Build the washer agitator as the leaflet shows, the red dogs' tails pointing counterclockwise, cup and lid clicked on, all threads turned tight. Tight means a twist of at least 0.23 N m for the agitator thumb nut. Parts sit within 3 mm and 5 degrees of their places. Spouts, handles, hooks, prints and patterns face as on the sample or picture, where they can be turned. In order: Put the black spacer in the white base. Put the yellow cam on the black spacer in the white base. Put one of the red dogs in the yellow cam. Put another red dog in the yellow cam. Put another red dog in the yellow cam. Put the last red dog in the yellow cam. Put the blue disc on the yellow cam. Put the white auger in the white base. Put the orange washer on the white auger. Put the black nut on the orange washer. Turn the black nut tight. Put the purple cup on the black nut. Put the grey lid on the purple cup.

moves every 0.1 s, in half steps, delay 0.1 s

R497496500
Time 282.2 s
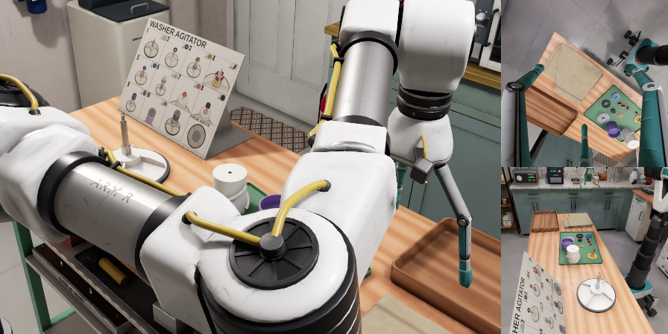C532 R552628400500600500423500564175t500404700i583548700m417548700e507573322

B500505503
B501516510
B502531520
R486492512 B503545528
B504555533
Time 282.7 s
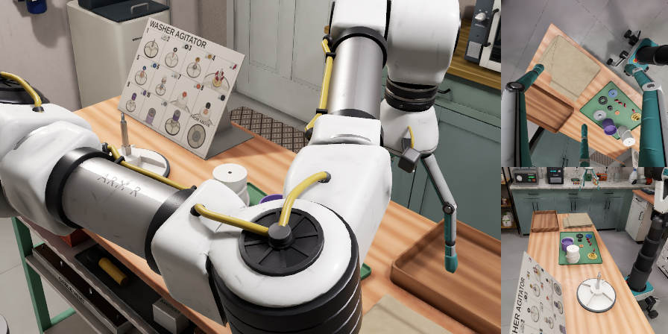C532 R548629411499600501421499561175t500404700i583548700m417548700e505574330

B504558535
B503554534
B502545530
B502532522
B502517513
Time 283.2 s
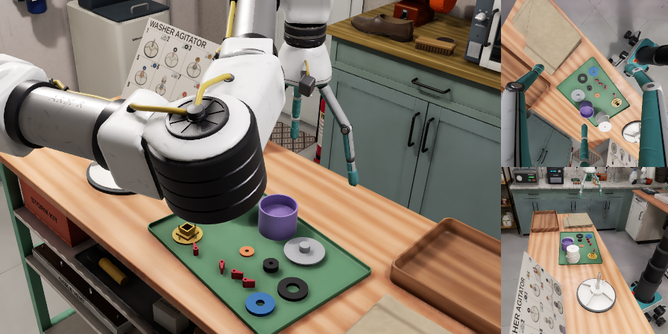C532 R521627452501600499414501551175t500404700i583548700m417548700e493574365

hold
hold
R509504491
hold
hold
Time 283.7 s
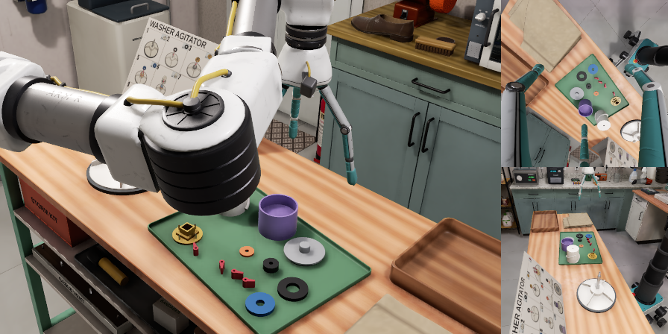C532 R524629453499600500413499550175t500404700i583548700m417548700e491573369

hold
hold
hold
hold
hold
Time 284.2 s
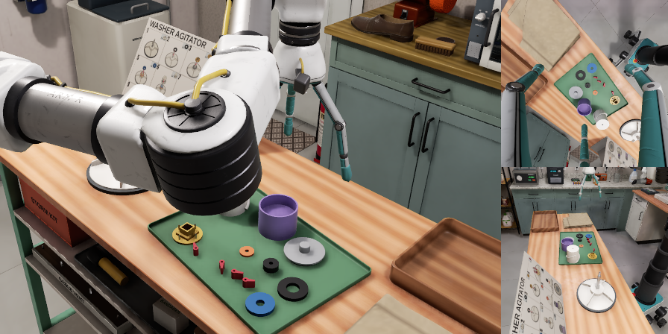C532 R521628455500600500413500549175t500404700i583548700m417548700e490574370

R500494500500502500500t500502500i498499500m502499500 B500500500
R499494506500506500500t500508500i493496500m507496500
R502514513500512500500t500512500i490494500m510494500
R505546521500522500500t500511500i490495500m510495500
R509578523500532500500t500511500i491495500m509495500
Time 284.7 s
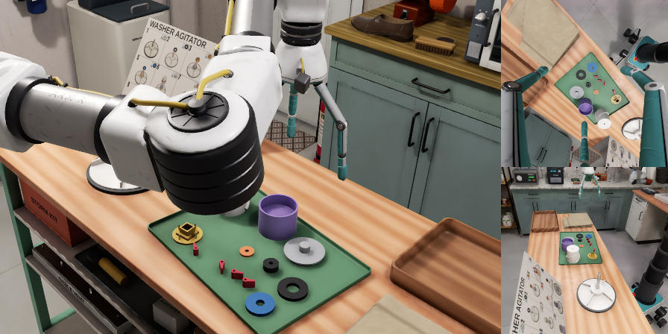C532 R522629456500600500415500553158t500415700i574543700m426543700e491574371

R510598525500540500500t500511500i491495500m509495500
R508608526502544499500t500511500i491494500m509494500
R506612523500546497500t500511500i491494500m509494500
R505614521500546497500t500511500i491494500m509494500
R507614520502548499500t500511500i490495500m510495500
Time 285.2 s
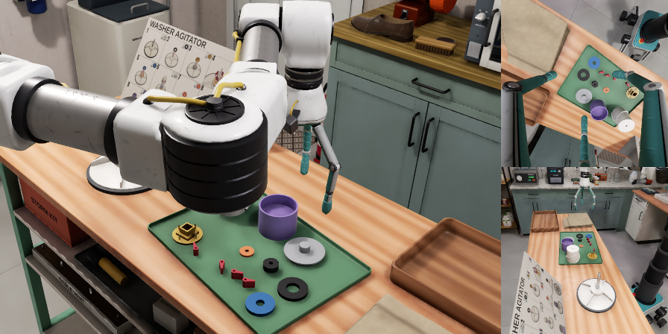C532 R524652461500600499436500577119t500435700i558533700m442533700e493577375

R505616518502548499500t500511500i490495500m510495500
R505616518502548499500t500511500i490495500m510495500
R504616517502546499500t500511500i490494500m510494500
R503616515500546500500t500505500
R504616512500546500500t500519497i476486496m524486496
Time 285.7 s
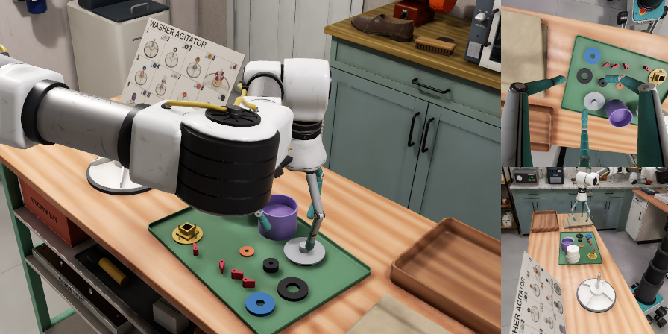C532 R526674465500600500462500593087t500451700i544525700m456525700e495582379

R503614510500546500500t500501500i499499500m501499500
R500612507500544497500
R499604506500540497500
R498586504500532497500m497502500
R497564502502522499500
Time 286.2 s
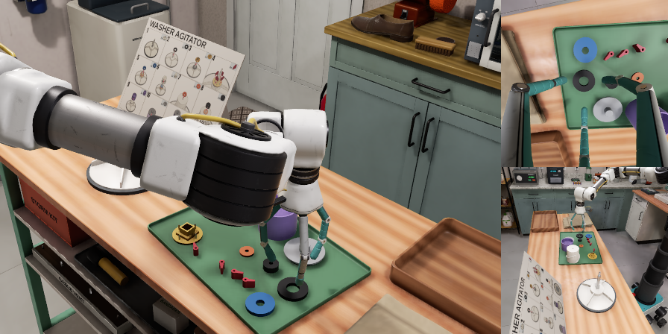C532 R527699467500600499494501600081t500453700i541523700m459523700e497592387

R498538501e503512515
hold
hold
hold
hold
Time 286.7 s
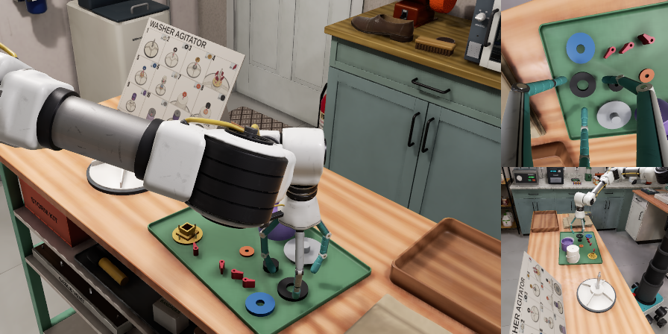C532 R527705468500600500499500600082t500453700i541524700m459524700e498593389

hold
hold
R496496498
R495494496
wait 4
R496500498
R496504498
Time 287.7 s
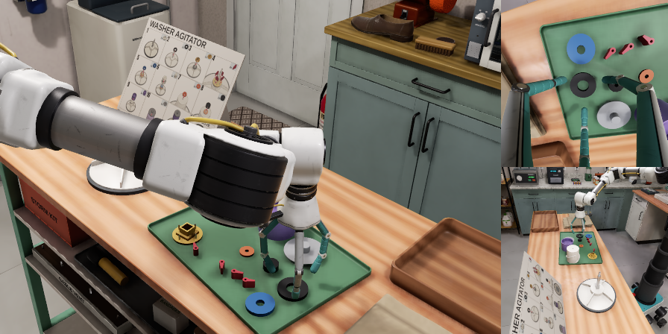C532 R527704467500600500499500600082t500453700i541524700m459524700e497593388

R495508496
R497510495
R497512495
R496512498
R497512500
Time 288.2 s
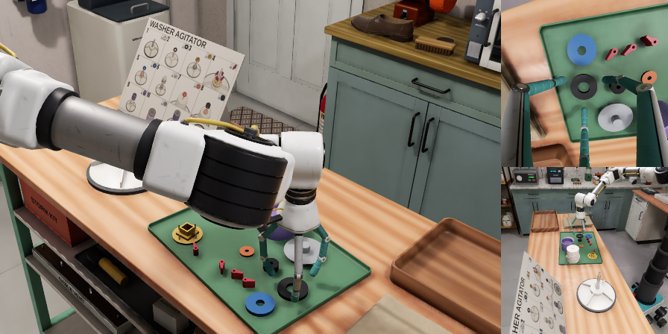C532 R527707466500600500499500600082t500453700i541524700m459524700e497593388

R497512500
R497512500
R496512498
R497512500
R497512500
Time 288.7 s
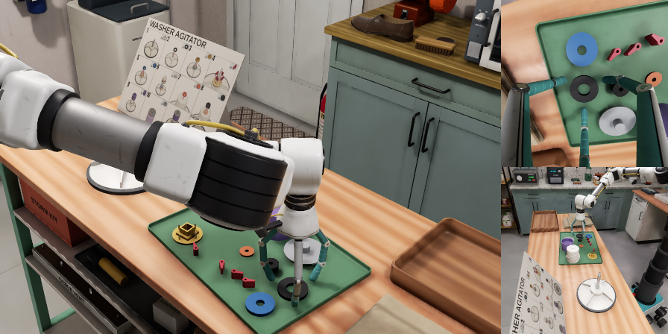C532 R527709466500600500499500600082t500453700i541524700m459524700e497595389

R496512501
R497496500
hold
R497496500i500501500
hold
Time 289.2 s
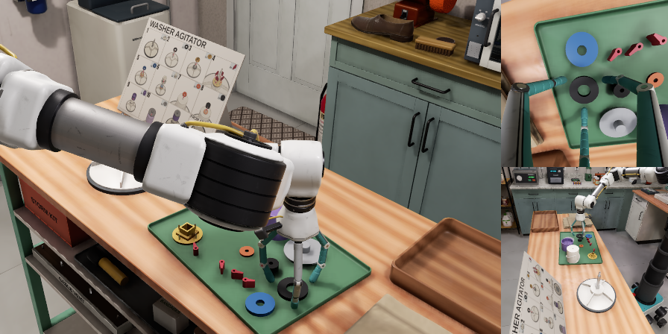C532 R527710466500600500499500600082t500452700i541523699m459523699e497595389

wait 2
R497498500
Rt500503500i498499500m502499500
Rt500505500i496497500m504498500
Rt500505500
Rt500505500i496497500m504497500
Rt500505500i496498500m504497500
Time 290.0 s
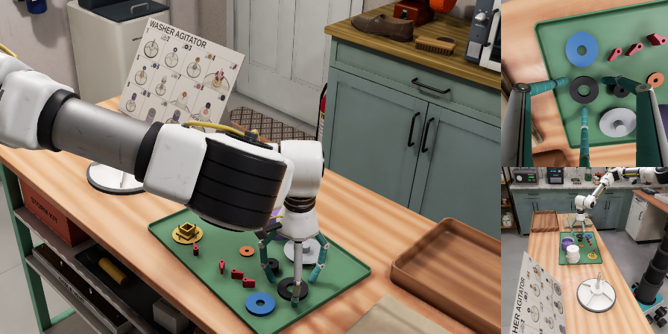C532 R527710466500600500499500600074t500457700i538522699m462522699e497595389

Rt500505500i496498500m504497500
Rt500505500i496498500m504498500
Rt500505500i496498500m504498500
Rt500505500i496498500m504498500
Rt500506500i496498500m504498500
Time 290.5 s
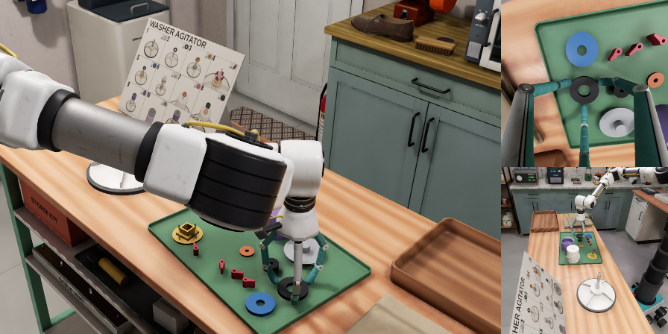C532 R527710466500600500499500600060t500465700i532519699m468518699e497595389

Rt500506500i496498500m504498500
Rt500501500i500500501m501500500
Rt500506498i492495498m508495498
Rt500513497i484490496m516490496
R496496501t500518495i478487493m522486493
R490476507i478487494m522487494
R480454517500498500500t500516496m521488494
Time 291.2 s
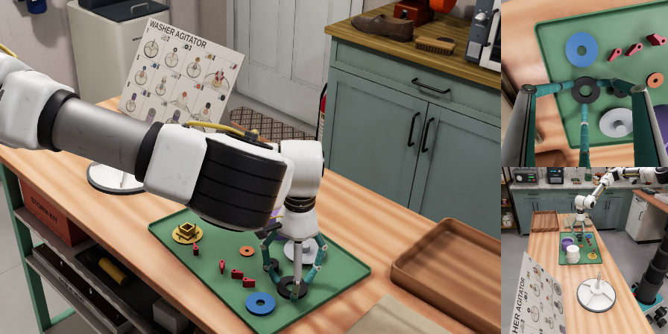C532 R526710466500600500499500600052t500469699i530518699m471516699e497595389

R460432540500494500500
R438422561500492500500
R423422579500490500500
R415426587500488500500
R411434592498488501500m522489494
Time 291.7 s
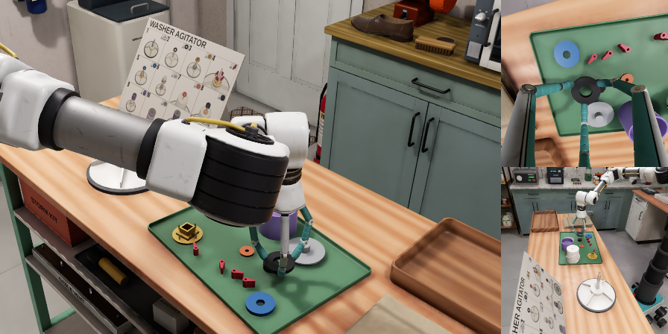C532 R519698475500600500496500600052t500470699i529518699m471516699e498594391

R409438593498488501500
R406444596500488500500
R406446596500488500500e508522577
R406448599500488500500
R404450597500488500500
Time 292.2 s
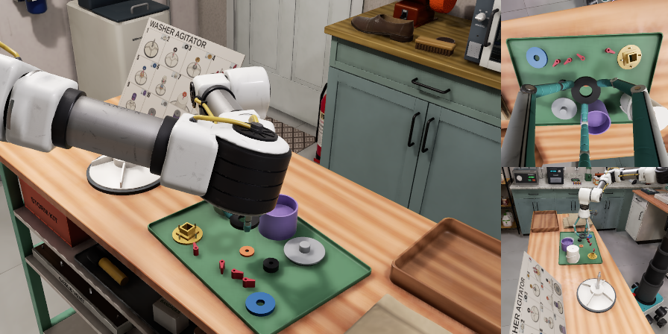C532 R499686496500600500486500599052t500470699i530518699m471517699e500600408

R404452600500488500500
R403454598500488500500
R404456600500488500500
R404458600500488500500e485512611
R404458600500488500500
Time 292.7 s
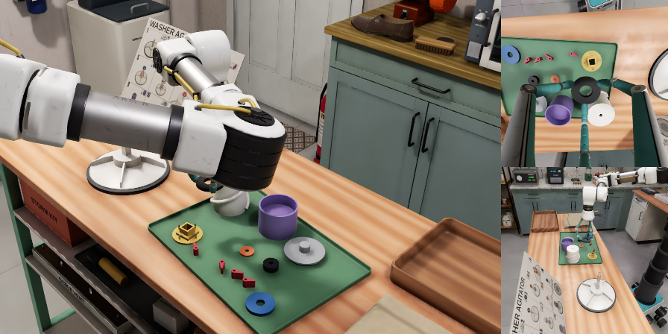C532 R480677517500600500478500598052t500470699i530518699m471517699e499605430

R403460598500488500500
R403462598500488500500
R401464599502488499500
R402464601502488499500
R402466601502488499500t500515497m522490494
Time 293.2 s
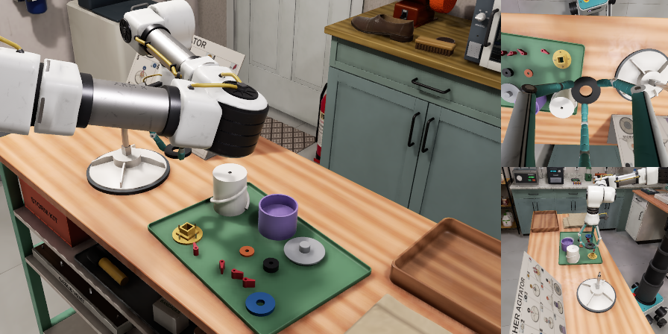C532 R462670535500600499470500596052t500470699i530518699m471517699e493606450

R402468601500488500500
R401470602501488502500e436484611
R401472602503488500500
R401476599502488499500
R405482594502488499500
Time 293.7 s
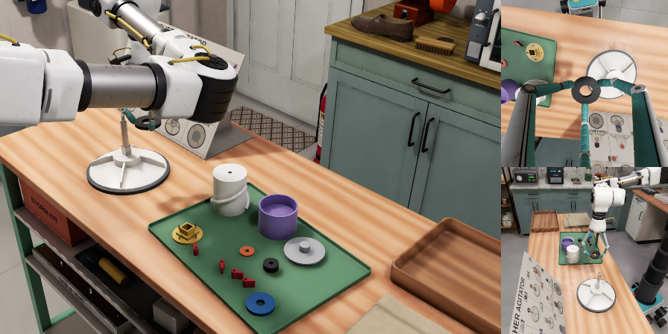C532 R443664557500600500463500593052t500470699i530517699m472518699e481604474

R412490587502490499500
R431502568
R450512547502496499500
R472512527
Ri477488493
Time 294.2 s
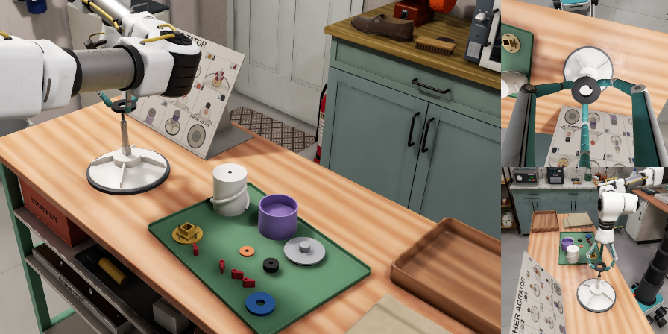C532 R426663574500600500457500590052t500470699i530517699m472518699e464602492

hold
hold
hold
R497504500
R497512500500500503500
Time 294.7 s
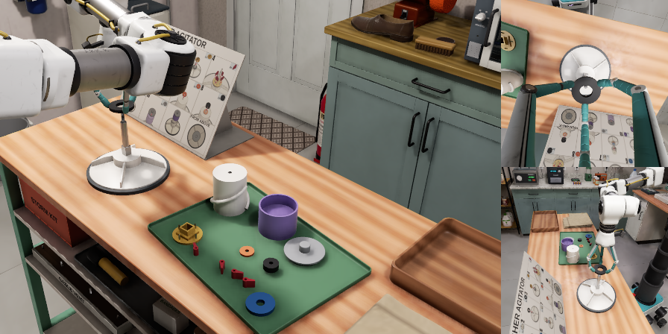C532 R426664575500600500456500590052t500470699i530518699m472518699e464602492

R497528500
R497542500
R499558498
R497570500
R496578498
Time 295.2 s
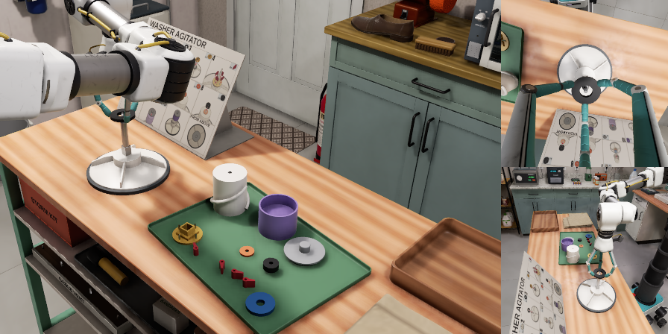C532 R426672575499600500456500590052t500470699i530518699m472518699e463606491

R496580498e489532495
R497576500e489528495
R497568500
R499554498
R498538497
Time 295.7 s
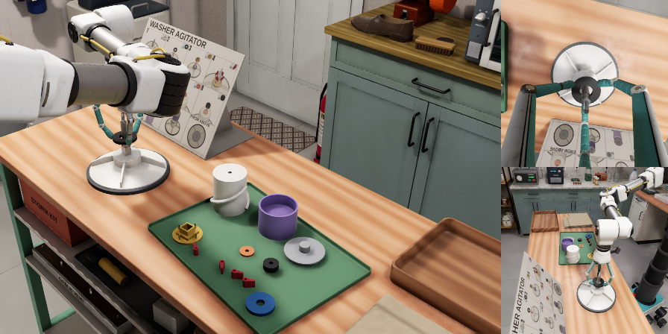C532 R426688575499600500456500590052t500470699i530518699m472518699e461612490

hold
R497508500
hold
hold
hold
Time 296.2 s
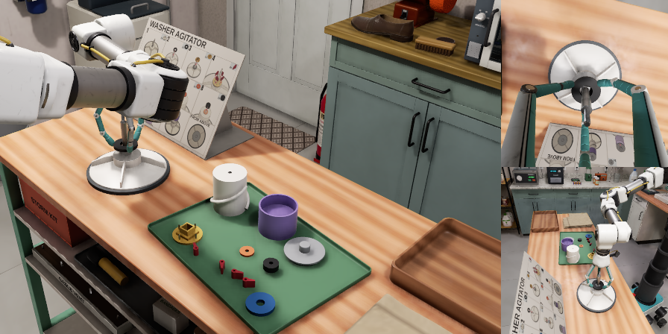C532 R426692575499600500456500590052t500470699i530518699m472518699e460615489

hold
R497502500
R497510500
R498520497
R496526498
R496526498
R497520500
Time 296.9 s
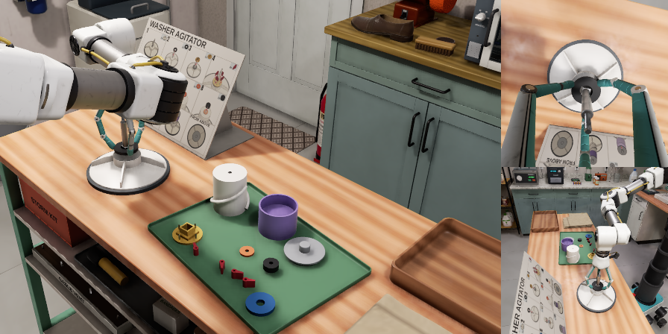C532 R426695575499600500456500590052t500470699i530518699m472518699e460616489

R497512500t501514497i477488493
hold
hold
hold
Rt500507499i488494498m511495498
Rt500501500i500500501m501500500
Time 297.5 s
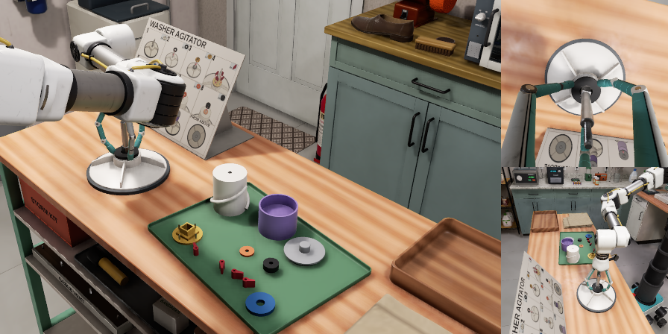C532 R426697575499600500456500590052t500470699i530518699m472517699e459617489

Rt500499500i501500500m499501500
Rt500499500i501501500m499501500
Rt500498500i501501499m499501500
R497498500t500497500i502501500m498501500
Rt500489500i506503500m493503500
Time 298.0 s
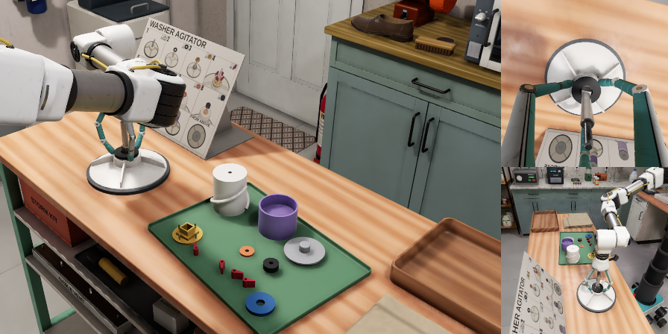C532 R426698575499600500456500590058t500467699i532520699m469519699e459617489

Rt500491500
Ri503501500m496501500
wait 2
R497496500
hold
R497494500
R497480500
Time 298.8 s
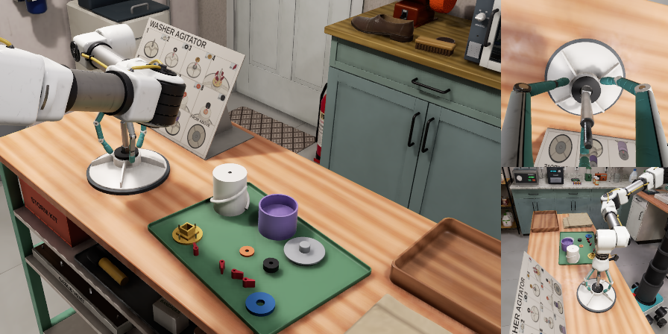C532 R426697575499600500456500590072t500458699i537522699m463521699e459617489

R497454500
R499422498
R499392498
R499384496499498498500t500505500i495497500m505497500e521446509
R501392492t500511500i490494500m509495500e522448507
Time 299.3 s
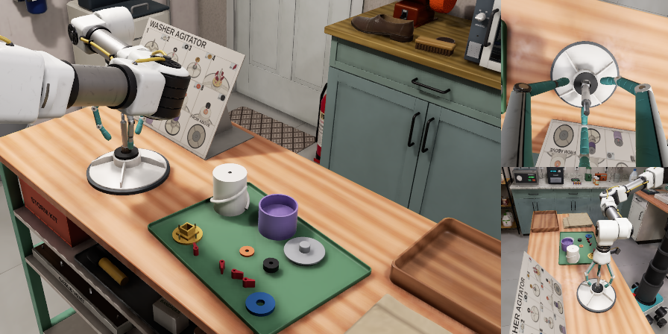C532 R426685575499600500456499590072t500458699i537522699m463521699e461613489

R513418474499492498500t500512500i490494500m510494500
R533450443500484500500t500506500i495497500m505497500
R556478414500476500500t500505499i493496499m507496499
R569502393500468500500t500502500i498499500m501499500
R575518384498464501500t500500501
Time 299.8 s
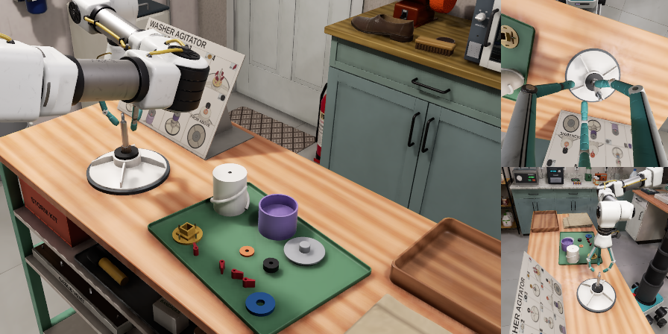C532 R434672563500600501446499584043t500472699i524514699m476514699e474607480

R575528381497462500500t500506499i493496498m507496499
R575536381497462500500t500502500i498499500m501500500e576504383
R575540384499462498500t500504499i495497499m504498499
R573544385499462498500t500498501i502501501m498501501
R571546386500462500500i502501501
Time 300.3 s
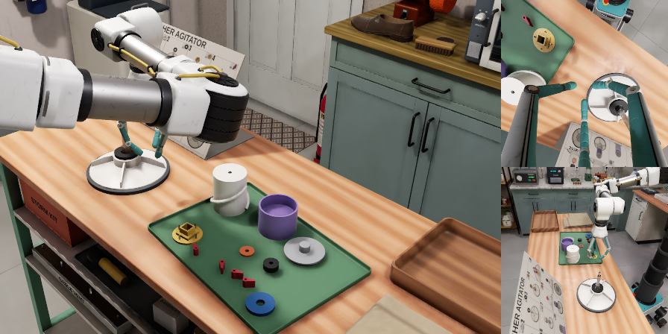C532 R450680539500600500425500567036t500475699i520512699m478512698e490609457

R571550386499462498500
R572554388500462500500
R567558394499464498500
R563562402499466498500
R548562419497472500500
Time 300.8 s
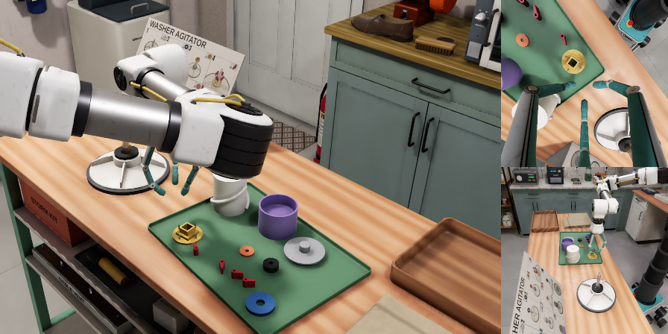C532 R463690519500600500412500547040t500474700i523513700m477513699e496609436

R534556444498480501500
R519542467500488500500
hold
hold
hold
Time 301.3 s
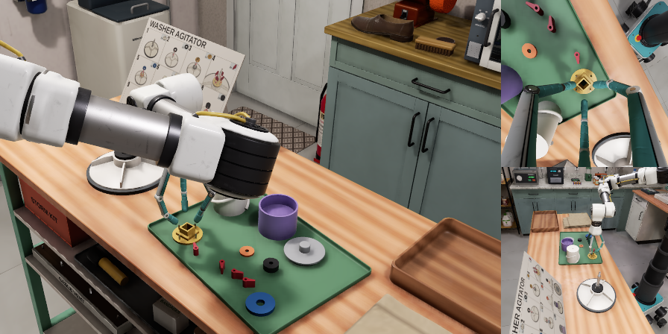C532 R469700510500600500407500536040t500474700i523513700m477513699e498609425

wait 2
R500504497
R500510497
R500522497
R499532498
R499532498
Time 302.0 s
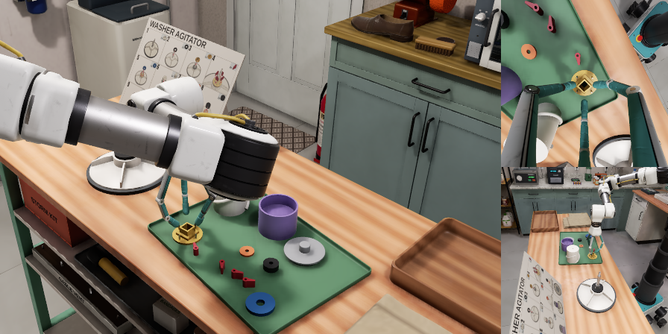C532 R470702509500600500407500536040t500474700i523513700m477513699e497611425

R497526500
R497516500
hold
hold
Rt500503500i497498500m502499500
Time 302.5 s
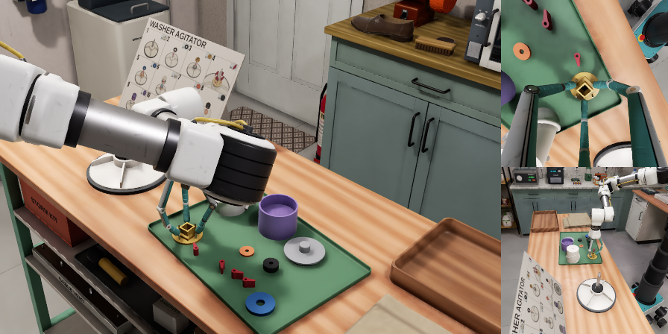C532 R470707509500600500407500536040t500474700i523513700m477513699e497612425

Rt500505500i495497500m504498500
Rt500505500m504498500
Rt500505500i495497500m504498500
Rt500505500i495497500m504498500
Rt500505500i495497500m504498500
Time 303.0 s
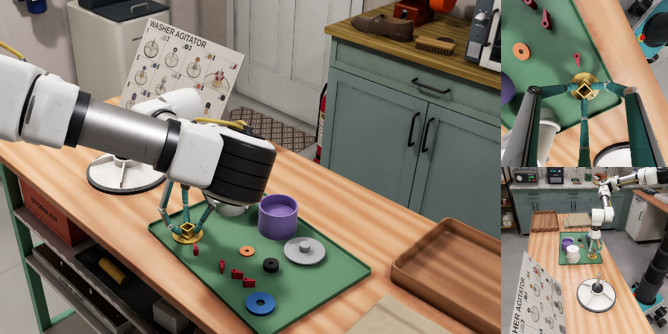C532 R470707509500600500407500536027t500481700i517510700m482511700e497612425

Rt500503499i496498498m504498499
Rt500508497i489494496m510494496
Rt500513495i483490493m517490493
Rt500514495i483489493m518489493
Rm516489494
Ri486490494
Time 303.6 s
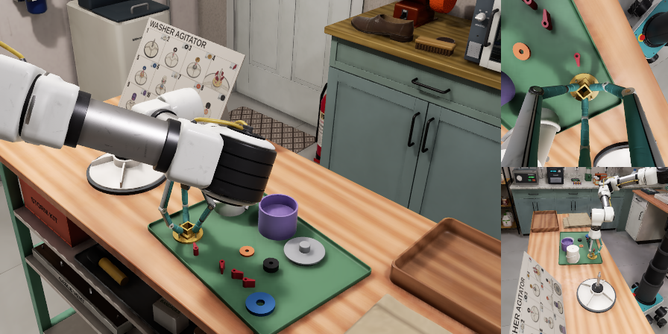C532 R470707509500600500407500536023t500482699i514509699m484511699e497612425

Rm515488494
hold
hold
R493474505e505484504
R489450512
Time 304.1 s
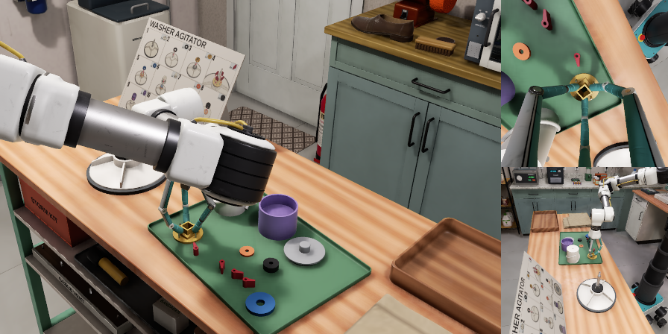C532 R470707509500600500407500536023t500482699i513509699m484510699e497612425

R476422532
R463408551i487489495m515488494
R449402570
R442404580498502501500
R437410588
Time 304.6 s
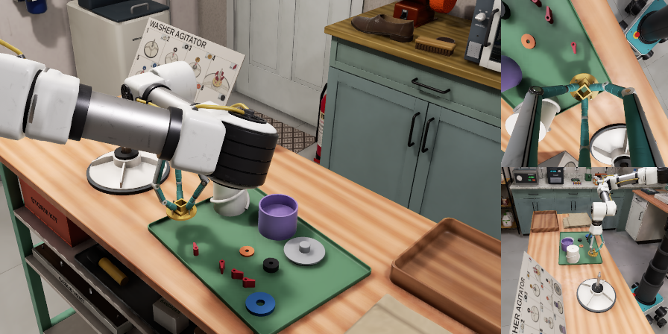C532 R464691518500600500407500536023t500482699i514509699m484510699e497608436

R434416591
R432422594
R429426597
R428430600i488489495m515487494e460476609
R428432600
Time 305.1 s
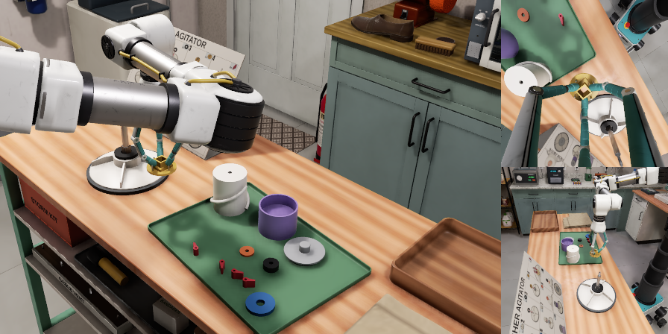C532 R451675537500600499407500537023t500482699i514509699m484510699e490605458

R427436601502502499500
R425440602
R425444605
R425450605
R427460601
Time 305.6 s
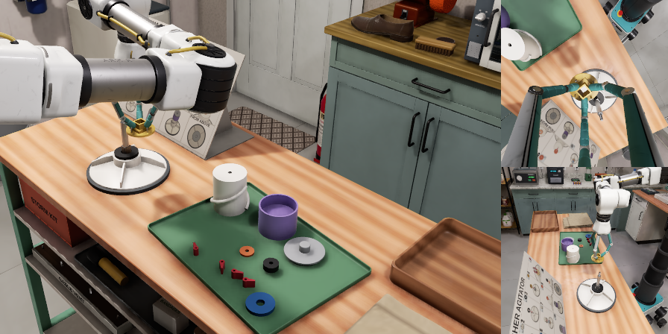C532 R438664556500600500408500538023t500481699i514508699m484510699e481601476

R433472592
R448490571
R463506548
R478510525i488489495m514487494
hold
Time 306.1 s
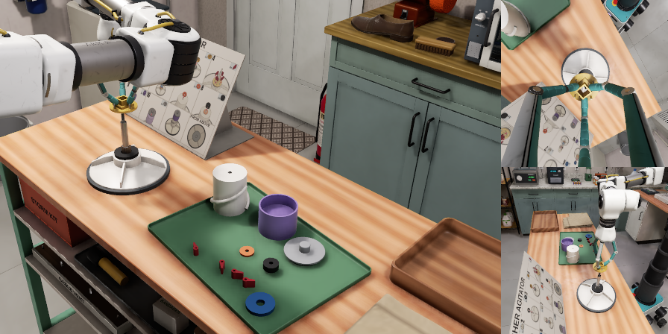C532 R425660575500600499408500538023t500481699i514508699m484510699e465597493

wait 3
R497498500
hold
R497500500i490489496m514487494
hold
hold
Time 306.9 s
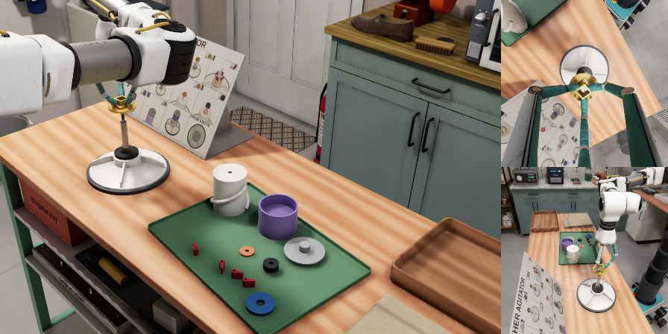C532 R425661575500600500408500538023t500481699i514508699m483509699e465598493

R497498500
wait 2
R494504499499502498500
R494512499500502497500
R494528499
R496538498e497514500
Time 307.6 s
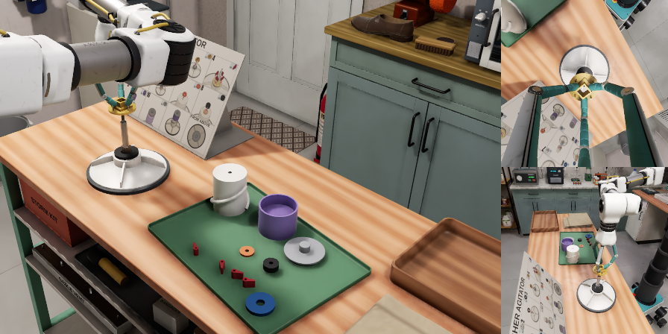C532 R425663576501600500408501539023t500481699i514508699m483509699e464599493

R496540498
R497536500
R497530500
R497530500
R496544498i490490496m514486494
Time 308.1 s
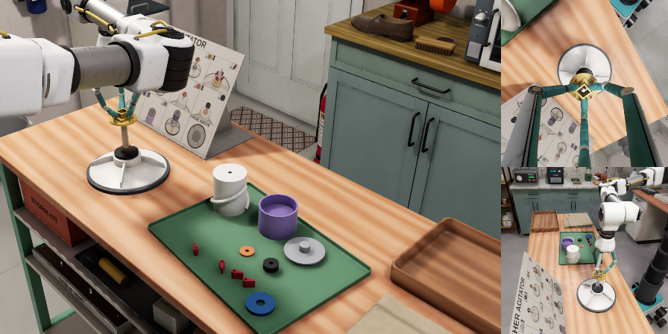C532 R425670576501600500408501539023t500481699i514508699m483509699e464601492

R496560498
R496574498
R499578498
R499564498
R499548498
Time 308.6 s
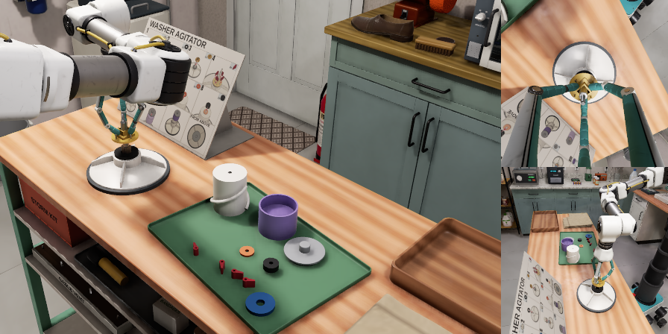C532 R425685575501600500408501539023t500481699i514508699m483509699e462609491

R497526500
hold
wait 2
Rt499514496i491491496
hold
R497500500
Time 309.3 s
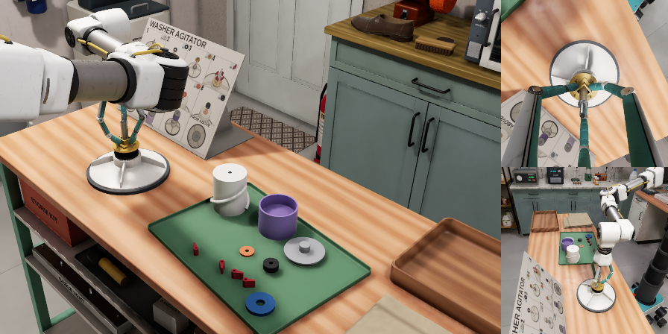C532 R425689575501600500408501539023t500481699i514508699m483509699e461610491

R497506500
R497514500
R497520500
R497520500
hold
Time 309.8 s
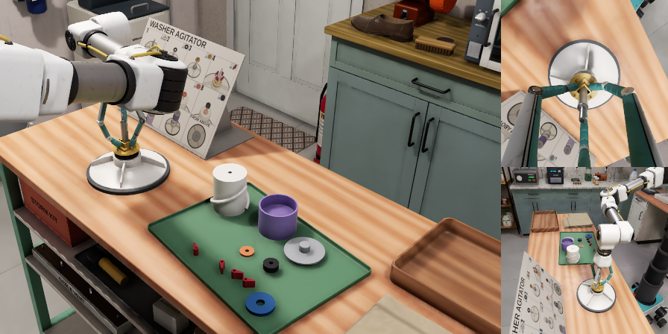C532 R425692576501600500408501539023t500480699i514508699m483509699e460612491

hold
Ri492490496m514486493
hold
hold
Rt500508498i496496498m507493497
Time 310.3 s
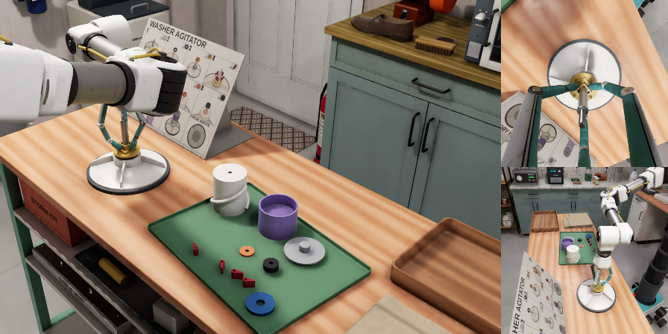C532 R425692576501600500408501539023t500480699i515507699m484509698e460612491

Rt500501500i500501500m500500501
Rt500499500i500501500m499501500
Rt500499500i501501500m499500500
Rt500498500i502500500m499500500
Rt500498500i502501500m498501500
Rt500496500i503501500m497502500
Rt500498500i504502500
Ri504503500
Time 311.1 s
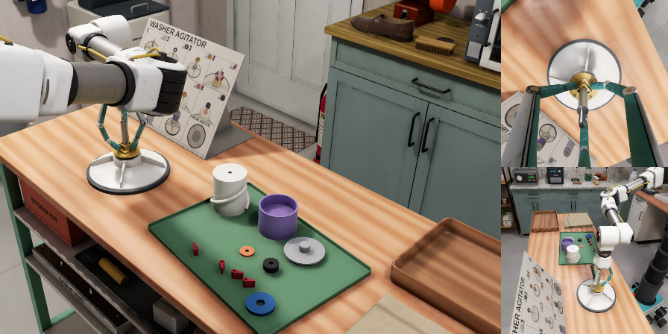C532 R425692576501600500408501539033t500475700i518510699m479511699e460612491

Ri504503500
Ri504502500
R499496498
Ri501500500
R497494500i500499500
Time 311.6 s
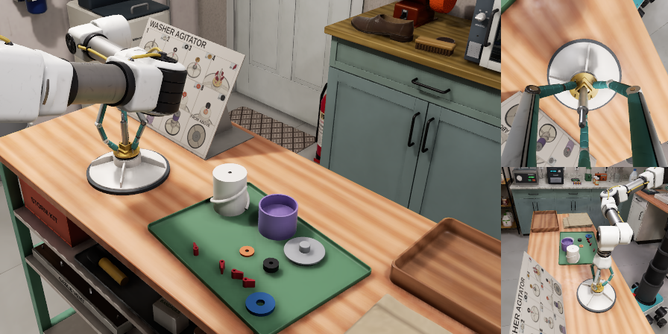C532 R425692576501600500408501539037t500475700i522513699m478512699e460612491

R497480500
R497454500e507474507
R497422500
R497390500
R500378493i500501500
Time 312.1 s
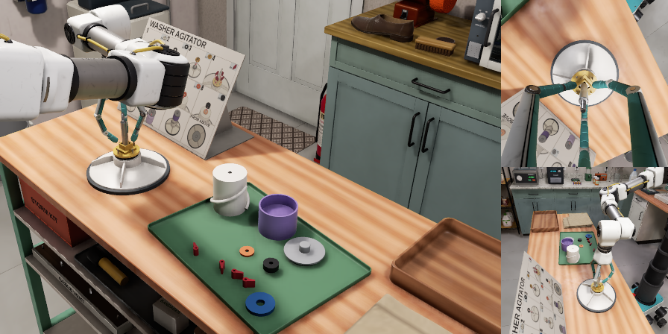C532 R425682576501600500408501539037t500475700i522512699m478512699e462607491

R505380487499502498500
R521404463499508498500m500501500
R540434432498512501500
R561466406498518501500e585492423
R572490388498520501500
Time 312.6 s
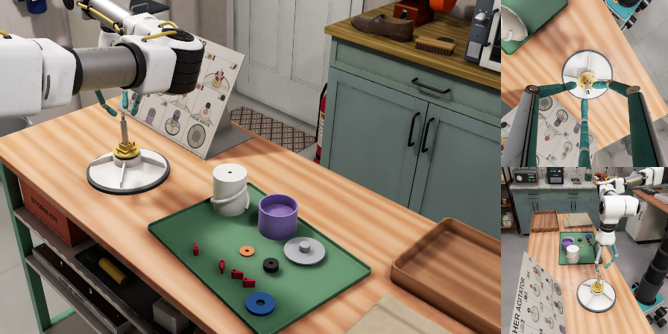C532 R429665569501600500410501543037t500475700i522513699m478513699e468601489

R575508381500522500500
R575518381500524500500
R575526381500524500500
R575532381498524501500
R573534382497524500500
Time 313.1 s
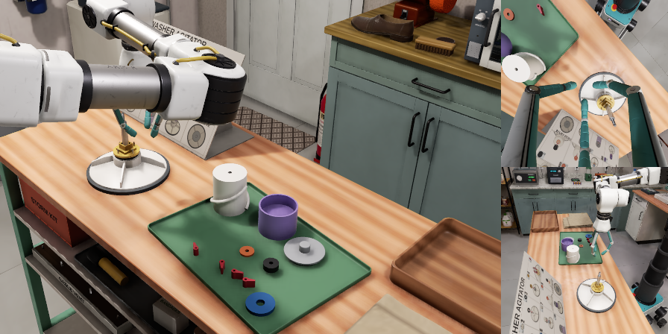C532 R447668543501600501419500558037t500475700i522513699m478513699e489604462

R575538384497524500500
R573540385498524501500
R573542385498524501500e539496365
R573544385500524500500
R571546386500524500500
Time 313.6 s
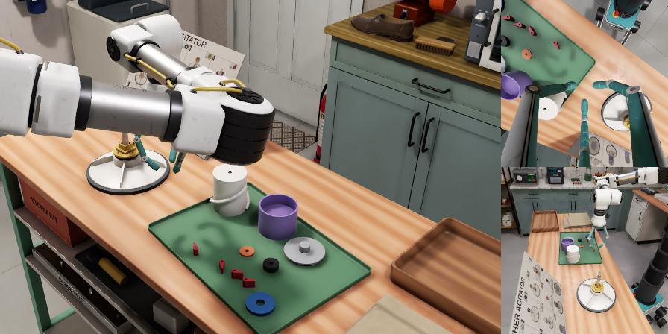C532 R461676522500600500429500570037t500475700i522513699m478513699e497605440

R571550386500522500500
R571552386498522501500
R571554389497524500500
R569556390499524498500
R568560396499522498500
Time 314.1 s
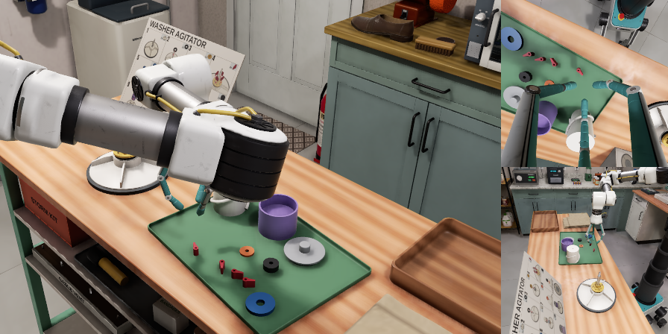C532 R476687499500600500441500581037t500475700i522513699m478513699e500602414

R563562402500520500500
R551560420500516500500
R534552441500512500500
R519538465
R507522483
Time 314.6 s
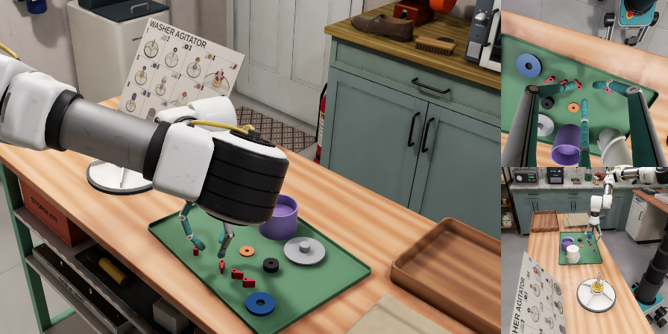C532 R488700481500600500452500588037t500475700i522513699m478513699e498598395

hold
hold
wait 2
R500504500
R500510500500502500500
R499522498
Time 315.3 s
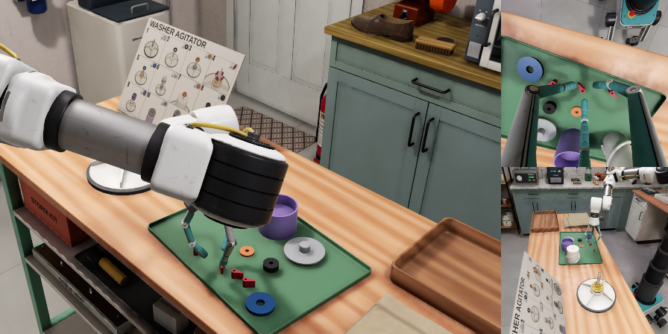C532 R488702480500600500452500588037t500475700i522513699m478513699e498599395

R497530500
R497530500
R497526500
hold
hold
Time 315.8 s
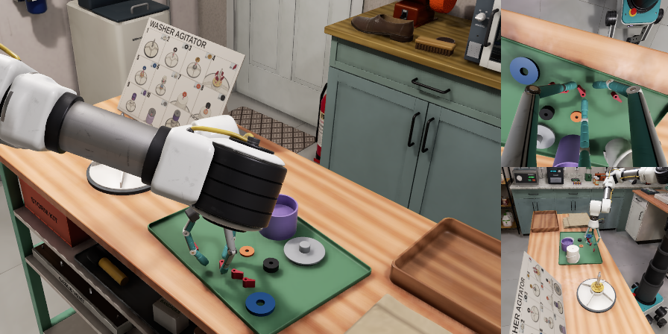C532 R489708480500600500453500588037t500475700i522513699m478513699e498601396

hold
Rt500503500i499499500m502499500
Rt500505500i497498500m504498500
Rt500505500m504498500
Rt500505500i497498500m504498500
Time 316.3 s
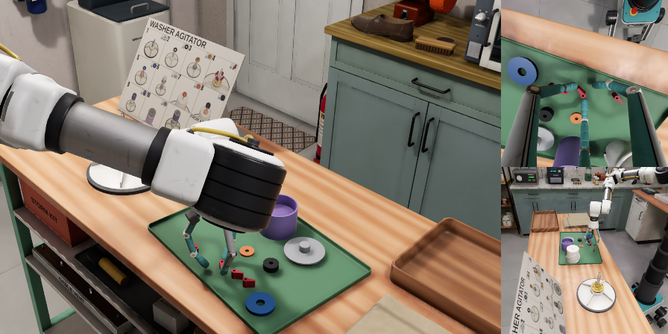C532 R489708480500600500453500588031t500479700i520512699m481511699e498601396

R497498500t500505500i497498500m504497500
Rt500501500i497498501m499499500
Rt500499500i497498501
Ri496498501
Ri495497500
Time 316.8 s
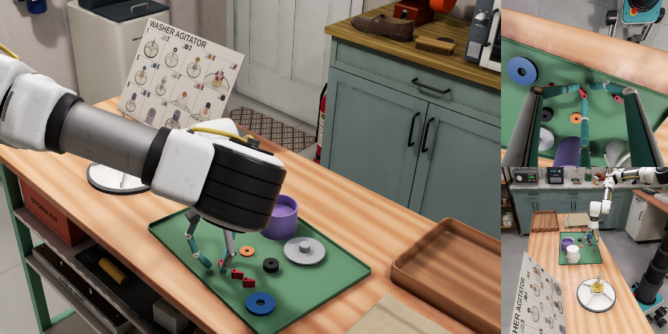C532 R489708481500600500453500588026t500481700i516509700m481511700e498601396

Ri494497500
Ri494497500
Ri495497500
Ri494497500
Ri494497500
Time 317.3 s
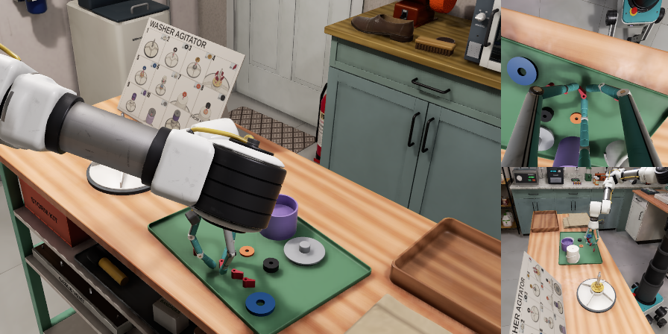C532 R489708480500600500453500588020t500480700i507504700m481511700e498601396

Rt500504499i496498498m504498499
Rt500506498i497498497m506497498
Ri497498498m506496499
hold
hold
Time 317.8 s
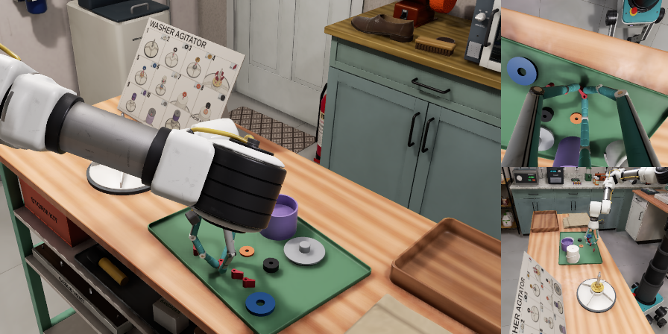C532 R489708480500600500453500588014t500483699i503502698m483511699e498601396

R492474506502502499500m505495498
R484452516502504499500e505480504
R467428540500510500500e508488521
R452418563500516500500e510498545
R437416584500522500500
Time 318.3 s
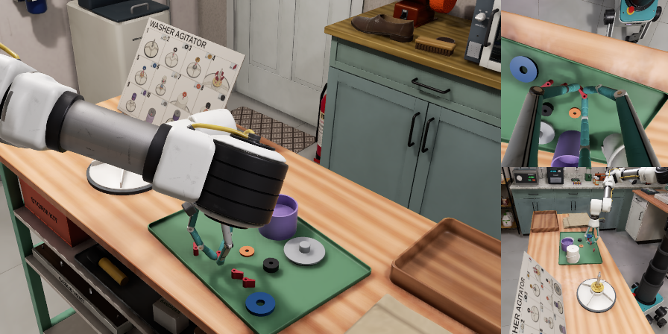C532 R486701484500600500456500590014t500482699i503501699m483511699e499600399

R431420593499524498500
R427426598500524500500
R424432600500524500500
R423438603500524500500i496500498m504495498
R422440604500526500500
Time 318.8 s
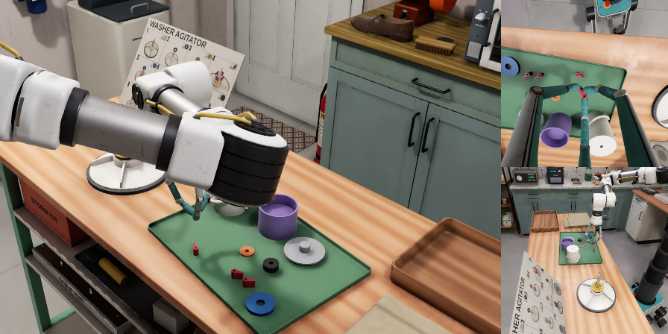C532 R472686504500600500471500596014t500482699i503501699m483511699e500605419

R421444607500526500500
R420446605500526500500i498499499m505495498
R420448605500524500500e471504626
R420450608500524500500
R420452608500524500500
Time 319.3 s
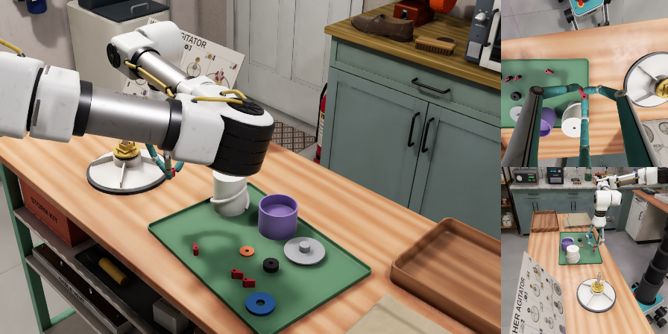C532 R457675525500600500489500599014t500483699i502502698m482510699e494608446

R418454609500524500500
R417454608502524499500
R417458608502524499500
R418460609502526499500
R418464609502526499500
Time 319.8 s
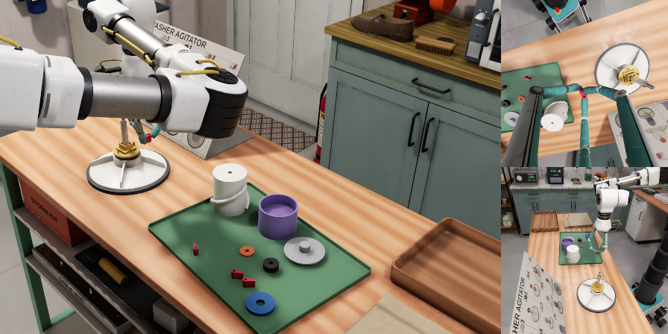C532 R441667548500600500506500600014t500483699i502502698m482510699e482607471

R416466610503526500500e420476605
R416470610503524500500
R420476605502522499500
R426486596502518499500
R443500575502514499500
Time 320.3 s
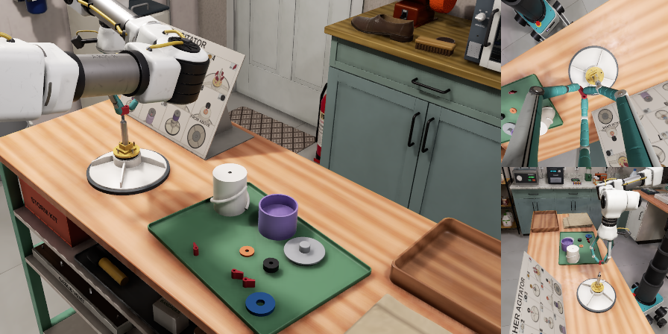C532 R424661571500600499523501597014t500483699i502502698m482510699e464602492

R460510550
R477510526
R488506511503502500500
hold
hold
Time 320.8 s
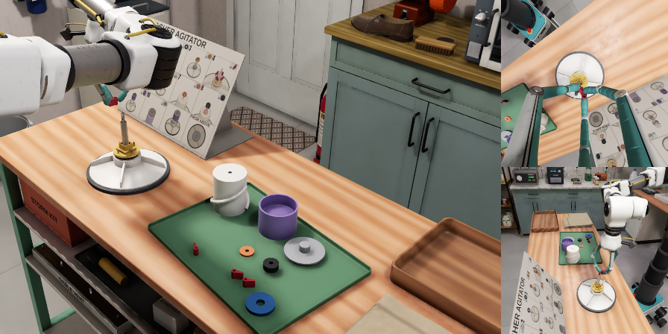C532 R418663579500600500528500596014t500483699i502502698m482510699e457602497

hold
R497504500495502496500
R497512500491502494500
R496532501
R496552501
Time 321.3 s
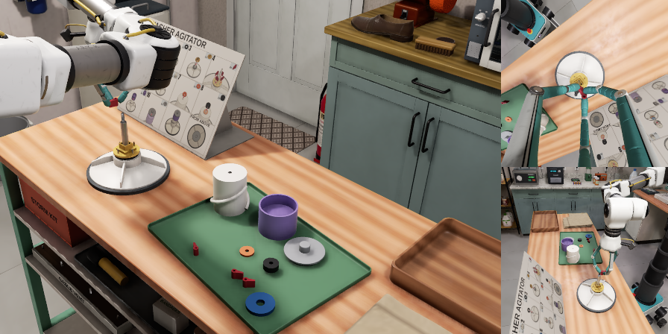C532 R418664579502600498529502596014t500483699i502502698m482510699e455602498

R497576500i498499500m506496498
R496592498
R496594498
R496586498e488532496
R499564498e490524497
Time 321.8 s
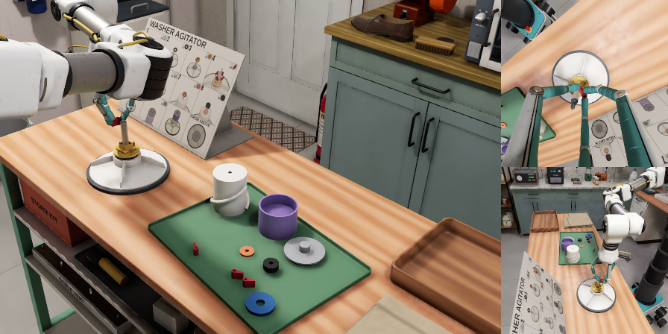C532 R418680579502600496529503596014t500483699i503502699m483511699e452610497

R499546498e492518499
R497532500e490516500
R497526500e491510501
R496526498
R499524498
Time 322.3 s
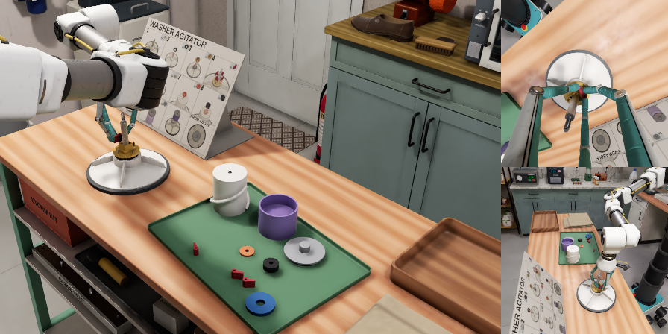C532 R418689579503600496529503596014t500483699i503502699m483511699e451613497

R499518498
hold
hold
hold
R496496498499500498500t500503500i498500499m504496499
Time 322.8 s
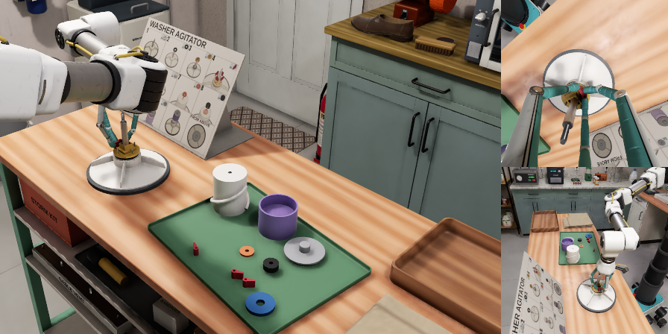C532 R418693579503600496529503596014t500483699i503502699m483511699e450614496

Rt500501500i499500500m501499500
Rt500499500i501500500m499500500
R497494500i501501500m499501500
R497490500t500498500i502501500m498501500
R497482500t500497500i503502500m498501500
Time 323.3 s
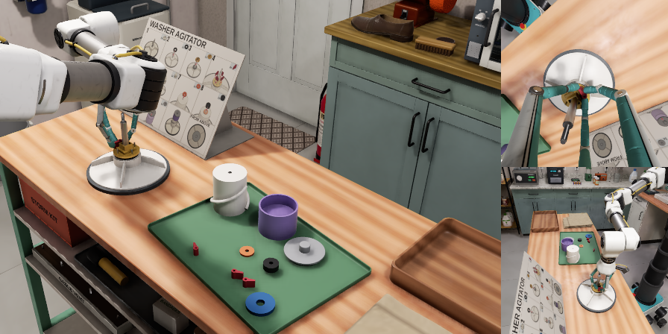C532 R418692579503600496529503596017t500481699i503502699m482512699e450614497

R497470500t500495500i506504500m496502500
R497460500t500497500i511506500m497501500
R497454500t500499500i513507501m499500500
R497450500m501498500
R497440500m502498500
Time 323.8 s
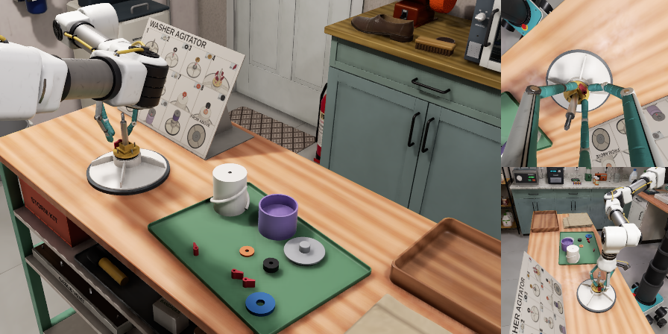C532 R418686579503600496529503596033t500477699i517510699m478513699e451611497

R499428498
R499410496500498500500
R501400492500494500500e521452505
R514410475500484500500
R528432453498472501500t500498500i503501500m498501500
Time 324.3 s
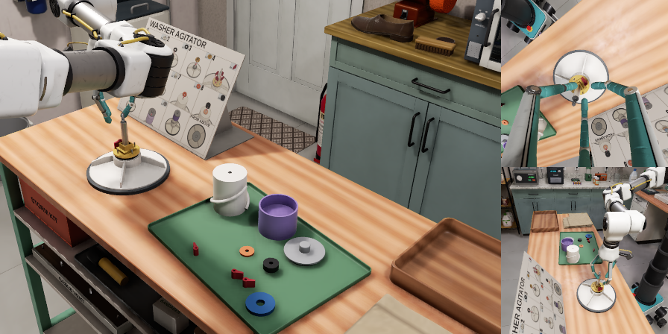C532 R418672579503600496528503596033t500477699i519511700m480512699e454605498

R541462437500462503500
R548482429500456503500
R547498428498452504500
R547506428497452502500
R545512429498452501500
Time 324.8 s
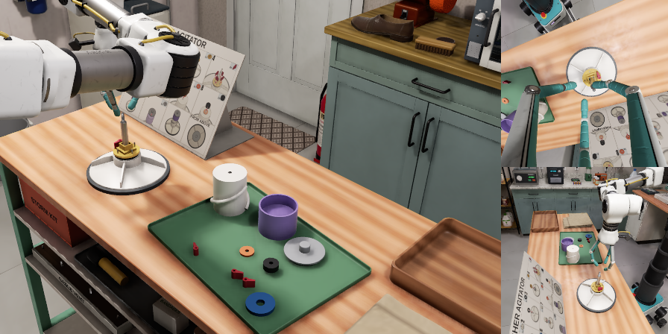C532 R427664566502600497500503600037t500475699i522512700m478513700e470603486

R545514429498452501500
R545518429498452501500
R547518428498452501500
R545522429498450501500e554500428
R545522429498450501500
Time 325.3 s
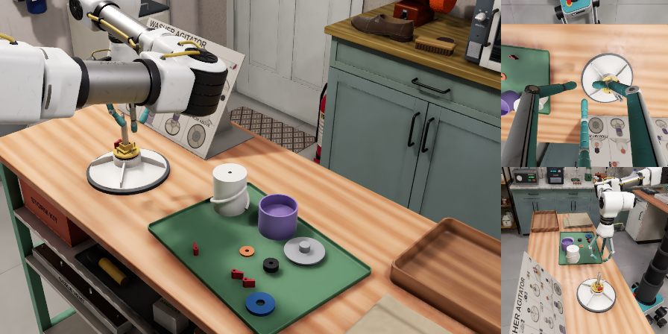C532 R436667553502600498469503595037t500475699i522512700m478513700e479605476

R545524432498452501500
R545526432500452503500
R545526432500452503500
R546528430500452503500
R545528432500452500500
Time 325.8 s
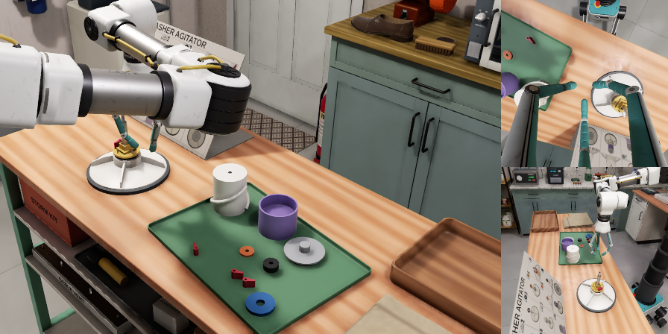C532 R446672539502600498439502579037t500475699i522512700m478513700e489605460

R545528432500452500500
R542530431500450500500
R543530433498450501500
R543532433500452500500
R544532434500452500500
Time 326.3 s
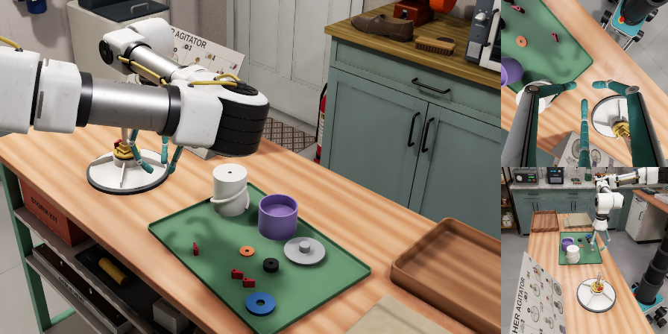C532 R457679524501600499414502550037t500475699i522512700m478513700e497605441

R543534433500452500500
R544534434501452502500
R542536434501452502500
R542538434500452500500
R541540437500450500500
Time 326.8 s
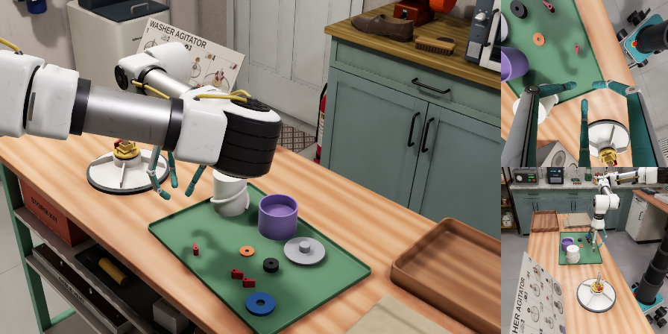C532 R466686512501600500402501522037t500475699i522512700m478513700e499604428

R541542437500450500500
R542544438500452500500
R539548441500458500500
R531548451500466500500
R522542465500476500500
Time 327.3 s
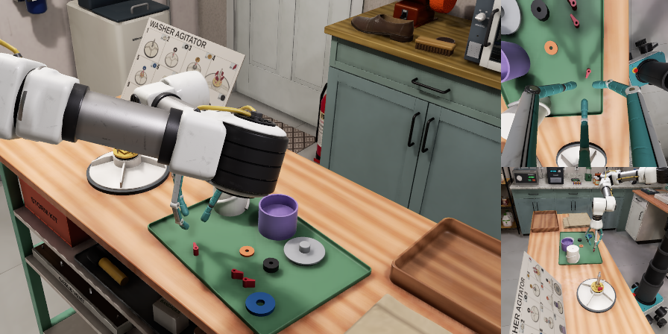C532 R475696498500600500401500486037t500475699i522512700m478513700e500602412

R511530480500486500500e500496483
R503514490
hold
hold
hold
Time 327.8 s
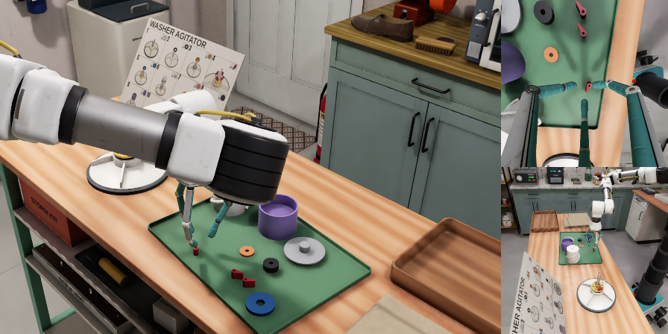C532 R478701495500600500403500477037t500475699i522512700m478513700e500602411

R497504500
R496510498
R496522498
R497530500
R497530500
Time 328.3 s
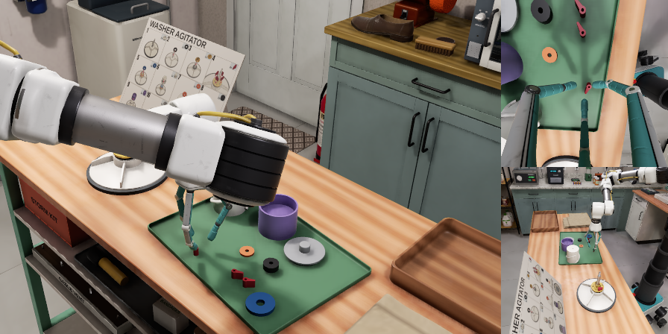C532 R477704495500600500403500477037t500475699i522512700m478513700e500602411

R497526500
hold
hold
R497502500
Rt500502500i497498500m502499500
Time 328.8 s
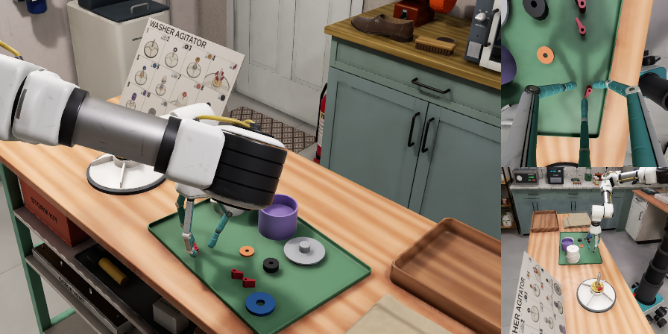C532 R478708495500600500403500478037t500475699i522512700m478513700e499605412

R497498500t500505500i495497500m504497500
Ri495497500
Rt500505500i495497500m504498500
Rt500505500i495497500m505498500
Rt500505500i499500500m501500500
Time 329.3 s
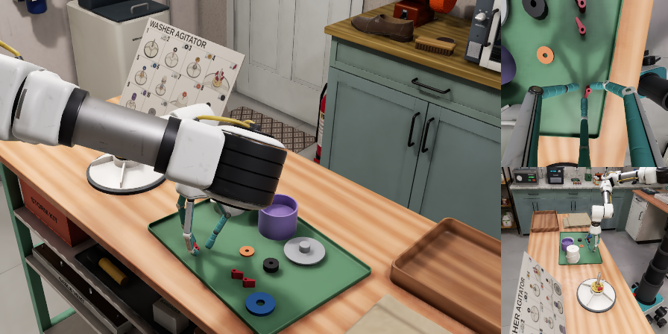C532 R478708495500600500403500478025t500482699i517508700m482510700e499605412

Rt500505500i499501499
Rt500505500
Rt500505500
Rt500505500
Rt500505500i499500500
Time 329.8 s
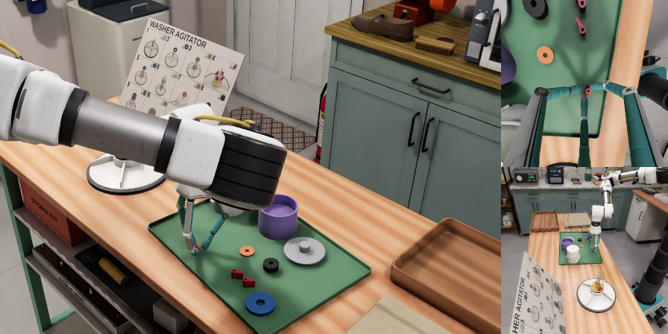C532 R478708495500600500403500478021t500490699i517509700m481510700e499605412

Rt500505500
Rt500505500
Rt500501500i496498499m505498499
Rt500501499i494497498m507497498
Rt500503499i492496498m508496498
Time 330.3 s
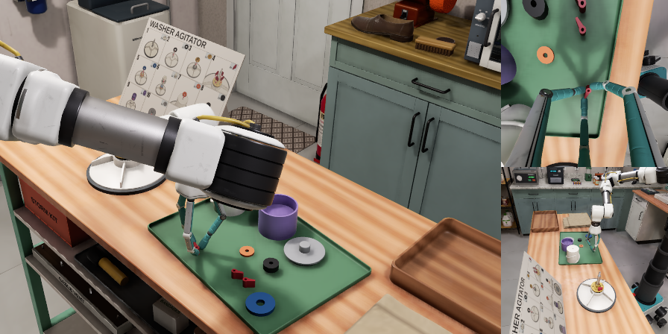C532 R478708495500600500403500478016t500496699i517508700m482510700e499605412

Rt500503499
hold
hold
R495474506500498500500i493498498
R488448518500496500500
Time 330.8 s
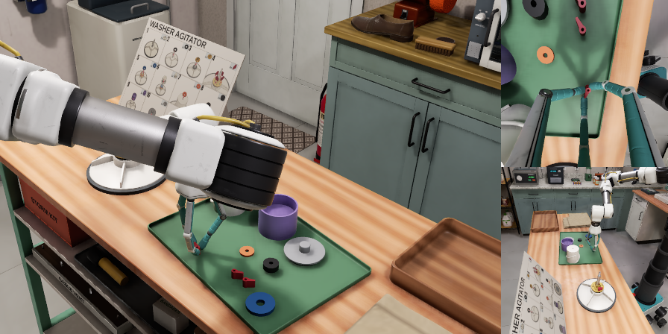C532 R477708495500600500403500477014t500497699i516508700m483509700e499604412

R476422542500492500500
R460410565500488500500
R448408586500484500500
R442412598500484500500e499490596
R439418604500482500500
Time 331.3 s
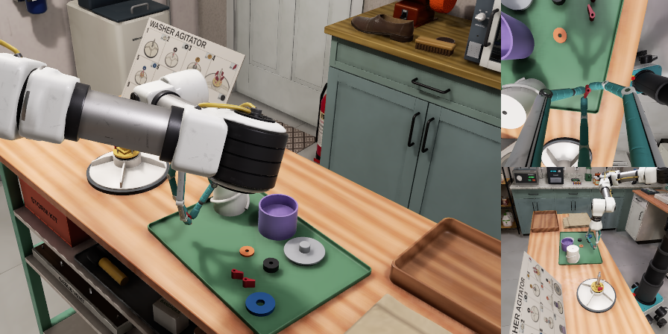C532 R470691508500600500405500469014t500497699i516508700m483509700e500602423

R437424608500484500500
R434428611500482500500
R435432612500484500500
R433436613500484500500m508498498
R431438614500484500500
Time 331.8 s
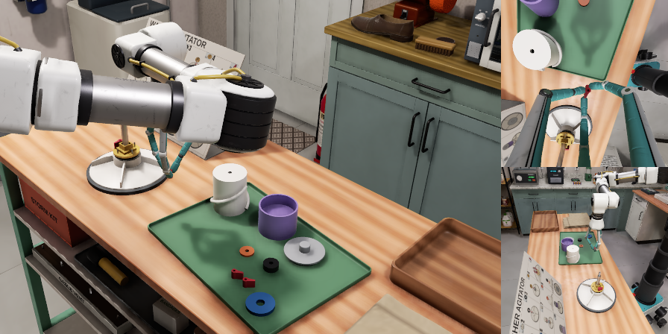C532 R458677531500600500409500458014t500497699i516508700m483509700e496601448

R433440616502482499500
R431444617502482499500e447472619
R431448617502482499500e438474617
R429450618502484499500e432474612
R429454618502484499500e422478611
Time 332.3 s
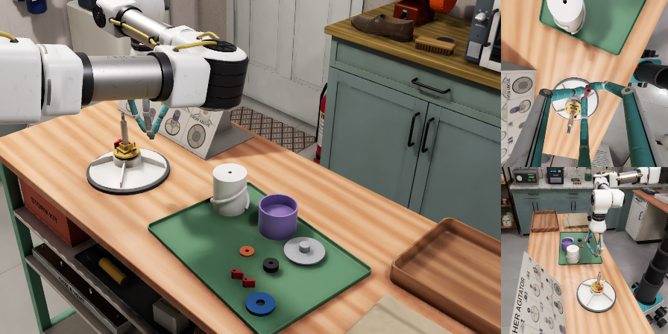C532 R444666555500600500415500447014t500497699i516508700m483509700e484596473

R429460618500484500500e414474607
R431468614502484499500
R436478607502486499500
R448494583503490500500
R464508557503494500500
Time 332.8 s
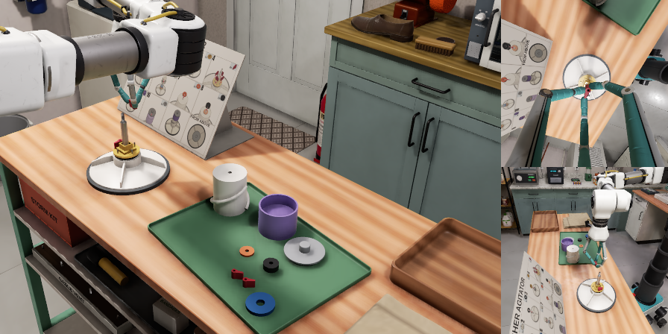C532 R432661578500600500421500439014t500497699i516508700m483509700e466592493

R480512531
R491508511502498499500
hold
R497498500
hold
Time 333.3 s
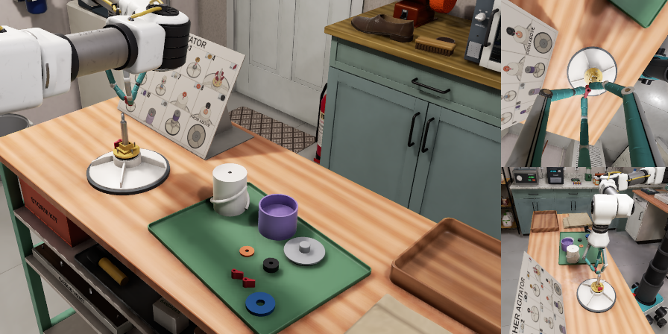C532 R429663582500600500422500438014t500497699i516508700m483509700e462592495

hold
R498504501495502503500
R498512501493504507500
R498532501493504507500i492499498m507498498
R497554500
R496576498
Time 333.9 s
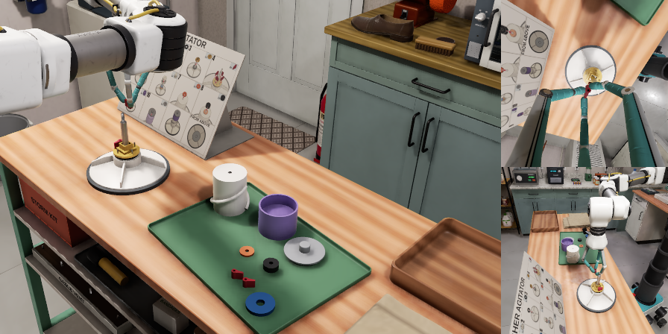C532 R429667582497600497421495439014t500497699i516508700m483509700e460595496

R496592498
R496594498t500501499
R497584500
R497564500e485526503
R499546498i492498498
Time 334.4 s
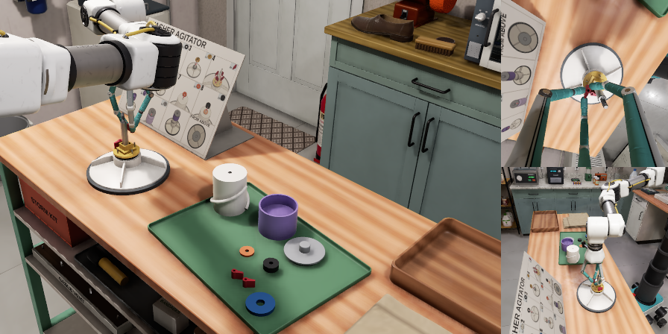C532 R429685582496600497421495439014t500496698i516508700m483509700e457603496

R497530500
R498526497
R496524498t500501500
R496524498
R497518500
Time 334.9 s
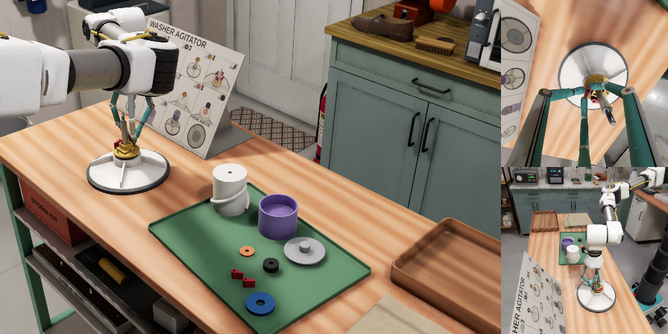C532 R429691582496600497421495439014t500496699i516508700m483509700e457605496

hold
hold
hold
hold
Rt500501500i496499499m504499499
R496496498t500499500i499500500m500500501
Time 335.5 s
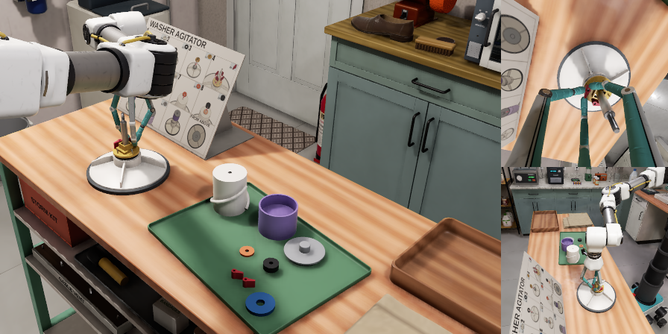C532 R429693582496600497421495439014t500496699i516507700m483509700e456606496

Ri501501500m499501500
R497494500t500498500i501501500m499501500
R497490500t500498500i502502500m498501499
R497482500t500497500i502502500m497501500
R497470500t500488500i505504500m495503500
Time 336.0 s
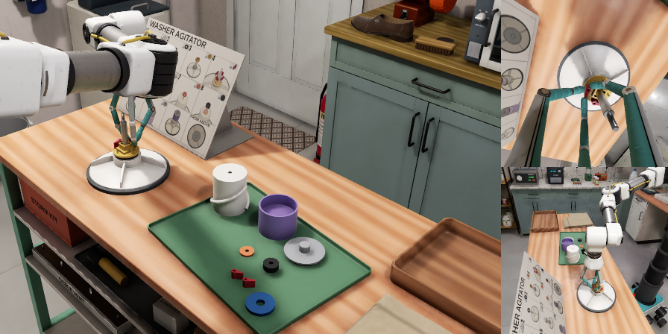C532 R429691582496600497421495439020t500493699i519509700m480511700e456606496

R499460498t500487501i504504500m497502500
R497452500i501502500m500501500
R496448498t500496500i498500500m502499500
R498440497i496498500m504498500
R499428496m504498500
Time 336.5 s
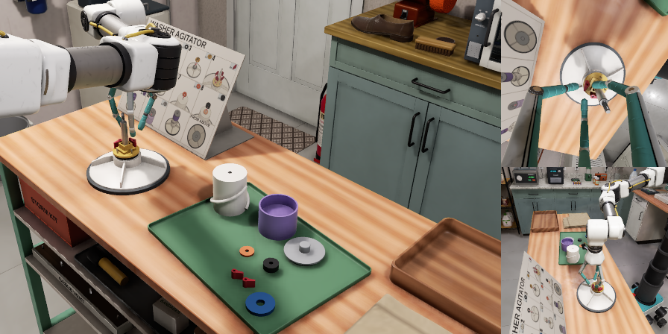C532 R429682582496600497421495439032t500480699i520511700m480512700e458602496

R509412481499502498500
R520402462499506498500t500496500i502501500m498501500e550452477
R537408435499510498500t500495500i503502500m496502500
R553424411500512500500
R563448395500512500500
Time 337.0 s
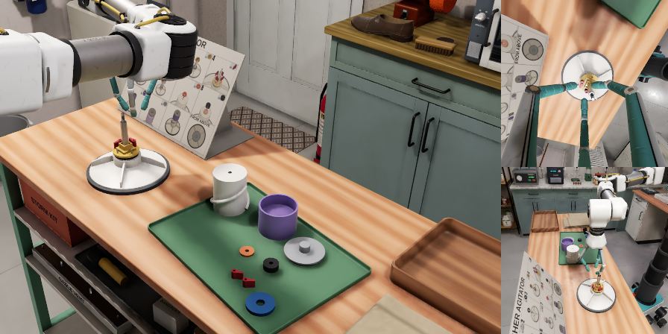C532 R433666576497600497419496442036t500475699i521512700m479512700e466595492

R569466386499514498500
R571480382499514498500
R569490380499514498500
R569500380499514498500e575500384
R568506381499514498500e566500382
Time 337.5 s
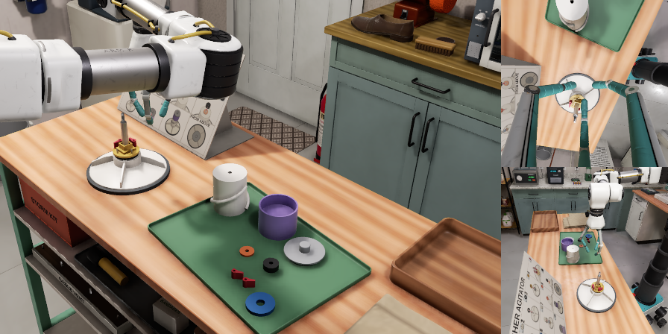C532 R450661550498600499413497451037t500474699i521512700m478512700e488594467

R569510383499514498500e559496380
R569514383499514498500
R569520383499512498500
R569524383500514500500
R569526383500514500500
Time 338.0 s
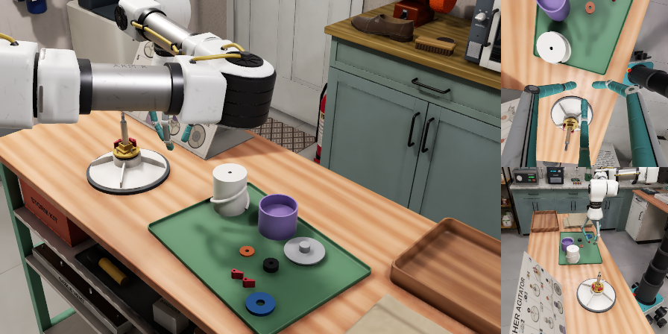C532 R463664529499600499409498459037t500474699i521512700m478512700e497594447

R567530384499514498500
R566534385499514498500
R567538387499514498500
R565542388500514500500
R564548389500512500500
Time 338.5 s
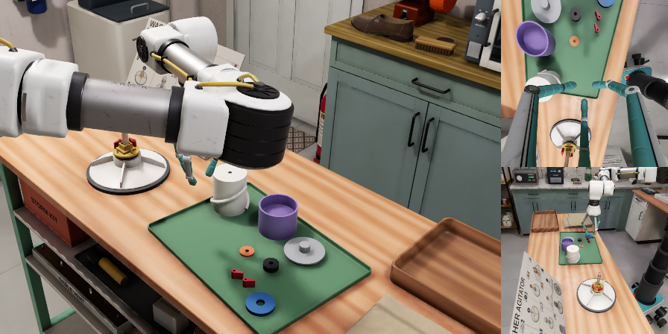C532 R479672503499600499405499469037t500474699i521512700m478512700e502593415

R563554392500512497500
R563560395500514497500
R561568398500514497500
R555576405500514497500
R547584418500512497500
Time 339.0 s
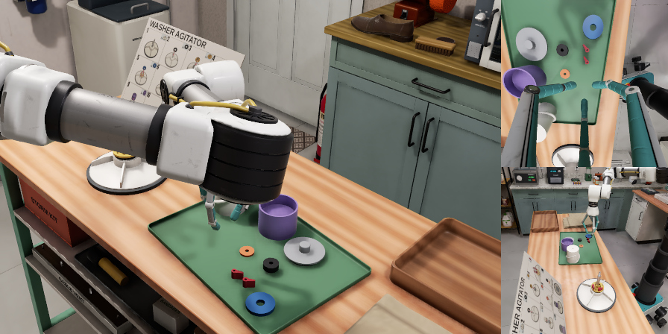C532 R492686482500600500402500478037t500474699i522512700m478512700e499590393

R537588435502510499500
R523578457
R512562475500504500500
R504538488
hold
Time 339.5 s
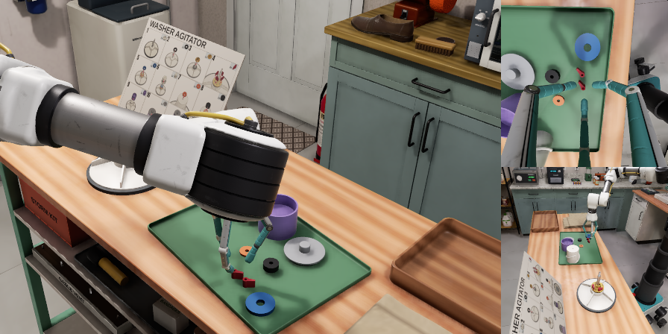C532 R498700473500600500401500483037t500474699i522512700m478512700e498591388

R497504500
hold
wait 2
R497502500
R499510498
R499522498
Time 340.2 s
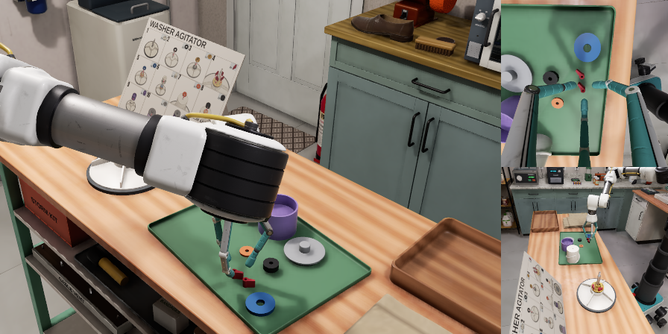C532 R498702473500600500401500483037t500474699i522512700m478512700e498592389

R499530498
R497530500
R497526500
Re502500506
hold
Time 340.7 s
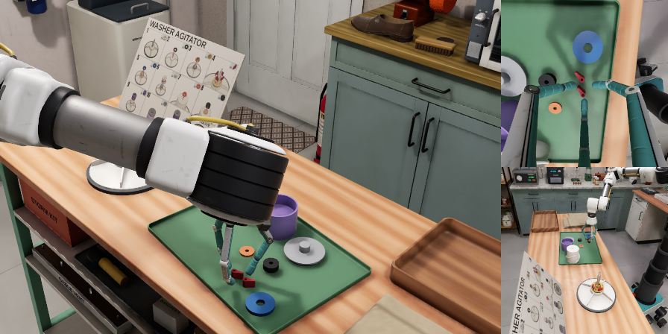C532 R498708473500600500401500483037t500474699i522512700m478512700e498594391

hold
Rt500502500i497498500m503499500
R497498500t500505500i495497500m505497500
Ri495497500
Rt500505500i495497500m505497500
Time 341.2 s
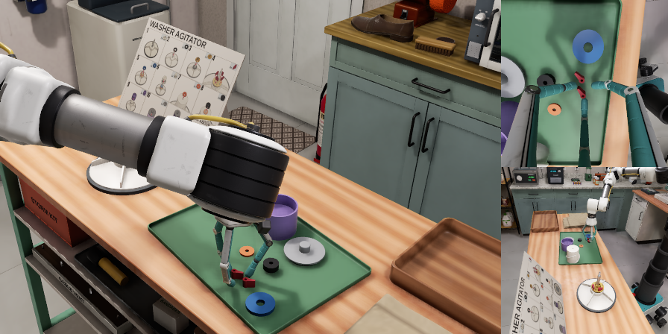C532 R498708473500600500401500483029t500478699i518510700m482510700e498594391

Rt500505500i495497500m505497500
Rt500499500i495497500m501500500
Ri495497500
Rt500499500i495497500
Ri495497500
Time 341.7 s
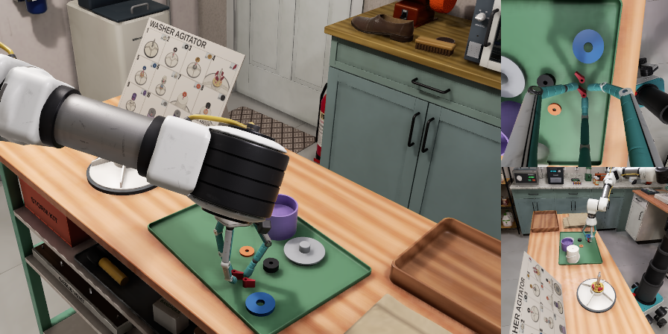C532 R498708473500600500401500483022t500478700i510506700m484510700e498594391

Ri495497500
Ri495497500
Rt500504499i496498498m505496498
Rt500505498i496498497m506495497
Rt500506499i496498498m507495498
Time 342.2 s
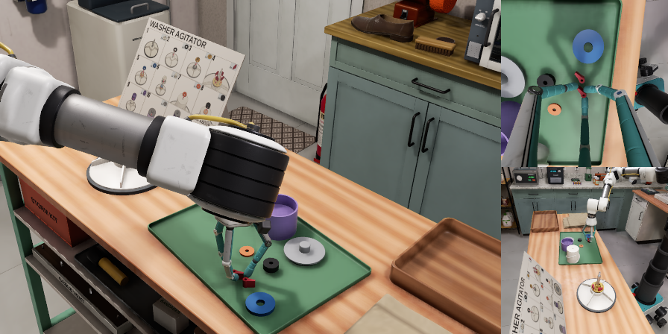C532 R498708473500600500401500483016t500479700i503502700m484510700e498594391

Rt500505499
Ri497499499
hold
hold
R492476506500498500500
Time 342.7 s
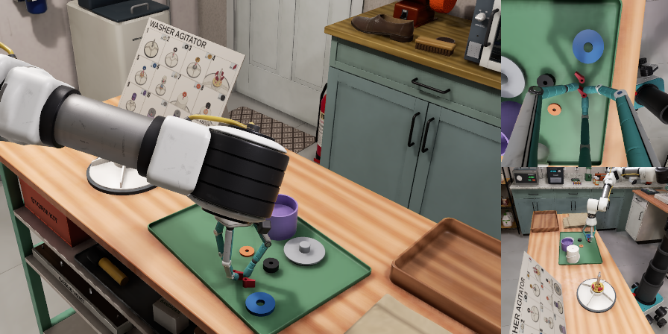C532 R498708473500600500401500483014t500480699i503501699m485510700e498594391

R484452516500494500500
R470428541500488500500
R455418561499480498500
R443416582500474500500
R434422591500470500500
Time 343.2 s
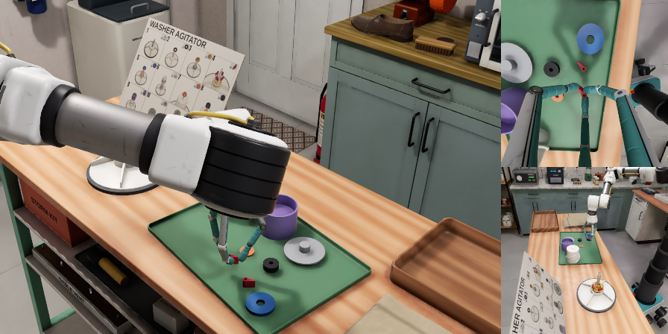C532 R493698480500600500403500476014t500480699i503502699m486510700e499593395

R430426598500470500500
R427432601500468500500e513510594
R426436604500468500500
R426440604500468500500
R426444606500470500500
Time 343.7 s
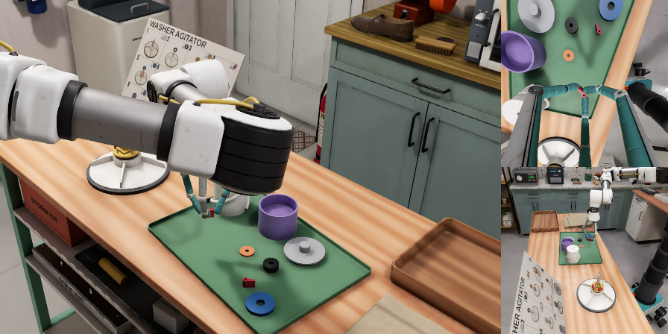C532 R481685498500600500410500457014t500480699i503502699m486510700e501596410

R426446606500470500500
R423448606500470500500
R424450607500468500500
R423452606500468500500
R424454607502468499500
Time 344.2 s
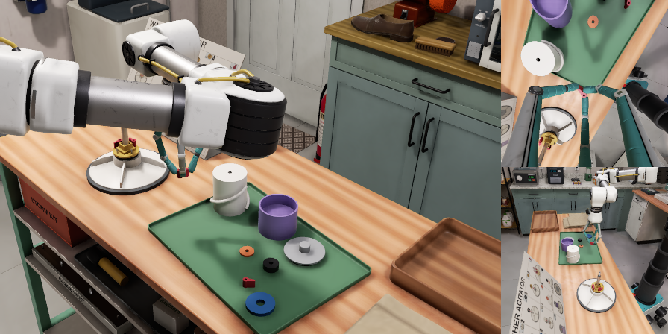C532 R466674520500600500421500439014t500480699i503502699m486510700e500597435

R422456609502470499500e462490620
R422458609502470499500e457484619
R421460610502470499500m505494498
R421462610500468500500
R421466610500468500500
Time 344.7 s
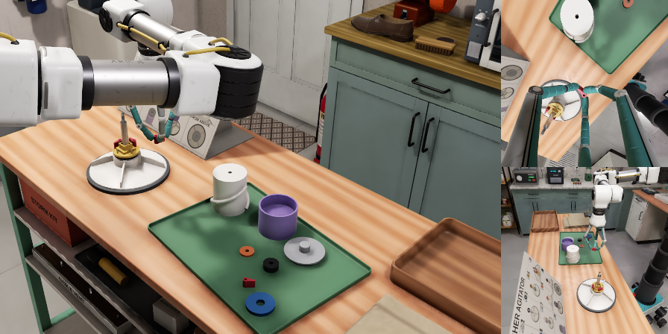C532 R450665544500600500438500422014t500480699i503501699m485510700e489595465

R421470610502470499500
R423478606503472500500
R430486596503476500500
R445498575502482499500
R463510551502488499500
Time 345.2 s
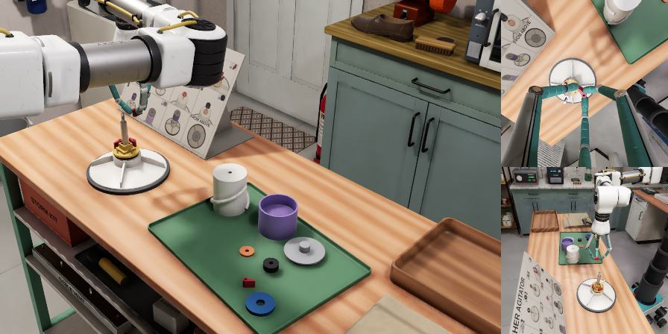C532 R435661566500600500455500411014t500480699i503501699m485510700e474593485

R478512528
hold
hold
hold
hold
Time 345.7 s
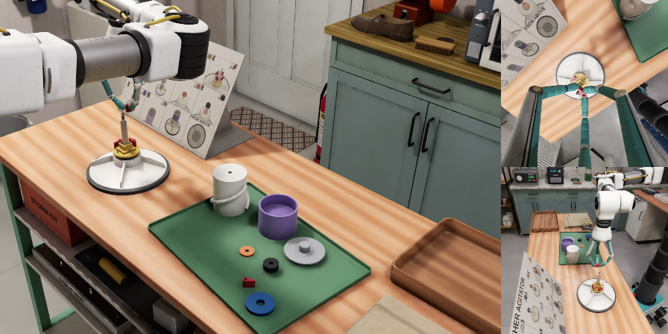C532 R432663571500600500458500409014t500480699i503501699m485510700e471593488

R498504497503500505500
R498512494507498507500
R500532493
R498552494e506524488
R498578497
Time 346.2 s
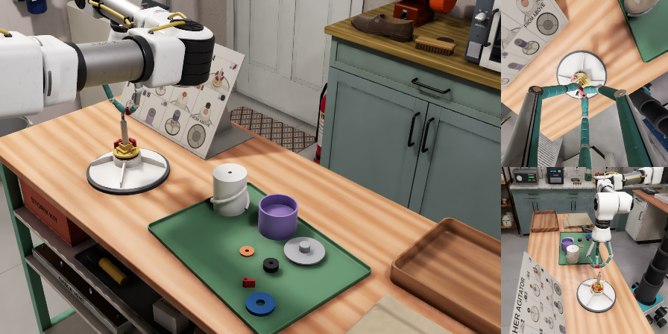C532 R432667571497600503459502409014t500480699i503501699m485510700e474596485

R496592501
R496594501
R496584498500500500500
R496564498
R496546498
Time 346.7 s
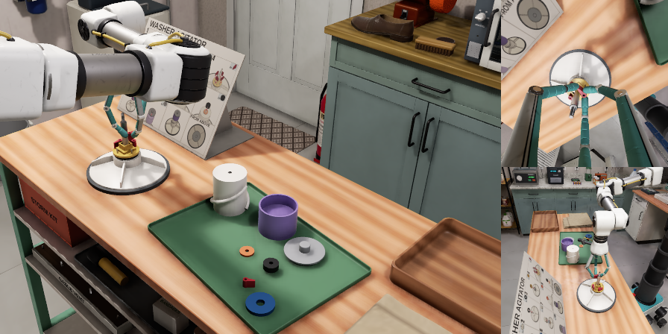C532 R431685571497600503459502409014t500480699i503501699m485510700e471604485

R497532500
R497526500
R497524500
R497524500
R499518498
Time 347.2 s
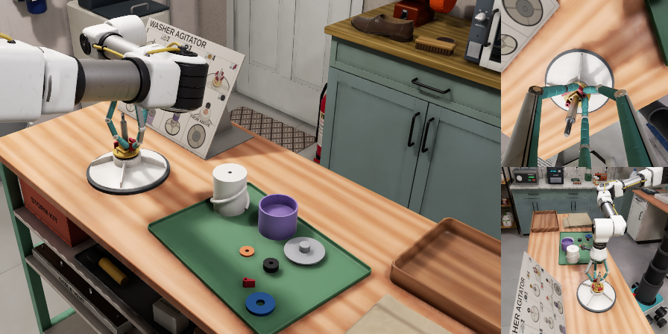C532 R431691571497600503459502409014t500480699i503501699m485510700e470608485

hold
hold
hold
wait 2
R496496501t500503499i498500500m503496499
Rt500501500i499500500m501499500
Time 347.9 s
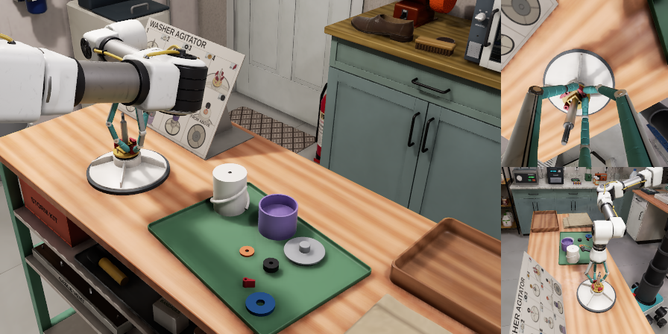C532 R432693571497600503459502409014t500480699i503501699m486510699e470608484

Rt500499500i501500500m499500500
R497494500t500498500i501501500m498500500
R496490498t500498500i502501500m498500500
R497482500t500497500i502502500m497501500
R497470500t500496500i507504500m495502500
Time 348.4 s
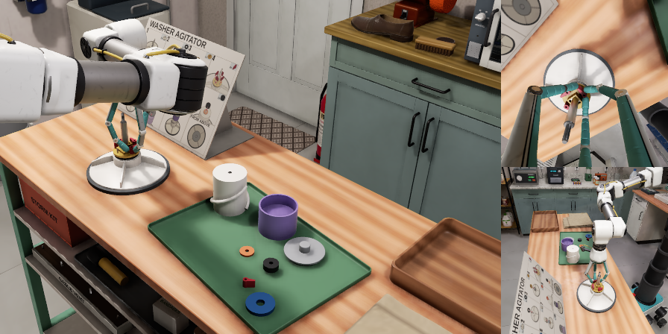C532 R432692571497600503459502409018t500478700i505502699m485511700e470608484

R497460500t500499500i511507500m495501500
R499454498t500501500i511507500m499499500
R499452496t500503500
R507452483498504501500
R522456465497506500500
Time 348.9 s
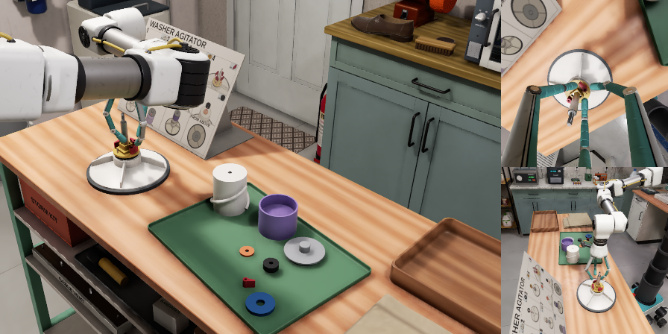C532 R432685571497600504459502409031t500477700i517510699m481512700e471605484

R542468438497512500500e551482451
R558480412496518501500t500497500i503501500m498501500e567486425
R569490397496522501500i504502501m497501500
R575498388493524500500t500497500
R575502388493526500500
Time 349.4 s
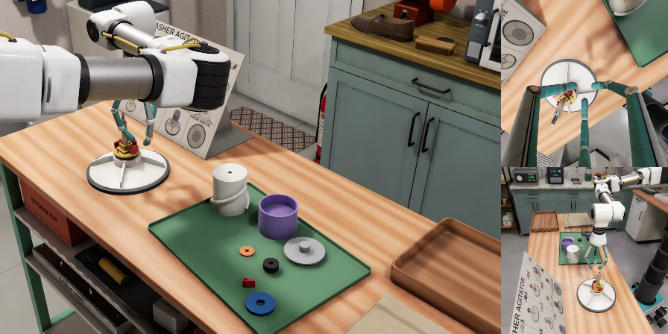C532 R442679556497600502450500414036t500475700i521512700m479512700e485602469

R575506388493526500500
R575508388493526500500
R575510388492526499500
R575514388492526499500
R575516388492526499500
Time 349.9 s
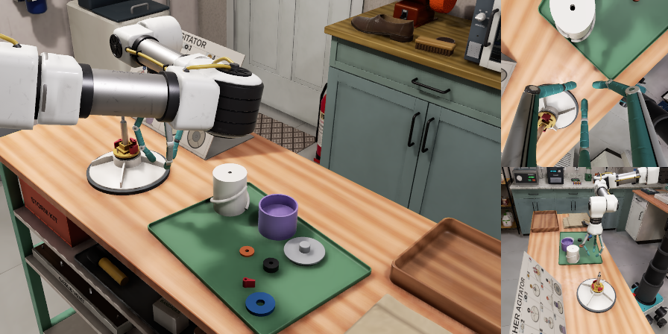C532 R457681535497600499436497423038t500475700i522513700m478512700e494602452

R575516388493526497500
R574518389493526497500e526482388
R574518389493526497500
R574520389492526499500
R574522389492526499500
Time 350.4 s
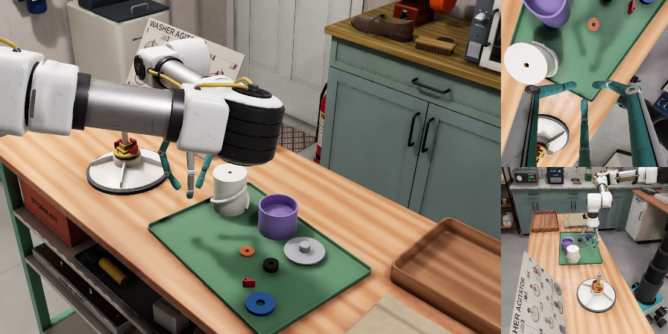C532 R474685510497600494422494438038t500475700i522513700m478512700e501599425

R574522389493526497500
R575524391493526497500
R575526391493526497500
R575530391493526497500
R571534393495524496500
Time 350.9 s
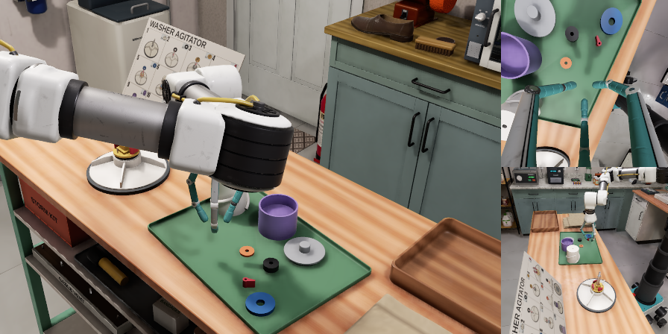C532 R490690487497599490412493454038t500475700i522513700m478512700e501595404

R568536398495522496500
R559540410495520496500
R545538432495514496500
R529536455496510498500
R514524475
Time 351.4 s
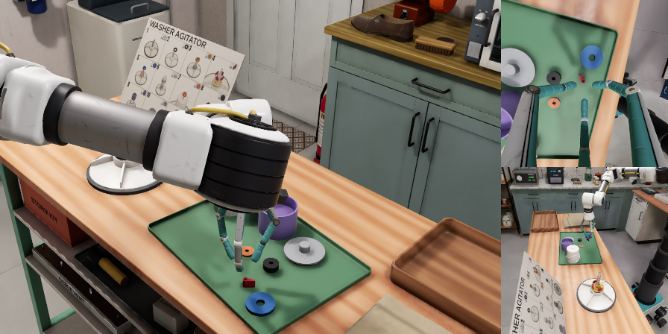C532 R503699469497599487406493467038t500475700i522513700m478512700e499592393

hold
hold
hold
hold
R497504500
R497510500502500499500
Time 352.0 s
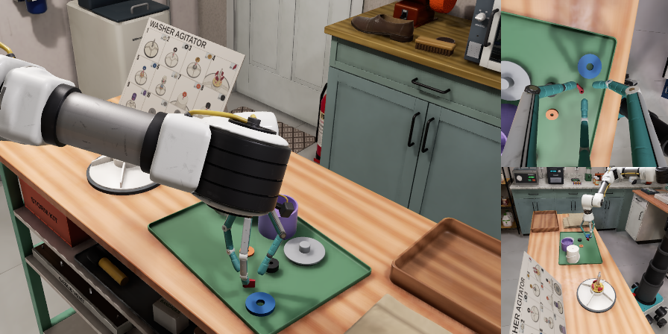C532 R504701467497599486405493469038t500475700i522513700m478512700e499592393

R497522500
R497530500
R497530500
R497524500
R496514501
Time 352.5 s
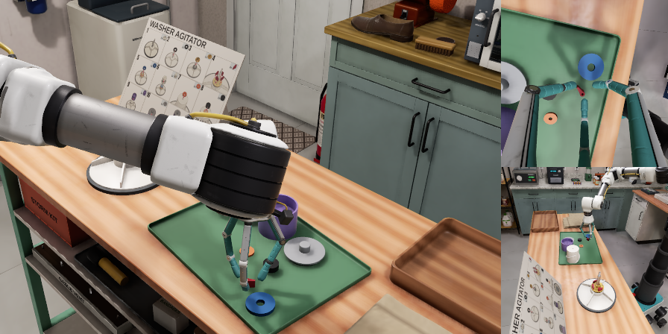C532 R504706467497599487405493469038t500475700i522513700m478512700e499594394

R497506500
hold
Rt500503500i497498500m503498500
Rt500505500i495497500m505497500
Rt500505500i495497500
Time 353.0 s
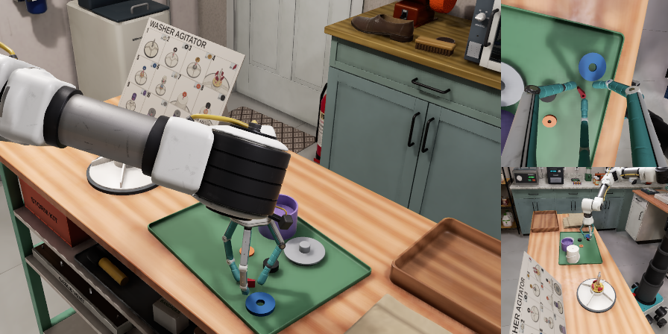C532 R504708467497599487405493469036t500475700i521512700m479512700e499595394

Rt500505500i495497500m505497500
Rt500505500i495497500m505497500
Rt500500499i495497500m501499500
Rt500499499i495497499
Ri495497500
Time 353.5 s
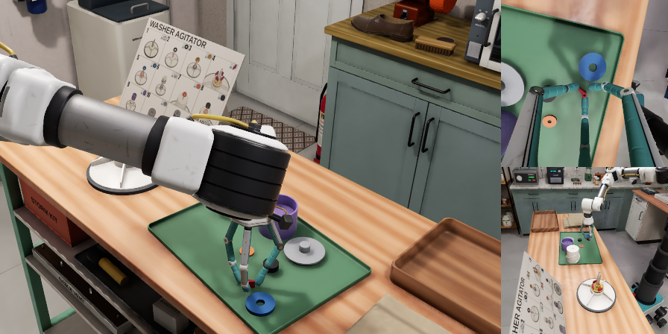C532 R504708467498599487405493469023t500480700i513507700m484511700e499595394

Ri495497500m500499499
Rt500499500i496497500
Ri495497499
Ri499499499
Rt500505499i495498498m506496498
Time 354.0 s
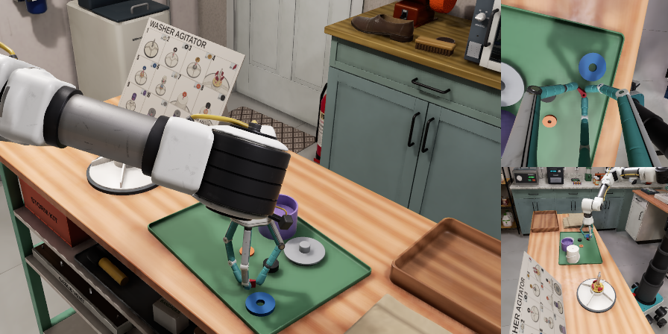C532 R504708467497599487405493469018t500478699i505503699m483510700e499595394

hold
Rt500504499
hold
hold
R492476506
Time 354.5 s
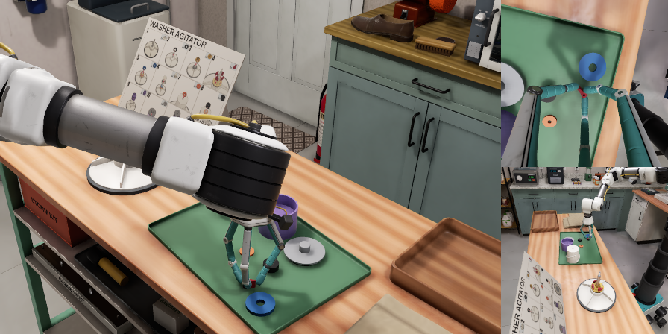C532 R504708467498599487405493469015t500480699i503502698m485510699e499595394

R483452517500504500500e503484500
R464430540500508500500e505486511
R448420561500514500500e509490530
R433420579500518500500
R425424587500520500500
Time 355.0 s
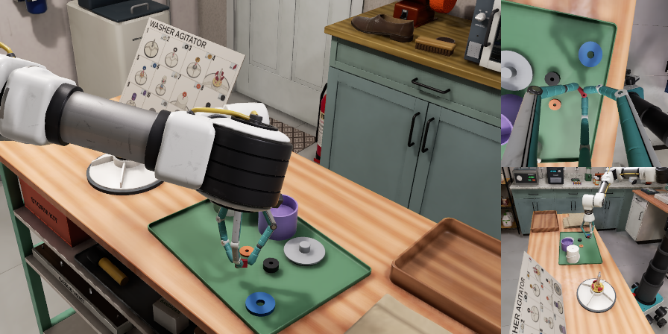C532 R499698474497599487404494474015t500480699i503502698m485510699e500593396

R419430594500520500500
R418436595500522500500
R417440598500522500500
R417444600500522500500
R414448600500520500500
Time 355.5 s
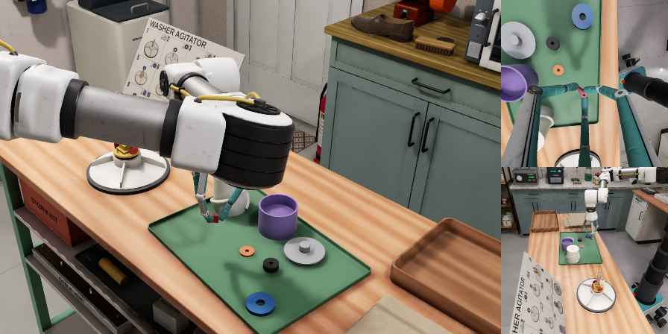C532 R483684493495599488401494488015t500480699i503502698m485510699e502595411

R414448600500520500500e496504601
R414450600500522500500
R415452602501522502500m504495498
R415456602500522500500
R413456603501520502500
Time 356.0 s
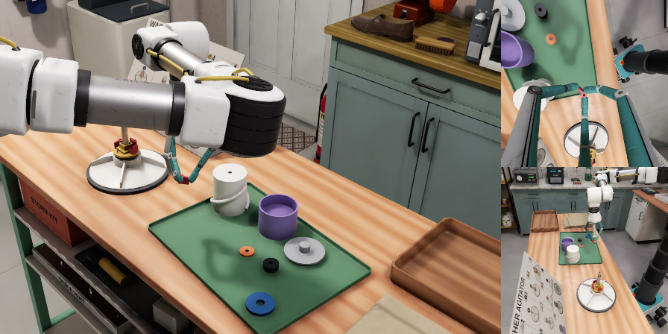C532 R464674516493599489400494505015t500479699i503502698m485509699e499597438

R412458601500522500500
R411460602500522500500
R411460602502522499500e457492609
R412462604502520499500
R412464604503520500500
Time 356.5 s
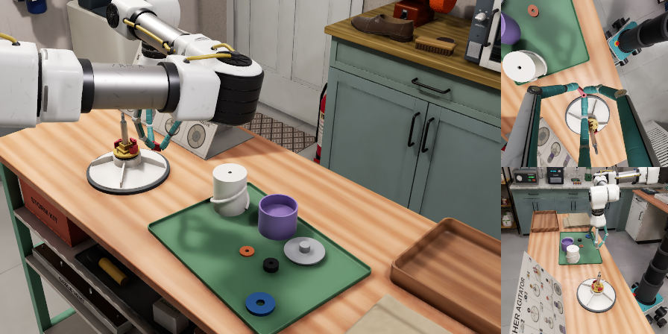C532 R447666538492599490402494520015t500479699i503502698m485509699e491597461

R412468604501522502500
R410470605501522502500
R412474604500522500500
R413482598500518500500
R421490590500516500500
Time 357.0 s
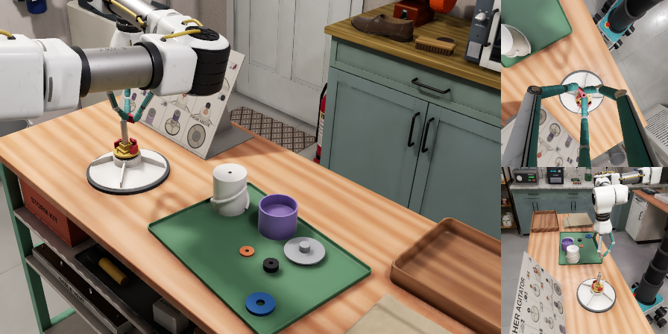C532 R431661557490599491406493533015t500479699i503502698m485509699e480596479

R439502570502512499500e438494561
R457510547502508499500
R476512525
R488506511
hold
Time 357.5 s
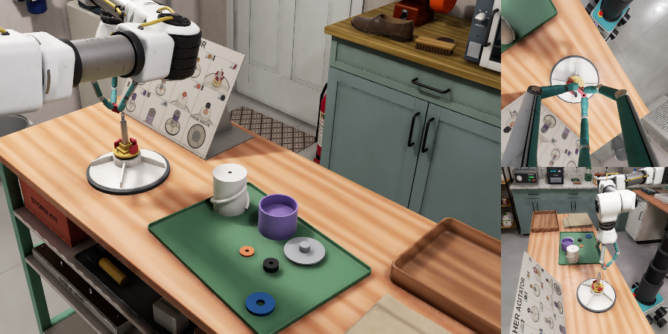C532 R421662569490599491408494539015t500479699i503502698m485509699e467595491

hold
hold
R494504495508500494500m504496499
R490512493512498489500
R491532491512498489500
R494552495
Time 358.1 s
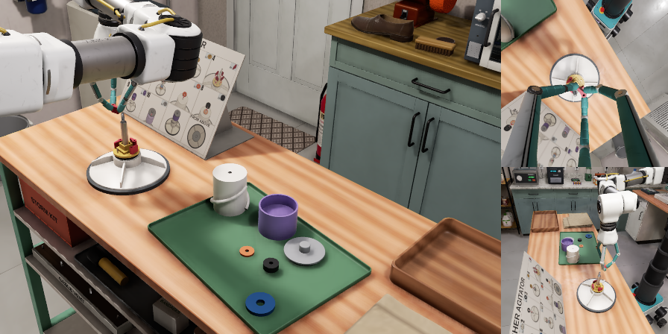C532 R421664569493600496408495539015t500479699i503502698m485509699e468596490

R496578498
R497594500
R496596498
R496584498
R497564500e490526500
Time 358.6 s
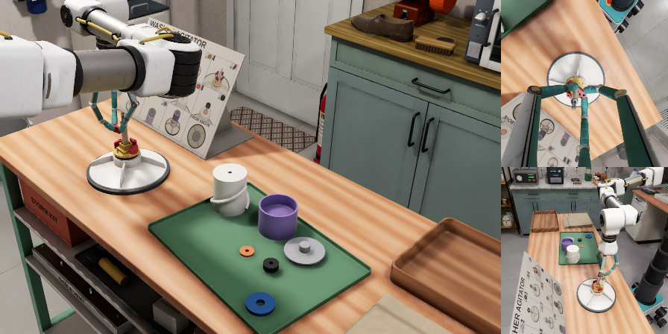C532 R421680569495600498408496538015t500479699i503502698m485509699e466605489

R497546500
R497532500
R496528498
R496526498
R497524500
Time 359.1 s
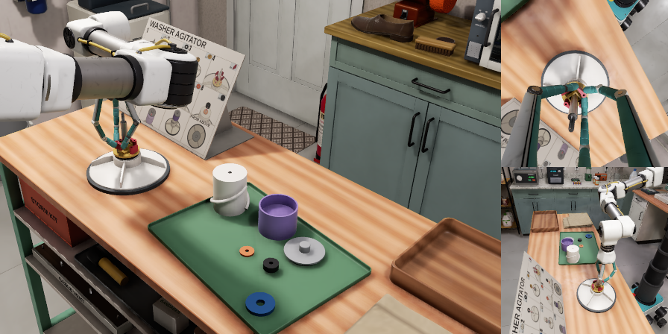C532 R421689569495600498408496538015t500479699i503502698m485509699e465608489

R497516500
hold
hold
hold
Rt500502499i499499499m503497499
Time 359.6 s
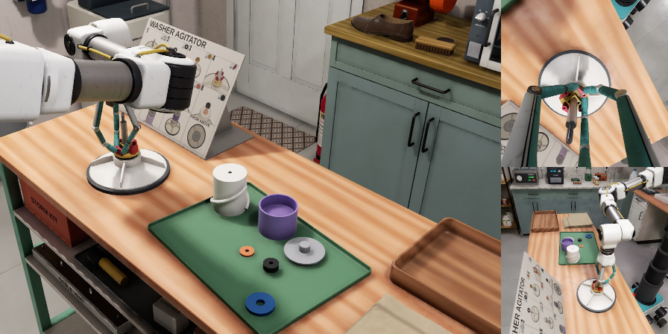C532 R420692569495600498408496538015t500479699i503502698m485509699e465609488

Rt500501500i499500500m501499500
R499496498t500499500i501500500m499500500
Rt500499500i501501500m499500500
R497490500t500498500i502501500m498501500
R497482500t500497500i502502500m497501500
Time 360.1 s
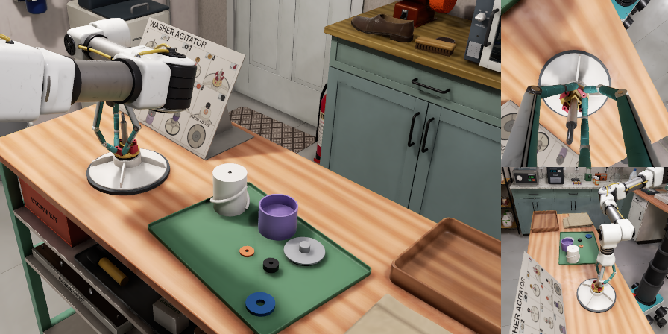C532 R420692569495600498408496538017t500478699i504502698m484510699e465609488

R497470500t500497500i503502500m496502500
R497460500t500499500i504502500m498501500
R497452500t500501500i509505501m499500500
R497452500t500502500i511506501
R496466498i509505501
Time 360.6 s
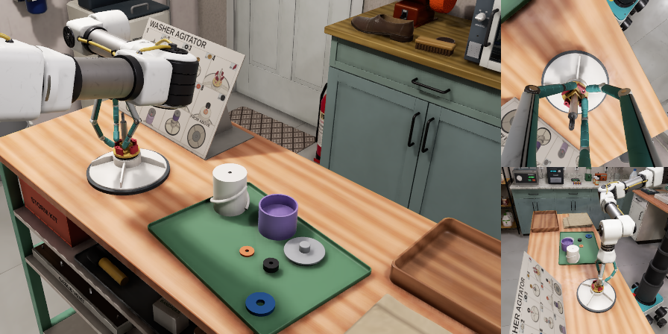C532 R421686569495600498408496538027t500476699i512507699m481512699e466606489

R496480498i505503500
hold
hold
hold
hold
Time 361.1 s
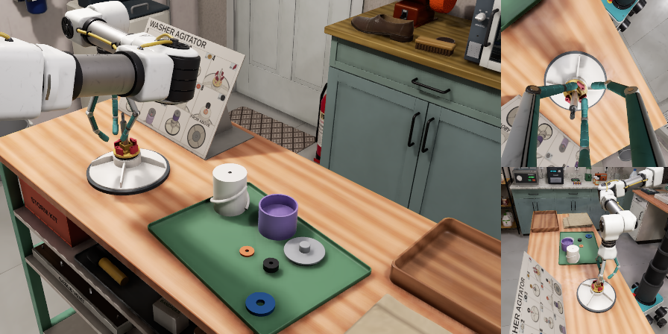C532 R420683569495600498408496538032t500477699i519511699m481511699e467605489

R497474500
R497452500500502500500t500497500i503502500m497502500
R498436501499512498500t500491500i508505500m492504500
R498436501498526497500t500486500i513507500m488507500
R498438504498536497500t500484500i515508500m486508500e501468509
R497442507499544496500t500484500i515509500m485509500
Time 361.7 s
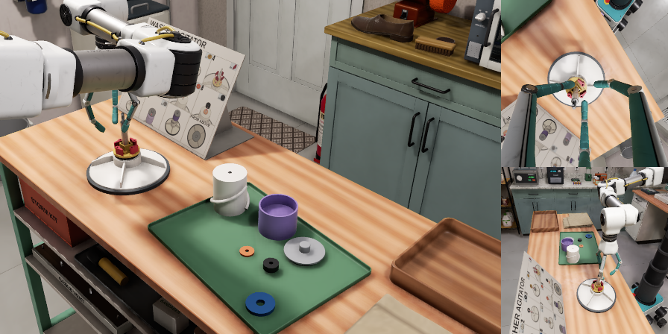C532 R421673569495600498411497546056t500465699i530517699m471517700e467600490

R497444510499546496500t500483500i515509500m485509500
R498448514499548496500t500487500i512507500m487507500
R499450520500548497500
R500454527500548497500m497502500
R501458533500548497500
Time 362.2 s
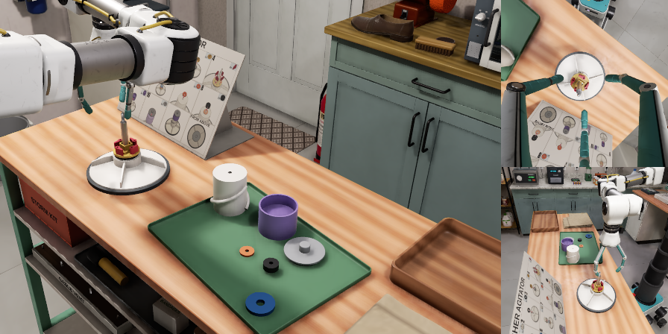C532 R421664571497600498428499570098t500445699i548528699m452528700e466596492

R502468538499546496500
R503484542500546497500
R504500544500548497500
R503520535500548497500
R501538526502544496500
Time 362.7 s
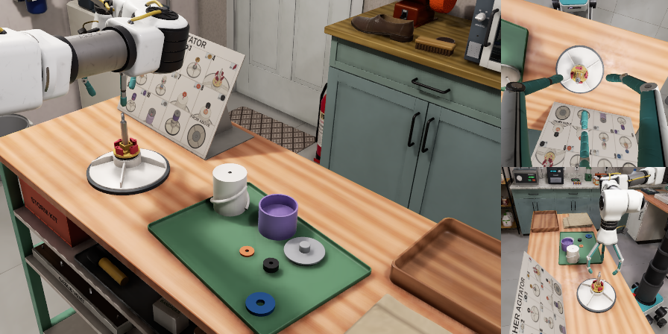C532 R422659580499600499458500591099t500444699i549528699m452528700e459594497

R498568514500532497500e482530503
R497592507e484540499
R497608502502508499500
R497610500
R497592500
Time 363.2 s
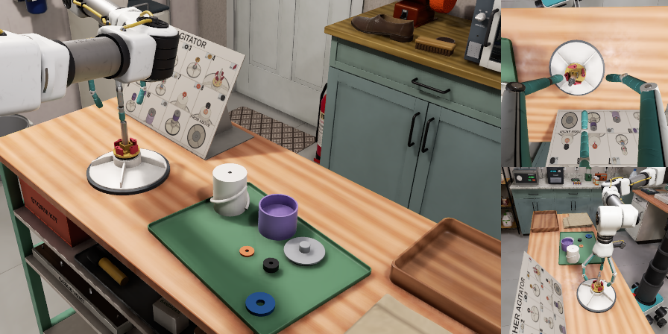C532 R422675583500600499475501597099t500444699i549528699m452528700e456602498

R499570498
R497540500
hold
hold
hold
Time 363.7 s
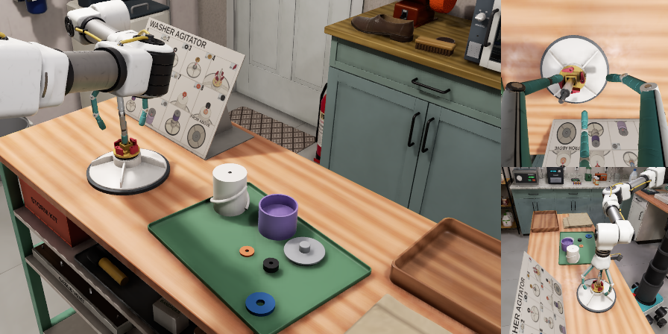C532 R423686583500600500476500597099t500444699i549528699m452528700e454607497

hold
R499504496
R501510494
R501520494
R498526497
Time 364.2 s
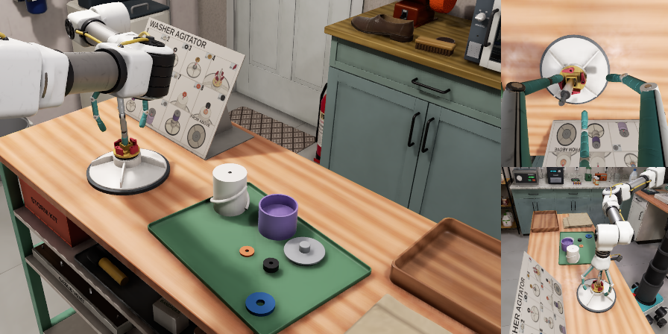C532 R423688583500600500475500597099t500444699i549528699m452528700e455608496

R496526498
R497520500
R497512500
R496506498
hold
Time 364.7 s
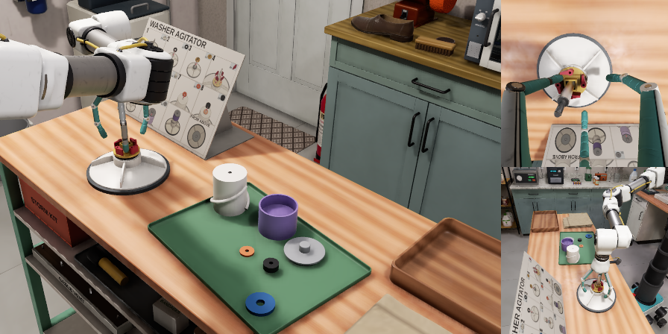C532 R423692583500600500475500597099t500444699i549528699m452528700e454610496

hold
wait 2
R499498498
R500496500
R500488500
R500476500
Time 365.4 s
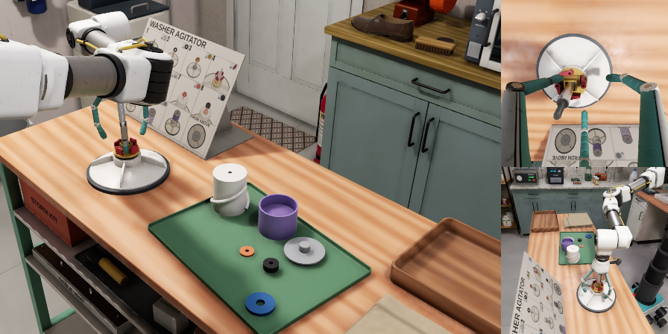C532 R423693583500600500475500597099t500444699i549528699m452528700e454610496

R497466500
R497458500500502500500
R496458498500514500500e508478504
R498462497500528500500
R498468494499540498500
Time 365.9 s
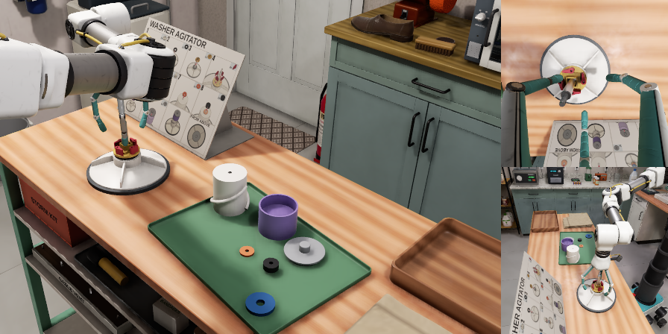C532 R423687583500600500477500597099t500444699i549528699m452528700e455607496

R498474494499546498500
R497474495500548500500
R497476492500550500500
R499478488500550500500
R498480487500550500500
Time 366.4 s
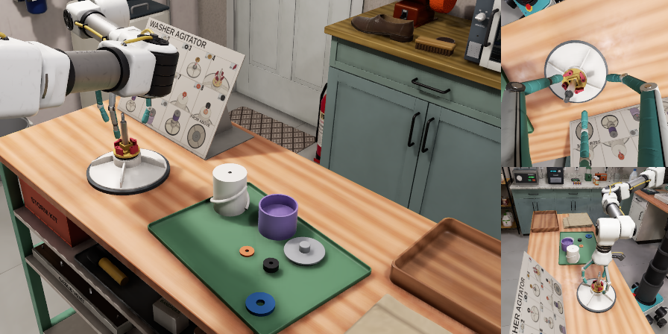C532 R423681582500600500512500599099t500444699i549528699m452528700e457606496

R498482484500550500500
R500486483500550500500e513502491
R501490480500550500500
R499492478500550500500
R499496478500548500500
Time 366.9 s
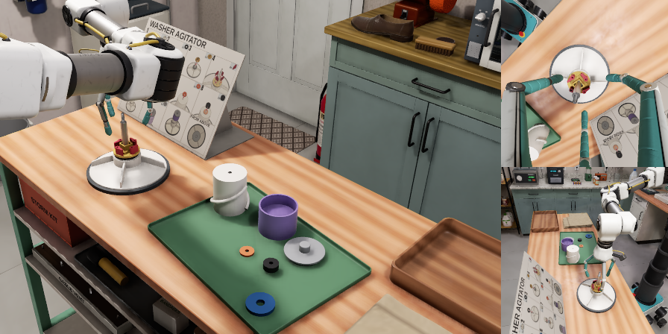C532 R423678578500600500546500589099t500444699i549528699m452528700e460607493

R501500477500548500500
R501504480500548500500
R499508481500550500500
R499512481500550500500
R498514484500550500500
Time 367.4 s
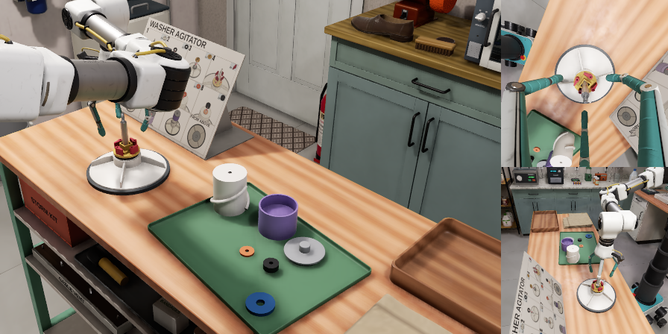C532 R424679574500600500573500568099t500444699i549528699m452528700e462611490

R500516486500550500500e503516490
R499518488500550500500
R499518491500550500500
R498520494500548500500
R497522495500546500500
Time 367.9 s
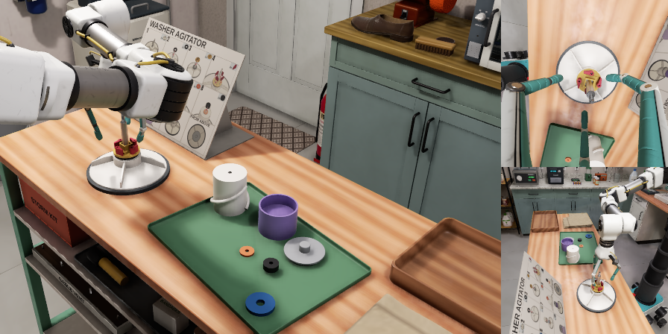C532 R424682572500600500591500541099t500444699i549528699m452528700e462614488

R498522497500542500500
R496516498500530500500
hold
hold
hold
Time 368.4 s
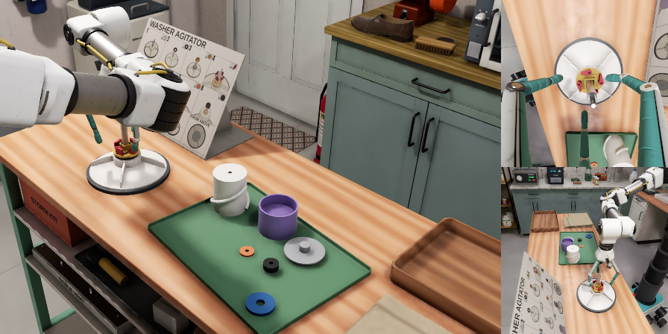C532 R424686572499600500599501517099t500444699i549528699m452528700e461618487

hold
R499504498
R502510499
R502520499
R502526499
R499526498
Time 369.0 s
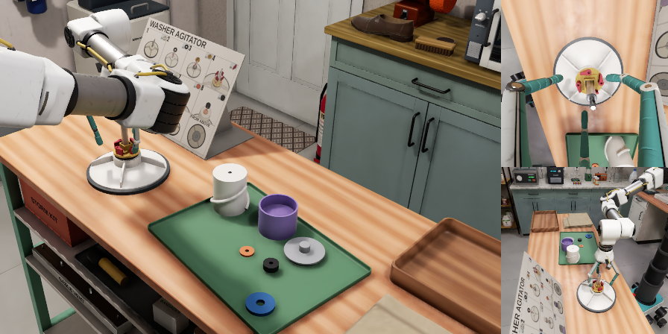C532 R425689572499600500599501516099t500444699i549528699m452528700e461619487

R496522498
R493514497
R492506496
R492500496
hold
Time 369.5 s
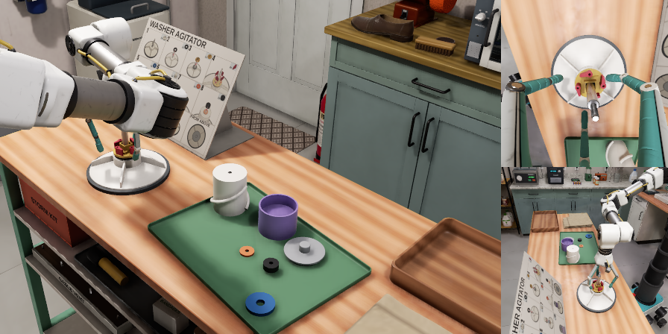C532 R424693571499600500599501516099t500444699i549528699m452528700e460621486

hold
hold
hold
R496498498
hold
hold
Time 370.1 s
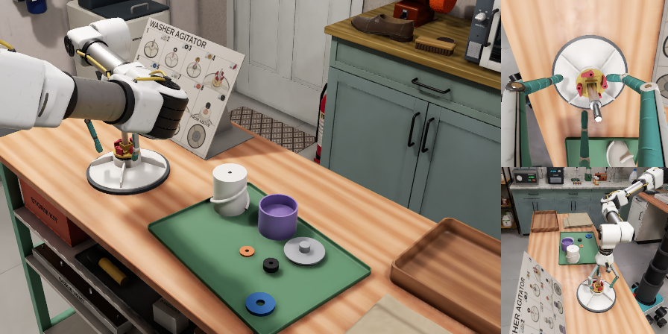C532 R424693571499600500599501516099t500444699i549528699m452528700e460621486

hold
hold
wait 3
R501498502
R505496504
R503488505
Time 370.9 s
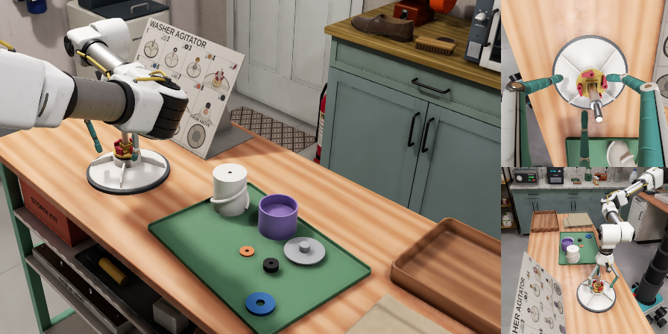C532 R424693571499600500599501516099t500444699i549528699m452528700e460621486

R501476502e506484505
R498466501
R499456498
R496446498
R499434496t500503500i497499500m502499500
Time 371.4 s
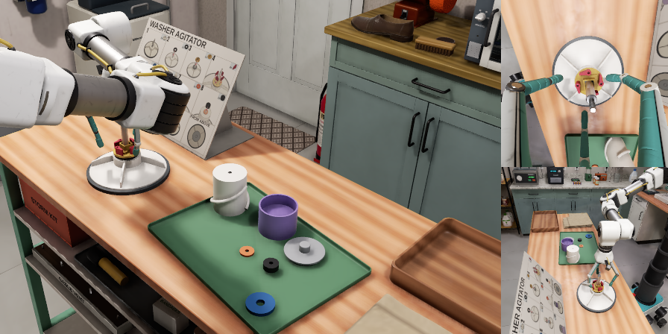C532 R425687571499600500599501516099t500444699i549528699m452528700e461618487

R512428479t500509500i493496500m507496500
R529430455t500513500i489494500m510494500
R551446427t500511500i490494500m510494500e570486443
R568464403t500505500i496497500m504497500e582492422
R578482391t500503500i497498500m504497500
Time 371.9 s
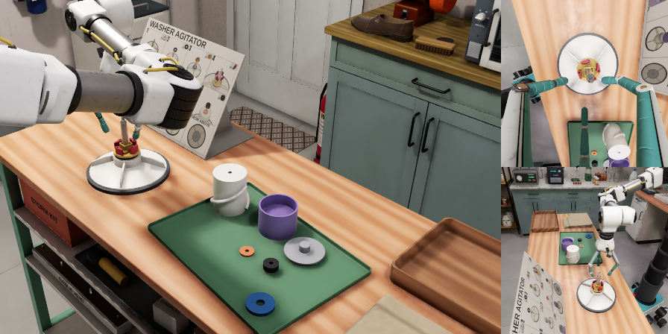C532 R429676566500600501599500516075t500457699i538522699m461523700e468615483

R580494385t500504500i495497499m505497499
R582504383t500501500i498499500m502499500
R580508385
R580512385
R580514385e559488375
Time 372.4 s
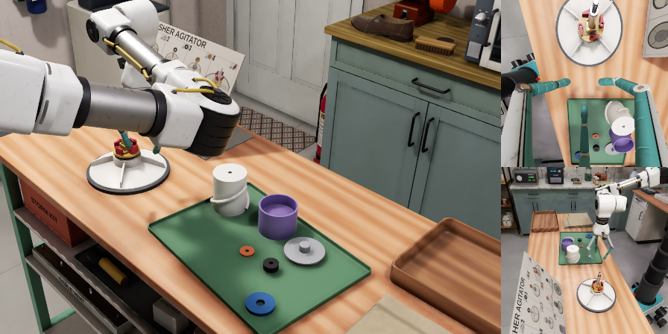C532 R448675541499600501599500516067t500460699i535520699m465520700e487616456

R580518385
R580520385
R579522386
R580522387
R580524387
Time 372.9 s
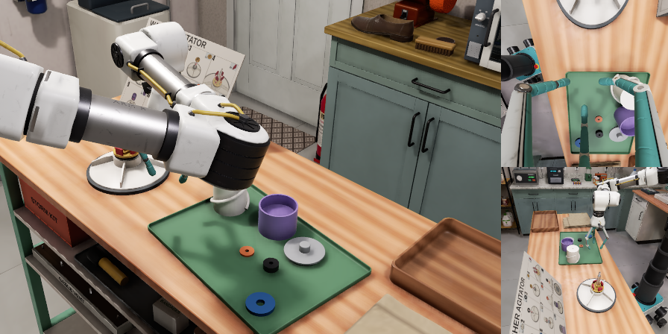C532 R463678520499600501599501516067t500460699i535520699m465520700e495613434

R580524387
R579526386
R580528387
R580530387
R580532387
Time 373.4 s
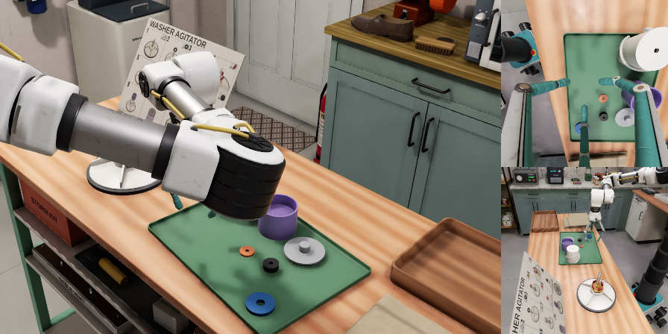C532 R480684497499600500599501516067t500460699i535520699m465520700e499605407

R578534389
R578536389
R578538389
R578542391
R572544398
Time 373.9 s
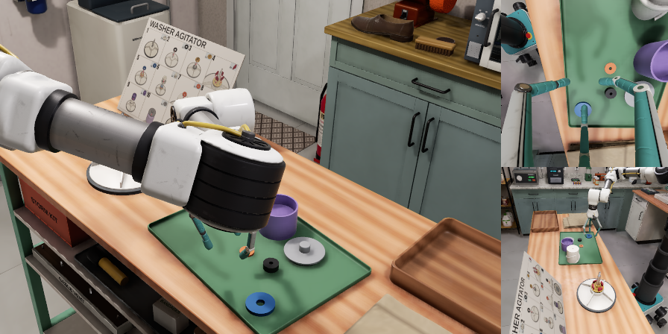C532 R497692474499600500599501516067t500460699i535520699m465520700e497593386

R565546408
R548544429
R531538451
R516526474
hold
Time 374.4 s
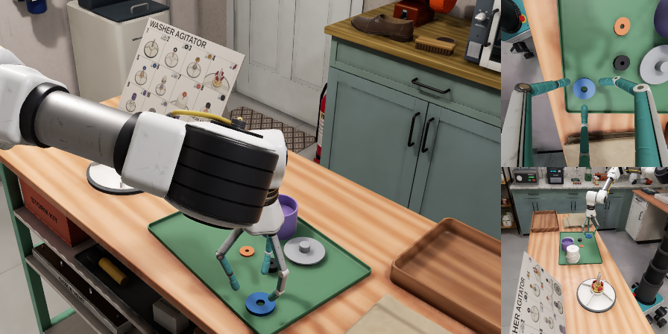C532 R509701457499600500599501516067t500460699i535520699m465520700e494585377

hold
hold
hold
R497502500499500498500
R497510500
R497522500
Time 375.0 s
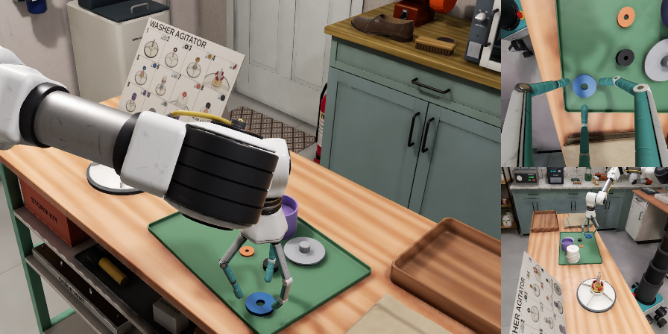C532 R510704455500600500599500516067t500460699i535520699m465520700e494585377

R497532500
R497534500
R496528498
R497516500
hold
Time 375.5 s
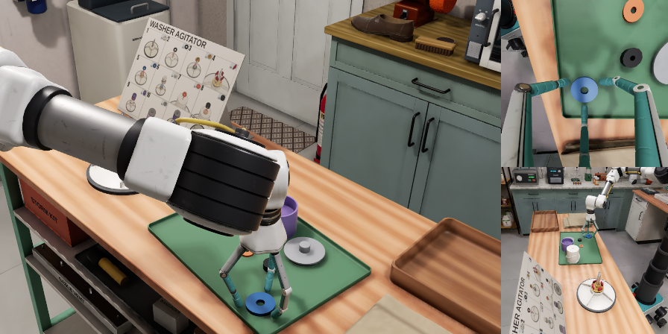C532 R510710455500600500599500516067t500460699i535520699m465520700e495589379

hold
Rt500502500i498499500m503499500
Rt500505500i496498500m505498500
hold
R496500498500500500500t500504500i496498500m505498500
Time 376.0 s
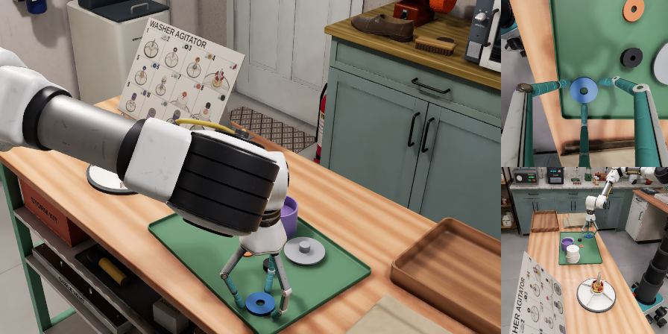C532 R511710456500600500599500516061t500464699i532518699m467519699e495589379

Rt500504500i496498500m505498500
Rt500504500i496498500
Rt500504500i496498500m504498500
Rt500504500i496498500m504497500
Rt500501500i499500500m501499500
Rt500505499i493496499m508495499
Rt500511497i486492496m514491496
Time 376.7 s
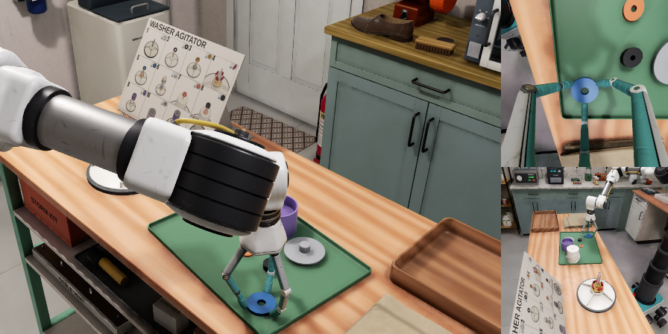C532 R511710455501600500599499516053t500468699i529517699m471517700e495589379

Rt500514496i482489495m519489495
R494498502m517490495
R489478508500498500500t500513497
R482454520500496500500i484489496
R467432543500492500500
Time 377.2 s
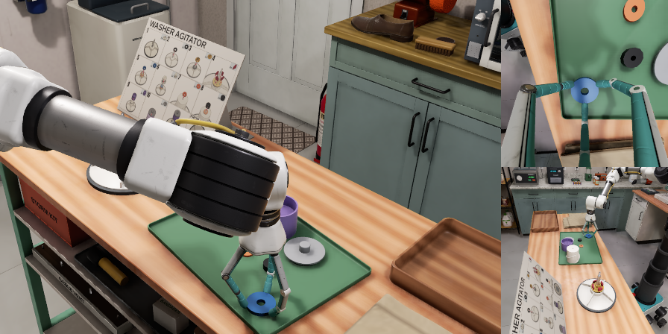C532 R510710456500600499599500516050t500470698i527516699m472517699e495589379

R450422567500488500500
R435422588500486500500
R427428598500484500500e515532548
R422434601500482500500e517538562
R422438604500482500500
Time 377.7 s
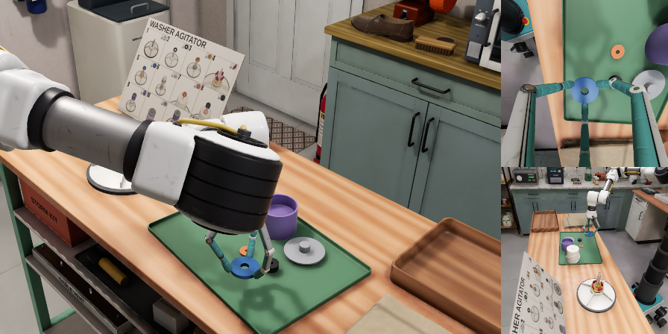C532 R501696469500600500597500524050t500470699i527516699m472517699e496591383

R421442607500482500500
R421446607500482500500
R420448608500482500500
R420452608500482500500
R418452609500482500500m516488495
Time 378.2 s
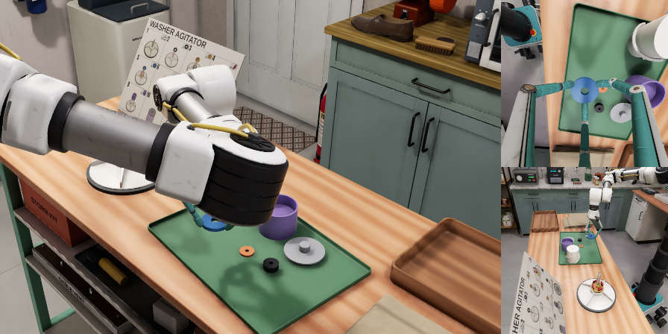C532 R485685491500600500593500536050t500470699i527516699m472517699e499602401

R419454611500482500500e496532623
R418456609500482500500
R418456609500482500500
R416458610502482499500
R416460610502482499500
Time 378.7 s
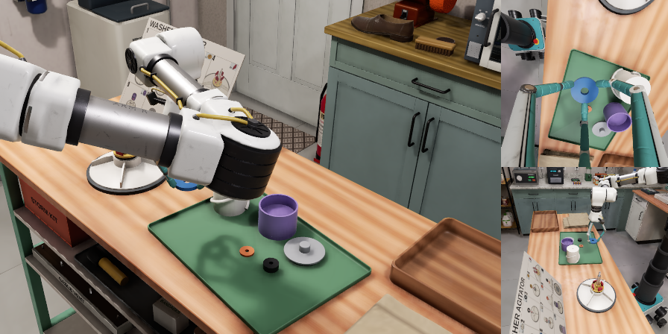C532 R468675516500600500587500549050t500470699i527516699m472516699e497610433

R416462610502482499500
R416462610500482500500i485488495
R418464612500482500500
R415466612500482500500e449482622
R415468612502482499500e451458618
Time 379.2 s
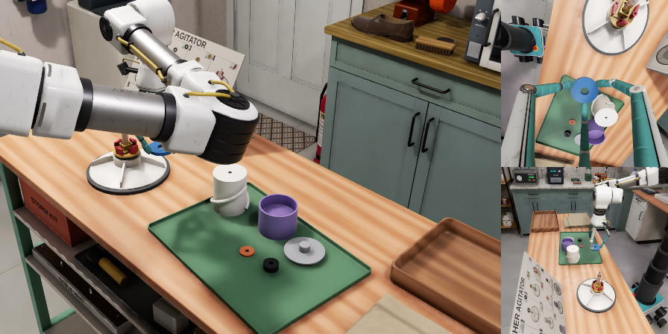C532 R451668539500600499580500559050t500470699i527515699m472516699e487611460

R416470613503482500500e446452614
R416472613503482500500e437460608
R416476610503482500500e426472604
R419482607502484499500e418476599
R427490598502486499500
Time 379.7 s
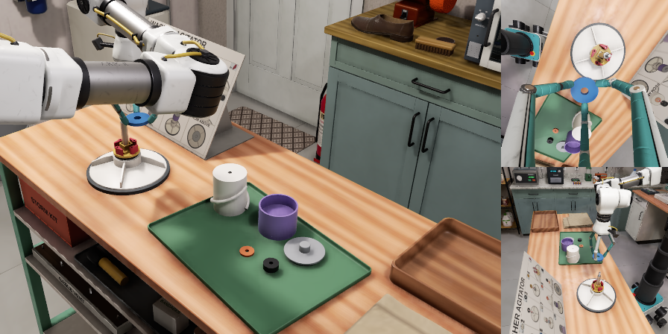C532 R435663562500600500572500569050t500470699i527515699m472516699e473603483

R442502578502490499500
R459512553
R476512529
hold
hold
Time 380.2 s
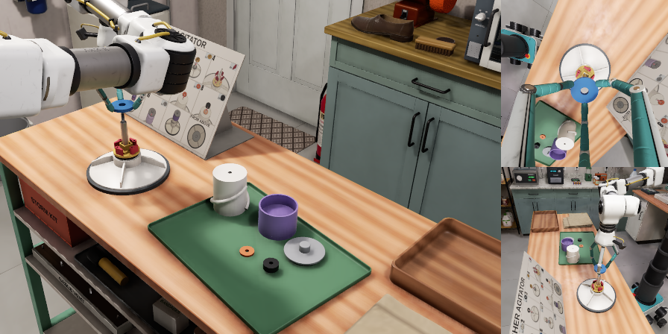C532 R425664575501600500568500573050t500470699i527515699m472516699e463602492

hold
hold
R498502497
R497510495
R497522495498500501500
R498532497
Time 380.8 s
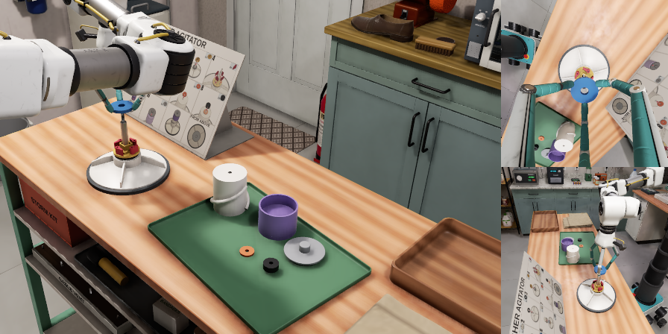C532 R425665575500600500568499573050t500470699i527515699m472516699e464603492

R499540498
R497542500
R497534500
R496526498
hold
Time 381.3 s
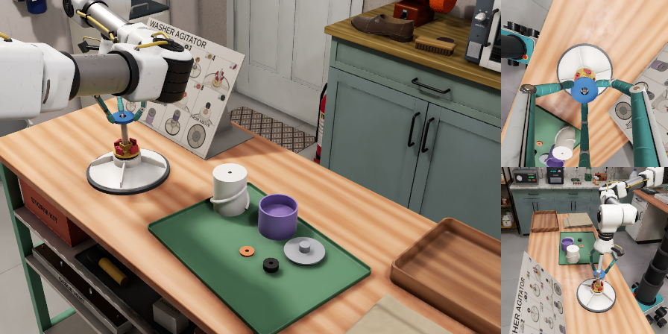C532 R425673575500600500568500573050t500470699i527515699m472516699e463607491

hold
Rm515488496
hold
hold
R497504500
R497512500
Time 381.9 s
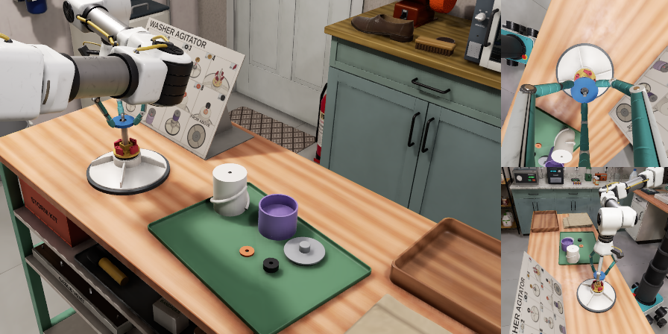C532 R425675575500600500568500573050t500469699i527515699m472516699e462607491

R497528500
R497542500
R496554498
R496560498e494520495
R496552498e494518495
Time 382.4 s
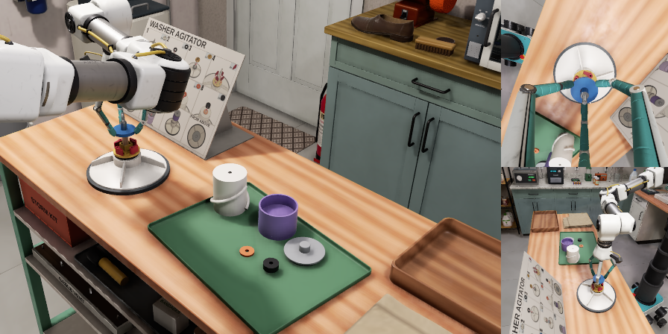C532 R425684575500600500568500573050t500469699i527515699m472516699e461611491

R499540498
R497524500
hold
hold
hold
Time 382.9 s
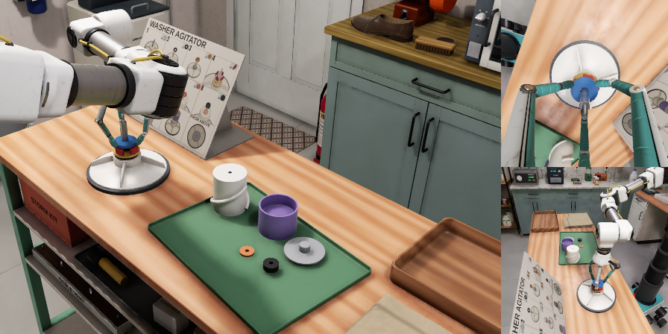C532 R425689575500600500568500573050t500469699i527515699m472516699e460613490

hold
Rt500506499i492494498m508494498
Rt500501500i500500501m500500501
Rt500499500i501501500m499501500
Rt500499500i501501500m499501500
Rt500498499i502501499m499501499
Rt500498500i502501500m498501500
Rt500494500i505503500m495503500
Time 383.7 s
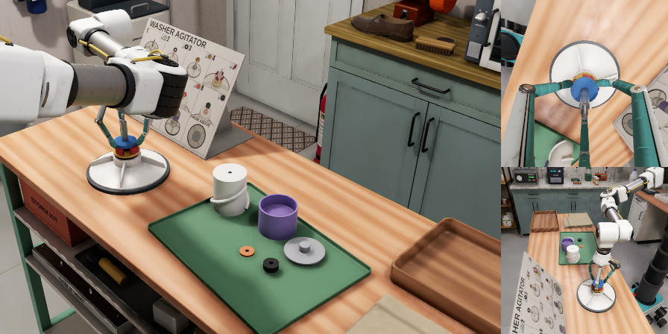C532 R425689575500600500568500573055t500467699i529517699m470517699e460613490

Rt500494501
Ri504502500
hold
Rt500499500
R496496498
hold
R499494498
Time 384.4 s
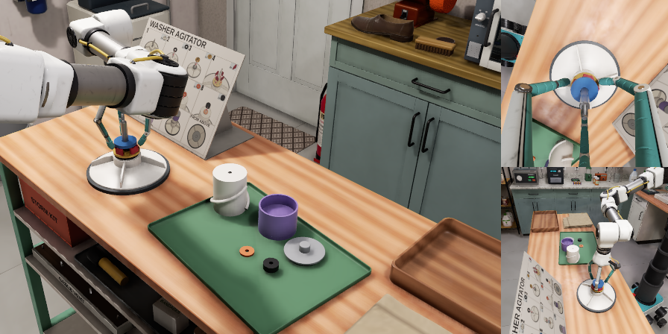C532 R425689575500600500568500573067t500460699i535520699m465520699e460613490

R499480498
R497458500
R507434493
R525416483
R551412469t500494500i505503500m495503500
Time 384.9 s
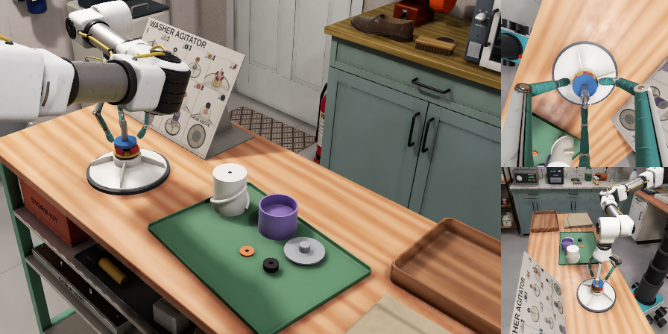C532 R426682575500600500568500573067t500460699i535520699m465520699e461611490

R576422456t500489500i510506500m490506500
R594440443t500489500i510506500m489506500e576470441
R607456437t500493500m493504500
R613468435
R615480434
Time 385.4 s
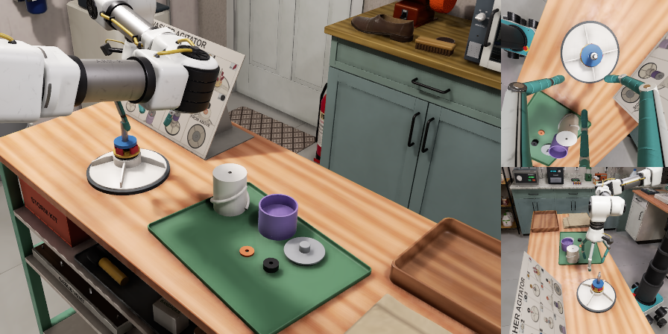C532 R443669565500600500568500573093t500447699i545526699m454526699e475605481

R615490434
R614496432
R612502433e552492417
R613510435e547490418
R613520435
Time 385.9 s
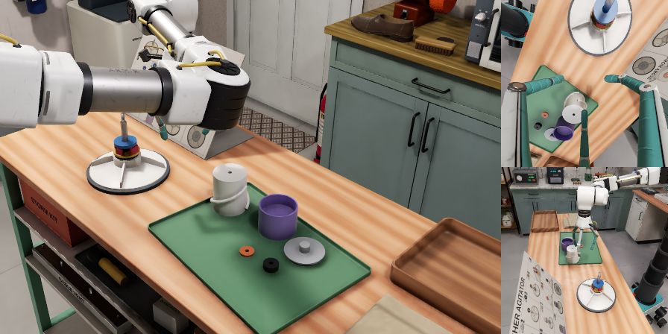C532 R470668550500600500568500573093t500447699i546526699m454527699e490603461

R610530434
R602542440
R590554447
R567556460
R540554474
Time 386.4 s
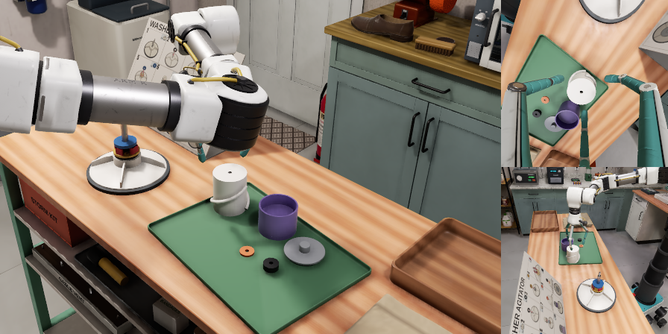C532 R490678539499600500568501573093t500447699i546526699m454527699e495605447

R520540486
R505524494
hold
hold
hold
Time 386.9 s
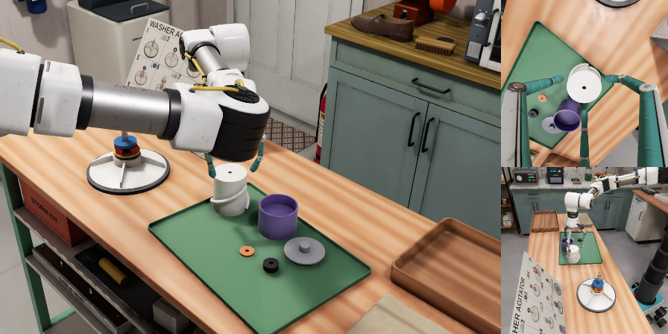C532 R493683537500600500568500573093t500447699i546526699m454527699e495607445

hold
R497504500
R496510498500498500500
R496522498
R496530498
R497530500
R496526501
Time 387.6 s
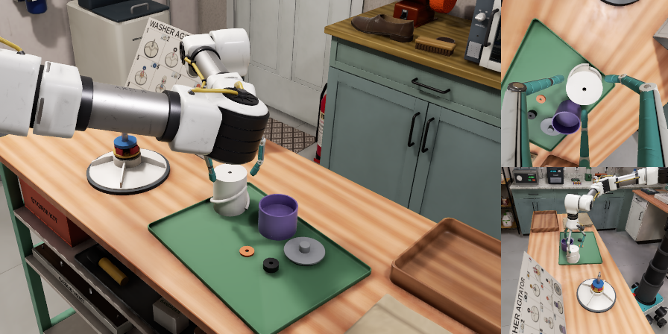C532 R493686537500600500568501574093t500447699i546526699m454527699e494608445

hold
hold
hold
Rt500503500i497499500m503499500
Rt500505500i495497500m504497500
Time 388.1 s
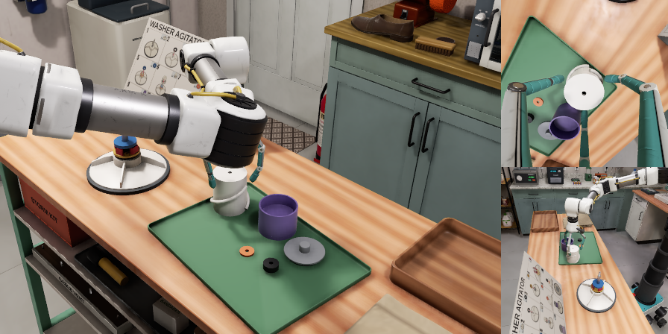C532 R493690537500600500568500574092t500447699i545526699m454527699e494609446

Rt500505500m504497500
Rt500505500i496497500m504497500
Rt500505500i496498500m505498500
Rt500505500i496498500m504498500
Rt500505500i496498500m504498500
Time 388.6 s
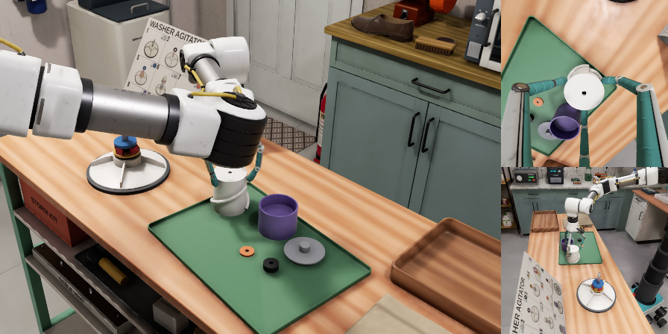C532 R493690537500600500568500574077t500455699i539522699m461523699e494609446

Rt500503500i496498500m504497500
Rt500511498i486491498m515491498
Rt500519496i476486495m525486495
R497494500t500522496i472484494m528484494e503492498
R496472501m528484493
R490446503500502500500t500519496
R474414511500506500500
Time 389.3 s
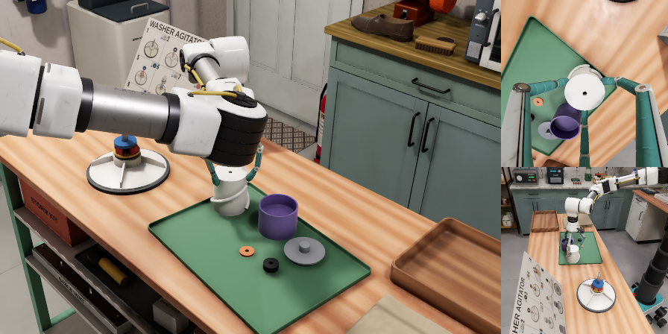C532 R493688537500600500568500574073t500458699i537522699m462522699e495608446

R456394521500508500500
R438384534500510500500
R423390540500510500500
R411398548500510500500e485464562
R404406551500510500500
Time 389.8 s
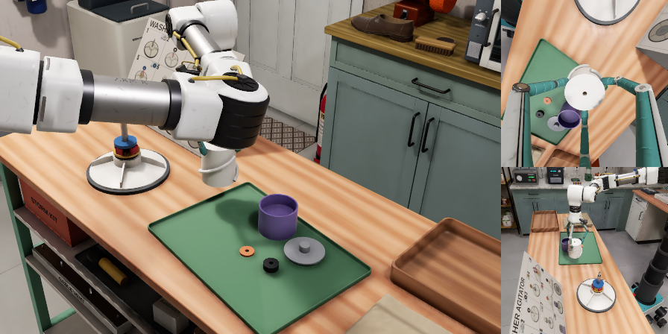C532 R485670542500600500571500570073t500458698i537522699m462522699e494603451

R399414554499512498500
R393422556500512500500
R388430560500510500500e460472582
R386436561500510500500e458452583
R385440562500510500500e454448581
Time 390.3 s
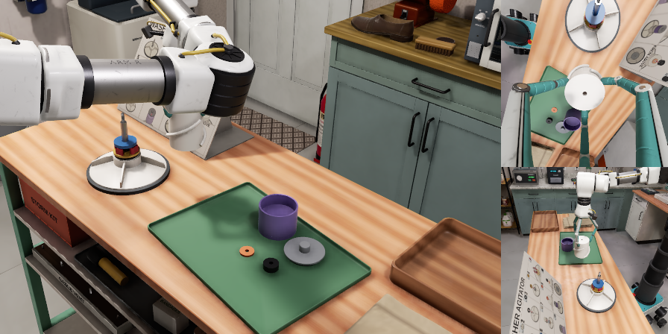C532 R464653553500600500577500564073t500458698i537522699m462522699e488597466

R383446563500512500500e446456582
R380452563500510500500e440452582
R379460564500510500500e433452582
R385472562502510499500e431460576
R394484558503510500500e432474567
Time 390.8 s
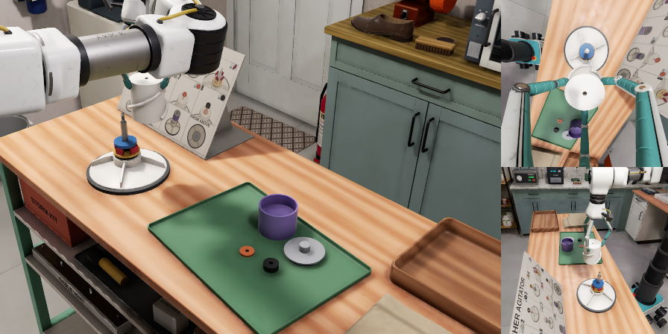C532 R441643567500600499581500558073t500458698i537522699m462522699e477586484

R418502543
R445512529501504502500t500519497i472485493m528485493
R470514514
hold
R493502500
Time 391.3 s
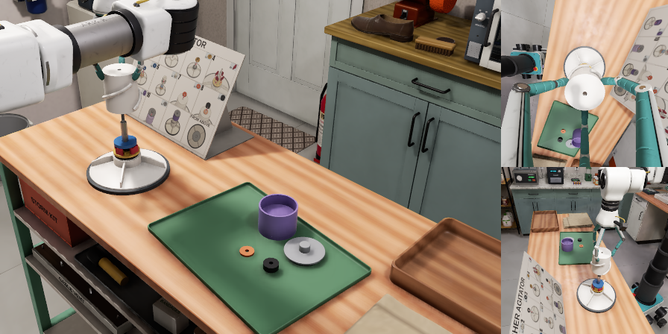C532 R425644575500600500584501555073t500458698i537522699m462523699e466584494

hold
hold
hold
R495502496500500497500
R494510495502500496500
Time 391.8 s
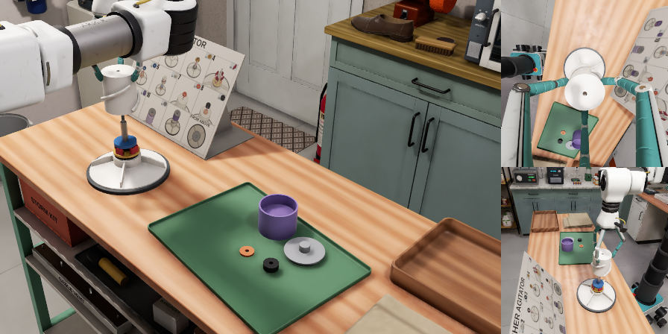C532 R425644575500600500584500555073t500458698i537522699m462523699e466584494

R494528495
R495544496
R497562500
R497572500
R497576500
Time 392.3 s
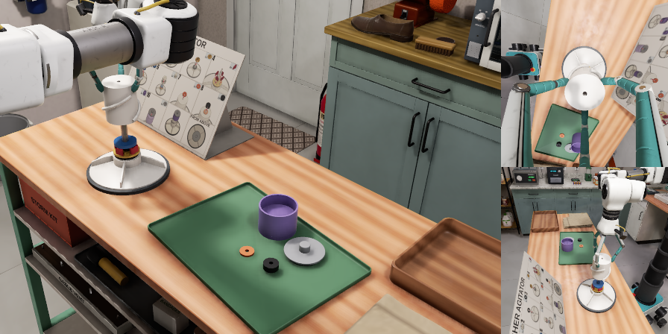C532 R425654575501600501584499555073t500458698i537522699m462523699e466590493

R496576498
R496572498
R496566498
R497550500
R497536500e496514501
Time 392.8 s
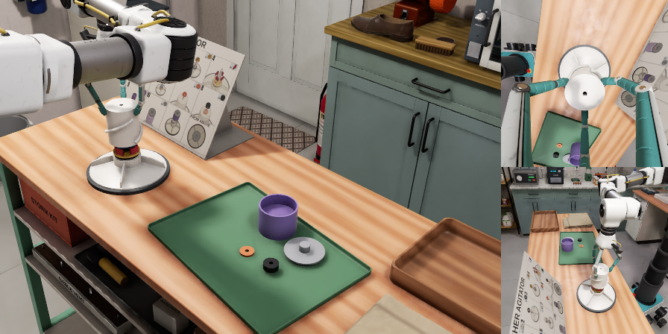C532 R425669575501600501584499554073t500458698i537522699m462523699e465598492

R497528500
R496526498
R496528498
R497528500
R497520500
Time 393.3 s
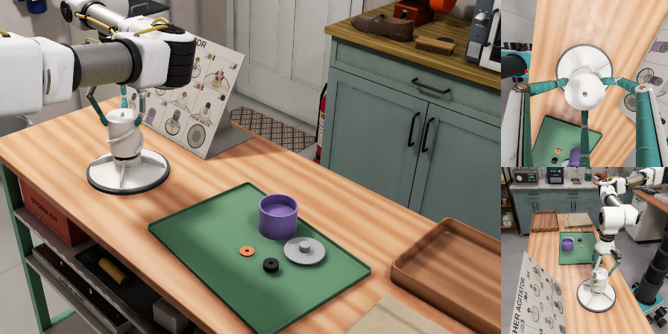C532 R425675575501600501584499555073t500458698i537522699m462523699e465600492

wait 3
Rt500514498i478489495m522489495
Rt500505500i492496499m508496499
Rt500499500i501500500m499500500
Rt500499500i501500500m499500500
Rt500498500i501501500m499501500
Rt500498500i502501500m499501500
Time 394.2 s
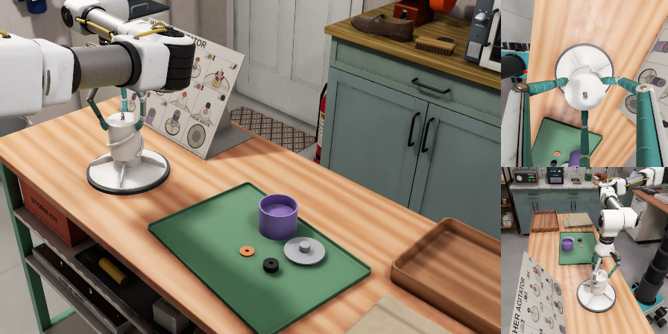C532 R425676575501600501584499555078t500456699i539523699m460524699e465601492

Rt500494500i505503500m495503500
Rt500493500i506503500m494503500
Rt500494501m496502500
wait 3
R497496500
R497494500
R497490500
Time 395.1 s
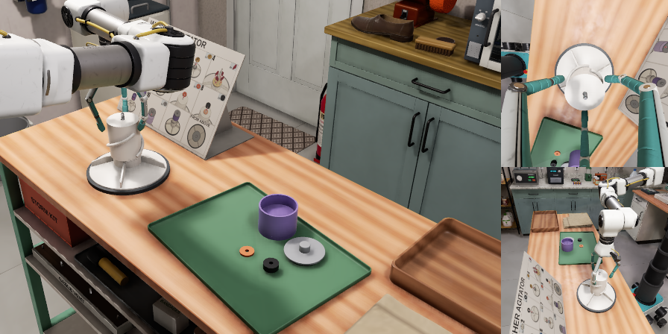C532 R425676575501600501584499555092t500447700i545527699m455527699e465601492

R496470498
R499448496t500503500i498498500m502498500
R513434484t500508500i493495500m507495500
R532434465t500512500i490494500m510494500
R558454440t500512500i489494500m510494500e565480447
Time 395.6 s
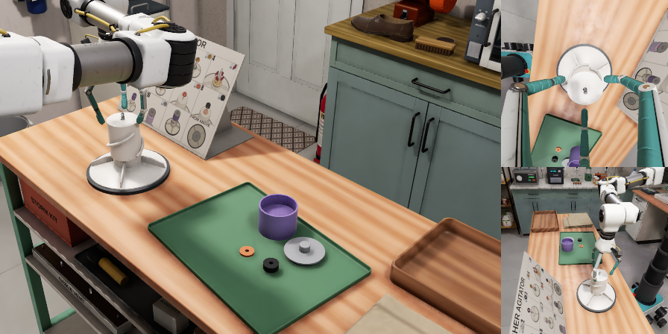C532 R426669574501600501584499555081t500453700i541523699m459523699e468597490

R576476420t500512500i490494500m510494500e580484426
R588498406t500512500i490494500m510494500e584496411
R592512401t500502500i498499500m503499500
R592522401t500509498i489494498m511494498
R593528403t500503500i497498500m504498500
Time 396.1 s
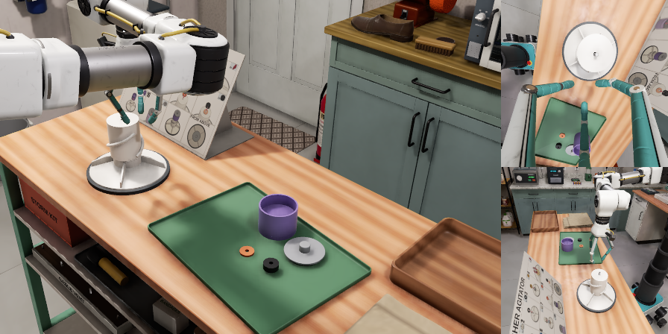C532 R440666559501600501584498555050t500469700i528516699m472516700e481596476

R591532404i497498500
R591534404498500501500t500506499i493496499m507496499
R588538403t500500501i500500501m499500500e548504391
R590540405t500499501e542500390
R588544406497500500500t500496501
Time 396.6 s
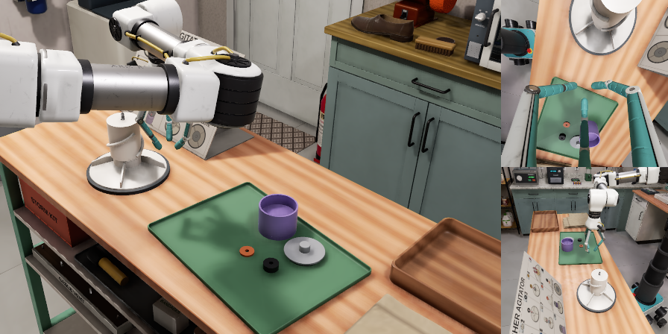C532 R460672540500600501584499554033t500476699i520511698m481511698e494599454

R588544406
R588546406
R588548406
R586550407500500500500
R586554410
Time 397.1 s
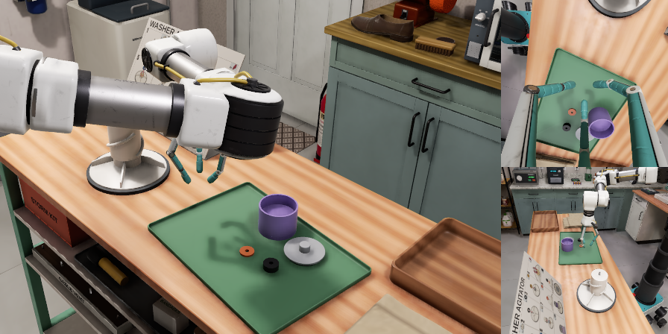C532 R480683519500600500584500554041t500472700i523513700m476513699e500599428

R586556410
R584558411e503490417
R578560416
R567560425
R550556445
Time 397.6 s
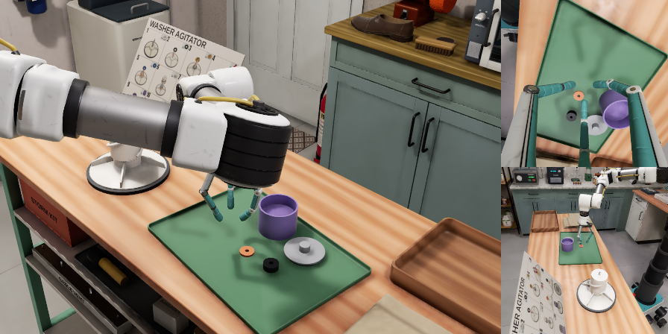C532 R496694503500600500584500554041t500472700i523513700m476513699e501598414

R532546465
R515530482
R506514491500500500500
hold
hold
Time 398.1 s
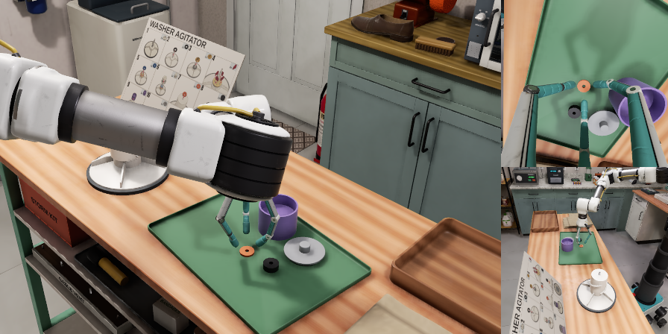C532 R504703495500600500584500555041t500472700i523513700m476513699e501599409

R497496500
hold
hold
hold
R496496501
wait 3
R497502500
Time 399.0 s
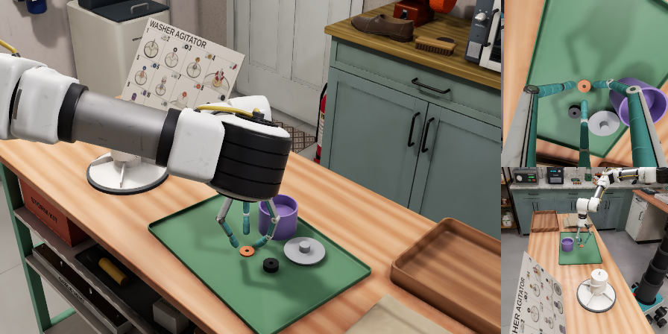C532 R503703495500600500584500555041t500472700i523513700m476513699e501599409

R499510498
R499522498499500498500
R499532498
R497534500
R497528500
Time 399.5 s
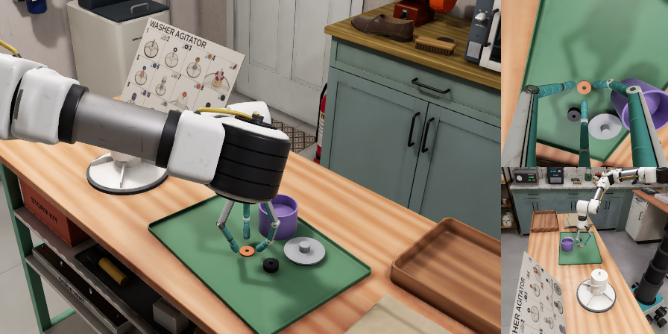C532 R504707495500600499584500555041t500472700i523513700m476513699e500600410

hold
R496508498
hold
Rt500504500i497499500m502499501
Rt500506500i496498500m504498500
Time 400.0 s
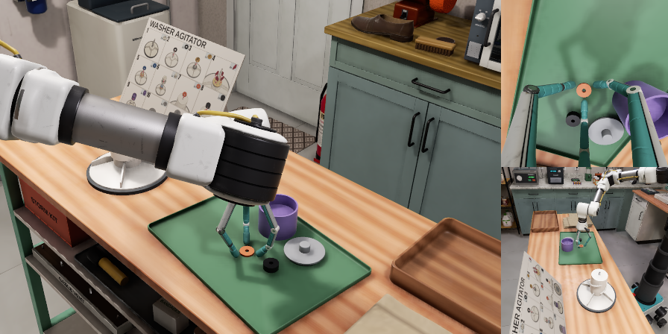C532 R504710495500600500584500555041t500473700i523513700m476513699e500602410

hold
Rt500506500i496497500m505497500
Rt500505500i496497500m504498500
Rt500505500i496497500m504498500
Rt500501500i496498500m504498500
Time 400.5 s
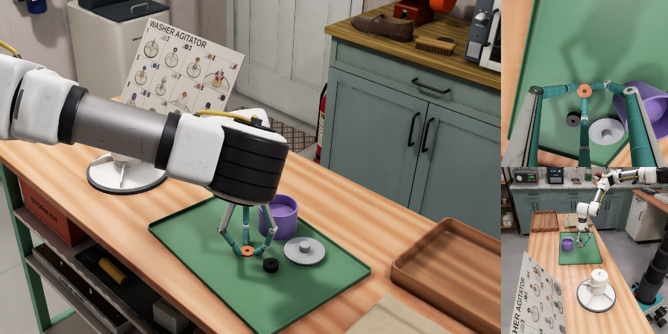C532 R503710495500600500584500555027t500481700i518510700m482510700e500602410

Rt500504498i495497498m505497498
R499500498t500508497i491495497m509495497
R497496500
R497488500
R492468506t500505499
R483446514500498500500t500504499i493497498m507496498
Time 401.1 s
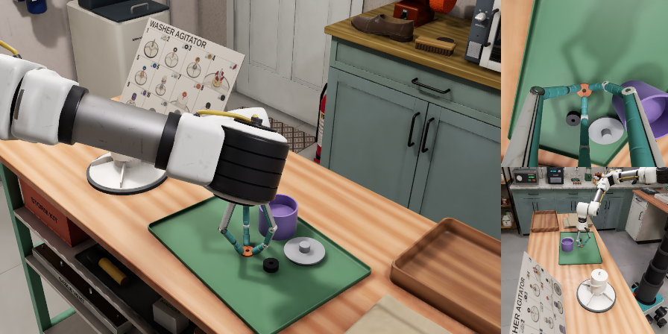C532 R503709495500600500584500555018t500485698i513507698m486508698e500601410

R462424537500494500500t500505499i493496498m508495498
R442412556500490500500t500506498i492495497m509495497e506484533
R424412573500486500500t500508498i490495496m511494496e506484557
R416416582500484500500t500509497i489494495m512493495
R410424588500484500500t500510497i487493495m514492495
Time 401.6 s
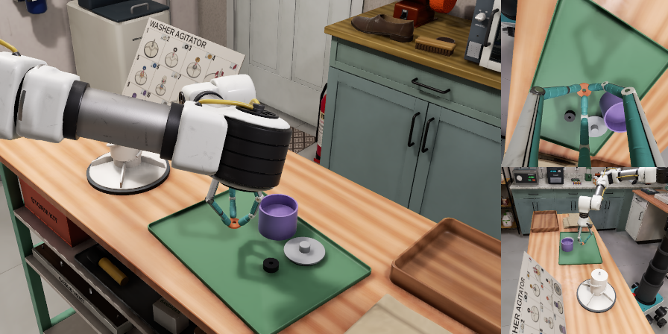C532 R494695505500600500580500559018t500486698i513508698m485508699e501599415

R407428590500484500500t500511497i486492495m515491494
R405434591500484500500t500512496i485491494m516491493
R405436594500484500500
R405440594500484500500
R403442595500486500500e476492608
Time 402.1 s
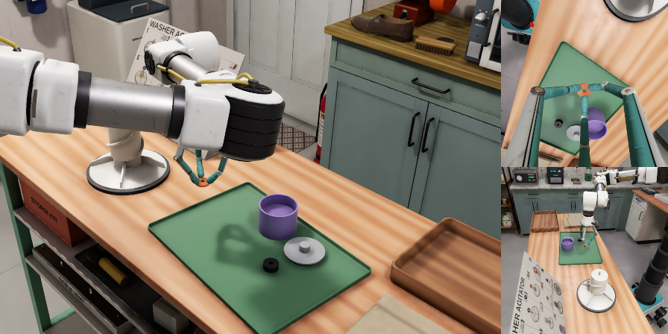C532 R474680525500600500572500569018t500486698i513508698m486508699e499599438

R402444596500486500500e469488612
R402446596500484500500e464486611
R402450596500484500500e456486612
R402452596500484500500
R400454598500484500500
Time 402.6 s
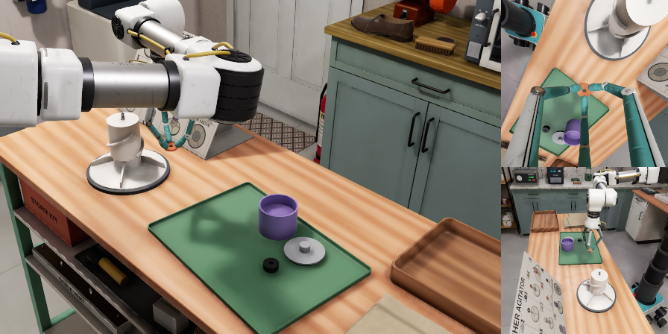C532 R455670545500600499565500576018t500486698i513508698m486508699e491596462

R400456598502484499500
R398460599503484500500
R400466598503484500500
R403472595502486499500e417482598
R409482586500488500500e417482588
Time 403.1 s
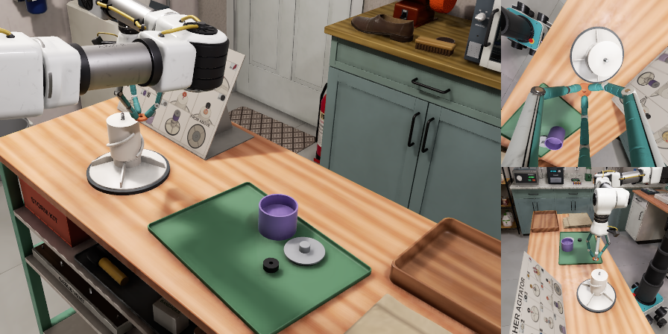C532 R435662566500600500556500583018t500486698i513508698m486508699e476594484

R426498569500492500500
R447508547503494500500
R471512525
hold
hold
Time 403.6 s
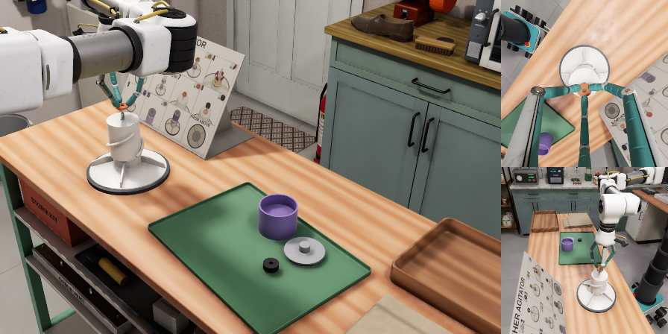C532 R425663576500600500552500585018t500486698i513508698m486508699e466593493

R497500500500500500500
hold
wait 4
R498498497
hold
hold
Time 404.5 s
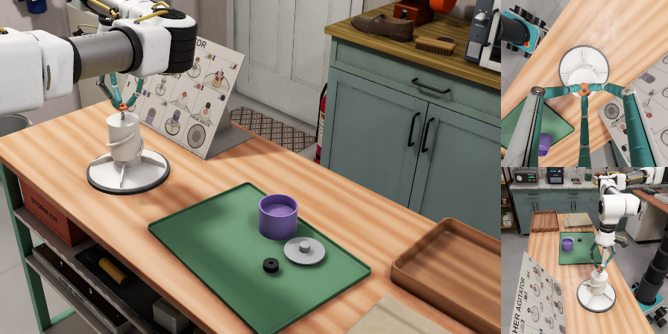C532 R425663576500600500552500585018t500486698i513508698m486508699e466593493

hold
hold
R494504499
R494510499
R494516499
R496518498
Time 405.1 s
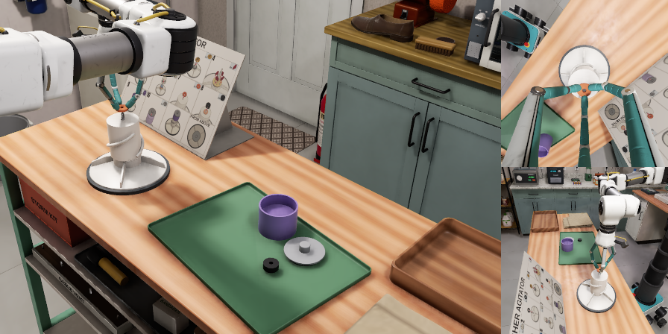C532 R425665575500600500552500585018t500486698i513508698m486508699e466594493

R497516500
R497514500
hold
R496504498
hold
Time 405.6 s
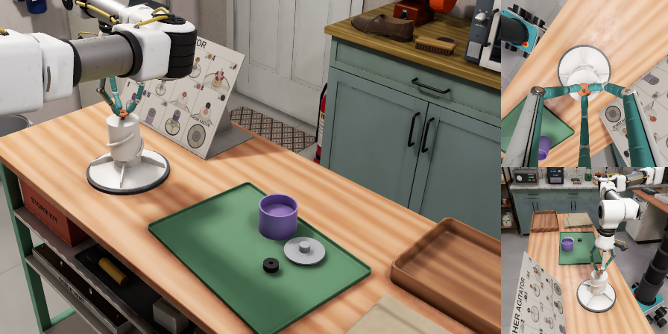C532 R425668575500600500552500585018t500486698i513508698m486508699e465595493

hold
hold
R497504500
R497510500
R497516500
R497518500
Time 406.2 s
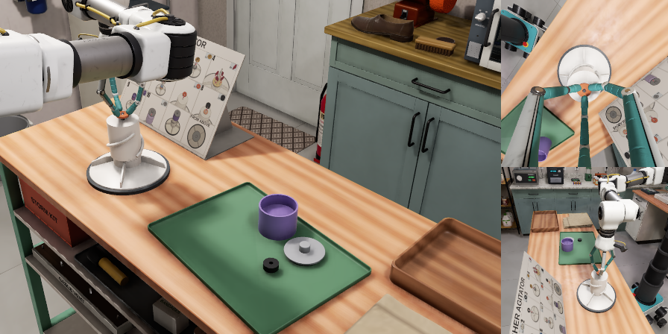C532 R425670575500600500552500585018t500486698i513508698m486508699e465596493

hold
R497506500
hold
hold
hold
Rt500506498i490494496m511494496
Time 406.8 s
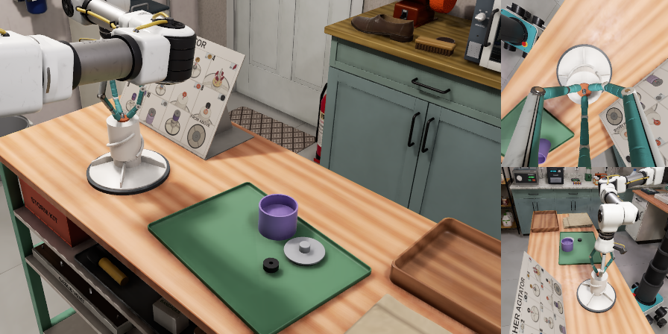C532 R425671575500600500552500585018t500486698i513508698m486508699e465597492

Rt500496500i501501499m500500499
Rt500489501i509505501m493504501
Rt500487501i510506501m491505501
Rt500492501
R496496498i503502501
Rm499501500
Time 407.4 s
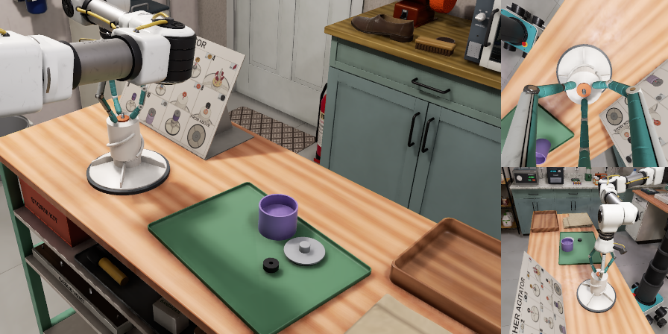C532 R425672575500600500552500585040t500473699i523513699m477513699e465597492

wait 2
R497496500
hold
R500490497
R508474487499494498500
R522456475499486498500
R544452452500474500500
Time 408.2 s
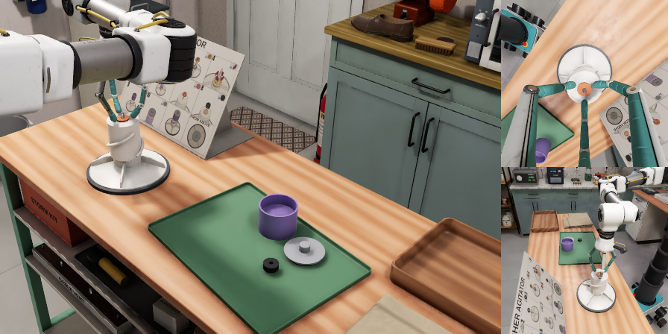C532 R425670575500600500552500586041t500473699i523513700m477513699e466597492

R565458429500464500500t500497500i502501500m498501500e574478435
R581470413498456501500e584480418
R586480407498452501500e581484413
R585490406497450500500e576490407
R584498407499450498500e570494404
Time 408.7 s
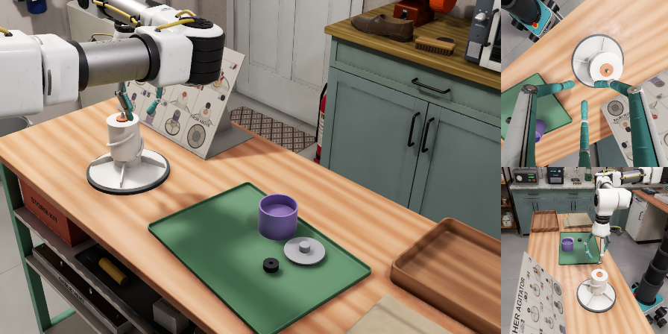C532 R438663562500600500529500596045t500470699i525514700m475514699e480592479

R585502408499450498500e564494401
R585506408500448500500
R586510407498448501500
R586512407497448500500
R586516407497450500500
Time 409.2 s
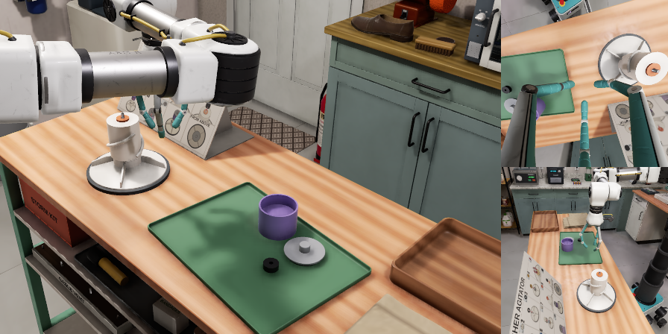C532 R458664541500600500490500599045t500470699i525514700m475514699e495591454

R585518408499450498500
R583522410500450500500
R583522410500448500500e524494392
R583526410499448498500e520490393
R583528410499448498500
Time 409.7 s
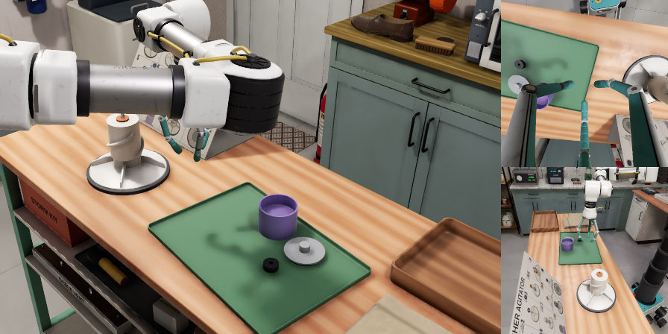C532 R476668523500600500455500589045t500470699i525514700m475514699e501591432

R583532410499450498500
R581534411500450500500
R583538412500450500500
R581540413500448500500
R579546415499448498500
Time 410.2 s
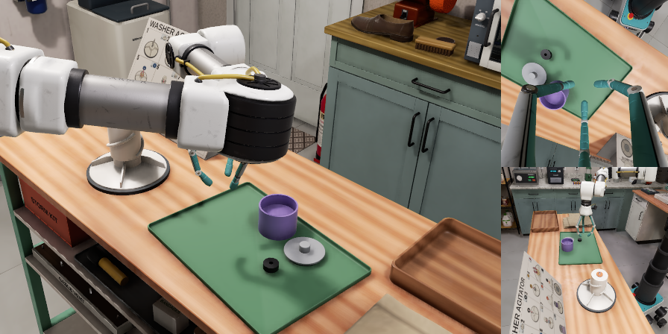C532 R494676505500600500427500568045t500470699i525514700m475514699e502590412

R578552416499448498500
R573560419499450498500
R571566423500450500500
R562578432500454500500
R553582443500458500500
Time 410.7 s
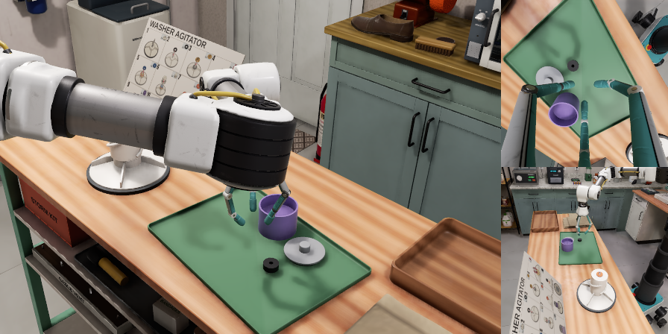C532 R510688488500600500407500538045t500470699i525514700m475514699e501590399

R536576460500468497500e497510492
R520564476500478497500e500508503
R505540489
hold
R499504498
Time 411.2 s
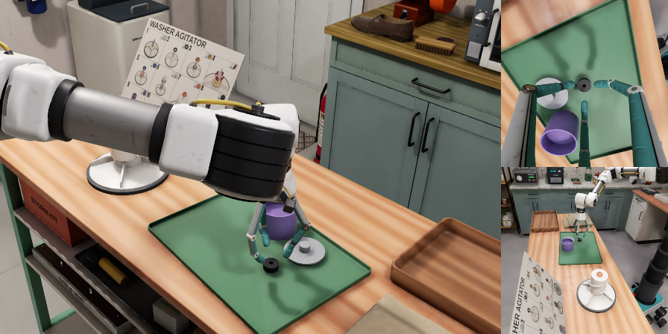C532 R516702482500600500402500520045t500470699i525514700m475514699e500592399

hold
R497498500500500500500
hold
R497498500500494500500
R497500500500484500500
R497504500500476500500
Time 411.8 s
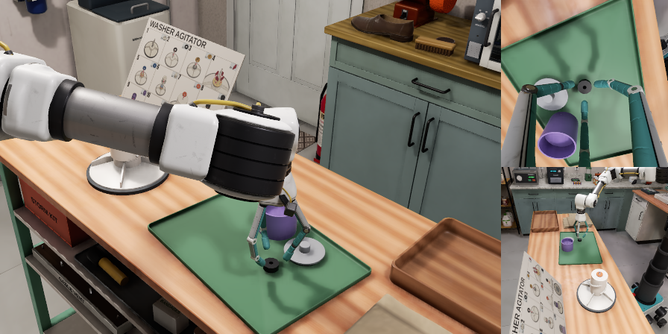C532 R516702482500600500401500517045t500470699i525514700m475514699e500592399

R497506500500472500500
R497512500500474500500
R497522500
R497528500
R497528500
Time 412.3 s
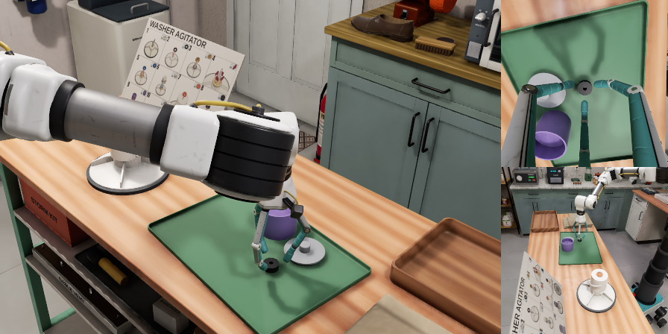C532 R516706482500600500400500502045t500470699i525514700m475514699e500593400

R497520500
hold
R496504498
hold
Rt500505500i495497500m504498500
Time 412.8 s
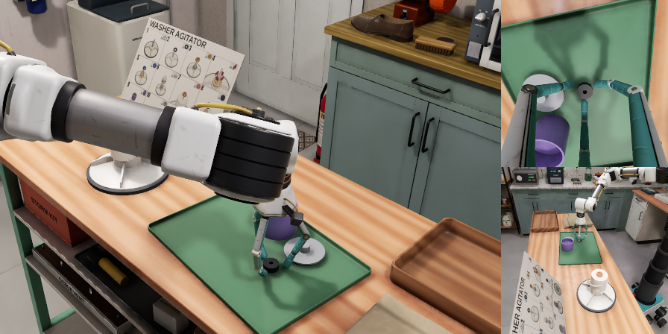C532 R516709482500600500400500502045t500470699i525515700m475514699e500594401

hold
Rt500505500i495497500m504498500
Rt500504500i495497500m504498500
Rt500504500i495497500m504498500
Rt500504500i495497500m504498500
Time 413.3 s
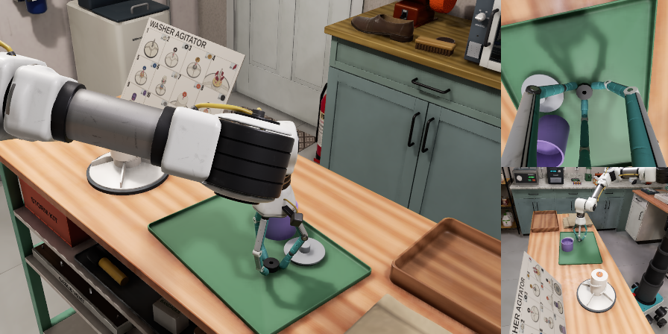C532 R516709482500600500400500502031t500478699i518510700m481511699e500594401

Rt500501500i498499499m501499500
Rt500505499i492495497m507496498
Rt500511496i486492494m514492495
Rt500514495i482490493m518490493
R494484502500498500500
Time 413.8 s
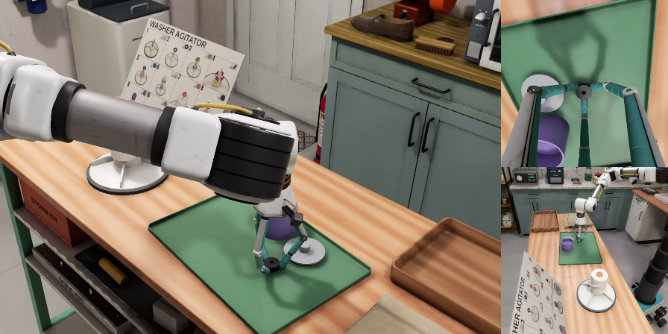C532 R516709482500600500400500502027t500480699i516510699m482511699e500594401

R489464508500494500500i484489494
R475440523500484500500
R455426544500472500500
R436422562500464500500
R425426575500458500500
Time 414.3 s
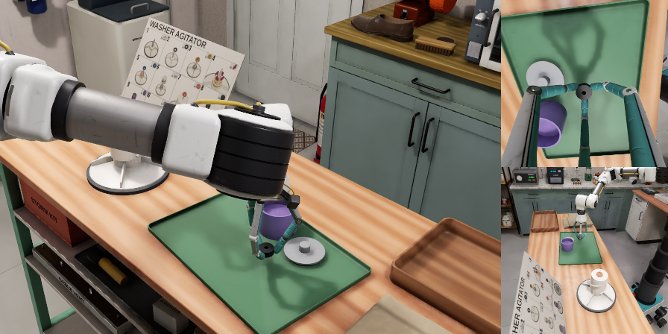C532 R512700486500600500400500492027t500480698i516510699m483511699e501593401

R421432578500454500500
R419438579500452500500e508492563
R417442580500452500500e506494564
R416446582500452500500e504494575
R414448583500452500500
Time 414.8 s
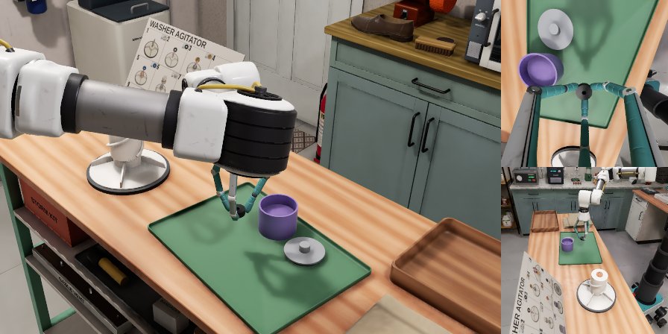C532 R496688502500600500408500461027t500480698i516510699m483511699e502592412

R414450583500452500500
R415450584500452500500
R415454584500452500500
R415456584500452500500
R414458586500452500500
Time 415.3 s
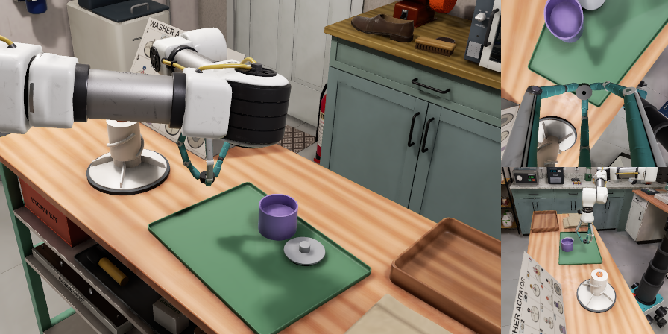C532 R478677521500600500429500430027t500480698i516510699m483511699e501591434

R412458587500452500500
R412458587500452500500e473490600
R412460587501452502500e469488598
R412462587501452502500e465484596
R411464585500452500500i484488494m516489494
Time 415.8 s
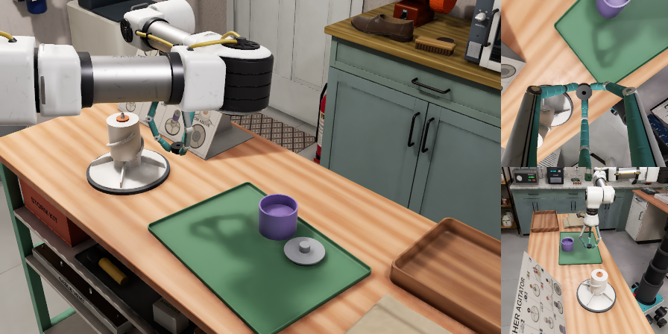C532 R462670537500600500454500411027t500480698i516510699m483511699e497590451

R411466585502452499500
R410468588502454499500
R410470588502454499500
R410472588502452499500
R410474588500452500500
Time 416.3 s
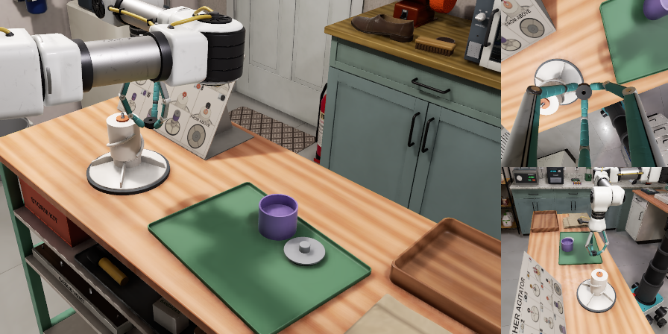C532 R445664555500600500485500401027t500479699i516509699m482510699e487588471

R411478585501454502500e426484589
R414486583501460502500
R426496572502468499500
R444508552502478499500
R464512533502486499500
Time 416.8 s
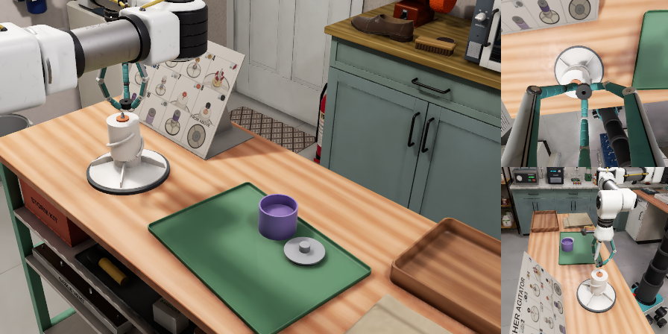C532 R427662573500600500516500401027t500479699i516509699m482510699e469585492

hold
R492502506
hold
hold
R498504497
R499510496
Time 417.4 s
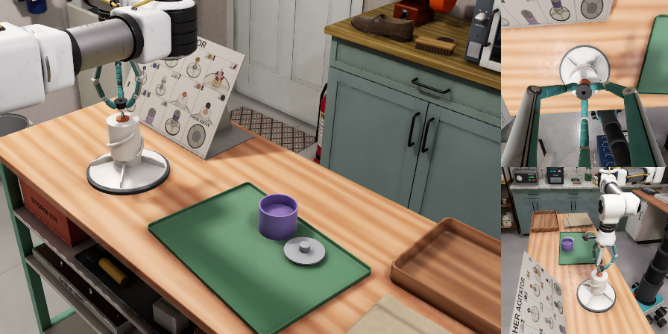C532 R425663576500600500519500402027t500479699i516509699m482510699e467586493

R499514496
R498516497
R496518498
R497518500
R497520500
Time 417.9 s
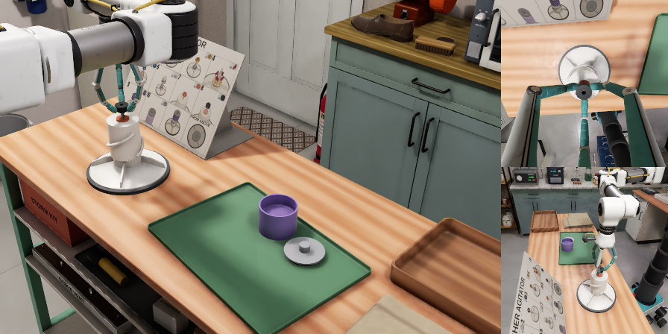C532 R425667575500600500519500402027t500479699i516509699m482510699e467588493

R497518500
R497512500
hold
R497504500
hold
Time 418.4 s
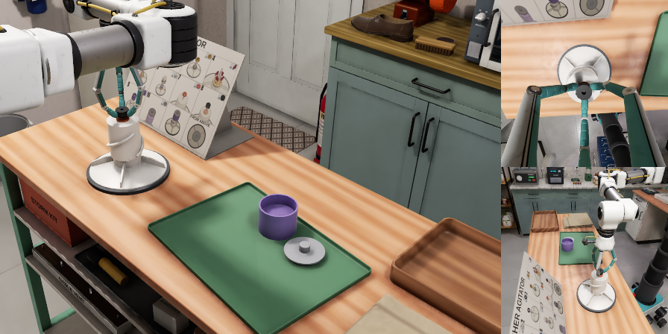C532 R425669575500600500519500402026t500480698i516509699m483510699e467590493

hold
R497504500500544500500t500512497i485488494m515489494
R497504500500586500500
R497504500500620500500e498506501
R497504500500634500500t500511497i485489494m513489495
R497504500500638500500
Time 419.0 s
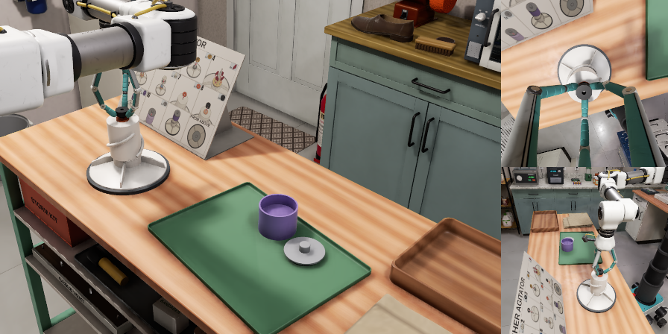C532 R425669575500600500474500403027t500480699i517509699m483511699e466590493

R498504501500640500500
R498504501500640500500
R498504501499640498500e494514502
R498504501499640498500i485490495
R498504501500642500500
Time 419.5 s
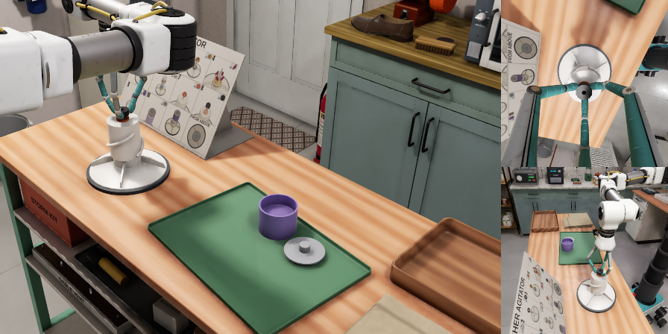C532 R425669575500600500410500457027t500479699i517509699m483511699e466593493

R500504500500642500500
R500502500500640500500e497514500
R500502500500640500500
R499502498500640500500i485491494m512488495
R499504498500640500500
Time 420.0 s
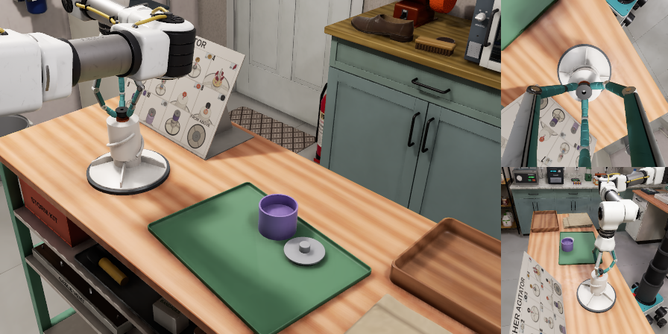C532 R425669575500600500419500559027t500479699i517508699m483511698e465596493

R499502498500640500500e496516501
R499502498499640498500
R499502498499640498500
R499502498500640500500
R498502497500640500500e496520498
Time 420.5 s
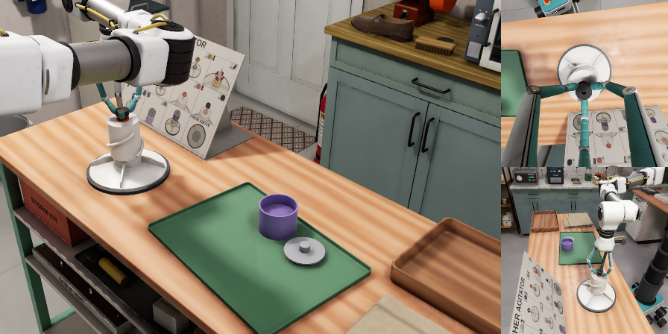C532 R425669576500600500494500600027t500479699i516509699m483510699e464599493

R498502497500642500500
R498502497500642500500
R498502497500640500500
R496502498500640500500e491522501
R495502496500640500500
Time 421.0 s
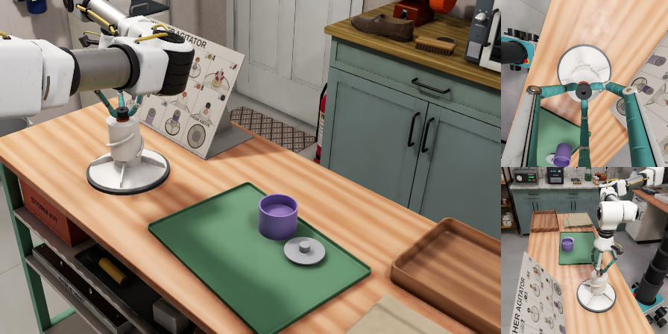C532 R425669576500600500579500561027t500479699i516509699m483510699e463603492

R496502498499640498500
R496502498499640498500
R494502499500632500500t500508498i489493497m509491497e489526498
R494502499500596500500t500503499i496498499m503497499
R494502499500556500500t500499500i501500500m500501500
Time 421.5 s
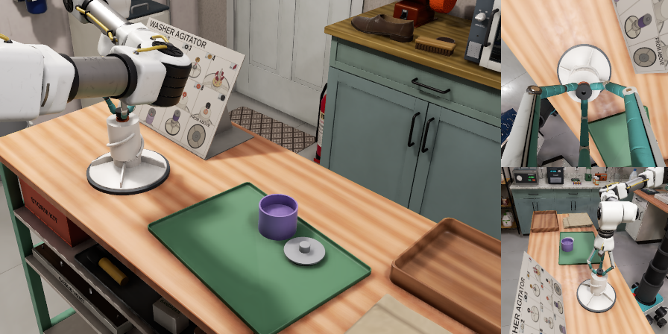C532 R425669575500600500593500462027t500479699i516509699m482510699e461609492

Rt500498500i501500500m499500500
Rt500498500i502500500m499500500
Rt500497500i502501500m498500500
Ri503502500m497500500
Rm497500500
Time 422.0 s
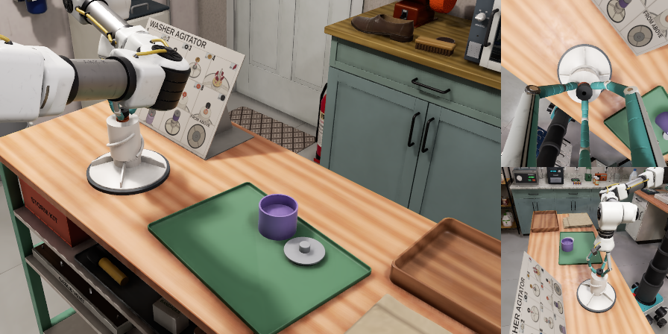C532 R425670575499600500585500447033t500476699i519510699m480513699e461609492

Ri503502500
Rt500499500m499501500
R497498500500492500500m499501500
R497498500500454500500t500498500i501501500
R497498500500410500500t500499501
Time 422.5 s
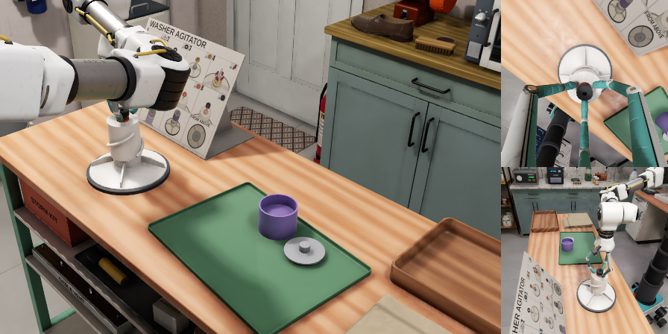C532 R425670575499600500588500453040t500474699i523513699m477513699e461609492

R499496498500378500500t500499501e511474502
R498498497500362500500
R496498498500356500500
R497498500500354500500e510472500
R497498500500354500500
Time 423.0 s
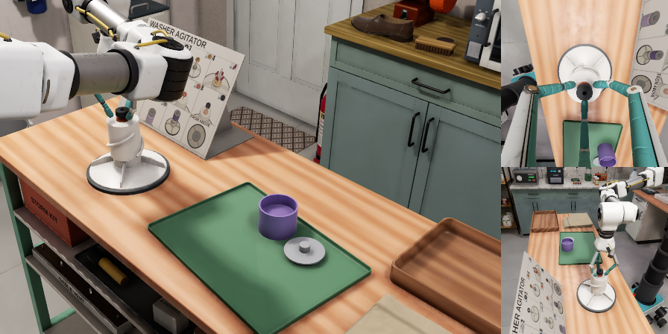C532 R425670575500600499590500543041t500473700i523513699m477513699e463604492

R499496498500354500500
R496498498500354500500
R497496500500354500500e507474503
R497498500500354500500
R497498500498354501500
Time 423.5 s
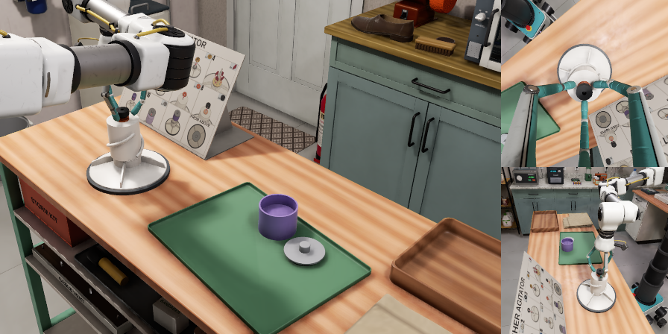C532 R425670575500600500510500599041t500473700i523513699m477513699e464599492

R497498500498354501500
R496498498500356500500
R496498498500354500500e502482503
R497498500500354500500
R497496500500354500500
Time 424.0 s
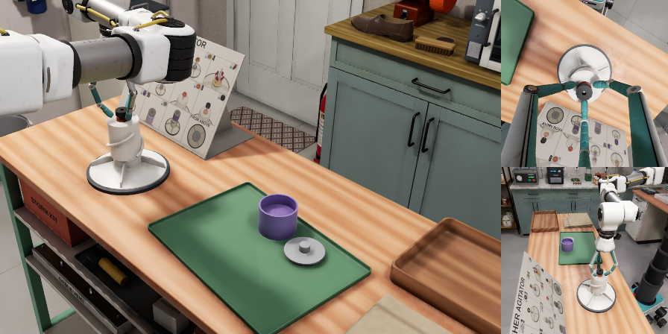C532 R425670575500600500420501561041t500473700i523513699m477513699e465596493

R497498500500354500500
R496498498500354500500e504484499
R499498498500354500500
R499496498500354500500
R497498500500354500500
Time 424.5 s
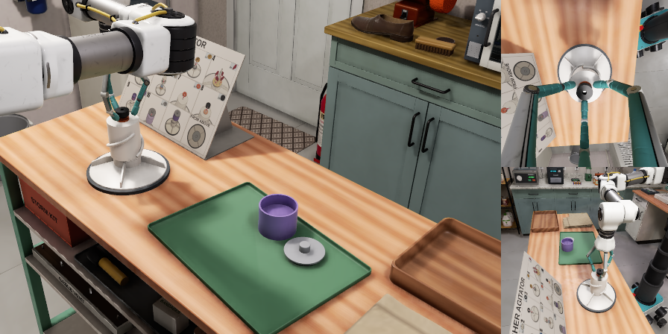C532 R425670575500600500407500463041t500473700i523513699m477513699e466593493

R497498500500354500500e501486502
R497498500500354500500
R497498500500354500500
R496498498500354500500t500503500i498499500m501499500
R496498498500354500500t500505500i496498500m503498500e500490503
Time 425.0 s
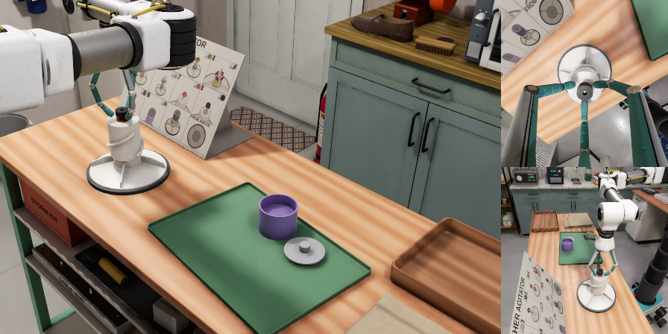C532 R425670575500600500473500404041t500473700i523513699m477513699e466591493

R496498498500362500500t500505500
R497498500500400500500t500505500i496498501m503498501
R499498498500444500500t500505500i496498501m503498501
Rt500505500i500499500m504498500
Rt500500499m505497500
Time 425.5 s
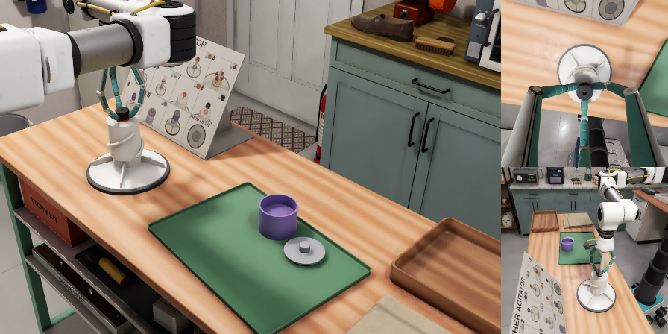C532 R425670575500600500545500411030t500480700i518512700m481511700e466589493

Rt500505498i494495498m506497498
Rt500509497i488491496m510495496
R497498500500524500500
R497498500500568500500t500511497i489492496m511494496
R497498500500608500500e498504501
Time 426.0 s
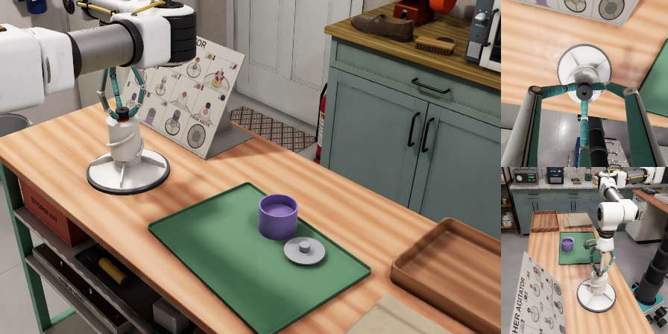C532 R425670575500600500534500406027t500480699i518511700m483511699e466590493

R497498500502632499500i488493496
R497496500502642499500
R497496500500646500500
R497496500500646500500m510492496e497508502
R497498500500646500500
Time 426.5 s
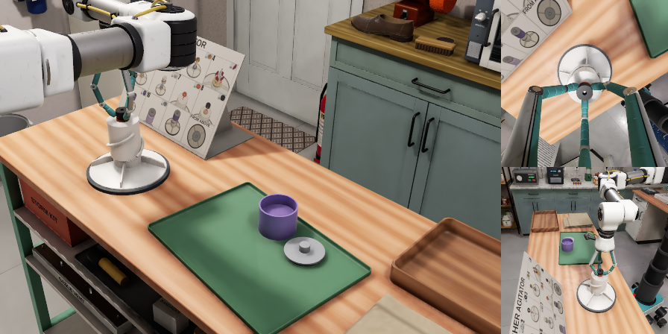C532 R425670575500600500451500413027t500481699i517511700m483511699e466591493

R497496500499646498500
R497496500500646500500
R497496500500646500500m509491496e497512500
R496496498500646500500
R496496498500646500500
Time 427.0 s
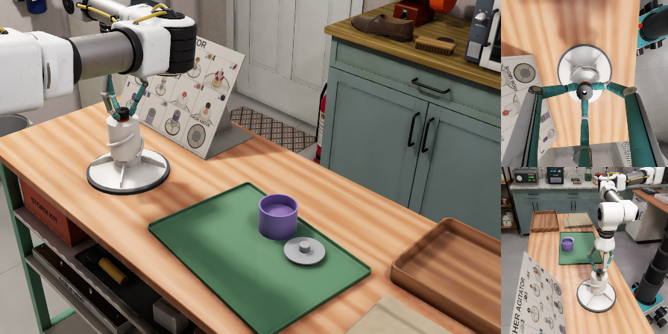C532 R425670575500600500400500507027t500481699i517511700m483510699e466594493

R497496500499646498500
R497496500499646498500e494512502
R497496500500646497500
R497496500502646499500
R497496500502646499500
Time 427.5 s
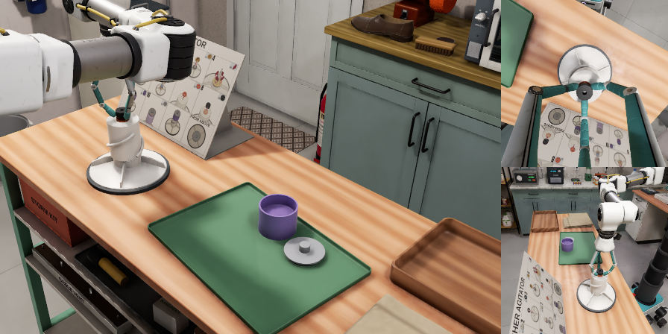C532 R425670575500600499454501589027t500480699i517511700m483510699e465597493

R497496500500646500500e496516498
R497496500500646500500
R497496500500646500500
R497496500502646499500
R497496500502646499500m508491497e494520499
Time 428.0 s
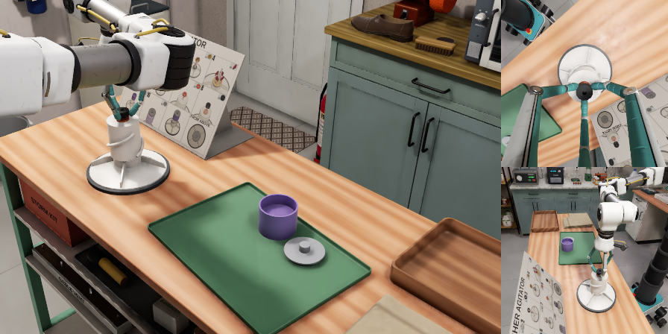C532 R425670575500600499552501585027t500480699i517511699m482510699e464601492

R496496498499646498500
R497496500499646498500
R497496500500646500500e492522499
R496496498502646499500
R496496498502646499500
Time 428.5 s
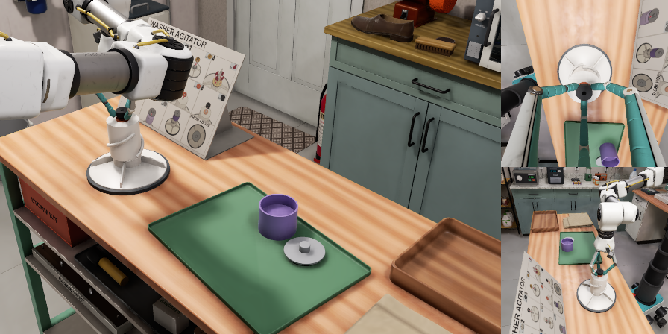C532 R425670575500600500600500500027t500480699i517511699m482509699e462606492

R496496498500622500500t500505498i495496498m505496498
R496496498500578500500t500499500i500499500m501500500
R497496500500538500500i501500500m499500500
Rt500499500i501501500m498500500
Rt500498500i501502500m498500500
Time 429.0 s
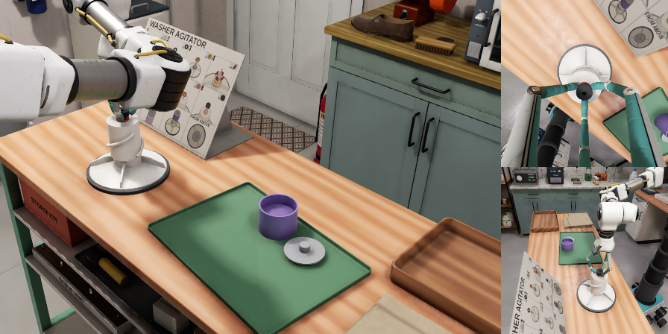C532 R425670575499600500586501448031t500478699i519512700m480511700e461610491

Rt500497500i502502500m497500500
Rt500495500i505502500m496502500
R496498498
Ri503500500e502492503
Rm500501500
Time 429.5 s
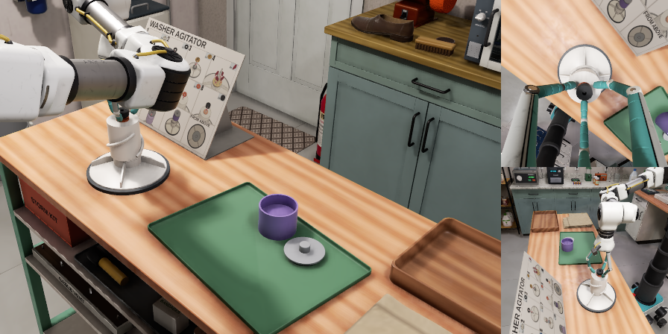C532 R425670575499600500585500448041t500473699i523514700m476513700e461609491

R497498500500476500500
R497498500500432500500
R497498500500392500500
R497498500500368500500e510474503
R499498498500360500500
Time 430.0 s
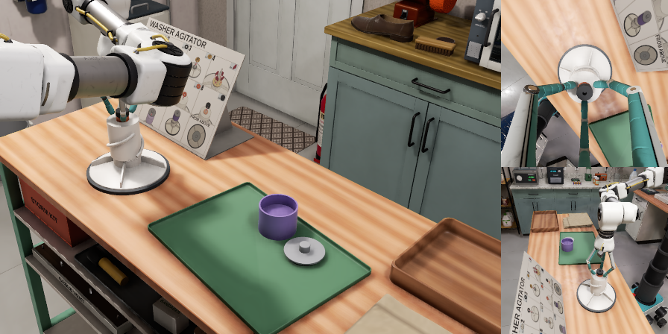C532 R425670575499600500600501494041t500473699i524514700m476514700e462606492

R499498498500356500500
R496498498500354500500
R497496500500354500500e507474503
R496498498500354500500
R497498500500354500500
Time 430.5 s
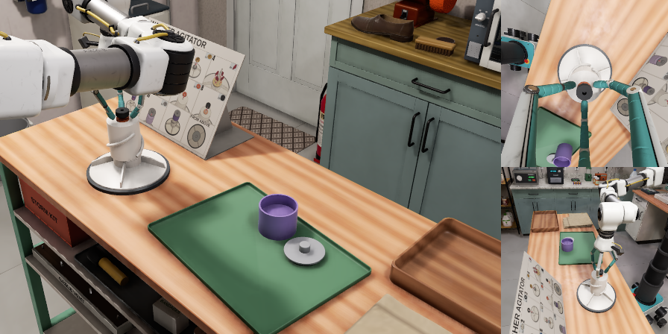C532 R425670575500600500558500581041t500473699i524514700m476514700e464601492

R497498500500354500500
R497498500500354500500e504480502
R497496500500354500500
R496496498500354500500
R496498498498354501500e502480503
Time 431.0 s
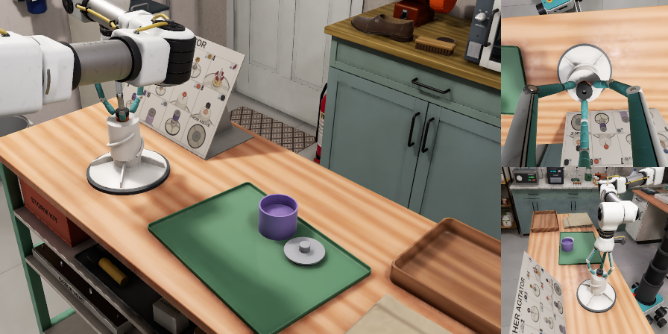C532 R425670575500600500460500592041t500473699i524514700m476514700e465597493

R497498500500354500500
R499498498500354500500
R496498498500354500500
R496498498500354500500e503484500
R497498500500354500500
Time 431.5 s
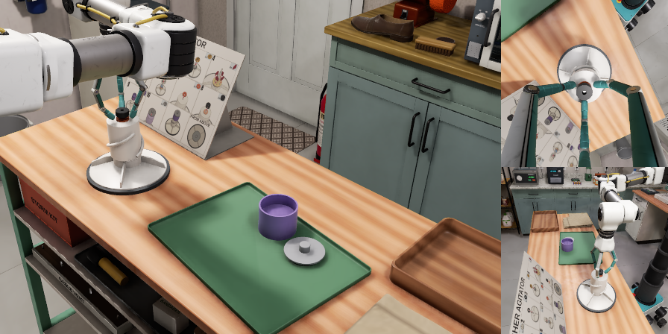C532 R425670575500600500401500514041t500473699i524514700m476514700e466594493

R497496500500354500500
R499498498500354500500
R497498500500354500500e500488503
R497498500500354500500
R497498500500354500500
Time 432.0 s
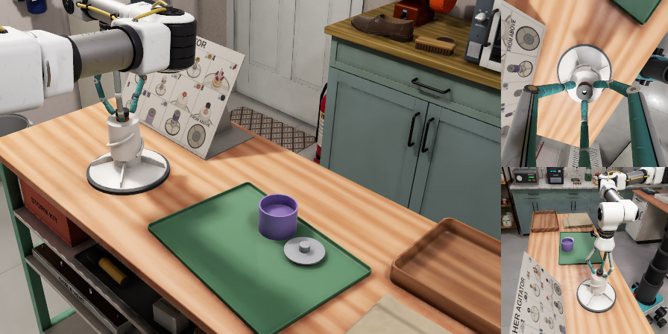C532 R425670575500600500429500429041t500473699i524514700m476514700e466592493

R497498500500354500500e500486503
R497498500500354500500t500505500i495497500m505497500
R497498500500354500500
R496498498500380500500t500505500i495497500m505497500
R498498497500422500500t500505500i495497500m505497500
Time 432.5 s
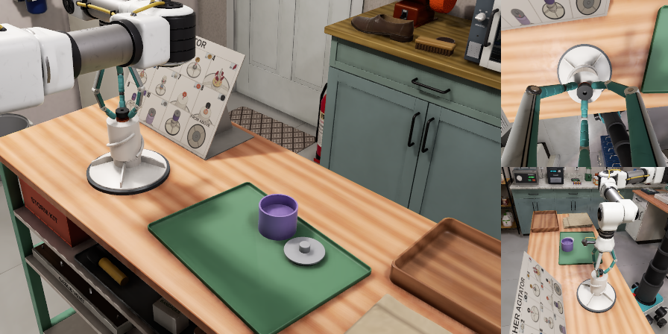C532 R425670575500600500523500403032t500478699i519512700m480511700e466590493

Rt500505500i500499499m506497499
R497498500t500501500i498497499m503499499
Rt500506498i492494497m508496497
Rt500509497i487491496m512494496
R497498500500508500500i488491496m512494496
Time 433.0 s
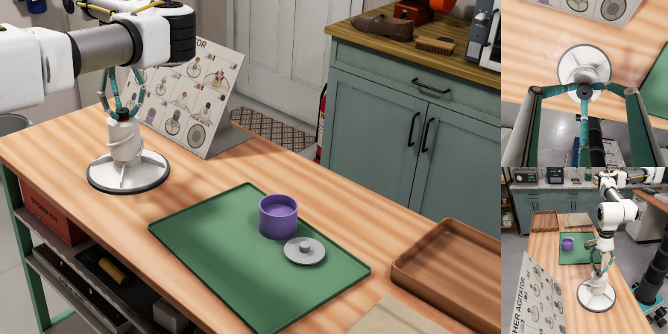C532 R425670575500600500546500411028t500480700i518512700m482510700e466589493

R497498500500546500500e500498500
R497496500502590499500i490491496
R497496500502622499500i489492496m511492496
R497496500502638499500
R497498500500644500500e499510498
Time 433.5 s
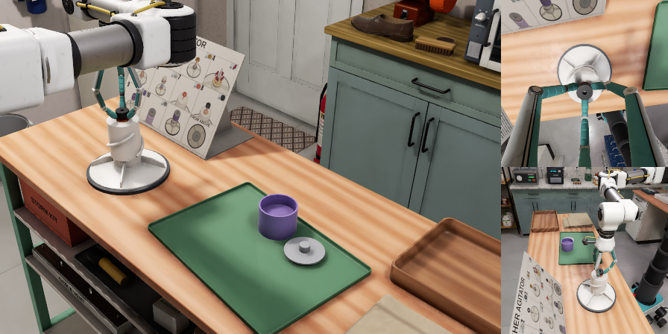C532 R425670575500600500500500400027t500480699i518511700m483511700e466590493

R497498500500646500500
R497496500500646500500
R497496500500646500500i488494496m510491496
R497496500500646500500e497510502
R497496500500646500500
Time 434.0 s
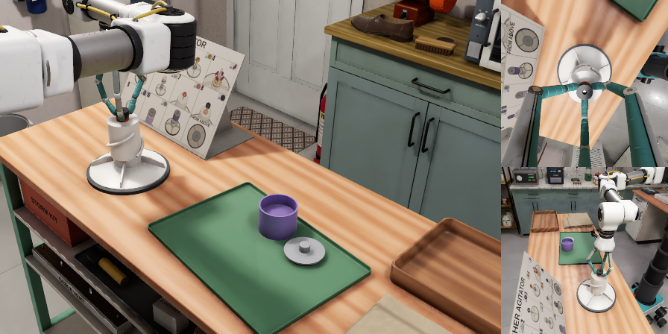C532 R425670575500600500410500457027t500480699i518511700m483510700e466593493

R497496500499646498500
R497496500499646498500
R497496500499646498500e494512502
R496496498502646499500
R496496498502646499500
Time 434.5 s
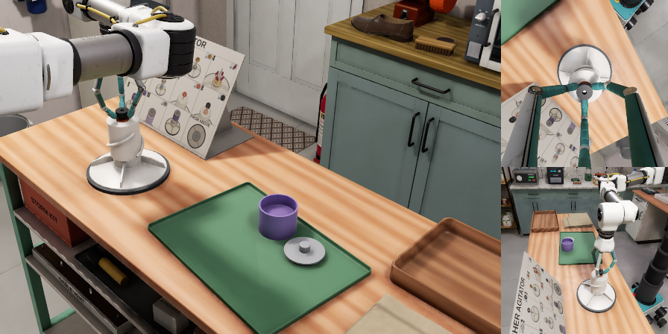C532 R425670575500600499416501555027t500480699i518511700m483510699e465595493

R496496498502646499500e497514500
R497496500500648500500
R497496500500648500500
R496496498500646500500
R496496498500646500500t500509497m509492496e496516498
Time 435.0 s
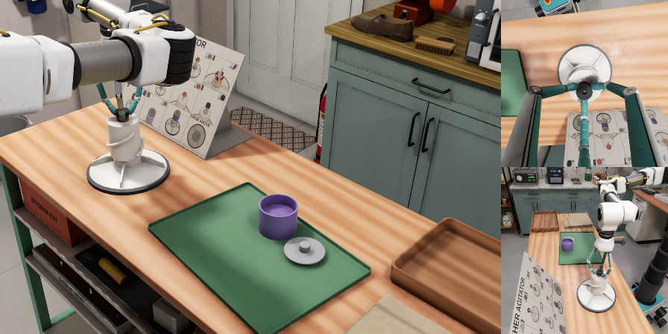C532 R425670575500600499504501600027t500480699i517511699m483509700e465599492

R496496498500646500500
R497496500500646500500
R496496498500646500500
R496496498499646498500e491518501
R497496500499646498500
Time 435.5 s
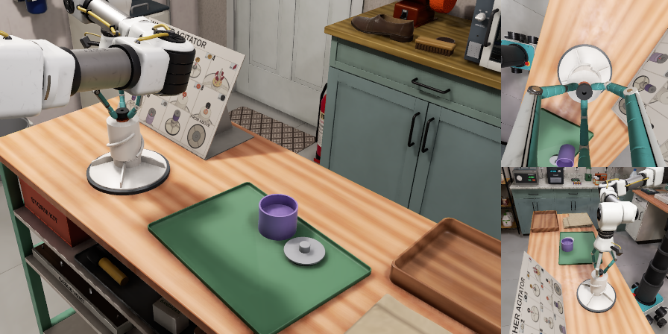C532 R425670575499600499582501557027t500480699i517512699m482509699e464602492

R497496500500646497500
R496496498502646499500
R497496500502640499500t500507498i492495497m508493497e492522499
R497496500500602500500t500502499i497498499m503498499
Rt500499500i501500500m499500500
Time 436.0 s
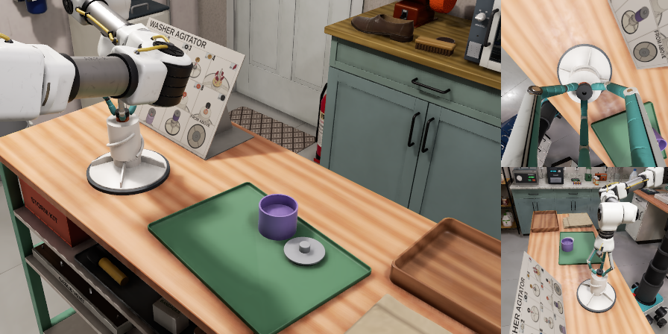C532 R425670575500600500590500456028t500479699i517512699m482510700e462608491

Rt500499500i501501500m499501500
Rt500498500i501501500m498500500
Rt500498500i502501500m498500500
Rt500496500i504502500m496502500
Rt500496500i504501500
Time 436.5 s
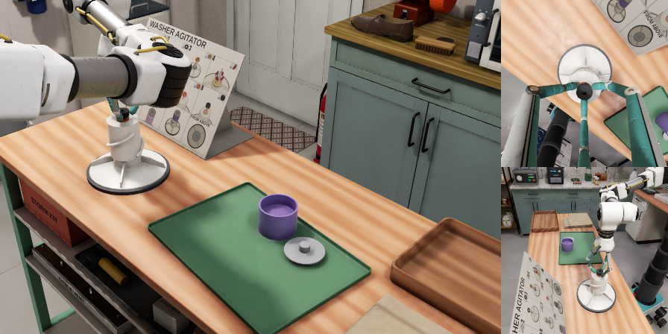C532 R425670575500600500585500448035t500476699i520513700m479511700e462608492

hold
Ri502500500
R496498498500494500500
R496498498500456500500
R497498500500412500500
R497496500500378500500
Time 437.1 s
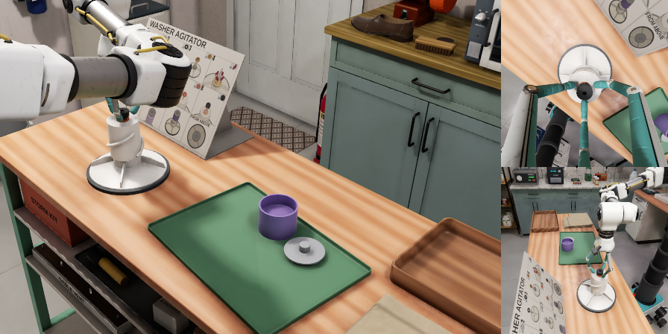C532 R425670575499600500591500459041t500473699i524514700m476513700e462607492

R497496500500362500500e510472503
R499498498500356500500
R497498500500354500500
R499498498500354500500
R496498498500354500500e507476503
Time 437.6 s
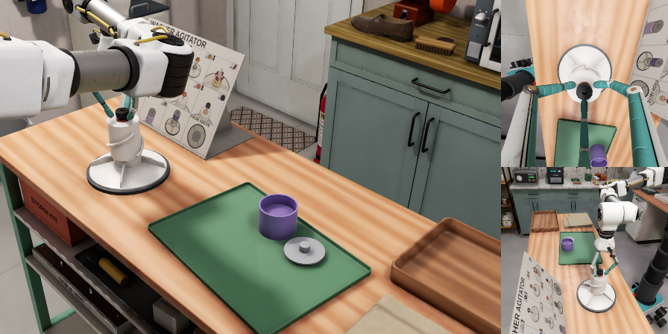C532 R425670575500600499586500551041t500473699i524514700m476513700e463602492

R497498500500354500500
R497496500500354500500
R496498498498354501500
R497496500500354500500e506478501
R497498500500354500500
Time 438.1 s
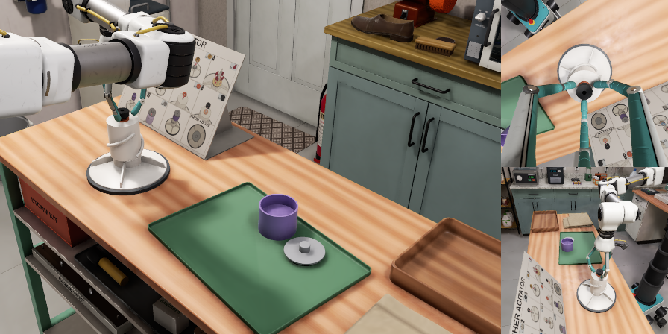C532 R425670575500600499511500599041t500473699i524514700m476513700e464599492

R496498498500354500500
R496498498500354500500
R497496500500354500500e502482503
R497498500500354500500
R497498500500354500500
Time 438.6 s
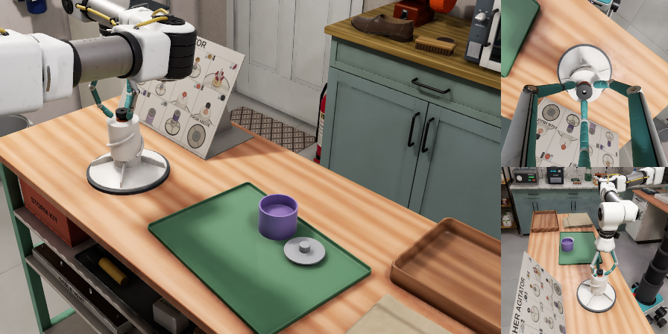C532 R425670575500600500415500552041t500473699i524514700m476513700e466595493

R497498500500354500500
R499496498500354500500e501482504
R499498498500354500500
R497498500500354500500
R497498500500354500500
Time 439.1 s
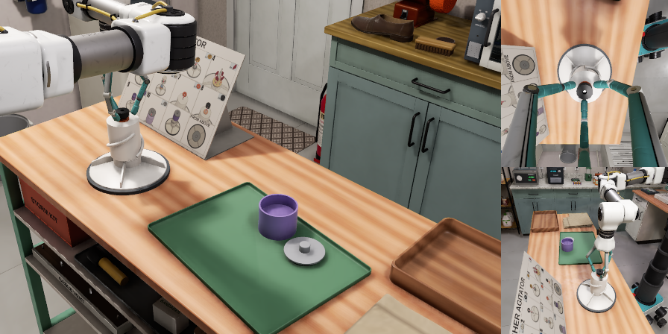C532 R425670575500600500411500454041t500473699i524514700m476513700e466592493

R497498500500354500500
R496498498500354500500e500488503
R496498498500354500500t500502501i498498500m503499500
R496498498500354500500t500504501i496497500m505497500
R497498500500362500500t500505500i496497500m505497500
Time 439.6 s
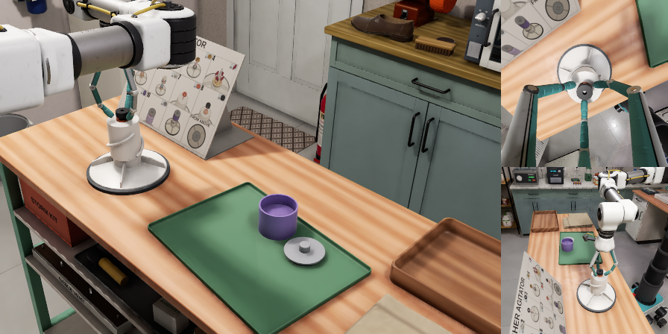C532 R425670575500600500483500401040t500473699i523514700m477513700e466590493

R497498500500400500500t500506500i495497500m505497500
Rt500506500i495497500m505497500
Rt500501500i500499500m502500500
Rt500505498i494496498m508497497
Rt500509496i488492495m514494494
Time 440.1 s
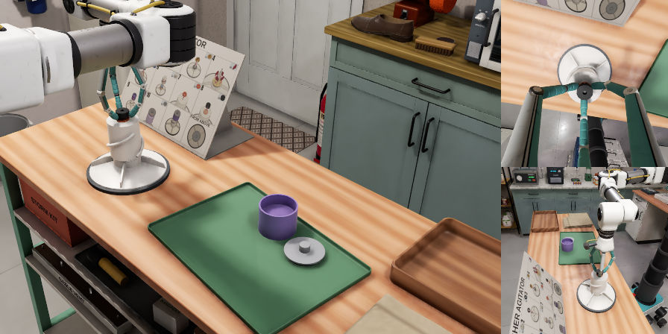C532 R425670575500600500545500411030t500479700i519512700m481510701e466589493

Rt500513495i483489493m518491493
R499496498502524499500i484490494e503494498
R498496497502566499500
R498496497502608499500
R497496500500632500500t500512497i484493495
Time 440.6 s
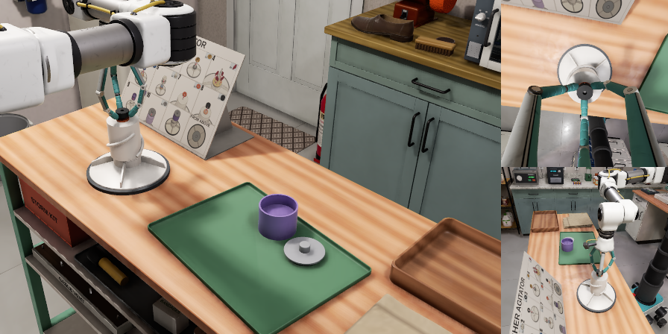C532 R425670575500600500534500406027t500481699i518510699m483510699e466589493

R497496500500642500500e497506502
R497496500500644500500
R496496498500646500500
R496496498500646500500
R496496498500646500500
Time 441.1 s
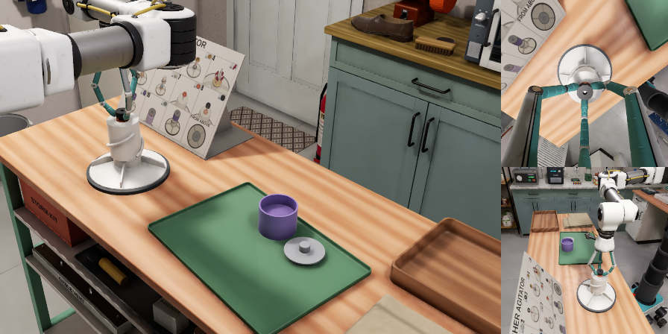C532 R425670575500600500442500418027t500481699i519510699m483510699e466591493

R496496498499646498500i483493494m516490494e496510501
R496496498499646498500
R496496498500646500500
R496496498502646499500
R496496498502646499500e497510502
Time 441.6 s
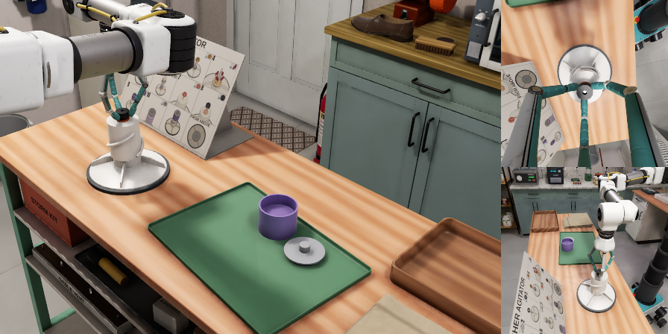C532 R425670575500600499400500507027t500481699i518510699m483509699e466594493

R496496501499646498500i483494494m516490494
R496496501500646500500
R496496501500646500500
R497496500500646500500e498516497
R497496500500646500500
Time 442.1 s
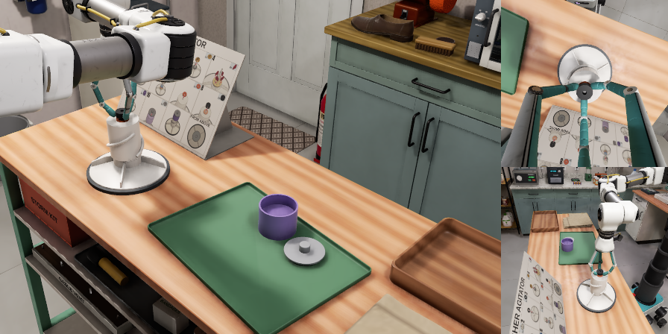C532 R425670575500600499463501593027t500480699i518510699m482509699e465597493

R497496500502646499500
R497496500502646499500
R497496500500646500500e496514501
R497494500500646500500
R497494500500646500500
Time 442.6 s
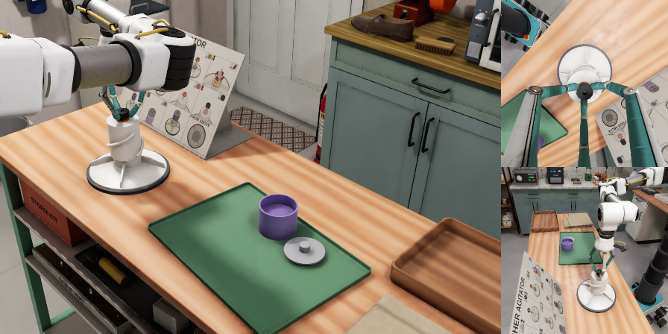C532 R425670575500600499560501580027t500480699i518510699m482509699e464601492

R497496500499646498500
R497494500499646498500
R497496500500646497500e492522499
R497494500502646499500
R499494498502622499500t500506499i492497498m508495498
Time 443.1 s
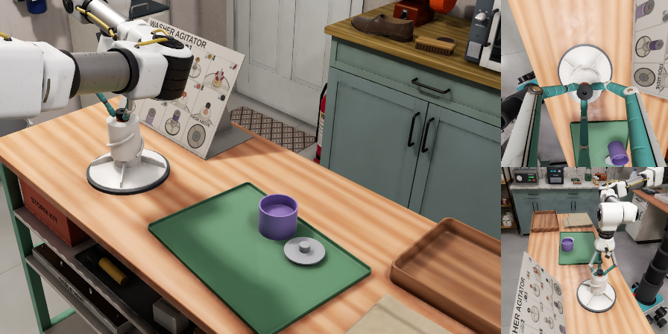C532 R425670575500600499600500500027t500481699i517511699m482509699e463605492

R499494498500578500500t500499500i500499500m501500500
R499496498500538500500i501500500m499500500
R497496500t500499500i501501500m499501500
Rt500499499i501502499m498501499
Rt500497500i502502500
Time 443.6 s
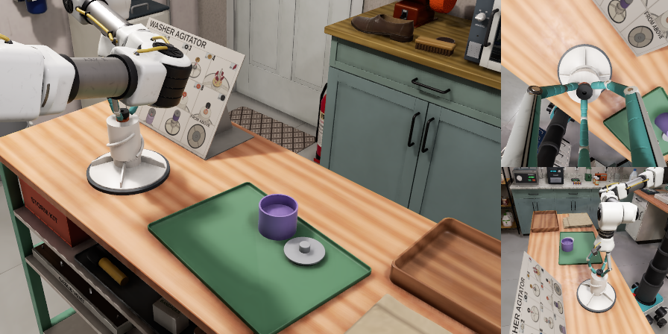C532 R425670575499600500585500448031t500479699i520511699m480511700e462608492

Rt500495500i504502500m496502500
Rm497502500
Rt500497500m498502500
hold
R496498498500476500500
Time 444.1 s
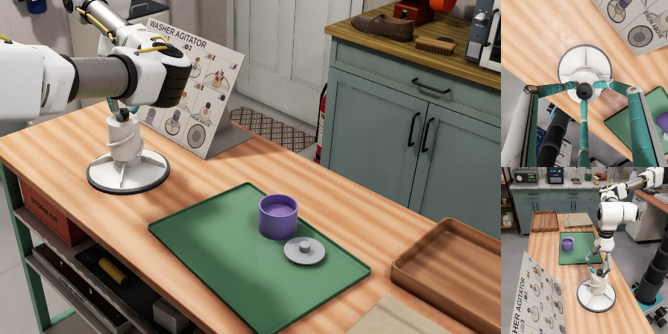C532 R425670575499600500585500448041t500473699i523513699m476513699e462608492

R496498498500430500500
R497498500500390500500e506474505
R499498498500366500500
R499498498500356500500
R498498497500352500500
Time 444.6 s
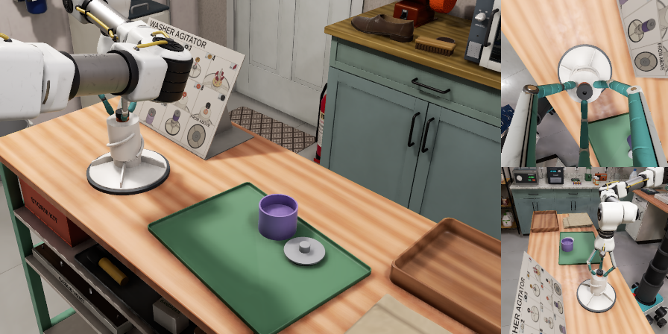C532 R425670575500600499600501504041t500473699i523513699m476513699e463604492

R497496500500352500500e507474503
R497498500500352500500
R497498500500352500500
R497498500500352500500
R496498498500350500500e503478505
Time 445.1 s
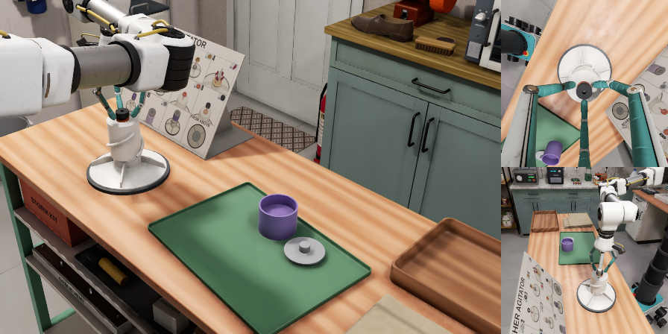C532 R425670575500600499556500583041t500473699i523513699m476513699e464600492

R497496500500350500500
R497496500500350500500
R496498498498352501500
R497498500500352500500e502480503
R497498500500352500500
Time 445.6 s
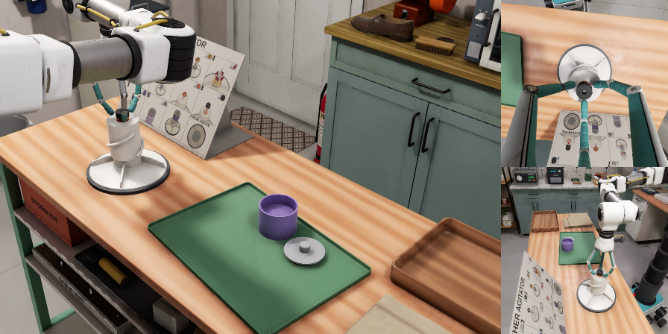C532 R425670575500600499447501585041t500473699i523513699m476513699e465596493

R497498500500352500500
R496498498500352500500
R497496500500352500500
R497496500500350500500e503484500
R497498500500350500500
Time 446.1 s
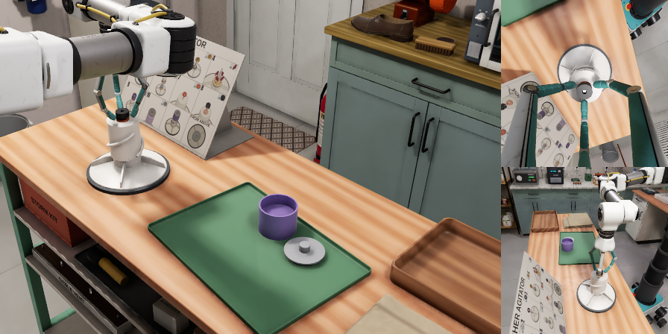C532 R425670575500600500400500497041t500473699i523513699m476513699e466593493

R496498498500352500500
R496498498500352500500
R499498498500352500500e501486502
R499498498500352500500t500504500i496498500m504498500
R499498498500352500500
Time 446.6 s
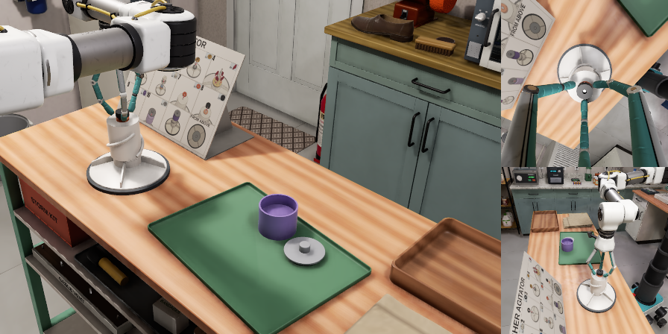C532 R425670575500600500453500412041t500473699i523513699m476513699e466590493

R497498500500376500500t500504500i496498500m504498500
R497498500500420500500t500504500i496498500m504498500
Rt500504500i496498500m504498500
Rt500504500i501500500m501500500
Rt500501500i498497499m503499499
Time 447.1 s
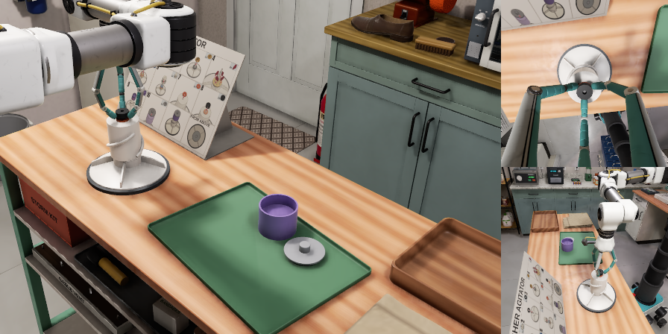C532 R425670575500600500516500401030t500479699i518512700m481510700e466590493

Rt500506498i492493497m509496497
R496500498500506500500t500511496i484489494m516492494
R497502500500538500500t500518493i476484490m525487490
R497508500500574500500t500522492i471482488m530484488
R497512500502604499500i471483487m528483488
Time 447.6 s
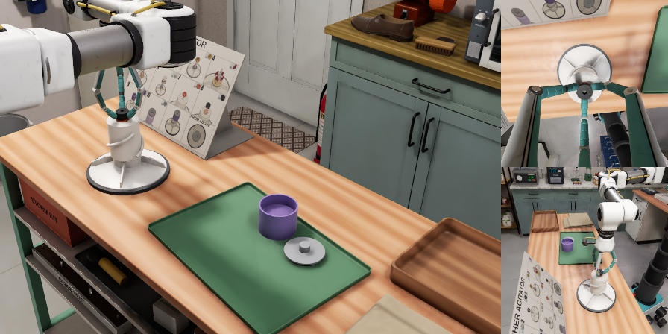C532 R425670575500600500506500400026t500481698i517511699m483511699e466590493

R499514498502616499500m527482488
R499514498500622500500m526481488
R497512500500624500500i471483488
R497512500498624501500
R497512500497624500500
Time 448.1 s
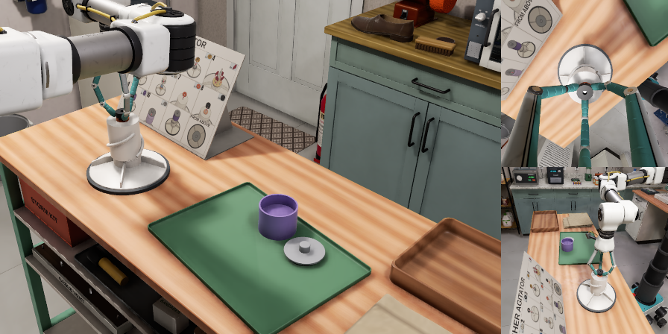C532 R425670575500600501432501427026t500482698i517511698m484511698e466594493

R497512500499622498500
R496512498499608498500
R496512498500588500500
R496510498500572500500
R497510500500564500500
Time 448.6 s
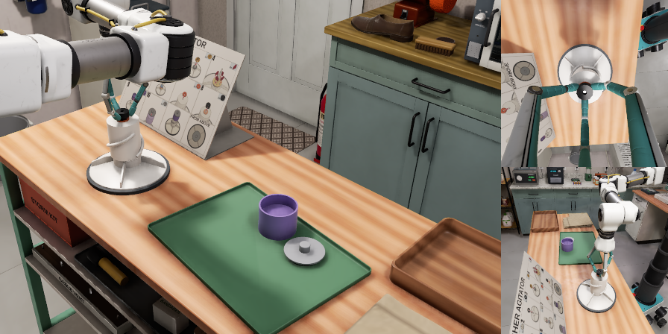C532 R425670575500600500400500493026t500481698i517511698m484510698e465597493

R497512500500562500500
R496512498500560500500
R496510498498560501500i471484488m525481489
R497510500498560501500
R497512500497560500500
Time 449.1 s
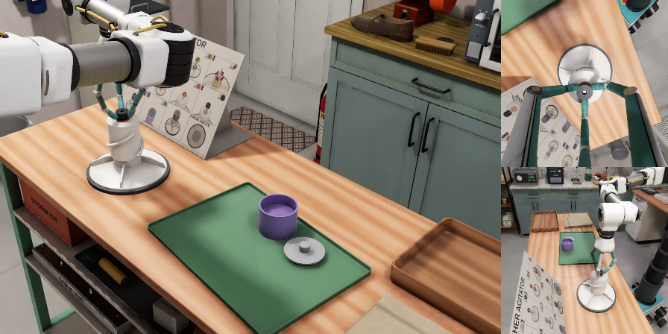C532 R425670575500600500406500535026t500481698i517511698m484510698e464599492

R496512498499560498500
R496512498499560498500
R497510500500560500500
R497510500500560500500
R497512500500560500500
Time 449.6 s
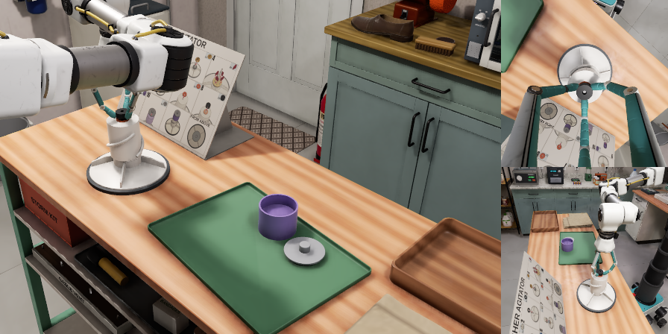C532 R425670575500600500429500570026t500481698i517511698m484510698e464602492

R497512500500560500500
R497512500500560500500
R497512500500560500500
R497510500498560501500
R497512500498560501500
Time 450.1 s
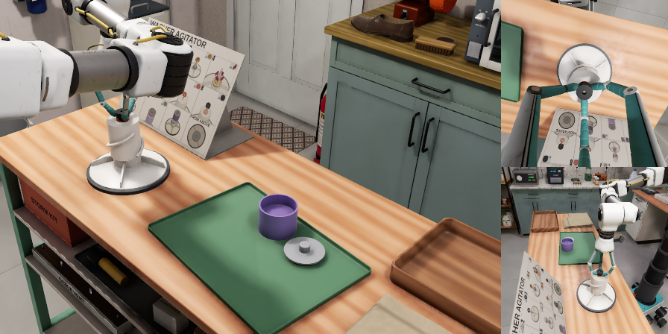C532 R425670575500600500464500593026t500481698i517510698m483509698e463604492

R497512500499560498500
R496512498499560498500
R496510498499560498500m525481489
R497512500500560500500
R497512500500560500500
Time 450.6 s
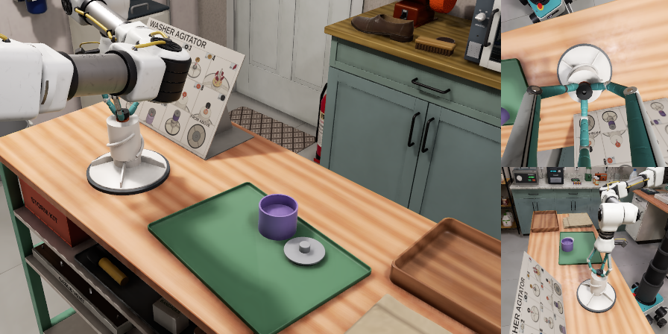C532 R425670575501600500500500600026t500481698i517510698m483509698e462606492

R496512498500560500500
R496512498498560501500
R497510500498560501500
R496512498500560500500
R496512498500560500500
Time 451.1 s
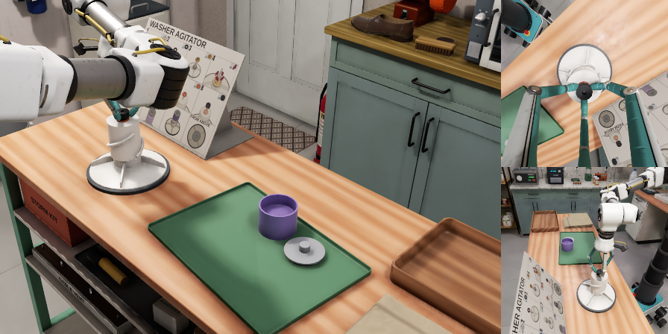C532 R425671575500600500545500589026t500480698i517510698m483509698e460610492

R496512498500560500500
R497510500500560500500i471486489m524479489
R494512499500560500500
R494512499500550500500i470488488m522478489
R496512501498538501500
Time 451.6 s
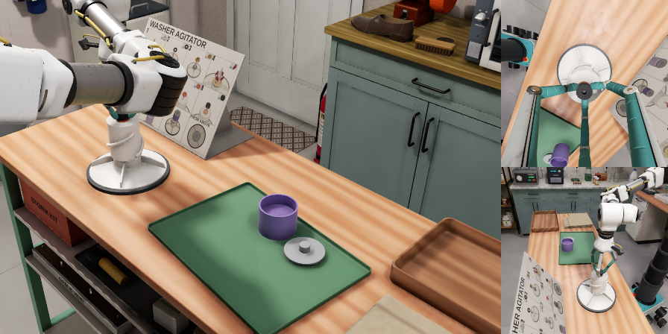C532 R425671575500600500577500564026t500480698i518509698m484510698e459613491

R496510501497528500500
R496512501497524500500
R496512501500522500500i469489488m521476489
R498500501500498500500
Ri468491488
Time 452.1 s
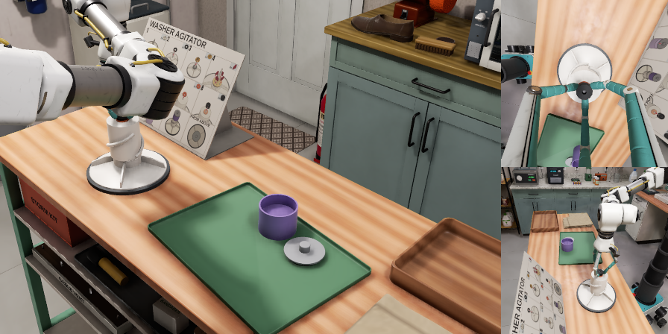C532 R425671575500600499586500550026t500480698i518508698m485511698e458614492

hold
R497500500
hold
R497498500500500500500t501523492m521475489
hold
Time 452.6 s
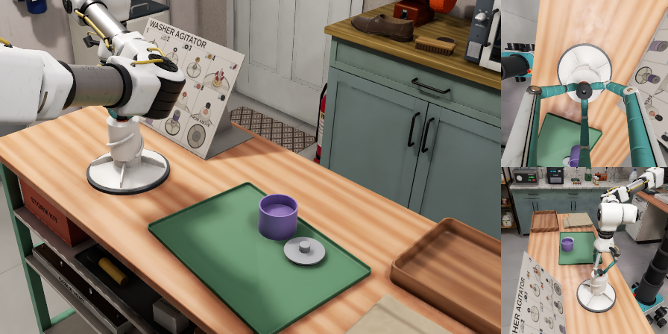C532 R425670575500600499584500554026t500480698i517509698m484510698e458613491

hold
hold
Rt501522492i471489489m522478489
Rt500510497i485496496m510489496
R497500500500504500500t500499500i500500501m500500501
Ri501501500m499500500
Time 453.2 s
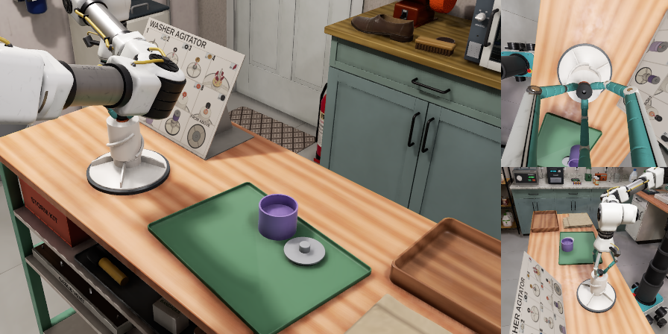C532 R425670575500600499584501555027t500480698i518509699m484510699e459613491

Rt500499500m498500500
Rt500499500i501502500m498500500
Rt500497500i502502500m497501500
Rm497501500
R497498500i502501500m497501500
Rt500499500i502501500m497501500
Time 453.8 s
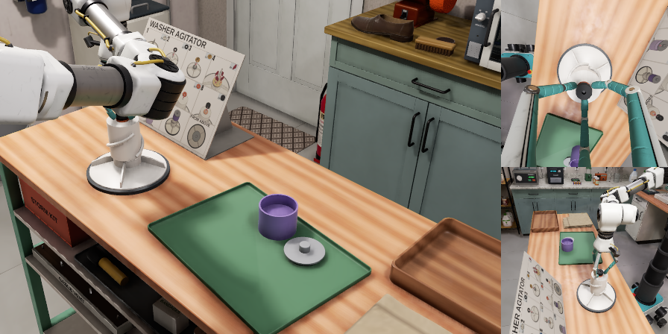C532 R425671575500600499585501553036t500475699i521512699m479512699e458614491

Ri502502500m498501500
Rt500498501
hold
R497496500m499501501
R497494500
R497480500e505484504
R496462498i500500501e515464507
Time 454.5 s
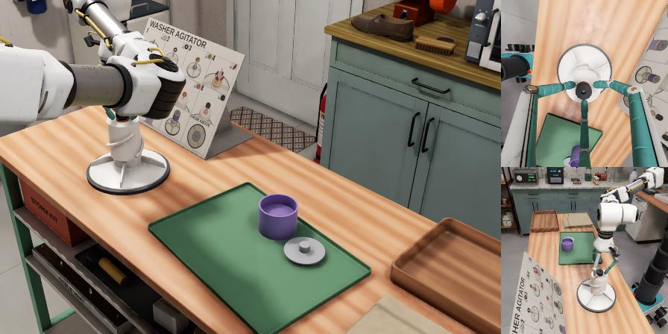C532 R425670575500600499585501553042t500473699i523513699m476514700e459613492

R507448493e528446502
R521446485e541440493
R547460469e556454472
R573478451500500500500e570476450
R597494436t500494500i505503500m495503500e578494430
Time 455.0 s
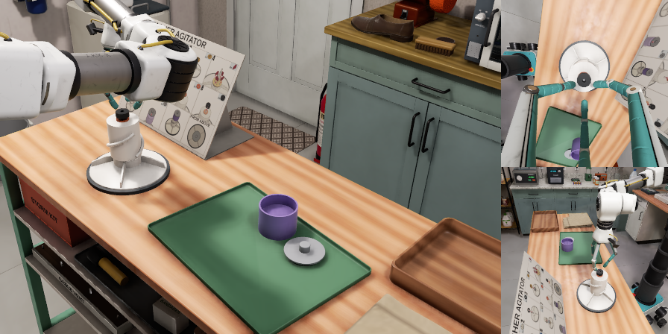C532 R432662572500600499585500553042t500473699i524513700m476514700e468604488

R610504430t500489500i510506500m490505500e579506417
R613512428t500485500i514508500m486508500e574508414
R610520427t500484500i515509500m485508500e568508413
R610524427t500483500i515509500m485509500
R610524427t500487500i512507500m488507500
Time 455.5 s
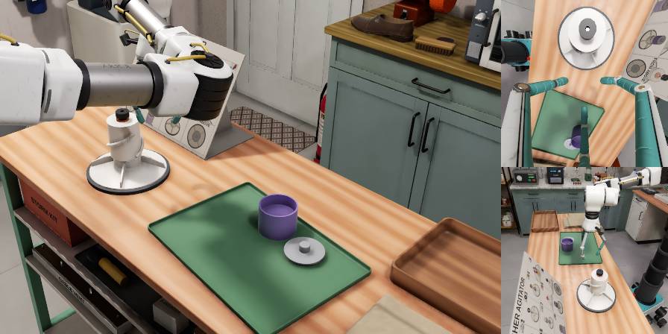C532 R455664557500600500585500553086t500450700i543525700m457525700e483605471

R611526429m493504499
R611528429
R610530430
R608532428
R608534428e533496415
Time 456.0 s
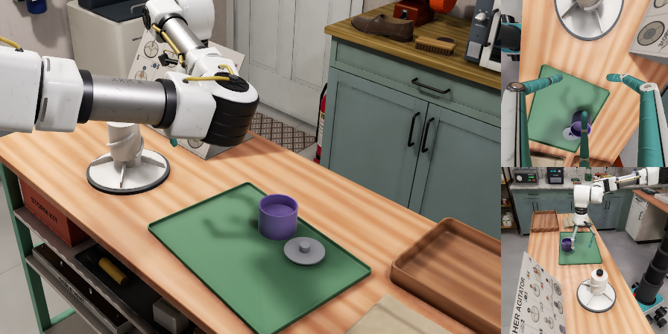C532 R476670544500600500585501553101t500443700i550529700m450529699e491606456

R610534430502500499500e530494418
R610536430e525494421
R608538431e520496427
R608542431
R608546431
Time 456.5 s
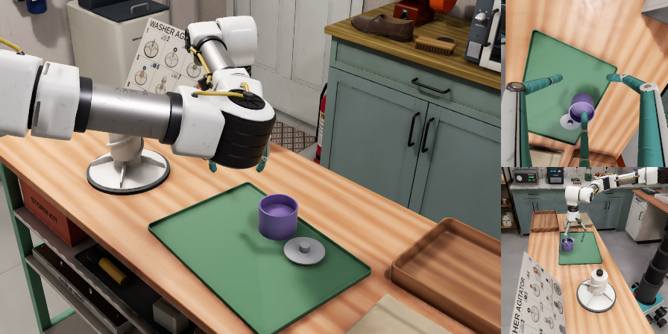C532 R501679529500600500585500553101t500443700i550529700m450529699e497605437

R600548434
R592550440
R573548451
R549544465
R528532480
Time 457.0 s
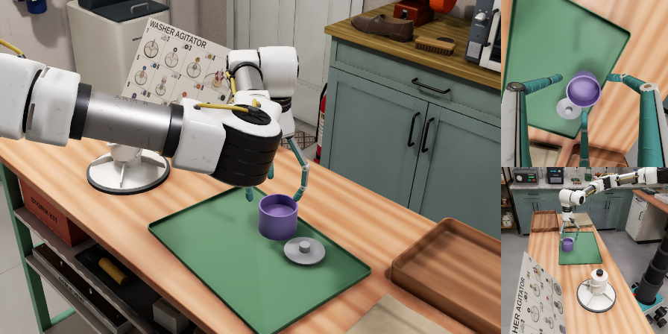C532 R518688518499600500585500553101t500443700i550529700m450529699e498606429

hold
hold
hold
hold
R496504498
R496510498499498498500
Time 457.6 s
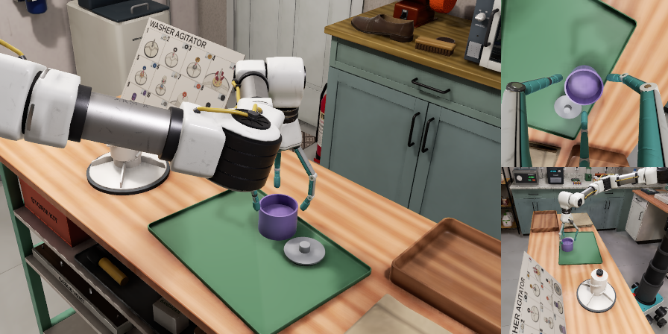C532 R521692517500600500585500553101t500443700i550529700m450529699e498607428

R496520498
R497528500
R497528500
R497524500
R497514500
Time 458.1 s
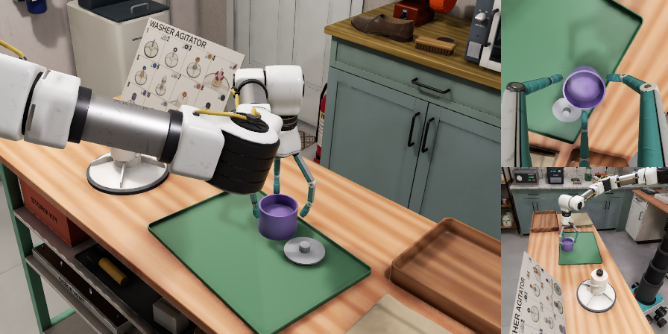C532 R521697516500600500584500554101t500443700i550529700m450529699e498609428

hold
hold
Rt500503500i498499499m503498500
Rt500505500i496498499m505497500
Rt500505500i496498500
Rt500505500i495497500m505498500
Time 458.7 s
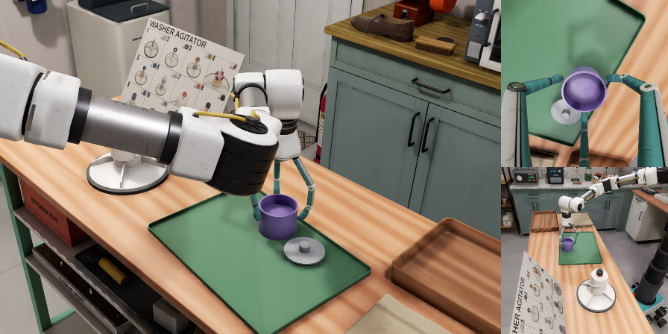C532 R521699517500600500584500554094t500447700i547527699m454527699e497610429

Rt500505500i496497500m505498500
Rt500505500i496497500m505497500
Rt500505500i496497500m504497500
Rt500501500i498499500m501499500
Rt500512498i485492498m515491498
Rt500523496i472484495m528483495
R494494499t500530494i463478491m537478491
R490472503500498500500m537478491
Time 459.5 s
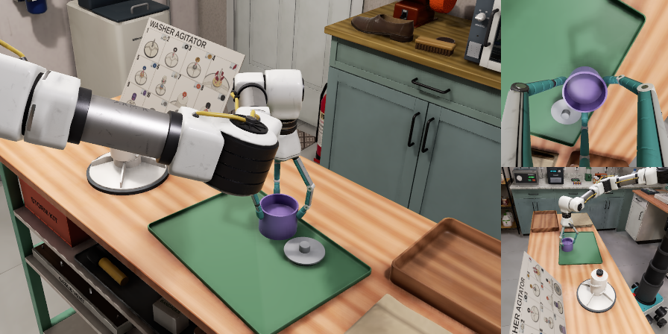C532 R521699517500600500584500554082t500454699i541524699m459524699e497610429

R478448511500494500500t500527495e507480503
R455424527500490500500e507474510
R430412540500484500500e505474521
R409410552500480500500e501480533
R398414560500478500500e498484546
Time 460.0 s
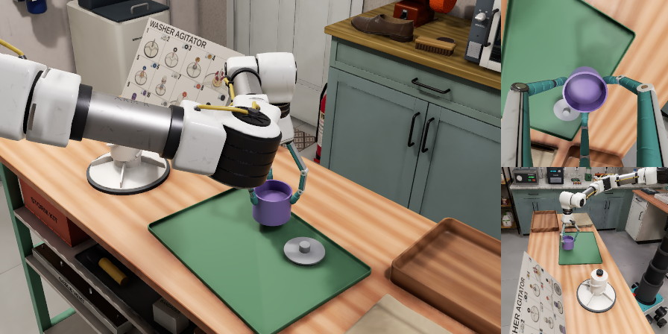C532 R514687521501600500581500559081t500455699i541524699m459524699e498606431

R391422565500478500500e493488556
R390428566500478500500
R385432566500478500500
R384436567500478500500
R382438569500478500500
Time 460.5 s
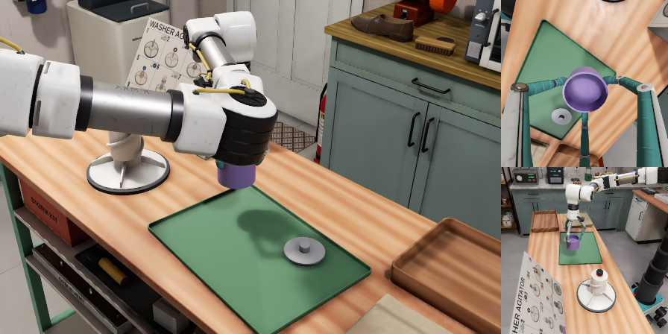C532 R492672534501600500570499571081t500455699i541524699m459524699e496604444

R382442569498476501500
R382442569498476501500e469484588
R380446570501476502500i463479490m537478490e465482589
R380448570501478502500e460480589
R380450570500478500500
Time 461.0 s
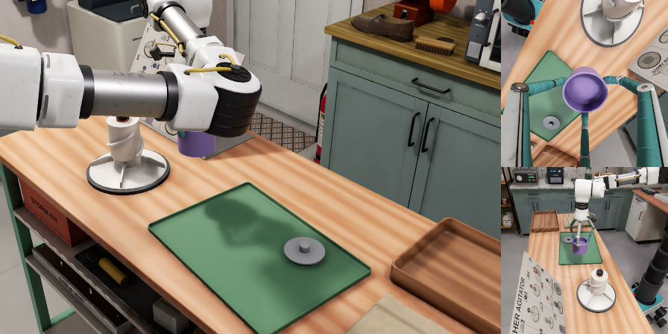C532 R468661549500600500558500582081t500455699i541524699m459525699e489601463

R379452571500478500500
R377456572500478500500e444466591
R376460570500478500500e440454592
R379462571502478499500e436454587
R382470569502478499500e430466581
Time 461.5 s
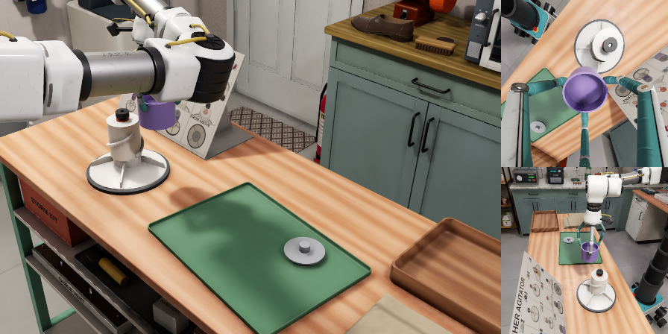C532 R447653562500600500546500589081t500455699i541524699m459525699e480596478

R391480565503482500500
R413496550501486502500m538479490
R438508534
R465512517
R485508506502498499500
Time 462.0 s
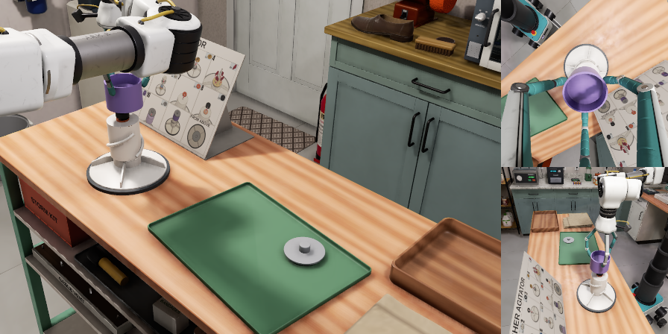C532 R427651574500600500535500594081t500455699i541524699m460525699e466592492

hold
hold
hold
R496502498
R495510496
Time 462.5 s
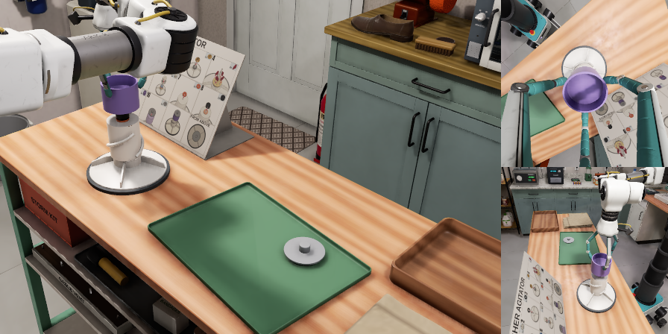C532 R425652575500600501534499594081t500455699i541524699m460525699e465593493

R495522496
R495532496
R496534498
R497530500
R499524498i462480490
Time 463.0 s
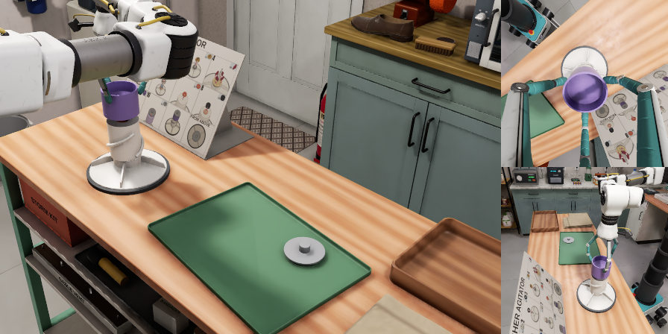C532 R425657575500600500534499594081t500455699i541524699m460525699e465596493

R497520500
R496518498
R496518498
hold
R497506500
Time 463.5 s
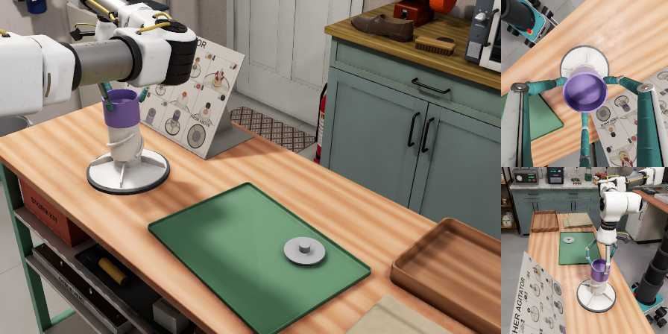C532 R425662575500600500534499594081t500455699i541525699m459525699e465598492

hold
hold
R497504500
R497510500
R497514500
R497518500
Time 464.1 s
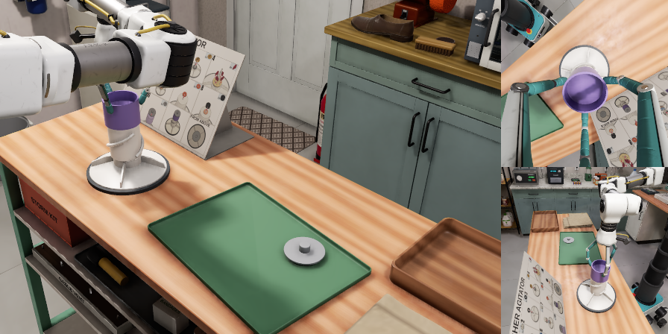C532 R425663575501600501534499594081t500455699i541525699m459525699e465599492

R497522500t500526496m538480491
R497524500
R497526500t500527495i464478491m536478491
R497530500
R497532500
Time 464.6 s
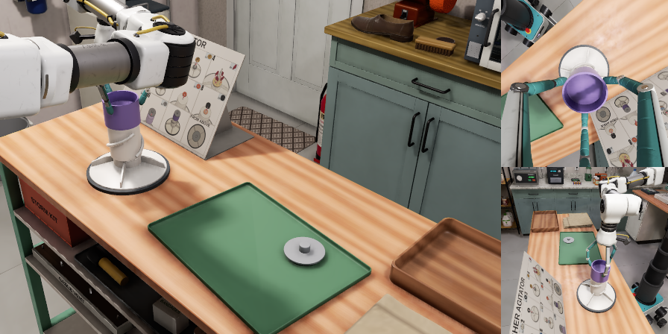C532 R425663575501600501534498594080t500454698i541524699m459524699e465599492

hold
hold
R496522498
R498514497
R496506498
R496498498
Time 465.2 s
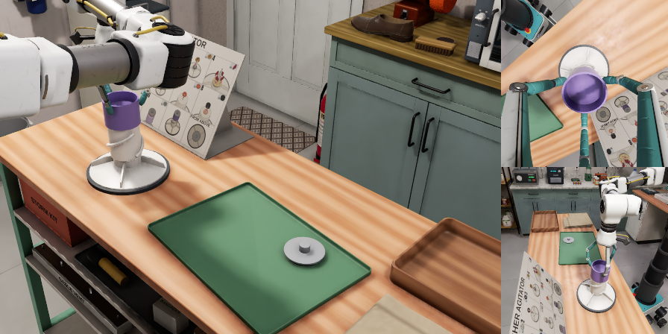C532 R425663575501600501534499594080t500454698i541523699m459523699e464599493

R496494498e504490499
R496492498
R496492498
hold
hold
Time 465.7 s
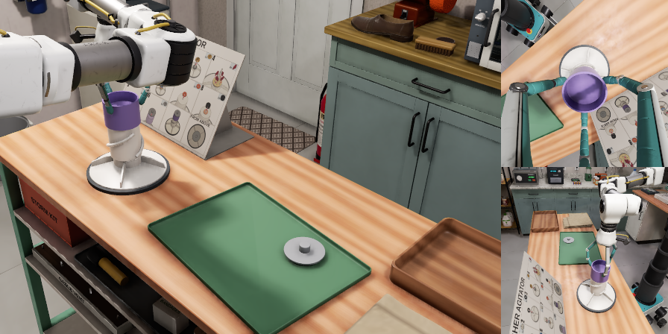C532 R425663575501600501534499594080t500454698i541523699m459523699e465598492

R496492498
R496490498
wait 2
R496494498t500514498i482489497m519489497
R496496498t500499500i500500501m500500501
Ri501500500m499500500
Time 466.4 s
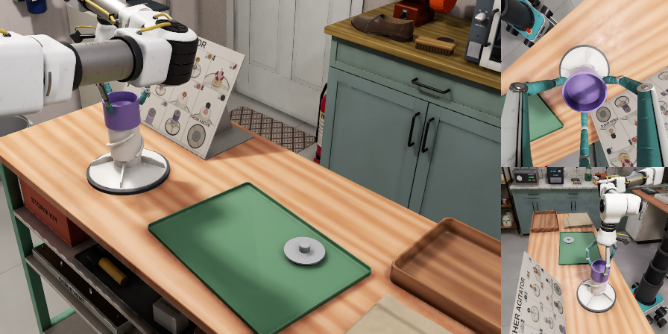C532 R425663575501600501534499594081t500454698i541524699m459524699e465598492

Rt500499500i501501500m499500500
Rt500499500i501501499m499500499
R497496500t500498500i502501500m499501500
Rt500491501i506503500m493504500
R499490498i506503500
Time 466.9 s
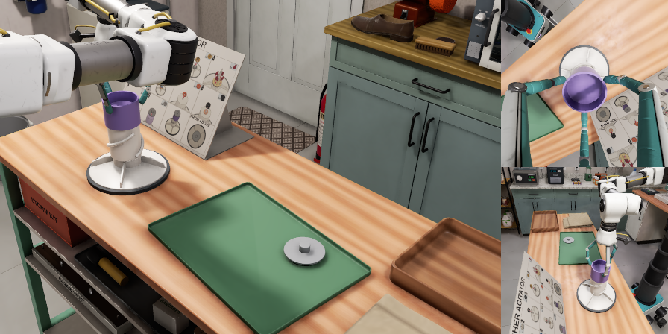C532 R425662575500600501534499594091t500448699i545526699m454526699e465598492

R499472498m496502500
R502450496t500504500i497498500m504498500
R517436483t500511500i491495500m509495500
R539436468t500512500i489494500m511494500
R570454446t500512500i489494500m510494500
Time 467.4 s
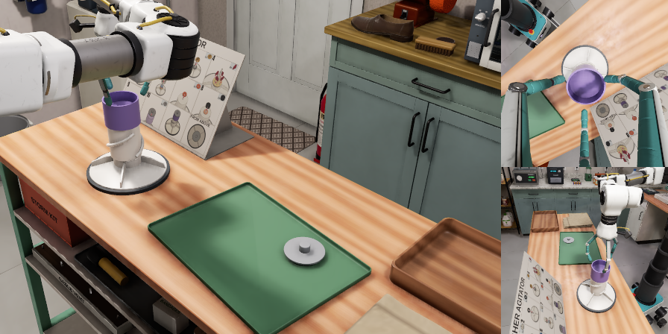C532 R427653573501600501534499594082t500453699i541524699m458524699e468594491

R592478430t500512500i490494500m510494500
R606498418t500512500i490494500m510494500e583502412
R611512414t500512500i490494500m510494500
R609520415t500501500i499499500m501499500
R608524417t500508498i490494498m510494498
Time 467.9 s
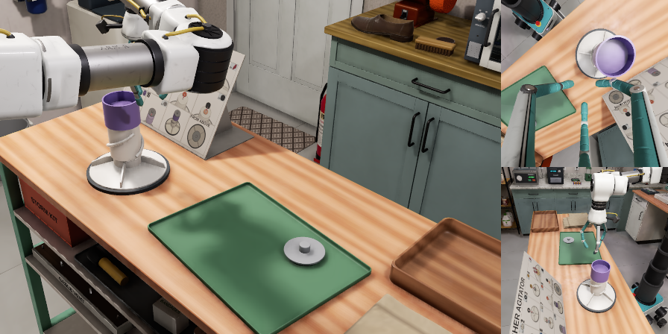C532 R449653558500600501534499594049t500470699i527515699m472516700e484594473

R609528418t500502500i498499500m502499500
R608532417t500504501i497498501m504498501
R608534417t500505500i493496499m507496499e550504394
R608538417t500517495i479488493m522488493
R606540418t500499500i501501500m500501500
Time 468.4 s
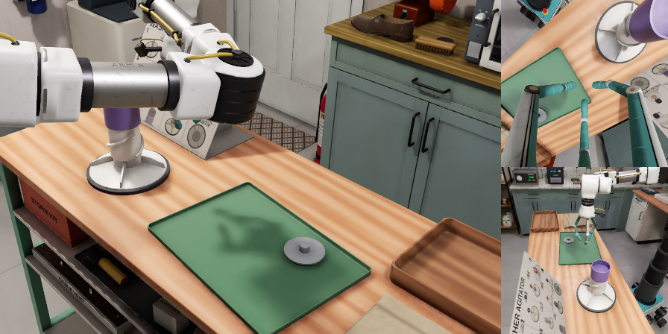C532 R471660541500600501534499594022t500481698i514508697m485508697e495596452

R606540421
R606542421m488507504
R606544421
R604548419
R604550419m499500500
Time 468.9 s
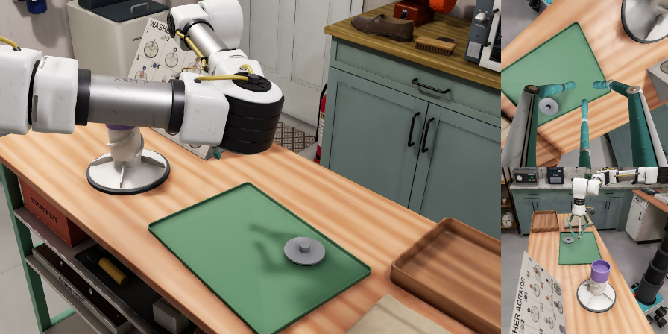C532 R494669525500600501534499594039t500474699i522513699m478513700e500598433

R603552420e509496423
R604554422
R602556423
R601560424
R598564424
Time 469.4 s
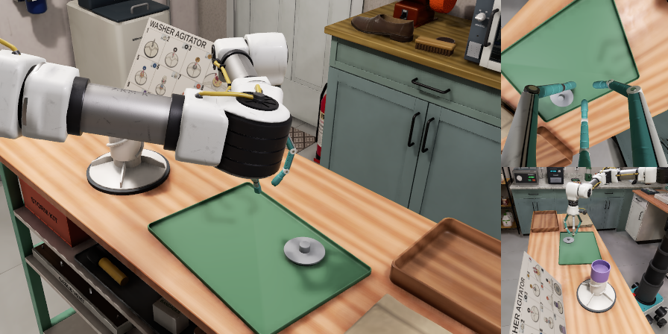C532 R515681509500600501534500594039t500474699i522513699m477513700e501598418

R595568426
R586572432
R574574443
R553568458
R532556473
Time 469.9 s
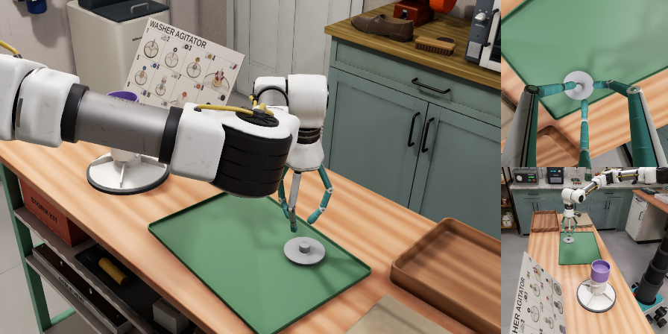C532 R533696496500600501534500594039t500474699i522513699m477513700e501600412

R512534486
R504516495
hold
R497498500500500500500
hold
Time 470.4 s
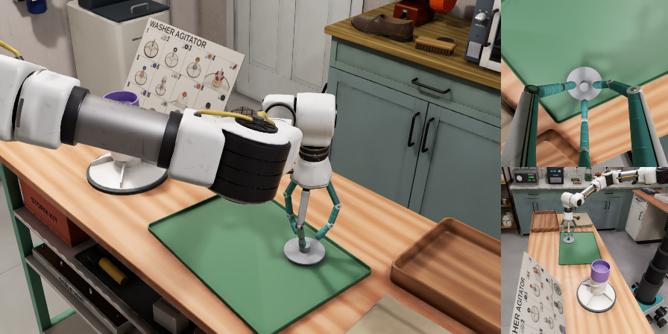C532 R535701494500600500534500594039t500474699i522513699m477513700e500602412

hold
R497502500
R497510500498498501500
R497520500e499508516
R496528501e498508514
R496528501
R496524498
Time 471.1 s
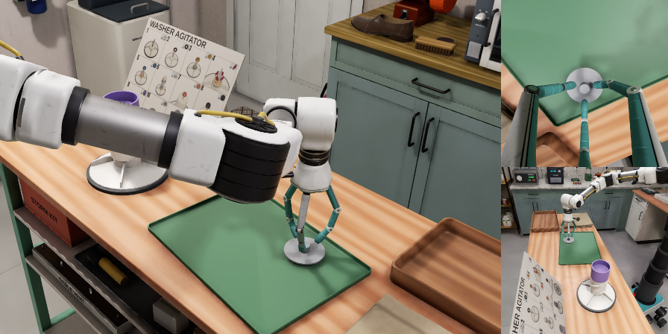C532 R535704495499600500533500594039t500474699i522513699m477513700e500603414

hold
hold
hold
Rt500502500i499499500m503498500
Rt500505500i497498500m504497500
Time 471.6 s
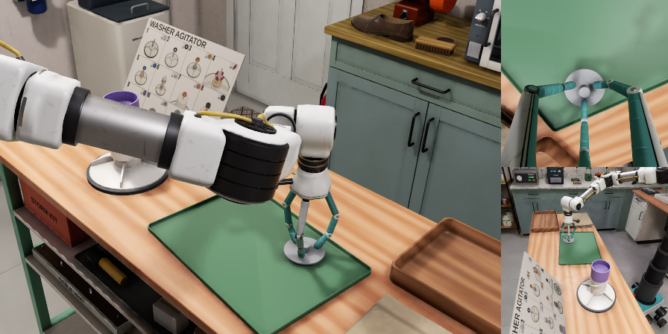C532 R535707494499600500533501594039t500474699i522513699m477513700e500604414

Rm504497500
Rt500505500i497498500m505498500
Rt500505500i497498500m505498500
Rt500505500i497498500m505498500
Rt500505500i497498500m504497500
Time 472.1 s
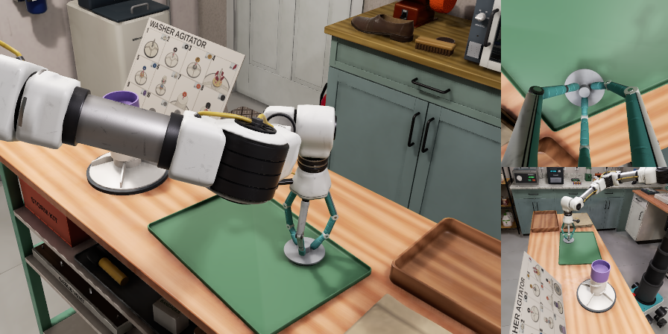C532 R535707494499600500533501594023t500483699i517510699m485509700e500604414

Rt500501500i497498501m500499500
Rt500499500i497498501
Ri496498500
R497498500t500505498i496498498m506496498
Rt500512496i490494496m514493495
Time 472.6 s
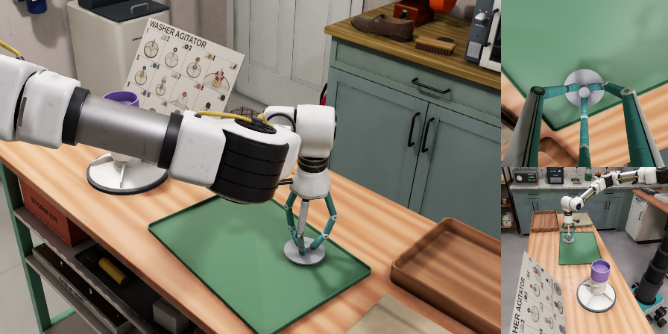C532 R535707494499600500533501594021t500483699i514508700m485508700e500604414

R496494501t500514496i487493495m517491494
R491474504i487492495
R481450511502496499500t500511497
R461428528502490499500m514490494
R440414543500486500500
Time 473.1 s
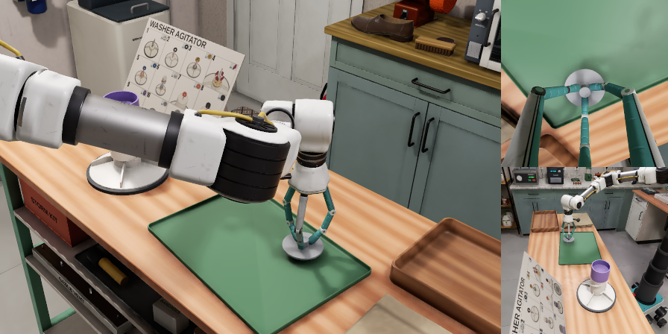C532 R532701496500600500531500595018t500485699i514508699m487509699e500602413

R420412557500482500500
R409414565499480498500
R404420568499480498500e503486539
R402424569500480500500
R400428570498478501500
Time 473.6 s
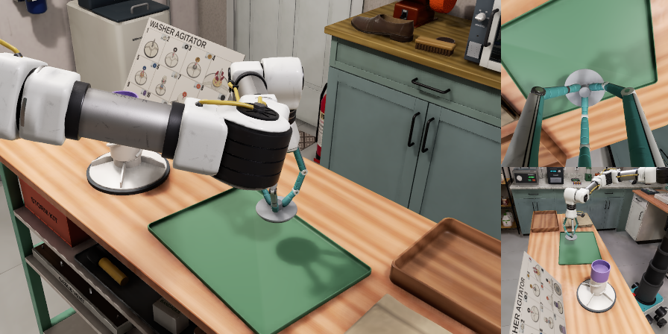C532 R515685509500600500518500598018t500485699i514508699m487508699e501599419

R399430572498478501500
R397434573500478500500
R397436573500478500500
R396438571500478500500
R394440572500480500500e489488579
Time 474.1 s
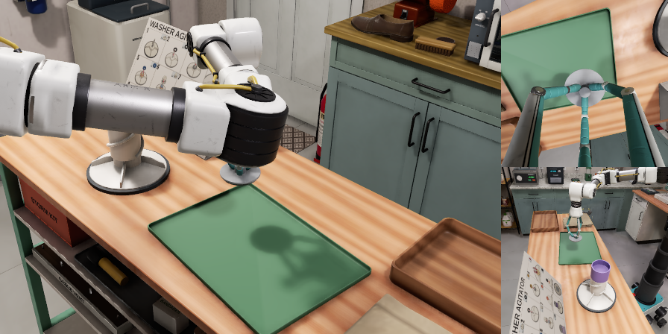C532 R495672524500600500503500600018t500485699i514508699m487508699e500598432

R395442574501480502500
R394442575501478502500
R394444575500478500500
R392446576500478500500
R392450576500478500500
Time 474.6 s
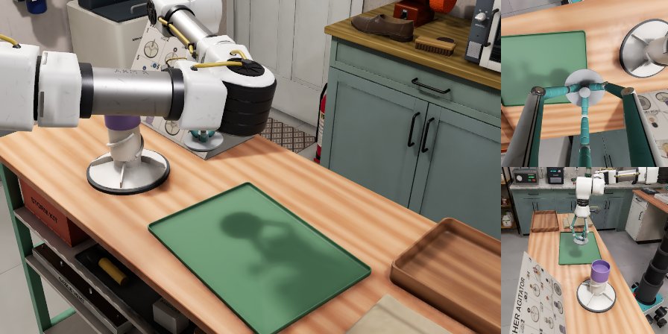C532 R474661539500600500488500599018t500485699i514508699m487508699e496596451

R392450576500478500500i487491494m514489494
R392452576500480500500e455480596
R391454577500480500500
R391458577500480500500
R389462578500478500500
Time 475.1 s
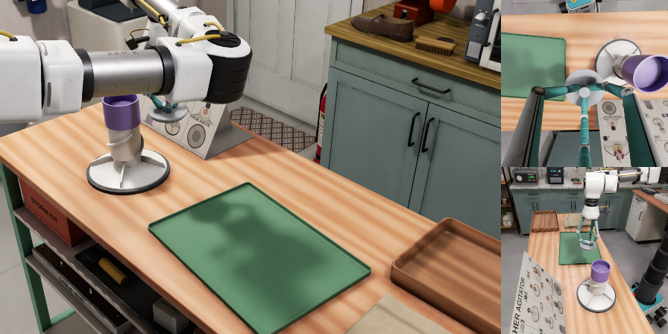C532 R455653554500600500475500597018t500485699i514508699m486508699e488593467

R388466577500478500500
R388472577502478499500
R393484573503482500500
R402500566503484500500e428490571
R428514551
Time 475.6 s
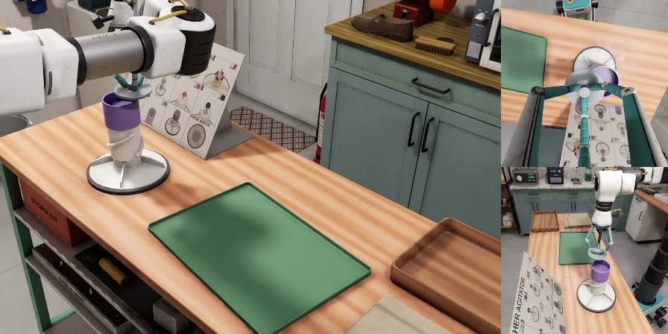C532 R433648570500600499461500592018t500485699i514508699m486508699e473590487

R454524532502492499500
R476522515
hold
hold
hold
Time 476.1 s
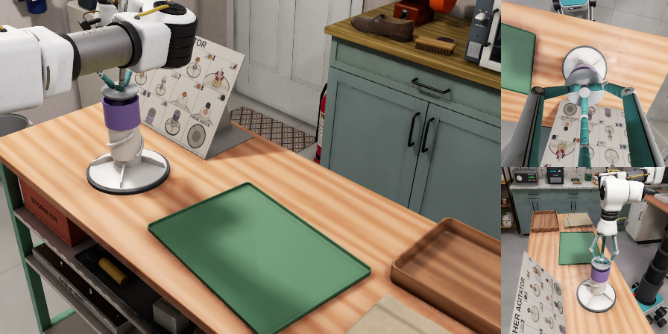C532 R425652576500600500457500590018t500485699i514508699m486508699e466590494

hold
R496504498
R495510496499500498500
R495516496
R496518498
R496518498
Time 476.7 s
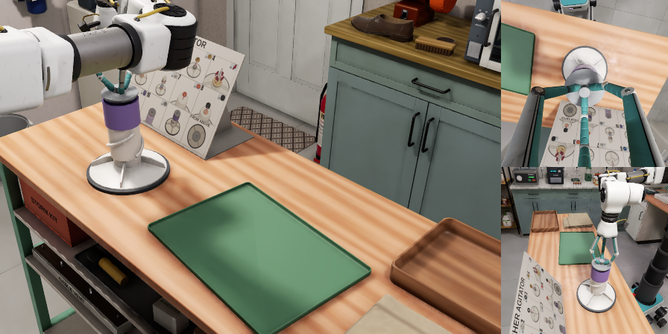C532 R425654575501600500457501590018t500485699i514508699m486508699e465592494

R496518498i488491495
hold
R497506500
hold
hold
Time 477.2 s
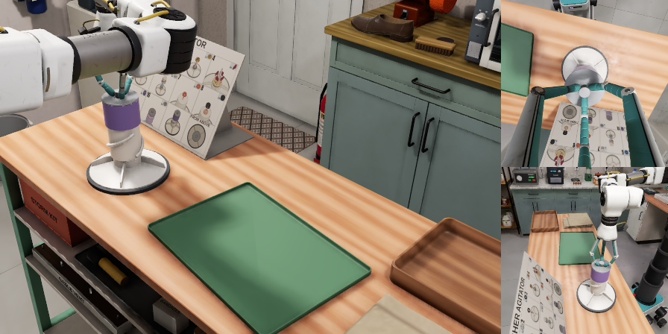C532 R425656575501600500457501590018t500485699i514507699m487508699e465593493

R497506500t500515495i485490494m517488493
R497510500t500516494i483488493m519487492
R497514500t500517494i482488492m520486491
R497518500
R497522500497500500500m519486492
R497526500
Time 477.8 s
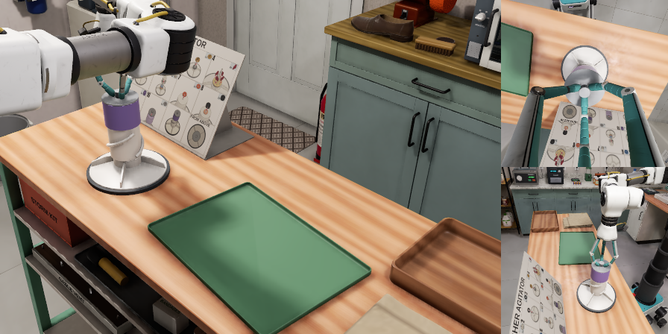C532 R425657575501600500457500590018t500485699i514507698m487507699e465593493

R497528500i480489493m521488492
R497532500
hold
R498534497
hold
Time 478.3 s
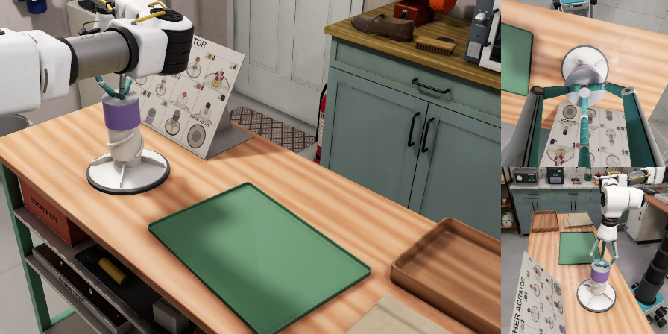C532 R425657575501600500457501590017t500485698i514507698m487507698e464593494

hold
R497526500
R497516500
R497508500
R496500498
R496496498
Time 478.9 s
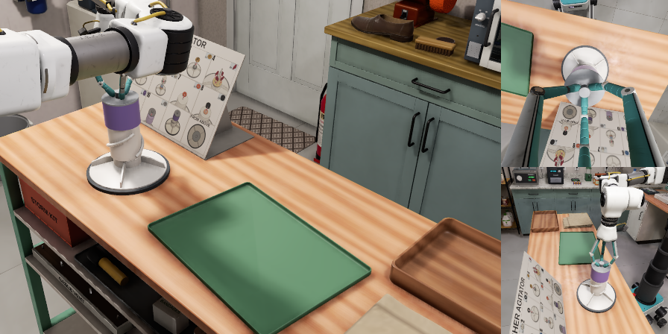C532 R425657575501600499457501590017t500485699i514507698m487507699e464593494

R496492498
hold
hold
Rt500512497i487492495m515491494
Rt500513496i485491494m517490493
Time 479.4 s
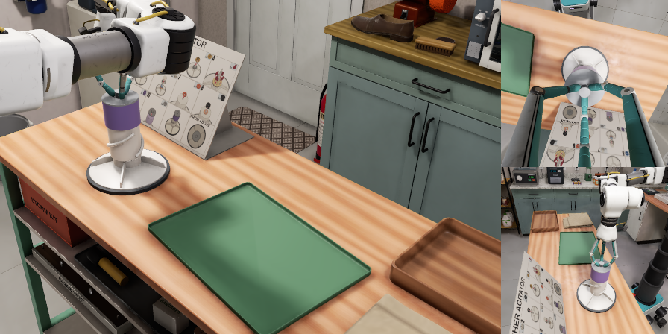C532 R425656575501600499457502590018t500485699i514508699m487508699e464593494

Rt500515495i483489493m519488492
Rt500517494i481488492m521487491
Rt500509497i490494496m511494496
R496498498t500499500i500501500m500501500
Ri501501500m499501500
Rt500498500i501501500m499501500
R497498500t500498500i502501500m499501500
Rt500498500i502501500m498501500
R499496498t500493500i507504500m493504500
R499494498t500493500
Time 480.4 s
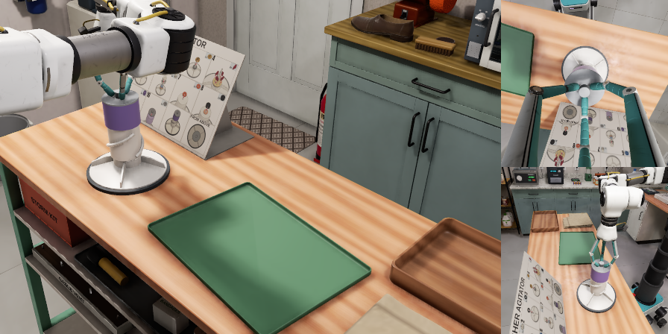C532 R425656575501600499457501590026t500481699i517510699m484510700e465593494

R498488497t500496500i503502500m496502500
R496478498t500494500i505503500m494503500
R496462498t500489500i509505500m490505500
R495446496i509505500
R495430489e507462500
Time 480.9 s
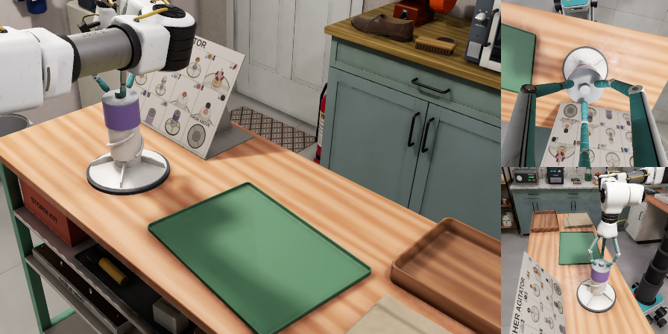C532 R425651575501600499457501590056t500465699i529517699m470517700e465591494

R495418479e517442493
R493414463e529430482
R492420444
R489434429
R490450419
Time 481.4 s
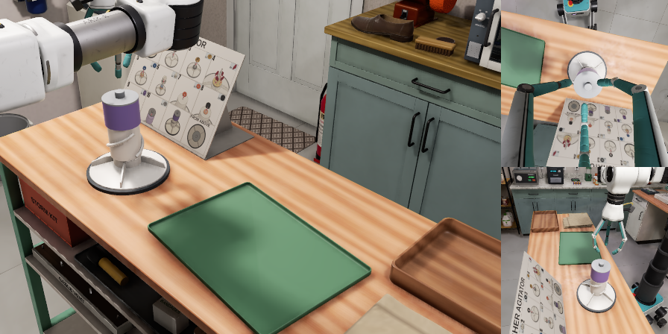C532 R424637569501600499457501590059t500464699i531518699m468518700e469581492

R490466424
R492480437
R492488457
Re516462481
Re511462488
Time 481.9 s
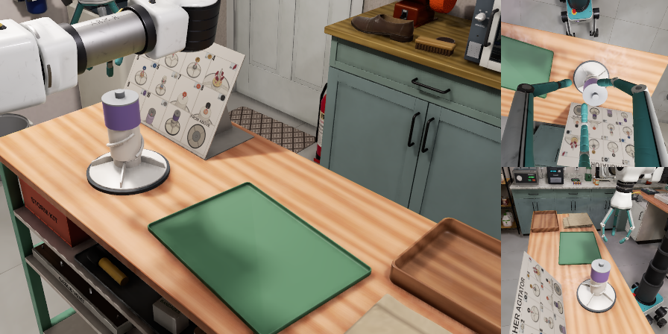C532 R423631556501600499457501590059t500464699i531518699m468518700e476578485

Re507464490
hold
Re506472491
hold
hold
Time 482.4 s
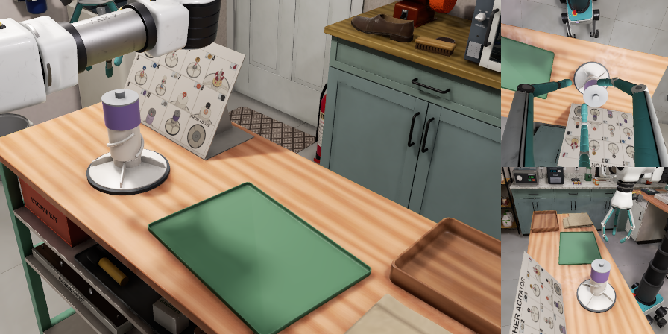C532 R423631555501600499457501590059t500464699i531518699m468518700e476577485

hold
Re507470490
Re507470490
Re507470490
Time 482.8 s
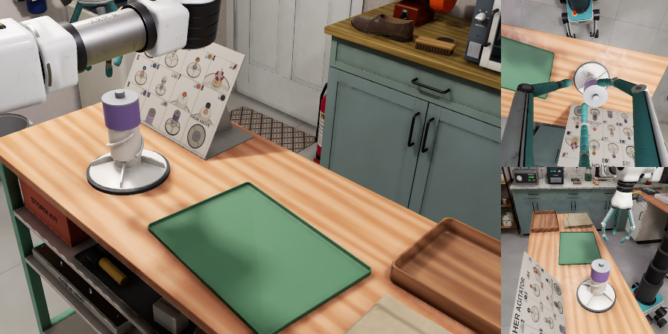C532 R423631555501600499457501590059t500464699i531518699m468518700e476577485

Re507470490
Re507470490
Re507470490
Re507470490
Re507470490
Re507470490
Re507470490
Re507470490
Re507470490
Re507470490
Re507470490
Re507470490
Re507470490
Re507470490
Re507470490
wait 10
Re507470490
Re507470490
Re507470490
Re507470490
Re507470490
Re507470490
Re507470490
Re507470490
Re507470490
Re507470490
Re507470490
Re507470490
Re507470490
Re507470490
Re507470490
Re507470490
Re507470490
Re507470490
Re507470490
Re507470490
Re507470490
Re507470490
Re507470490
Re507470490
Re507470490
Re507470490
Re507470490
Re507470490
Re507470490
Re507470490
Re507470490
Re507470490
Re507470490
Re507470490
Re507470490
Re507470490
Re507470490
Re507470490
Re507470490
Re507470490
Re507470490
Re507470490
Re507470490
Re507470490
Re507470490
Re507470490
Re507470490
Re507470490
Re507470490
Re507470490
Re507470490
Re507470490
Re507470490
Re507470490
Re507470490
Re507470490
Re507470490
Re507470490
Re507470490
Re507470490
Re507470490
Re507470490
Re507470490
Re507470490
Re507470490
Re507470490
Re507470490
Re507470490
Re507470490
Re507470490
Re507470490
Re507470490
Re507470490
Re507470490
Re507470490
Re507470490
Re507470490
Re507470490
Re507470490
Re507470490
Re507470490
Re507470490
Re507470490
Re507470490
Re507470490
Re507470490
Re507470490
Re507470490
Re507470490
Re507470490
Re507470490
Re507470490
Re507470490
Re507470490
Re507470490
Re507470490
Re507470490
Re507470490
Re507470490
Re507470490
Re507470490
Re507470490
Re507470490
Re507470490
Re507470490
Re507470490
Re507470490
Re507470490
Re507470490
Re507470490
Re507470490
Re507470490
Re507470490
Re507470490
Re507470490
Re507470490
Re507470490
Re507470490
Re507470490
Re507470490
Re507470490
done
